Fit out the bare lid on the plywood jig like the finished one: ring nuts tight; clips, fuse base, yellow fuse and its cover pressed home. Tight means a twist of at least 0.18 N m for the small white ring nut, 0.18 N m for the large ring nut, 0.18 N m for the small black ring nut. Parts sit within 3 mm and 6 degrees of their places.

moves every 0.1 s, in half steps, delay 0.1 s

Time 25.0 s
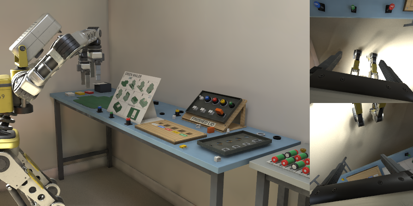C511 R424552674500600500460500592110e409510604 L398573742500600500539500408110e348533792

hold
R500494500 L500494500
R500482500e500482500 L500482500e500482500
R500468500e500466500 L500468500e500466500
R500464500e501462498 L500464500e500462500
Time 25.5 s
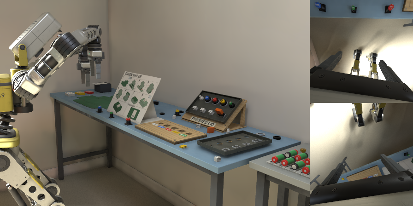C511 R424548674500600500460500592110e409506604 L398569742500600500539500408110e348529792

R500476500e501472498 L500476500e500474500
R500490500 L500490500
hold
hold
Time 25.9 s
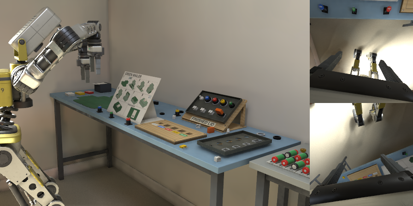C511 R424545674500600500460500592110e409503604 L398566742500600500539500408110e348525792

hold
hold
B501500499
B508500493
B518500483
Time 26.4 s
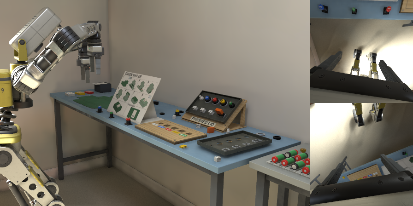C511 R424545673500600500461500592110e409503604 L398565742500600500539500408110e348525792

B530499472
L504502500 B541499463
B550498455
R503502499 B557497448
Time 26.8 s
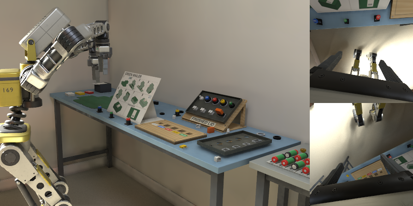C511 R439545668500600500471500596110e417503601 L421565740500600500529500404110e377525794

B562497443
B565497440
L501500498 B566496440
L501500498 B565496441
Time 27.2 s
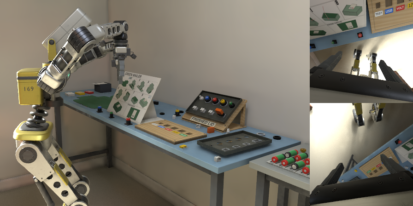C511 R460545658500600500486500599110e425503596 L453566732500600500514500401110e412525793

R499500497 B562497443
B557497448
B549498455
B540498463
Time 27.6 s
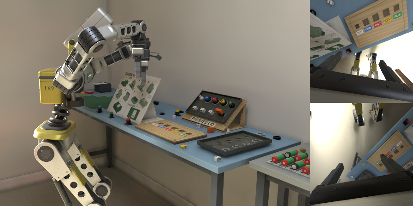C511 R481545644500600500502500600110e436503588 L486566717500600500497500400110e456525785

R497498501 B530499472
B519500482
R498498503 L498498503
R498498503 B501500504
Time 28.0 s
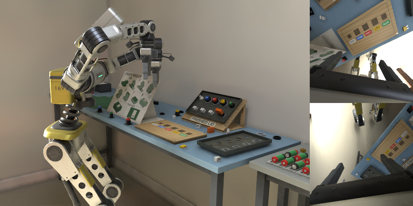C511 R489545637500600500510500600110e441503583 L500566709500600500490500401110e479525777

L496498502 B502500515
B505500526
B507500536
R501500503 B508500544
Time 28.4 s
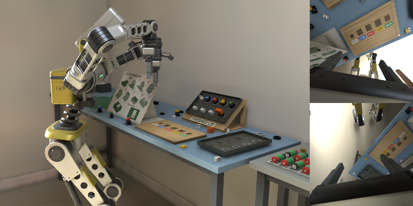C511 R493545643500600500503500600110e450503586 L499566716500600500497500400110e474525782

L499500502 B509500552
B511501560
B512501567
L499500502 B513501573
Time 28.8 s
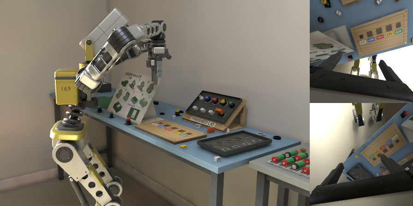C511 R502545657500600500488500599110e465503593 L497566730500600500512500401110e464525791

B514501577
B514501579
R501500503 B514501580
B514501581
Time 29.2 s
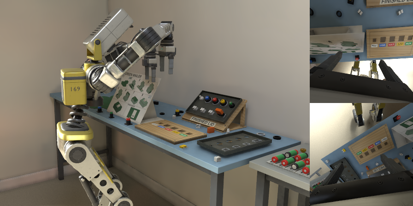C511 R512545682500600500465500594110e490503610 L490566752500600500534500406110e445525803

B514501579
B513501576
B512501572
B512501567
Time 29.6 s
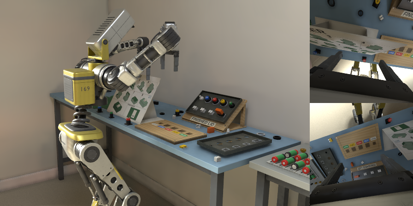C511 R516545711500600500442500582110e516502640 L476566773500600500558500418110e417525811

B511500560
R501502498 B509500552
B507500543
B506501534
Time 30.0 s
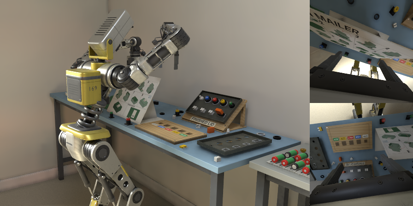C511 R515545729500600500430500571110e526503659 L466566784500600500570500428110e401525812

B504500524
R501500498 L503500499 B503500514
hold
hold
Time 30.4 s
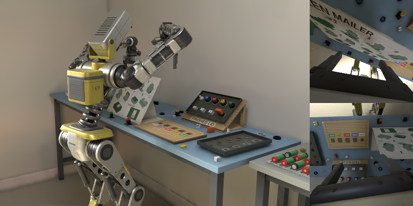C511 R514545735500600500426500568110e528503665 L462565787500600500573500432110e396525812

hold
hold
hold
R525512484500504500460
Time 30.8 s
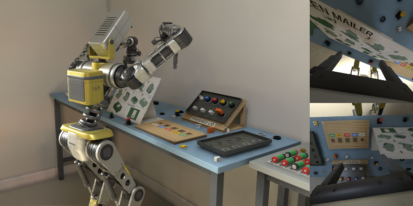C511 R514545734500600500427500568110e528503665 L463566787500600500573500432110e396525812

R552526470500510500460
R579540455500518500460
R592546449500524500460e521542443
R599550444500530500500e516544440
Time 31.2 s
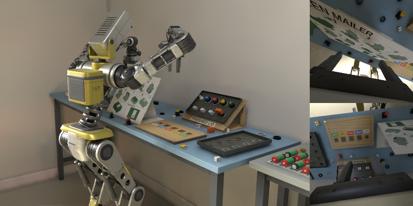C511 R529553726500600500435500576030e533511655 L463565787500600500573500432110e396525812

R600550442500534500500e514548443
R603552441500536500500e513548450
R604552440498538499500e509546457
R604552440498540499500e506542465
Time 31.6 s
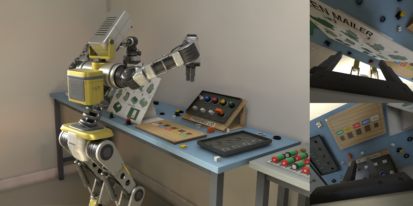C511 R551564713499600500458500591030e536521644 L463565787500600500573500432110e396525812

R603552441498542499500e505538471
R602554443501542498500e507542479
R602558443501540498500e508542486
R598566445498540499500e508538493
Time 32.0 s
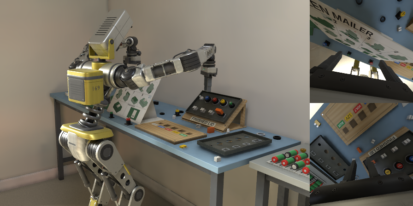C511 R573576700499600500487500599030e537530639 L462566787500600500573500432110e396526812

R591574450498538499500e511536501
R578590457501534498500
R564600465501532498500
R544600475499526497500e510534510
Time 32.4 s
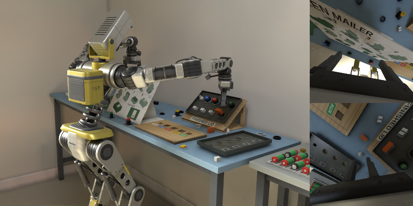C511 R590595691499600500514500599030e539537639 L463566787500600500573500432110e396525812

R528592488499520497500e507532508
R514578496501514498500
R504560500501508498500
R499534502
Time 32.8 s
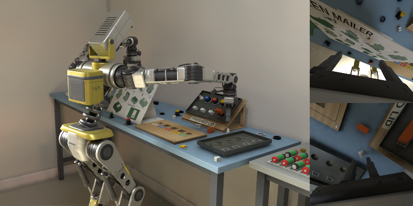C511 R594612689500600500525500597030e541543641 L463565787500600500573500432110e396525812

R499512502500500500500
hold
hold
hold
R502514501
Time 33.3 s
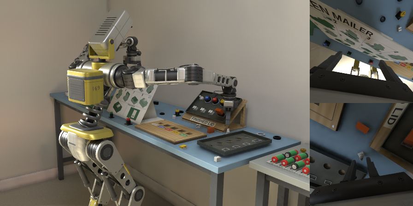C511 R594613689500600500525500597030e541543642 L463566787500600500573500432110e396525812

R504530500
R504540498
R501540498
R500534500
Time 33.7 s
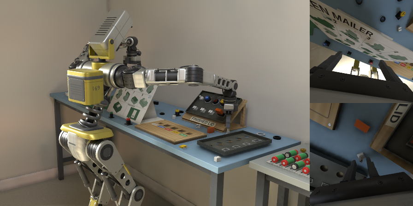C511 R594620688500600500525500597030e542545643 L463566787500600500573500432110e396525812

R500528500
R500520500
R500512500
R502506501
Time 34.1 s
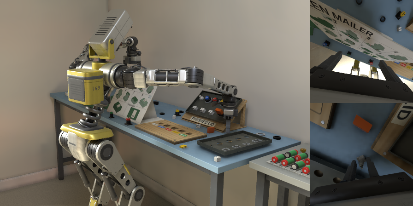C511 R594625688500600500525500597030e542547644 L463566787500600500573500432110e396525812

R500502500
hold
hold
R500500500500502500470
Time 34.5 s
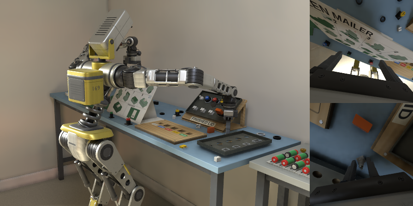C511 R594626689500600500525500597030e542547645 L463565787500600500573500432110e396525812

hold
hold
hold
hold
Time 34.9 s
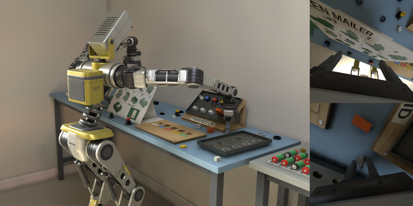C511 R594626689500600500526500597028e542547645 L463565787500600500573500432110e396525812

hold
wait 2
R500494500
R500468500
R497438501
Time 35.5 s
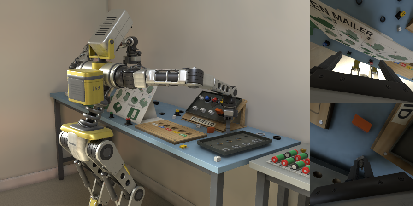C511 R594625688500600500525500597014e542546644 L463566787500600500573500432110e396525812

R478420510500496500500
R452422523500490500500
R423444539500486500500e488482472
R400470551500482500500e490486478
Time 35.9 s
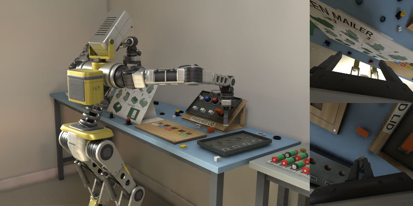C511 R587609692501600500521500598014e539542638 L463566787500600500573500432110e396525812

R388488556499478502500
R382496557501476503500
R384498558501474503500
R384500558501472503500
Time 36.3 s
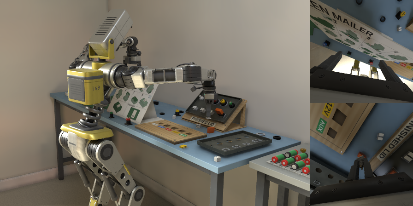C511 R566606702501600500507500600014e539541636 L463566787500600500573500432110e396525812

R384502558502470501500e511484534
R382502557502470501500e512476551
R382502557499472502500
R384504558499474502500
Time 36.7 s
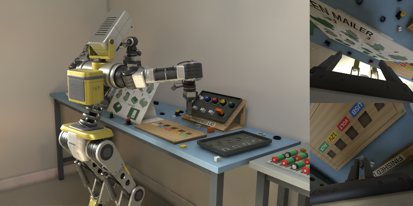C511 R538606716501600500483500599014e542537647 L462566787500600500573500432110e396525812

R384506558501476503500
R388510556502478501500e506478598
R401524549502480501500e502486598
R422536540501486503500e499500587
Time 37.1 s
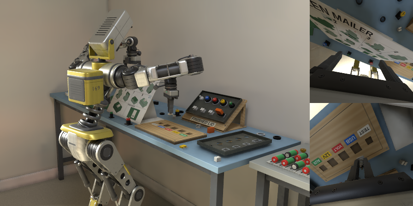C511 R514608727501600500466500594014e543533667 L463566787500600500573500432110e396525811

R455546523501492503500
R484550507502496501500
R499534502
R502512501500498500500
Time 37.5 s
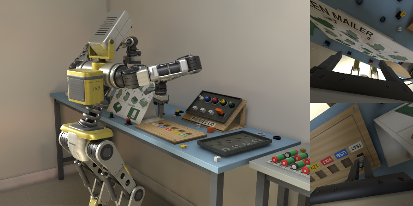C511 R506617731500600500461500592014e543536675 L463566787500600500573500432110e396525812

hold
R500500500
hold
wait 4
R503504499502500508500
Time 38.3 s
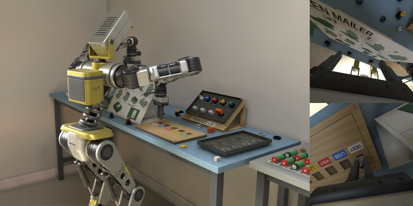C511 R506618732500600500460500592014e543536676 L463566787500600500573500432110e396525812

R503508499503500518500
R503510499503502523500
R503510499502500520500
R502510501
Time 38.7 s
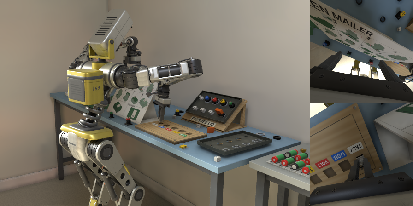C511 R506619731489599502461494592014e544539671 L463565787500600500573500432110e396525812

R500512500501500503500
R503508499
hold
R504500500
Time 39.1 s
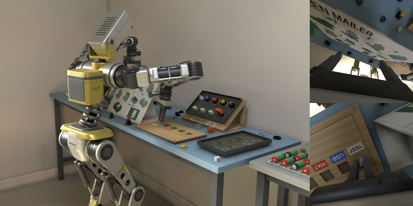C511 R507621731485599502461492592014e545541669 L462566787500600500573500432110e396525812

R504500500499500497500
R504502500497500485500
R501504503496500470500
R499506502496500475500
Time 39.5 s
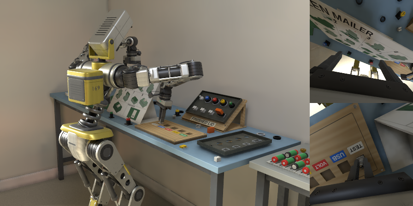C511 R507622731491600501461495592014e544540673 L462565787500600500573500432110e396525812

R499506502
hold
hold
R500502500
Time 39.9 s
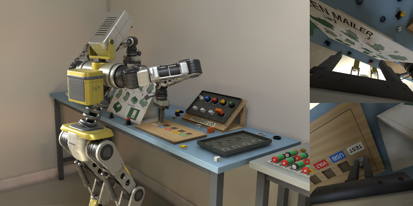C511 R506623731499600500460500592014e544539676 L462565787500600500573500432110e396525812

hold
R500502500500500500528
hold
hold
hold
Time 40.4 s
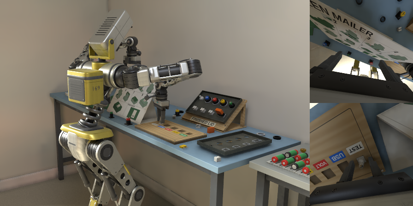C511 R507623731499600500461500592042e544539676 L463566787500600500573500432110e396525812

R500494500
R500470500
R502442501e495468488
R504416505501496498500e493452480
R510402510503492499500e491452476
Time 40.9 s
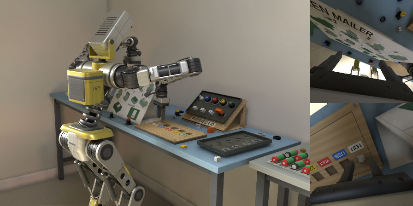C511 R507617731499600500460500592042e543536674 L463565787500600500573500432110e396525812

R528400523504486498500
R550406538504482498500
R569428553504478498500
R582452566505476496500
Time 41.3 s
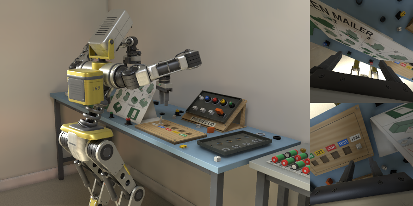C511 R514594738501600503450498587042e541527670 L462565787500600500573500432110e396525812

R590476572505476496500e496500535
R593490579506474494500e496504544
R590498584507472492500e494510554
R583502589507472492500
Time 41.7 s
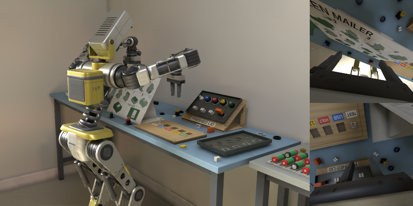C511 R534588754502600507435496576042e541528680 L463565787500600500573500432110e396525812

R562502600507472492500
R539502610507472492500
R497506614507474492500
R463514608507476492500
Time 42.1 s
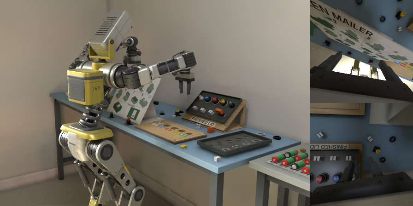C511 R545588772504599512422496562042e537531694 L463565787500600500573500432110e396525812

R452540592505476491500
R457568572505480491500
R469584547504484493500
R483584525505488496500
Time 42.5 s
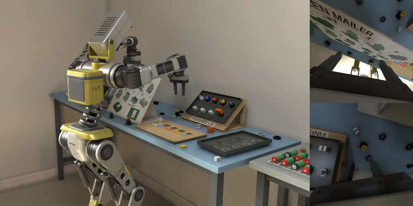C511 R536598793507598516412499547042e528540713 L462566787500600500573500432110e396525812

R494572510504492498500
R498556503501494498500
R499530502
R498510499
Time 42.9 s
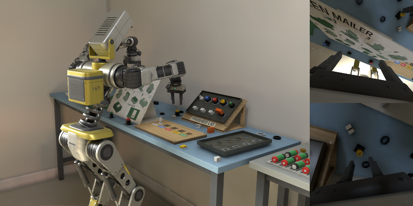C511 R534612795508598518409500542042e527545714 L463565787500600500573500432110e396525812

hold
hold
hold
R502498501501518505500e498496503
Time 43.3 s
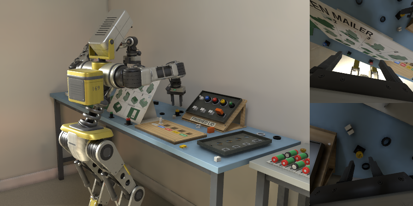C511 R534613795508598518409500542042e527546714 L463565787500600500573500432110e396525812

R503496499502538513500
R501494498502556517500
R499494497502566520500
R500494500501572522500
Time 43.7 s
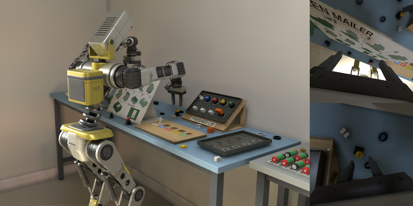C511 R534612795504598517427491568042e527545714 L463565787500600500573500432110e396526812

R501496498500576521500
R499496497499576522500
R499496497497576521500
R501496498494578522500
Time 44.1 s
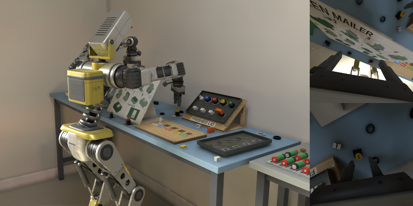C511 R534611794498599516476483596042e527546714 L462565787500600500573500432110e396525812

R500496500494578522500
R500498500495576520500e497496505
R498502499494574519500
R498504499492568518500
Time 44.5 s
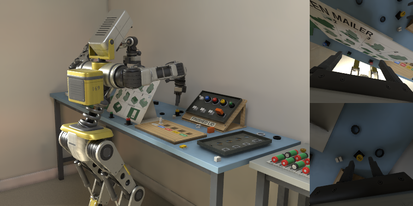C511 R534610794491598515534489593042e526546716 L463565787500600500573500432110e396525812

R497506501491560516500
R498510499493544512500
R498514499496528507500
R500510500498512503500
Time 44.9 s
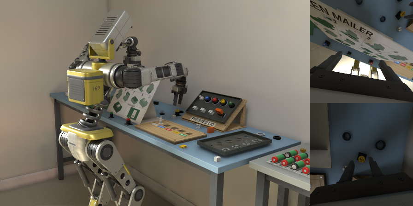C511 R534612794487598514566498575042e525547717 L462566787500600500573500432110e396525812

hold
R500500500500500500500
hold
hold
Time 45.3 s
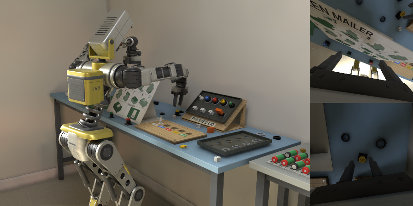C511 R534613794486598514570500571042e525548717 L463566787500600500573500432110e396525812

R502516501
R502532501
R499542502
R499540502
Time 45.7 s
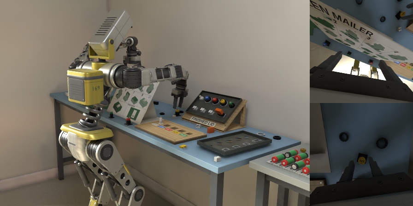C511 R534618794486598514570500571042e524551718 L463566787500600500573500432110e396525812

R500534500
R501528498
R500520500
R500514500
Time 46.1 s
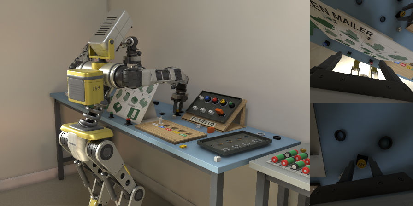C511 R534625794486598514570500571042e523555718 L463565787500600500573500432110e396525812

hold
hold
hold
R500500500500500500460
R500500500500500500460
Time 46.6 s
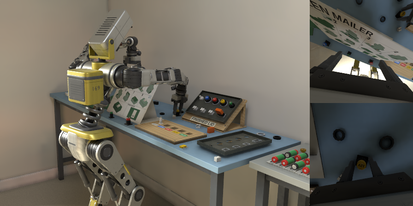C511 R534625794486598514570500571042e523555719 L463565787500600500573500432110e396525812

R500500500500500500463
hold
R500482500
R500452500
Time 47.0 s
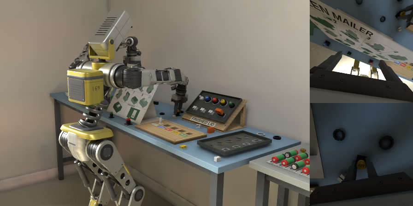C511 R534625794486598514570500571026e523555719 L463565787500600500573500432110e396525812

R501422494500496500500
R503402479499486497500
R506406448499474497500
R512430410498462496500
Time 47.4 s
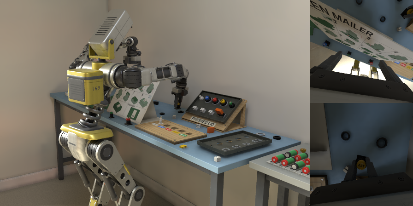C511 R534608791487598513565499576026e529543711 L463566787500600500573500432110e396525812

R516460383499452495500e560454396
R519480370497444494500
R518492368496438495500
R518498368495434497500
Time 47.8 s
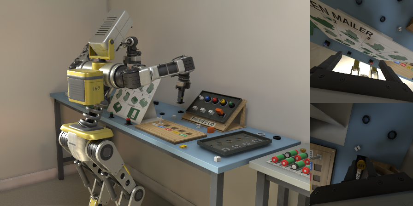C511 R538600766488599507533497594026e541536688 L463566787500600500573500432110e396526812

R518502368495430497500
R516502367495428497500
R513502365496428500500e506504393
R507502366495428501500e498508391
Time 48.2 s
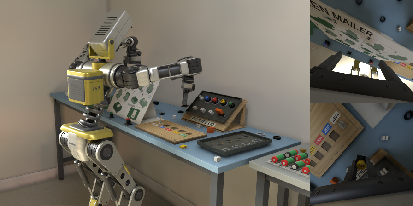C511 R541599738489599499483499599026e544537664 L463566787500600500573500432110e396526812

R499502366494430503500e490512393
R487502366494432503500
R472508371494436506500
R458516379494442506500
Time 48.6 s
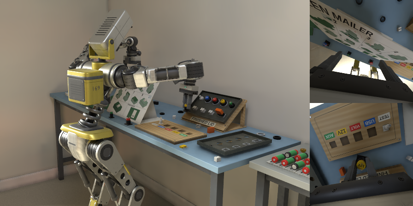C511 R540600710490599490437501578026e540541641 L463566787500600500573500432110e396525812

R457536402494452506500
R468564435494460506500
R483576465495472504500
R495570485498484503500
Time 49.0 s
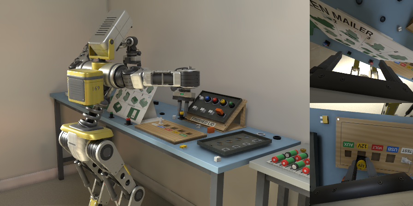C511 R532610692490598483415500553026e536547629 L462565787500600500573500432110e396525812

R498548496499492502500
hold
R500504500
hold
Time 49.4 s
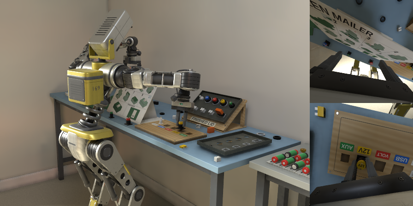C511 R532618691490598482412500548026e536548630 L463566787500600500573500432110e396525812

hold
hold
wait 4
R504502505502502513500
R507506508501504522500
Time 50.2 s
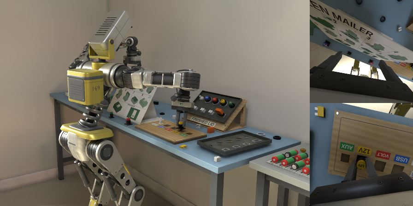C511 R532618691487598483413497549026e536548630 L462565787500600500573500432110e396525812

R507510508502502517500
R504510505
R502512501500500500500
R502512501e501494505
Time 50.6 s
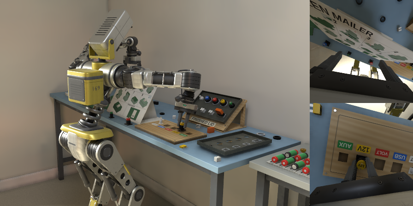C511 R533620693479596483414490549026e537548632 L462565787500600500573500432110e396525812

R502508501
R504502500
R505500499
R505500499499500497500
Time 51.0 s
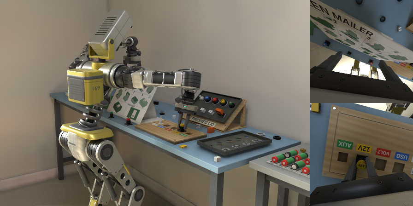C511 R534621693479596483414490549026e537548633 L462566787500600500573500432110e396525812

R502502501498500487500
R499506502498500480500
R499506502497502485500
R499506502
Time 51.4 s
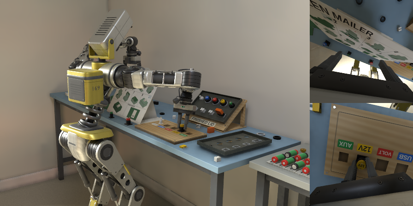C511 R534622692489598482413499550026e538548633 L462565787500600500573500432110e396525812

R499504502501500498500
hold
hold
R500502500500500500516
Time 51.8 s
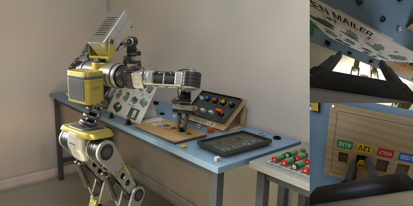C511 R533622693490598482413500550026e538548633 L462565787500600500573500432110e396525812

hold
hold
R500500500
R500482500
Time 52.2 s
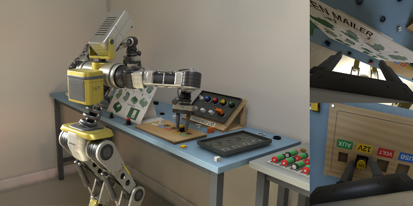C511 R533623693490598482413500550042e538548633 L462565787500600500573500432110e396525812

R500452500
R486430508
R461422524
R434436543500496500500
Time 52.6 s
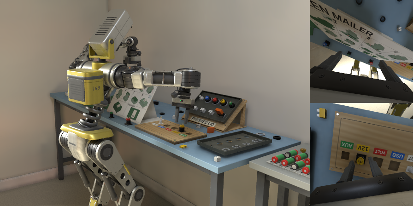C511 R530610695490598482413500550042e538545633 L463565787500600500573500432110e396525812

R410460557499492502500e527466573
R396480565499492502500e529460602
R390492568502494501500e524464615
R389498570502494501500e515472631
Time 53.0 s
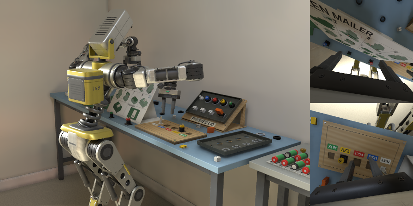C511 R509604708491598482411500545042e543538653 L463566787500600500573500432110e396525812

R389500570502494501500e504478643
R389502570502496501500e487478647
R389502570502496501500
R390504571
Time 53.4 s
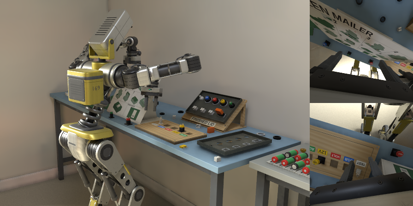C511 R485604722492598481409501541042e541533684 L463566787500600500573500432110e396526812

R390506571
R396512565e439502619
R407520558502498501500e438508600
R431532544502500501500e449516572
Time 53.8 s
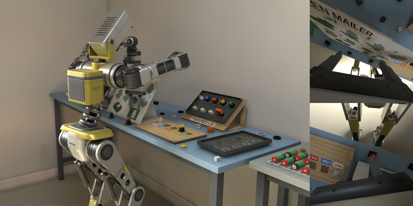C511 R464606736493598481408501540042e528534711 L462565787500600500573500432110e396525812

R462544527
R484538512
R495520504502502501500
hold
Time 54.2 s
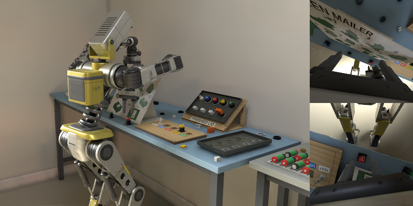C511 R458613739492598482409500541042e524537716 L463565787500600500573500432110e396526811

hold
hold
hold
R502516501500516500500
R502532501500530500500
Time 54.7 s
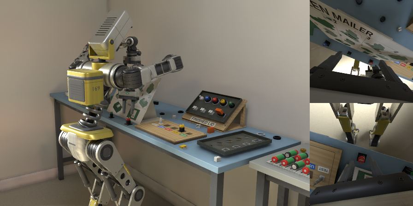C511 R458614739491598483411500545042e524538716 L462565787500600500573500432110e396526811

R503540499500526500500
R503538499500514500500
R500534500500506500500
R500528500
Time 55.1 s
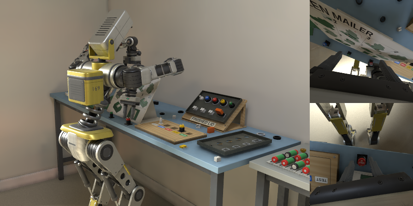C511 R459621739489598484418500557042e525542716 L463565787500600500573500432110e396526811

R500520500
R500512500
R500506500
hold
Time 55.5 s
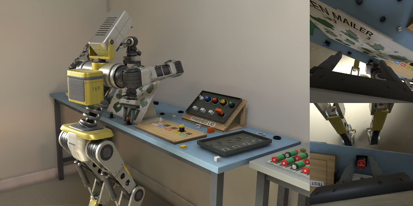C511 R459625739489598484418500557042e524545717 L463565787500600500573500432110e396526812

hold
R500500500500500500460
R500500500500500500460
R500500500500500500460
R500500500500500500490
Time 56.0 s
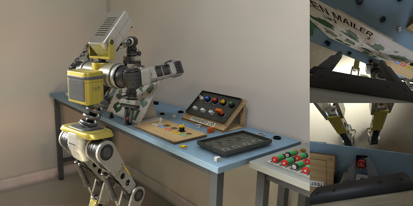C511 R459625739489598484418500557026e524545717 L463565787500600500573500432110e396526811

R500496500500500500490
R500472500500500500490
R503446499
R513426494e514452476
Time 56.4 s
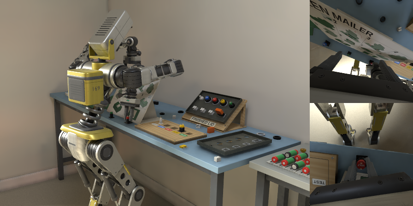C511 R459620739489598484418500557026e525541716 L463566787500600500573500432110e396526811

R531422483e524450458
R558440467e544464431
R585466452e556482406
R601484445e561494385
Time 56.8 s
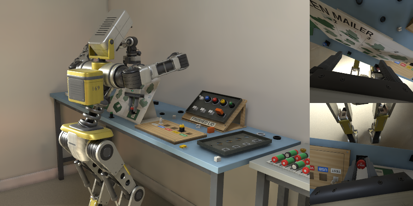C511 R471607733489598484418499557026e534533701 L462566787500600500573500432110e396525812

R602492443e550498381
R602498443
R603500444
R603502444498502499500
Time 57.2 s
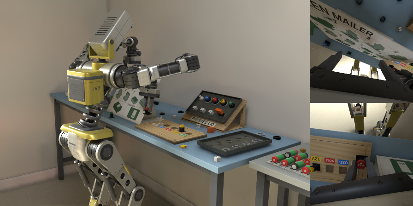C511 R493606721488598484418499557026e543535674 L462566787500600500573500432110e396525812

R602504446
R601510445498504499500e495518391
R597516447498506499500e489520402
R582526457499506497500e488520429
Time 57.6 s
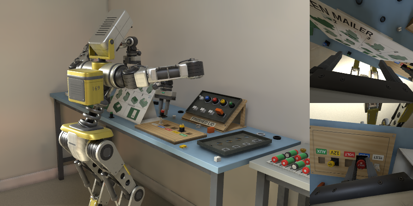C511 R511607710487598484419499559026e544538655 L463565787500600500573500432110e396525812

R563538467499504497500
R536546481
R513546494498498499500
R500530500
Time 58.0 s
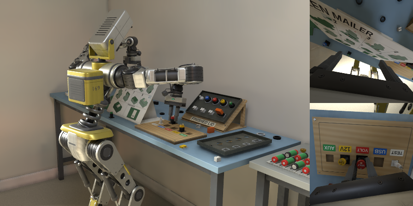C511 R522615704488598484421500561026e542543644 L463565787500600500573500432110e396525812

hold
hold
hold
hold
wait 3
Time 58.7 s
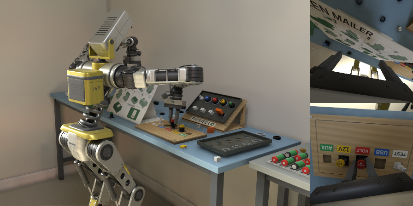C511 R522618704488598484420500560026e542544645 L463565787500600500573500432110e396525812

hold
R506504506502502513500
R509508508503502523500
R510510506502502517500
R505510503
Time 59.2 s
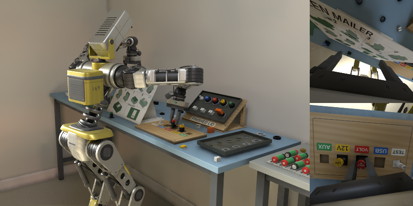C511 R524619706478596485421491561026e542545645 L463566787500600500573500432110e396525812

R502510501
R500510500
R502508501
R504504500
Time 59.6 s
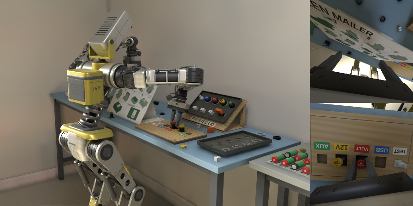C511 R524621706477596485421491561026e542546645 L463565787500600500573500432110e396525812

R505502499
R505502499499500497500
R503504499497500489500
R499504502498500480500
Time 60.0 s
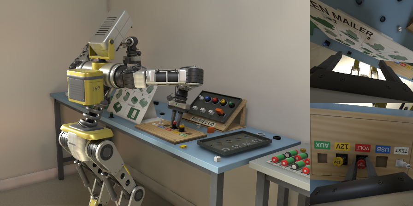C511 R525621706479597485421492561026e542546645 L462565787500600500573500432110e396525812

R497506501498500483500
R497506501
hold
hold
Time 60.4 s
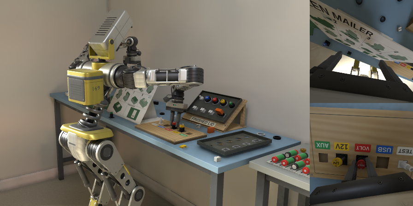C511 R524622706488598484421500561026e543545647 L463565787500600500573500432110e396525812

R500502500499500502512 L500500500500500500460
L500500500500500500460
L500500500500500500460
L500500500500500500465
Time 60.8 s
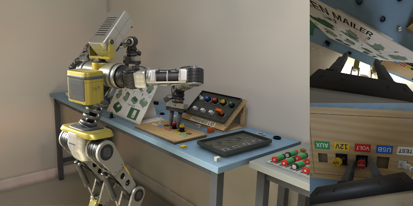C511 R524623706487598483421500561038e543545647 L463566787500600500573500432068e396525812

hold
hold
R498484499 L487506506500494500500
R498454499 L464516519501482503500
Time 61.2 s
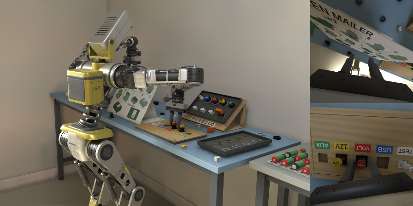C511 R524621706487598483421500561038e543545647 L462566787500600500574500433042e395526812

R512426495502506497500 L441528531502466504500
R535414488504518493500e484478456 L424536540502452504500
R565430475507532488500e477492436 L416538542504440505500
R595460462512544484500e469510425 L415538544506432506500
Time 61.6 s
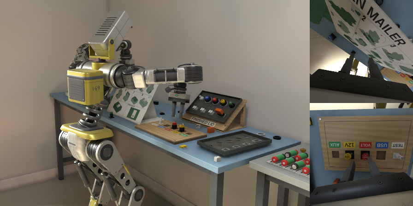C511 R532605703491599488429502571038e539542638 L447573795497600501592503462042e380531813

R608486456512548484500 L419536541506428506500
R603500457511544485500 L422536540508428507500
R584506465509534489500 L424538540509428505500
R569508472507522492500 L428538537509428505500
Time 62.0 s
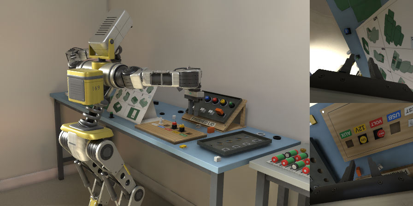C511 R551604695498600498453501588038e535545627 L431580803492600504599507508042e367535811

R545506482503512495500 L428540537509428505500
R521504491501506498500 L431546536511428504500
L432556535514430503500
L434566534514432503500
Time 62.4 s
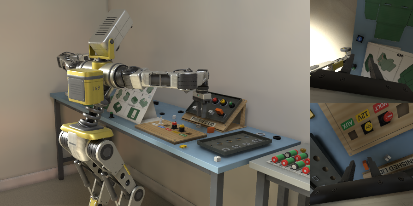C511 R559605692500600500460500592038e533547624 L414591812486599506577507563042e350544805

L446574529512438502500
L460576521511448501500
L477572512509462500500
L490562506506476501500
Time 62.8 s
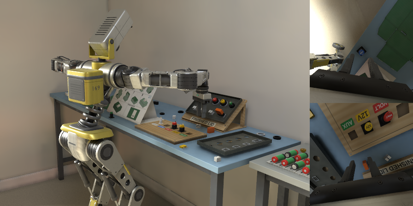C511 R559605692500600500460500592038e533547624 L405607816482598508547502588042e344549801

L497542501504486500500
L500518500
hold
hold
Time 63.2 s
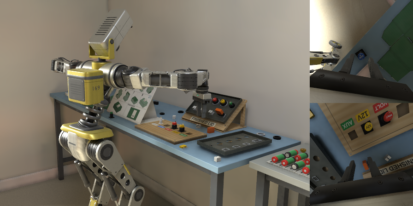C511 R559605692500600500460500592038e533547624 L405613817482598508541500591042e344549801

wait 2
L501516503
L501532503
L499540502
L500540500
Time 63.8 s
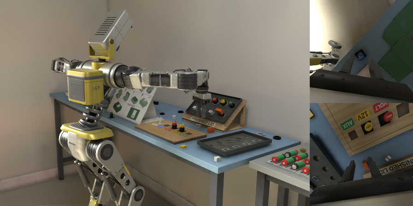C511 R559605692500600500460500592038e533547624 L405617817482598508541500591042e345550801

L500534500
L500528500
L500520500
L500512500
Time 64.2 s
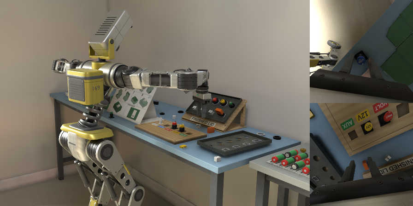C511 R559605692500600500460500592038e533547624 L405624817482598508541500591042e346551802

hold
hold
L500500500
hold
L500500500498500499460
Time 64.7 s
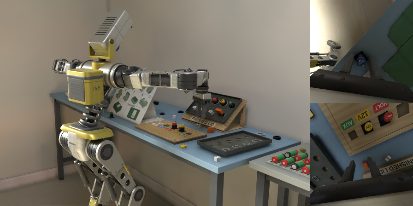C511 R559605692500600500460500592038e533547624 L405625817482598508541500591042e346551802

L500500500498500499460
L500500500500500500473
hold
L500496500
L500474500
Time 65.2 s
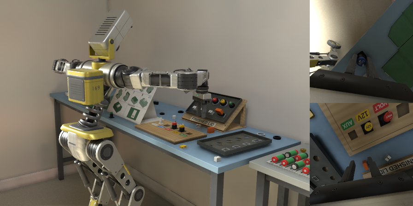C511 R559605692500600500460500592038e533547624 L405625817482598508541500591026e346551802

L500446500
L502424497500504500500
L504418489499508502500
L511434469496516502500
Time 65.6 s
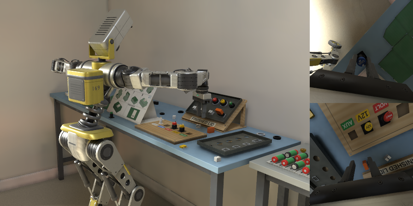C511 R559605692500600500460500592038e533547624 L405613816482598508543500590026e344549801

Re500502500 L517456450496520502500e509484508
L517480445496518502500
L515494453497512501500
L509502473497506501500
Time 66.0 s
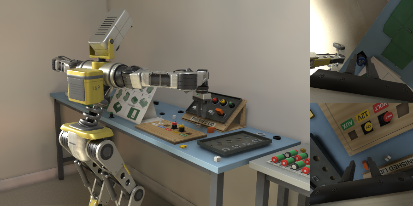C511 R559605692500600500460500592038e533547624 L408605807482598508554503584026e347547802

L503502490
hold
L500500500
hold
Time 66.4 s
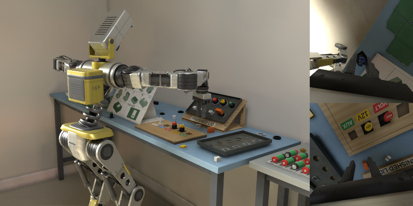C511 R559605692500600500460500592038e533547624 L409605804482598508555504583026e347547803

B497500504
B493500511
B488500519
B483500527
R499500502 B478499535
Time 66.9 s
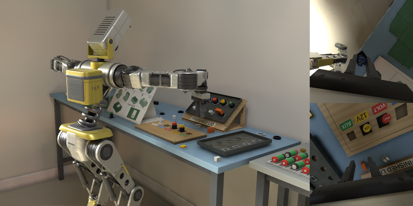C511 R556605695500600500456500590038e533547627 L402605801481598507552504585026e338547795

L498500499 B474499543
B470498549
L498500499 B466498555
B462498561
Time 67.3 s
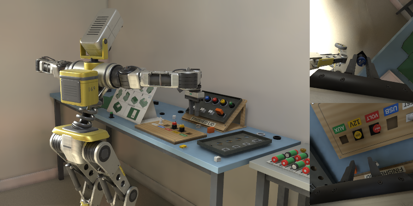C511 R549605703500600500447500585038e534547632 L384605791481598505542503591026e323547780

R500500500 B459498567
B456497572
R500500500500498500500 B453497576
L498498499 B451497578
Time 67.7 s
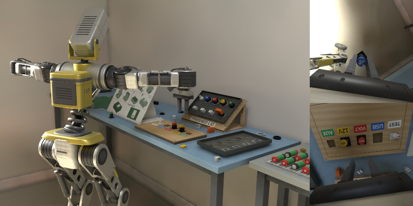C511 R534605714500600500431500572038e533547641 L355605768480598501523503597026e297547745

B450496581
B449496583
R500500500 B449496584
B449496583
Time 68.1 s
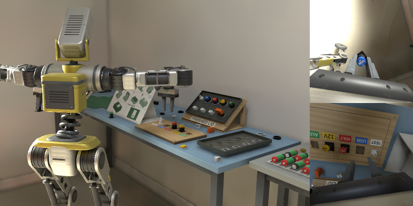C511 R513605723500600500415500553038e530547652 L327605732481598497499503600026e276547695

B449496583
B449496582
B451496579
B453497576
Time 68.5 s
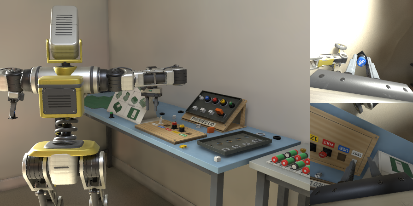C511 R488605727500600500404500527038e522547665 L306605684482598491472503596026e267547628

L502500501 B456497573
B458497568
B461497563
B465498557
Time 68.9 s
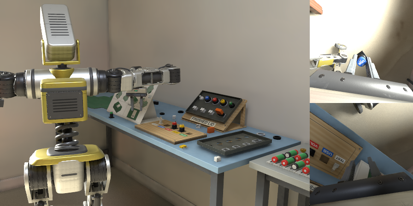C511 R468605725500600500400500506038e515547672 L299605644485598488452503588026e273547584

B469499551
R502500501 L501500503 B473499545
B477499538
B481500530
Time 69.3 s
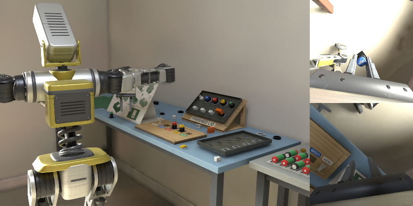C511 R455605721500600500400500491038e510547675 L300605617487598486440503580026e282547555

B486500522
R500500500 L499500502 B492500514
R503502499500502500500 B496500505
R502502501 B494500494
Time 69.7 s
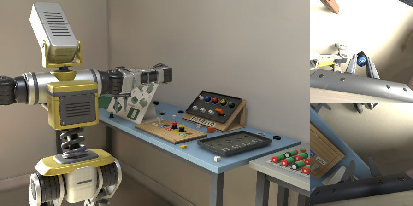C511 R450605719500600500401500486038e508547676 L301605606487598485435503576026e286547546

B485500482
B473501469
R504498498 L503498499 B461502456
R504498498 L502500501 B451502445
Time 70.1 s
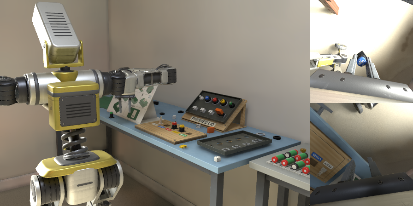C511 R459605712500600500400500491038e515547666 L305605607487598485439504579026e287547547

R504500498 B443503436
B438504429
B435505426
L500500500 B435505425
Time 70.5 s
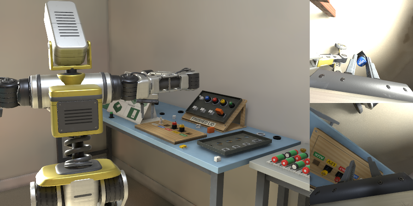C511 R497605674500600500401500513038e544547610 L323605604484598488457504590026e293547551

B436504426
B440504430
B446503437
B453503446
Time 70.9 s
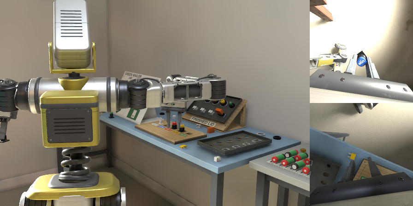C511 R522605634500600500405500532038e555547570 L339605599482598492475503597026e298547552

B463502457
R499500502 L498500499 B474501469
R498500503 B486500483
B497500492
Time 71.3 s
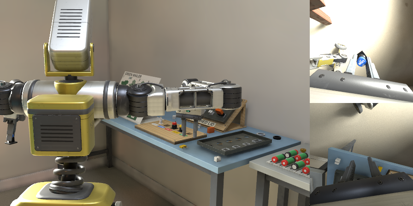C511 R535605602500600500411500545038e559547533 L349605593481598495489503599026e302547552

R498500503 L499500502 B509500491
B520500481
B530499469
R502502501 B539498458
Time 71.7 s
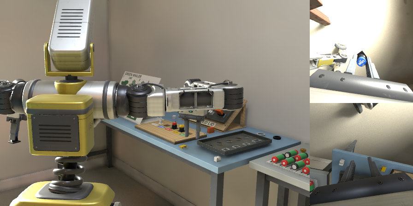C511 R539605603500600500413500548038e560547534 L352605601481598496493503600026e304547566

R503502499 L501500503 B547497448
B554497440
B560497434
L502500501 B564496430
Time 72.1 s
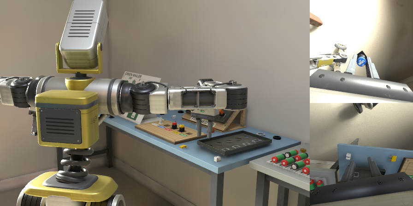C511 R554605605500600500421500562038e564547533 L370605634480598499510503599026e318547610

B567495428
R501502498 L503500499 B568495426
B567495427
B564496430
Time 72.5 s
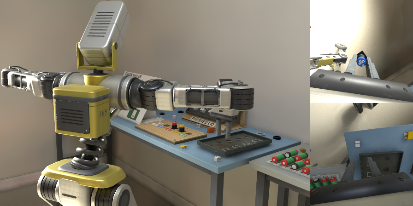C511 R575605604500600500437500578038e569548532 L402605673480598503531504595026e346547660

B560496434
B555497440
B548497448
R500498500 B539498457
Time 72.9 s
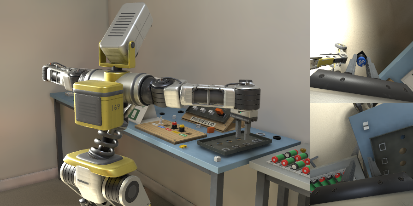C511 R593605599500600500453500588038e573548530 L436605700481598506548504587026e378547697

R500498500 B530499467
B520500478
R499500502 L496500500 B510500489
hold
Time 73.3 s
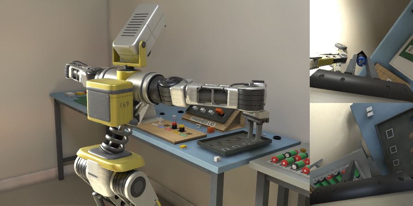C511 R602605596500600500461500592038e575547529 L453605710482598508556504583026e392547709

hold
hold
hold
L530496503500496500500
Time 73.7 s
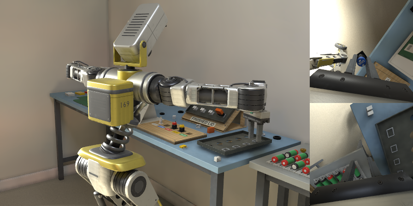C511 R601605596500600500461500592038e575547529 L453605710482598508556503583026e391547709

L564494509500494500500
L592492513500490500500
L606490517503484499500
L617488516503480499500
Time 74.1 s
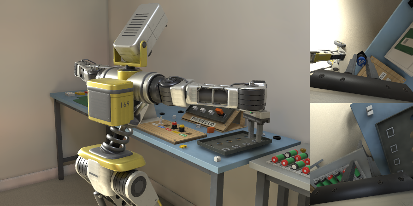C511 R601605596500600500461500592038e575547529 L468603712481598507551503586026e410544718

L624488518501478498500e622478524
L625490519502478497500
L625496519504478498500
L622508517503478499500
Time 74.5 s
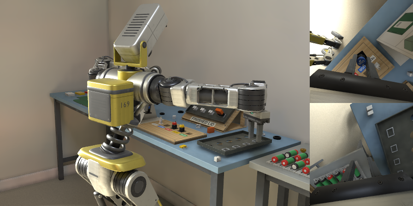C511 R602605596500600500461500592038e575548529 L494601716481598505536502593026e437541721

L615522517503480499500
L589544514504484498500
L560560511504488498500
L530564508501492498500
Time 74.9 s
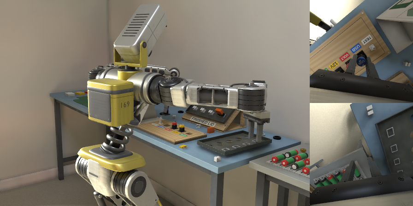C511 R602605596500600500461500592038e575548529 L516608719480598504523501597026e457545718

L510558503501496498500
L499534502
L497512501
hold
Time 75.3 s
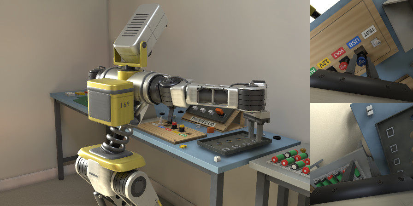C511 R602605596500600500461500592038e575548529 L518617719481598504520500598026e458549717

hold
hold
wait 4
L488502500501500510500
L479506500502502517500
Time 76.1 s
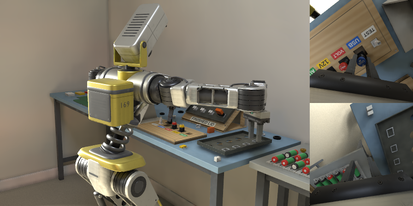C511 R602605596500600500461500592038e575548529 L518618719480598504520500598026e459549717

L483510497
L489510499
L496512500
L498512499
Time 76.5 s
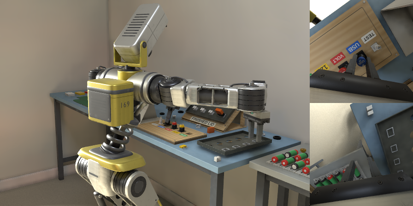C511 R601605596500600500461500592038e575548529 L515619719474596505521501598026e459550717

L503508499
hold
L504500500
L504500500
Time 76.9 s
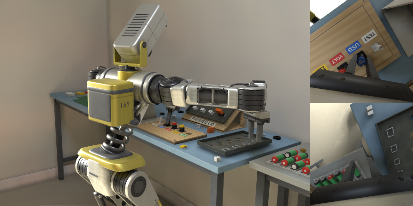C511 R602605596500600500461500592038e575548529 L515621719474596505521501598026e459551717

L503502499499500490500
L500506500498500480500
L500506500497498482500
L500506500
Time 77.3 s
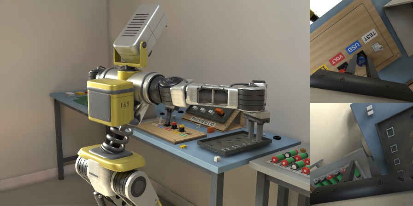C511 R601605596500600500461500592038e575548529 L515622719481598504521500598026e454551719

L500504500
hold
hold
L500502500500500500512
hold
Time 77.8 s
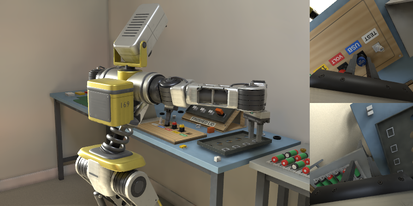C511 R601605596500600500461500592038e575548529 L515622719483598503521500598026e454551719

hold
hold
L500484500
L500456500
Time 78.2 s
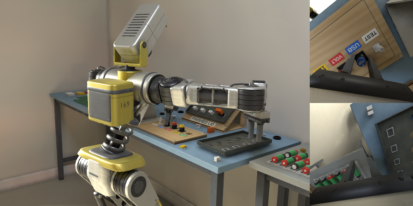C511 R602605596500600500461500592038e575548529 L515622719483598503521500598038e454551719

L492426502501496498500
L475408507504486498500
L450414515504474498500
L417436524505464496500e411464511
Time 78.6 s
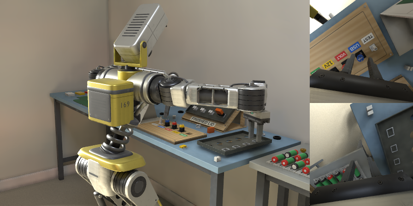C511 R602605596500600500461500592038e575548529 L511606720484599504514498599038e446543720

L394460529505458496500
L383476532506452494500
L382490534506446494500
L382496534506444494500
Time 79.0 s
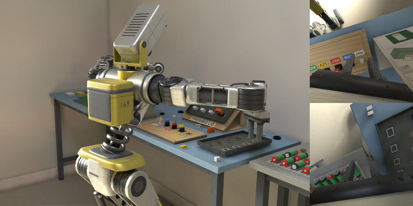C511 R602605596500600500461500592038e575547529 L489598726487599503481494598038e420541720

L382500534505442496500
L382500534503438495500
L384500537504436493500
L387500544506436494500
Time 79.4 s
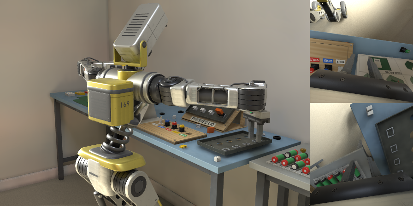C511 R602605596500600500461500592038e575547529 L463598734491600501440494579038e396545712

L393502554503438495500
L398502566503440495500
L412500581503440495500
L432500599500442496500
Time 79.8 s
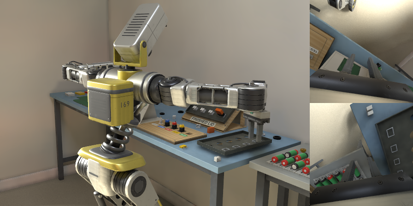C511 R601605596500600500461500592038e575547529 L440598746496600501410496544038e384548704

L454506612500448496500
L473514616502454497500
L487528603501460498500e564488541
L494550579501468498500e560496536
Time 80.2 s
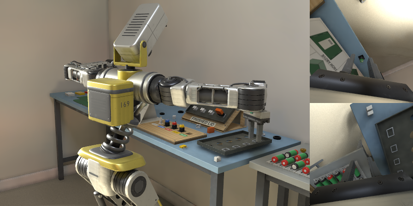C511 R601605596500600500461500592038e575547529 L431600770499600499400499507038e394547711

L496560551503476499500e542504524
L499560525503486499500
L502544508501492498500
L502522501
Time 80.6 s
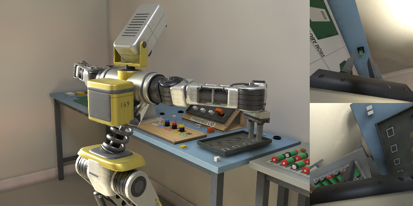C511 R601605596500600500461500592038e575547529 L430612779500600500400500491038e400548714

hold
L503500499
hold
hold
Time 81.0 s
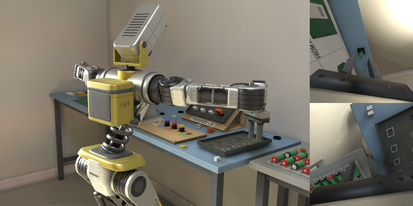C511 R602605596500600500461500592038e575547529 L430613779501600500401501490038e400549714

hold
L502516501
L501532503
L499540502
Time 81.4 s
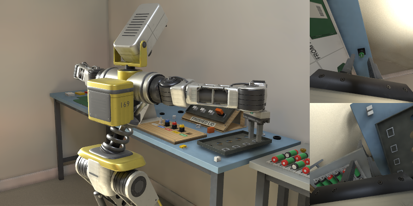C511 R602605596500600500461500592038e575547529 L430617779500600500400500490038e400549714

L500540500502500501500
L501534498
L500528500
L500520500
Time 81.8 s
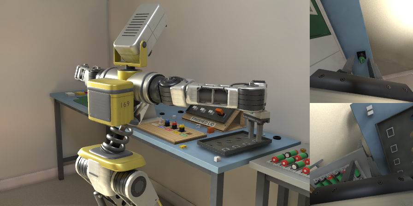C511 R602605596500600500461500592038e575547529 L430623779500600500401500490038e401551715

L500514500
hold
hold
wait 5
L500500500500500500462
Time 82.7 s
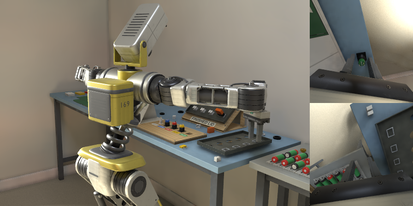C511 R602605596500600500461500592038e575547529 L430626779500600500400500490038e402552715

hold
hold
hold
L498484499
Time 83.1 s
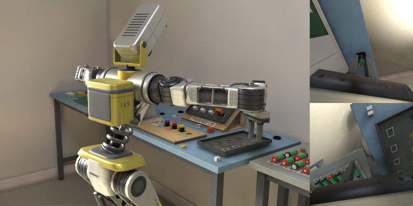C511 R602605596500600500461500592038e575547529 L430626779500600500400500490019e402552715

L498454499
L508430491500504500500
L521420475500512500500
L538430453499524502500
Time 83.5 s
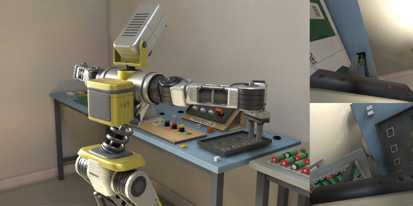C511 R602605596500600500461500592038e575547529 L432613777500600501400500494019e398549713

L561456426497536501500
L575480409498548499500
L578492404498554499500
L576498403498558499500
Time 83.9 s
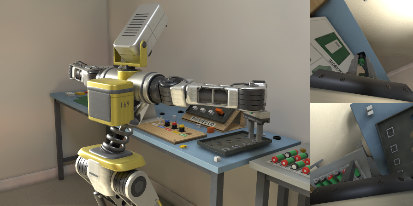C511 R601605596500600500461500592038e575547529 L446606759500600501404500526019e393548710

Re500502500 L579500402498564499500e507492504
L581502403498570499500
L581502406500572500500
L579502409499574502500
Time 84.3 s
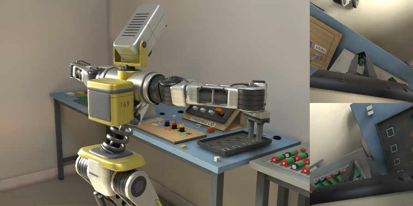C511 R602605596500600500461500592038e575548529 L461606741500600501424500565019e394547711

L581502415497576501500
L581502419498576499500e561488526
L580500424498576499500
L582498429498576499500
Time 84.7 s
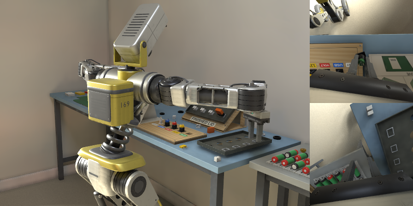C511 R601605596500600500461500592038e575548529 L481607721499600501477499597019e409545718

L584500430498576499500
L586500434500576500500
L590500436500576500500
L594500436498576499500e606492503
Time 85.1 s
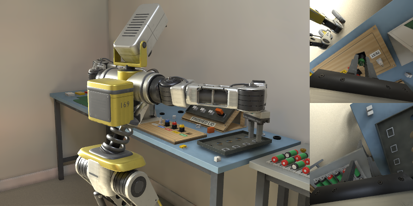C511 R601605596500600500461500592038e575548529 L499606707499600501534500594019e429544722

L597500436498574499500e612490493
L601500436501572498500
L602500434501572498500
L602502434498568499500
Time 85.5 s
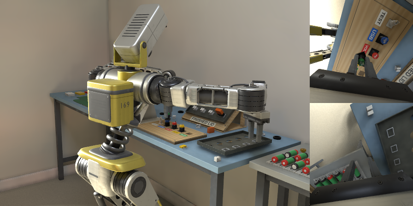C511 R602605596500600500461500592038e575548529 L518607694500600501574500568019e448542720

L604508435498560499500
L594518441501552498500
L579528451501542498500
L553540468499528497500
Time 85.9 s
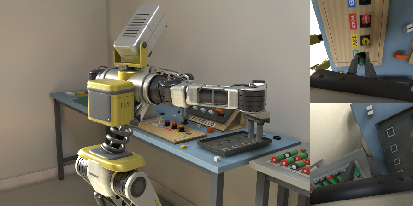C511 R602605596500600500461500592038e575548529 L541610680499600500596500528019e475546708

L524550486498514499500
L505542499500506500500
L499520502
hold
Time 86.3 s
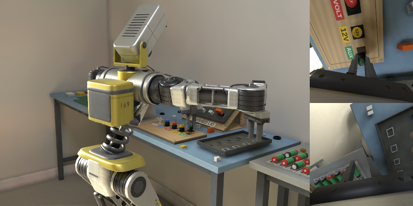C511 R601605596500600500461500592038e575548529 L544618678500600500598500521019e479551706

hold
hold
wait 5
L497504510499516513500
L493508517499528525500
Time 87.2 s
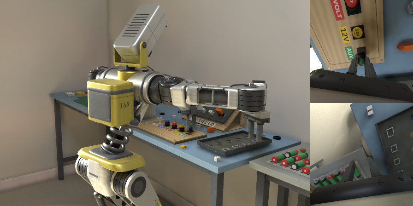C511 R601605596500600500461500592038e575548529 L543618678499600500598501520019e480551705

L493512512499522518500
L496510507
L498512503
L501512503
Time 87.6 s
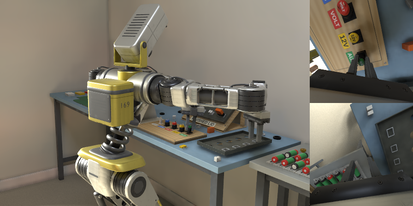C511 R601605596500600500461500592038e575548529 L542620681488599500599512507019e482552703

L503508499
L503502499
L504500498
L505502499
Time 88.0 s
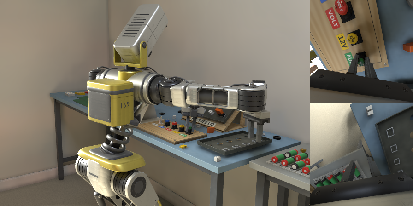C511 R601605596500600500461500592038e575548529 L543621681488599500599511507019e482553703

L503504499498500487500
L500506500496500475500
L497506501496500479500
L497506501
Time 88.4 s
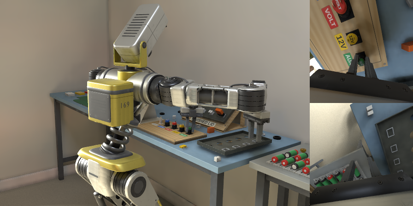C511 R601605596500600500461500592038e575548529 L543622681499600499600501507019e477553707

hold
hold
hold
R500500500500500500482 L498502499500500500512
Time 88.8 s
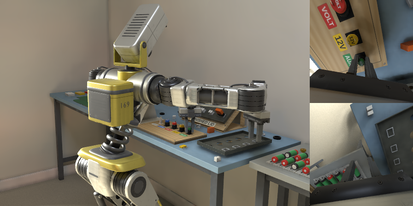C511 R601605596500600500461500592038e575548529 L543623681500600499600500507019e477554708

hold
L500502500
hold
hold
hold
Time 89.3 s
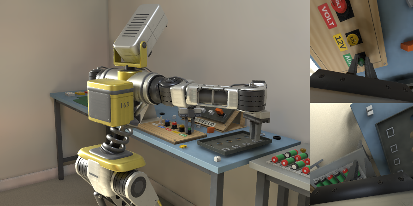C511 R601605596500600500461500592020e575548529 L543623681500600499600500507020e477554707

hold
hold
R506498513 L500484500
R519496536500498500500 L500458500
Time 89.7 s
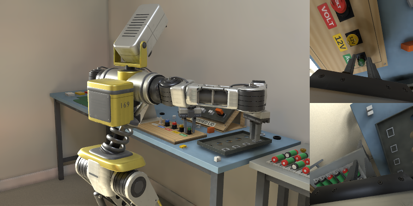C511 R602605596500600500461500592020e576548530 L542623681500600499600500507031e477553708

R531492559500494500500e532474557 L503438495500488500500
R540490576500490500500 L507432488500470500500
R549488588500488500500 L516444477499452502500
R551492596500488500500 L522466466499436502500
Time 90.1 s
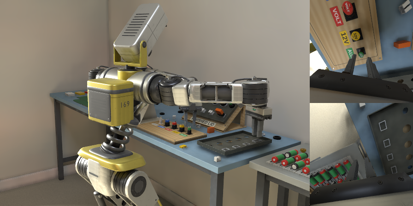C511 R608603607500600500457500590020e581544540 L543612679501600499599500517031e477548708

R552496599501488498500 L525482461501428503500
R549504595501486498500 L525490461502426501500
R544518585500488500500 L524494463500426500500e527486474
R536534569500490500500 L522498466500426500500e527490474
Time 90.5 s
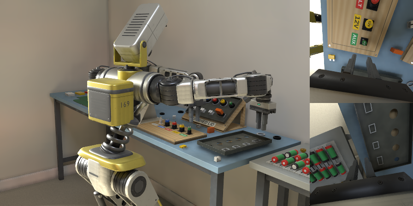C511 R618603628500600500449500586020e587542563 L548606672500600499578501562031e483545702

R524542546501494498500 L522498466502426501500
R513546521501496498500 L520500465500426500500
R504538505 L520502465500426500500
R503520499 L522502466500426500500
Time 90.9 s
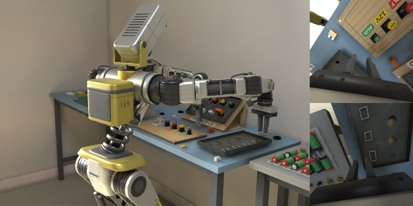C511 R624612639500600500444500583020e588546577 L553606663500600499527501596031e490543695

L524502463502428501500
L524504463502428501500
L524510463500434500500
L522516466501440498500
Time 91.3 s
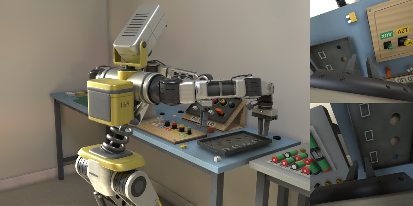C511 R624613639500600500444500583020e588547577 L558607656499600500475500597031e495544687

L515522474501452498500
L508530486500466500500
L503528495500480500500
L501516498
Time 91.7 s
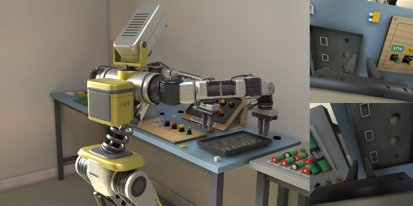C511 R624613639500600500444500583020e588547577 L561612651500600500446500584031e498546683

hold
hold
hold
R500506500 L502506501500500500489
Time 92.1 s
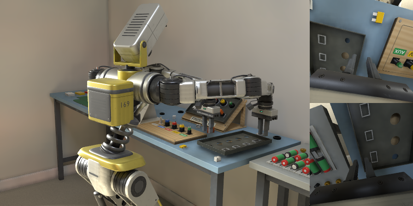C511 R624613639500600500444500583020e588547577 L561613651500600500444500583031e498547683

R501514498 L503514499
R501526498 L502526497
R501534498 L501534498
R500534500 L500536500
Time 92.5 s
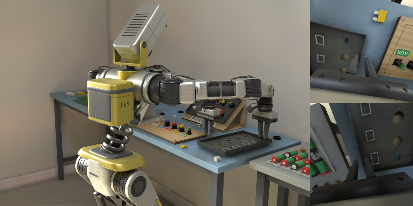C511 R624618638500600500444500583020e588549578 L562618650500600500444500583020e499549682

R502532501 L500532500
R500524500 L500524500
R500518500 L500516500
R500510500 L500510500
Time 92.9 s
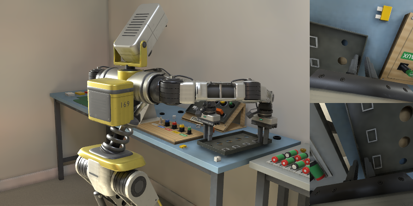C511 R624624638500600500444500583020e588551579 L562624650500600500444500583020e499552682

R500506500 L500506500
hold
hold
hold
R500500500500500500480 L500500500500500500480
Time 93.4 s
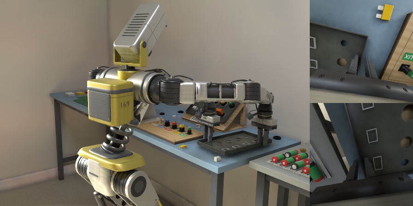C511 R624625639500600500444500583020e588552579 L562624650500600500444500583020e499553682

hold
hold
hold
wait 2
R500490500 L499492502
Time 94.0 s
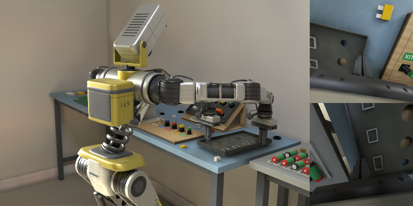C511 R624625639500600500444500583003e588552579 L562624650500600500444500583002e499553682

R500474500 L499476502
R500452500 L500452500
R500434500 L499436502
R488428500500506500500e499462486 L491430516500504500500
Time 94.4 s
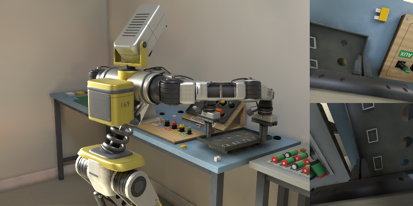C511 R624617638500600500444500583003e588548577 L562616650500600500445500583002e498548683

R468432504500514500500e499462481 L476434537500514500500
R449448508500522500500e499470478 L463448557500522500500
R437466513500526500500 L454466568500526500500
R433482512500528500500 L455482571499526502500
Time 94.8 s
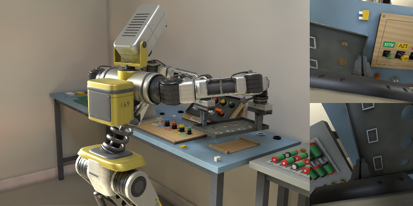C511 R616606640500600500455500589003e588543574 L556606660500600500456500590002e493543690

R434490511500528500500 L459490568499528502500
R435494509502528501500 L462494566500528500500
R435494509502528501500 L466494563502528501500
R436496507500528500500 L470496561502526501500
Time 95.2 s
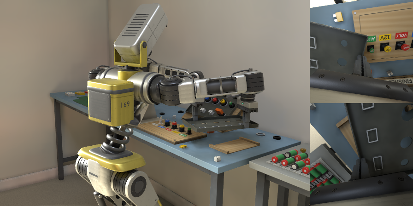C511 R601605642500600500478500598003e587540571 L547605676500600500479500598002e480541704

R438496508500528500500 L473498559501526503500
R438498508500528500500 L476498558499526502500
R437496510500528500500 L477498556501526503500
R435496509500528500500e499488511 L479498553502526501500
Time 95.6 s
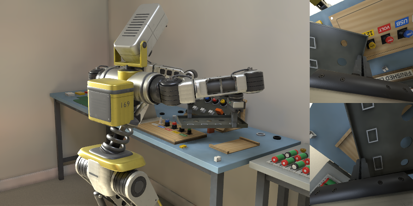C511 R587605644500600500499500600003e587540572 L542605688500600500499500600002e473542710

R434496511501528498500e497484517 L482498552502526501500
R433496512500528500500 L483498550501526503500
R433496512500528500500 L484498548501526503500
R432496514500528500500 L485496547502528501500
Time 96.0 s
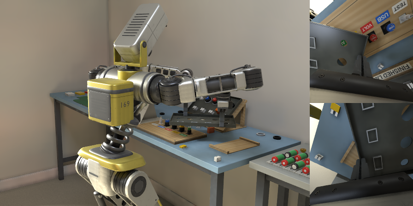C511 R573605646500600499520501598003e587537576 L538605699500600500520500598002e467543713

R429496515501528498500 L485496547502528501500
R428496517501528498500 L486496545502528501500
R429496519500528500500 L487498543501526503500
R427496523500528500500 L487498543501526503500
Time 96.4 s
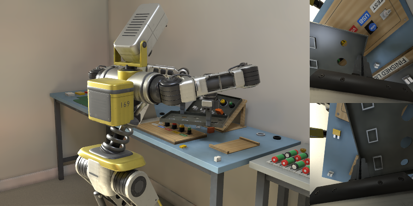C511 R558605650500600500541500591003e586536584 L535605709500600500541500591002e463543715

R426498525500528500500 L486498540502528501500
R422498527503530499500e480486560 L486496540502528501500
R421496529502530501500e476486562 L484496539502528501500
R419496532500528500500e469488570 L483496538502528501500
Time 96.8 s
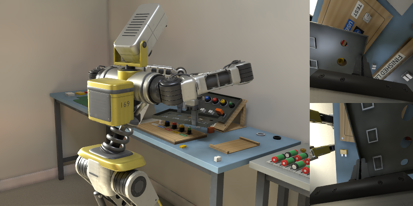C511 R541605655500600500560500580003e581534597 L532605718500600500560500580002e460544717

R418496538500528500500e462492575 L480498539502526501500
R413498543500528500500e455494578 L477498540502526501500
R411500546500528500500e447496580 L473500540502526501500
R420506544501524498500 L472506537502522501500
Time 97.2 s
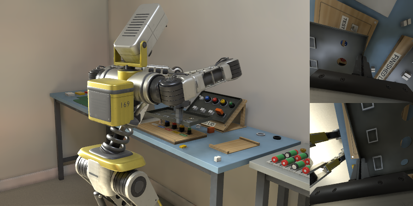C511 R523605664500600500575500566003e572533614 L527605728500600500575500566002e455545718

R433512540501518498500 L473512531501518503500
R456518528500512500500 L482518520501512503500
R481524512500506500500 L492526507
R496520502 L498522499
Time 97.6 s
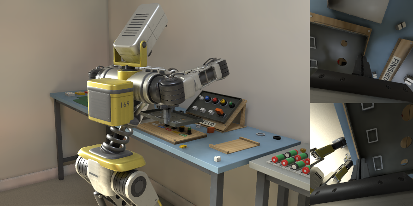C511 R512610670500600500581500558003e565535623 L523610733500600500581500558002e452547719

R502508501
hold
L500498496
hold
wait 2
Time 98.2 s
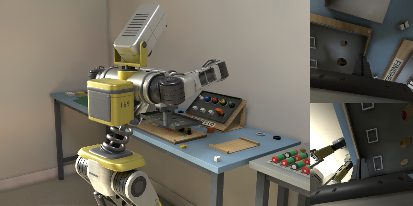C511 R512611670500600500581501558003e564536624 L523611733499600500581500558002e452548719

hold
R503500499 L503502495
R504506498 L504506493
R504510498 L503510495
R503512499 L502514497
R502514501 L502516497
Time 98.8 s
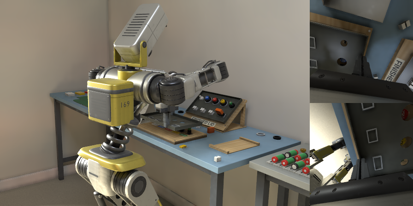C511 R512613669500600500581500558003e565538624 L523613732499600500581500558002e453549719

R502516501 L500516496
R502514501 L500514496
R500514500 L500514496
R500514500 L500514496500500500500
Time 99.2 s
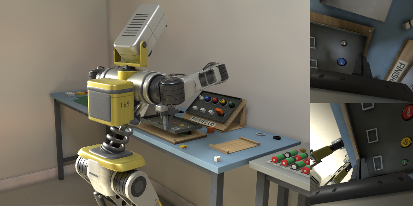C511 R512617669500600500581500558003e565539624 L523617732499600500581500558002e453550719

R502514501 L500516496
R502514501 L502516497
R502514501 L502516497
R502512501 L500512496
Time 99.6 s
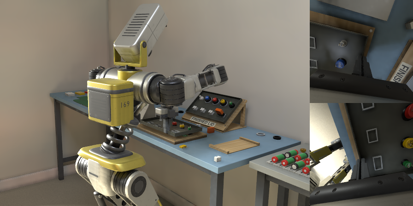C511 R512621669500600500581500558003e564542625 L523621732500600500581500558002e454553719

R502510501 L500508496
R502506501 L500506496
R502502501 L502504497
R502500501
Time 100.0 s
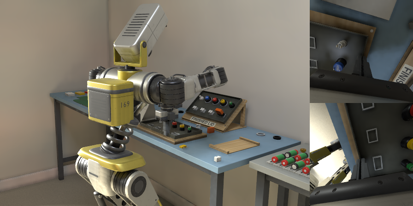C511 R512624669500600500581500558003e564543625 L523623733500600500581500558002e454554719

hold
hold
L500498496
R503500499500502500519 L500500496500500500519
hold
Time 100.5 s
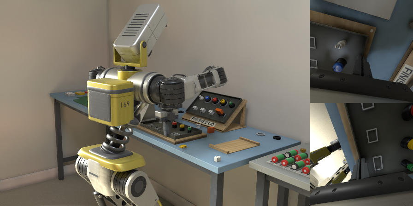C511 R512624670500600500581500558003e564543625 L523624733500600500581500558002e454554719

R501500498500500500500
hold
R499496497 L501496498
R501474498 L501472498e499480502
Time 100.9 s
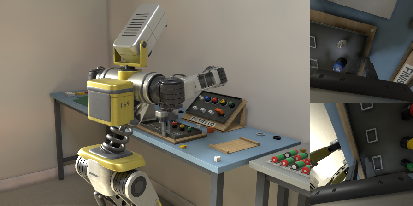C511 R513624670500600500582500558022e564543625 L523624732500600500581500558021e454554719

R501448498 L499444497500502500500e494466503
R509426492500502500500 L489420491500508500500
R520418481500504500500 L475416479500516500500
R542436459500508500500 L456440464500522500500
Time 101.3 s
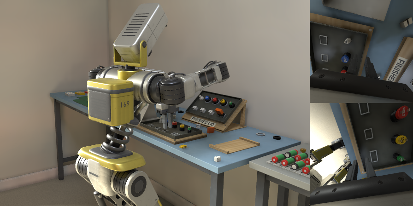C511 R515609668500600500582500557022e567535621 L521609730500600500585500553021e450546720

R561462442500510500500 L443470454500524500500
R564484437500508500500 L445492455499520502500
R558496443498506499500e540488431 L457500462499514502500
R547504453498506499500 L475502479
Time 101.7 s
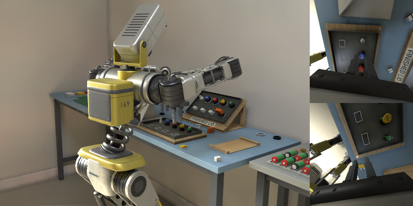C511 R526604657500600501585500552022e575532609 L511605721500600501591500541021e440544721

R536504465
R521504480
R508502493
hold
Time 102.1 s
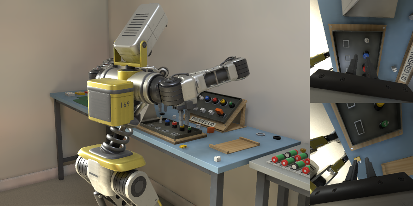C511 R533605650500600500586500550022e580531599 L509605720500600500592500539021e437544722

hold
B500500501
B500500507
B501500519
R499500502 B503500533
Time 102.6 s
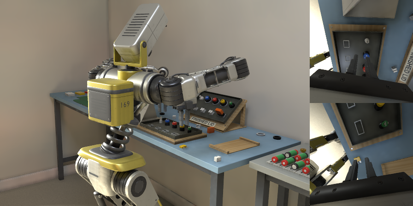C511 R532605651500600500586500551022e580531600 L508605720500600500592500540021e436544721

B504500545
R499500502 B505500556
L497500501 B505500565
B506501571
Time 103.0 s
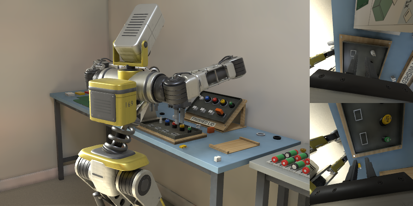C511 R525605662500600500577500563022e579531622 L491605727500600500585500553021e416544716

R499500502 B506501575
B507500576
B506500574
B506500570
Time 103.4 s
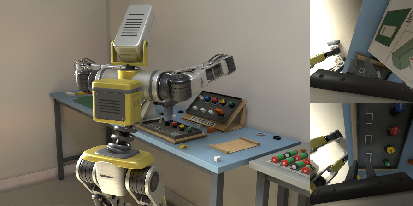C511 R511605676500600500561500579022e573531650 L463605732500600500571500571021e393544704

B505501564
B505500555
B504500544
B503500532
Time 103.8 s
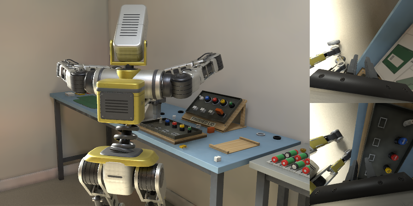C511 R497605685500600500546500589022e564531669 L440605731500600500556500583021e378544693

L503500499 B501500519
R501500498
hold
R503500499 L502500501
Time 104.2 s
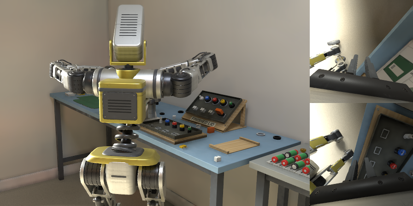C511 R494605687500600500542500591022e562531672 L435605730500600500552500585021e375544690

hold
L500500500
hold
hold
R530498501500514500539
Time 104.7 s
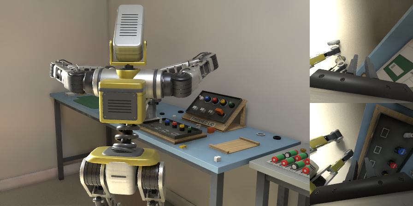C511 R494605687500600500542500591022e563531672 L435605730500600500553500585021e375544690

R562498501500530500500
R589496502500544500500
R602496503500556500500
R614496503500564500500
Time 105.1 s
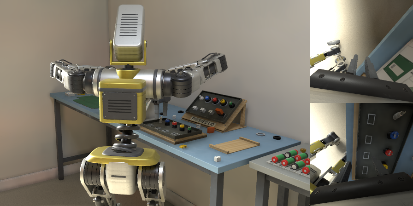C511 R511604687500600500568500574061e577532661 L435605730500600500553500585021e375544690

R619494501500570500500e572508410
R621494502500574500500e563508407
R618494503500574500500
R618496503500574500500
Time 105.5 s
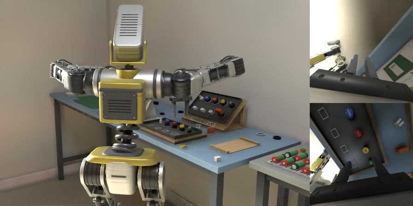C511 R537603688499600500596500529061e591535641 L435605730500600500553500585021e375544690

R620496504499574497500
R620496504499574497500
R620494504500574500500
R621494502500572500500
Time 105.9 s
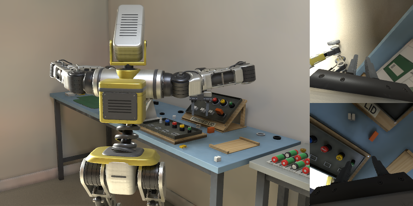C511 R563602689500600500596501473061e597541625 L435605730500600500553500585021e375544690

R621494502498568499500
R620496504499566497500e504506468
R622496505501564498500e502500480
R622494505501560498500
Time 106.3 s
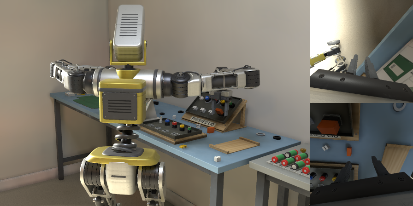C511 R586601689500600500576500434061e598543619 L435605730500600500553500585021e375544690

R621494502500556500500
R620496504500554500500
R620500504499550497500
R619508506499544497500
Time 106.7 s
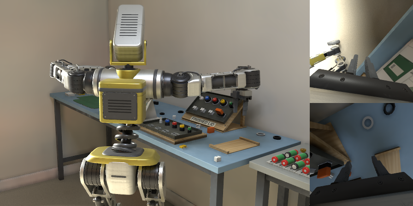C511 R612600690499600500542501409061e598543618 L435605730500600500553500585021e375544690

R613518507499540497500
R596532506501532498500
R571544504501522498500
R541552505501514498500
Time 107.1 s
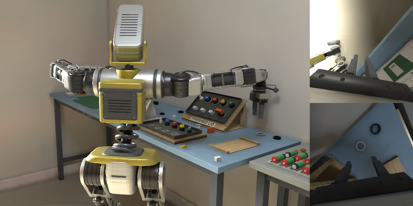C511 R634605690499600500515500401061e597543628 L435605730500600500553500585021e375544690

R516550504501508498500
R502530504
R501510503
hold
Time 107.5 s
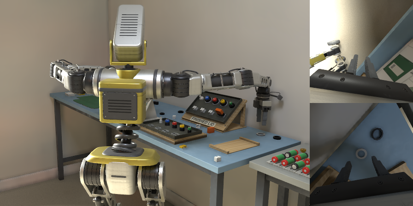C511 R638613691500600500509500400061e596546633 L435605730500600500553500585021e375544690

hold
hold
R500514500
R503528499
R504538500
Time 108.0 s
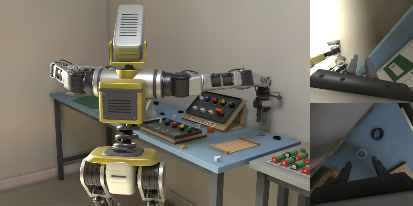C511 R638614691500600500510500400061e596547633 L435605730500600500553500585021e375544690

R503540502
R499540502
R500536500
R500528500
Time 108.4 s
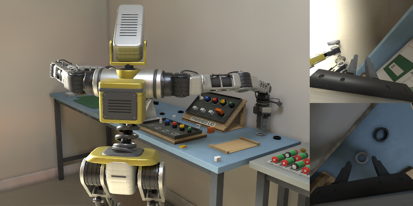C511 R638624691500600500510500400061e595551636 L435605730500600500553500585021e375544690

R500522500
R500516500
R500510500
R500506500
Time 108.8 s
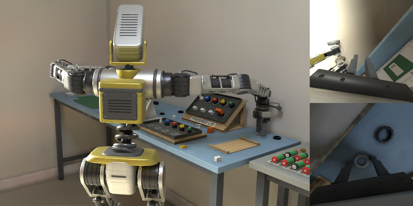C511 R639628691500600500510500400061e594553637 L435605730500600500553500585021e375544690

hold
hold
hold
R500498500497500501460
R500498500497500501460
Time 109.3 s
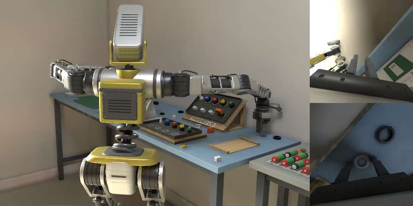C511 R639629691500600500510500400061e594553638 L435605730500600500553500585021e375544690

R500500500500500500460
R500502500501500498490
R500484500500500500490
R500456500500500500490
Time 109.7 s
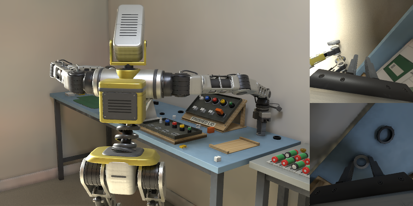C511 R638628691500600500510500400044e594553638 L435605730500600500553500585021e375544690

R490432501500496500500e509460475 Le502500501
R469420501500490500500
R440428500500480500500
R408448500499468502500
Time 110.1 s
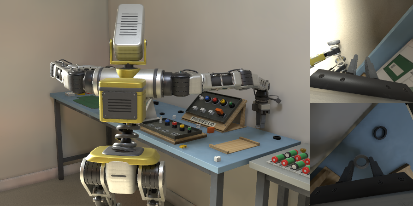C511 R634614691501600500515500401044e597545629 L435605730500600500553500585021e375544690

R388466503499458502500
R380478505499450502500
R375484505499446502500
R375486505499442502500
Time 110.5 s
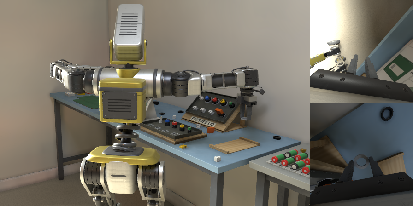C511 R610607692501600500546499411044e598544620 L435605730500600500553500585021e375544690

R376488503499438502500
R376488503499436502500e497488510
R375488505499436502500e494482527
R375486505499438502500e492480534
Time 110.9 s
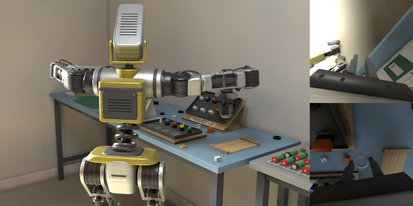C511 R584604692501600500580499440044e598542622 L435605730500600500553500585021e375544690

R376488503499440502500e490480542
R376490503499442502500e485476551
R378492504499444502500
R380496505499450502500
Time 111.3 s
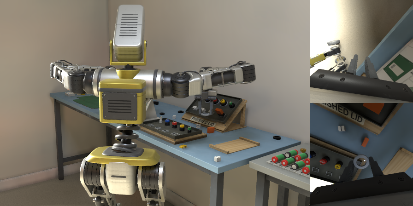C511 R558601693501600500598499480044e594537634 L435605730500600500553500585021e375545690

R391506502501458503500
R407520502502468501500
R437534501500478500500
R471546502499486502500
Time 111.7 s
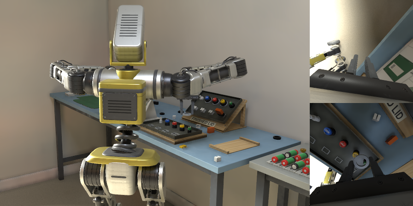C511 R536604693501600500600499509044e588535647 L435605730500600500553500585021e375544690

R495540501
R502520501
R500504500
hold
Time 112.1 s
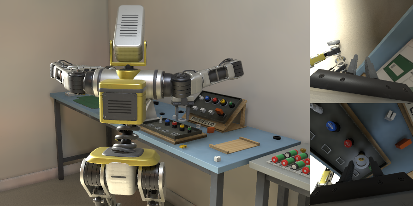C511 R534610693500600500599500513044e587537649 L435605730500600500553500585021e375544690

hold
hold
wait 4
R500508500
R501516498e498498503
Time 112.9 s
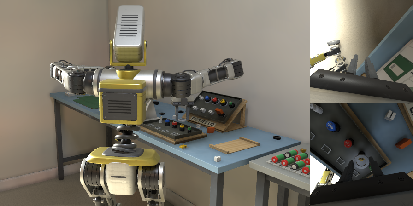C511 R534611693500600500599500513044e588538649 L435605730500600500553500585021e375545690

R501524498498500499500
R500528500
R500530500
R500528500
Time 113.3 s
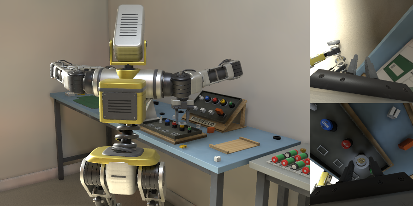C511 R534616693501600499599499513044e587539650 L435605730500600500552500585021e375544690

R500526500
R500526500
R500524500
R500520500
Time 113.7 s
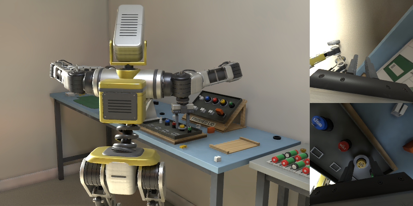C511 R534621693501600499599500513044e587541651 L435605730500600500553500585021e375544690

R500512500
R500506500
hold
hold
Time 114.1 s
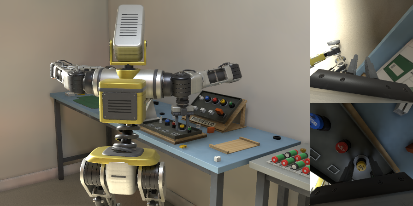C511 R534624693501600499599500513044e586542652 L435605730500600500553500585021e375544690

hold
R500500500500500500510
hold
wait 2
R500484500
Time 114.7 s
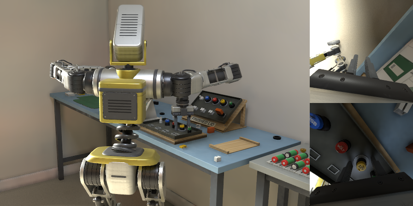C511 R534624693501600499599500513054e586542652 L435605730500600500553500585021e375544690

R500456500
R512432500500498500500
R532420496500496500500
R563430490498494499500
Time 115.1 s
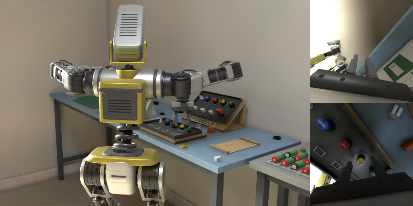C511 R535615693501600499599499514054e588539649 L435605730500600500553500585021e375544690

R594454485499492497500e535494423
R614476482499488497500
R622490480498484496500
R624496481499478495500
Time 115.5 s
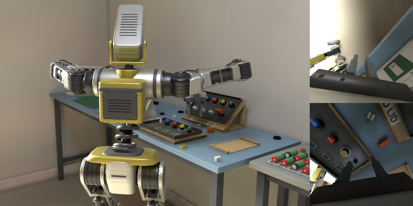C511 R556604690502600499598498521054e596539629 L435605730500600500553500585021e375544690

R623498483499470495500
R621500482497464494500
R622502480496460495500
R622502480496458495500
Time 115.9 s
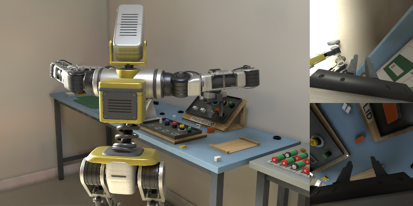C511 R583604686506600498590496543054e599545616 L435605730500600500553500585021e375544690

R622500480496454495500
R623500483496452495500
R623500483494452494500
R621500482494452494500
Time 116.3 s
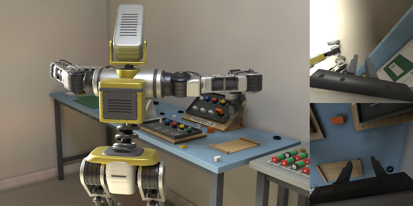C511 R609604682509600497571496570054e599547611 L435605730500600500553500585021e375544690

R621500482496452495500
R620504483495456497500
R619508485493460496500e499484534 Le501500498
R609512486496466495500e496482544
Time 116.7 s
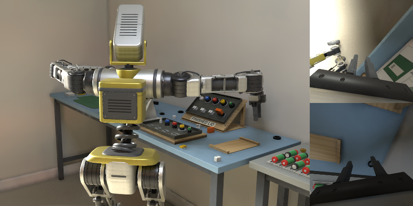C511 R635605677511599497544498590054e599546615 L435605730500600500553500585021e375544690

R597518488498472496500e495488550
R571528492498480496500e495506545
R540538498498486496500e495508536
R516536500498492499500e497510521
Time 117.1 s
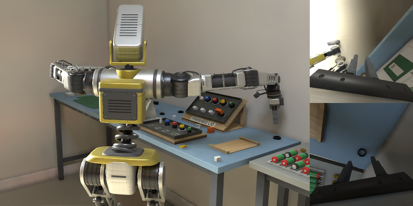C511 R652608675514599497529499596054e598545622 L435605730500600500553500585021e375545690

R505518503
R501506503501498498500
hold
R500498500500500500500
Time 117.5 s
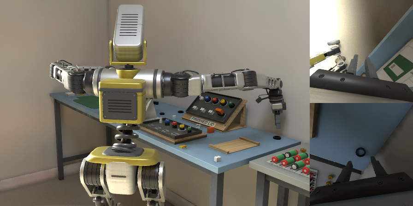C511 R655613675515599497525500597054e598546625 L435605730500600500553500585021e375545690

hold
hold
R501514498
R504528498
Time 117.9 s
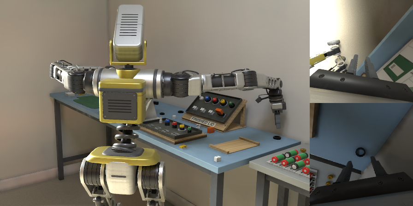C511 R655613675514599497525500597054e598547625 L435605730500600500553500585021e375545690

R504538498
R503542499
R500540500
R500534500
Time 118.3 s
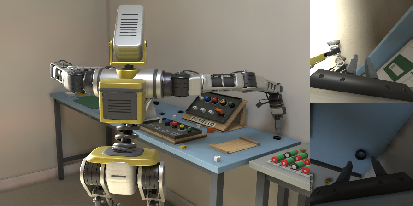C511 R655622674514599496525500597054e597550627 L435605730500600500553500585021e375545690

R500528500
R502524501
R500516500
R500510500
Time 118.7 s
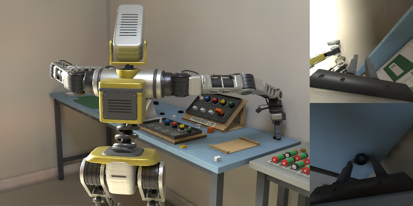C511 R655628674514599496525500597054e597552629 L435605730500600500553500585021e375545690

hold
hold
hold
R500500500500500500460
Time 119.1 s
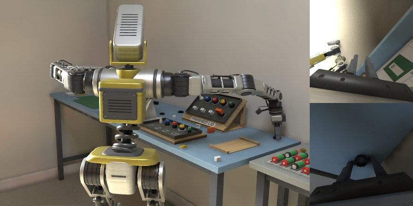C511 R655628674514599497525500597054e597552630 L435605730500600500553500585021e375545690

R500500500500500500460
R500500500500500500462
hold
R500484500
R500454500
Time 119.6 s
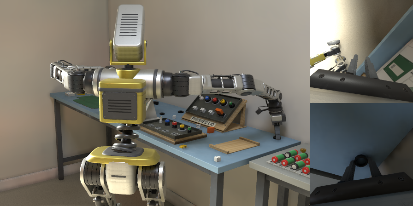C511 R655628674514599496525500597038e597552629 L435605730500600500553500585021e375545690

R485428503500494500500
R462416506499486502500
R430428510497474505500
R399452516496460507500
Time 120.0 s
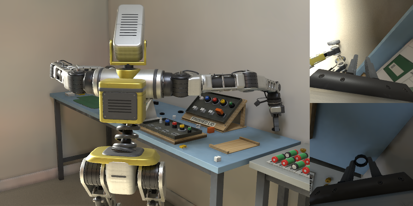C511 R652615675514599497520500598038e598547622 L435605730500600500553500585021e375545690

R379472518498448508500
R371480521498440508500
R368486521498434508500
R368488521497428510500
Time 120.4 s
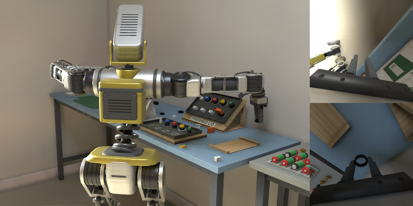C511 R624606679510599500478502598038e599548609 L435605730500600500553500585021e375545690

R369490520499424511500
R371490521500422509500
R373492520500422507500
R376492519503420506500e499484522 Le501500498
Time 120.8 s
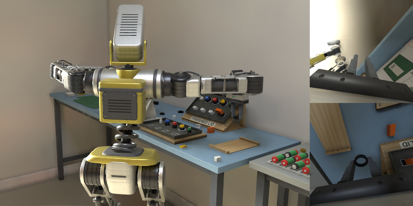C511 R597603684504600504430500571038e599548610 L435605730500600500553500585021e375545690

R378492520503420506500
R381490519504422505500
R383492519505422503500
R383490519506420501500e493476553
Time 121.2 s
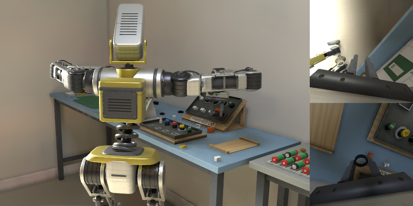C511 R571601688498600508402497520038e599544618 L435605730500600500553500585021e375545690

R381492519506422501500e488466562
R381494519507424500500 Le500496500
R388504519507428500500
R399518516507438500500
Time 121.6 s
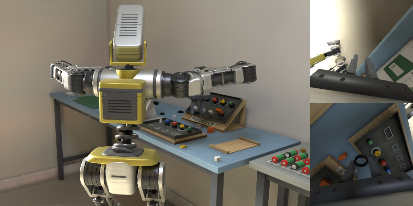C511 R546600692494599510407498463038e595536633 L435605730500600500552500585021e375544690

R430536510507456500500
R468548504504478500500
R493544500502492501500
hold
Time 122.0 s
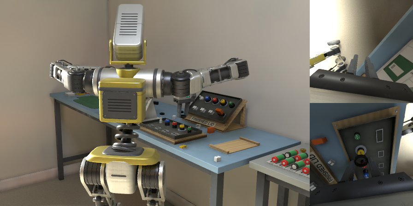C511 R533608693491599511421500439038e592538641 L435605730500600500553500585021e375544690

hold
hold
R500500500
hold
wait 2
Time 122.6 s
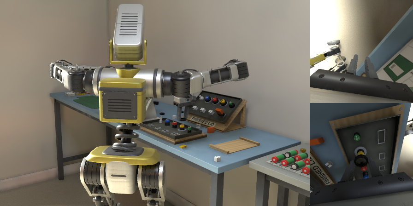C511 R533609693491599512421500439038e592538641 L435605730500600500553500585021e375544690

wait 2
R500508500
R500516500
R499524502
R499528502
R500532500
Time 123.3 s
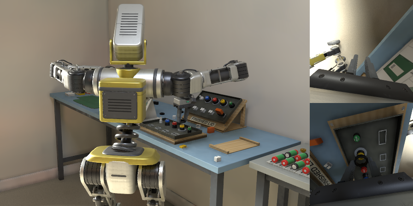C511 R533613694491599512421500439038e591540642 L435605730500600500553500585021e375544690

R500530500
R500524500
R500516500
R500510500
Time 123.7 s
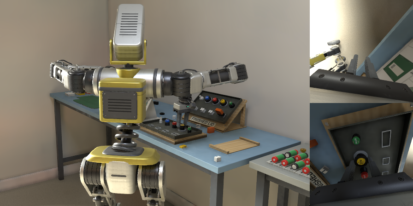C511 R533619694491599512421500439038e591542644 L435605730500600500553500585021e375544690

R500508500
hold
hold
hold
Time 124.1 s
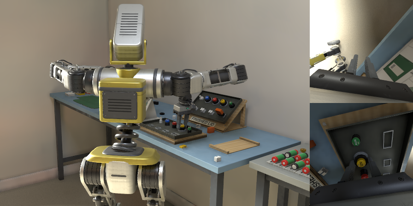C511 R533620694491599512421500439038e591542644 L435605730500600500553500585021e375544690

R500500500500516500500
R502500501500538500500
R502500501500568500500
R503500499500596500500e493496512
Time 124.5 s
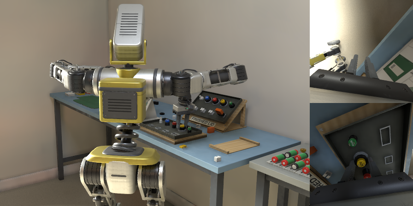C511 R533620694494599514407500463038e591543644 L435605730500600500553500585021e375544690

R503500499500608500500
R503500499500610500500
R503500499500610500500
R501500498500612500500e484498528
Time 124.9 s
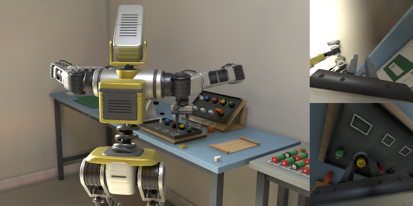C511 R534620694505599514405500531038e589543647 L435605730500600500553500585021e375545690

R501500498500612500500
R501500498500610500500
R501500498500610500500
R499500497500612500500e487502518
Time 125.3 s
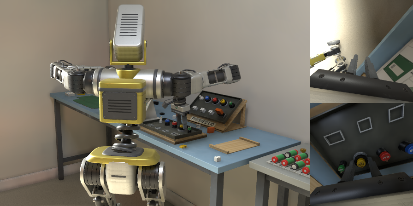C511 R535621693514599506458500591038e586543653 L435605730500600500553500585021e375545690

R499500497500612500500 Le502496501
R498500499500610500500
R498500499500610500500
R498500499500610500500
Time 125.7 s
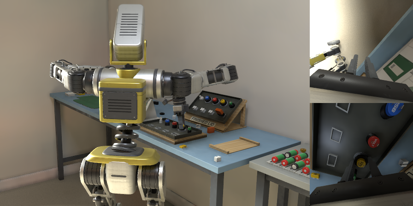C511 R534621693513599493547500588038e583544656 L435605730500600500553500585021e375544690

R498500499500610500500
R498500499500610500500e503502495
R497500501500612500500
R497500501500612500500
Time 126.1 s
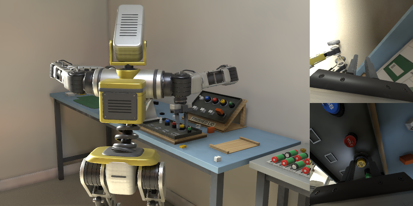C511 R534621692504599485597500526038e584546655 L435605730500600500553500585021e375545690

R497500501500610500500
R499500502500610500500
R499500502500610500500e516498477
R499500502500610500500
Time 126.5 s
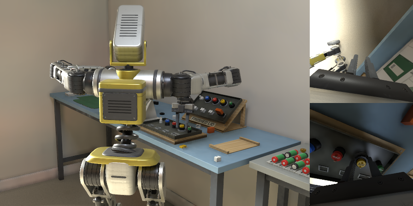C511 R533621692492599487585500447038e587547651 L435605730500600500553500585021e375544690

R501500503500610500500
R501500503500610500500
R501500503501610498500
R502500504501608498500e509498480
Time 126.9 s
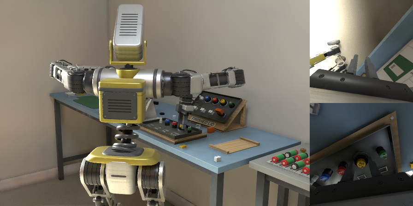C511 R533621693485599497520500402038e590547645 L435605730500600500552500585021e375544690

R503500502500588500500 Le500500500
R503500502500562500500
R502500501500534500500
hold
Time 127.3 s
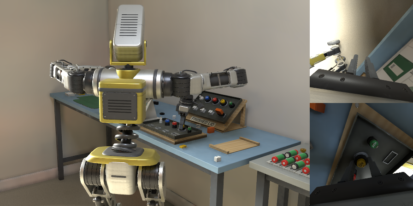C511 R533621693485599504472500404038e592546643 L435605730500600500553500585021e375544690

hold
hold
R505502499497486482510
R506502497495468469509
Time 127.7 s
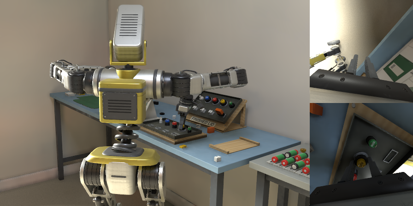C511 R533621693486599504472500404041e592546643 L435605730500600500553500585021e375544690

R503502499497436477500
R500500500499408490500
R500500500499396497500
R500500500500394500500e500494500
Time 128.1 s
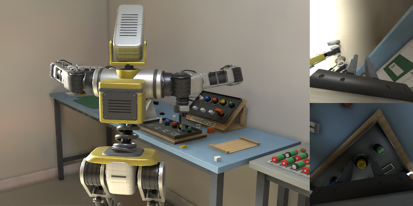C511 R534621693500600500524500403047e588545650 L435605730500600500553500585021e375544690

R500500500500392500500
R498500499500392500500
R498500499500392500500
R500500500500392500500e500494500
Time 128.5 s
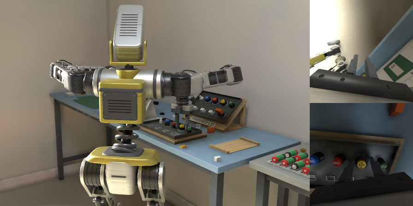C511 R534621693500600500586500449047e588544650 L435605730500600500553500585021e375544690

R502500501500394500500
R500500500500394500500
R500500500500392500500
R500500500500392500500e500494500
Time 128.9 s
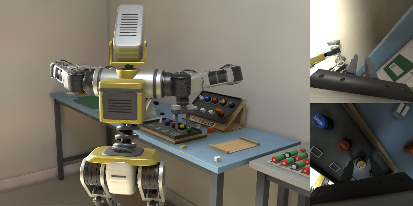C511 R534621693500600500594500535047e588544650 L435605730500600500553500585021e375544690

R500500500500392500500
R500500500500392500500
R500500500500394500500
R500500500500394500500e496494502
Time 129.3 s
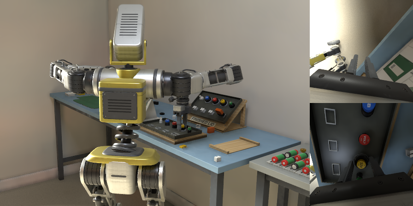C511 R534621693500600500541500591047e588544650 L435605730500600500553500585021e375544690

R500500500500392500500
R500500500500392500500
R500500500500392500500
R500500500500392500500e499496502
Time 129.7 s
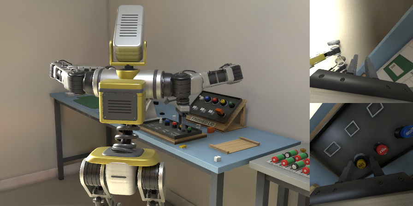C511 R534621693500600500463500593047e588543650 L435605730500600500553500585021e375544690

R500500500500392500500
R500500500500396500500
R500500500500410500500
R500500500500428500500
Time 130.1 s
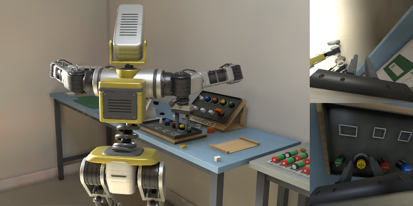C511 R534621693499600500410499543047e587543650 L435605730500600500552500585021e375544690

R500500500500458500500
hold
hold
hold
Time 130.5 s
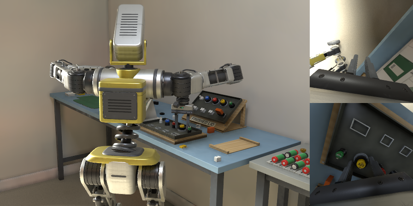C511 R534621693499600500403499526047e588543650 L435605730500600500553500585021e375544690

R500500500501518498482e495492504
R500500500500538500500
R500500500500572500500
R500500500500602500500
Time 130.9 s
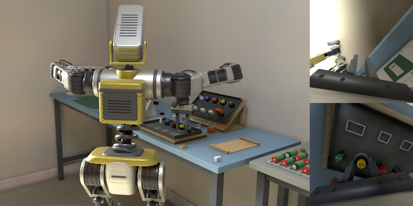C511 R534621693500600500415500552038e587543650 L435605730500600500553500585021e375544690

R500500500500616500500
R500500500500618500500e499498502
R500500500500618500500
R500500500500620500500
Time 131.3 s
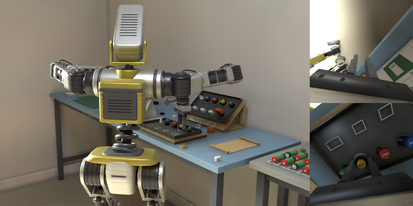C511 R534621693500600500473500596038e587543650 L435605730500600500553500585021e375544690

R500500500500620500500e500502500
R500500500500620500500
R500500500500620500500
R500500500500618500500e500500500
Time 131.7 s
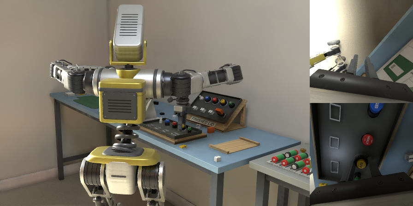C511 R534621693500600500566500575038e588544650 L435605730500600500553500585021e375544690

R500500500500618500500
R500500500500620500500
R500500500500620500500e500502500
R502500501500620500500
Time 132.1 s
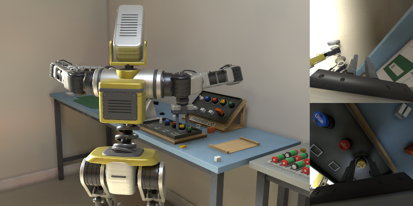C511 R534621693500600500600500497038e587544650 L435605730500600500553500585021e375544690

R502500501500618500500
R502500501500618500500e500496500
R502500501500620500500
R502500501500620500500
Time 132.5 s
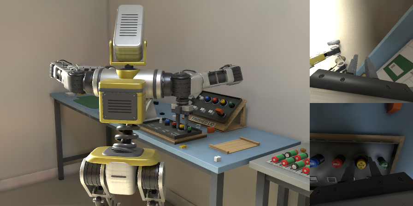C511 R534621693500600499570500428038e587544650 L435605730500600500553500585021e375544690

R502500501500620500500
R502500501500614500500
R502500501501592498500e500500500
R502500501501566498500
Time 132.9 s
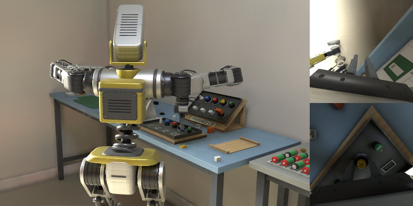C511 R534622693500600500486500401038e588545650 L435605730500600500553500585021e375544690

R502500501500534500500
R502500501500512500500
hold
hold
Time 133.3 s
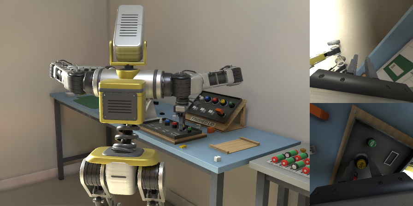C511 R534622693500600499471499404038e588545650 L435605730500600500553500585021e375544690

R502500501500490500510
R502500501501476498509
R500500500500442500500
R498500499500408500500e499492502
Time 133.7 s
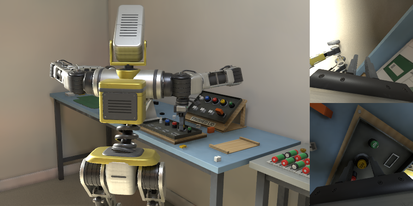C511 R534622693500600500491500400047e588546650 L435605730500600500553500585021e375544690

R501500498500394500500
R500500500500392500500
R500500500500392500500
R500500500500392500500e500496500
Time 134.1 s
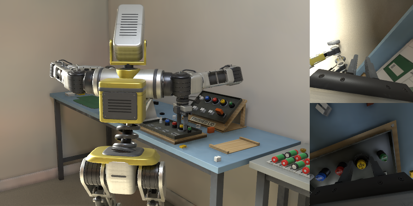C511 R534622693500600500565500424047e588545650 L435605730500600500553500585021e375544690

R498500499500392500500
R498500499500392500500
R500500500500390500500e500496500
R502500501500390500500
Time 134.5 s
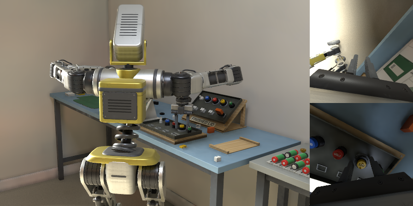C511 R534622693500600500600500494047e588544650 L435605730500600500553500585021e375544690

R500500500500392500500
R500500500500392500500
R500500500500392500500e501494498
R500500500500392500500
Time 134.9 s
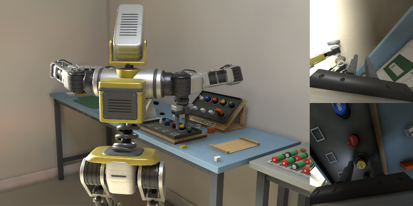C511 R534622693500600500574500567047e587544650 L435605730500600500553500585021e375544690

R500498500500392500500
R500500500500392500500e500498500
R500500500500392500500
R500500500500392500500
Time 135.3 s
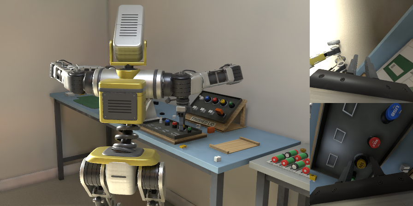C511 R534621693500600500503500600047e587543650 L435605730500600500553500585021e375544690

R500500500500392500500e500494500
R500500500500390500500
R500500500500390500500
R500500500500394500500
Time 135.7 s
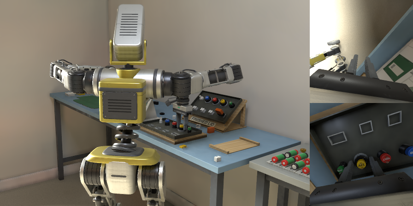C511 R534621693500600500430500571047e587543650 L435605730500600500553500585021e375544690

R500500500500408500500
R500500500500428500500e495494504
R500500500500460500500
R499500502500486500500
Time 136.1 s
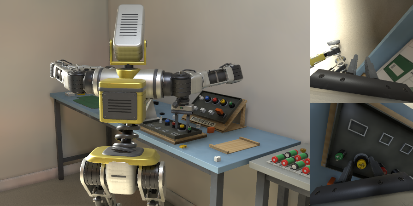C511 R534622693499600500404499528047e587543650 L435605730500600500553500585021e375544690

hold
hold
R501500498500518500482
R501500498500538500500
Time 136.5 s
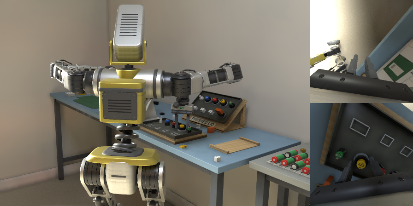C511 R534622693499600500405499530038e587542650 L435605730500600500553500585021e375544690

R500500500500572500500
R500500500500602500500
R500500500500616500500e500498500
R500500500500618500500
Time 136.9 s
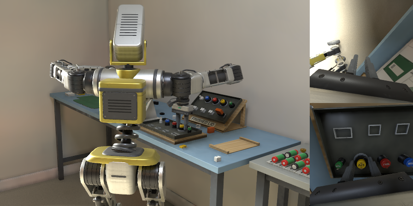C511 R534622693500600500444499583038e587543650 L435605730500600500553500585021e375544690

R500500500498620499500
R500500500500620500500
R500500500500620500500e500498500
R500500500500618500500
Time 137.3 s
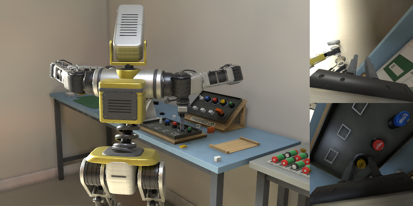C511 R534622693500600501517499598038e588544650 L435605730500600500553500585021e375544690

R500500500500618500500
R500500500499620502500
R500500500500620500500e499496502
R499500502500620500500
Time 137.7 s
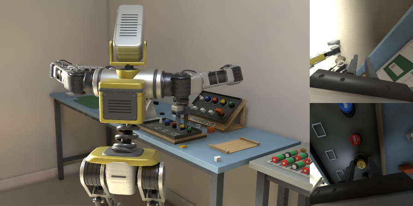C511 R534622693500600500592499540038e587544650 L435605730500600500553500585021e375544690

R501500503499620502500
R502500501500618500500
R502500501500618500500e501502498
R502500501502620501500
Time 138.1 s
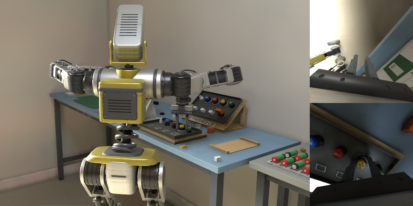C511 R534622693500600500589500455038e587545650 L435605730500600500552500585021e375544690

R502500501502620501500
R502500501500620500500e500500500
R502500501500620500500
R502500501502614501500
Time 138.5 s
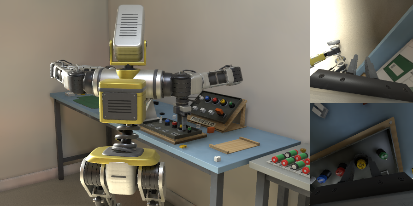C511 R534622693500600499522499402038e588545650 L435605730500600500553500585021e375544690

R502500501502592501500
R502500501500566500500e500496500
R502500501500536500500
hold
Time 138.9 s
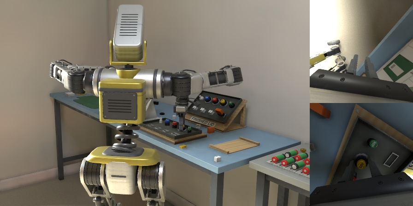C511 R534622693500600499473499404038e588545650 L435605730500600500553500585021e375544690

hold
hold
R502500501501490498510
R502500501501476498509
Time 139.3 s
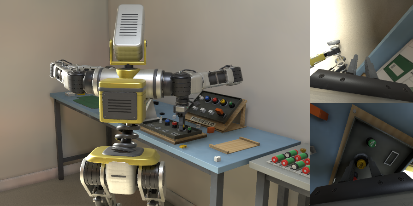C511 R534622693500600499473499404043e588545650 L435605730500600500553500585021e375544690

R500500500500440500500
R500500500500408500500
R500500500500392500500
R500500500500390500500e500494500
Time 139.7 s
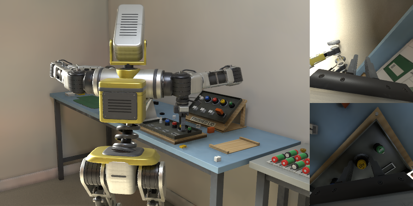C511 R534622693500600500531500405047e588545650 L435605730500600500553500585021e375544690

R501500498500390500500
R500498500500390500500
R500500500500390500500
R500500500500388500500e500492500
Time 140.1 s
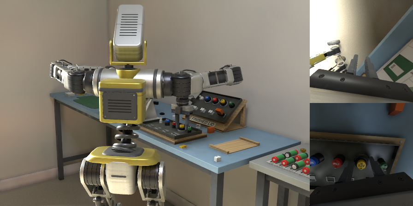C511 R534622693500600500585500448047e588545650 L435605730500600500553500585021e375544690

R500500500500388500500
R500500500500390500500
R500500500500390500500
R500500500500390500500
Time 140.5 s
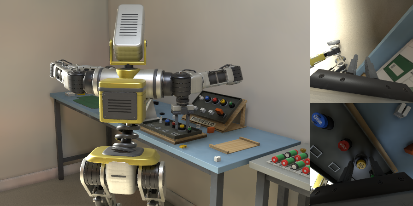C511 R534622693500600500596500527047e587544650 L435605730500600500553500585021e375544690

R500500500500390500500e500494500
R500500500500390500500
R500500500500390500500
R500500500500388500500
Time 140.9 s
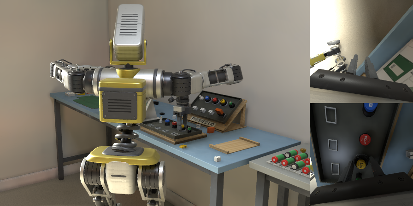C511 R534622693500600500537500593047e588544650 L435605730500600500553500585021e375544690

R500500500500388500500e496494502
R500500500500390500500
R500500500500390500500
R500498500500390500500
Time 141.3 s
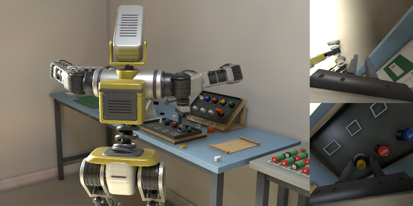C511 R534622693500600500467500594047e587543650 L435605730500600500553500585021e375544690

R500500500500390500500e499494502
R500500500500390500500
R500500500500390500500
R500502500501388498500
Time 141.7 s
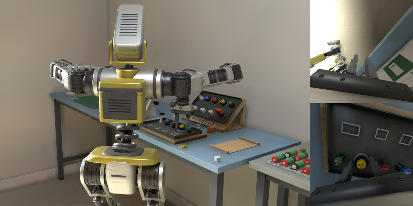C511 R534622693499600500409499541047e587542650 L435605730500600500553500585021e375544690

R500500500501388498500e495496504
R500500500500392500500
R500498500500408500500
R500500500500428500500
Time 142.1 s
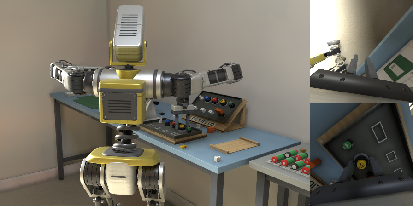C511 R534622693500600500407500463047e587542650 L435605730500600500553500585021e375544690

R500500500498458499500
hold
hold
hold
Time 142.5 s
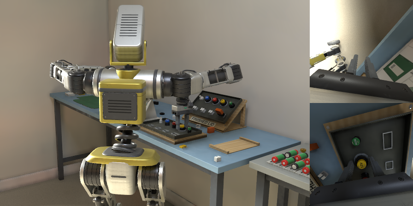C511 R534622693500600500420500440047e587543651 L435605730500600500553500585021e375544690

R500502500500518500482
R500502500500538500500
R500500500500572500500e500496500
R500500500500602500500
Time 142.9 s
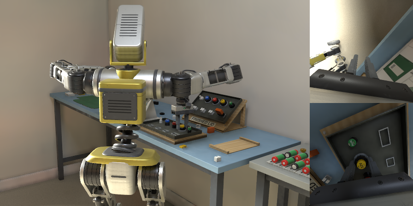C511 R534622693500600500410500457038e587543651 L435605730500600500553500585021e375544690

R500500500500616500500
R500500500500618500500e500500500
R500500500500618500500
R500500500500620500500
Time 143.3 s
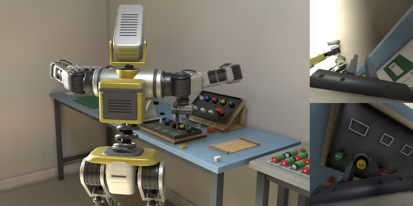C511 R534622693500600500413500549038e587543651 L435605730500600500553500585021e375544690

R500500500500620500500
R500500500500620500500e500496500
R500500500500618500500
R500500500500618500500
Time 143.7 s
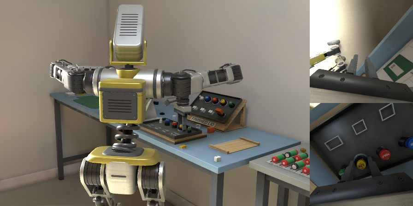C511 R534622693500600500482500598038e587543650 L435605730500600500553500585021e375544690

R500500500500620500500
R500500500500620500500e500498500
R500500500500620500500
R500500500500618500500
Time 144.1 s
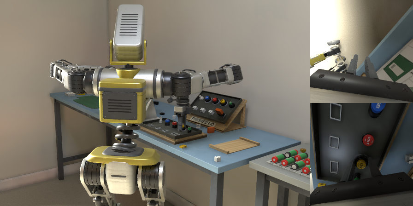C511 R534622693500600500565500576038e587543650 L435605730500600500553500585021e375544690

R500500500500618500500
R500500500500620500500e500500500
R500500500500620500500
R500500500500620500500
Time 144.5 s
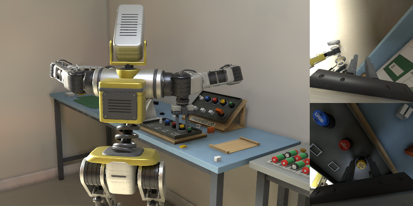C511 R534622693500600500600500510038e588544650 L435605730500600500553500585021e375544690

R500500500500620500500
R502500501500618500500e500496500
R502500501500598500500
R502500501500568500500
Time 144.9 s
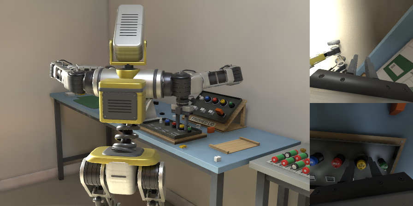C511 R534622693500600500570500429039e587544650 L435605730500600500553500585021e375544690

R500500500500538500500
R500500500500518500500
hold
hold
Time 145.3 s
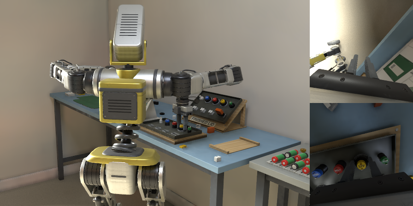C511 R534622693500600500558500419039e588545650 L435605730500600500553500585021e375544690

R500500500500504500510
R500500500500504500508
hold
hold
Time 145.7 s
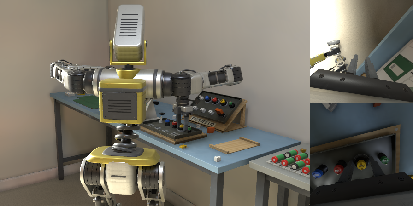C511 R534622693500600500557500418047e588545650 L435605730500600500553500585021e375544690

R500494500 L496498500
R500468500 L472492505500494500500
R496438500 L442484508500486500500
R470418504500492500500 L414478513500474500500
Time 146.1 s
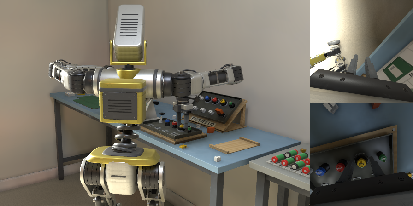C511 R534615693500600500557500418047e588542649 L429603731500600500548500588021e372544687

R442414508500484500500 L397472515500464500500
R414424513500478500500 L386470518500458500500
R398438513498474499500e435458569 L384470517500458500500
R398454513498476499500e426462568 L396474517500462500500
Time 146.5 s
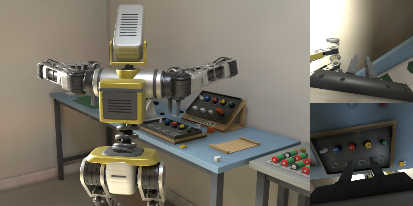C511 R517599695500600500569500427047e579534659 L406597734500600500521500598021e361543678

R407464514500480500500 L410476513500470500500
R424472512501484503500 L428480509500478500500
R442480508499490502500 L445484508500486500500
R469490505500496500500 L469492505
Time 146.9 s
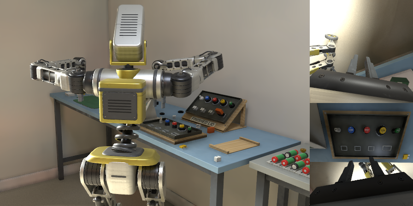C511 R500593698500600500577500436047e566530669 L389593736501600500504500600021e356543672

R490498501 L489498503499498502500
R500500500 L500500500
hold
hold
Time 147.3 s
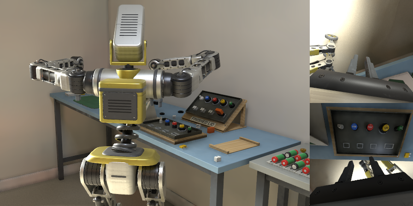C511 R499592698500600500577500436047e565529670 L388592737500600499503501600021e356543672

hold
L502500501
hold
L501502503
hold
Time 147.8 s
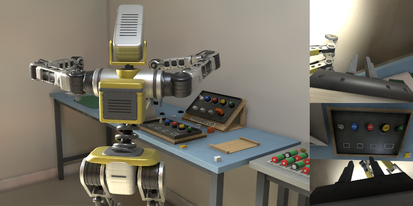C511 R499592698500600500577500436047e565529670 L388592737500600500503500600021e356543673

L500500500
hold
B499500503
B497500511
L500500500 B493500523
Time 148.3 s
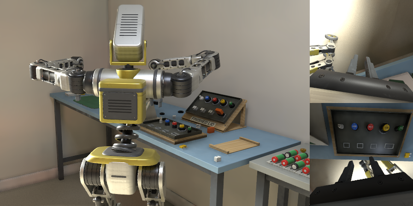C511 R498592698500600500578500437047e564529671 L387593735500600499501501600021e355543671

L498500499 B489500536
B485499548
R498500499500498500500 L497500498 B483499558
R498500499 B481499565
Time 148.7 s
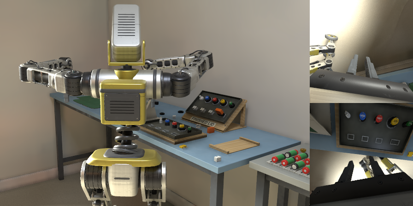C511 R485592695500600500586500449047e554529677 L369593717500600500488500599021e347543649

B479499571
L499500497 B477498575
B477498577
R500498500 B477498577
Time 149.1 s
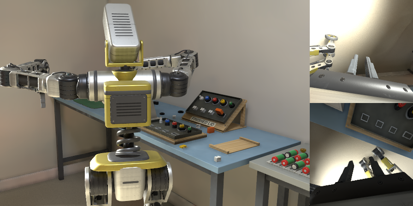C511 R464592687500600500595500469047e536530685 L347593683500600500466500594021e340543612

B478499575
R500500500 B479499570
B481499564
B483499555
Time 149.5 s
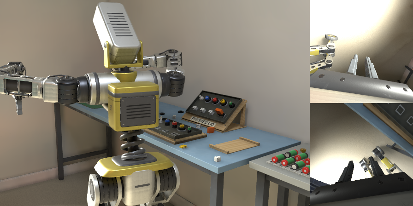C511 R446592675500600500600500490047e517529689 L333593647500600500447500585021e342543575

L501500503 B487499545
L501500503 B490499534
B494500522
R502500501 L501500503 B497500510
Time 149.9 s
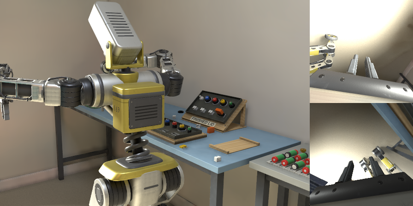C511 R439592668500600500600500501047e508529689 L329592627500600500438500579021e345543557

R502500501 L501500503 B502500502
B509500501
B516500502
B522500504
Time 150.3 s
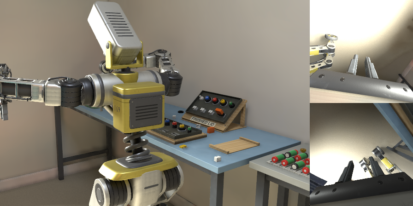C511 R437592670500600500600500502047e505529692 L327592629500600500438500578021e344543560

B528500505
B534501506
L499502502 B540501506
B545500507
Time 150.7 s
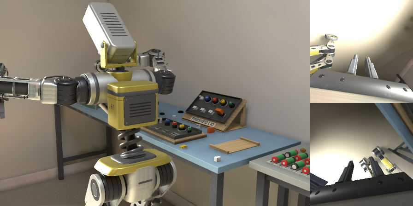C511 R428592682500600500600500503047e496529704 L319592639500600500437500577021e336543569

B550500509
B555500510
B559501510
B563501510
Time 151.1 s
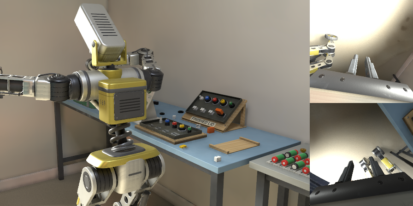C511 R412592700500600500600500506047e480529725 L305593654500600500434500575021e324543585

B566501511
B569500511
B571500511
B573501512
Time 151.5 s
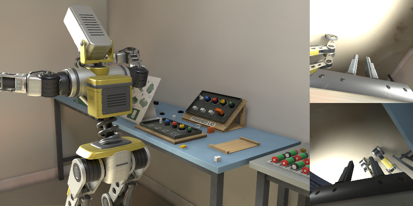C511 R393592723500600500600500509047e459529750 L286593674500600500432500573021e308543605

B573501512
B573501512
B573501512
B573501512
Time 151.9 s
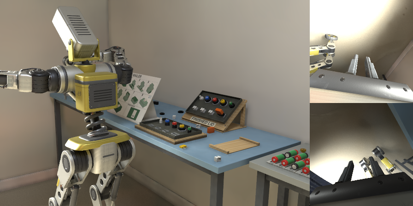C511 R370592747500600500599500513047e436529776 L266592694500600500429500571021e290543626

B572501512
B569501512
B566501511
B563500510
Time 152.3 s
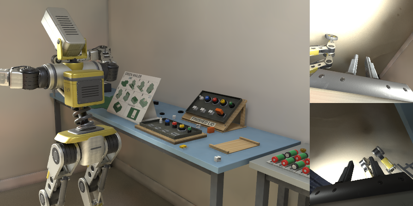C511 R348592768500600500599500516047e413529800 L246593712501600500427501568021e273543645

B560500510
B555500509
B551501508
B546501508
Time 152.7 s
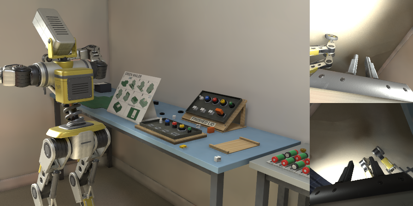C511 R332592784500600500598500519047e398529815 L231593724501600500425501566021e261543657

B540500507
B534500506
B529500505
B523500504
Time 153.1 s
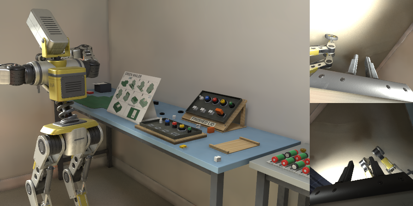C511 R318592796500600500598500521047e381529830 L218593734501600500424501565021e248543669

R500500500 B516500502
B509500501
hold
B500500497
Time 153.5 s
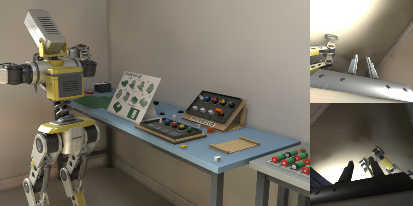C511 R314592799500600500598500521047e377529834 L215593737501600500424501564021e245543672

B500500493
B501500488
B502500484
B502500479
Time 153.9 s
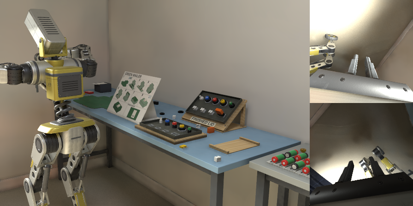C511 R317592801500600500598500518047e381529833 L216593742500600500426500567021e244543676

R502500501500502500500 L501500503 B502500474
Le501492503 B502500470
B503500466
B503500462
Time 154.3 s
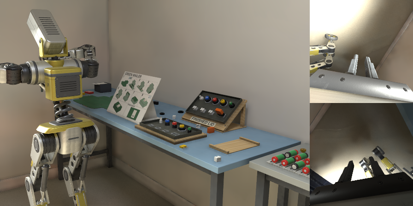C511 R323592805500600500599500510047e388530833 L217593754500600500431500572021e241542684

B503500458
B504500454
B504500450
B504500446
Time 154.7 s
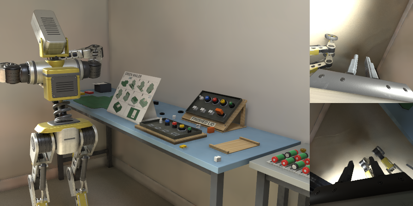C511 R335592812500600500600500495047e405530829 L223593778500600500442501582021e236542707

B504499442
B505499439
R502500501 L501500503 B505500436
B505500433
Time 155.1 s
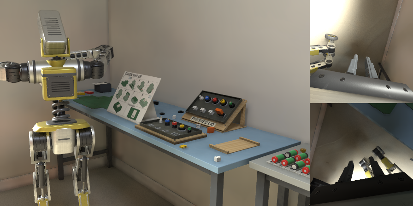C511 R352592818500600500597500477047e424530822 L235593804500600500458501591021e235542732

B505500430
B506500427
B506500424
B506499422
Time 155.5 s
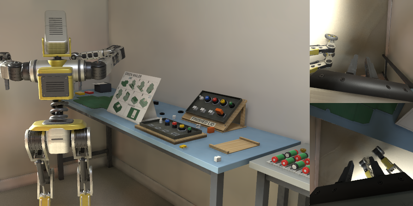C511 R370592820500600500591500459047e439530813 L253593829500600499476501597021e238542755

B506499420
B506499419
B506500417
B506500416
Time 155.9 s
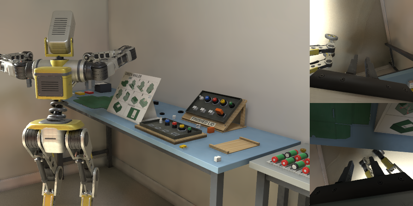C511 R396592818500600500577500436047e462530790 L285593858500600499503501600021e253542794

B507500414
B507499413
B507499412
B506499412
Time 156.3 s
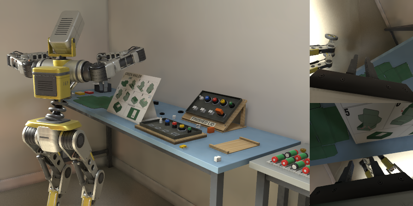C511 R416592811500600500560500420047e473530772 L318593875500600499526501597021e269542816

B506500412
B507500412
B507500413
B507499413
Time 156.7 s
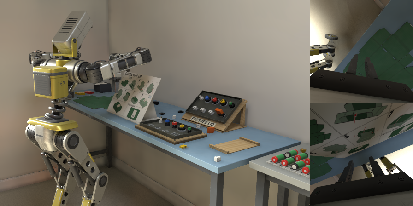C511 R439592795500600500534500406047e482530737 L364593885500600499553501585021e304542846

L501498498 B507499413
B506499414
B506500416
B506500418
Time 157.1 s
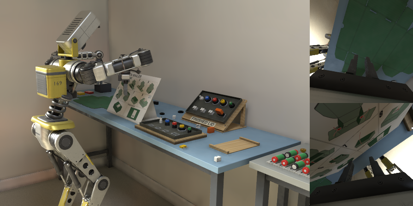C511 R455592776500600500509500400047e482530709 L406592882500600499573501568021e337542860

B506500419
B506499420
L500500500 B506499422
B506500425
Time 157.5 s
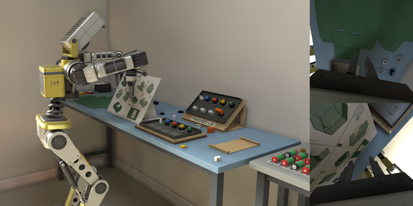C511 R465592755500600500485500401047e475530684 L442592870500600500587501549021e371542865

B506500428
B505500431
B505499434
B505499436
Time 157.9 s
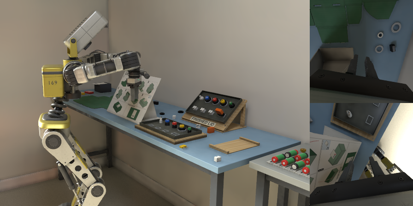C511 R469592736500600500465500406047e464530664 L471593853499600500595501530021e400542863

B505500439
L499500502 B504500443
B504500447
B504500451
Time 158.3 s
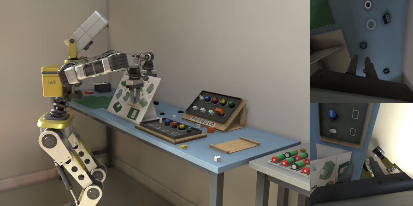C511 R470592719500600500449500414047e452530650 L492593835499600500599501513021e423542856

B504500454
B503500458
B502500463
R499500502 B502500467
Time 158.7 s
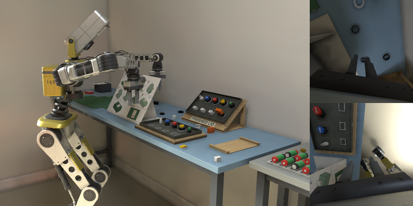C511 R468592709500600500439500420047e444530642 L504593821499600500600501501021e436542851

L499500502 B502500471
R502500501 B502500475
B502500480
B502500484
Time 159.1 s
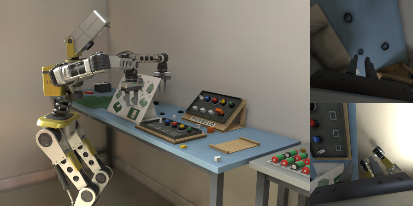C511 R467592701500600500433500426047e437530636 L511593810499600500600501493021e447542845

L499500502 B501500489
B500500494
R499500502
hold
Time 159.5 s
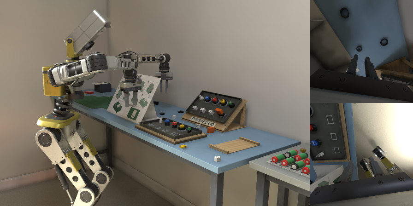C511 R466592699500600500431500428047e433530634 L513592806500600500600500490021e451542842

hold
hold
L498474515500500500539
L496448535
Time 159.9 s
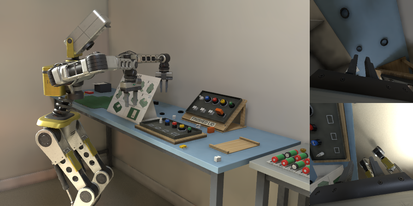C511 R466592699500600500431500428047e433530635 L513591807499600500600501490039e451541843

L493444565503500499500
L488456594
L486472617504500500500
L486484626504498500500
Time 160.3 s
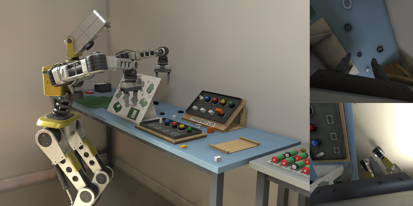C511 R466592699500600500431500428047e433530635 L511581822500600501600500490060e446540846

L485494627504498500500
L484498629505500499500
L482500628505500499500
L480500627507500500500
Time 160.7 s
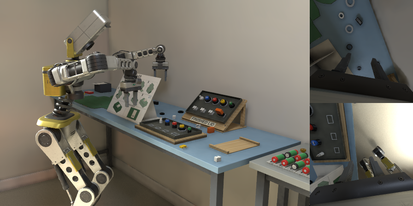C511 R466592699500600500431500428047e433530634 L507580853500600505600500491060e437543853

L476500627507500500500
L471500627507498500500
L462500623507498500500
L451502617
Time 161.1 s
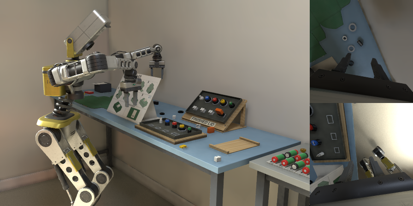C511 R466592699500600500431500428047e433530634 L500580880500600509600500492060e434544855

L439516606505500499500
L432536590507500500500
L444570565507500500500
L465598542
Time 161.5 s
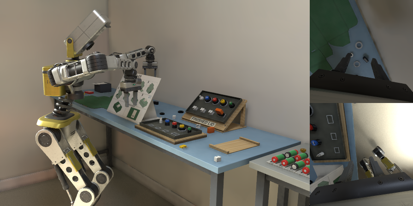C511 R466592699500600500431500428047e433530634 L487588900501599513600500492060e425548858

L481606521503498499500
L490596510503498499500
L495578504503500499500
L499560502
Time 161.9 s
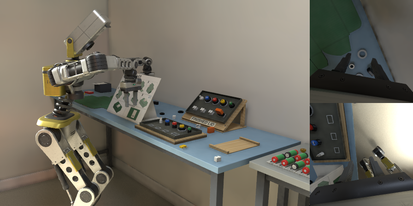C511 R466592699500600500431500428047e433530634 L484607903501599515600500492060e421550860

L500534500
hold
hold
hold
hold
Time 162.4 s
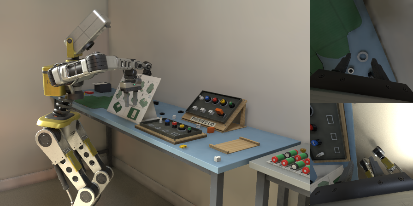C511 R466592699500600500431500428047e433530634 L484613903501599515600500492060e421551859

L507510492500508500500
L513524485500518500500
L513536485500524500500
L510540490500522500500
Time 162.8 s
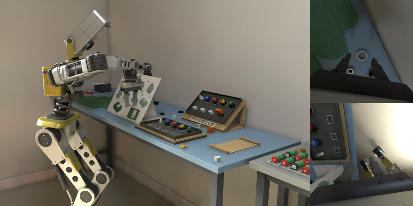C511 R466592699500600500431500428047e433530635 L486617901503599515598500481060e422551859

L506540494500514500500
L504536498
L500532500
L500526500
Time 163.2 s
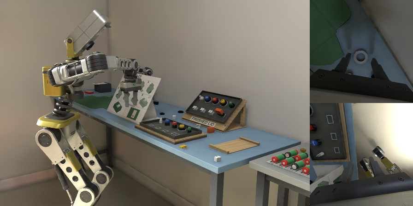C511 R466592699500600500431500428047e433530635 L487625900504599515597500475060e424552859

L500516500
L500510500
L500506500
hold
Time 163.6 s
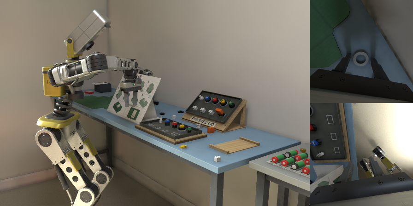C511 R466592699500600500431500428047e433530635 L487628900504599515597500475060e425552858

hold
hold
L500500500500500500460
L500500500500500500460
L500500500500500500460
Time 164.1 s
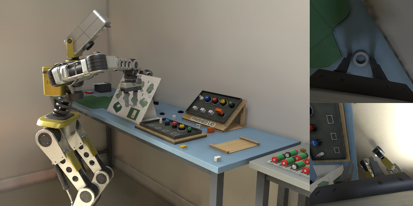C511 R466592699500600500431500428047e433530635 L487628900504599514597500475043e425552858

L500500500500500500490
L500482500500500500490
L500454500500500500490
L500430500
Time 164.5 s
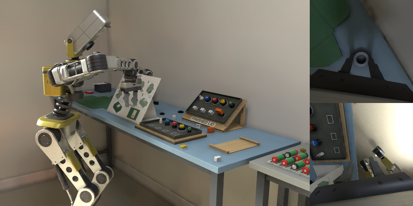C511 R466592699500600500431500428047e433530635 L487624900504599514597500475043e424552859

L500418500
L497420501
L498432499
L500454500
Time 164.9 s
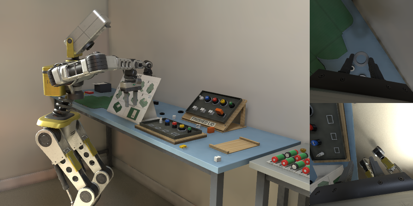C511 R466592699500600500431500428047e433530635 L487609900504599514597500475043e421551860

L500480500500502500500
hold
hold
hold
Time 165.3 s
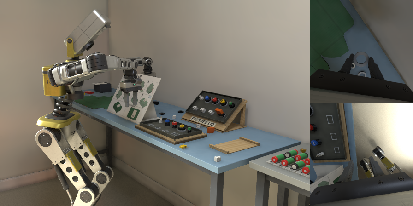C511 R466592699500600500431500428047e434530635 L487605900504599514597500475043e420550860

R500496500 L500498500
R500486500e500486500 L500486500e503486499
R500470500e500470500 L502470501e503470499
R500456500e500458500 L501456498e503460499
R500448500e498454499 L500448500e500458500
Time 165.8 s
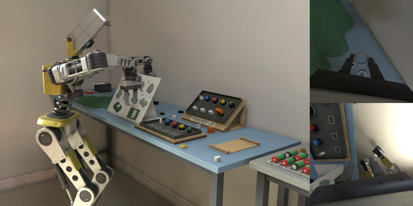C511 R466588699500600500431500428047e433524635 L487600900504599514597500475043e420545860

R500452500e500456500 L500452500e500458500
R500456500e500458500 L500458500e503458499
R500460500e500460500 L500460500e500458500
R500460500e500458500 L500458500e500458500
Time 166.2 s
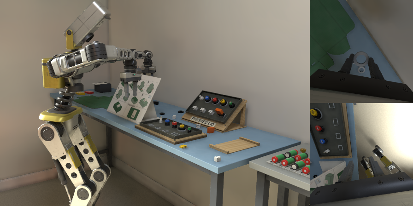C511 R466577699500600500431500428047e433515635 L487590900504599514597500475043e420536860

R500460500e500458500 L500460500e500458500
R500460500e500458500 L500460500e500458500
R500460500e500458500 L500460500e500458500
R500466500e500462500 L500466500e500460500
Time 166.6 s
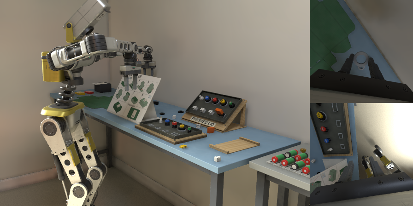C511 R466568699500600500431500428047e433506635 L487581900504599514597500475043e420527860

R500480500e503472499 L500480500e500468500
R500494500
hold
hold
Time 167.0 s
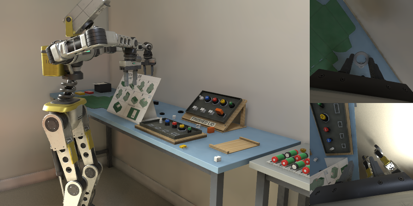C511 R466565699500600500431500428047e434502635 L487577900504599514597500475043e420523860

hold
hold
L513502473500504500500
L528506442499510502500
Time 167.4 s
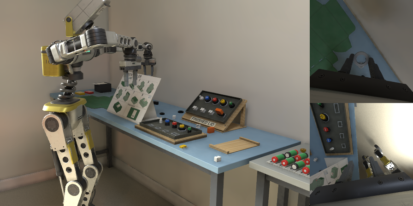C511 R466565699500600500431500428047e434502635 L487577900504599514597500474043e420523860

L542508418501514503500
L550510404499516502500
L554510393499518502500
L556510389499520502500
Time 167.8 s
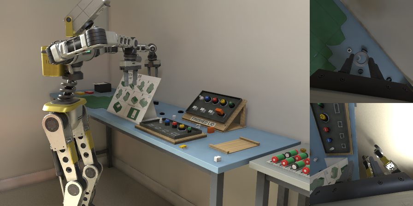C511 R466565699500600500431500428047e433502635 L498580878504599514593501462043e425522858

L557512388499520502500
L557512388498520499500
Re500500500 L558512386498520499500e557492473
L557512388500520500500
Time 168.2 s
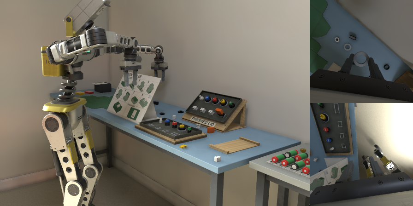C511 R466565699500600500431500428047e433502635 L511582854506599513586501449043e436522854

L559510389500520500500
L557512388497520501500
L557512388497518501500
L556512389498518499500
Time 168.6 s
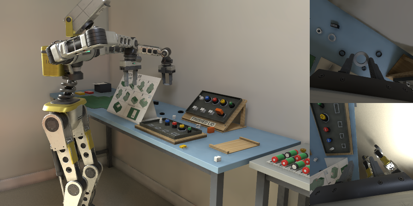C511 R466565699500600500431500428047e433502635 L523585830507599511578502437043e451522843

L557512388499518497500
L557512388501518498500
L557510388500516500500
L556510387498514499500
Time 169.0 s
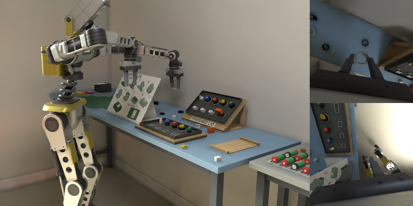C511 R466565699500600500431500428047e433502635 L536587805509599510569501428043e465523827

L549512385499516497500
L540512382499516497500
L526510379499516497500
L510508377499516497500
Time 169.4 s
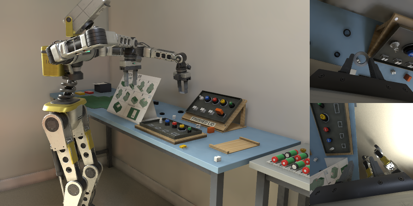C511 R466565699500600500431500428047e433502635 L544590783510599508561500421043e472526811

L492508378500516500500
L473508378500516500500e509494440
L456506383500516500500e501492462
L444502388499516497500
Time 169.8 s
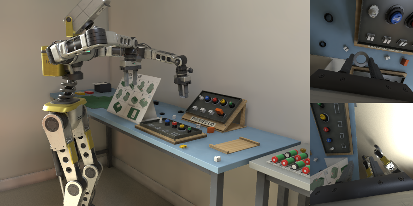C511 R466565699500600500431500428047e434502635 L539592754512599507550500413043e475526793

L434506393500516500500
L430510398500518500500
L429518399500520500500
L434528407500518500500
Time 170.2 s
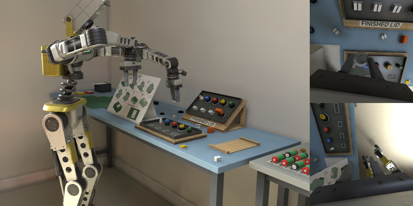C511 R466565699500600500431500428047e434502635 L525594731514599506538500407043e476526786

L446546425502514501500
L463560449500510500500
L480564475
L493556492
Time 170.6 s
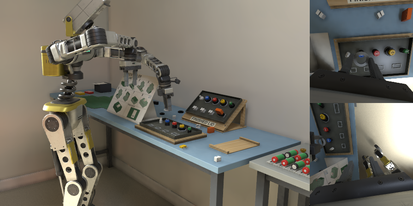C511 R466565699500600500431500428047e434502635 L516605719514599505531500405043e474532778

L500532500
L500510500
hold
hold
hold
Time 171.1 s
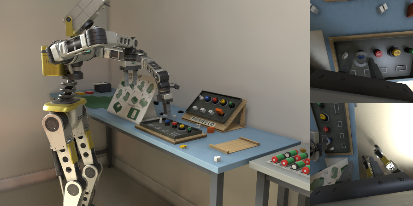C511 R466565699500600500431500428047e434502635 L516610719514599505531500405043e474535777

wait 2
L502508501
L502516501501500498500
L500524500
L500528500
L500528500
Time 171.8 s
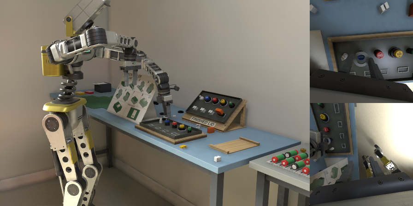C511 R466565699500600500431500428047e434502635 L516613719515599505531500405043e473537775

L500528500
L500528500
L500528500
L498522499
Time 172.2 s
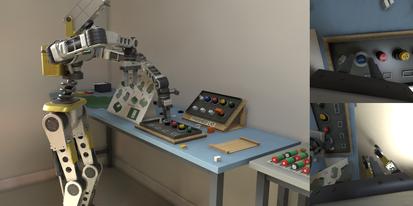C511 R466565699500600500431500428047e434502635 L516619719515599505531500405043e472540774

L500518500
L500512500
L500506500
L500502500
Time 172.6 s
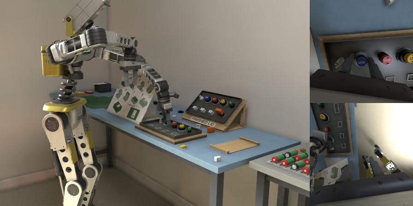C511 R466565699500600500431500428047e434502635 L516623719515599505531500405043e471542773

hold
hold
hold
L500500500500500500518
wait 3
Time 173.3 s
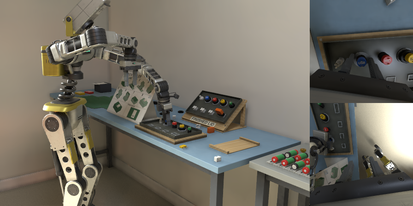C511 R466565699500600500431500428047e434502635 L516623719515599505531500405043e471542773

hold
hold
L500482500
L500454500
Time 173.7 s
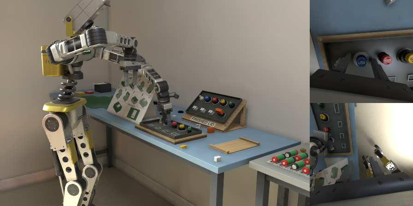C511 R466565699500600500431500428047e434502635 L516623719515599505531500405061e471542773

L503422502500498500500
L505400507499492502500
L518394522498484503500
L535400543496474502500
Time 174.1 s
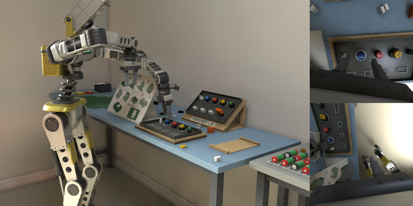C511 R466565699500600500431500428047e434502635 L517605720514599505535500406061e475531779

L553418565496466502500
L565444583495460504500
L572468592495456504500
L575486598495452501500
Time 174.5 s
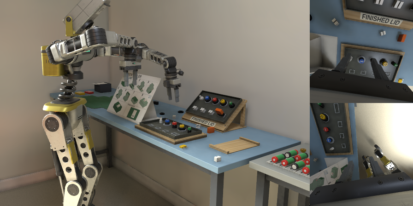C511 R466565699500600500431500428047e434502635 L529590735511599505558498419061e476525787

L568496603496452502500
L556502612496450502500
L536500618496450502500
L515500624496448502500
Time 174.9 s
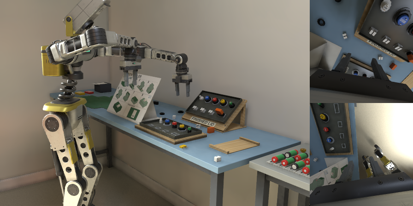C511 R466565699500600500431500428047e433502635 L542589758507600505584497445061e475526792

L492500622498448503500
L473502620500448504500
L454500617500448504500
L441500611498448503500
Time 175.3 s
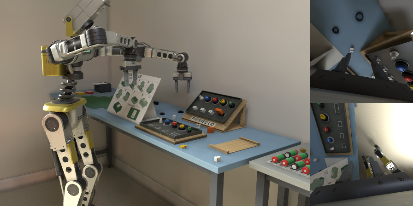C511 R466565699500600500431500428047e434502634 L539589784502600505598499481061e471525814

L434498607500448504500
L432500606500446504500
L432500606501446505500
L431500608501444505500
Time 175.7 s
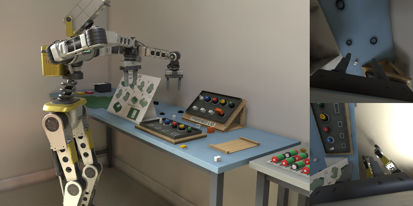C511 R466565699500600500431500428047e434502634 L525589808498600504598501521061e458524835

L432500606501444505500
L431500605502444504500
L431500605504444505500
L431500608504444505500
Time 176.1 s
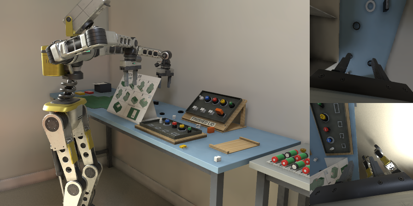C511 R466565699500600500431500428047e434502634 L510589831493600504581503559061e443524849

L432506606504446505500
L433514605505448503500
L435528601507450504500
L441546595507454504500
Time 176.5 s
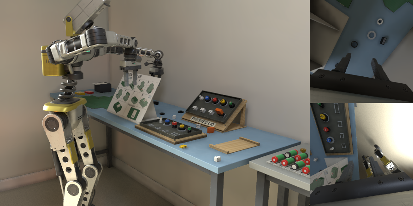C511 R466565699500600500431500428047e434502634 L495591854489599503551503586061e429524857

L452564576505462503500
L468576551503474502500
L482576527502484501500
L491566511502490501500
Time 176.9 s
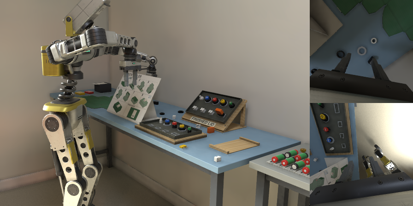C511 R466565699500600500431500428047e433502635 L486605868486599503528501596061e427526857

L498546503
L500522500
hold
hold
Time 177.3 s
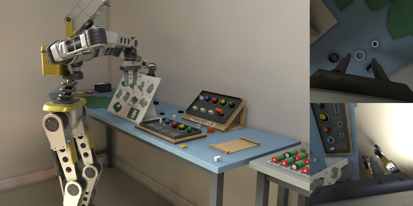C511 R466565699500600500431500428047e433502635 L486613869485599503525501597061e430527856

hold
hold
L506512497
L510526494
L508538493
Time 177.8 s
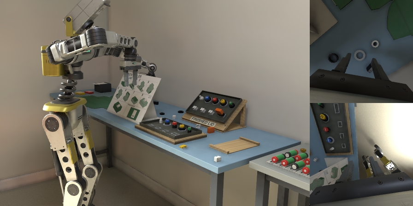C511 R466565699500600500431500428047e434502635 L486615868485599503525500597061e431528856

L505542496
L501540498
L500536500
L499528502
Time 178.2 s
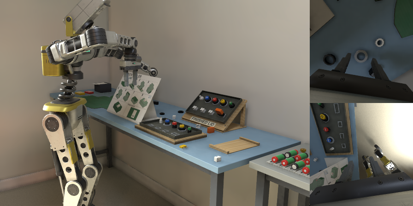C511 R466565699500600500431500428047e434502635 L487623868485599503525501597061e435531853

L501522498
L500516500
L500512500
hold
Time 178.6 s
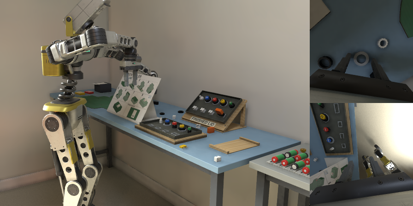C511 R466565699500600500431500428047e434502635 L487628868485599503525500597061e437533852

hold
hold
hold
L500500500500500500460
L500500500500500500460
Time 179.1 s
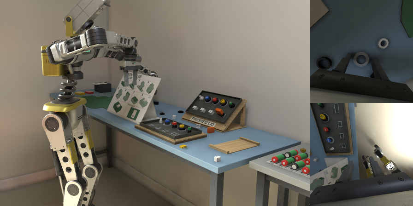C511 R466565699500600500431500428047e434502635 L487628868485599503525500597061e437533852

L500500500500500500460
L500500500500500500490
L500494500500500500490
L500470500500500500490
L500440500
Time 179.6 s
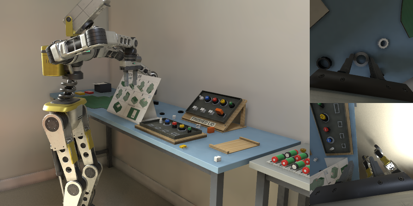C511 R466565699500600500431500428047e434502635 L487627868485599503525500597044e436532853

L500412500500502500500
L500396500499506502500
L500396500499508502500
L500406500499510502500
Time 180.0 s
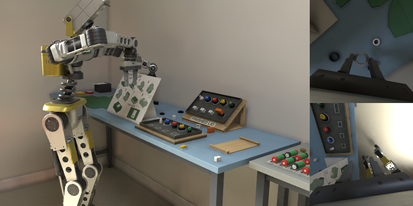C511 R466565699500600500431500428047e434502635 L487610868486599504527500596044e430527856

L500424500497510501500
L500442500
L500468500500504500500
hold
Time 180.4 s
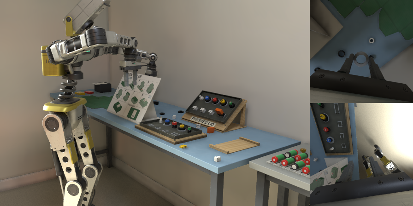C511 R466565699500600500431500428047e434502635 L487593868486599503533502594044e425524858

hold
hold
hold
hold
B492500493
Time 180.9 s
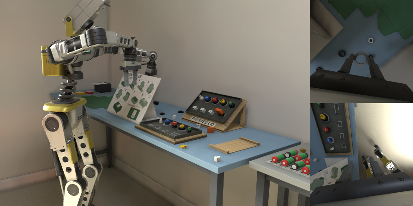C511 R466565699500600500431500428047e434502635 L487592868486599504534501594044e425524858

B479500481
L498498499 B464501468
L497496498 B452502457
R496498500 B444503450
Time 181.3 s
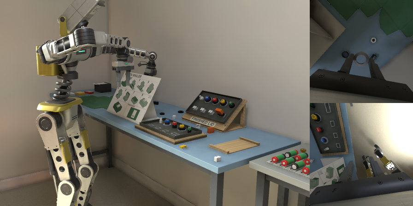C511 R450565694500600500425500434047e412502634 L485592861486599505542501591044e422524857

R498500499 L500500500 B441503446
L500500500 B441503447
B446502451
B455502459
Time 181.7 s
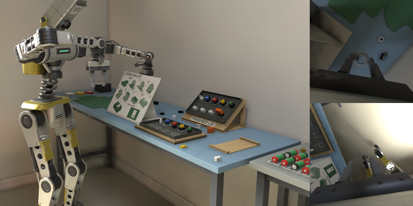C511 R421565691500600500417500445047e380502635 L480592851487599507554501584044e418524856

B467501470
L502502501 B482501483
R504500500 L501502503 B497500492
B512500490
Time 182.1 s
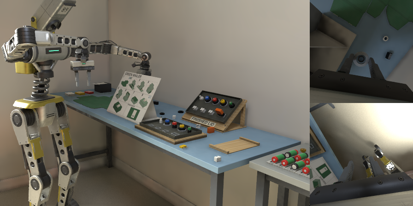C511 R405565691500600500412500452047e356502639 L476592846488599508561501580044e414524856

B526499478
L503500495 B538499465
L504500493 B548498454
R501502498 B555497447
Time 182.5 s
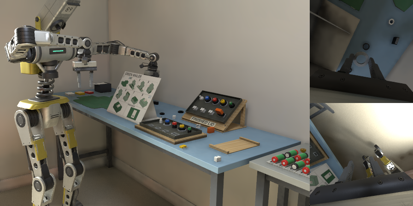C511 R412564676500600500408500460047e358502630 L498592823488599509568501573044e437524839

B560497442
R499502497 L501500498 B562497440
B561496441
B557496445
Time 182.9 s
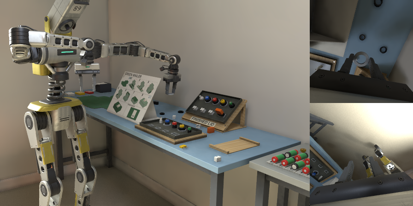C511 R419565648500600500403500477047e357502612 L530592778490599511580501560044e472524804

B549498452
B539499462
B527499474
L497498505 B514499487
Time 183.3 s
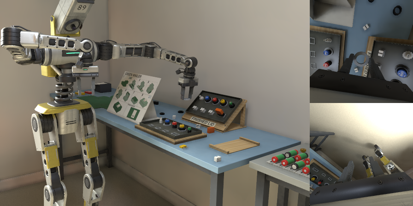C511 R421565628500600500401500489047e355502600 L546592744491599513586501550044e492524778

R498498503 L497498505 B505500500
B505500515
B510501530
R505502499 L502502501 B517501543
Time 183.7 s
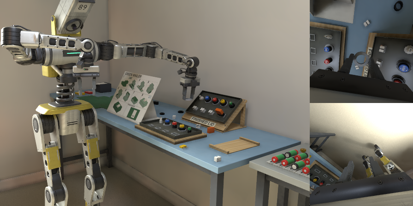C511 R426565628500600500401500485047e361502597 L546592749491599512584501554044e491524780

B522501555
R502500501 L499500502499498502500 B526501564
L499500502 B528502570
R502500501 B529502573
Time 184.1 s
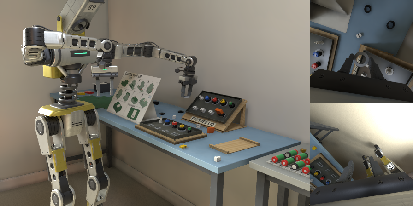C511 R448565631500600500406500467047e390502589 L544592772489599509573502569044e484524792

B528502574
B527502570
B525501564
B521501555
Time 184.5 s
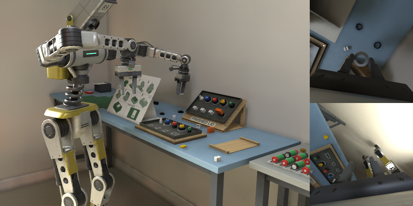C511 R472565639500600500414500448047e424502586 L536592797487599507557502582044e474524804

R498500499 B517501543
B511501530
L501500498502500501500 B506500516
R498500496 L502498497
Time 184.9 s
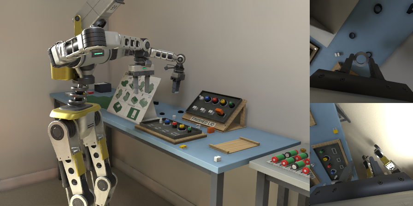C511 R483565645500600500420499440047e440502587 L531592808486599506548502588044e468524809

hold
hold
hold
hold
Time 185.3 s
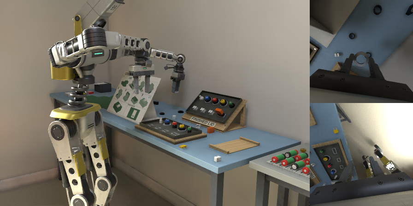C511 R482565644500600500420500440047e440502587 L531592808486599506548502588044e468524809

hold
L498502471500508500500
L496504442498516499500
L493504415498522499500
L493504399498528499500
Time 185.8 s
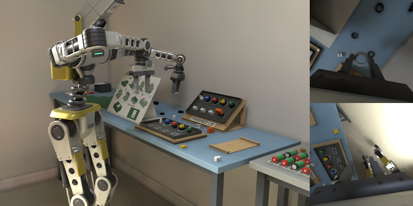C511 R482565644500600500420500440047e440502587 L531593800487599507555502584044e469524809

L493506388498534499500
L493506383497538498500
L493506383498542496500
L493508383499544497500
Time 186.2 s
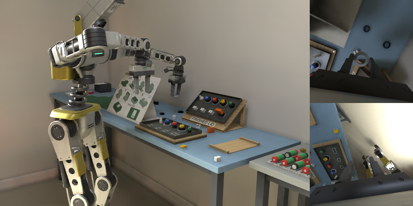C511 R482565644500600500420500440047e440502587 L529594775490599509575502566044e474525805

L493508383499544497500
L493506383498546499500e552508458
L493506383501548498500e558506448
L493506383501548498500
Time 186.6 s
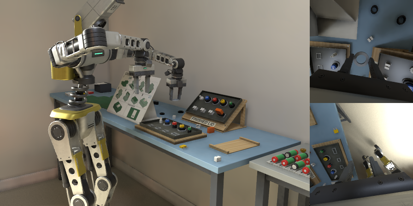C511 R482565644500600500420500440047e440502587 L528595750495599511593500537044e485527796

L490508384503548499500
L492510385502546501500
L492514385502544501500
L493520392502542501500
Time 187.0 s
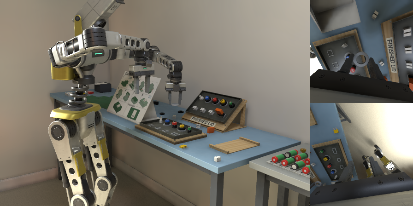C511 R482565644500600500420500440047e440502587 L526597728500599514600499507044e495530784

L493530408502534501500
L496540431500524500500
L499548462500514500500
L500548488e503514483
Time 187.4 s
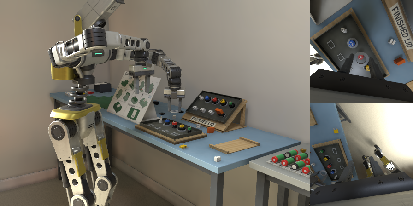C511 R482565644500600500420500440047e440502587 L525604707503599515598500480044e503536766

L500530500498502499500
hold
hold
L500500500
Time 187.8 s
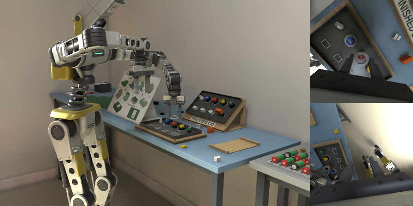C511 R482565644500600500420500440047e440502587 L525610707503599514598500479044e503536766

hold
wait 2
L501506498503500499500
L501516498
L501524498503500499500
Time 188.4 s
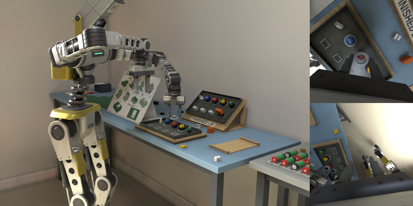C511 R482565644500600500420500440047e440502587 L525611707503599515598500479044e503537765

L500528500
L500528500
L500528500
L500528500
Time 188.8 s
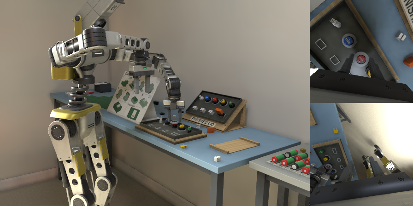C511 R482565644500600500420500440047e440502587 L525617706504599516598500479044e503540763

L500526500
L500522500
L500518500
L500512500
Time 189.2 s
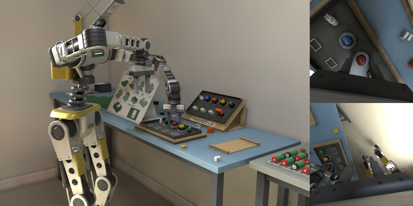C511 R482565644500600500420500440047e440502587 L525622707504599516598500479044e502542762

L500506500
hold
hold
L500500500500500500510
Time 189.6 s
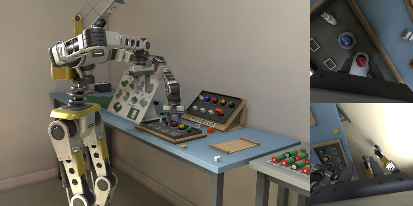C511 R482565644500600500420500440047e440502587 L525623706504599516598500479044e502543762

hold
hold
hold
L500484500
L500454500
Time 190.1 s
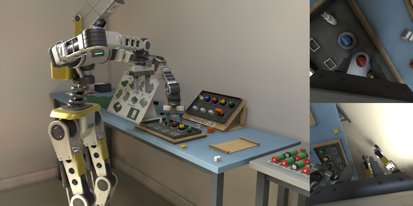C511 R482565644500600500420500440047e440502587 L525623706504599516598500479054e502543762

L502428513500492500500
L503418539497480501500
L507432573495464501500
L509460602495448501500
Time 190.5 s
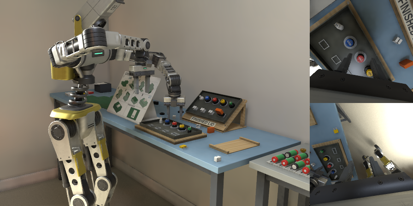C511 R482565644500600500420500440047e440502587 L525610710503599515599500485054e502537768

L508484620496438502500
L506496626497432505500
L504502627497428505500
L497502625499428506500
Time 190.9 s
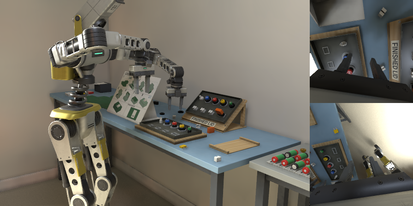C511 R482565644500600500420500440047e440502587 L527604734495599511596502528054e492532787

L487502624500428507500
L479500622503426511500
L468498620505426512500
L462498619506428510500
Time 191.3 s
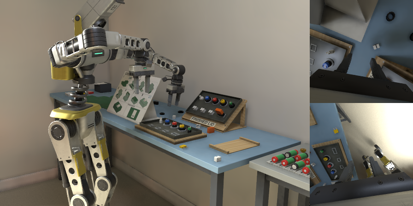C511 R482565644500600500420500440047e440502586 L524605761484599505567506574054e479529801

L456498618508432509500
L451500615510434510500
L451508606510440510500
L458516594508450509500
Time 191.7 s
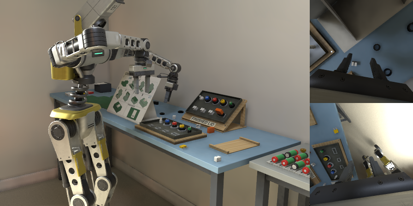C511 R482565644500600500420500440047e440502587 L514604789475597499514504599054e463523811

L469528570508464507500
L483542538504480505500
L493538517502492504500
L497520505502498501500
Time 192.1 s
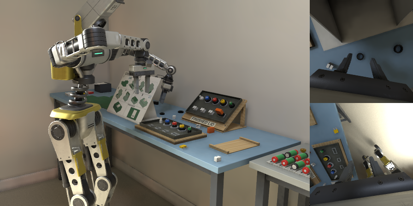C511 R482565644500600500420500440047e440502587 L508610801471596497491501600054e462523812

L500504500
hold
hold
hold
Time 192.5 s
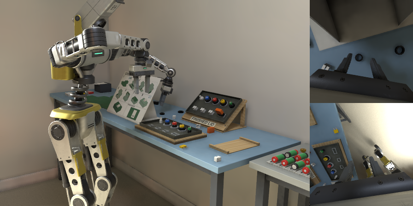C511 R482565644500600500420500440047e440502587 L508613802470595497490500600054e463523812

L504512498500512500492
L506528497500524500500
L506538497500524500500
L505542499500518500500
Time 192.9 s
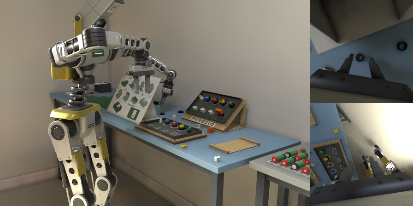C511 R482565644500600500420500440047e440502587 L509618801470595501503500600046e466525810

L503540499500510500500
L500536500
L500528500
L500522500
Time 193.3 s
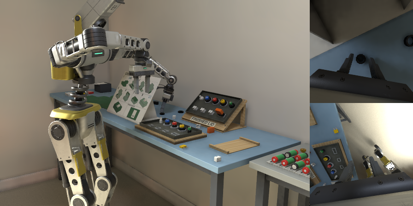C511 R482565644500600500420500440047e440502587 L509625801470595502507500600046e469528808

L500516500
L500512500
hold
hold
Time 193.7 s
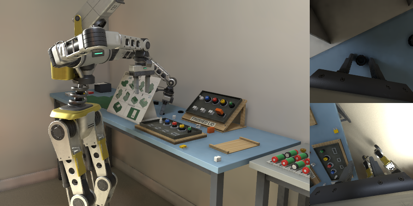C511 R482565644500600500420500440047e440502587 L509628801470595502507500600046e470530807

hold
L500500500500502500460
L500500500500502500460
L500500500500500500460
L500500500500500500490
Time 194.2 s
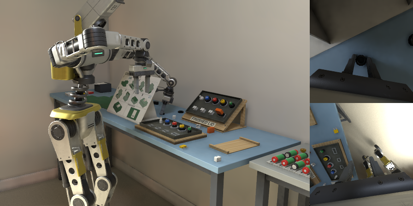C511 R482565644500600500420500440047e440502587 L509628801470595502508500600031e470530807

L500482500500500500490
L500452500500500500490
L502420497498504499500
L504398493495512497500
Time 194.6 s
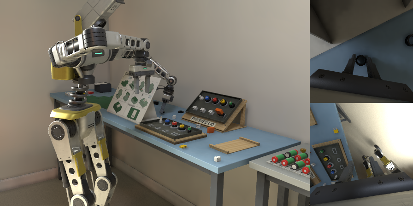C511 R482565644500600500420500440047e440502587 L509621801471596502508500600031e466526810

L513390477491526495500
L529396454488544493500
L544414431483560493500
L554440413482570492500
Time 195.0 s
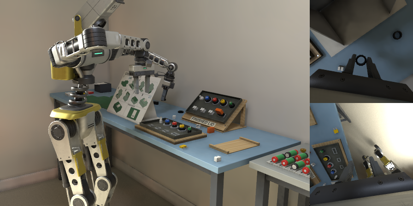C511 R482565644500600500420500440047e440502587 L514599795476597502532506594031e462522812

L559464405483574490500
L560482403484576488500
L559494405485576487500
L558500406486574488500
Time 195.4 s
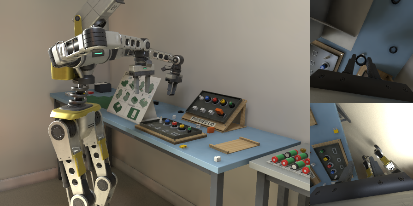C511 R482565644500600500420500440047e440502587 L526592775484599501578512562031e473526806

L556500410489574487500e555512460
L556500410490576485500
L556500410493576484500
L556502410495576485500
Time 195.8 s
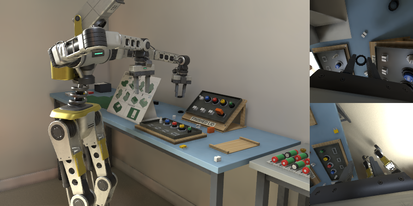C511 R482565644500600500420500440047e440502587 L538592755494600499599506510031e485529796

L555500407496574484500
L553500404498574483500
L548500401501576482500
L541500399503576483500
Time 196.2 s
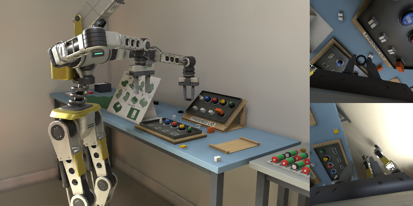C511 R482565644500600500420500440047e440502587 L550592735505600498589494456031e495532783

L530500395504574484500
L517500390507574483500
L499498384508574482500
L480498385510574483500
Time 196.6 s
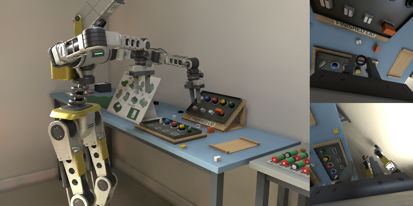C511 R482565644500600500420500440047e440502587 L555592711515599496551489415031e502533768

L463506387512574484500
L452518390513570485500
L454538407512560486500
L466560434511546488500
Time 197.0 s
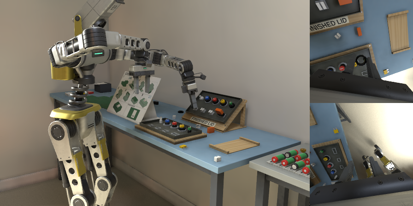C511 R482565644500600500420500440047e440502587 L547594687525597494499494400031e506535755

L481570464507530492500
L493566484503516495500
L499548497501506498500
hold
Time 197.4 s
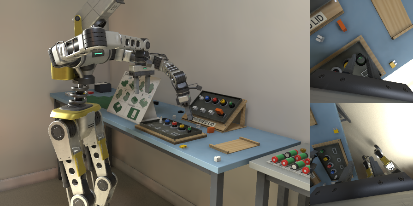C511 R482565644500600500420500440047e440502587 L544607680529596494480500402031e505540751

L499504502500500500500
hold
hold
hold
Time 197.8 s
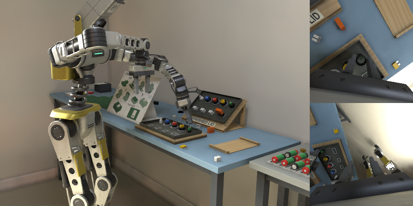C511 R482565644500600500420500440047e440502587 L544609680529596494479500402031e505541750

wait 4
L503506499
L503516499
L500524500
L500528500
L499528502
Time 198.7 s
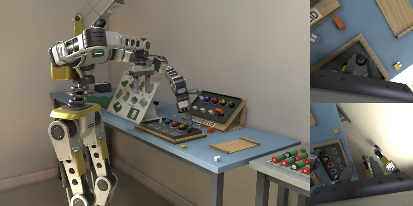C511 R482565644500600500420500440047e440502587 L544613680529596494479500402031e504543749

L498528499
L498524499
L500522500
L500518500
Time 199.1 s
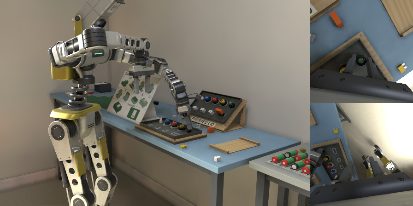C511 R482565644500600500420500440047e440502587 L544619680529596494479500402031e504546748

L500514500
L500508500
hold
hold
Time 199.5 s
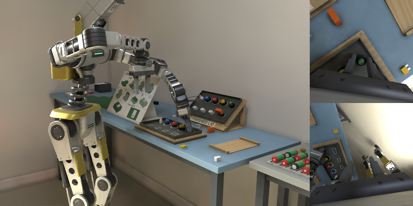C511 R482565644500600500420500440047e440502587 L544621680529596494479500402031e503547748

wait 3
L500498500
hold
hold
L500498500498500499510
L500498500498500499506
hold
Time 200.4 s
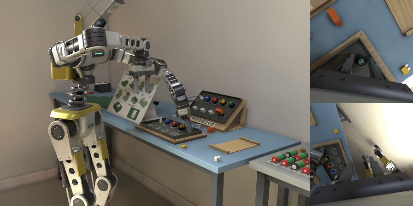C511 R482565644500600500420500440047e440502587 L544621680529595493479499402040e503547748

hold
L499502502501494510500
L496504502502482524500
L496502500502464536500
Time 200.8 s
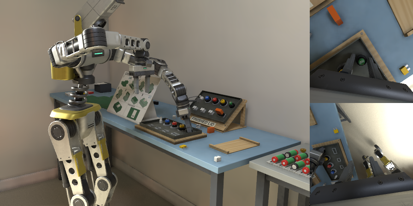C511 R482565644500600500420500440047e440502587 L544621681525597495482499402037e503547748

L494502499502444540500
L494502499500426532500
L496502500498408515500
L499500502500394504500
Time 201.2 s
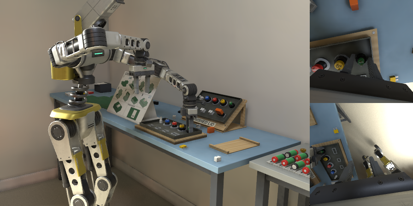C511 R482565644500600500420500440047e440502587 L542622680500600500538500407037e503548738

L501500503500388500500
L500500500500386500500
L500500500500384500500
L500500500501384498500
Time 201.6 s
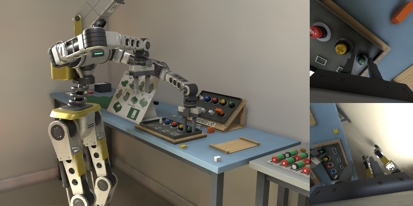C511 R482565644500600500420500440047e440502587 L542622681500600500594500466037e502549738

L500500500501384498500
L500500500500384500500
L501500498500384500500
L501500498500386500500
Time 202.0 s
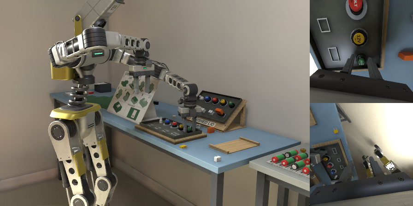C511 R482565644500600500420500440047e440502587 L543622681500600500587500549037e502551738

L500500500500386500500
L499500502500384500500
L500500500500384500500
L500500500501384498500
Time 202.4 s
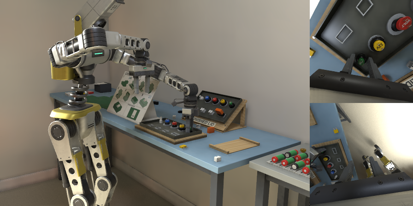C511 R482565644500600500420500440047e440502587 L543622681499600500520500598037e501552738

L500500500501384498500
L498500499500384500500
L500500500500384500500
L500500500500394500500
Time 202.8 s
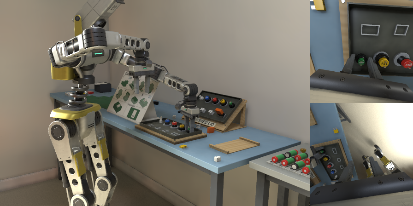C511 R482565644500600500420500440047e440502587 L542622681500600500448500585037e500554738

L500500500500414500500
L500502500500442500500
L500502500500474500500
L500500500
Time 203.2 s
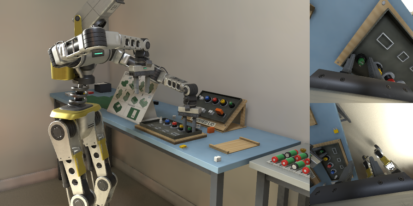C511 R482565644500600500420500440047e440502587 L542622681500600500411500545037e500556738

hold
hold
L502500501500516500485
L502500501500538500500
L500500500500570500500
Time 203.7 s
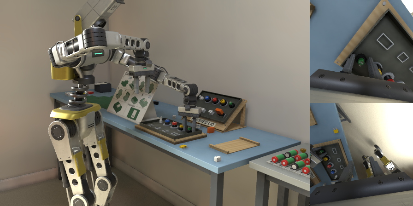C511 R482565644500600500420500440047e440502587 L542622681500600500413500549031e500555738

L500500500500598500500
L500500500500610500500
L500500500500614500500
L502500501500614500500
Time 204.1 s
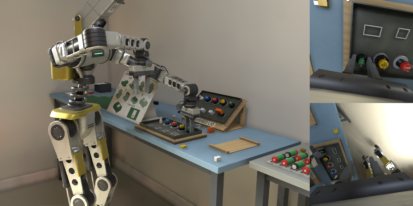C511 R482565644500600500420500440047e440502587 L542622681500600500470500595031e501553738

L502500501500614500500
L502500501500614500500
L500500500500614500500
L500500500500614500500
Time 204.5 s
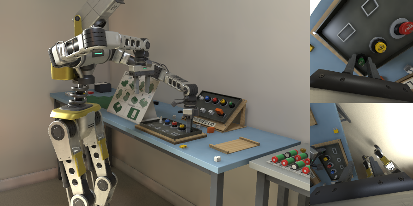C511 R482565644500600500420500440047e440502587 L542622681500600501542500591031e501552738

L501500498500614500500
L501500498500614500500
L501500498500614500500
L501500498499614502500
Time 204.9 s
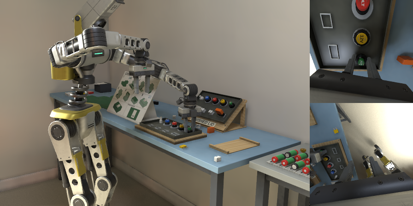C511 R482565644500600500420500440047e440502587 L543622681500600500598500519031e502549738

L500500500499614502500
L500500500500614500500
L498500499500614500500
L498500499500614500500
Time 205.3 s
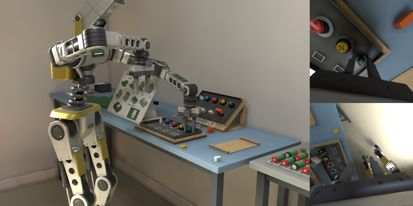C511 R482565644500600500420500440047e440502587 L543622681501600500580500440031e503548738

L498500499500614500500
L498500499502614501500
L498500499502614501500
L498500499500614500500
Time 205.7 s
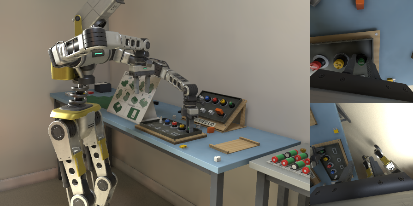C511 R482565644500600500420500440047e440502587 L543622681500600500508500400031e503547738

L498500499500610500500
L497500501502590501500
L499500502502564501500
L499500502502534501500
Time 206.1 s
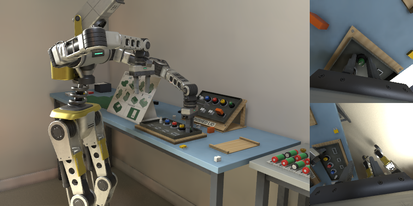C511 R482565644500600500420500440047e440502587 L543622681500600499441500420031e504546738

hold
hold
L499500502500492500510
L499500502500476500507
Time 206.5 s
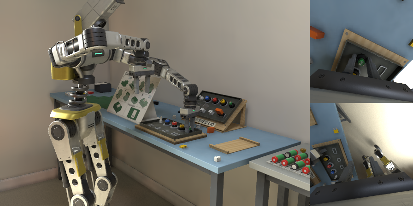C511 R482565644500600500420500440047e440502587 L543622681500600500433500426031e504546738

L500500500502440501500
L500500500502406501500
L500500500500390500500
L500500500500386500500
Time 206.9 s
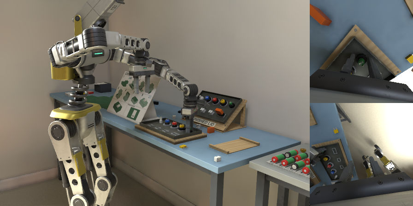C511 R482565644500600500420500440047e440502587 L543622681500600500469500405038e504546738

L500500500500386500500
L500500500500386500500
L500498500500386500500
L500500500500386500500
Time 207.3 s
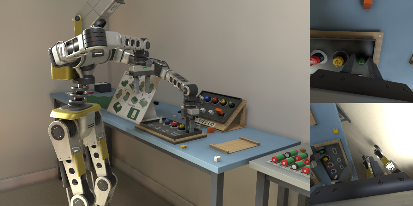C511 R482565644500600500420500440047e440502587 L543622681500600500559500419038e503547738

L500500500500386500500
L500500500500384500500e496514500
L500500500500386500500
L500500500500386500500
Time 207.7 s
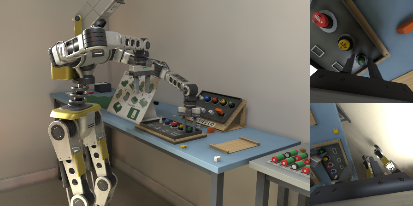C511 R482565644500600500420500440047e440502587 L543622681500600500600500491038e502550738

L500500500500386500500
L498500499500386500500
L500500500500386500500
L500500500500386500500
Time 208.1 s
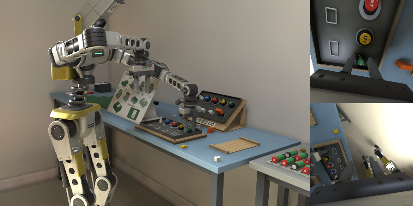C511 R482565644500600500420500440047e440502587 L542622681500600500573500568038e502551738

L500500500502386501500
L500500500502386501500
L501500498500386500500
L500500500501386498500
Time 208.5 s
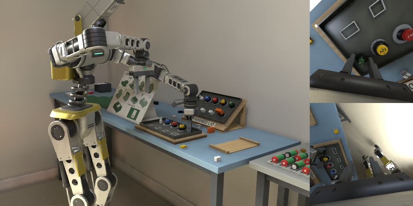C511 R482565644500600500420500440047e440502587 L543622681499600500498500600038e501553738

L500500500500386500500
L500500500500388500500
L500500500500404500500
L498500499500426500500
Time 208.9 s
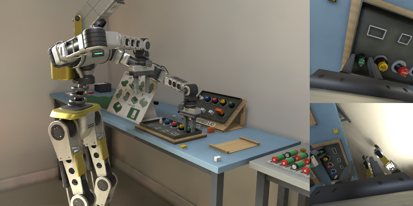C511 R482565644500600500420500440047e440502587 L543622681500600500425500567038e500555738

L500500500500458500500
hold
hold
hold
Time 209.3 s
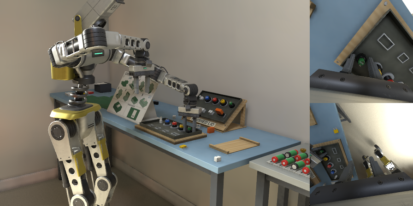C511 R482565644500600500420500440047e440502587 L543622681500600500411500545038e500555738

L500500500500518500484
L500500500500538500500
L500500500500570500500
L500500500500598500500
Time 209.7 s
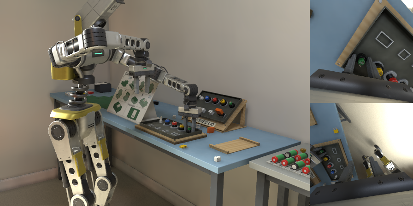C511 R482565644500600500420500440047e440502587 L543622681500600500417500556032e500555738

L500500500500612500500
L500500500500614500500
L500500500500614500500
L500500500500614500500
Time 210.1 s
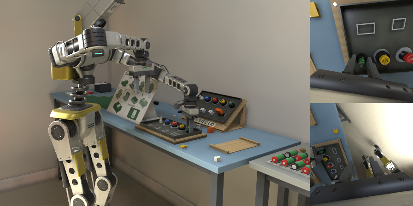C511 R482565644500600500420500440047e440502587 L543622681500600500491500600032e501552738

L500500500500614500500
L500500500500614500500
L500500500500614500500
L500500500500614500500
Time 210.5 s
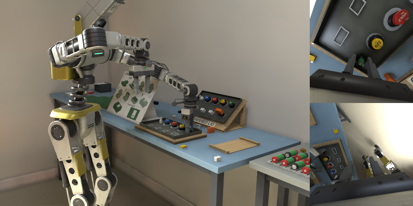C511 R482565644500600500420500440047e440502587 L543622681500600500560500580032e502551738

L500500500500614500500
L500500500500614500500
L500500500500614500500
L500500500500614500500
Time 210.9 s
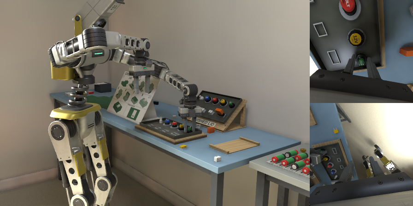C511 R482565644500600500420500440047e440502587 L543622681500600500600500509032e502549738

L500500500500614500500
L500500500500614500500
L500500500500614500500
L500500500500612500500
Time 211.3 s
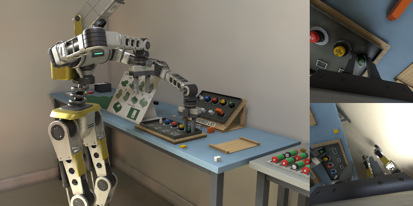C511 R482565644500600500420500440047e440502587 L543622681500600500565500424032e503547738

L500500500500612500500
L500500500500614500500
L500500500500614500500
L500500500500610500500
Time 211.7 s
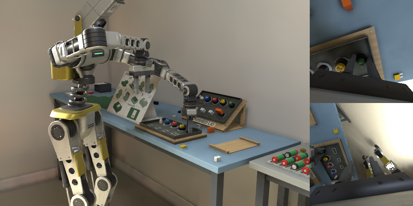C511 R482565644500600500420500440047e440502587 L543622681500600500488500401032e504546738

L500500500500590500500
L500500500500564500500
L500500500500534500500
L500500500500512500500
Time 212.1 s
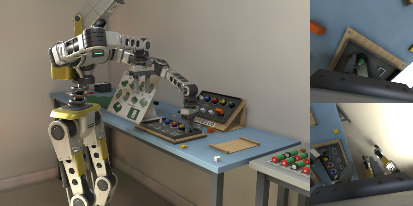C511 R482565644500600500420500440047e440502587 L543623681500600500435500424032e504546738

hold
hold
L500500500500490500510
L500500500500476500506
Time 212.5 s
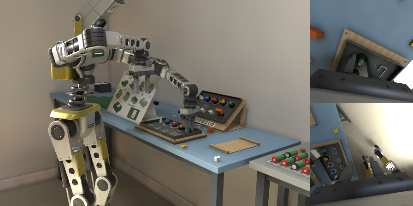C511 R482565644500600500420500440047e440502587 L543622681500600500434500425034e504546738

L500500500500442500500
L500500500500406500500
L500500500500390500500
L500500500500386500500
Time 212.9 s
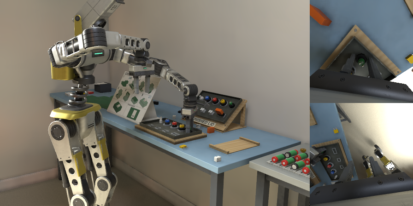C511 R482565644500600500420500440047e440502587 L543622681500600500469500405038e504546738

L500500500500386500500
L500500500500386500500
L500500500500386500500
L500500500500386500500e495512501
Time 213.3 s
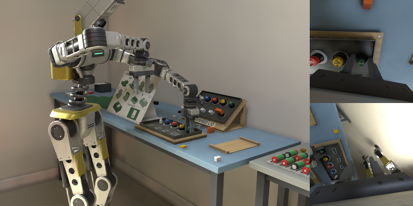C511 R482565644500600500420500440047e440502587 L543622681500600500559500419038e503547738

L500500500500386500500
L498500499500386500500
L500500500500386500500
L500502500500386500500
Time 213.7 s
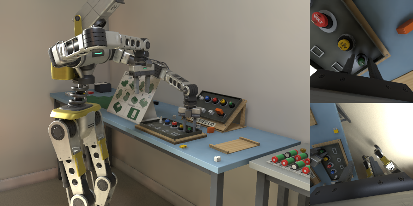C511 R482565644500600500420500440047e440502587 L543622681500600500599500490038e502549738

L500500500500384500500
L500500500500386500500
L500500500500386500500
L500500500501386498500
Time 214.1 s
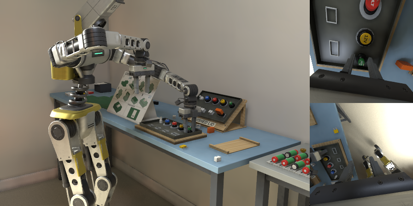C511 R482565644500600500420500440047e440502587 L543623681500600500574500568038e502551738

L500500500500386500500
L500500500500386500500
L500500500500386500500
L498500499500386500500
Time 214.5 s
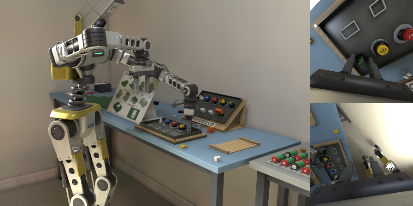C511 R482565644500600500420500440047e440502587 L543623681500600500509500600038e501552738

L500500500500386500500
L500500500500388500500
L500500500500404500500
L500500500500426500500
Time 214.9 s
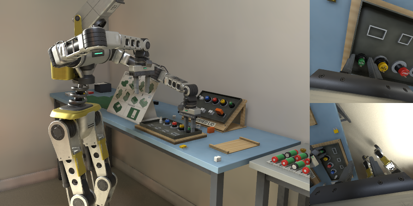C511 R482565644500600500420500440047e440502587 L543622681500600500425500567038e500554738

L500500500500458500500
hold
hold
hold
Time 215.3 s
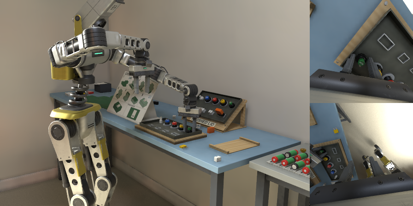C511 R482565644500600500420500440047e440502587 L542623681500600500411500545038e500555738

L500500500500518500484
L500500500500538500500
L500500500500570500500
L502500501500598500500
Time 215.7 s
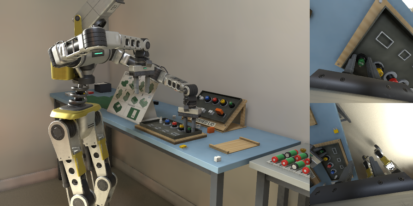C511 R482565644500600500420500440047e440502587 L542623681500600500421500562031e500554738

L502500501500610500500
L500500500500614500500
L500500500500614500500
L500500500501614498500
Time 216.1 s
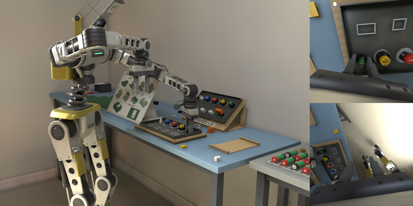C511 R482565644500600500420500440047e440502587 L542623681500600500491500600031e501552738

L500500500501614498500
L500500500500614500500
L500500500500614500500
L500500500501614498500
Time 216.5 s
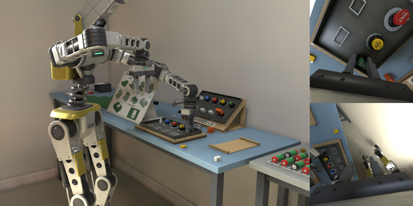C511 R482565644500600500420500440047e440502587 L542623681500600500568500574031e502550738

L500500500500614500500
L500500500500614500500
L500500500500614500500
L500500500500614500500
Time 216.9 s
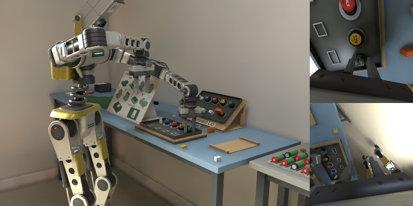C511 R482565644500600500420500440047e440502587 L543623681500600500600500509031e502549738

L500500500500614500500
L500500500500614500500
L498500499500614500500
L498500499500614500500
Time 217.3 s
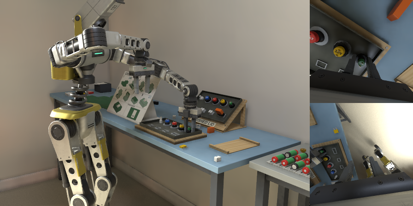C511 R482565644500600500420500440047e440502587 L543623681500600500573500432031e503548737

L498500499500614500500
L498500499500614500500
L498500499500614500500
L498500499500610500500
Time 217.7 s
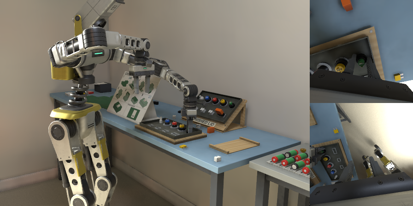C511 R482565644500600500420500440047e440502587 L543623681500600500498500400031e503546737

L500500500499590502500
L500500500499564502500
L499500502500534500500
L499500502500512500500
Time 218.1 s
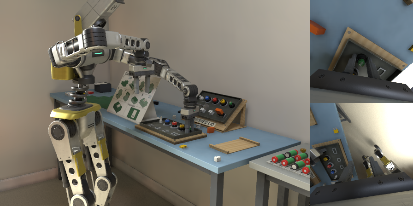C511 R482565644500600500420500440047e440502587 L543623681500600500435500424031e504546737

hold
hold
L500500500500490500510
L500500500500474500507
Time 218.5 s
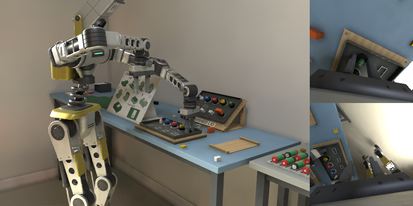C511 R482565644500600500420500440047e440502587 L543623681500600500433500426032e504546737

L500498500499438502500
L500500500499404502500
L500500500500386500500
L500500500500382500500
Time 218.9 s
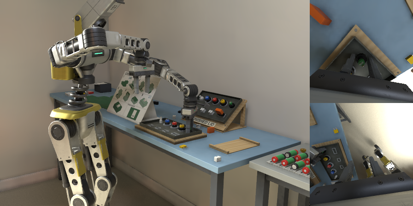C511 R482565644500600500420500440047e440502587 L543623681500600500480500402038e503546737

L500500500500382500500e496512502
L500500500500382500500
L500500500500380500500
L500500500500380500500
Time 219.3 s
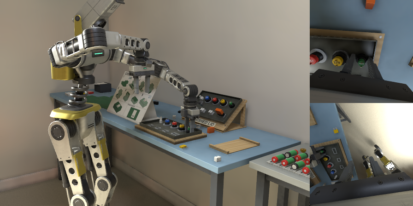C511 R482565644500600500420500440047e440502587 L543623681500600500562500422038e503548738

L500500500500382500500
L500500500500382500500
L500500500500382500500
L500500500500382500500
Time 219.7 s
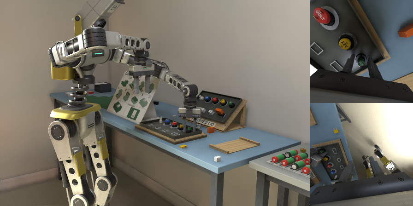C511 R482565644500600500420500440047e440502587 L543623681500600500600500498038e502550738

L500500500500382500500
L498500499500382500500
L498500499500382500500
L500500500502382501500
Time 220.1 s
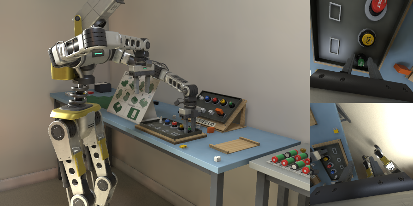C511 R482565644500600500420500440047e440502587 L543623681500600500566500575038e502551738

L500500500502380501500
L500500500500380500500
L500500500501382498500
L502500501500382500500
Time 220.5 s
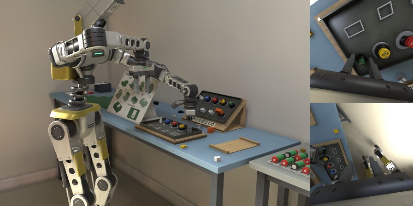C511 R482565644500600500420500440047e440502587 L542623681500600500484500599038e501553738

L500500500500382500500
L500500500500382500500
L500500500500382500500
L500500500500384500500e490516497
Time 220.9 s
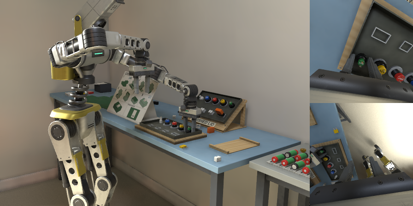C511 R482565644500600500420500440047e440502587 L543623681500600500420500560038e500554738

L500500500500402500500
L500500500500426500500
L500500500500458500500
hold
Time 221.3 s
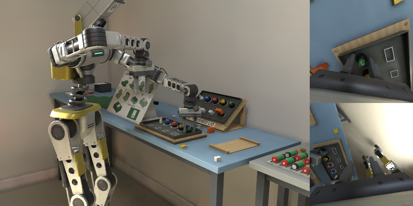C511 R482565644500600500420500440047e440502587 L543623681500600500401500488038e499557737

hold
hold
L500500500500518500484
L500500500500538500500
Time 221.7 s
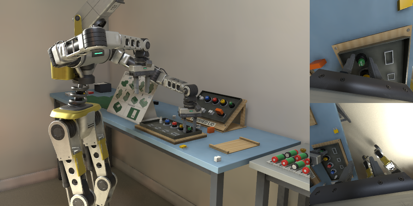C511 R482565644500600500420500440047e440502587 L543623681500600500401500486038e499557737

L500500500500570500500
L500500500500598500500
L500500500500610500500
L500500500500614500500
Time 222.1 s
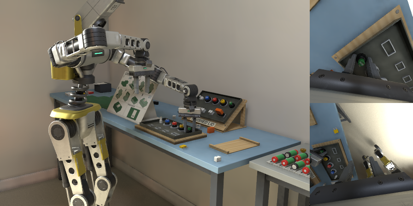C511 R482565644500600500420500440047e440502587 L543623681500600500406500534031e499556737

L500500500500614500500
L500500500500614500500
L500500500500614500500
L500500500500614500500
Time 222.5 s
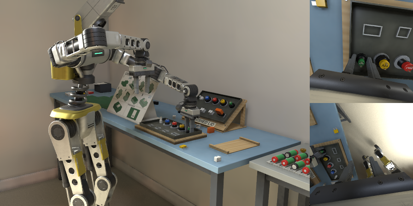C511 R482565644500600500420500440047e440502587 L542623681500600500462500593031e500553737

L500500500500614500500
L500500500500614500500
L500500500500614500500
L500500500500614500500
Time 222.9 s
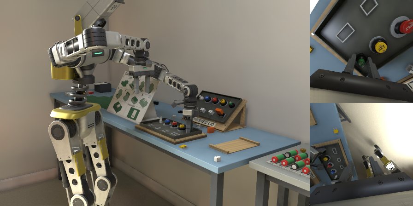C511 R482565644500600500420500440047e440502587 L542623681500600500553500585031e502551737

L500500500500614500500
L500500500500614500500
L500500500500614500500
L500500500500614500500
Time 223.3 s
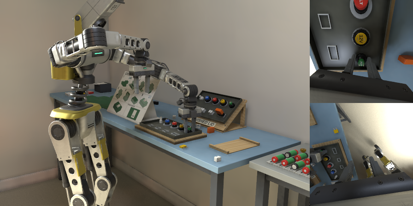C511 R482565644500600500420500440047e440502587 L543623681500600500599500517031e502549737

L500500500500614500500
L500500500500614500500
L500500500500614500500
L500500500500614500500
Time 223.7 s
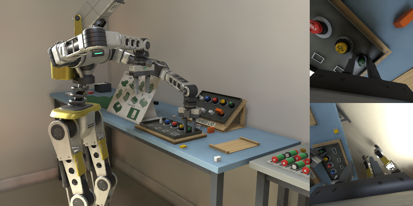C511 R482565644500600500420500440047e440502587 L543623681500600500584500446031e503548738

L500500500500614500500
L498500499500612500500
L498500499500592500500
L500500500500568500500
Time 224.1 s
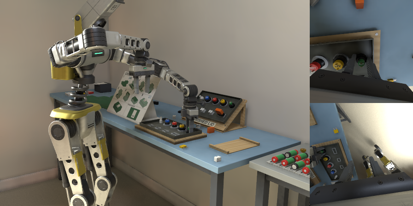C511 R482565644500600500420500440047e440502587 L543623681500600500512500401032e503547738

L500500500500540500500
hold
hold
L500500500500494500510
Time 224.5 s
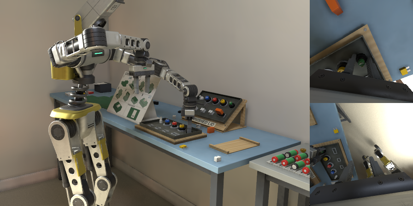C511 R482565644500600500420500440047e440502587 L543623681500600500489500401031e503547738

L500500500500478500506
L500500500500440500500
L500500500500404500500
L500500500500386500500
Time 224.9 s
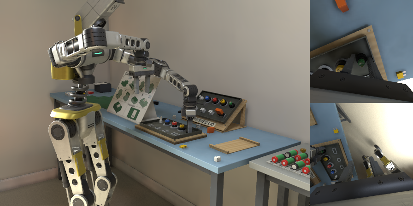C511 R482565644500600500420500440047e440502587 L543623681501600500519500402037e503547738

L500500500500388500500
L500500500500404500500
L500500500500426500500
L500500500500458500500
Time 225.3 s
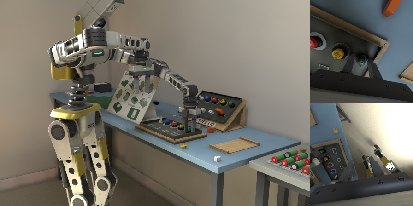C511 R482565644500600500420500440047e440502587 L543623681500600500581500441037e503548737

hold
L500500500500498500500
hold
L500500500500504500485
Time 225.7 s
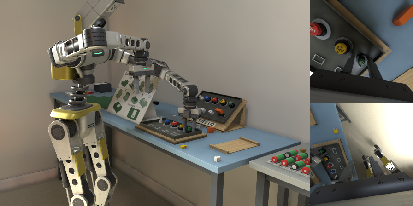C511 R482565644500600500420500440047e440502587 L543623681500600500588500452037e503548737

L500500500500518500500
L500500500500534500500
L500500500500554500500
L500500500500568500500
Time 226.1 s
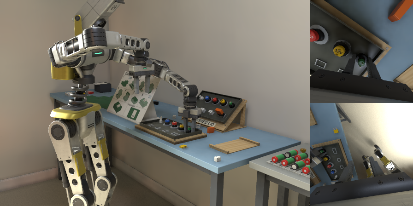C511 R482565644500600500420500440047e440502587 L543623681500600500574500433032e503548737

L500500500500574500500
L500500500500576500500
L500500500500572500500
L500500500500560500500
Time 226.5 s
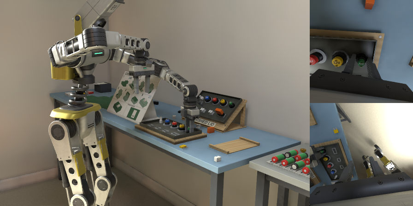C511 R482565644500600500420500440047e440502587 L543623681501600500537500407032e503547737

L500500500500534500500
L500500500500514500500
hold
hold
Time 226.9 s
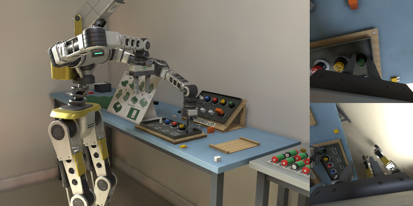C511 R482565644500600500420500440047e440502587 L543623681501600500519500402031e503547738

L498500499500504500510
L498500499500504500507
hold
hold
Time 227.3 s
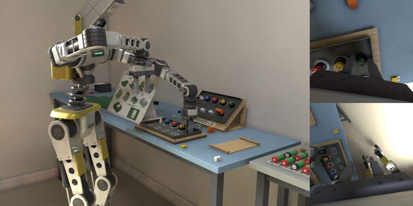C511 R482565644500600500420500440047e440502587 L542623681501600500517500401038e503547738

L500496500
L502470501
L501440503
L497412510500490500500
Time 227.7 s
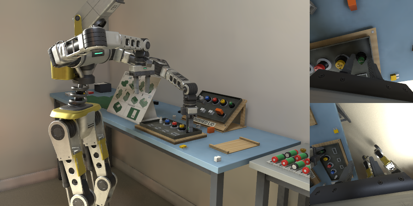C511 R482565644500600500420500440047e440502587 L543617681501600500517500401038e504544740

L493402521500478500500
L482412552501464498500e505466576
L468436583501450498500e493478604
L463466605501438498500
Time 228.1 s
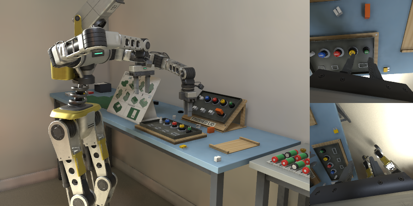C511 R482565644500600500420500440047e440502587 L540600688502600500536500407038e506537749

L465488614499432497500
L473500616498428499500
L482502612498424499500
L491502608499422497500
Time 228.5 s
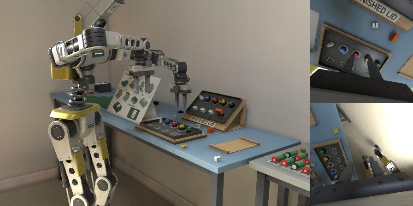C511 R482565644500600500420500440047e440502587 L533597712504600501577497436038e500535774

L496502604498422496500
L501502599498424496500
L503502599498424496500
L509500597498424496500
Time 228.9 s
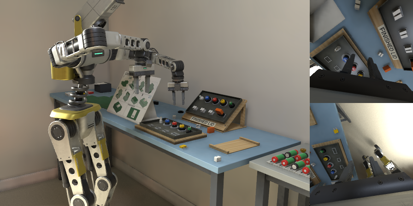C511 R482565644500600500420500440047e440502587 L533597737506600502600494495038e487532794

L509500597496424495500
L511500598496424495500
L511500598496424495500
L512500599494424494500
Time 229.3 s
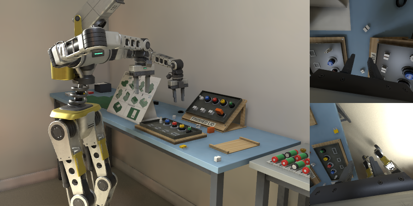C511 R482565644500600500420500440047e440502587 L535597758509600503586491550038e477529803

L513500602494424494500
L512500604494426494500
L513500606494426494500
L513502614491426495500
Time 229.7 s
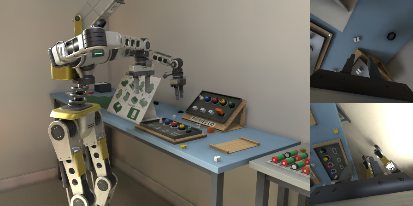C511 R482565644500600500420500440047e440502587 L537597781511599503545492589038e468525809

L514506616491426495500
L513514618494430494500
L512524613494438494500
L510538596496450495500
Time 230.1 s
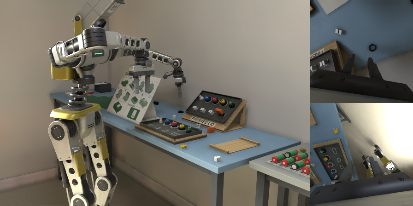C511 R482565644500600500420500440047e440502587 L540600806513599503495497600038e465523811

L509550572496462495500
L505558540497476498500
L503552515498486499500
L501532503
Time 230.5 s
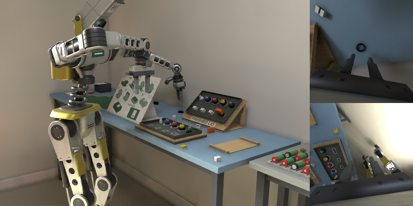C511 R482565644500600500420500440047e440502587 L541610816514599503475500597038e467526809

L500510500
hold
hold
hold
L500500500500500500515
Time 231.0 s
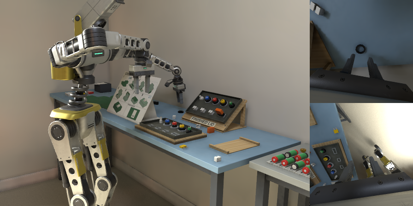C511 R482565644500600500420500440047e440502587 L541613816514599504474500597038e469527808

hold
hold
hold
L501506498500492500500
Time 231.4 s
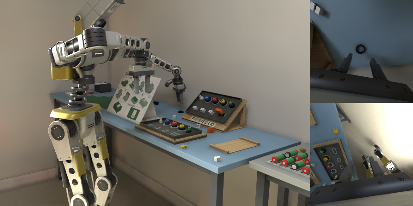C511 R482565644500600500420500440047e440502587 L541613816514599504474500597053e469527808

L505520496500482500500
L506532494500476500500
L505540496500478500500
L503542499502486501500
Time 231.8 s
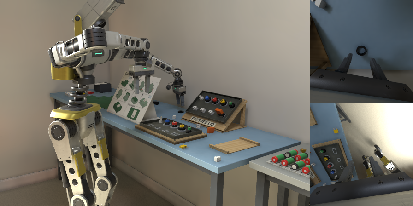C511 R482565644500600500420500440047e440502587 L542619815514599506460500592053e471530807

L500540500502494501500e520512486
L500532500
L503524499
L500520500
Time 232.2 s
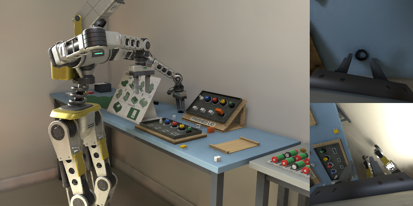C511 R482565644500600500420500440047e440502587 L543626815513599507457499590053e475533804

L500514500
L500508500
hold
hold
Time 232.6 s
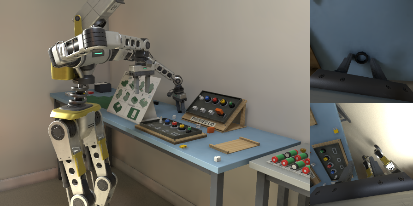C511 R482565644500600500420500440047e440502587 L543628815513599507457499590053e476534803

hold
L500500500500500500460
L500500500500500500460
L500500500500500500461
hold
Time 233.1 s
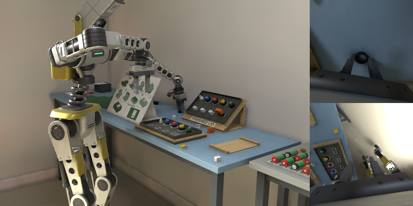C511 R482565644500600500420500440047e440502587 L543628815513599507457499590038e476534803

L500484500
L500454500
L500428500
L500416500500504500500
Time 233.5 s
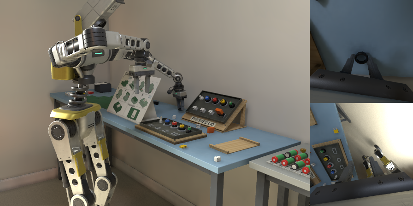C511 R482565644500600500420500440047e440502587 L543622815513599507457499590038e474532805

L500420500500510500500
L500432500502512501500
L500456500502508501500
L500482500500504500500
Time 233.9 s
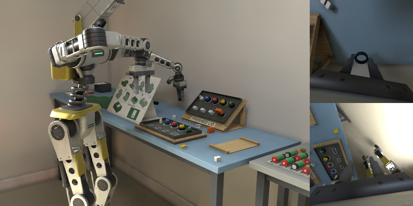C511 R482565644500600500420500440047e440502587 L543606815513599507463498593039e468526809

L500496500
hold
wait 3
L500502500
hold
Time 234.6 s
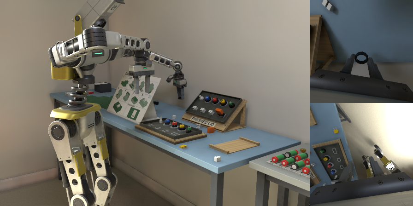C511 R482565644500600500420500440047e440502587 L543605815514599507464499593038e467525809

L500502500
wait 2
B499500499
B493500493
B481500482
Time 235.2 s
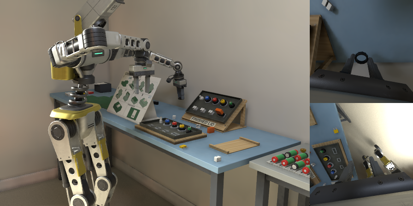C511 R482565644500600500420500440047e438502587 L543605815514599507464499593038e467525809

B468501470
L498496499 B456502459
R496498500 L501498498 B446502450
B440503443
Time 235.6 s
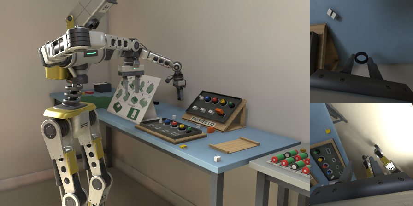C511 R463565643500600500414500448047e409502590 L540605806514599505474499596038e464525808

B437503440
L500500500 B437504440
B440503444
B446503449
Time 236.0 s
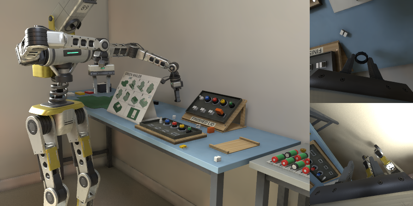C511 R428565645500600500407500464047e366502603 L534605792515599503491499600038e459525807

B455502457
L502502501 B467501468
L502502501 B480501481
L502502501 B491500494
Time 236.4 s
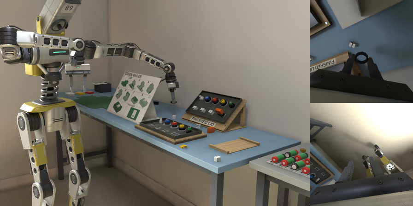C511 R405565650500600500403500476047e343502613 L528605784515599501503499600038e456525807

R504502500 L501502503 B492500510
B482499529
B469499546
R498496508 L495498509 B459498557
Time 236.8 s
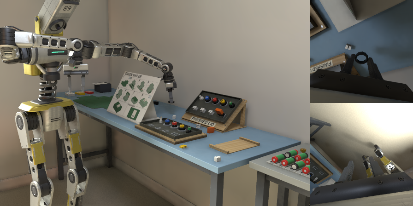C511 R406565656499600500404500471047e347502618 L521605796515599502498498600038e445525820

B455498563
B456497562
B461498555
B470499541
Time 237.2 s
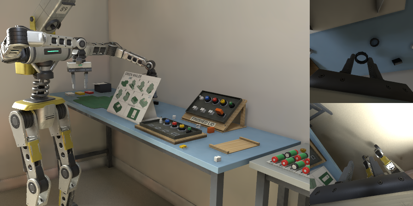C511 R404565678500600500410500456047e352502628 L495605835515599504482499598038e420525842

B483500524
R503502495 L505500496 B498500510
L506500494 B513500508
B526500516
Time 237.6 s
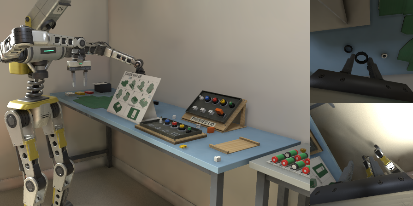C511 R403565688500600500414500448047e356502634 L479605852515599505473499596038e405525853

L502502501 B538500527
B548501536
B556502543
L502502501 B561503546
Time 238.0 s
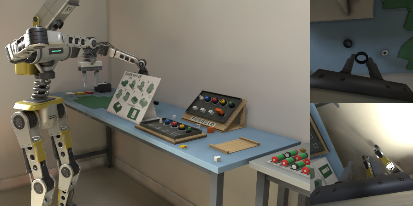C511 R423565687500600500419500441047e385502629 L485605857514599506465499594038e411525852

B563503547
L499502502 B561503546
R499500502 B556503542
B548502536
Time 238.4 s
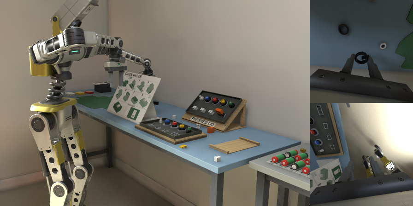C511 R456565690500600500428500430047e425502628 L493605867513599508452499588038e420525852

B537501528
L498498499 B525500519
B511500509
R497498498 L501498498
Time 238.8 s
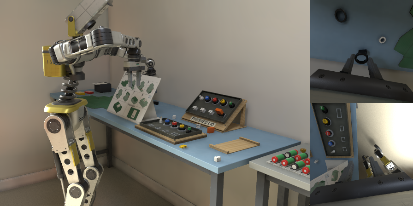C511 R473565694499600500434499425047e443502629 L497605873512599509446499584038e424525852

L501498498500500500500
hold
hold
hold
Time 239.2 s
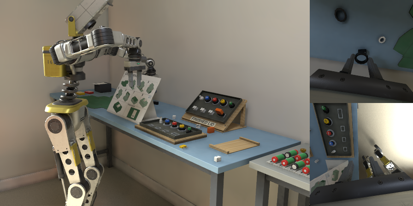C511 R472565694500600500434500425047e442502629 L497605873512599509446499584038e424525852

hold
L510498471500502500500
L523496439
L534494413502504501500
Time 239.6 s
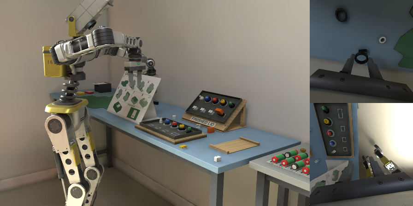C511 R472565694500600500434500425047e442502629 L498605869512599509447499585038e425526852

L538494397
L541494388
L543492384
L544492382500498500500
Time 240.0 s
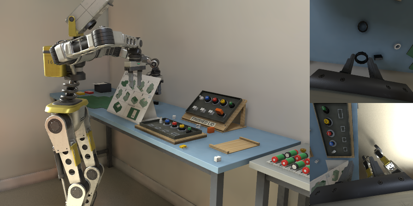C511 R472565694500600500434500425047e442502629 L505604850512599510448498585038e430528850

L542494381500496500500
L544494382498494499500
L544492382498492499500e570514455
L544492382498490499500
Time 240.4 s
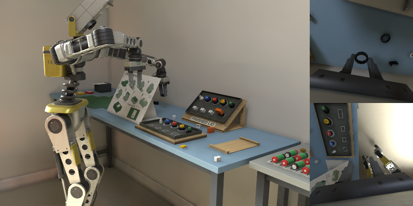C511 R472565694500600500434500425047e442502629 L516602822512599510445498583038e446533841

L544492382500490500500
L541494383500490500500
L541492383498488499500
L540492382498488499500
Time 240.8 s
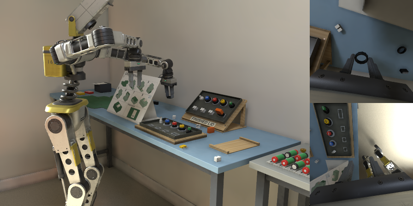C511 R472565694500600500434500425047e442502629 L525600796511599510439498579038e461536827

L535494379498488499500
L527494377499488497500
L518494376499488497500
L502494376498490499500
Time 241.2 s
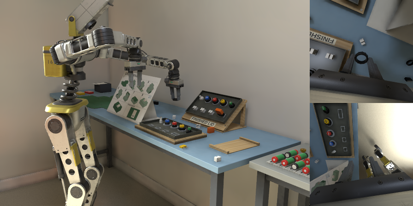C511 R472565694500600500434500425047e442502629 L532599770511599510431500573038e472538808

L490496377498490499500
L472496380501492498500
L458498384500496500500
L449502388
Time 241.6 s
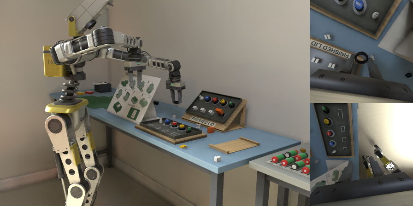C511 R472565694500600500434500425047e442502629 L528598744511599511427500568038e476539791

L445510395
L450524409
L460538429
L477548459
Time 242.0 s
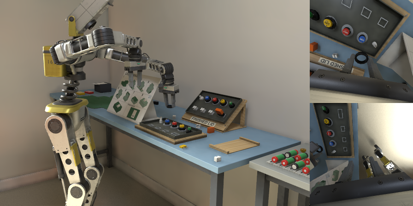C511 R472565694500600500434500425047e442502629 L518601723510599511427500568038e476542778

L494550487500498500500
L500532500
hold
L500500500
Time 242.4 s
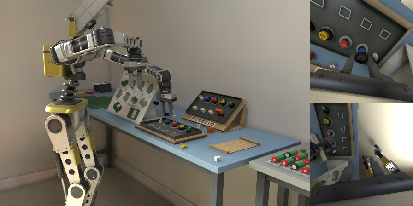C511 R472565694500600500434500425047e442502629 L516609719510599511426500567038e475545775

hold
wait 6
L500498500
hold
hold
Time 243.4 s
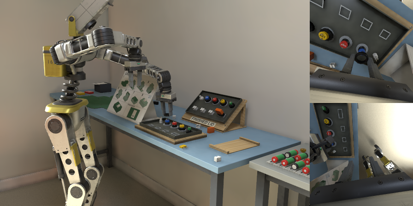C511 R472565694500600500434500425047e442502629 L516609719510599511426500567038e475545775

hold
L500508500
L500518500499500502500
L500526500
L500530500
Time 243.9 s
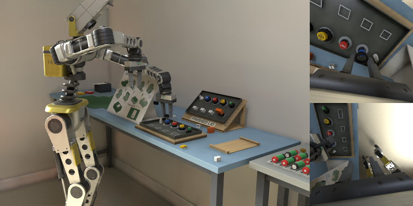C511 R472565694500600500434500425047e442502629 L516612719509599511426500567038e474547775

L498530499
L500528500
L500524500
L500518500
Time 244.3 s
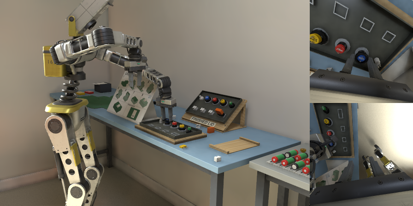C511 R472565694500600500434500425047e442502629 L516618719509599511426500567038e473549773

L500512500
L500508500
hold
hold
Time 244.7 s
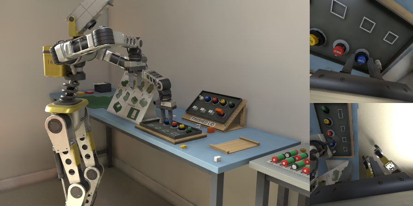C511 R472565694500600500434500425047e442502629 L516620719509599511426500567038e473550773

L500502500500516500500
L500502500500536500500
L501502498500564500500
L501502498500586500500
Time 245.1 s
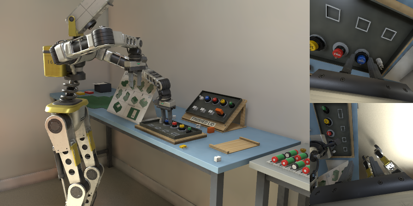C511 R472565694500600500434500425047e442502629 L516620719512599508446500584038e473550775

L498502499499596502500
L498502499499598502500
L498502499500598500500
L498502499500598500500
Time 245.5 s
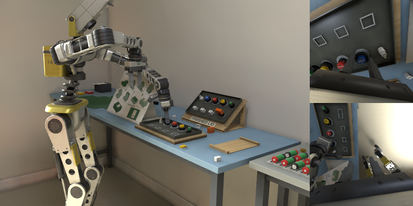C511 R472565694500600500434500425047e442502629 L516620719514599498514500599038e474548781

L498502499500598500500
L497502501500596500500
L497502501500580500500
L497502501502560501500
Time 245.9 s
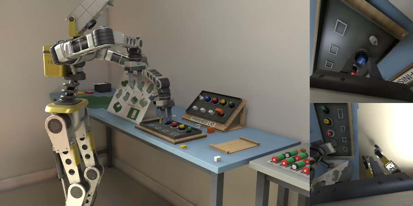C511 R472565694500600500434500425047e442502629 L516620719510599490573500569038e474547784

L497502501502534501500
hold
hold
L499504502512486511510
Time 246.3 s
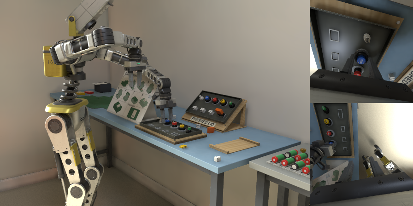C511 R472565694500600500434500425047e442502629 L516620719509599488582499557038e474547784

L498506503521468519509
L499504502517436514500
L500500500508410507500
L501498503502404501500
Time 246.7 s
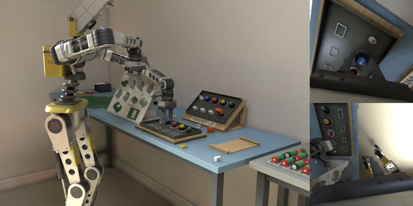C511 R472565694500600500434500425047e442502629 L515621719500600500559500581047e474547776

L499500502500410500500
L500500500500414500500
L501500498500416500500
L501500498501416498500
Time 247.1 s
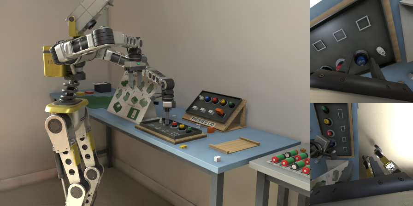C511 R472565694500600500434500425047e442502629 L515621719500600500489500599047e474548775

L500500500500418500500
L500500500500422500500
L500500500500432500500
L498500499500460500500
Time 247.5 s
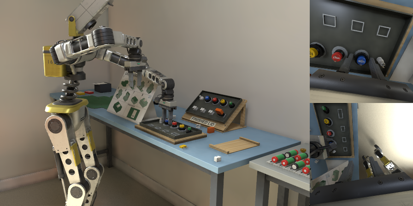C511 R472565694500600500434500425047e442502629 L515621719500600500437500578047e473549775

hold
hold
hold
L502500501500516500482
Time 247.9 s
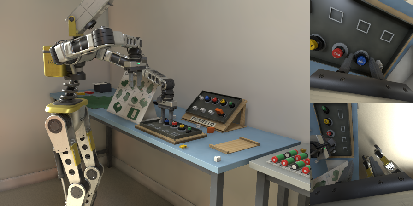C511 R472565694500600500434500425047e442502629 L515621719500600500432500574047e473549775

L502500501500538500500
L500500500500570500500
L500500500500598500500
L500500500500610500500
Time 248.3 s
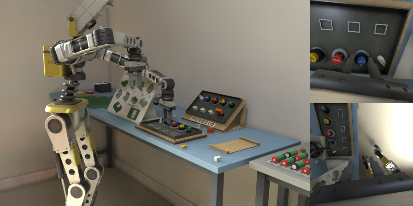C511 R472565694500600500434500425047e442502629 L515621719500600500474500597038e474548775

L500500500500612500500
L500500500500614500500
L500500500500614500500
L500500500500612500500
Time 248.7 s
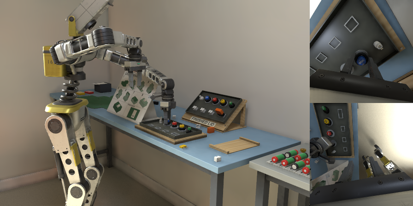C511 R472565694500600500434500425047e442502629 L515621719500600500554500584038e474547775

L500500500500612500500
L500500500500614500500
L500500500500614500500
L500500500500612500500
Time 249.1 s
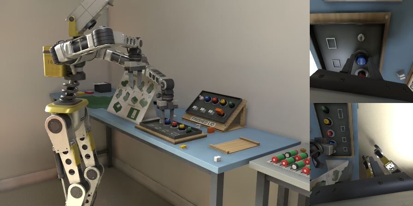C511 R472565694500600500434500425047e442502629 L515621719500600500599500516038e475545775

L500500500500612500500
L500500500500614500500
L500500500500614500500
L500500500500612500500
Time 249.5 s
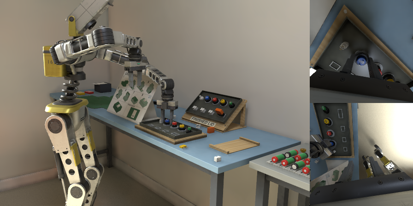C511 R472565694500600500434500425047e442502629 L515621719500600500578500438038e475545775

L500500500500612500500
L500500500502614501500
L500500500502614501500
L500500500500614500500
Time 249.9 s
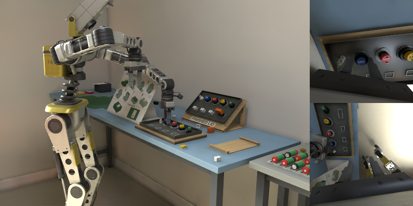C511 R472565694500600500434500425047e442502629 L515621719500600500507500400038e475544775

L500500500500610500500
L500500500500588500500
L500500500500562500500
L500500500500534500500
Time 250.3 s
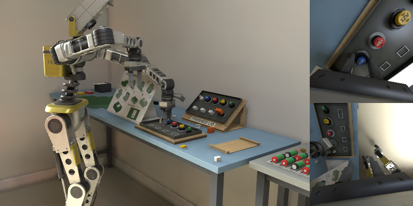C511 R472565694500600500434500425047e442502629 L515621719500600500445499417038e475543775

hold
hold
L500500500500492500510
L500500500500476500508
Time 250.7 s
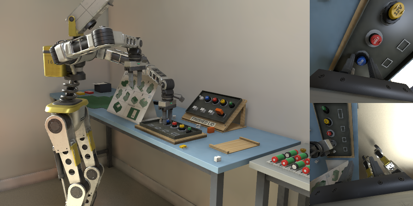C511 R472565694500600500434500425047e442502629 L515621719500600500442500419040e475543775

L500500500500440500500
L500500500500406500500
L500500500500390500500
L500500500500388500500
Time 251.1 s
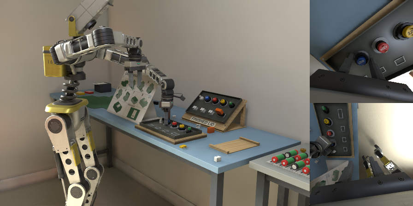C511 R472565694500600500434500425047e442502629 L515621719500600500498500400046e475544775

L500500500500388500500
L500500500500386500500
L500500500500386500500
L500500500500386500500
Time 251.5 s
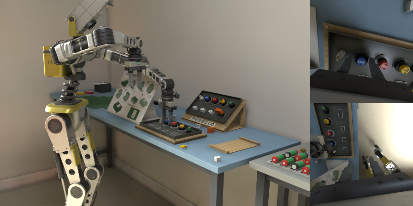C511 R472565694500600500434500425047e442502629 L515621719500600500573500432046e475544775

L500500500500386500500
L500500500500386500500
L500500500500388500500
L500500500500388500500
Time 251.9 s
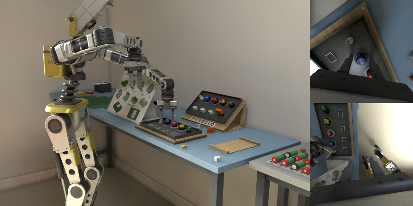C511 R472565694500600500434500425047e442502629 L515621719500600500600500498046e475545775

L500500500500386500500
L500500500500386500500
L500500500500386500500
L500500500500386500500
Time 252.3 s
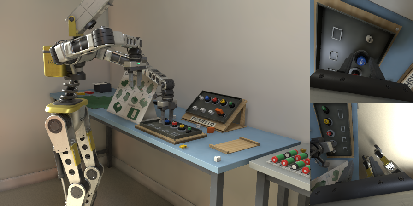C511 R472565694500600500434500425047e442502629 L515621719500600500560500580046e474546775

L500500500500386500500
L500500500500386500500
L500500500500388500500
L500500500500390500500
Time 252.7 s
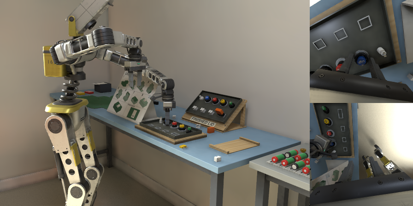C511 R472565694500600500434500425047e442502629 L515621719500600500491500600046e474547775

L500500500500406500500
L500500500500426500500
L500500500500458500500
hold
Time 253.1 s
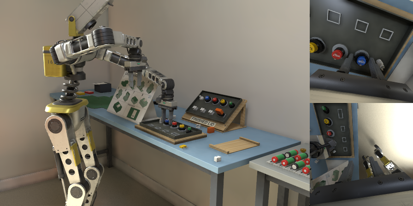C511 R472565694500600500434500425047e442502629 L515621719500600500433500574046e473549775

hold
L499500502500518500482
L500500500500538500500
L500500500500570500500
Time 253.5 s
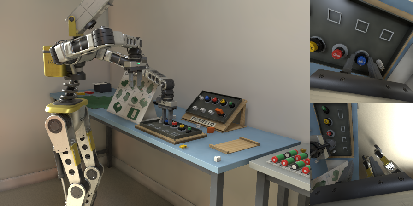C511 R472565694500600500434500425047e442502629 L515621719500600500443500582038e474548775

L500500500500598500500
L500500500500610500500
L500500500500612500500
L500500500500614500500
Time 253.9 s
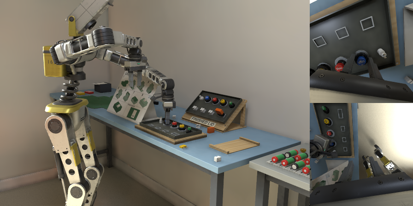C511 R472565694500600500434500425047e442502629 L515621719500600500515500599038e474547775

L500500500500614500500
L500500500500612500500
L500500500500612500500
L500500500500614500500
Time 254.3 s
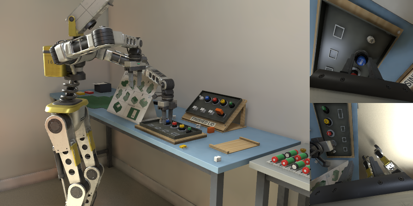C511 R472565694500600500434500425047e442502629 L515621719500600500583500555038e474546775

L500500500500614500500
L500500500500612500500
L500500500500612500500
L500500500500614500500
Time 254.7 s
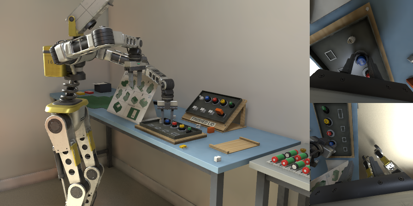C511 R472565694500600500434500425047e442502629 L515621719500600500597500475038e475545775

L500500500500614500500
L500500500500614500500
L500500500500612500500
L500500500500612500500
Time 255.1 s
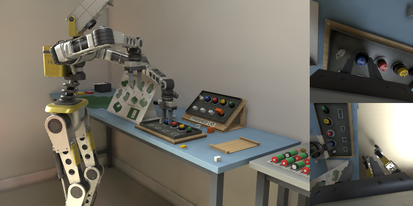C511 R472565694500600500434500425047e442502629 L515621719500600500555500417038e475544775

L500500500500614500500
L500500500500614500500
L500500500500610500500
L500500500500588500500
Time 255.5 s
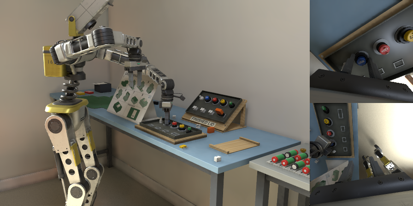C511 R472565694500600500434500425047e442502629 L515621719500600500466500406038e475543775

L500500500500564500500
L500500500500534500500
hold
L500500500500502500500
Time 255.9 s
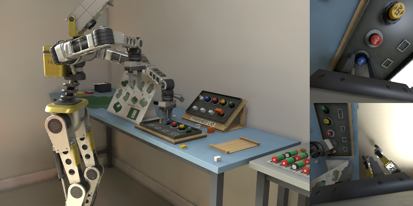C511 R472565694500600500434500425047e442502629 L515621719500600500440500420038e475543775

hold
hold
L500500500500490500510
L500500500500476500509
L500500500500442500500
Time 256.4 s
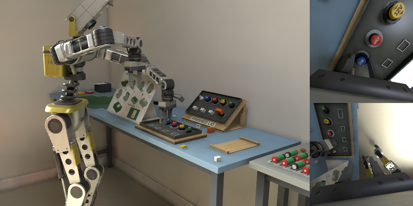C511 R472565694500600500434500425047e442502629 L515621719500600500444500417048e475543775

L500500500500406500500
L500500500500390500500
L500500500500388500500
L500500500500386500500
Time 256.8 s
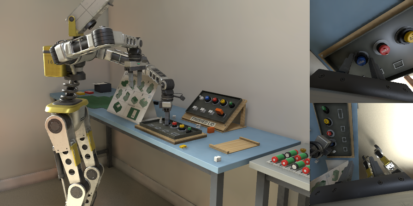C511 R472565694500600500434500425047e442502629 L515621719500600500508500400047e475544775

L500500500500386500500
L500500500500386500500
L500500500500386500500
L500500500500386500500
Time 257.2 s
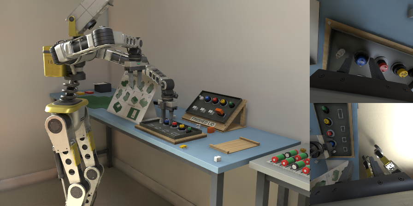C511 R472565694500600500434500425047e442502629 L515621719500600500580500440047e475545775

L500500500500386500500
L500500500500388500500
L499500502500388500500
L500500500500386500500
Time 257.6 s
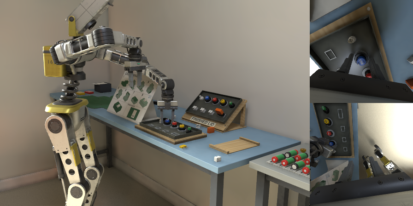C511 R472565694500600500434500425047e442502629 L515621719500600500598500519047e475545775

L500500500500386500500
L500500500500386500500
L500500500501386498500
L500500500500386500500
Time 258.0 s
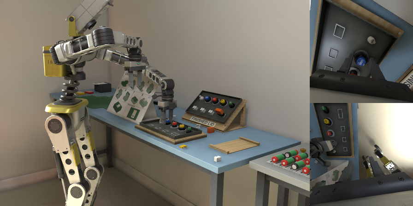C511 R472565694500600500434500425047e442502629 L515621719500600500551500586047e474546775

L500500500500388500500
L500500500500388500500
L498500499500390500500
L500500500500404500500
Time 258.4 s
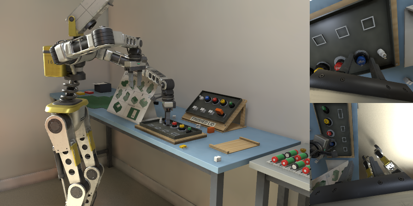C511 R472565694500600500434500425047e442502629 L515621719500600500471500596047e474548775

L502500501500426500500
L500500500500458500500
hold
hold
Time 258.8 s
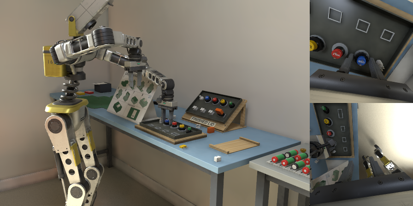C511 R472565694500600500434500425047e442502629 L515621719500600500432500574047e474548775

hold
L500500500500518500482
L500500500500538500500
L500500500500570500500
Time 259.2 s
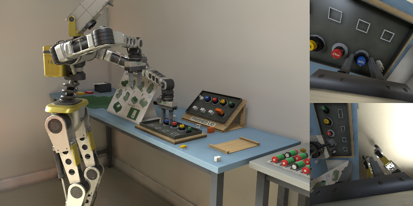C511 R472565694500600500434500425047e442502629 L515621719500600500436500577039e474548775

L500500500500598500500
L500500500500610500500
L500500500500612500500
L500500500500612500500
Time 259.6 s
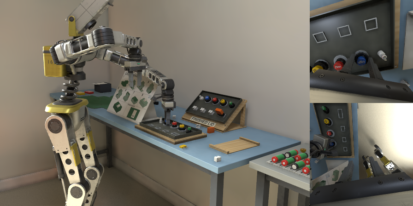C511 R472565694500600500434500425047e442502629 L515621719500600500505500600039e474547775

L500500500500614500500
L500500500500614500500
L500500500500614500500
L500500500500612500500
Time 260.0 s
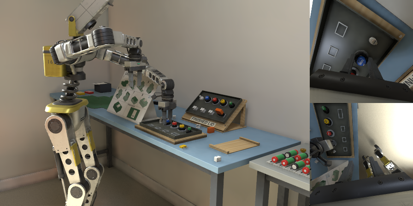C511 R472565694500600500434500425047e442502629 L515621719500600500577500563039e474546775

L500500500500612500500
L500500500500614500500
L500500500500614500500
L500500500500612500500
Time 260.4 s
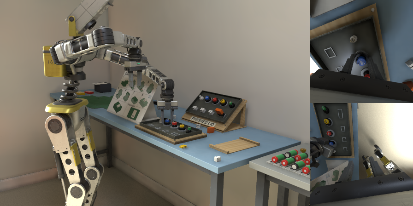C511 R472565694500600500434500425047e442502629 L515622719500600500599500485039e475545775

L500500500500612500500
L500500500500614500500
L500500500500614500500
L500500500500614500500
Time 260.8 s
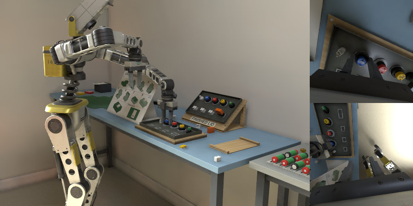C511 R472565694500600500434500425047e442502629 L515622719500600500555500417039e475544775

L500500500500614500500
L500500500500612500500
L500500500500608500500
L500500500500590500500
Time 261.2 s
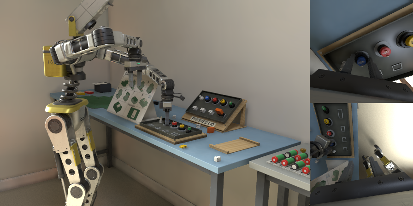C511 R472565694500600500434500425047e442502629 L515622719500600500476500403039e475543775

L500500500500564500500
L500500500500534500500
hold
hold
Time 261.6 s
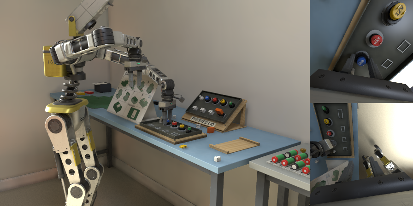C511 R472565694500600500434500425047e442502629 L515622719500600500440500420038e475543774

L500500500500490500510
L500500500500476500508
L500500500500440500500
L500500500500406500500
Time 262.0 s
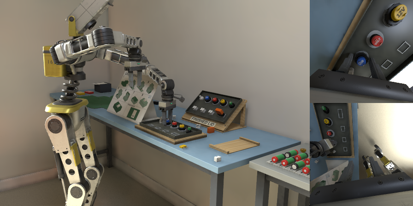C511 R472565694500600500434500425047e442502629 L515622719500600500451500413046e475543774

L499500502500390500500
L500500500500386500500
L500500500500384500500
L500500500500384500500
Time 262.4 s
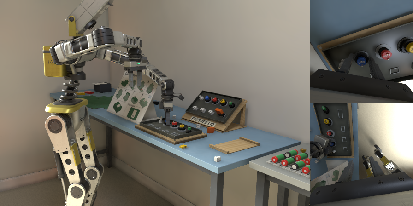C511 R472565694500600500434500425047e442502629 L515622719500600500530500404047e475544775

L500500500500386500500
L500500500500386500500
L500500500500386500500
L500500500500384500500
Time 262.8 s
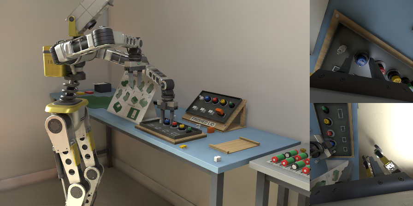C511 R472565694500600500434500425047e442502629 L515622719500600500591500459047e475545775

L500500500500384500500
L500500500500386500500
L500500500500386500500
L500500500500384500500
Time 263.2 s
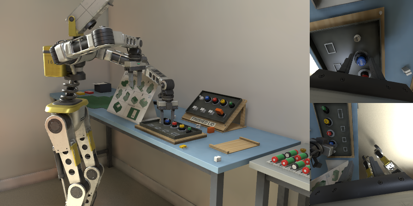C511 R472565694500600500434500425047e442502629 L515622719500600500591500541047e474546775

L500500500500384500500
L500500500501386498500
L500500500501386498500
L500500500500386500500
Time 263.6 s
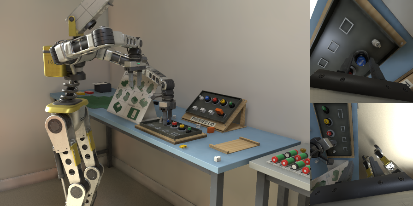C511 R472565694500600500434500425047e442502629 L515622719500600500529500596047e474547775

L500500500500386500500
L500500500500384500500
L498500499500384500500
L500500500500386500500
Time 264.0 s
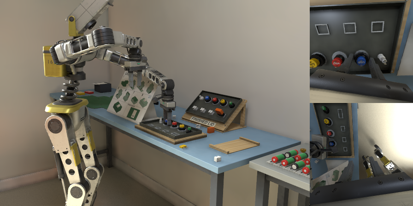C511 R472565694500600500434500425047e442502629 L515622719500600500447500585047e474548775

L500500500500386500500
L500500500500388500500
L500500500500404500500
L500500500500426500500
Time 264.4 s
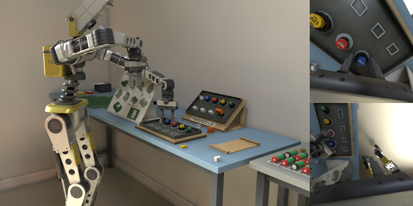C511 R472565694500600500434500425047e442502629 L515622719500600500402500519047e473550775

L500500500500458500500
hold
hold
hold
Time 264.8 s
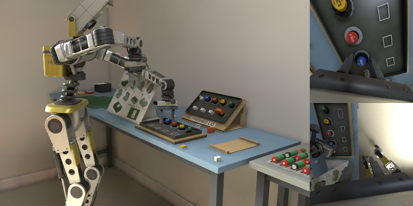C511 R472565694500600500434500425047e442502629 L515622719500600500400500493046e473550775

L500500500500518500482
L500500500500538500500
L500500500500570500500
L500500500500596500500
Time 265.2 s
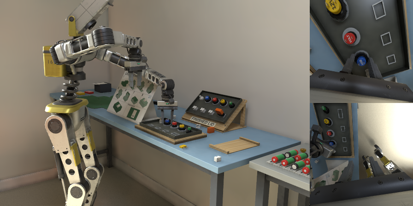C511 R472565694500600500434500425047e442502629 L515622719500600500401500512038e473549775

L500500500500610500500
L500500500500614500500
L500500500500614500500
L500500500500612500500
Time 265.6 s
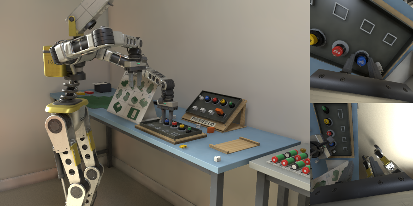C511 R472565694500600500434500425047e442502629 L515622719500600500440500580038e474548775

L500500500500612500500
L500500500500614500500
L500500500500614500500
L500500500500612500500
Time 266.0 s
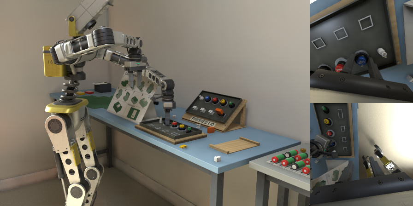C511 R472565694500600500434500425047e442502629 L515622719500600500509500600038e474547775

L500500500500612500500
L500500500500614500500
L500500500500614500500
L499500502500614500500
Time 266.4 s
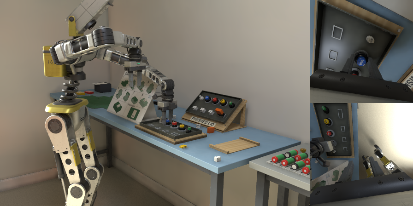C511 R472565694500600500434500425047e442502629 L515622719500600500586500551038e474546775

L499500502500612500500
L499500502500612500500
L500500500500614500500
L500500500500614500500
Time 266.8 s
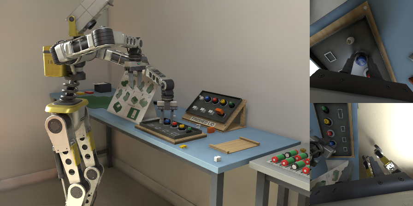C511 R472565694500600500434500425047e442502629 L515622719500600500596500471038e475545775

L500500500500614500500
L500500500500610500500
L500500500500594500500
L500500500500568500500
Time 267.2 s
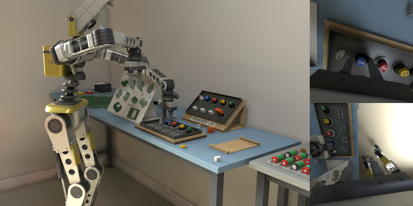C511 R472565694500600500434500425047e442502629 L515622719500600500547500412039e475544774

L502500501501538498500
L500500500500518500500
hold
hold
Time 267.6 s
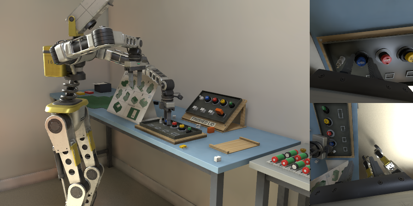C511 R472565694500600500434500425047e442502629 L515622719500600500527500404038e475544774

L498500499500504500515
hold
hold
hold
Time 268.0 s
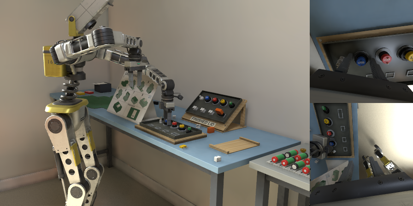C511 R472565694500600500434500425047e442502629 L515622719500600500526500403053e475544774

L501494503
L501470503
L501440503500498500500
L507416516500488500500
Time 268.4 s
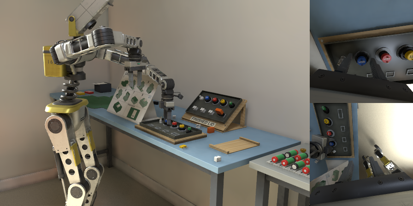C511 R472565694500600500434500425047e442502629 L515619719500600500525500403053e475543775

L518408538500474500500
L532424569501458503500
L540448595500444504500
L546470609500436504500
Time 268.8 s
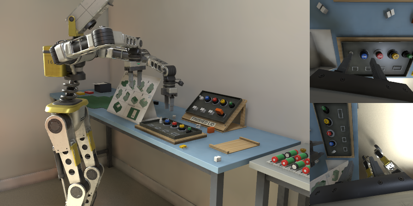C511 R472565694500600500434500425047e442502629 L519602727499600500543500410053e478533785

L547484615502432504500
L549494616502430504500
L549498616502428504500
L544500617502426504500
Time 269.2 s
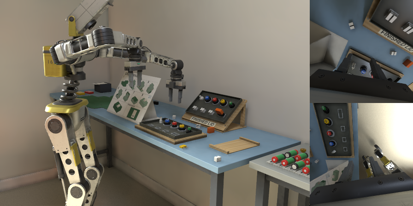C511 R472565694500600500434500425047e442502629 L530597754496600499585503447053e476531799

L535500619504424505500
L521502620504424505500
L505502620505424503500
L482500621507424504500
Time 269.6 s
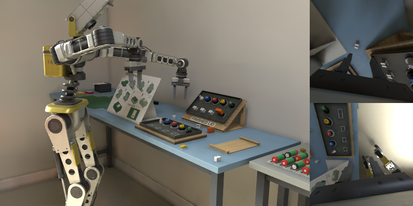C511 R472565694500600500434500425047e442502629 L537597780493600499600507501053e473531808

L463500617507424504500
L443500608507424504500
L429500600506424506500
L417500593506426506500
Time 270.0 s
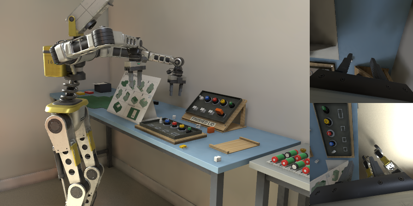C511 R472565694500600500434500425047e442502629 L527597805491600499583508555053e462530827

L409500586509426505500
L406502584509428505500
L406506584509430505500
L407514583509432505500
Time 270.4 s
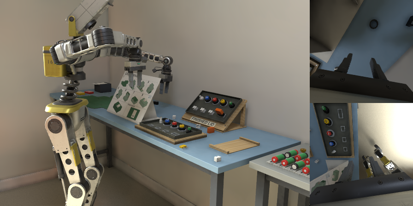C511 R472565694500600500434500425047e442502629 L508598824488599499543506590053e444528843

L411522578507436504500
L426538566507446504500
L446552550505458503500
L471556527503474502500
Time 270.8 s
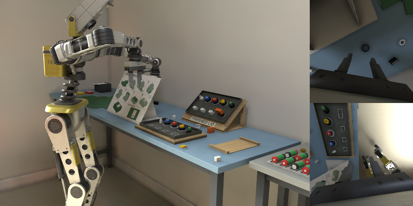C511 R472565694500600500434500425047e442502629 L490604839486599499500501600053e430526850

L487552511502486501500
L496532502
hold
hold
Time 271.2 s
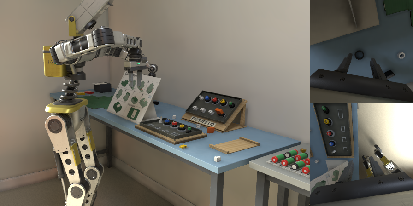C511 R472565694500600500434500425047e442502629 L488613842486599498490500600053e431528850

hold
hold
L504514498
L507528495
L507538495
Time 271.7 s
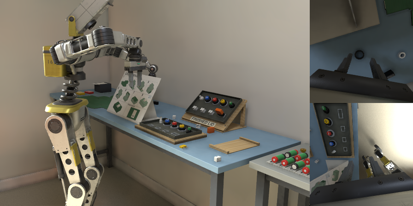C511 R472565694500600500434500425047e442502629 L488615841486599498491500600053e432529849

L506540497
L503540499502500501500e525508489
L501536498e522508490
L503528499
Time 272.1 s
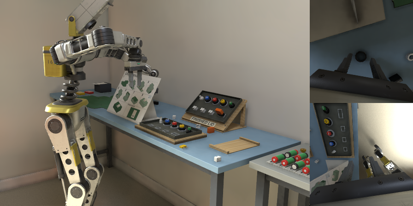C511 R472565694500600500434500425047e442502629 L489623841485599499491500600053e437531847

L499524502
L500518500
L500512500
hold
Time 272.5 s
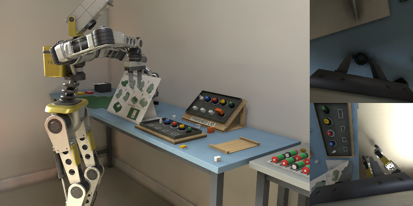C511 R472565694500600500434500425047e442502629 L489628841485599499491500600053e438533846

hold
hold
L500500500500500500460
L500500500500500500460
L500500500500500500460
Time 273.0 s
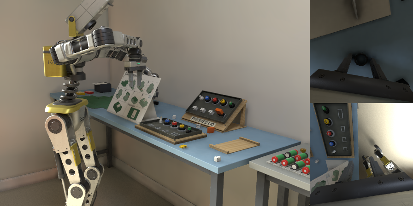C511 R472565694500600500434500425047e442502629 L489628841485599499491499600039e438533846

L500500500500500500490
L500482500500500500490
L500454500500500500490
L501422498
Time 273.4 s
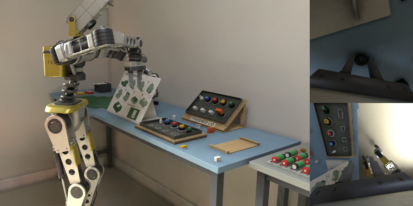C511 R472565694500600500434500425047e442502629 L489626841485599499491499600038e436531847

L504398493
L513392477497506501500
L528396456497514501500
L544414431497520501500
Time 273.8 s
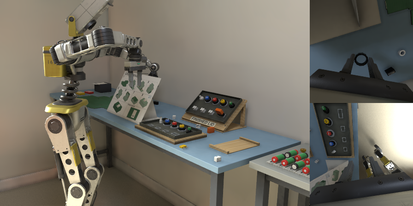C511 R472565694500600500434500425047e442502629 L491604837486599499494500600038e432526849

L558440411496526502500
L565466399495528501500
L568484394496528500500e583502448
L567492391496528500500e580500440
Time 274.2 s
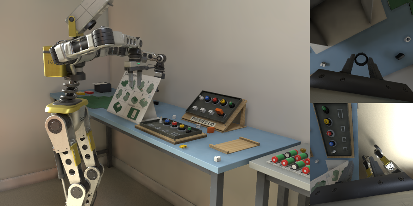C511 R472565694500600500434500425047e442502629 L504593818485599499512503599038e447526841

L567498391496528500500
L568502394497528498500
L568502394497526498500
L567500391497524498500
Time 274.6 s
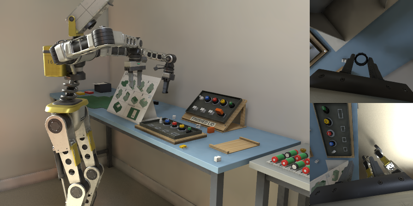C511 R472565694500600500434500425047e442502629 L516592798485599499530506595038e460527829

L564500389497522498500
L552500385497522498500
L536500380497522498500
L514500379497524498500
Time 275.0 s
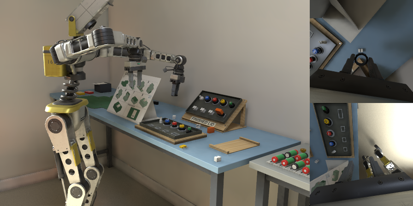C511 R472565694500600500434500425047e442502629 L529592774485599499546508588038e474529806

L485500381496524500500
L455500389496524500500
L428500401496522500500
L412504413496522500500
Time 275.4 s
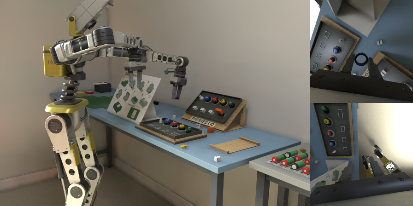C511 R472565694500600500434500425047e442502629 L527592748485599499561510578038e477530791

L405510420496522500500
L411522431496522500500
L423536442497518501500
L443546458497514501500e500518484
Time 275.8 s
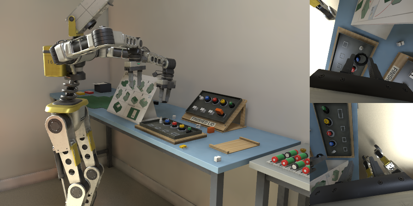C511 R472565694500600500434500425047e442502629 L506596729486599499575511565038e477533791

L468552475499508502500
L485540489499504502500
L495520497
hold
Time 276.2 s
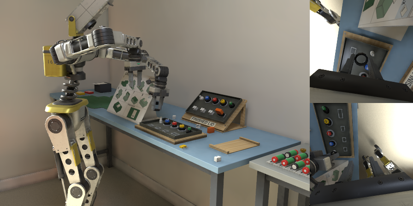C511 R472565694500600500434500425047e442502629 L499605724485599499578513561038e477537789

hold
B496500497
B485500489
B469501478
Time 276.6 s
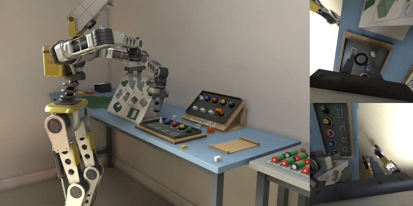C511 R470565693499600500433499426047e439502628 L498605723485599499579513560038e475536788

B455501468
B446502461
L498500499 B444502459
R500500500 B446502461
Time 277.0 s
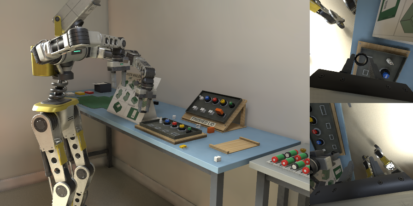C511 R444565689500600500425500434047e407502628 L475605716485599501585512551038e460536782

B454501466
B466501475
B482501486
L504502500 B499500492
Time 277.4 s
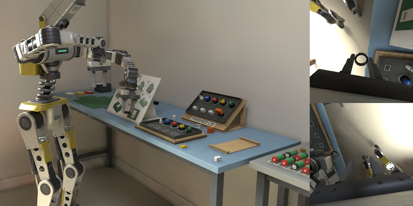C511 R426564687500600500420500439047e386502629 L459605712486599502589512545038e450537779

B517500485
B534499470
B546498457
L502502497 B552498451
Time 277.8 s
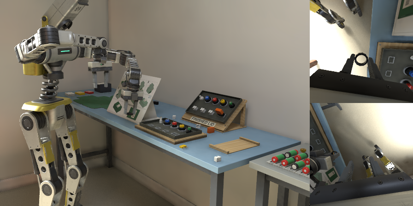C511 R433565676500600500416500446047e386502622 L467605698485599503592512537038e463536766

B550498452
B541498460
B527499473
L496498502498500499500 B511500490
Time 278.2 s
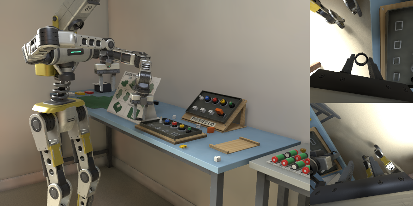C511 R441565659500600500410500456047e388502612 L478605677485599505596513527038e479536747

B503500509
L500498504 B506500527
R502500501 L503500502 B513500542
B519501554
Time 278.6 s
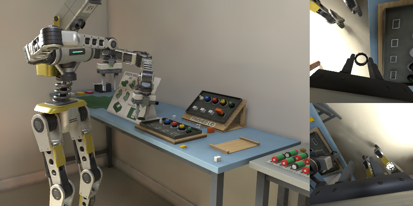C511 R448565661500600500413500451047e398502609 L484605681486599503594512532038e483536750

R503502502 L503502502 B522501563
B524501568
B524501569
B522502564
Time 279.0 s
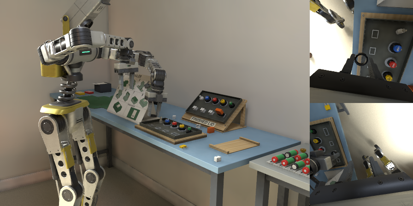C511 R468565673500600500424500435047e429502613 L499605700485599500586513550038e485536767

B519502555
B515501543
B509500528
B504500512
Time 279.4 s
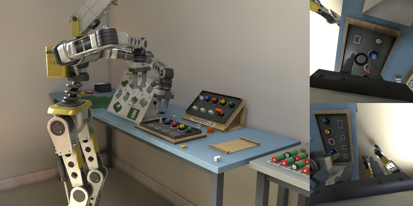C511 R479565683500600500433499426047e447502618 L507605714485599498579513561038e484537777

R498498496 L498498496
hold
hold
hold
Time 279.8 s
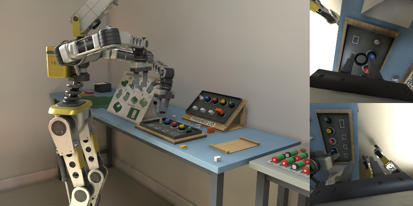C511 R480565684500600500434500425047e450502618 L507605714485599499578513561038e484537779

hold
L510498494502482501500
L520496489503464499500
L526496487504450500500
L526496487505438499500
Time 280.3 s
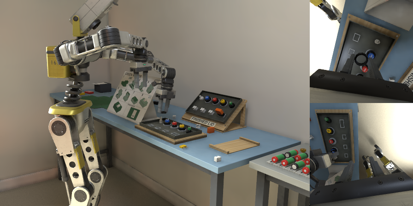C511 R480565684500600500434500425047e450502618 L510604713486599497566512574038e484536776

L526496487506432501500
L526496487506428501500
L526496487506428501500
L524496486504428500500
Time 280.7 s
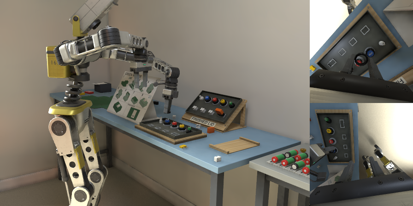C511 R480565684500600500434500425047e450502618 L515604710487599495521508598038e485536772

L523496488503426502500
L523498488505426503500
L524500486504428505500
L526502487504430505500
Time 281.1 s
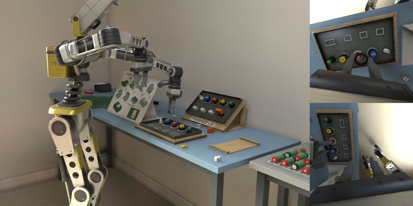C511 R480565684500600500434500425047e450502618 L521603707488599492467504594038e485537769

L519510490502438504500
L513520494503448502500
L506528497503464502500
L503532499502478501500
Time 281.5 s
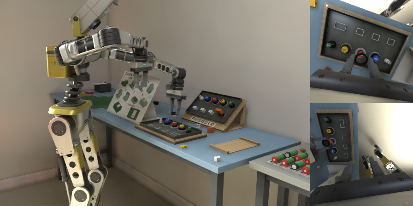C511 R480565684500600500434500425047e450502618 L524606705490599489431501572038e484538765

L500522500500490500500
hold
hold
hold
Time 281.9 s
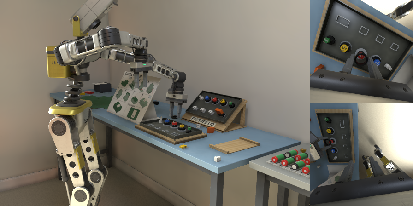C511 R480565684500600500434500425047e450502618 L524609705490599489426500567038e484540765

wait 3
L500506500499500502500
L499516502
L500524500
L500528500
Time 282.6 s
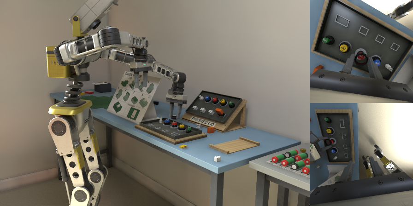C511 R480565684500600500434500425047e450502618 L524612706489599489426500567038e483541764

L500530500
L500530500
L502524501
L500518500
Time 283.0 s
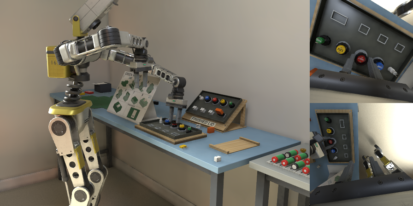C511 R480565684500600500434500425047e450502618 L524617706489599489426500567038e482544762

L500512500
L500508500
hold
hold
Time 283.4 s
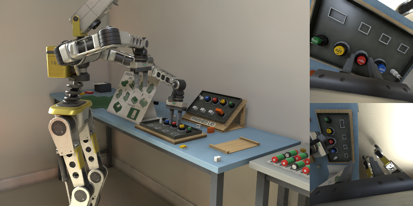C511 R480565684500600500434500425047e450502618 L524620706489599489426500567038e482545761

L500500500500516500500
L500500500500534500500
L499500502500552500500
L499500502500560500500
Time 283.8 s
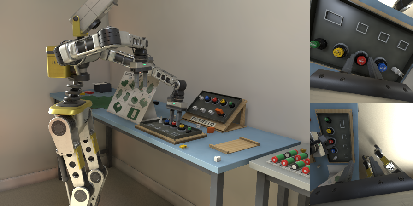C511 R480565684500600500434500425047e450502618 L524620706488599491438500579038e481545758

L499500502500560500500
L500500500500554500500
L500500500500532500500
hold
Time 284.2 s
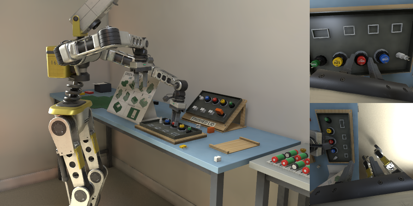C511 R480565684500600500434500425047e450502618 L524620706485599497475499597038e480545753

L500500500500502500500
hold
hold
L503502502504486484510
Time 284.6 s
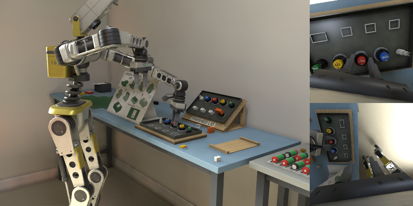C511 R480565684500600500434500425047e450502618 L524620706485599497477500597038e480545753

L506504501510470471508
L503504502508444477500
L500500500503420490500
L500500500501408498500
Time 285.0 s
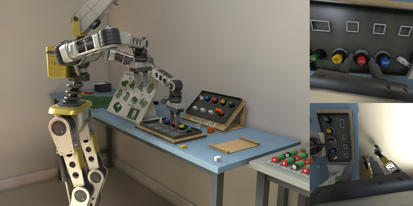C511 R480565684500600500434500425047e450502618 L525621706500600500442500581046e482544760

L500500500500414500500
L498500499500446500500
L500500500500480500500
hold
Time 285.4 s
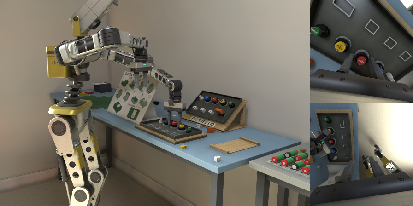C511 R480565684500600500434500425047e450502618 L525621706500600500414500551046e482544760

hold
L500500500500516500482
L500500500500538500500
L500500500500568500500
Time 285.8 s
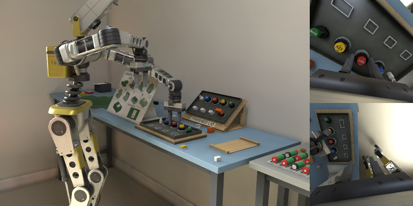C511 R480565684500600500434500425047e450502618 L525621706500600500418500557038e482544760

L500500500500594500500
L500500500500608500500
L500500500500610500500
L500500500500610500500
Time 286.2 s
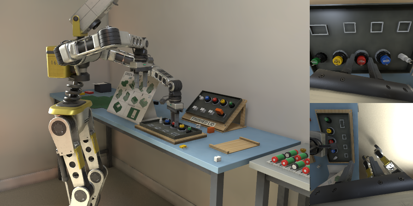C511 R480565684500600500434500425047e450502618 L525621706500600500483500599038e482544760

L500500500500610500500
L499500502502610501500
L499500502502610501500
L501500503500610500500
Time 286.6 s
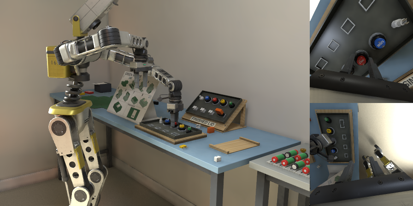C511 R480565684500600500434500425047e450502618 L525621706500600500560500580038e482543759

L501500503500610500500
L501500503500610500500
L501500503502610501500
L501500503501610498500
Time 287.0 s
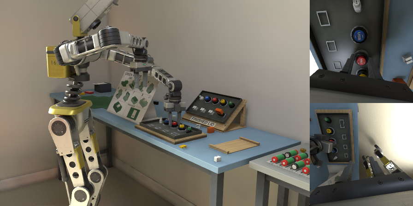C511 R480565684500600500434500425047e450502618 L525621706500600500599500511038e482543759

L501500503501610498500
L501500503500610500500
L503500502502610501500
L503500502501610498500
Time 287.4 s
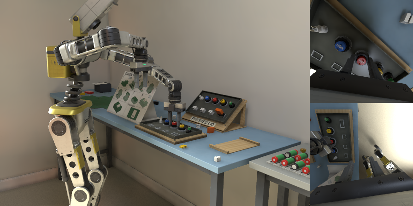C511 R480565684500600500434500425047e450502618 L524621706500600500576500435038e482543759

L503500502501610498500
L503500502500610500500
L503500502500610500500
L502500501501610498500
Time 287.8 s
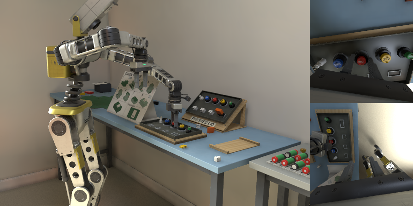C511 R480565684500600500434500425047e450502618 L524621706500600500515500401038e482542759

L502500501501606498500
L502500501500588500500
L503500499500564500500
L503500499500534500500
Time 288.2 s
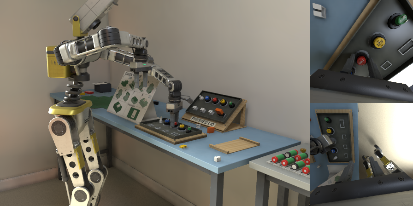C511 R480565684500600500434500425047e450502618 L525621706500600500444500417038e482542759

hold
hold
L502498501498490499510
L502498501498476499509
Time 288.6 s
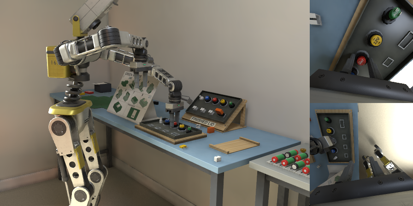C511 R480565684500600500434500425047e450502618 L525621706500600500442500419040e482542760

L502500501500442500500
L499500497500408500500
L498500499500392500500
L498500499500390500500
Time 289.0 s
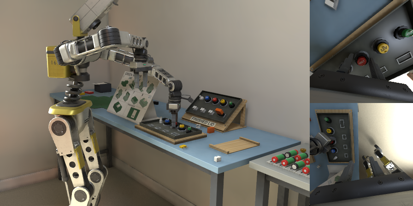C511 R480565684500600500434500425047e450502618 L525621706500600500497500400047e482542760

L500502500500390500500
L498500499500390500500
L500500500500390500500
L500500500500390500500
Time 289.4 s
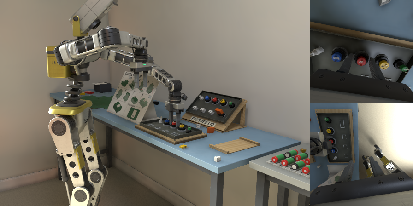C511 R480565684500600500434500425047e450502618 L525621706501600500570500429047e482543760

L500500500500390500500
L500500500500390500500
L500500500500388500500
L500500500500388500500
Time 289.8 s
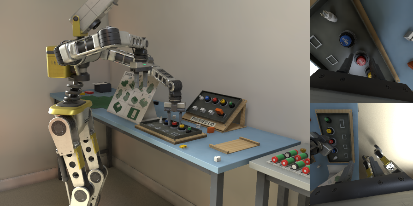C511 R480565684500600500434500425047e450502618 L525621706500600500600500492047e482543759

L500500500500390500500
L500500500500390500500
L500500500500390500500
L500500500500390500500
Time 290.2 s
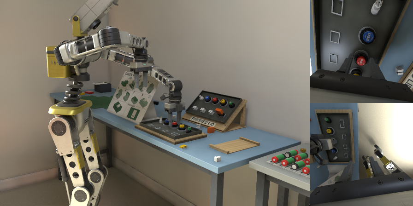C511 R480565684500600500434500425047e450502618 L525621706500600500566500575047e482544759

L500500500500390500500
L500500500500388500500
L500500500500388500500
L500500500500390500500
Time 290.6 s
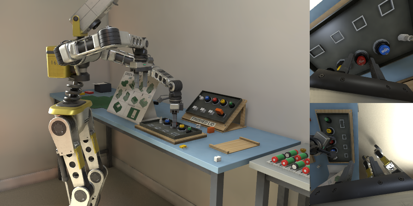C511 R480565684500600500434500425047e450502618 L525621706499600500501500600047e482544759

L500500500500390500500
L500500500500392500500e502494501
L500500500500408500500
L500500500500428500500
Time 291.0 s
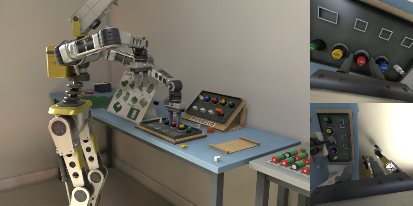C511 R480565684500600500434500425047e450502618 L525621706500600499424500565047e482544760

L500500500502458501500
hold
hold
hold
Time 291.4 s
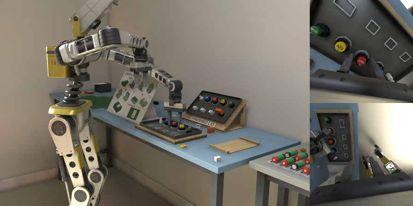C511 R480565684500600500434500425047e450502618 L525621706499600500414499550047e482544759

L500500500498516499482
L500500500498538499500
L499500502500570500500
L499500502500596500500
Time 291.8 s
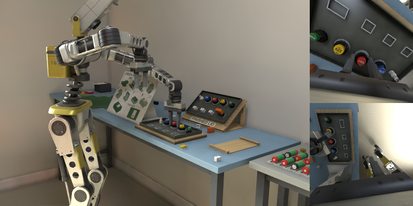C511 R480565684500600500434500425047e450502618 L525621706500600500431500572038e482544760

L500500500500606500500
L502500501500610500500
L502500501501610498500
L502500501500610500500
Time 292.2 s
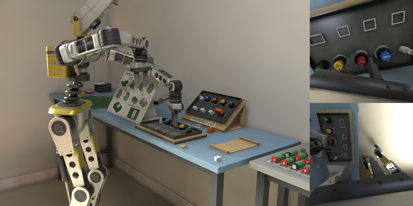C511 R480565684500600500434500425047e450502618 L525621706500600500504500600038e482543759

L502500501500610500500
L502500501500610500500
L502500501500610500500
L502500501500610500500
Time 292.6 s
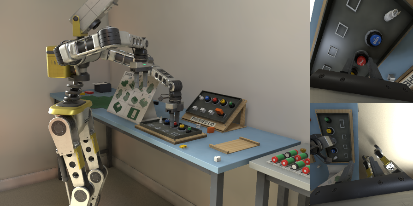C511 R480565684500600500434500425047e450502618 L525621706499600500568500573038e482543759

L502500501500610500500
L502500501500610500500
L502500501500610500500
L502500501500610500500
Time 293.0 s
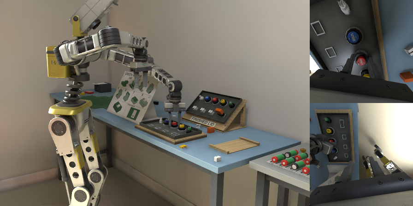C511 R480565684500600500434500425047e450502618 L525621706500600500600500491038e482543759

L502500501500610500500
L502500501500610500500
L502500501500610500500
L502500501500610500500
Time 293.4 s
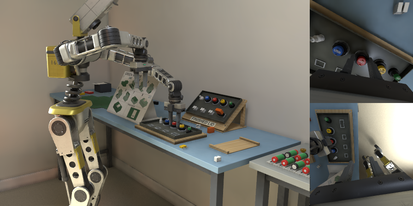C511 R480565684500600500434500425047e450502618 L525621706500600500569500428038e482543759

L502500501500610500500
L502500501500610500500
L502500501500610500500
L502500501500606500500
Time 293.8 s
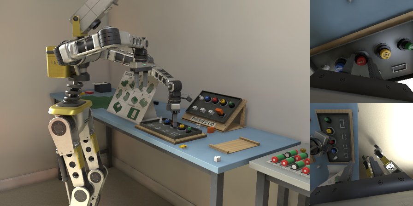C511 R480565684500600500434500425047e450502618 L525621706500600500485500401038e482542759

L502500501500588500500
L502500501500564500500
L502500501500534500500
hold
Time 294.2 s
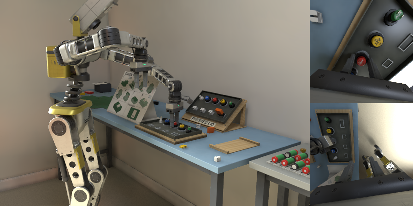C511 R480565684500600500434500425047e450502618 L525621706500600499440500420038e482542759

hold
L502500501500490500510
L502500501500476500509
L502500501500440500500
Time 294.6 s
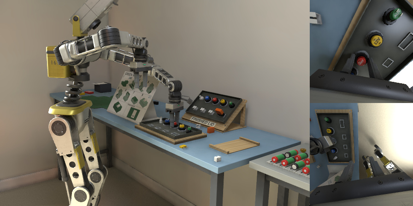C511 R480565684500600500434500425047e450502618 L525621706500600499444500417047e482542759

L498500499500408500500
L498500499500392500500
L500500500500390500500
L500500500500390500500
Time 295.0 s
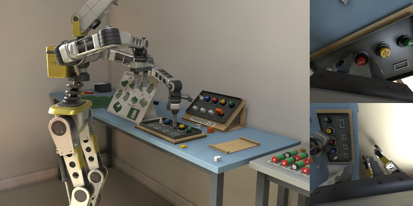C511 R480565684500600500434500425047e450502618 L525621706500600500507500400047e482542760

L498500499500390500500
L498500499500390500500
L500500500500390500500
L500502500500390500500
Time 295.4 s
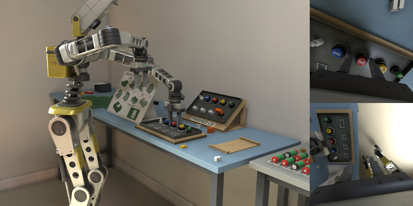C511 R480565684500600500434500425047e450502618 L525621706500600500583500445047e482543759

L500502500500388500500
L500500500500388500500
L500498500500390500500
L500500500500390500500
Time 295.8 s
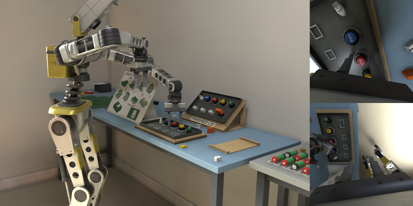C511 R480565684500600500434500425047e450502618 L525621706500600500597500523047e482543759

L500500500500390500500
L500500500500390500500
L500500500500390500500
L500500500500390500500
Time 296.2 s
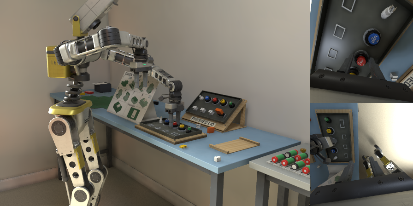C511 R480565684500600500434500425047e450502618 L525621706499600500550500587047e482544759

L500500500500388500500
L500500500500388500500
L500500500500390500500
L500500500500390500500
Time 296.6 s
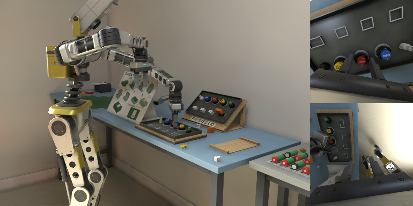C511 R480565684500600500434500425047e450502618 L525621706500600500471500596047e482544760

L500500500500392500500
L500500500500408500500
L500500500500428500500
L500500500502458501500
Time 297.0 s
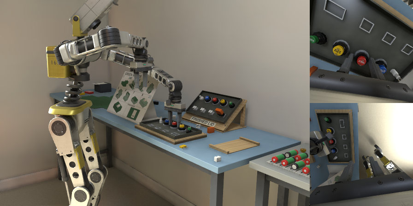C511 R480565684500600500434500425047e450502618 L525621706500600499417500556047e482545760

hold
L498500499500498500500
hold
hold
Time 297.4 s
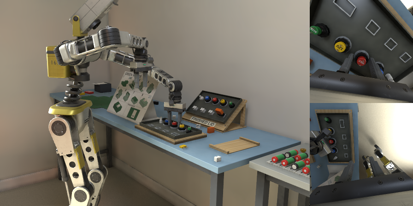C511 R480565684500600500434500425047e450502618 L525621706500600500413500550047e481545760

L500500500500518500482
L500500500500538500500
L500500500500568500500
L502500501500596500500
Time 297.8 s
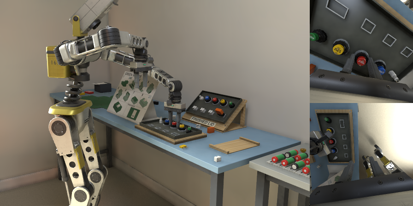C511 R480565684500600500434500425047e450502618 L525621706500600500431500572038e482545760

L502500501500608500500
L502500501500610500500
L502500501500610500500
L502500501500610500500
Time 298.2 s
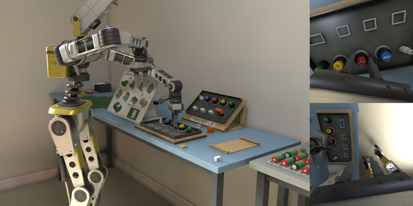C511 R480565684500600500434500425047e450502618 L525621706499600500504500600038e482544759

L502500501500610500500
L502500501500610500500
L502500501500610500500
L501500503500610500500
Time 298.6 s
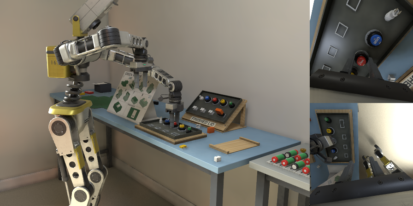C511 R480565684500600500434500425047e450502618 L525622706500600500575500566038e482544759

L501500503500610500500
L501500503500610500500
L502500501500610500500
L502500501500610500500
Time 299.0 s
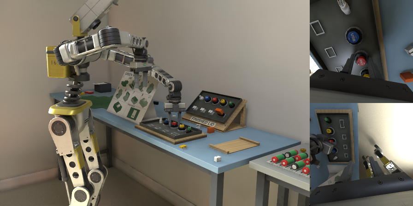C511 R480565684500600500434500425047e450502618 L525622706500600500600500491038e482544759

L502500501500610500500
L502500501500610500500
L502500501500610500500
L502500501500610500500
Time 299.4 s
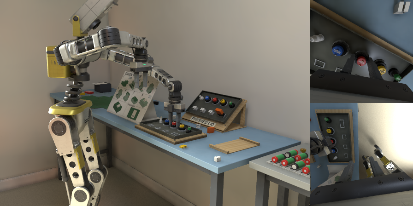C511 R480565684500600500434500425047e450502618 L525622706500600500569500428038e482543759

L502500501500610500500
L502500501500610500500
L502500501500610500500
L502500501500606500500
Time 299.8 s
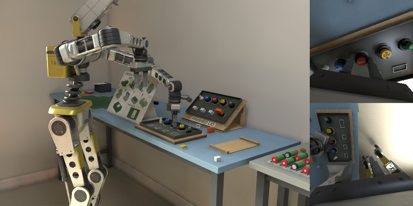C511 R480565684500600500434500425047e450502618 L525622706500600500485500401038e482543759

L502500501501588498500
L502500501501564498500
L502500501500534500500
hold
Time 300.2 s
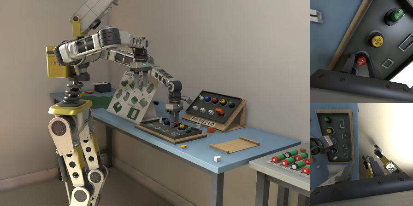C511 R480565684500600500434500425047e450502618 L525622706500600500442500419038e482543760

hold
L502500501500490500510
L502500501500476500509
L500500500500438500500
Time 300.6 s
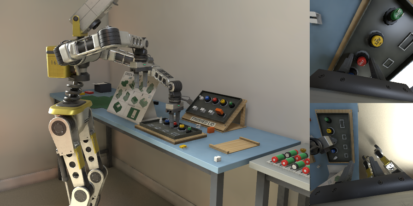C511 R480565684500600500434500425047e450502618 L525622706500600500447500415047e482543759

L498500499500402500500
L498500499500386500500
L500500500500382500500
L500500500500380500500
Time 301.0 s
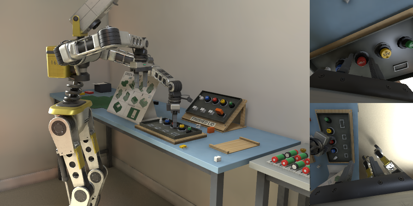C511 R480565684500600500434500425047e450502618 L525622706500600500522500402047e482543760

L500500500500382500500
L500500500500382500500
L500500500500382500500
L500500500500382500500
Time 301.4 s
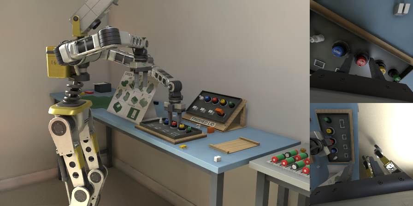C511 R480565684500600500434500425047e450502618 L525622706500600500589500454047e482544759

L500500500500382500500
L500500500500380500500e502494497
L500500500500380500500
L501500498500382500500
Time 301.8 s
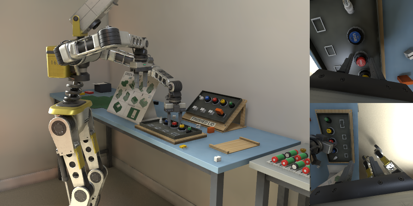C511 R480565684500600500434500425047e450502618 L525622706500600500592500540047e482543759

L500500500500382500500
L500500500500382500500
L500500500500382500500
L500500500500382500500
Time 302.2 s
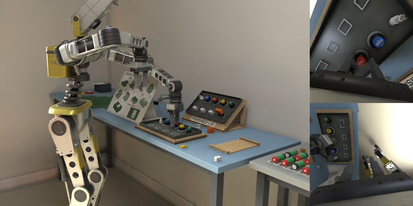C511 R480565684500600500434500425047e450502618 L525622706500600500539500592047e482543759

L500500500500382500500
L500500500500382500500
L500500500500380500500
L500500500500380500500
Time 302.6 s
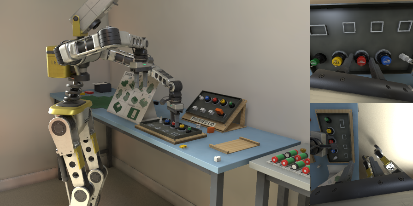C511 R480565684500600500434500425047e450502618 L525622706500600500455500589047e482544759

L500500500500382500500
L500500500500382500500
L500500500500386500500
L500500500500402500500
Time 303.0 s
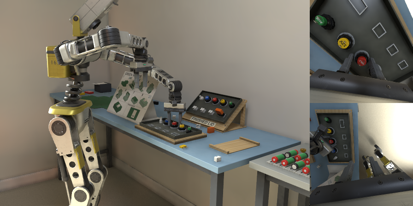C511 R480565684500600500434500425047e450502618 L525622706500600500402500522047e482544760

L500500500500426500500
L498500499500458500500
hold
hold
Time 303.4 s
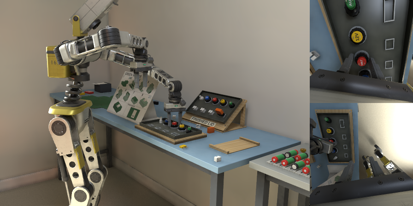C511 R480565684500600500434500425047e450502618 L525622706500600500403500477047e482545760

hold
L500500500499516502482
L500500500500538500500
L500500500500568500500
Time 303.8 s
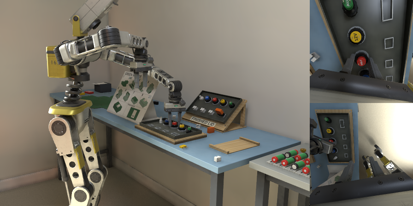C511 R480565684500600500434500425047e450502618 L525622706500600500401500490038e482545760

L502500501500594500500
L502500501500608500500
L500500500500610500500
L500500500500610500500
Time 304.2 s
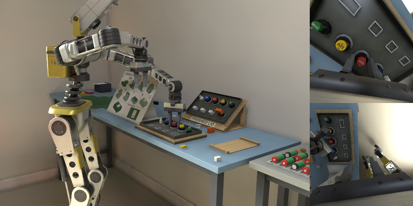C511 R480565684500600500434500425047e450502618 L525622706500600500420500560038e482544759

L500500500500610500500
L500500500500610500500
L502500501500610500500
L502500501500612500500
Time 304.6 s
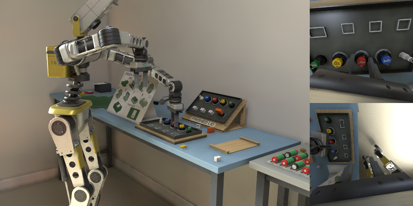C511 R480565684500600500434500425047e450502618 L525622706499600500488500599038e482544759

L502500501500612500500
L502500501500610500500
L501500503500610500500
L501500503500610500500
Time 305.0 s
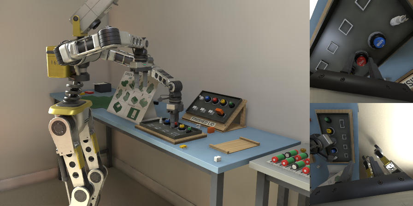C511 R480565684500600500434500425047e450502618 L525622706500600500565500576038e482544759

L501500503500610500500
L502500501500610500500
L502500501500610500500
L502500501500610500500
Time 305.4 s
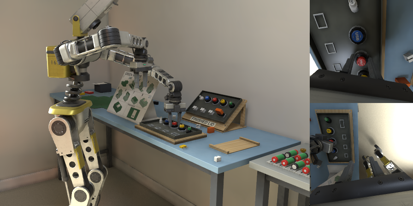C511 R480565684500600500434500425047e450502618 L525622706500600500600500505038e482543759

L502500501500610500500
L502500501500610500500
L502500501500610500500
L502500501500610500500
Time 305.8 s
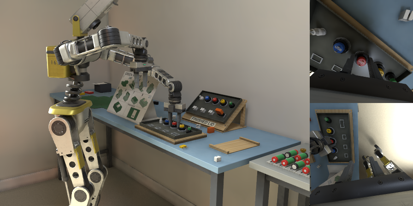C511 R480565684500600500434500425047e450502618 L525622706500600500573500432038e482543759

L502500501500608500500
L502500501500590500500
L498500499500566500500
L497500501500538500500
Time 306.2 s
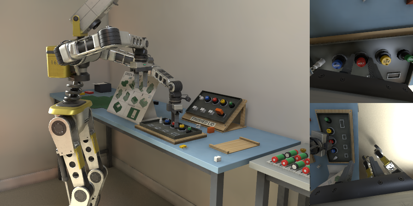C511 R480565684500600500434500425047e450502618 L525622706500600500524500403038e482543759

L497500501
hold
hold
L497500501500506500510
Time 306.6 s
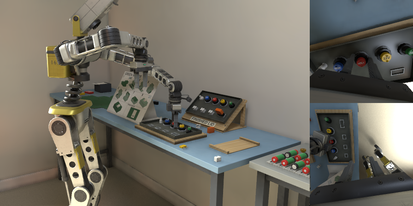C511 R480565684500600500434500425047e450502618 L525622706500600500515500401038e482543759

L497500501500506500509
hold
hold
L500482500
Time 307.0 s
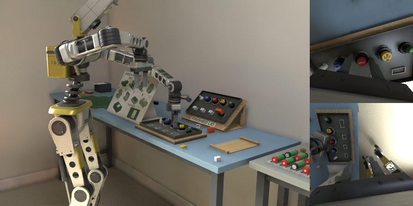C511 R480565684500600500434500425047e450502618 L525622706500600500512500401047e482543759

L500452500
L503424511500498500500
L506406529502492501500
L510412559502482501500
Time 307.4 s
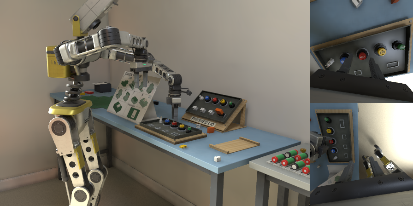C511 R480565684500600500434500425047e450502618 L525610708501600500513500401047e484538763

L515434591502474501500
L517462616501468503500
L518482626501464503500
L516494629503462502500
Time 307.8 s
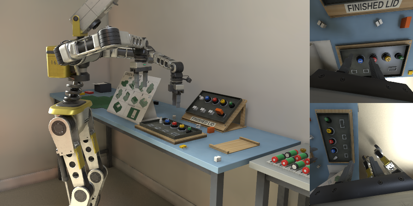C511 R480565684500600500434500425047e450502618 L529598732500600501536501407047e484529786

L512498629503462502500
L507500629503460502500
L500500629504460500500e466488580
L493502629504460500500e460488578
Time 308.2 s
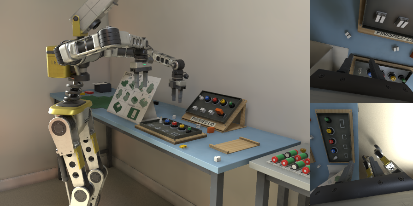C511 R480565684500600500434500425047e450502618 L530597760498600503562504422047e478527804

L485500627504458500500e455492575
L478500628504458500500e448494574
L473500627504458500500e447494569
L470500626504458500500e446494562
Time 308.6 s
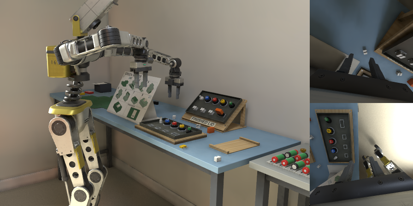C511 R480565684500600500434500425047e450502618 L527597784497600505581505441047e470526816

L468500625504458500500
L465500625504456500500
L463500624504456500500
L460500622505458499500
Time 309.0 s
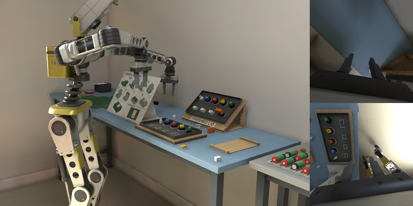C511 R480565684500600500434500425047e450502618 L519597814495600507596506475047e454525831

L456500622505458499500
L450500619505458499500
L447500617505460499500
L440500613505460499500
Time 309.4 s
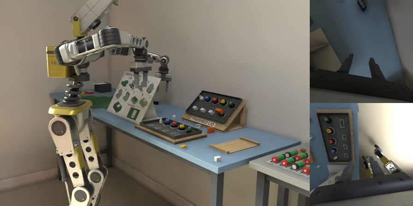C511 R480565684500600500434500425047e450502618 L508597840494599509600506505047e442524838

L432500611505460499500
L427500608505462499500
L423502603505462499500
L421506598506464497500
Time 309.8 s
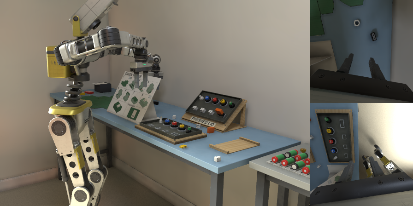C511 R480565684500600500434500425047e450502618 L492597863492599510594504534047e429523843

L419514597506464497500
L426530585505468499500
L441548567503476499500
L463558545503484499500
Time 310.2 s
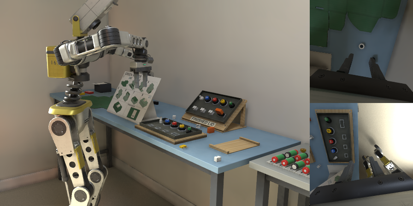C511 R480565684500600500434500425047e450502618 L477604881491599512583501555047e422522844

L483558522503492499500
L493544508
L499522502
hold
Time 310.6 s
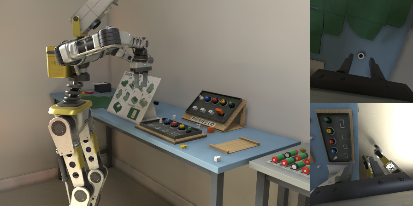C511 R480565684500600500434500425047e450502618 L474613885491599513581500558047e426524843

hold
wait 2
L505512496500500500494
L509526492
L510536494
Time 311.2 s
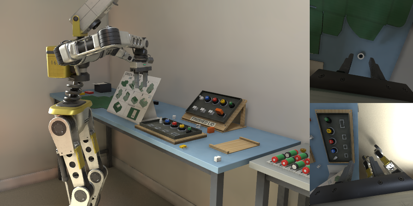C511 R480565684500600500434500425047e450502618 L475615884491599512581500558041e428525843

L506540497
L504540498
L501536498
L500530500
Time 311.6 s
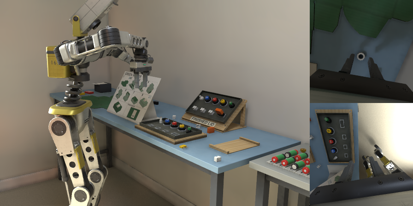C511 R480565684500600500434500425047e450502618 L476623883491599513581500558041e434528841

L499524502e520508493
L500518500
L503510499
hold
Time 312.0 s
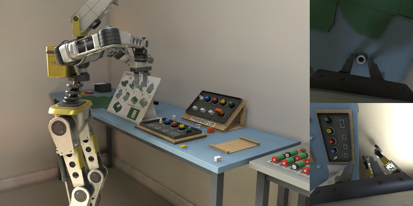C511 R480565684500600500434500425047e450502618 L476628883491599513581500558041e437530840

hold
hold
L498500499500498500460
hold
L500500500500500500500
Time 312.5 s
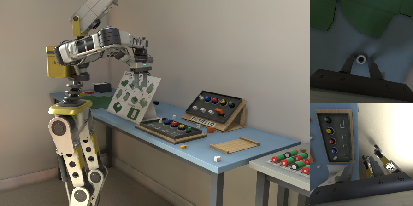C511 R480565684500600500434500425047e450502618 L476628883491599513581500559027e437530840

hold
R490506490 L500484500
R470516471 L499454502
R449526452 L500420500
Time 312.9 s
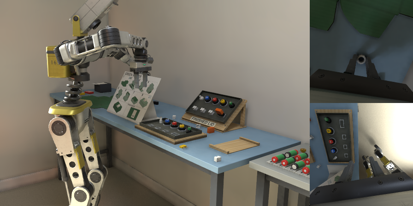C511 R478566682500600500434500425047e448503615 L476626883491599513581500558026e434528841

R434534439500498500500 L501394498500502500500
R429538434 L500380500499504502500
R435536437500498500500 L500374500499506502500
R443530447 L500372500499508502500
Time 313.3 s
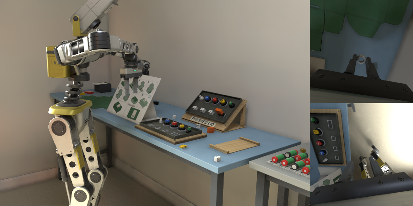C511 R465573669500600500435500424047e435508602 L476603883491599513582500557026e420522844

R453524457 L500372500499510502500e470498504
R469516473 L503372495499510502500e486502501
R486506488 L510374490498512503500e504500500
L523380476498518503500e526496499
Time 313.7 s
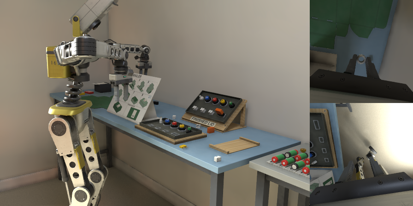C511 R456577662500600500435500424047e427511596 L477575882492599513586500551026e416522845

L540390458497524505500
L558408439497530505500
L572432422497536505500
L583456411496540507500
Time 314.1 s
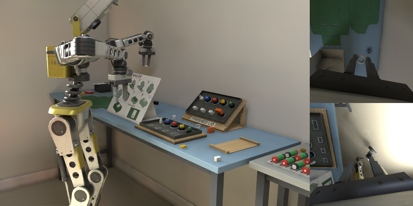C511 R456577661500600500435500424047e427510596 L486553873492599513594504534026e427520843

L588476407494542506500
L590492407494542506500
L589500406495542504500
L587500405495544504500e573486461
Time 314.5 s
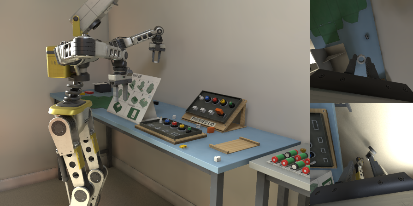C511 R456577661500600500435500424047e427510596 L505548853491599512600509504026e444518837

L587500405497544505500
L583498400497542505500
L572502394495542504500
L550502388495542504500e548488456
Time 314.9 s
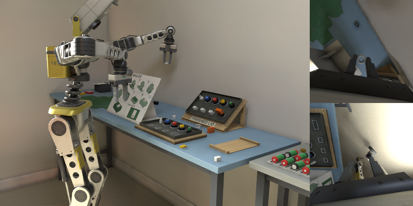C511 R456577661500600500435500424047e427511596 L523548832491599513595513472026e460515826

L522500381495540504500e525480473
L488498380496538502500e504476493
L455500385496534502500e489476507
L428500397497532505500e479482516
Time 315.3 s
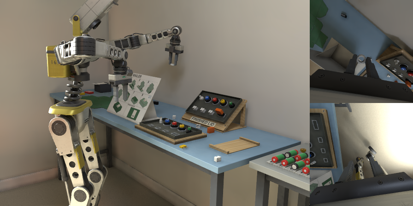C511 R456577661500600500435500424047e427510596 L525548806492599513582514445026e463511823

L410500407494530506500e473496524
R500500500 L402500414494528506500e476502521
L400500417497528505500e482498515
L400500417497532505500e492498507
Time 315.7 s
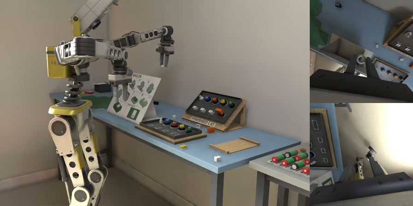C511 R456577661500600500435500424047e427510596 L506549786492599513567515427026e458510827

L398502416496534507500
L399506419494536506500
L401510420494540506500
L409522425496540507500
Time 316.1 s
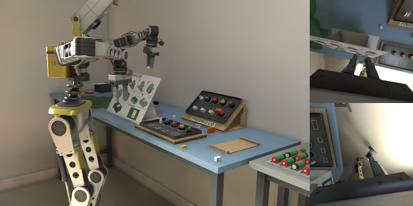C511 R456577661500600500435500424047e427511596 L485549769492599513545515412026e460509825

L422534435496536507500
L443544451497528505500e525502477
L464550470496518502500
L483540486496510502500
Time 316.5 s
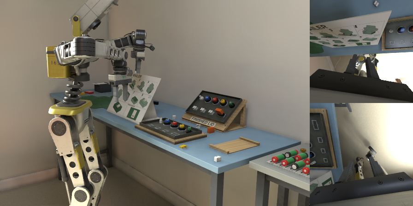C511 R456577661500600500435500424047e427510596 L471556757492599513523515404026e465509821

L493520496
hold
hold
hold
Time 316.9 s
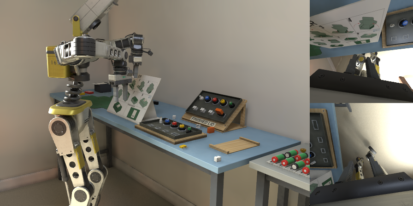C511 R456577661500600500435500424047e427510596 L469561755491599512519514403026e466511820

B496500496
B487500485
B473501470
L497498498 B459502455
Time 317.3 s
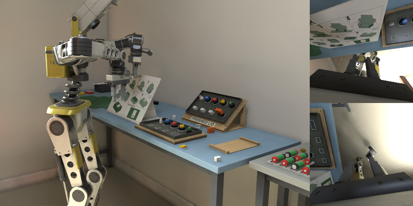C511 R449578660500600500432500427047e417510596 L466561753491599512515514402026e465511818

R494498499 L497498498501502498500 B448502443
B441503435
B439504432
B440504433
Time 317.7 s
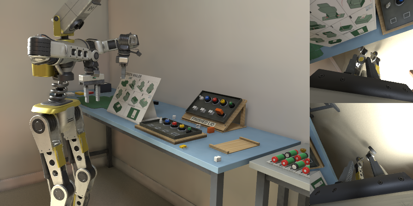C511 R413577656500600500419500441047e370511599 L447561744494599514495514401026e459511808

B445503439
B454502448
B466502461
B479501476
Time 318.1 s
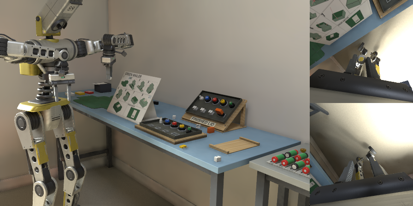C511 R385577658500600500412500453047e338511607 L431561740497599515481514403026e454511802

L504502500 B494500491
R505502499 B509500497
R505502499 B522500494
B533500487
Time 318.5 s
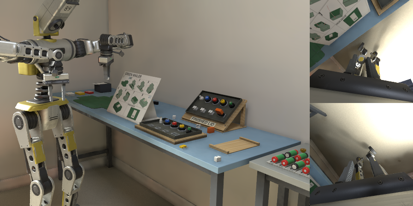C511 R383577656500600500410500456047e331510608 L432561737497599515478514404026e456511797

B543499482
L500500500 B552499478
B559498475
L503500499 B563498474
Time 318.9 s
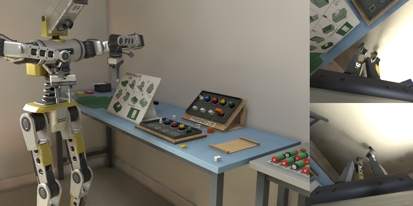C511 R396577642500600500407500462047e340510597 L450561719498599515472514405026e477511778

B565498474
B564499474
B560499475
B553499478
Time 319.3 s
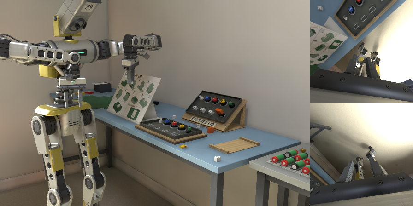C511 R411577622500600500405500469047e352510581 L471561695499599515464514408026e502511751

B545499481
B535499485
B523500490
B510500496
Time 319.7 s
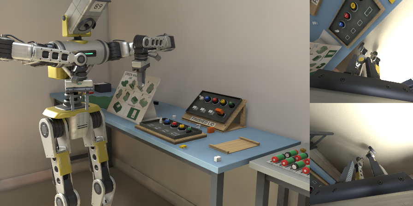C511 R418578609500600500403500474047e358510572 L482561679500599516460514409026e516511735

B502500502
B500500509
B501500515
B503500522
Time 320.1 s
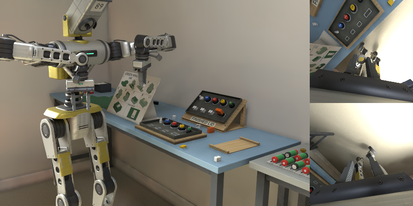C511 R420577610500600500404500472047e361510571 L482561681500599515462514409026e515511737

L500500500500498500500 B504500529
B505500535
R502500501 B506500541
R502500501500498500500 B507500547
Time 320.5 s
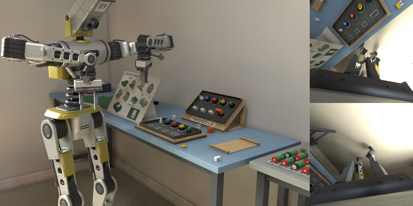C511 R430577611500600500407500462047e375510567 L484561689498599515472514405026e512511748

L502502501 B507501553
B508501558
B509500563
B509500567
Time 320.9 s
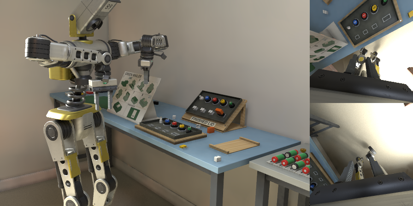C511 R447577617500600500416500446047e400510563 L487561702496599514489514402026e503511765

R501500498 B509501571
L499498502 B510501575
B510501579
L500500500 B510501581
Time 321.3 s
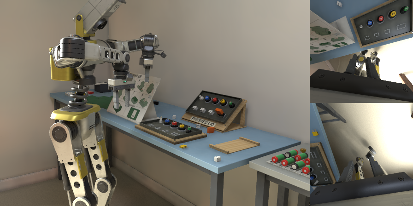C511 R466577627500600500430500429047e432510565 L486561720492599513511514402026e488511785

B511501583
R499500502 B511501584
B511501585
B511501585
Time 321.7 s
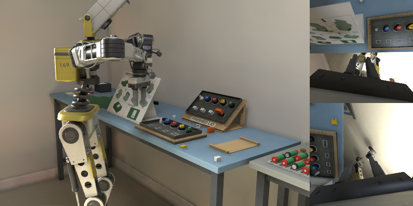C511 R482577642500600500447500415047e458510572 L481561737490599511532514406026e472511798

B511500585
B511500584
B511501583
B511501581
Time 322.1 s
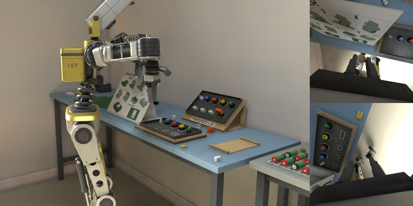C511 R496577662500600500470500405047e491510589 L471561754487599508555514418026e447511811

B511501579
B510501576
B509501573
B509500568
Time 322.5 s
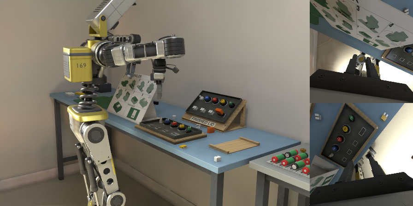C511 R504577687500600500496500400047e522510618 L457561769486599505574514435026e415511818

B509500564
B508500559
B507501554
B506501548
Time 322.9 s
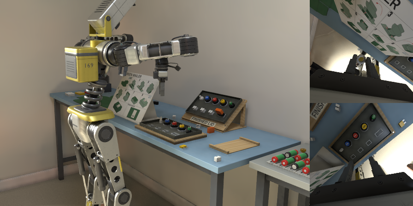C511 R507577702500600500512500401047e533510634 L447561776485599502584514448026e399511818

B505500543
R501500498 B505500537
B504500530
B503500523
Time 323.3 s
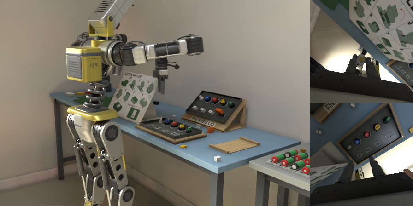C511 R506577715500600500525500403047e543510654 L437561780485599500590514459026e382511815

B502500516
R501500498 L503500499 B501500510
L503500499
hold
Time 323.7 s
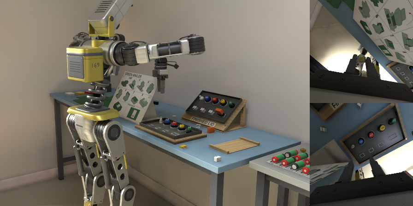C511 R506577719500600500528500404047e544511659 L435561781485599500592514462026e379511814

hold
hold
R521510480500510500500 L514506476500498500500
R544520459500522500500 L529512450503494499500
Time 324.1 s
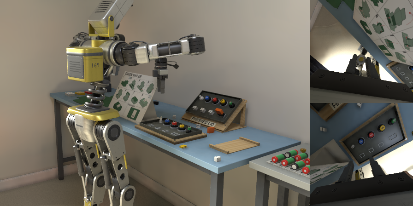C511 R506578718500600500528500404047e544511658 L435561780485599500592514462026e379511814

R564528437500536500500 L545518429504492498500
R575532425500548500500 L559522421505490496500
R581536422500558500500 L571526421505486496500e627490483
R582536420500562500500 L581530422507484495500e631490472
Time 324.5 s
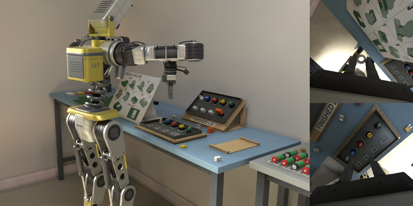C511 R523585702500600500492500400047e538518632 L448566763487599502595514470026e405509813

R577534426500556500500 L591532430508482493500
R566530437500544500500 L594534436507480492500
R554524450498530499500 L599536444507480492500
R541516461498520499500 L602536450507480492500
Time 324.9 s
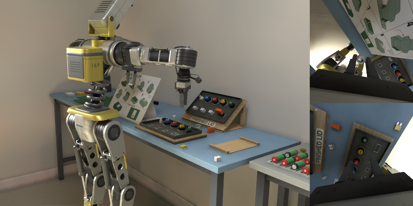C511 R536591689499600500461500408047e530522620 L465572750489599506598511483026e425510806

R524508479 L603538453507480492500
R507502492 L604540456508480491500
R500500500500500500500 L602548459508480491500
L597556463505482491500
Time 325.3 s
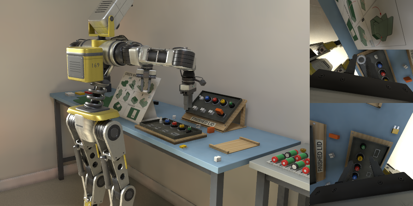C511 R540592685500600500456500410047e527523616 L487581740493599511600507498026e444514792

L586566466505484491500
R500500500 L574576471504486493500
L552582481504488493500
L532580493503492495500
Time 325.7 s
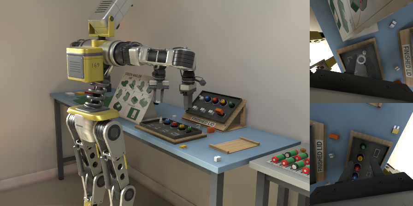C511 R540592686500600500456500410047e527523616 L505598732497599514599502511026e457525774

L513570501502494497500
L503554502
L501530503
hold
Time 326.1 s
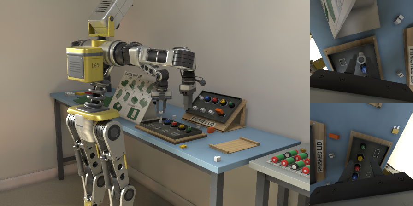C511 R540592686500600500456500410047e527523616 L506610732498599515599500514026e458532771

L499502502
hold
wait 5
L503506499
L504516498
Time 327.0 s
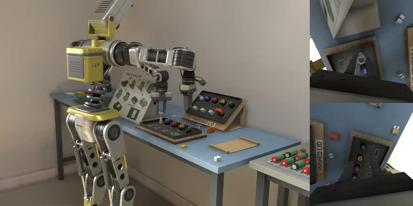C511 R540592686500600500456500410047e527523616 L507610732498599514599500514026e458532771

L501524498
L501526498501500498500
L500528500
L500528500
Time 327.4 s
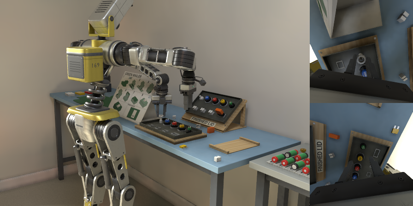C511 R540592686500600500456500410047e527523616 L507615732498599515599500514026e458534770

L500524500e495528497
L498522499e495528497
L499518502e498518496
L500514500
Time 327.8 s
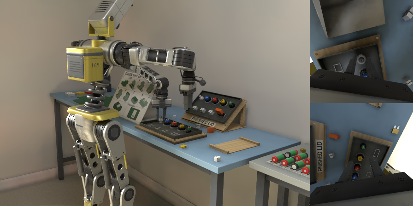C511 R540592686500600500456500410047e527523616 L507621732498599515599500514026e457540768

L501508498
hold
hold
L500500500500516500500
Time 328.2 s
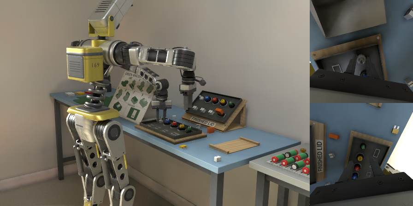C511 R540592686500600500456500410047e527523616 L507622732498599515599500514026e457541768

L500500500500538500500
L502500501500572500500
L502500501500600500500
L502500501500614500500
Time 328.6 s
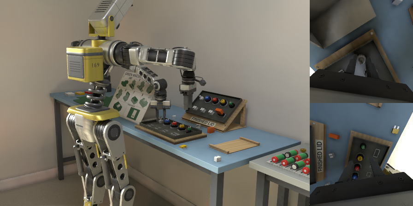C511 R540592686500600500456500410047e527523616 L507622732504599514597500475026e457539769

L503500499500618500500
L503500499500618500500
L503500499500616500500
L501500498500616500500
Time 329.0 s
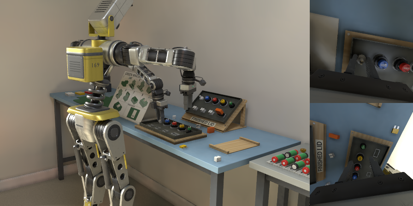C511 R540592686500600500456500410047e527523616 L507622731514599506544500410026e456536775

L501500498500614500500
L501500498500592500500
L501500498500564500500
L500500500500534500500
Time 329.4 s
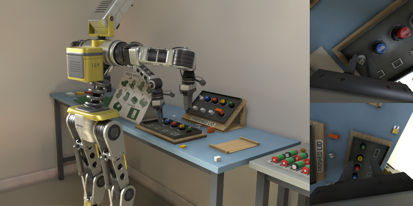C511 R540592686500600500456500410047e527523616 L507622731514599495468500405026e454534779

hold
hold
L499502502505486515510
L499504502511468529508
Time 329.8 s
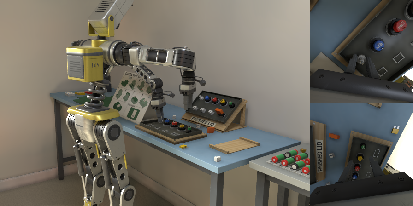C511 R540592686500600500456500410047e527523616 L507622731510599496467500406036e454535777

L498504499505438524500
L498500499501410510500
L497500501500394500500
L498500499500390500500
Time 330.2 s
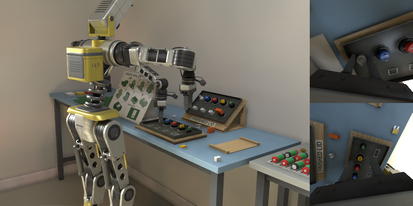C511 R540592686500600500456500410047e527523616 L507622731500600500515500401034e457536773

L500500500500390500500
L500500500500390500500
L500500500500390500500
L500500500500388500500
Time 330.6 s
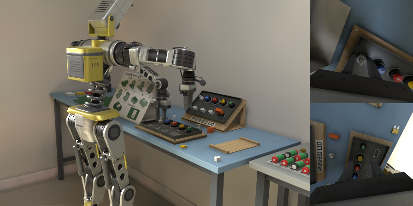C511 R540592686500600500456500410047e527523616 L507622731500600500588500452034e456537773

L502500501500388500500
L500500500500390500500
L500500500500390500500
L500500500500390500500
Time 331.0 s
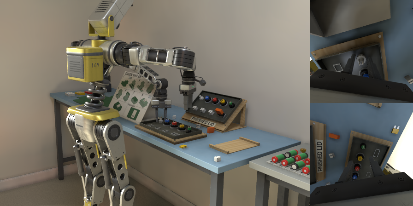C511 R540592686500600500456500410047e527523616 L507622731500600500595500532034e456538773

L500500500500388500500
L500500500500388500500
L500500500500390500500e504496498
L500500500502390501500
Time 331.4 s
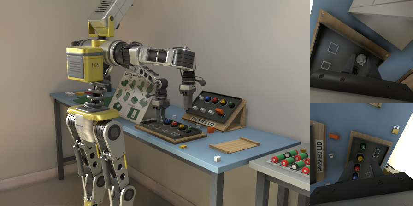C511 R540592686500600500456500410047e527523616 L507622731500600500542500591034e456538773

L500500500502390501500
L500500500501390498500
L500500500501390498500
L500500500500392500500
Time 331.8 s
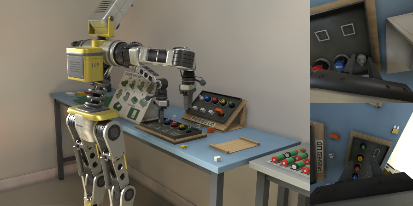C511 R540592686500600500456500410047e527523616 L507622731500600500462500593034e456538773

L500500500500406500500
L500500500500426500500
L500500500500458500500
L500500500
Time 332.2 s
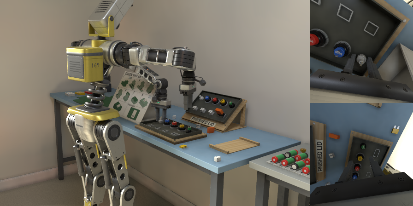C511 R540592686500600500456500410047e527523616 L507622731500600500420500560034e456539773

hold
hold
L500500500500518500483
L500500500500538500500
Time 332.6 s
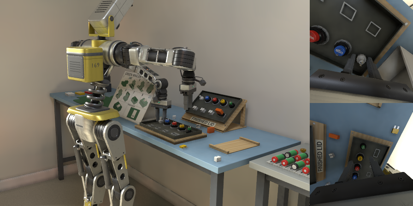C511 R540592686500600500456500410047e527523616 L507622731500600500423500563027e456539773

L500500500500568500500
L500500500500596500500
L500500500500608500500
L500500500500612500500
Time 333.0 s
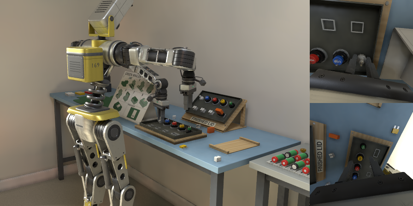C511 R540592686500600500456500410047e527523616 L507622731500600500465500594026e456538773

L500500500500612500500
L500500500500612500500
L500500500500610500500
L500500500500610500500
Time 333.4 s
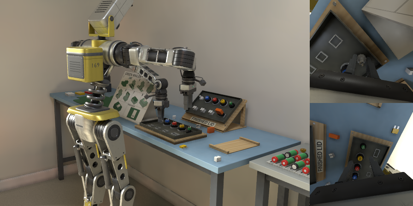C511 R540592686500600500456500410047e527523616 L507622731500600500554500584026e456538773

L500500500500612500500
L500500500500612500500
L500500500500610500500
L500500500500610500500
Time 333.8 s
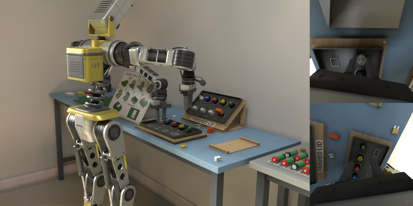C511 R540592686500600500456500410047e527523616 L507622731500600500598500518026e456537773

L500500500500612500500
L500500500500612500500
L500500500500612500500
L500500500500612500500
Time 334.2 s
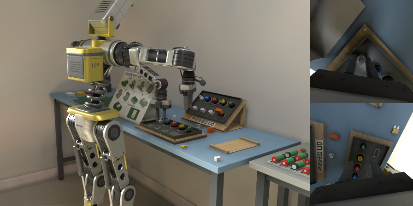C511 R540592686500600500456500410047e527523616 L507623731500600500586500449026e456537773

L500500500500610500500
L500500500500610500500
L500500500500612500500
L500500500500608500500
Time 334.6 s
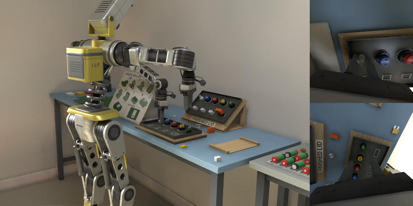C511 R540592686500600500456500410047e527523616 L507623731500600500521500402026e456537773

L500500500500588500500
L500500500500562500500
L500500500500534500500
hold
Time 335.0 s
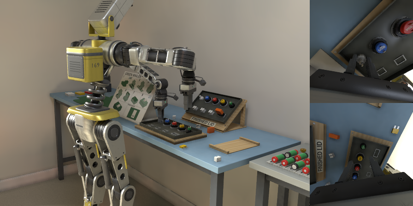C511 R540592686500600500456500410047e527523616 L507623731500600500464500407026e456537773

hold
L500500500500490500510
L500500500500476500508
L500500500500442500500
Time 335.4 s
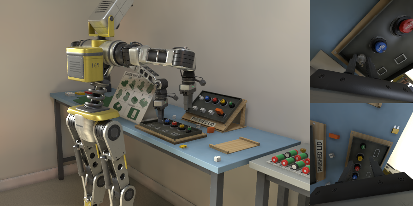C511 R540592686500600500456500410047e527523616 L507623731500600500470500404034e456537773

L500500500500408500500
L500500500500392500500e496516502
L500500500500390500500
L500500500500388500500
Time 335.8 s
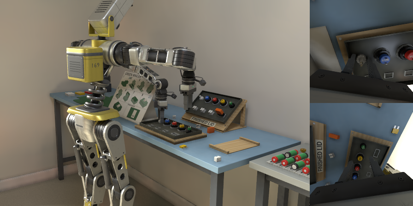C511 R540592686500600500456500410047e527523616 L507623731500600500542500409034e456539773

L500500500500388500500
L500500500500388500500
L500500500500388500500
L500500500500388500500
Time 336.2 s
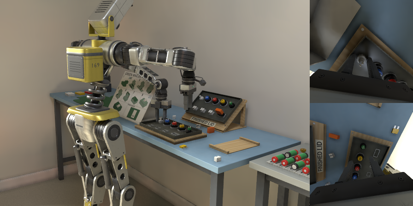C511 R540592686500600500456500410047e527523616 L507623731500600500592500460034e455540773

L500500500500390500500
L500500500500390500500
L500500500500388500500
L500500500500388500500
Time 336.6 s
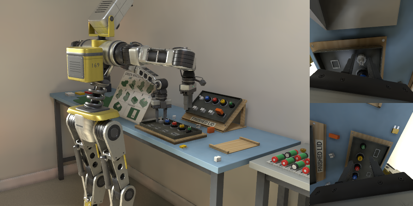C511 R540592686500600500456500410047e527523616 L507623731500600500587500549034e455541774

L500500500500388500500
L500500500500388500500
L500500500500388500500
L500500500502388501500
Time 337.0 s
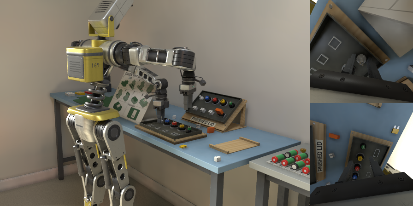C511 R540592686500600500456500410047e527523616 L507623731500600500523500597034e454543774

L500500500502390501500e494518499
L500500500500390500500
L499500502500390500500
L500500500500406500500
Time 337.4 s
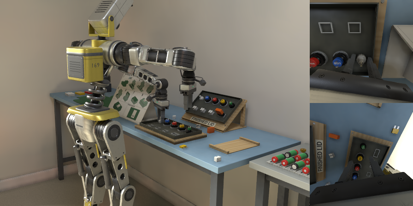C511 R540592686500600500456500410047e527523616 L507623731500600500453500588034e453545774

L501500498500428500500
L500500500500458500500
L500500500
hold
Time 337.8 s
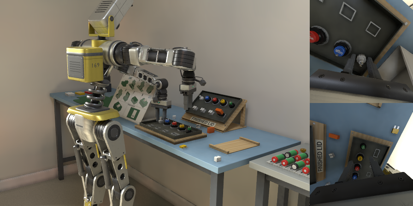C511 R540592686500600500456500410047e527523616 L507623731500600500419500559034e452547774

hold
L500500500500518500483
L500500500500538500500
L500500500500568500500
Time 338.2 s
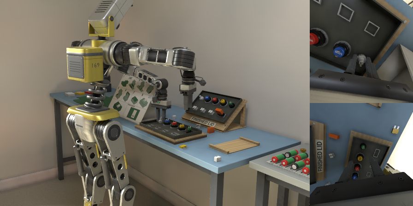C511 R540592686500600500456500410047e527523616 L507623731500600500428500570026e453547774

L500500500500596500500
L500500500500608500500
L500500500500612500500
L500500500500612500500
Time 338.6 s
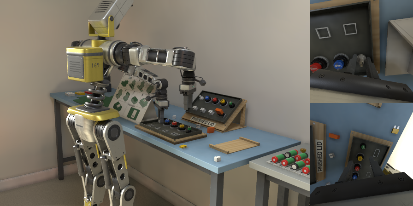C511 R540592686500600500456500410047e527523616 L507623731500600500495500600026e454545774

L500500500500610500500
L500500500500610500500
L500500500500612500500
L500500500500612500500
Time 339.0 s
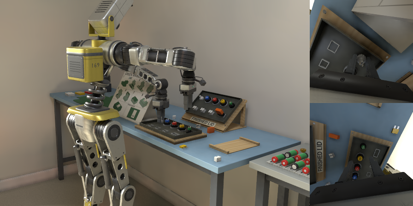C511 R540592686500600500456500410047e527523616 L507623731500600500570500572026e454543774

L500500500500612500500
L500500500500612500500
L500500500500610500500
L500500500500610500500
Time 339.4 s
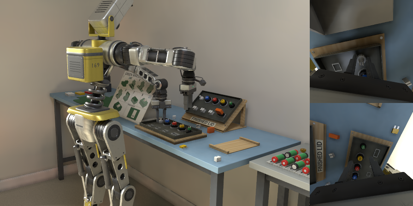C511 R540592686500600500456500410047e527523616 L507623731500600500600500498026e455541774

L500500500500612500500
L500500500500612500500
L500500500500612500500
L500500500500610500500
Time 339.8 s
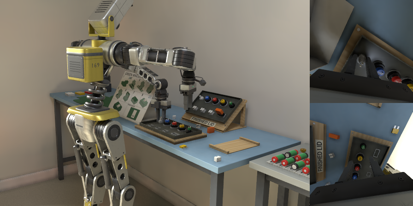C511 R540592686500600500456500410047e527523616 L507623731501600500566500425026e455540774

L500500500500610500500
L500500500500612500500
L500500500502608501500
L500500500502588501500
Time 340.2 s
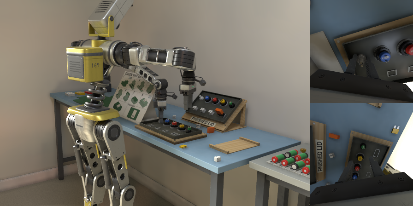C511 R540592686500600500456500410047e527523616 L507623731500600500492500400026e456539773

L500500500500564500500
L500500500500534500500
hold
hold
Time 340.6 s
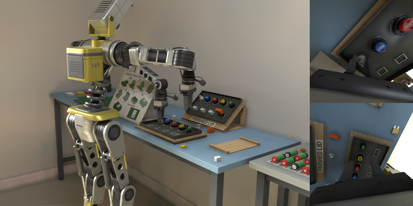C511 R540592686500600500456500410047e527523616 L507623731500600500463500407026e456539773

L500500500500492500510
L500500500500476500509
L500500500500442500500
L500500500500408500500
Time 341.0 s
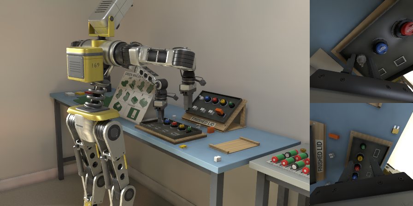C511 R540592686500600500456500410047e527523616 L507623731500600500483500401035e456539773

L500500500500392500500
L500500500500388500500
L500500500500388500500
L500500500500388500500
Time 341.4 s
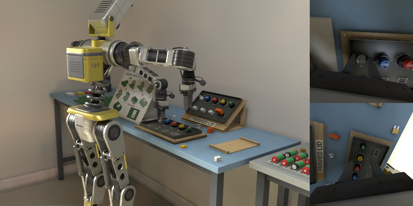C511 R540592686500600500456500410047e527523616 L507623731500600500551500414035e455540773

L500500500500388500500
L500500500500388500500
L500500500500390500500
L500500500500390500500
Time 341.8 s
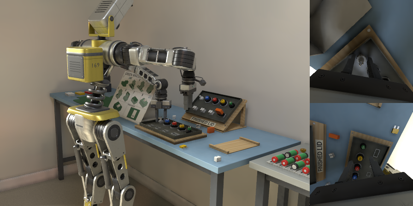C511 R540592686500600500456500410047e527523616 L507623731500600500599500489035e455541773

L500500500500388500500
L500500500500388500500
L500500500500388500500
L500500500500388500500
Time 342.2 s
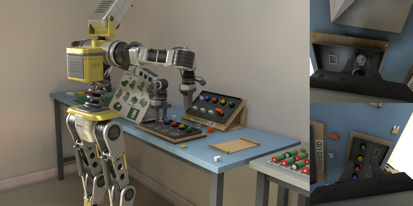C511 R540592686500600500456500410047e527523616 L507623731500600500575500566035e454543773

L499500502500388500500
L499500502500388500500
L500500500500388500500
L501500498500390500500
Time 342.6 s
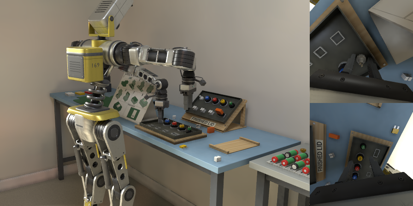C511 R540592686500600500456500410047e527523616 L507623731500600500513500599035e454544774

L500500500500390500500
L500500500500392500500
L500500500500406500500
L500500500502426501500
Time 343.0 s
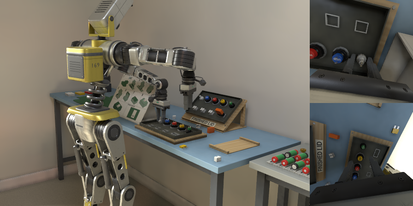C511 R540592686500600500456500410047e527523616 L507623731500600499432500574035e453547774

L500500500502458501500
hold
hold
hold
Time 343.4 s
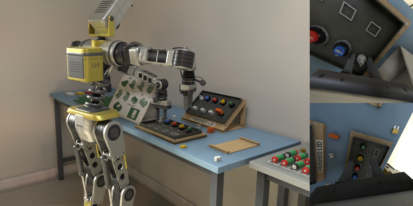C511 R540592686500600500456500410047e527523616 L507623731499600500420499560035e453547774

L500500500500516500482
L500500500500538500500
L500500500500570500500
L500500500498596499500
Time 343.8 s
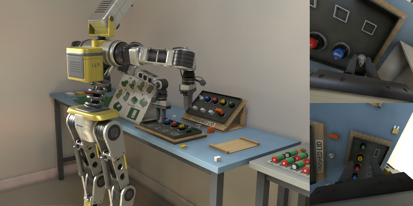C511 R540592686500600500456500410047e527523616 L507623731500600500433499574027e453547774

L500500500500608500500
L500500500500610500500
L500500500500612500500
L500500500500612500500
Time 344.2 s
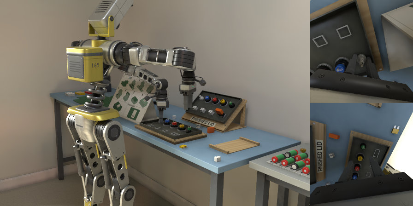C511 R540592686500600500456500410047e527523616 L507623731500600500505500600027e454545774

L500500500500612500500
L500500500500610500500
L500500500499610502500
L500500500499612502500
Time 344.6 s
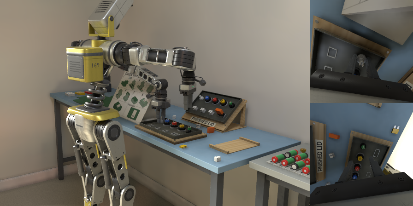C511 R540592686500600500456500410047e527523616 L507623731500600500577500564027e454543774

L500500500500612500500
L500500500500610500500
L500500500500610500500
L500500500500612500500
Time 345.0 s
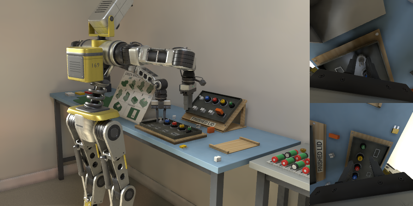C511 R540592686500600500456500410047e527523616 L507623731501600500597499478027e455541774

L500500500500612500500
L500500500502612501500
L500500500502612501500
L500500500500610500500
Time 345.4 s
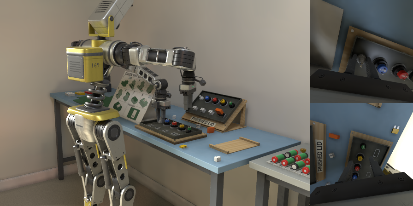C511 R540592686500600500456500410047e527523616 L507623731500600500550500413027e455540773

L500500500500610500500
L500500500502608501500
L500500500500588500500
L500500500500564500500
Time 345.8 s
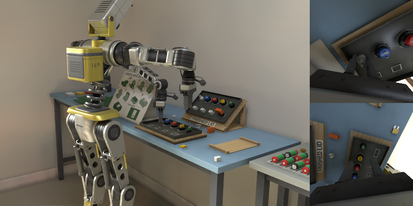C511 R540592686500600500456500410047e527523616 L507623731500600499477499403027e456539773

L500500500500534500500
L500500500500512500500
hold
hold
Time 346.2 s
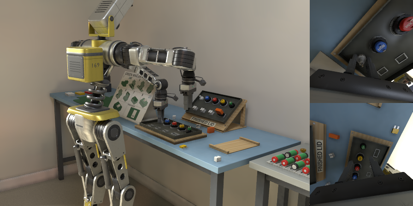C511 R540592686500600500456500410047e527523616 L507623731500600499462499407027e456539773

L500500500500490500510
L500500500500476500508
L500500500502442501500
L500500500502410501500
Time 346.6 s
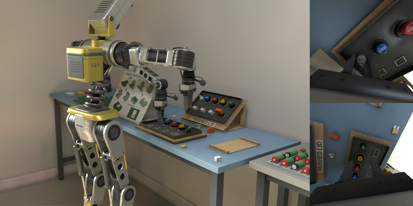C511 R540592686500600500456500410047e527523616 L507623731500600499475499403035e456539773

L501500498500394500500
L502500501500390500500
L500500500500390500500
L500500500501390498500
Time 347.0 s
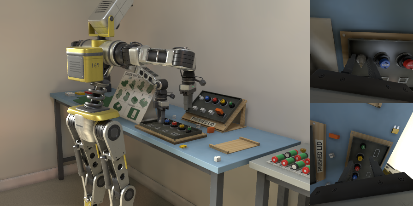C511 R540592686500600500456500410047e527523616 L507623731500600500559500419035e455540773

L500500500501390498500
L500500500500390500500
L500500500500390500500
L500500500500390500500
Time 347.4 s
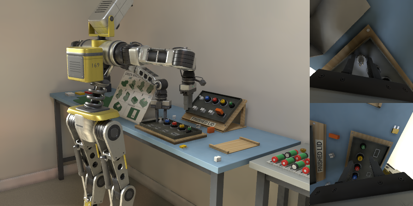C511 R540592686500600500456500410047e527523616 L507623731500600500597500477035e455541773

L500500500500390500500
L500500500500390500500
L500500500500390500500
L500500500500390500500
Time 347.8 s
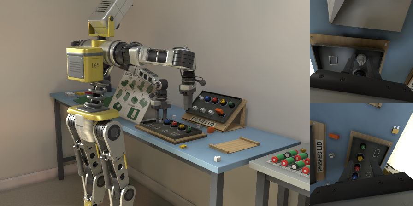C511 R540592686500600500456500410047e527523616 L507623731500600500578500563035e454543773

L499500502500390500500
L499500502501390498500
L500500500501390498500
L501500498500390500500
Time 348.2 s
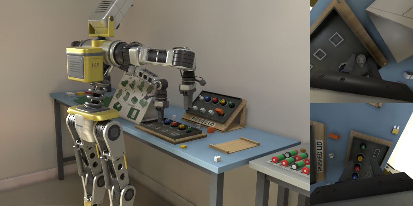C511 R540592686500600500456500410047e527523616 L507623731500600500508500600035e454544774

L500500500500390500500
L500500500500390500500
L500500500500390500500
L500500500500394500500
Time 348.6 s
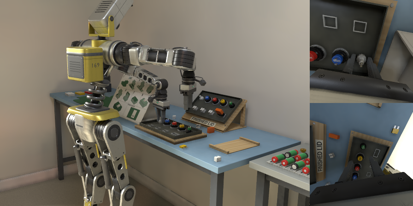C511 R540592686500600500456500410047e527523616 L507623731500600500433500574035e453547774

L500500500500408500500
L500500500500428500500
L500500500500458500500e500498500
hold
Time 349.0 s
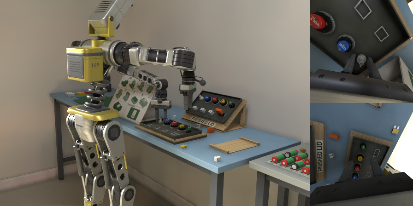C511 R540592686500600500456500410047e527523616 L507623731500600500405500532035e452548774

hold
hold
L500500500500518500483
L500500500500538500500
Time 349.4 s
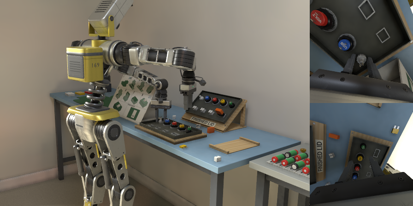C511 R540592686500600500456500410047e527523616 L507623731500600500406500534033e452548774

L500500500500568500500
L500500500500596500500
L500500500500608500500
L500500500500610500500
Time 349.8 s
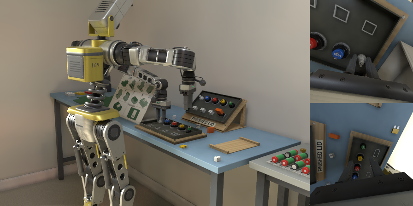C511 R540592686500600500456500410047e527523616 L507623731500600500444500583027e453546774

L500500500500612500500
L500500500500612500500
L500500500500612500500
L500500500500612500500
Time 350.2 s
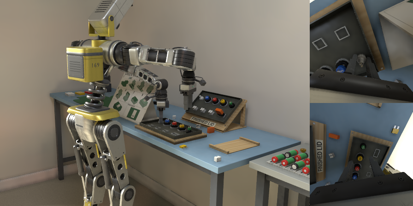C511 R540592686500600500456500410047e527523616 L507623731500600500522500597027e454544774

L500500500500610500500
L500500500500610500500
L500500500500612500500
L500500500500612500500
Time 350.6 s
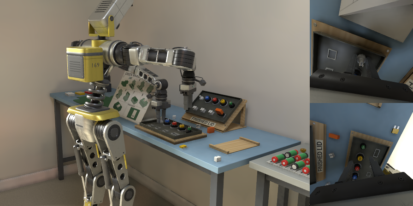C511 R540592686500600500456500410047e527523616 L507623731500600500587500550027e455542773

L500500500500610500500
L500500500500610500500
L500500500500612500500
L500500500500612500500
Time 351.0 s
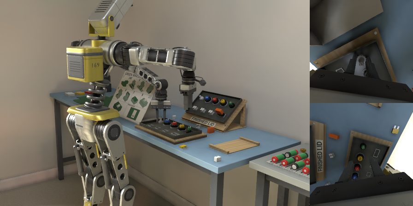C511 R540592686500600500456500410047e527523616 L507623731500600500596500471027e455541773

L500500500500612500500
L500500500500612500500
L500500500500612500500
L500500500500608500500
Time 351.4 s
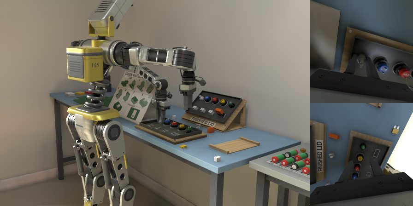C511 R540592686500600500456500410047e527523616 L507623731500600500554500416027e455540773

L500500500500590500500
L500500500500566500500
L500500500500538500500
hold
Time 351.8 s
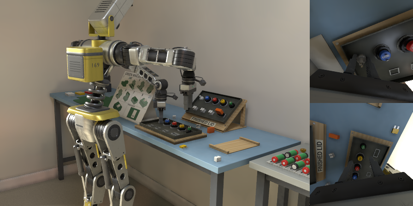C511 R540592686500600500456500410047e527523616 L507623731500600500498500400027e456539773

hold
L500500500500494500510
L500500500500478500508
L500500500500446500500
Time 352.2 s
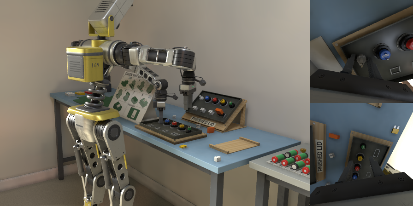C511 R540592686500600500456500410047e527523616 L507623731500600500501500400035e456539773

L500500500500416500500
L500500500500402500500
L500500500500400500500
L500500500500400500500
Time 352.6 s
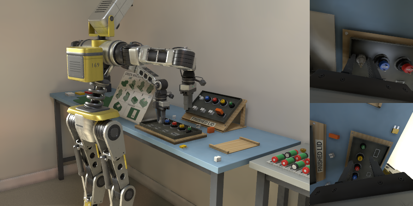C511 R540592686500600500456500410047e527523616 L507623731500600500565500424034e455540773

L500500500500400500500
L500500500500412500500
L500500500500430500500
L500500500500460500500
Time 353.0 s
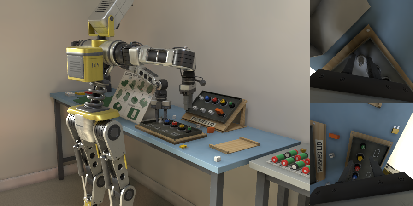C511 R540592686500600500456500410047e527523616 L507623731500600500598500478034e455541773

L500500500500486500500
hold
L500500500500500500500
L500500500500502500483
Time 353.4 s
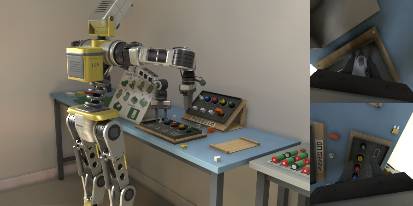C511 R540592686500600500456500410047e527523616 L507623731500600500599500485034e455541773

L500500500500516500500
L500500500500536500500
L500500500500556500500
L500500500500570500500
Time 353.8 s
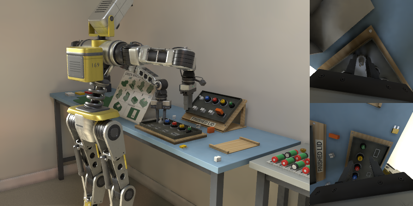C511 R540592686500600500456500410047e527523616 L507623731500600500593500463027e455541773

L500500500500576500500
L500500500500576500500
L500500500500568500500
L500500500500558500500
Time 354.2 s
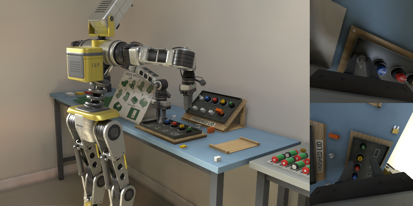C511 R540592686500600500456500410047e527523616 L507623731500600500563500422027e455540773

L500500500500536500500
hold
L500500500500504500500
hold
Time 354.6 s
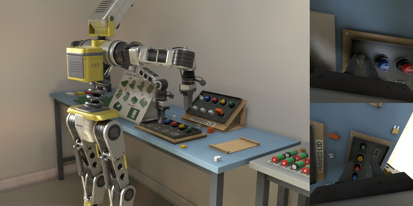C511 R540592686500600500456500410047e527523616 L507623731500600500550500414027e455540773

R500500500500500500492 L500500500500502500510
L500500500500502500508
hold
hold
R500500504 L500496500
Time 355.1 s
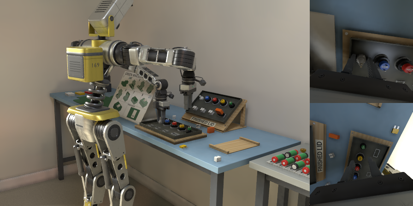C511 R540592686500600500456500410039e527523616 L507623731500600500550500413035e455540773

R496504528 L500470500
R493506556500498500500 L500440500
R489508584500496500500 L496414500500502500500
R486510600501494498500 L486400497500504500500
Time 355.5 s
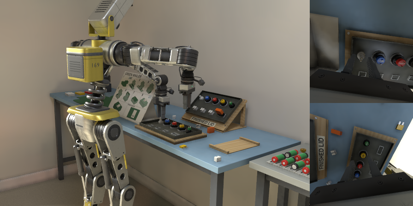C511 R539593694500600500456500410039e532522621 L507615731500600500549500413035e455536775

R484512608501492498500 L462400490500504500500
R485512616500490500500e543482626 L436410484500506500500
R484512617500488500500e533482627 L410440476499508502500
R485510618500488500500e519492628 L392470475499508502500
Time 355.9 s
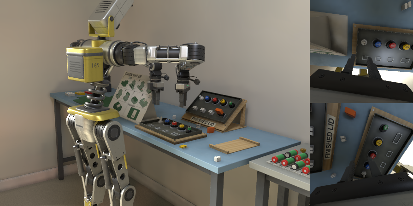C511 R536596717500600499462499407039e543520646 L497594728501600500546499411035e453523782

R484512617502488501500 L382490488501508503500
R485512616503488499500 L383498511501508503500
R482512616501488498500 L400500551499508502500e440482565
R483516615500490500500 L422504584499508502500e418482575
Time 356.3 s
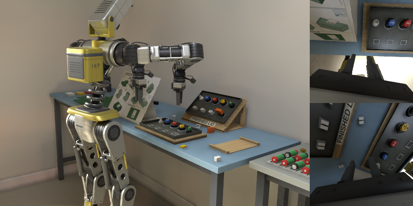C511 R532599746500600500472500404039e544520679 L471592731500600500540500408035e443517794

R486522614502490501500 L445508604499508502500e404486574
R487528608502492501500 L460516606499508502500
R489532593501492498500 L472528593500506500500
R490544570501494498500 L479546573502504501500
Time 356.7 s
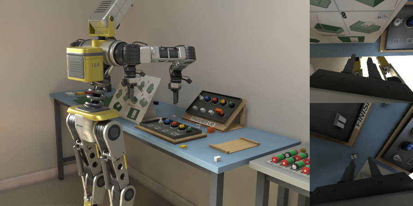C511 R529605768500600499478499403039e536526701 L461595752501600499534499406035e422516808

R497548542 L489552544502504501500
R502546517501498498500 L494550522
R502530504 L498530508
hold
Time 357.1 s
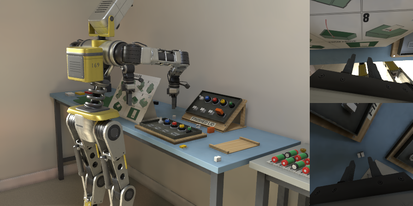C511 R528613774500600499480500402039e532531707 L459604758500600500533500405035e418520810

hold
hold
hold
R500516500502496501500
R502534501502492501500
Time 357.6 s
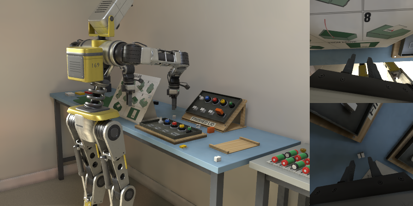C511 R528615774500600500481501402039e531533707 L459605759500600500533500406035e418521810

R500546500499494502500
R501544503
R500540500
R501532498
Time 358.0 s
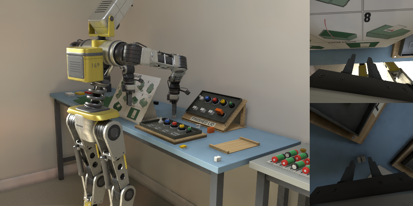C511 R528623775499600500483500401039e529537709 L459605759500600500533500406035e418521810

R500522500
R500514500
hold
R500502500
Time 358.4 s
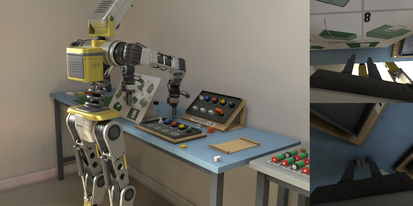C511 R528627774500600500483500401039e528541709 L459605759500600500533500406035e418521810

hold
hold
R500500500500500500461
hold
hold
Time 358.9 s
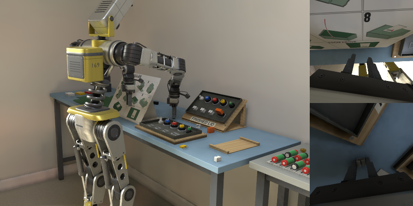C511 R528627774500600500483500401023e528541709 L459605758500600500533500406035e418521810

hold
R500484500 L500486500
R500456500 L500460500500498500500
R502432501500498500500 L500444500500496500500
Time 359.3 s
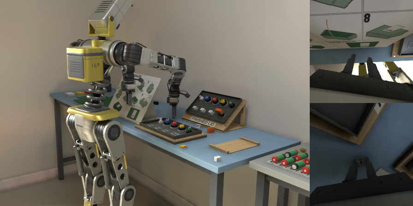C511 R528623775500600500483500401023e529538709 L459601759500600500533500406035e417519811

R500420500500494500500 L500444500500494500500
R500422500500492500500 L500460500
R498434499500490500500 L500482500
R500458500500490500500
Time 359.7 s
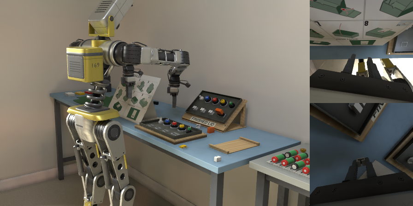C511 R528607774500600501489501401023e533529706 L459592758500600500536500407035e416514811

R500482500 L502500501
R500496500
hold
hold
B500500496
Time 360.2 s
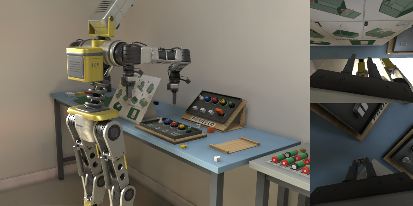C511 R528605774500600501491501400023e533528705 L459592759500600500536500407035e416514811

B500500484
B500500468
R502500497 L501500498 B500500452
R502500497 B500500440
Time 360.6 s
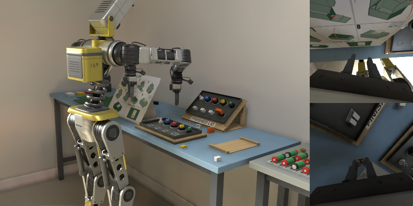C511 R533605768500600500485500401023e533528700 L463592756500600500530500405035e421514811

L501500498 B500500433
R501500498 B500500431
B500500434
R500500500 B500500441
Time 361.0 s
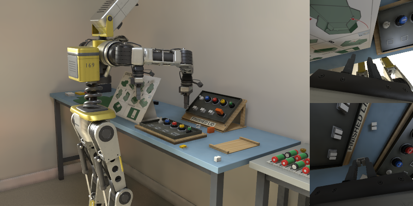C511 R546605743500600501465501406023e533528678 L475592746500600500510500401035e444514809

B500500453
R499500502 B500500468
R498500503 B500500485
L499500502
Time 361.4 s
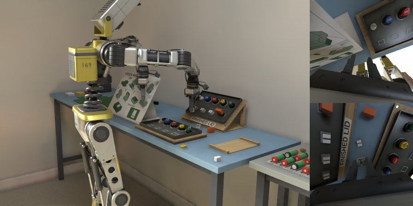C511 R551605727500600501454501411023e529528662 L481592739500600500497500400035e461514804

hold
hold
hold
R481496480500492500500
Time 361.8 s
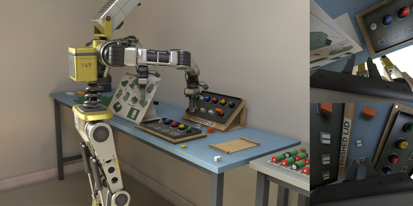C511 R551605728500600500454500411023e529528662 L481592739500600500498500400035e461514805

R460494461500482500500
R445492443500468500500
R437490434500458500500
R427488426499446502500
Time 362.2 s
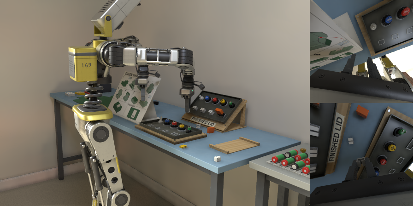C511 R542604719501600501470501405023e531525653 L481592739500600500498500400035e461514805

R423490421499438502500
R421494420497434501500
R421502420497432501500e490488430
R424514424500436500500e487496437
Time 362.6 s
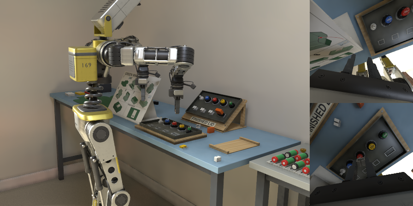C511 R525602702500600500515500401023e530522636 L481592739500600500498500400035e461514805

R431530431500444500500e486506448
R451550449499456502500e491518472
R471562470499466502500
R486560488500478500500
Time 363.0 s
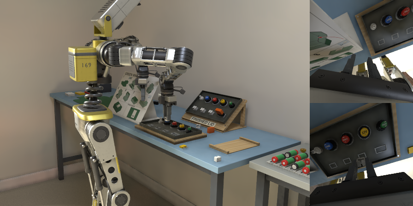C511 R513610689500600500551500414023e527523625 L481592739500600500498500400035e461514805

R495550497500490500500
R500528500
hold
hold
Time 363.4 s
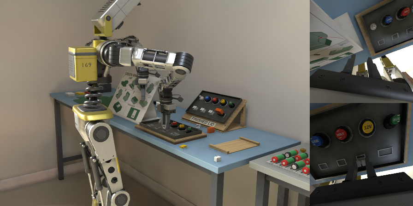C511 R512618688500600500557500418023e527528627 L481592739500600500498500400035e461514805

hold
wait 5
R500504500499498490500
R500508500499498478500
R500510500499500474500
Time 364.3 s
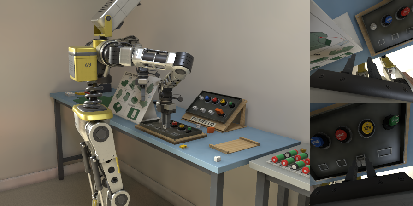C511 R512619688505600500558497418023e528529628 L481592739500600500498500400035e461514805

R500508500500500477500
R500508500
R499510502500500496500
R497508501
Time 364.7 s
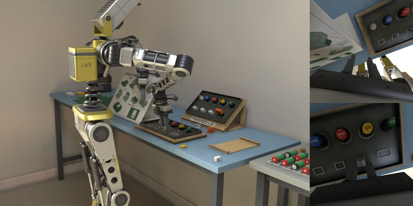C511 R512620688518598500557489418023e528532630 L481592739500600500498500400035e461514805

hold
R497500501
R496502500501500503500
R498504499500500521500
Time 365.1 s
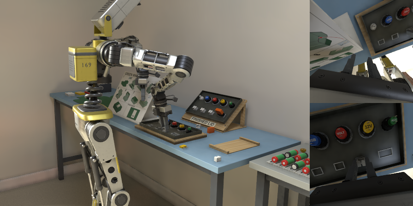C511 R511621688518598500557489418023e528533631 L481592739500600500498500400035e461514805

R500506500500500537500
R500506500500500528500e500484491
R503504499
R503510499
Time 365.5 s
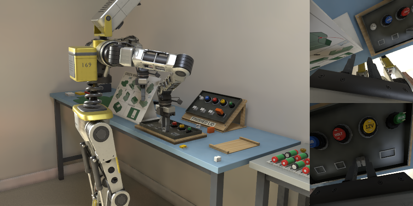C511 R512622688500600500558500418023e528530629 L481592739500600500498500400035e461514805

R501518498
R501524498
R501530498
R501534498
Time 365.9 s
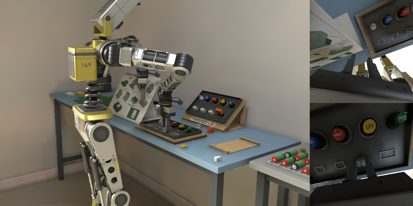C511 R512622688500600500558499418023e528530629 L481592739500600500498500400035e461514805

R501536498
hold
hold
R501522498
R501510498
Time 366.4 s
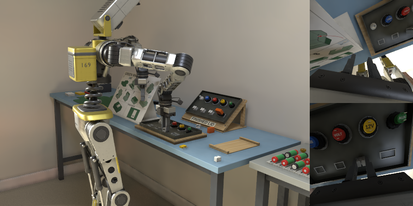C511 R512622688501600500558499418023e528530629 L481592739500600500498500400035e461514805

R500504500
R500498500
R500496500
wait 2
R500496500500500500516
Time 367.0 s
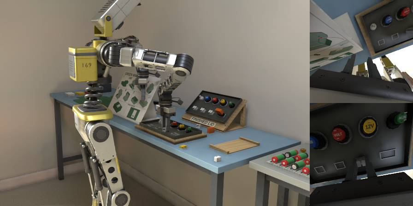C511 R512622688501600500558499418023e528530629 L481592739500600500498500400035e461514805

hold
hold
hold
R501486498
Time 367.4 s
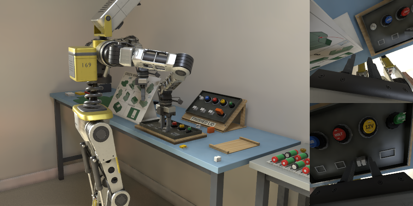C511 R512622688501600500558500418039e528530628 L481592739500600500498500400035e461514805

R500456500
R513434510500496500500
R537428528500488500500
R565440547500480500500e509458528 Le499500502
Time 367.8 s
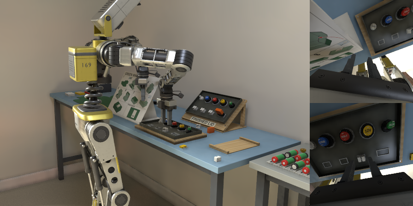C511 R514612690501600500560500420039e527526626 L481592739500600500498500400035e461514805

R586462563500474500500
R597482572500470500500
R601494574499466502500
R601502574500466500500
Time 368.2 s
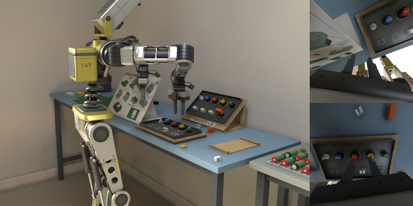C511 R532604704500600500574500433039e530520635 L481592739500600500498500400035e461514805

R601506574501466498500
R593512567500470500500
R581520560500476500500
R560532544501482498500
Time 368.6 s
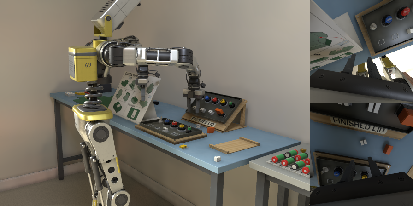C511 R555606720499600500588501453039e530527657 L481592739500600500498500400035e461514805

R534546522501488498500
R514540508
R503522502499498497500
R502506501
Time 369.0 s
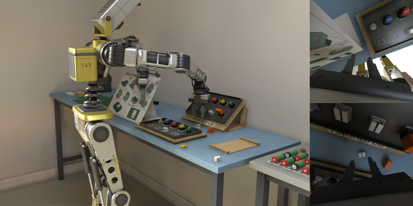C511 R559613724500600500591500458039e528532664 L481592739500600500498500400035e461514805

hold
hold
hold
R503516499500504500500
R505534499500508500500
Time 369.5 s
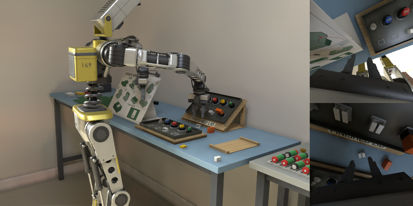C511 R559614724500600500591500458039e528532664 L481592739500600500498500400035e461514805

R503546499500506500500
R502544501500504500500
R500538500
R501532498
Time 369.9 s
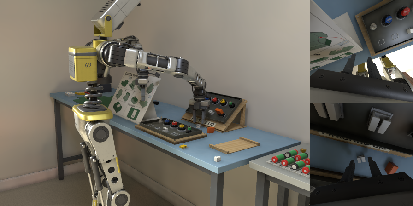C511 R560624723500600500589500454039e526539667 L481592739500600500498500400035e461514805

R500524500
R500516500
hold
hold
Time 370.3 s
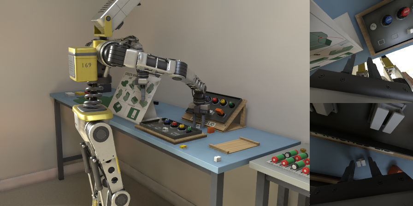C511 R560627723500600500589500454039e525541668 L481592739500600500498500400035e461514805

R500500500
hold
R500500500500500500461
hold
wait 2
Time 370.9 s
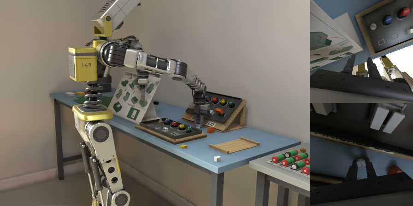C511 R560627723500600500589500454023e525541668 L481592739500600500498500400035e461514805

R500496500
R500472500
R498444499
R487420495500502500500
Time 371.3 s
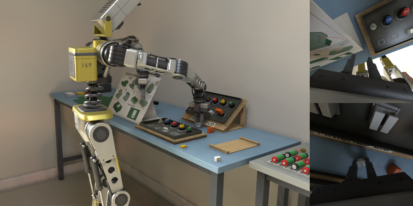C511 R560623723500600500589500454023e526540667 L481592739500600500498500400035e461514805

R468416488500506500500e520434454
R435434477500514500500e517436443
R404462466499520502500
R389482460501524503500
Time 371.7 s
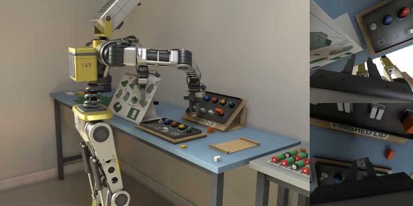C511 R547608719501600500584499446023e530525654 L481592739500600500498500400035e461514805

R388492459501528503500
R385500460499530502500
R387504461499530502500
R388508462500528500500
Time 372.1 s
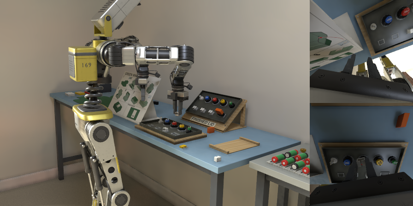C511 R523607710501600500571500430023e531522644 L481592739500600500498500400035e461514805

R393514462500524500500e500506488
R408526468499520502500e500514504
R431536476499516502500
R461546487499510502500
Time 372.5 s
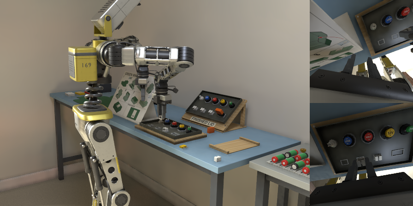C511 R504612703501600500560500420023e531525644 L481592739500600500498500400035e461514805

R487548495
R498532499500502500500
hold
hold
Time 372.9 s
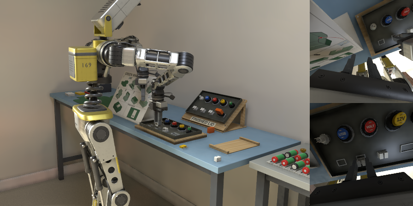C511 R502618702500600500558500419023e530530645 L481592739500600500498500400035e461514805

hold
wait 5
R503504499500500491500
R503506499500500479500
R500508500500500477500
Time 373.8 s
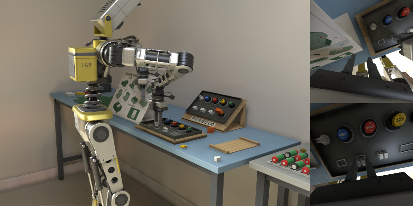C511 R502619702505600500558497418023e530530647 L481592739500600500498500400035e461514805

R500508500500500477500
R500510500
R500510500500500496500
R497508501
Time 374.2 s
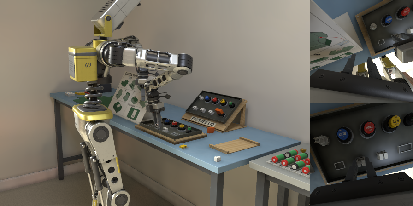C511 R502621702518598500557489418023e530533651 L481592739500600500498500400035e461514805

hold
R495500501500500500500
R496500500501500503500
R498504499500500521500e501492482
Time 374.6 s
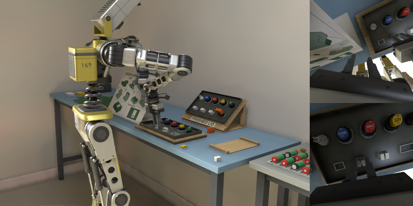C511 R502621702518598500557489418023e530533651 L481592739500600500498500400035e461514805

R501506498501500535500
R500506500500500528500
R503506499500500512500
R503512499
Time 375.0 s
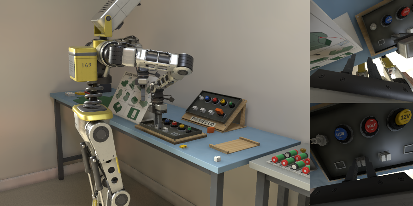C511 R502622702500600500558500418023e530532646 L481592739500600500498500400035e461514805

R501518498
R501526498
R501532498
R501534498
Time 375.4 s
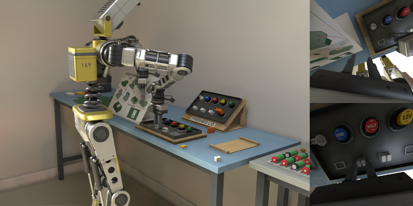C511 R502622702500600500558500418023e530532646 L481592739500600500498500400035e461514805

R501536498
R501538498
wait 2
R501524498
R501510498e501498503
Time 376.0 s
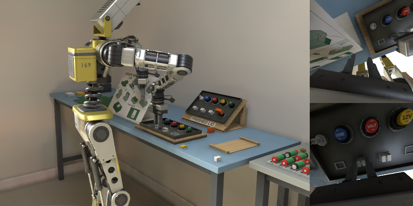C511 R502622702500600500558500418023e530532646 L481592739500600500498500400035e461514805

R501502498
R501498498
R500496500
hold
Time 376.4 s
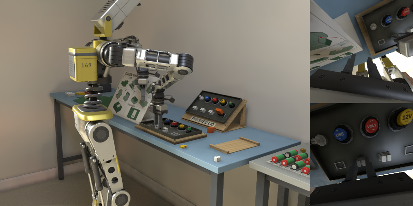C511 R502622702500600500558500418023e530531646 L481592739500600500498500400035e461514805

hold
R501496498500500500516
hold
hold
hold
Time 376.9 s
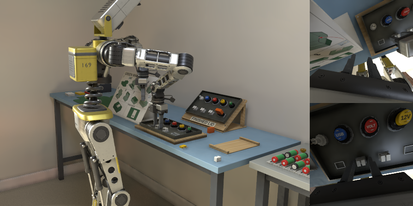C511 R502622702500600500558500418039e530531646 L481592739500600500498500400035e461514805

R500486500 L496494511500496500500
R500458500 L486482533500490500500
R507436488500508500500 L476468553500482500500
R521430464500520500500 L467460569500472500500
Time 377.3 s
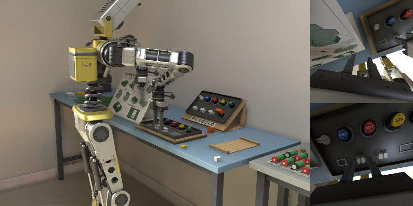C511 R503614701500600500556500417039e530526643 L478589746500600500505500400035e454512810

R538442434500536500500 L468458572500468500500
R551462411500550500500 L468460567500470500500
R558480399500558500500 L473464559502474501500
R561492397499560502500e446488384 L479472548502482501500
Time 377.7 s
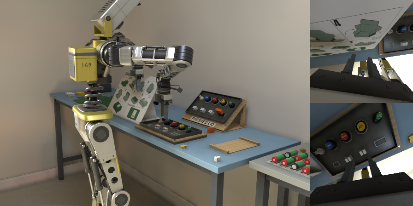C511 R513604684501600501525501403039e524521618 L472580760500600500527500404035e434509820

R562498395499562502500e440490396 L486482533499490502500
R562500395498562499500
R561502394498560499500 L498498503
R561502394500558500500
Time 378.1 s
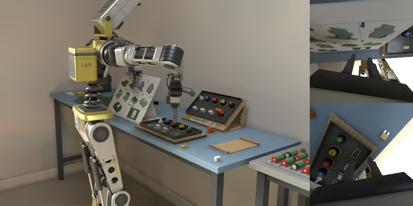C511 R526604661500600500480500402039e510520597 L470577764500600499531499405035e427509821

R562500395500556500500
R562500395498552499500
R562500395498548499500
R560502396497544501500
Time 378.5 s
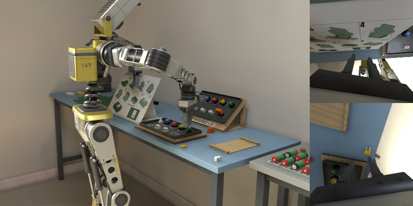C511 R538604642500600500447501415039e500522588 L470577765500600499531499405035e427509821

R560502396500542500500
R562502395500540500500
R561502397498534499500
R560506399498530499500
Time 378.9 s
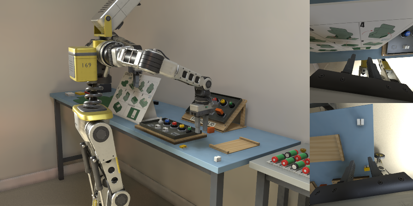C511 R552605616500600500422500437039e494523584 L470577764500600499531499405035e427509821

R556512406498526499500
R548520417500522500500
R534530441500516500500
R519542467498508499500
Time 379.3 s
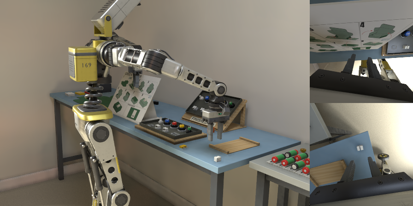C511 R562608600500600501413500450039e497523586 L470577764500600499531500405035e427509821

R508536486498504499500
R503518495
hold
hold
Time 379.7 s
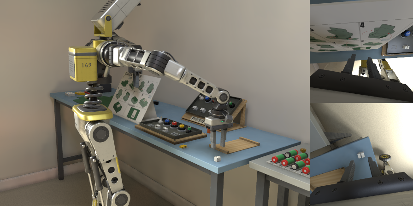C511 R564614597500600500412500453039e500525588 L470577764500600499531500405035e427509821

hold
hold
R502516501500498500500
R502534501500496500500
R500544500
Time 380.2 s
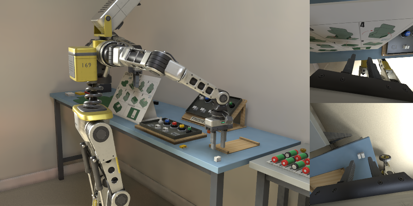C511 R564617597500600500412500452039e502526590 L470577764500600499531500405035e427509821

R501546498e520506518
R500540500
R502530501
R498522499
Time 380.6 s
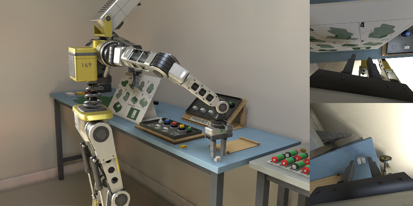C511 R564625597500600500413500451039e506528593 L470577765500600499531500405035e427509821

R500514500
hold
hold
R500500500
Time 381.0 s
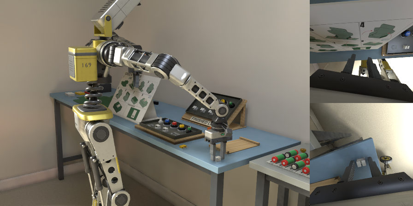C511 R564627597500600500413500451039e507528594 L470577764500600499531500405035e427509821

hold
R500500500500500500461
hold
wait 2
R500496500
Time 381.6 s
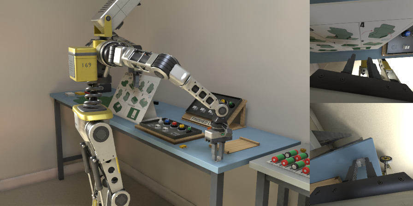C511 R564627597500600500413500451023e507528594 L470577764500600499531500405035e427509821

R500470500
R498438503
R489418519500496500500 L500500500
R474416541500492500500
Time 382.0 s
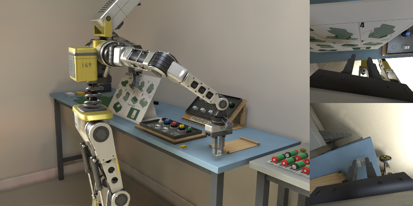C511 R563616599500600500413500450023e501525589 L470577764500600499531500405035e427509821

R457438572500486500500
R443466596499480502500
R436486608499474502500
R434494612502472501500
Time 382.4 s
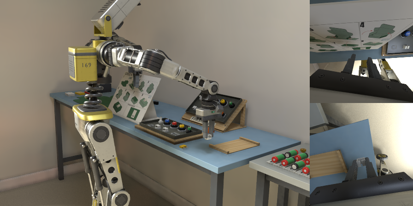C511 R552607617501600499421500439023e494523584 L470577764500600499531500405035e427509821

R432498611502468501500
R432500611502466501500
R434502612502462501500
R434502612501458503500
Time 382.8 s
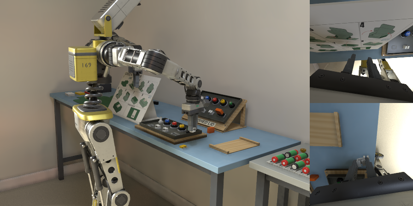C511 R538607641501600500439500421023e498524587 L470577764500600499531500405035e427509821

R435500610499454502500
R433500609500450500500e565498556
R435500610502448501500e571498573
R435500610502444501500e573498586
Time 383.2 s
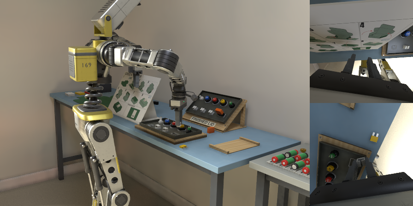C511 R523607665500600500472500404023e512524599 L470577764500600499531500405035e427509821

R435500610502442501500
R435500610502442501500
R432500611500440500500
R434502612500440500500e546512637
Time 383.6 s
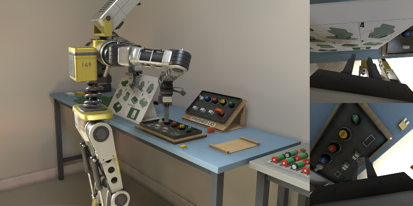C511 R509607688500600500515500401023e526526623 L470577764500600500531500405035e427509821

R435506610500444500500e532508641
R438510605502450501500
R445522593502458501500
R455534575502466501500
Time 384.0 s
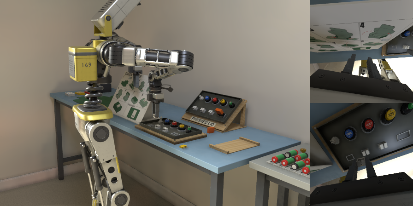C511 R496609711500600500551500414023e530529652 L470577765500600499531500405035e427509821

R475546543502480501500
R492550514
R500534500
hold
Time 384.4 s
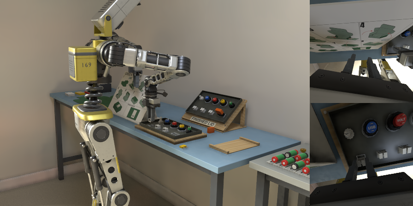C511 R492618716500600500558500419023e529535660 L470577764500600499531500405035e427509821

R500500500
hold
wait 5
R500504500500500488500
R502506501499500478500e496496532
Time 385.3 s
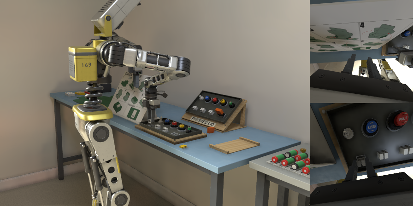C511 R492618716501600500558500418023e528536661 L470577764500600499531500405035e427509821

R500508500498500476500
R500508500500500477500
R500510500
R500510500500500496500
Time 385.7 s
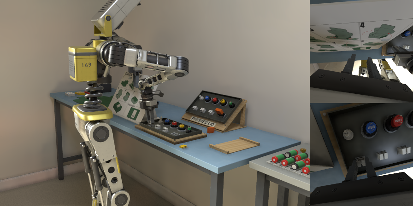C511 R492620716517598500557490419023e527537667 L470577765500600499531500405035e427509821

R500508500
R497504501
R496500500
R494500499501500503500
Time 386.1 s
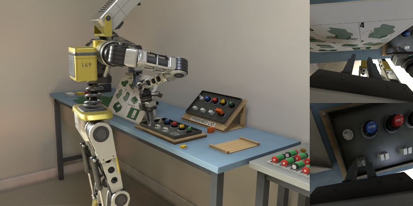C511 R492621716518598500557489419023e526537668 L470577764500600499531500405035e427509821

R497504501500500521500
R500506500501500535500
R500506500502500529500
R503506499
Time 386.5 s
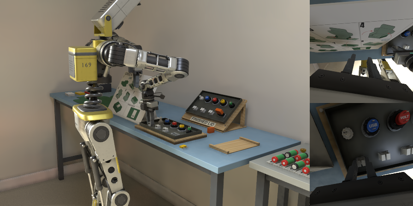C511 R492622716502600500558499418023e528538661 L470577764500600499531500405035e427509821

R503512499
R503518499
R503526499
R500530500
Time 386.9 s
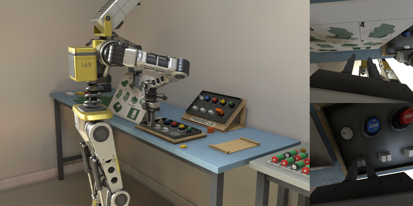C511 R492622716500600500558500419023e528538660 L470577764500600499531500405035e427509821

R501534498
R501536498
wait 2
R501522498
R501510498e500500504
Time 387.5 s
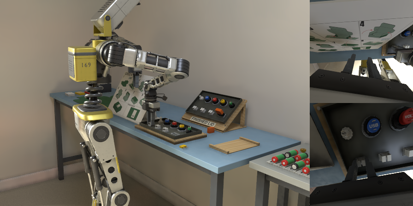C511 R492622716500600500558500419023e528538660 L470578764500600500531500405035e427509821

R500502500
R500498500
R502496501
hold
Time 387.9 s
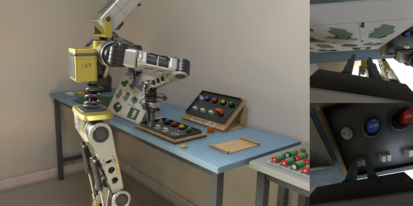C511 R492622716500600500558500419023e528538661 L470577765500600499531499405035e427509821

hold
R500496500500500500512
hold
hold
R501500498
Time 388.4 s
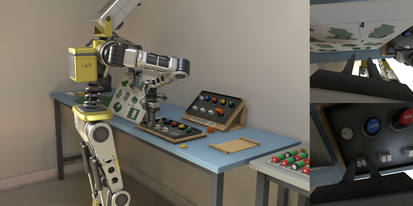C511 R492622716500600500558500419035e528537661 L470577764500600499531500405035e427509821

R501490498
R500468500
R499448502
R500440500
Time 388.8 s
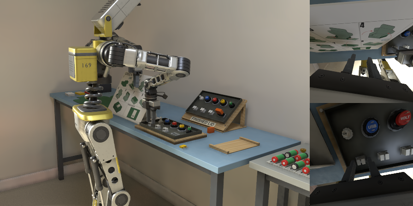C511 R492617716500600500558500419035e529534660 L470577764500600499531500405035e427509821

R500444500500502500500
R500452500
R500468500
R500486500
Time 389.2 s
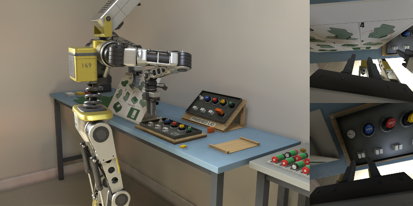C511 R492607716500600501557500418035e530529658 L470577764500600499531500405035e427509821

hold
hold
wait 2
B500500498
B499500493
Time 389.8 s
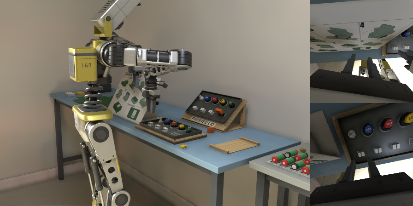C511 R492605716500600500557500418035e530528658 L470577764500600499531500405035e427509821

B497500484
B495500475
R499500497500502500500 L501500498 B493500467
L501500498 B492500459
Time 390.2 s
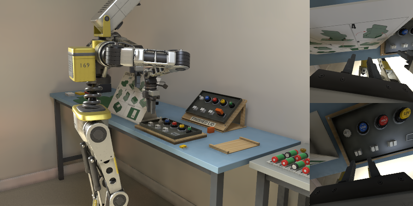C511 R492605710500600500551500414035e525528650 L473577760500600499524500403035e434509820

B490501451
B489501445
B488501439
B487501433
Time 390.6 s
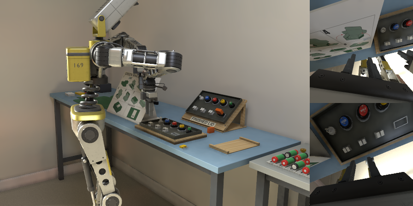C511 R489605698500600500536500407035e513528632 L479577750500600499508499400035e450509815

R501500498 L501500498 B486501428
B485501424
B485501421
B484501419
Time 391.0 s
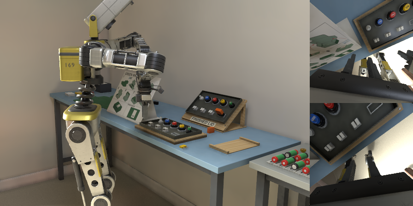C511 R482605680500600500514500401035e490528612 L484577733499600500486500401035e471509803

B484501417
B484501416
B484501417
B484501419
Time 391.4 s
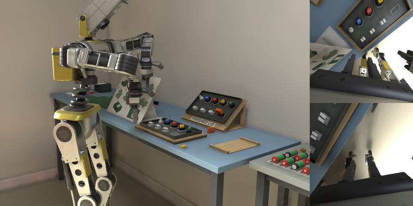C511 R470605663500600500489500401035e461528595 L485577715499600500461500408035e490509785

B484501420
B485501423
B486501427
B487501432
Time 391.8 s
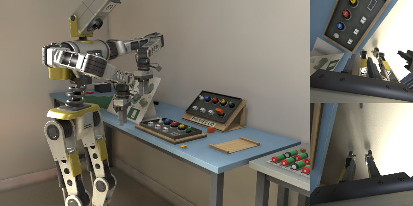C511 R456605651500600500467500406035e431528587 L482577698499600500441500419035e503509765

B488501438
B489501444
B490501450
B492500457
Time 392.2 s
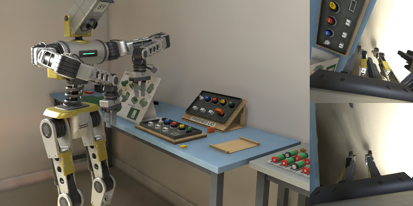C511 R443605645500600500451500413035e408528585 L477577686499600500428500430035e510509749

R502500501 B493500465
L502500501 B495500473
B496500482
B498500491
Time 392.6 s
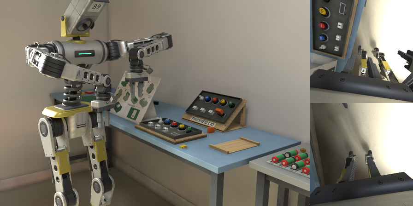C511 R437605642500600500444500417035e397528586 L474577680499600500423500437035e512509741

B497500498
B490500502
L499500502 B477500505
B465500507
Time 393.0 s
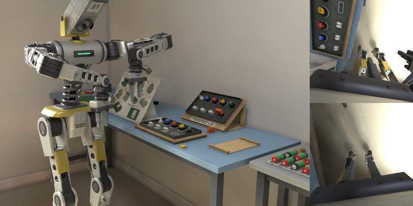C511 R435605644500600500444500417035e395528587 L472578682499600500422500437035e510509742

B454500509
B446499510
R499500502 B440499511
B436499512
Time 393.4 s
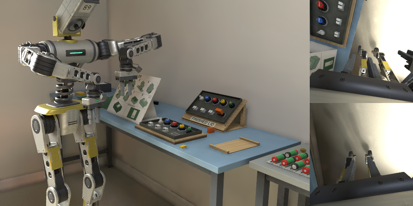C511 R420605662500600500446500416035e381528605 L455578702499600500425499434035e491509763

B434499513
B435499513
B438500512
B443500511
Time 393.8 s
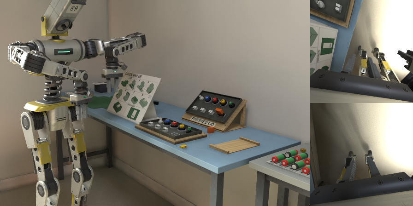C511 R401605683500600500449500414035e364528624 L435577724499600500427500432035e468509786

B450500510
B459499508
B470499506
B482500504
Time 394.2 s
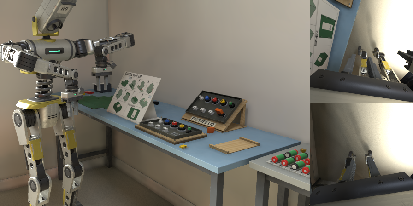C511 R389605695500600500452500413035e355528635 L422577737500600500429499430035e455509799

B494500503
B506500509
B518500522
B528501537
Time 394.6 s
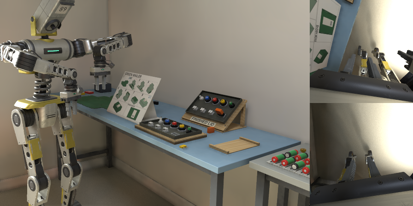C511 R390605697501600500455500411035e358528636 L422577739500600500431500428035e452509804

R504500500499498502500 L503502502 B537502550
B545503561
B550503568
B553503572
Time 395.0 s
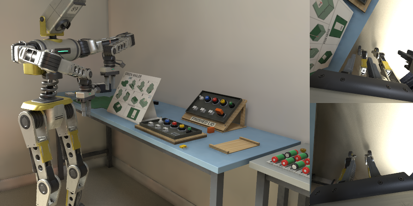C511 R414605697500600500471500404035e393528632 L438577744499600500445500417035e456509813

B553504573
B550504570
B546503563
B539502554
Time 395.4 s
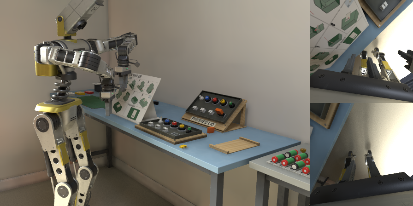C511 R439605702500600500490500401035e425528633 L454578753499600500461499408035e458509822

B530501542
B520501528
L497498501501500498500 B509500513
R497500498 L498498499
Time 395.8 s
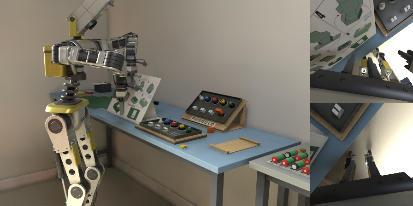C511 R454605707500600499501499400035e452528638 L463578759499600500472500404035e459509830

R497500498
hold
hold
L499470502500500500518
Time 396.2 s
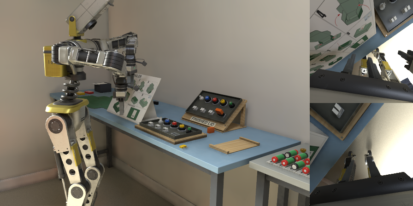C511 R453605707500600500501500400035e452528638 L462577759500600500472500404035e459509830

L498434503
L497406510501496498500
L493392521501490498500
L481392542503482499500e449470537
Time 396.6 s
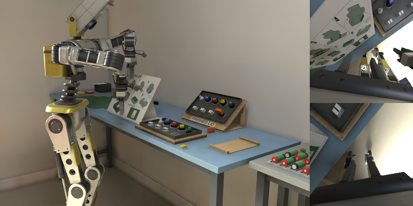C511 R453605706500600500501500400035e452528638 L461559761501600500475501403053e454503833

L470402564503472499500e432484551
L462432591501456498500e411522567
L458464610501442498500e396556574
L467488622501432498500
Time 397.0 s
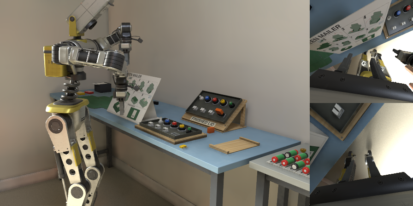C511 R453605706500600500501500400035e452528638 L454544779502600501505501400053e436507846

L481498618501430498500
L495502585502450501500
L504502546502474501500
L506502526503486499500
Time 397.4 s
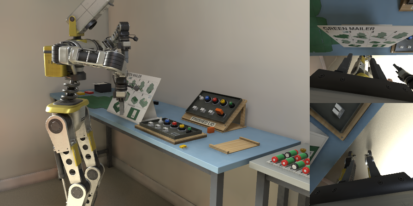C511 R453605707500600500501500400035e452528638 L452543797502600502540501408053e420521853

L505502524503490499500
L507500525501490498500
L506500522500490500500
Re502500501 L506500522500490500500e468486504
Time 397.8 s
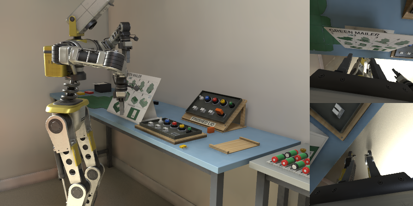C511 R453605707500600500501500400035e452528638 L453544802503600503547501412053e416522854

L506500522501490498500
L505500524501490498500
L505500524500490500500
L507500525500490500500
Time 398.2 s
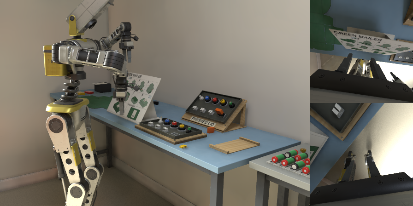C511 R453605707500600500501500400035e452528638 L454543807503600503553501415053e410521855

L522502550501486498500
Re502500501 L544500585502478497500e462490501
L560500608502476497500e464474498
L567500612504480498500e483464497
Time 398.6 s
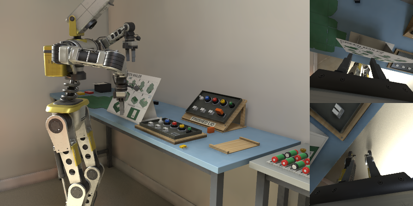C511 R453605707500600500501500400035e452528638 L462544823504600504565501424053e404519855

L571500610504484498500e502460497
L573500611502488497500e515470497
L573500611503490495500e538492499
L574502609503492495500
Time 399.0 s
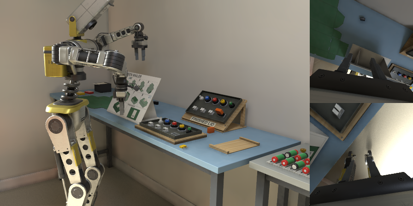C511 R453605707500600500501500400035e452528638 L477544847505600506572501431053e407513854

L575510607503492495500
L573522606504494498500
L566546598504494498500
L560570585504496498500
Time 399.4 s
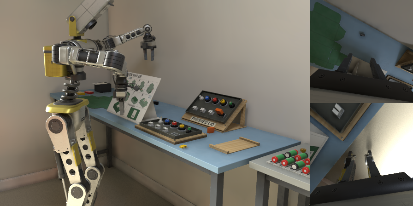C511 R453605707500600500501500400035e452528638 L492549869506600507576500434053e422519853

L546594568505498496500
L535612548505498496500
L521622528
L512628511502500497500
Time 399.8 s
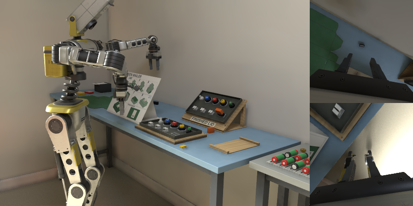C511 R453605707500600500501500400035e452528638 L499571880508599509577500436053e427524851

L505628503
L502626501502500497500
L501618498
L500604500503500499500
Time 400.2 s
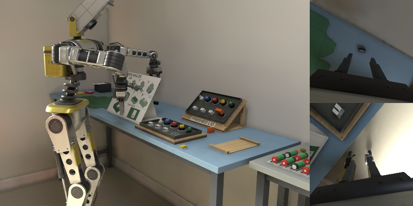C511 R453605707500600500501500400035e452528638 L500595881509599511577500436053e427527851

L501586498
L501568498
L500542500
hold
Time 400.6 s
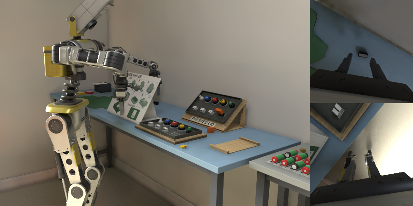C511 R453605707500600500501500400035e452528638 L500613881509599511577500436053e431535849

L500502500
hold
hold
L505514496
L509530492500498500500
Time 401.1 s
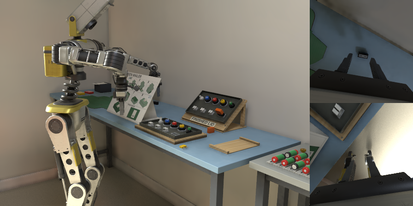C511 R453605707500600500501500400035e452528638 L500613881509599511577500436053e432535849

L509542492
L505544496
L501538498
L501530498
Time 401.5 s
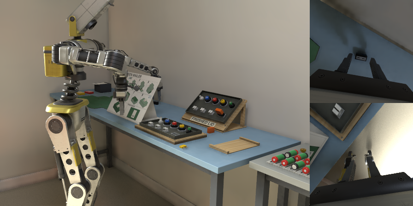C511 R453605707500600500501500400035e452528638 L501622879509599511577500436053e435541845

L501522498
L500516500
hold
hold
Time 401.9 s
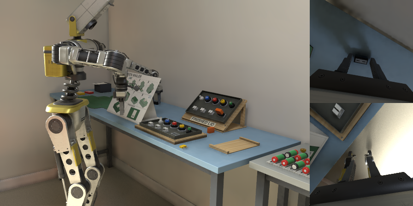C511 R453605707500600500501500400035e452528638 L501626879509599512577500436053e436543844

hold
L500500500500500500460
L500500500500500500460
L500500500500500500462
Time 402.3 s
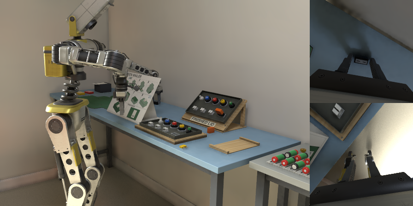C511 R453605707500600500501500400035e452528638 L501626879509599512577500436037e437543844

hold
L500484500
L500456500
L500422500500498500500
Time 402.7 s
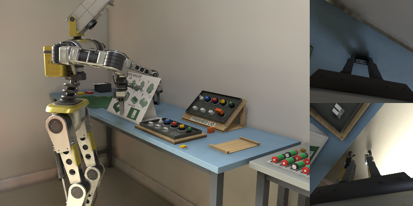C511 R453605707500600500501500400035e452528638 L501624879509599512577500436037e435541846

L500398500
L500386500498496499500
L500382500498492499500
L500386500498490499500
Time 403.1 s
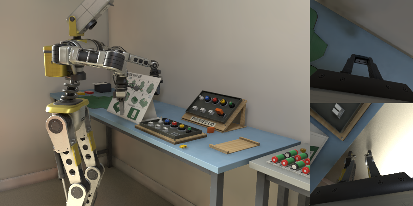C511 R453605707500600500501500400035e452528638 L501602879510599512579500438037e429530850

L500398500500492500500
L500414500500494500500
L500432500
L500456500498498499500
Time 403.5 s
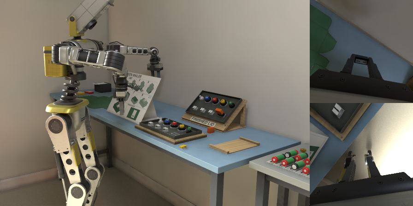C511 R453605707500600500501500400035e452528638 L501581879509599512582499443037e427525851

L500482500
hold
hold
hold
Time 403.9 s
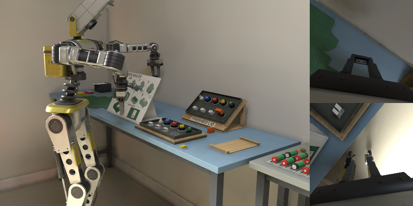C511 R453605707500600500501500400035e452528638 L501577879510599511582498443037e427525851

L500500500
B496500496
B487500484
B475501468
R497498498 L499498497 B463502453
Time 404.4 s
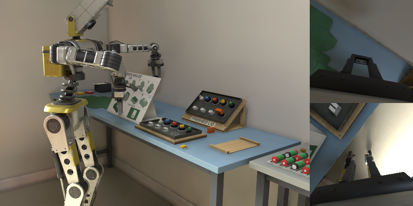C511 R447605704500600500496500400035e442528636 L503578875510599511580499439037e428525850

B454502442
L501498498 B448503434
R498500499 B445503430
L500500500 B446503432
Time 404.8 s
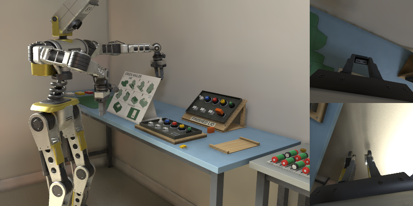C511 R421605698500600500477500403035e403528632 L508577854512599509567499426037e430525845

B452503439
B460503449
B471502462
L501502503 B484500478
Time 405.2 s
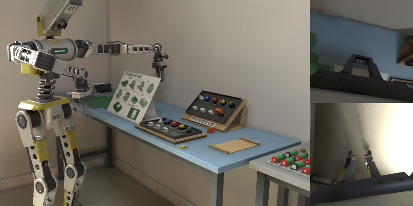C511 R398605697500600500462500407035e370528634 L509577838513599507554498416037e430525841

B497500490
R504502500 L501502503 B508500487
L503502499 B518500471
B525499454
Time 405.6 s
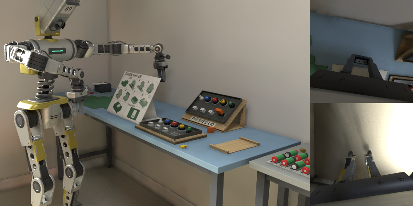C511 R397605695500600499459499409035e367528634 L513577832514599506551498414037e432525839

L502500492 B531498441
R499500497 B535497434
L501500498 B536497431
B535498432
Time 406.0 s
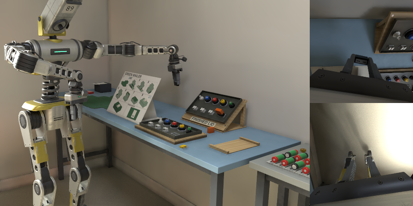C511 R398605677500600500443500418035e359528623 L537577790514599504535498406037e457525814

L500498500 B532498438
B527499450
B519499464
L500498504 B510500480
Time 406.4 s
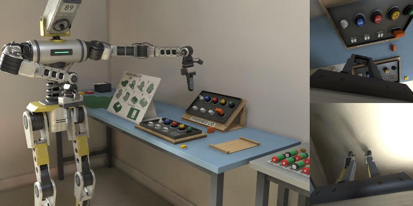C511 R396605658500600500429500429035e345528612 L553577745515599501517499402037e481525778

L499498506 B505500497
L498500508 B508500513
R502500501 B518500528
L500502500 B529501540
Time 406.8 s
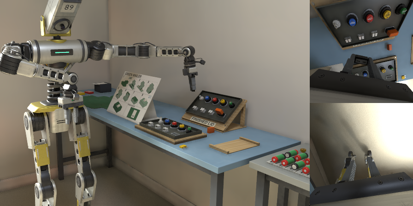C511 R399605657500600500431500427035e351528608 L554577748515599501520498402037e481525779

B538502551
R502500501 L502502501 B545503561
R502500501 B550503569
B553503574
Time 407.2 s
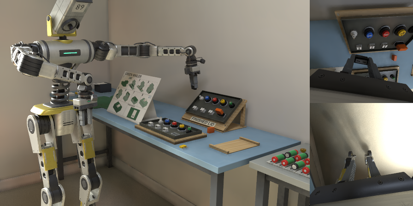C511 R422605650500600500445500416035e383528593 L558577767515599504537498407037e481525785

L500500500 B554504575
L499500502 B554504574
R501500503 B551503571
B547503566
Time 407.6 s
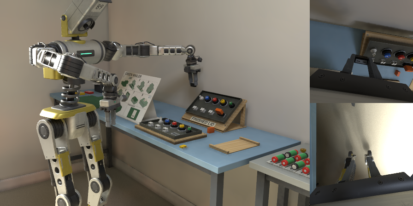C511 R452605647500600500465500406035e426528584 L559577792513599507556498417037e479524792

B541503557
B533502546
L501500498 B524501534
B514500520
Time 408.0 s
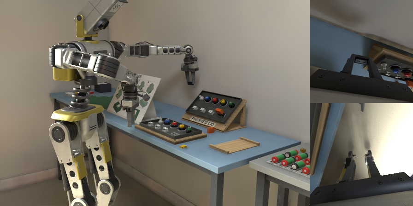C511 R472605650500600500479499402035e455528583 L556578808512599509568498426037e478525797

R497500498
L501498498
hold
hold
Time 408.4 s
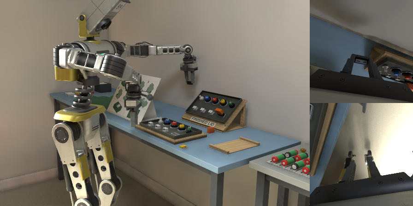C511 R473605650500600500480500402035e457528583 L556577808512599509569498427037e478525797

hold
hold
L494504471
L485508441500502500500
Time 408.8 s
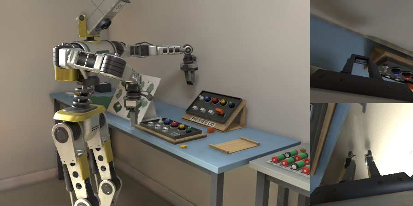C511 R473605650500600500480500402035e457528583 L556578806512599509569498427037e477524797

L480512415
L474514400
L472518387
L473518383
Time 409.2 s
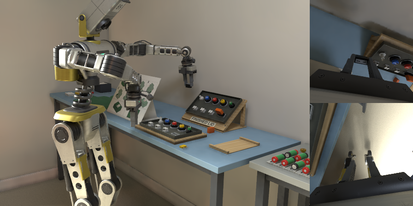C511 R473605650500600500480500402035e457528583 L551581786512599509568499427037e474522799

L473518381
L473518383
L473518383
L473518383
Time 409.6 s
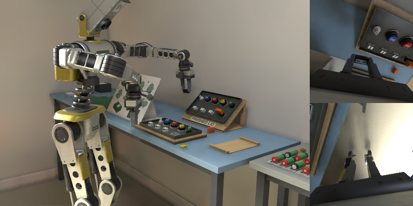C511 R473605650500600500480500402035e457528583 L546584763512599509568499427037e477525797

L473518381
L473518381
L473518383500502500500
L471518382500504500500e552544442
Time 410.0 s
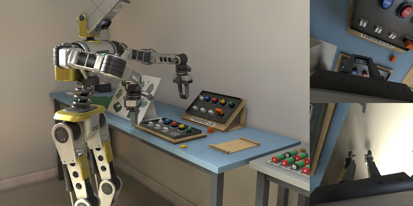C511 R473605650500600500480500402035e457528583 L540588738512599509568499427037e486535790

L471518382500506500500
L473518383500508500500
L473518383499508502500
L473518383499508502500
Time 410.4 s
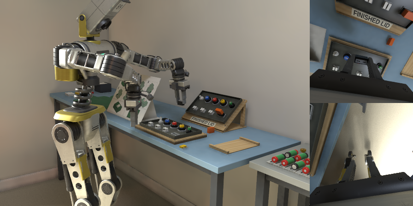C511 R473605650500600499480499402035e457528583 L533592709512599509564499423037e499547771

L473524383500510500500
L473530386502510501500e535520403
L475542391502510501500e526516406
L478556402499508502500
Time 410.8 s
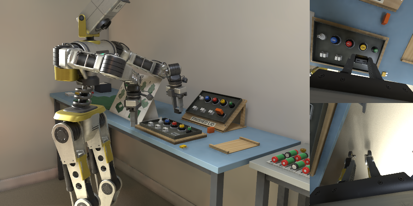C511 R473605650500600500480500402035e457528583 L528598685513599510559500419037e507552750

L479570424499504502500
L506498510500500500500
hold
L506498506500500500500
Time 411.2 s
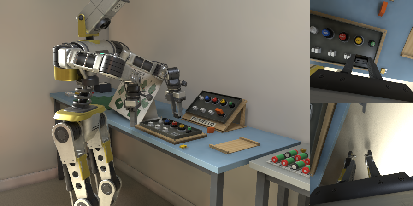C511 R472605650500600500480500402035e457528583 L527600682513599509558500418037e507553748

L505498503
hold
L503504502500500500500
Le503490502
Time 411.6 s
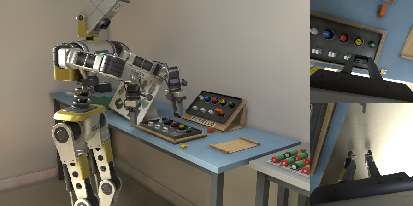C511 R472605649500600500480500402035e457528583 L528599683514598510558500419037e507553748

hold
Le506484501
hold
R500498500
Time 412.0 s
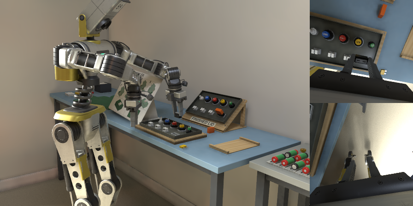C511 R473605650500600500480500402035e457528583 L528600683514599510558500419037e508550748

hold
hold
L500500500
Le508478502
Le517456503
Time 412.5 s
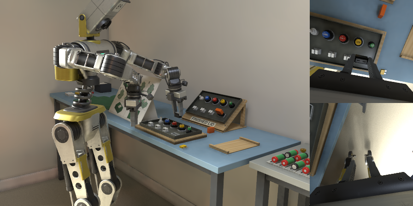C511 R473605650500600500480500402035e457527583 L528600683514599510558500419037e509548749

Le519444504
Le515448502
Le514448496
Le513446494
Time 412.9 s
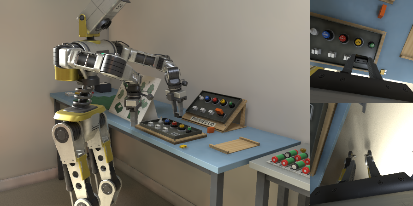C511 R473605650500600500480500402035e457528583 L528600683514599510558499419037e512540749

Le511446493
Le509448489
Le507448488
Le505456487
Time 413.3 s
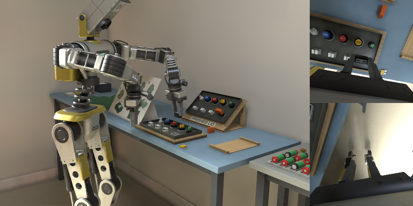C511 R473605650500600500480500402035e457527583 L528600683514599510558500419037e514526747

hold
hold
hold
L489510475
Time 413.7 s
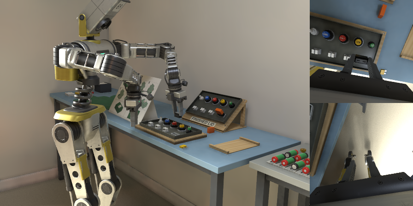C511 R473605650500600500480500402035e457528583 L528600683514599510558500419037e515523746

L479524451499500502500
L481550452
L490570469499500502500
L495572485
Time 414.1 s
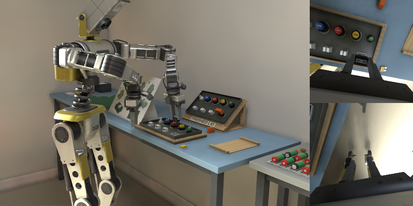C511 R473605649500600500480500402035e457528583 L525605675513599510558500419037e515527738

L498558496
L500534500
hold
L500500500499500502500
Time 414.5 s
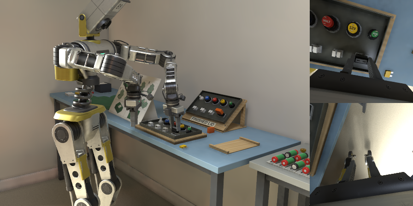C511 R473605650500600500480500402035e457528583 L525618674513599509558500419037e515534734

hold
hold
hold
hold
L500502500500500491500
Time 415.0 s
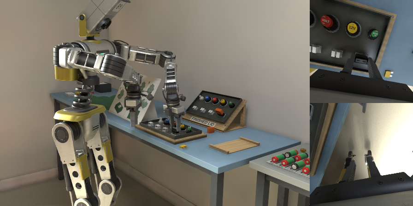C511 R473605650500600500480500402035e457528583 L524618674512599509558500419037e515534735

L500506500504502481500
L501506498506502478500
L501506498504500481500
L501508498501500489500
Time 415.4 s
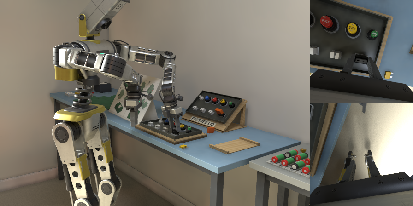C511 R473605650500600500480500402035e457528583 L525618674522597511557496418037e515534732

L500512500500500496500
L497508501
hold
L495510501
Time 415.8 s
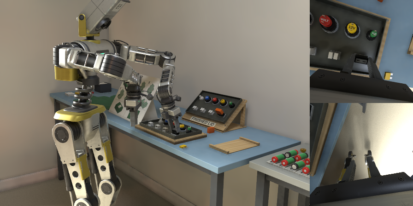C511 R473605650500600500480500402035e457528583 L525619673528595512557493418037e515534731

L494510503500500504500
L495512501496500519500
L501512503493500533500
L501510503494500527500
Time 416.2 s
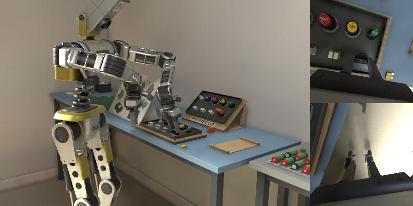C511 R473605650500600500480500402035e457528583 L524620673520597510558496418037e515535733

L502510501499500511500
L501516503
L499522502
L499530502
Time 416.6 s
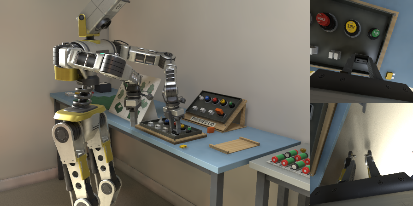C511 R473605650500600500480500402035e457528583 L525621673513599509558500418037e515535734

L499536502
L501538503
L501540503
L501542503
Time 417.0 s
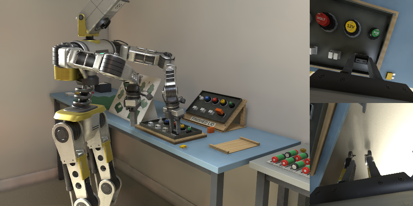C511 R472605650500600499480500402035e457528583 L525621673513599509558500418037e514536733

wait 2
L501526503e500502496
L501512503e501498503
L501504503e501498503
L501498503
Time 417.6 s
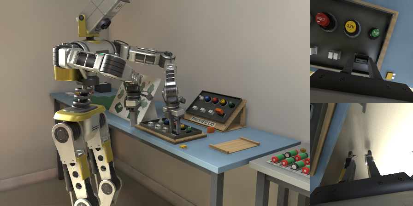C511 R473605650500600500480500402035e457528583 L525621673513599509558500418037e515534733

hold
L499496502
hold
hold
L501496503499500502512
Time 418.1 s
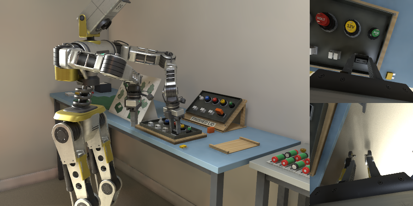C511 R473605649500600500480500402035e457528583 L525621673513599509558500418037e515534733

hold
L500498500
hold
R495502488500502500500 L498484499
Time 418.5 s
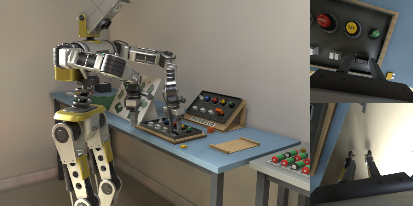C511 R473605650500600500480500402035e457528583 L525620674512599508558500418049e515534734

R486500464500508500500 L500454500
R475500439500516500500 L504440489498514499500
R467500421500526500500 L506446469493540496500
R461500411500532500500 L508462454491558492500
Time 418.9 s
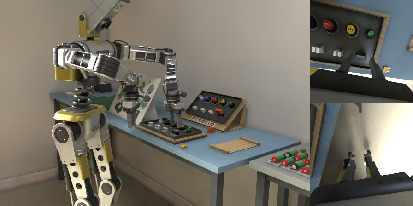C511 R468605638500600500469500405035e448527573 L525610671514599504546497411049e515528735

R459500407500536500500e405486432 L509478448490566490500
R463500412500534500500e404488443 L508490445489568487500
R467502421500528500500e408490455 L509496448490568485500
R471502433500520500500 L510498450492566482500
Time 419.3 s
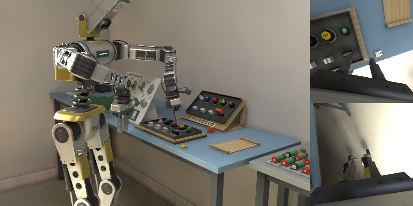C511 R460605619500600500447500415035e427525560 L527607659521597488498488401049e516527733

R478500446500514500500 L510498450492566477500
R483500465499508502500 L508498449493564475500
R493500484 L508500449496562475500
L511504449497558473500
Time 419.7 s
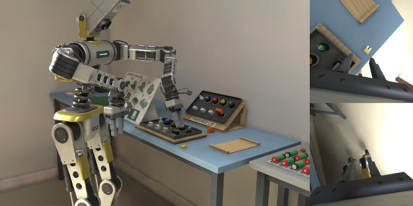C511 R456605611500600500441500419035e417524557 L529606649528592472450489414049e516527730

L510510450497552473500
L507520463498542476500e498506476
L503530479498528483500
L500528491499516490500
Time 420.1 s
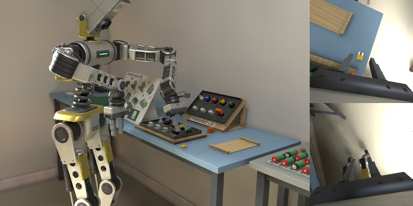C511 R457605611500600500441500419035e417524557 L531610640533586461425499434049e515528725

L501516498
L500502500500502500500
hold
L500500500
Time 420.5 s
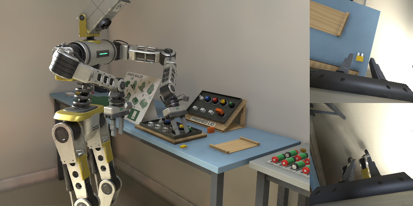C511 R457605611500600500441500419035e417524557 L531612640533585459422500437049e515530725

hold
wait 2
L500514500500500500495
L503528499
L503540499
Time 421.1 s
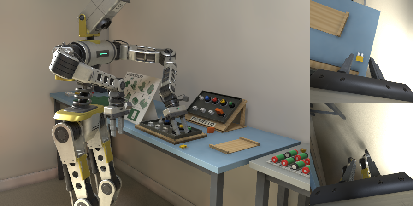C511 R457605611500600500441500419035e417524557 L531614640533585460422500437044e515532724

L501542498
L500540500
L500534500
L500528500
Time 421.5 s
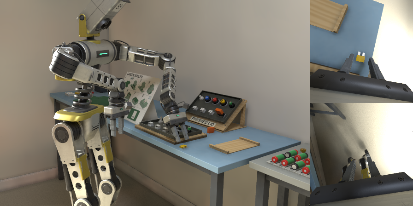C511 R457605611500600500441500419035e417524557 L531622640533585460422500437044e514536723

L500524500501502498500
L500516500
L500512500500500500500
hold
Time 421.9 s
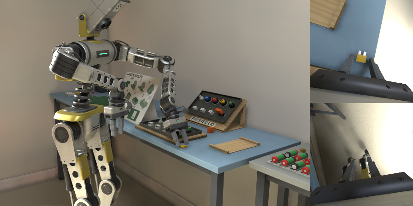C511 R457605611500600500441500419035e417524557 L531627640533585460422501437044e513540722

hold
hold
L500498500500500500460
L500500500500500500460
L502500501500500500460
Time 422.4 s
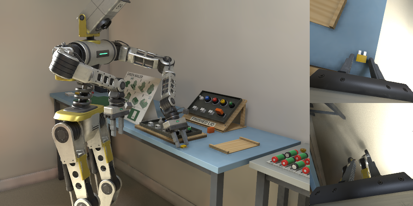C511 R457605611500600500441500419035e417524557 L531627640533585460422500437030e513540722

L500500500500500500490
L500484500500500500490
L500454500500500500490
L502436501499494502500
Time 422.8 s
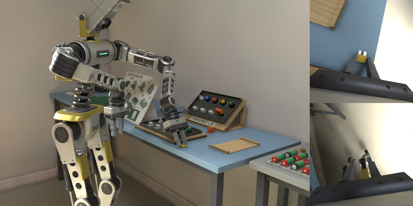C511 R457605611500600500441500419035e417524557 L531625640533585459422500437028e514537723

L499436502497480505500
L501446503494464510500
L501460505493448517500
L500472509490436517500
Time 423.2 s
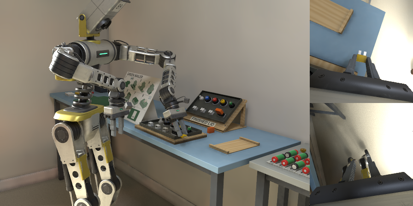C511 R457605611500600500441500419035e417524557 L531612640536586463436494424028e515532725

L498480512488432516500
L498482512488434514500
L498482515487434511500
L497486517485432510500
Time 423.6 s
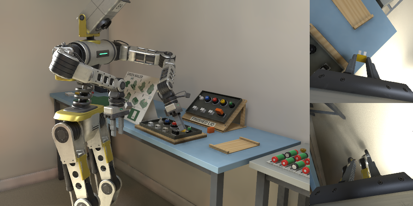C511 R457605611500600500441500419035e417524557 L531607643541588475481481404028e514535724

L497488517484432507500
L496490519483432506500
L495490518482432503500
L496492519481432501500
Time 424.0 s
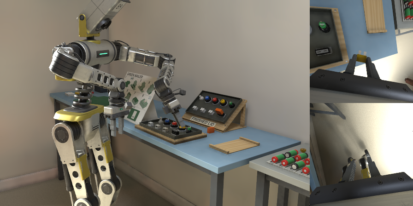C511 R457605611500600500441500419035e417524557 L530605647546588486531470410028e514538723

L496494519480434498500
L496494519479434497500
L495496520478434494500
L495496520477434492500
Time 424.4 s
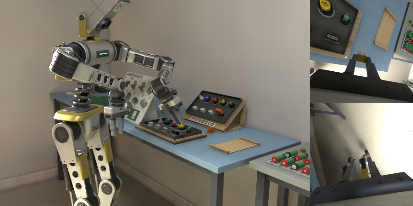C511 R457605611500600500441500419035e417524557 L529603651551586497568458441028e512543722

L495498518477434492500
L496498519475436491500e494514490
L496498519475436488500e500496488
R500500500 L495498520474436485500e504480481
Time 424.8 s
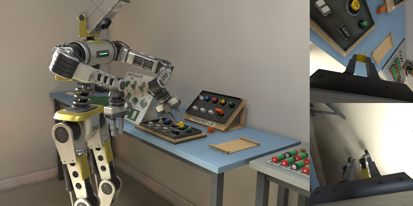C511 R457605611500600500441500419035e417524557 L528603655555583508583446487028e511545720

L495498520473438482500e506468478
L495498520474438481500e504470477
L495498518472438480500e501472473
L496498519472440477500e501472475
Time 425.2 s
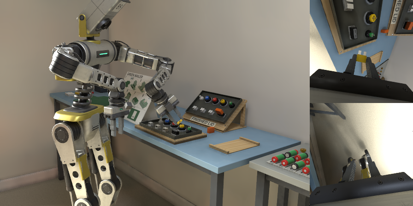C511 R457605611500600500441500419035e417524557 L527602659560578519570437535028e512539715

L495498520470442476500e500474477
L494500522469442473500e499480478
L494500519469444470500e496482475
L494498519469444470500e495486476
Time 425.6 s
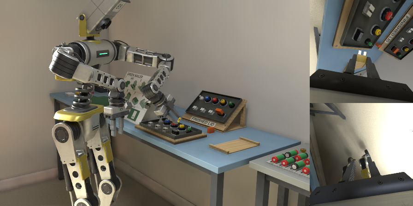C511 R457605611500600500441500419035e417524557 L526602664564571529534440572028e512535710

L494498522467446469500e496486479
L494502522466448467500e494492478
L493502521467450465500e493496480
L493504524466450462500e493494480
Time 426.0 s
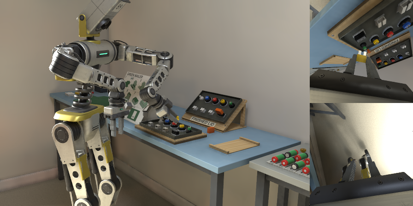C511 R457605611500600500441500419035e417524557 L525602668566565537495454589028e511533707

L493510521466452462500e493508484
L496514516468456463500
L498518508471462465500
L500522504478474474500
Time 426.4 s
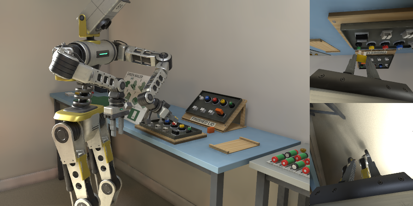C511 R457605611500600500441500419035e417524557 L524604672568556547451487586028e508537703

L499528502487486483500
L500524500
L501512498498498499500
L500502500
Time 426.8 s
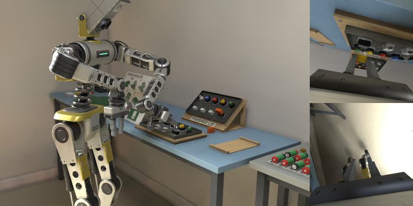C511 R457605611500600500441500419035e417524557 L524609673570552550442500582028e507541702

hold
hold
hold
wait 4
L503502499507500504500
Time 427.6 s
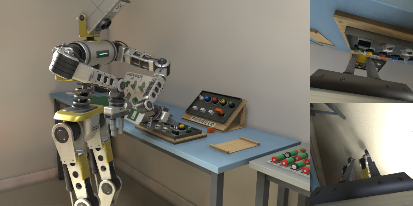C511 R457605611500600500441500419035e417524557 L524609673569552550442500581028e507541702

L503506499513500510500
L503506499515500513500
L503506499514500512500
L500508500508500507500
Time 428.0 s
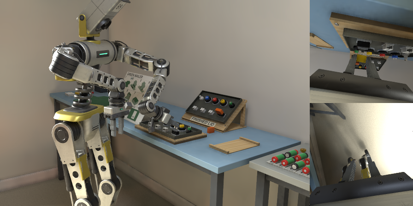C511 R457605611500600500441500419035e417524557 L524610673566553554442490581028e506542700

L500508500503502502500
L498506499
hold
L497502498
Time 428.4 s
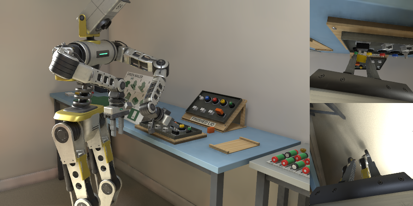C511 R457605611500600500441500419035e417524557 L524611672565552556443485581028e505542699

L496502495
L494504494
hold
L500502496
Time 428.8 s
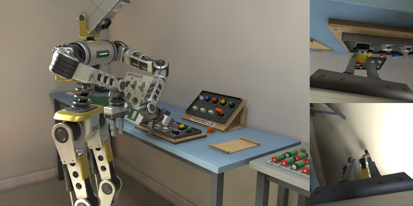C511 R457605611500600500441500419035e417524557 L524612672565552556443485581028e505543699

L502502497497500501500
L500504500486500492500
L500504504475500483500
L497504505480500486500
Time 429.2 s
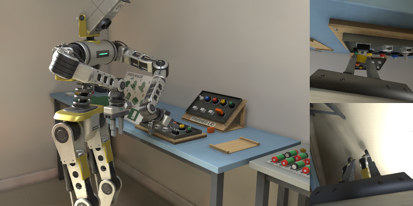C511 R457605611500600500441500419035e417524557 L524612672567552553442492581028e506543701

L497502505
L498502503498500499500
L500502500
hold
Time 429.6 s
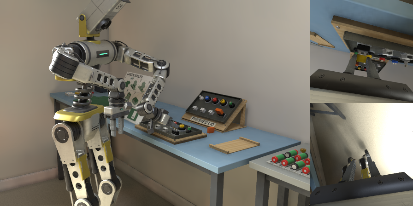C511 R457605611500600500441500419035e417524557 L523613673570553549442500582028e506543702

hold
L500506500
L500512500
L500516500
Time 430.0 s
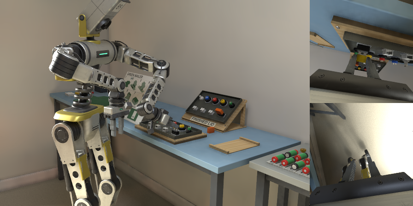C511 R457605611500600500441500419035e417524557 L523613673569553549442500582028e506543702

L500516500
L500518500
L500516500
hold
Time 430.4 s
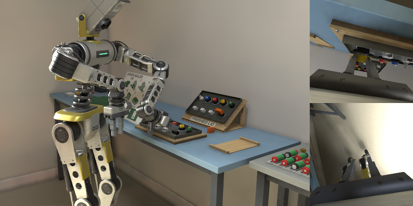C511 R457605611500600500441500419035e417524557 L523615673570552549442500582028e505545701

hold
L502516501
L502518501
L502520501
hold
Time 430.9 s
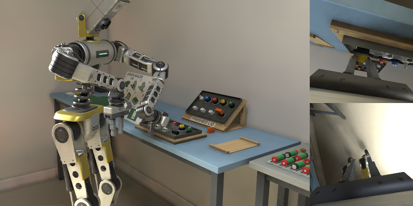C511 R456605611500600500441500419035e417524557 L523615673570551550442500581028e505545700

L501516503
L501510503
L502504501
L500498500
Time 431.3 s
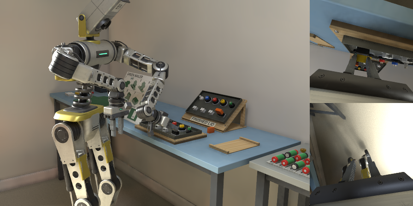C511 R457605611500600500441500419035e417524557 L524615673570552549442500582028e505545701

hold
hold
hold
L500498500500500500512
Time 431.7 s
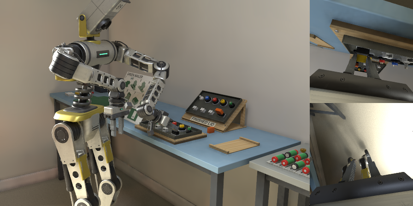C511 R457605611500600500441500419035e417524557 L524615673569553549442500582028e506545702

hold
hold
hold
L500484500
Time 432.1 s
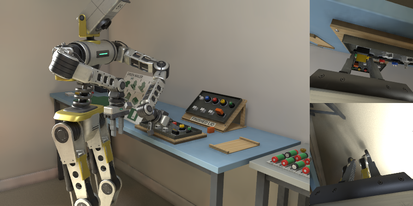C511 R457605611500600500441500419035e417524557 L524615673569553549442500582040e506544702

L500456500
L517442510497500505500
L547448527492500514500
L571464541486500524500
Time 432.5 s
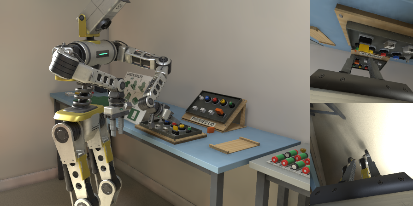C511 R457605611500600500441500419035e417524557 L528604675567558547442500582040e511536708

L582482547479502532500
L583496548477502535500
L581504544477502535500
L576506541476502534500e502480584
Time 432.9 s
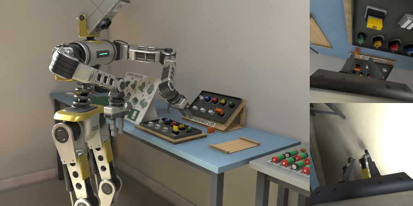C511 R457605611500600500441500419035e417524557 L543602684552576538443498582040e515529725

L574506540476504534500e498486572
L576508541476504534500
L577512542477504533500
L576516541479504529500
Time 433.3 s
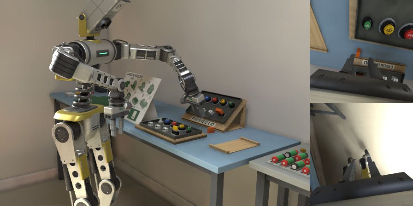C511 R457605611500600500441500419035e417523557 L562604694528594519446499584040e515527743

L569522540481504526500
L552532530486502520500
L531542515493502512500
L511536504497502505500
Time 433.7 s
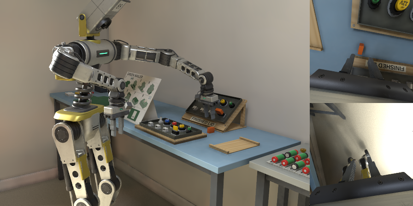C511 R457605611500600500441500419035e417523557 L573610700514599509447500585040e514531742

L503518502
L499504502500500500500
hold
L500500500
hold
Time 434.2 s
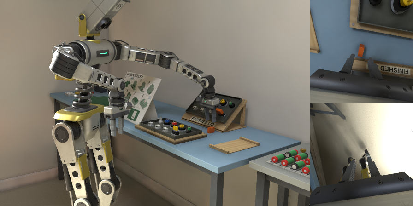C511 R457605611500600500441500419035e417523557 L573613700513599508447500585040e514535740

hold
hold
L503514499500498500492
L505530499
L504540498500498500500
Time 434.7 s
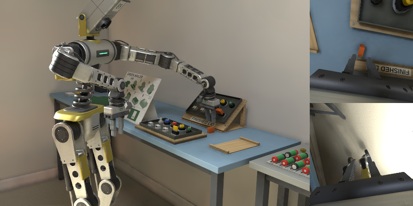C511 R457605611500600500441500419035e417523557 L574616700512599508446500584032e514536738

L502538497
L501532498
L500526500
L502518501
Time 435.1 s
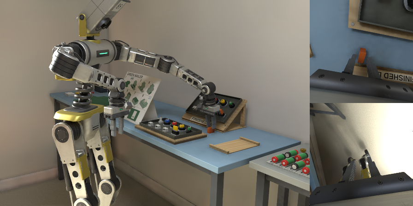C511 R457605611500600500441500419035e417523557 L574623700512599508446500584032e513541734

L500514500
hold
hold
hold
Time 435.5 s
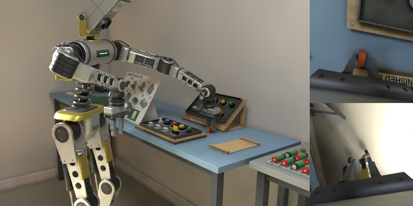C511 R457605611500600500441500419035e417523557 L574625700513599508446500584032e513542733

hold
L500500500500500500468
hold
hold
hold
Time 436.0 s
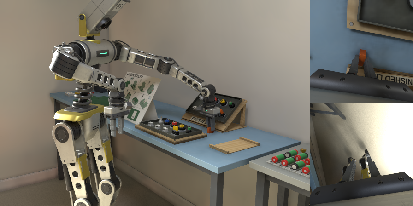C511 R457605611500600500441500419035e417523557 L574625700513599508446500584016e513542733

L500494500
L500470500
L500442500500502500500
L495430497501516503500
L489432496504532505500
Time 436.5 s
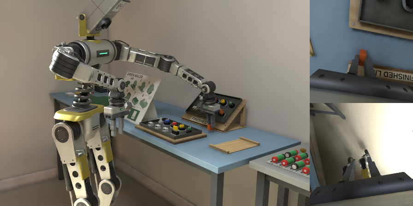C511 R457605611500600500441500419035e417523557 L574619700513599508447500585016e514538736

L478448490508552507500
L469464482508566509500
L465478480507574511500
L466484483507576511500
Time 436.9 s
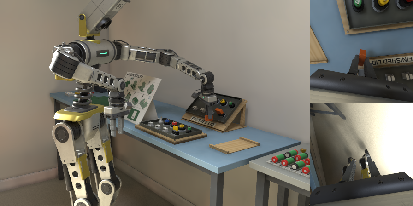C511 R457605611500600500441500419035e417523557 L569607697511599508487493599016e515531742

L468486484508576509500
L469488485508574509500
L469490485507574511500
L471492486507576511500e501484498
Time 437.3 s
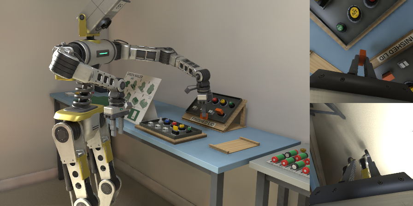C511 R457605611500600500441500419035e417523557 L562604694508599509542488590016e515529743

L472492484506576510500e501488498
L472492484505576512500e502490497
L473494487505576512500e502494497
L475492488505576512500e501496498
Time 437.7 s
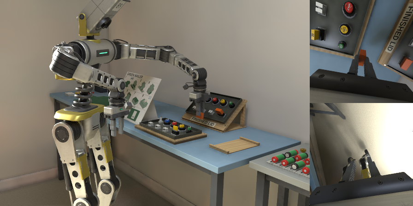C511 R457605611500600500441500419035e417523557 L557602691506599509580490559016e515527743

L474492485503576511500
L474494485503576511500
L474492485503574511500
L473494487503574511500
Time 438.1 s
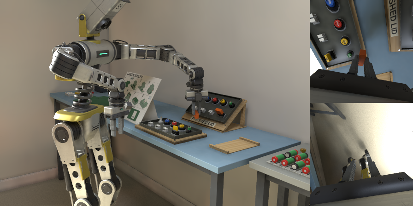C511 R457605611500600500441500419035e417524557 L550600688503599510600497499016e515526742

L475494488502576513500
L475494488502576513500
L474494485500576512500
L474494485500576512500
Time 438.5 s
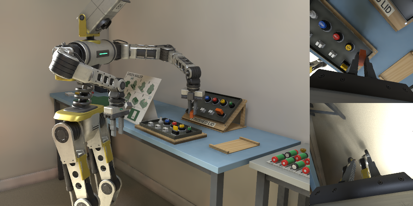C511 R457605611500600500441500419035e417524557 L546599685500599511588505452016e515525742

L473494487500576512500
L473494487500576512500
L471496486498576512500
L472496484498576512500
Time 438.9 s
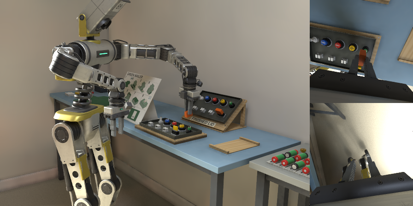C511 R457605611500600500441500419035e417524557 L539598682498599511541511409016e515525741

L470496483498574512500e501494489
L470496483498574512500e501492489
L468498484498576512500
L466500483498576512500
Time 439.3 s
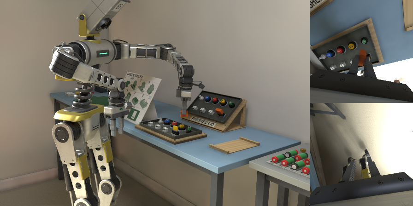C511 R457605611500600500441500419035e417524557 L533597678495599511486511402016e516524738

L464502482496574511500
L464510482496572511500
L471520486496566511500
L483530490497556510500
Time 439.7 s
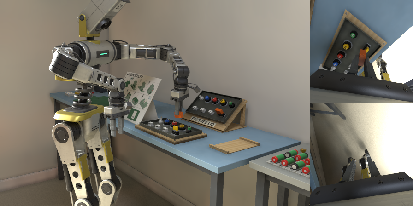C511 R457605611500600500441500419035e417524557 L525598674493599512436505424016e516526736

L493536496496538507500
L498534499498522503500
L500520500
L500508500500502500500
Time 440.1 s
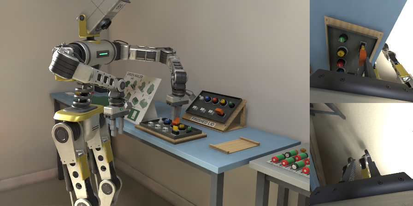C511 R457605611500600500441500419035e417524557 L524605673492599512419500441016e515529735

hold
hold
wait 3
L499506502
L499512502
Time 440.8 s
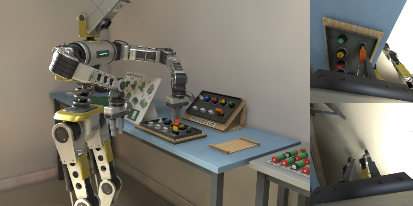C511 R457605611500600500441500419035e417524557 L524606673492599512419500442016e515530735

L499518502
L500520500
L498522499500500496500
L497522498500502493500
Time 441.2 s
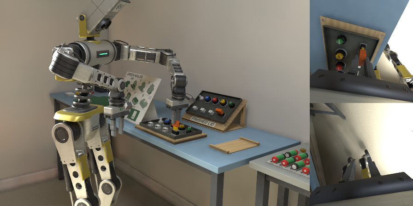C511 R457605611500600500441500419035e417524557 L524610674492599512419501442016e515532734

L496520500500502491500
L497516501500500491500
L497508501
L497504501
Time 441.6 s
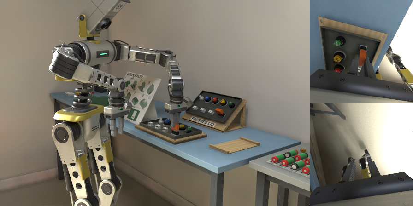C511 R457605611500600500441500419035e417524557 L523614674499599512418506442016e515533734

L500502500
L504502500
L504502500500500507500
L504504500499500513500
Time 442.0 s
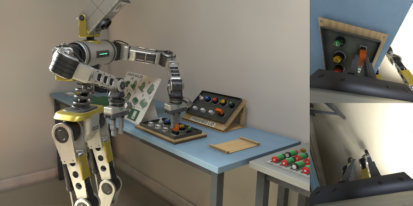C511 R457605611500600500441500419035e417524557 L523614674498599512418505442016e515533733

L502504501500500512500
L499506502
L497510501
L497518501
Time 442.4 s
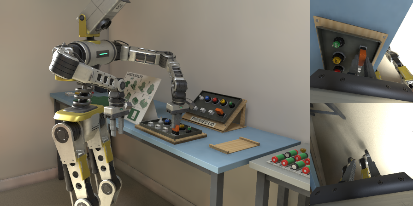C511 R457605611500600500441500419035e417524557 L524614674491599512418500442016e515534733

L499524502
L499532502
L499534502
L499536502
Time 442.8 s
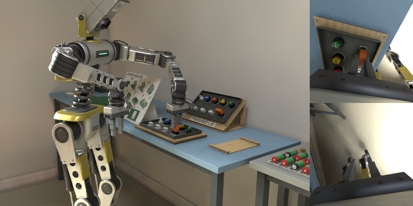C511 R456605611500600500441500419035e417524557 L524615673491599512418500442016e515534732

R503502499500500500500
hold
hold
R505500499
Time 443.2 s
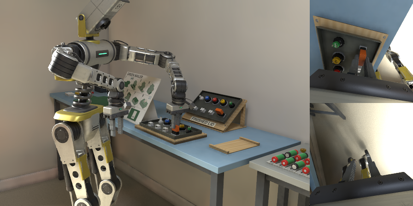C511 R456605611500600500441500419035e417524557 L524615673492599513418500442016e515535732

L499534502
L499522502
L499510502
L499502502
L499498502
L499496502
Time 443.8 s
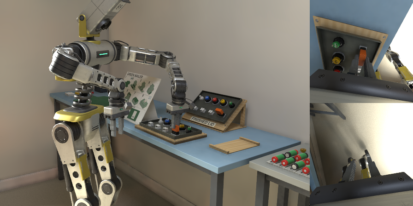C511 R457605611500600500441500419035e417524557 L524615673491599512418500442016e515534733

hold
hold
L499496502500500500512
hold
hold
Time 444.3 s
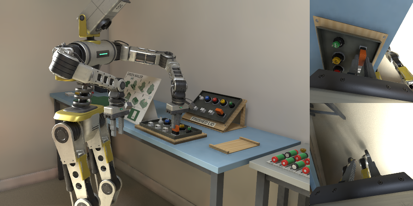C511 R457605611500600500441500419035e417524557 L524614674492599512418500442027e515534733

hold
L501484498
L501454498500498500500e504470505
L501422498498494496500
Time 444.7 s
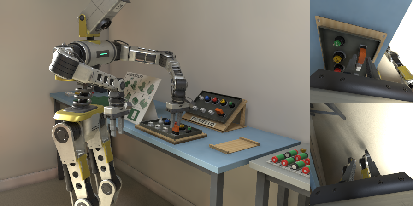C511 R457605611500600500441500419035e417524557 L524611674491599512418500442028e515533734

L501400498493486492500
L501394498490480490500
L502400497487480490500
L502414497489482491500
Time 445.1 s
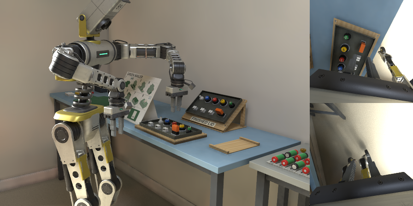C511 R457605611500600500441500419035e417524557 L524588673498600504426501432028e515520741

L501430498491488495500
L501454498497494498500
hold
L500498500500498500500
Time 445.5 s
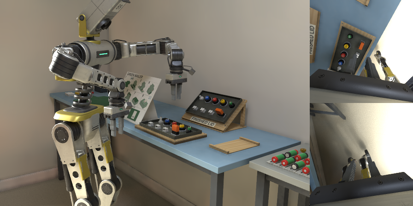C511 R457605611500600500441500419035e417524557 L524577673500600500431500428028e515516744

hold
L500500500
hold
hold
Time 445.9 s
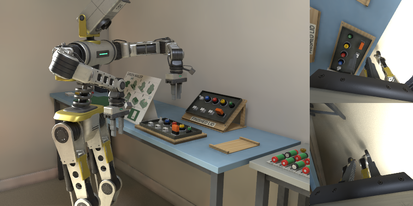C511 R457605611500600500441500419035e417524557 L524577673500600500431500428028e515516744

hold
hold
hold
hold
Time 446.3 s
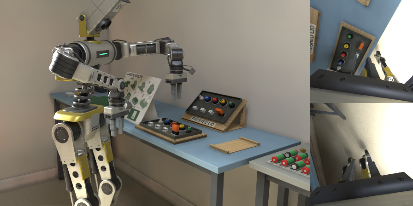C511 R457605611500600500441500419035e417524557 L524577673500600500431500428028e515516744

hold
hold
hold
hold
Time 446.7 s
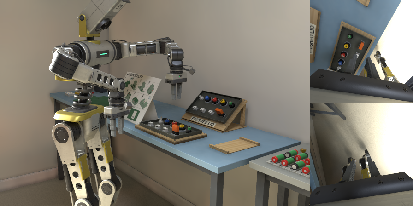C511 R457605611500600500441500419035e417524557 L524577673500600500431500428028e515516744

done
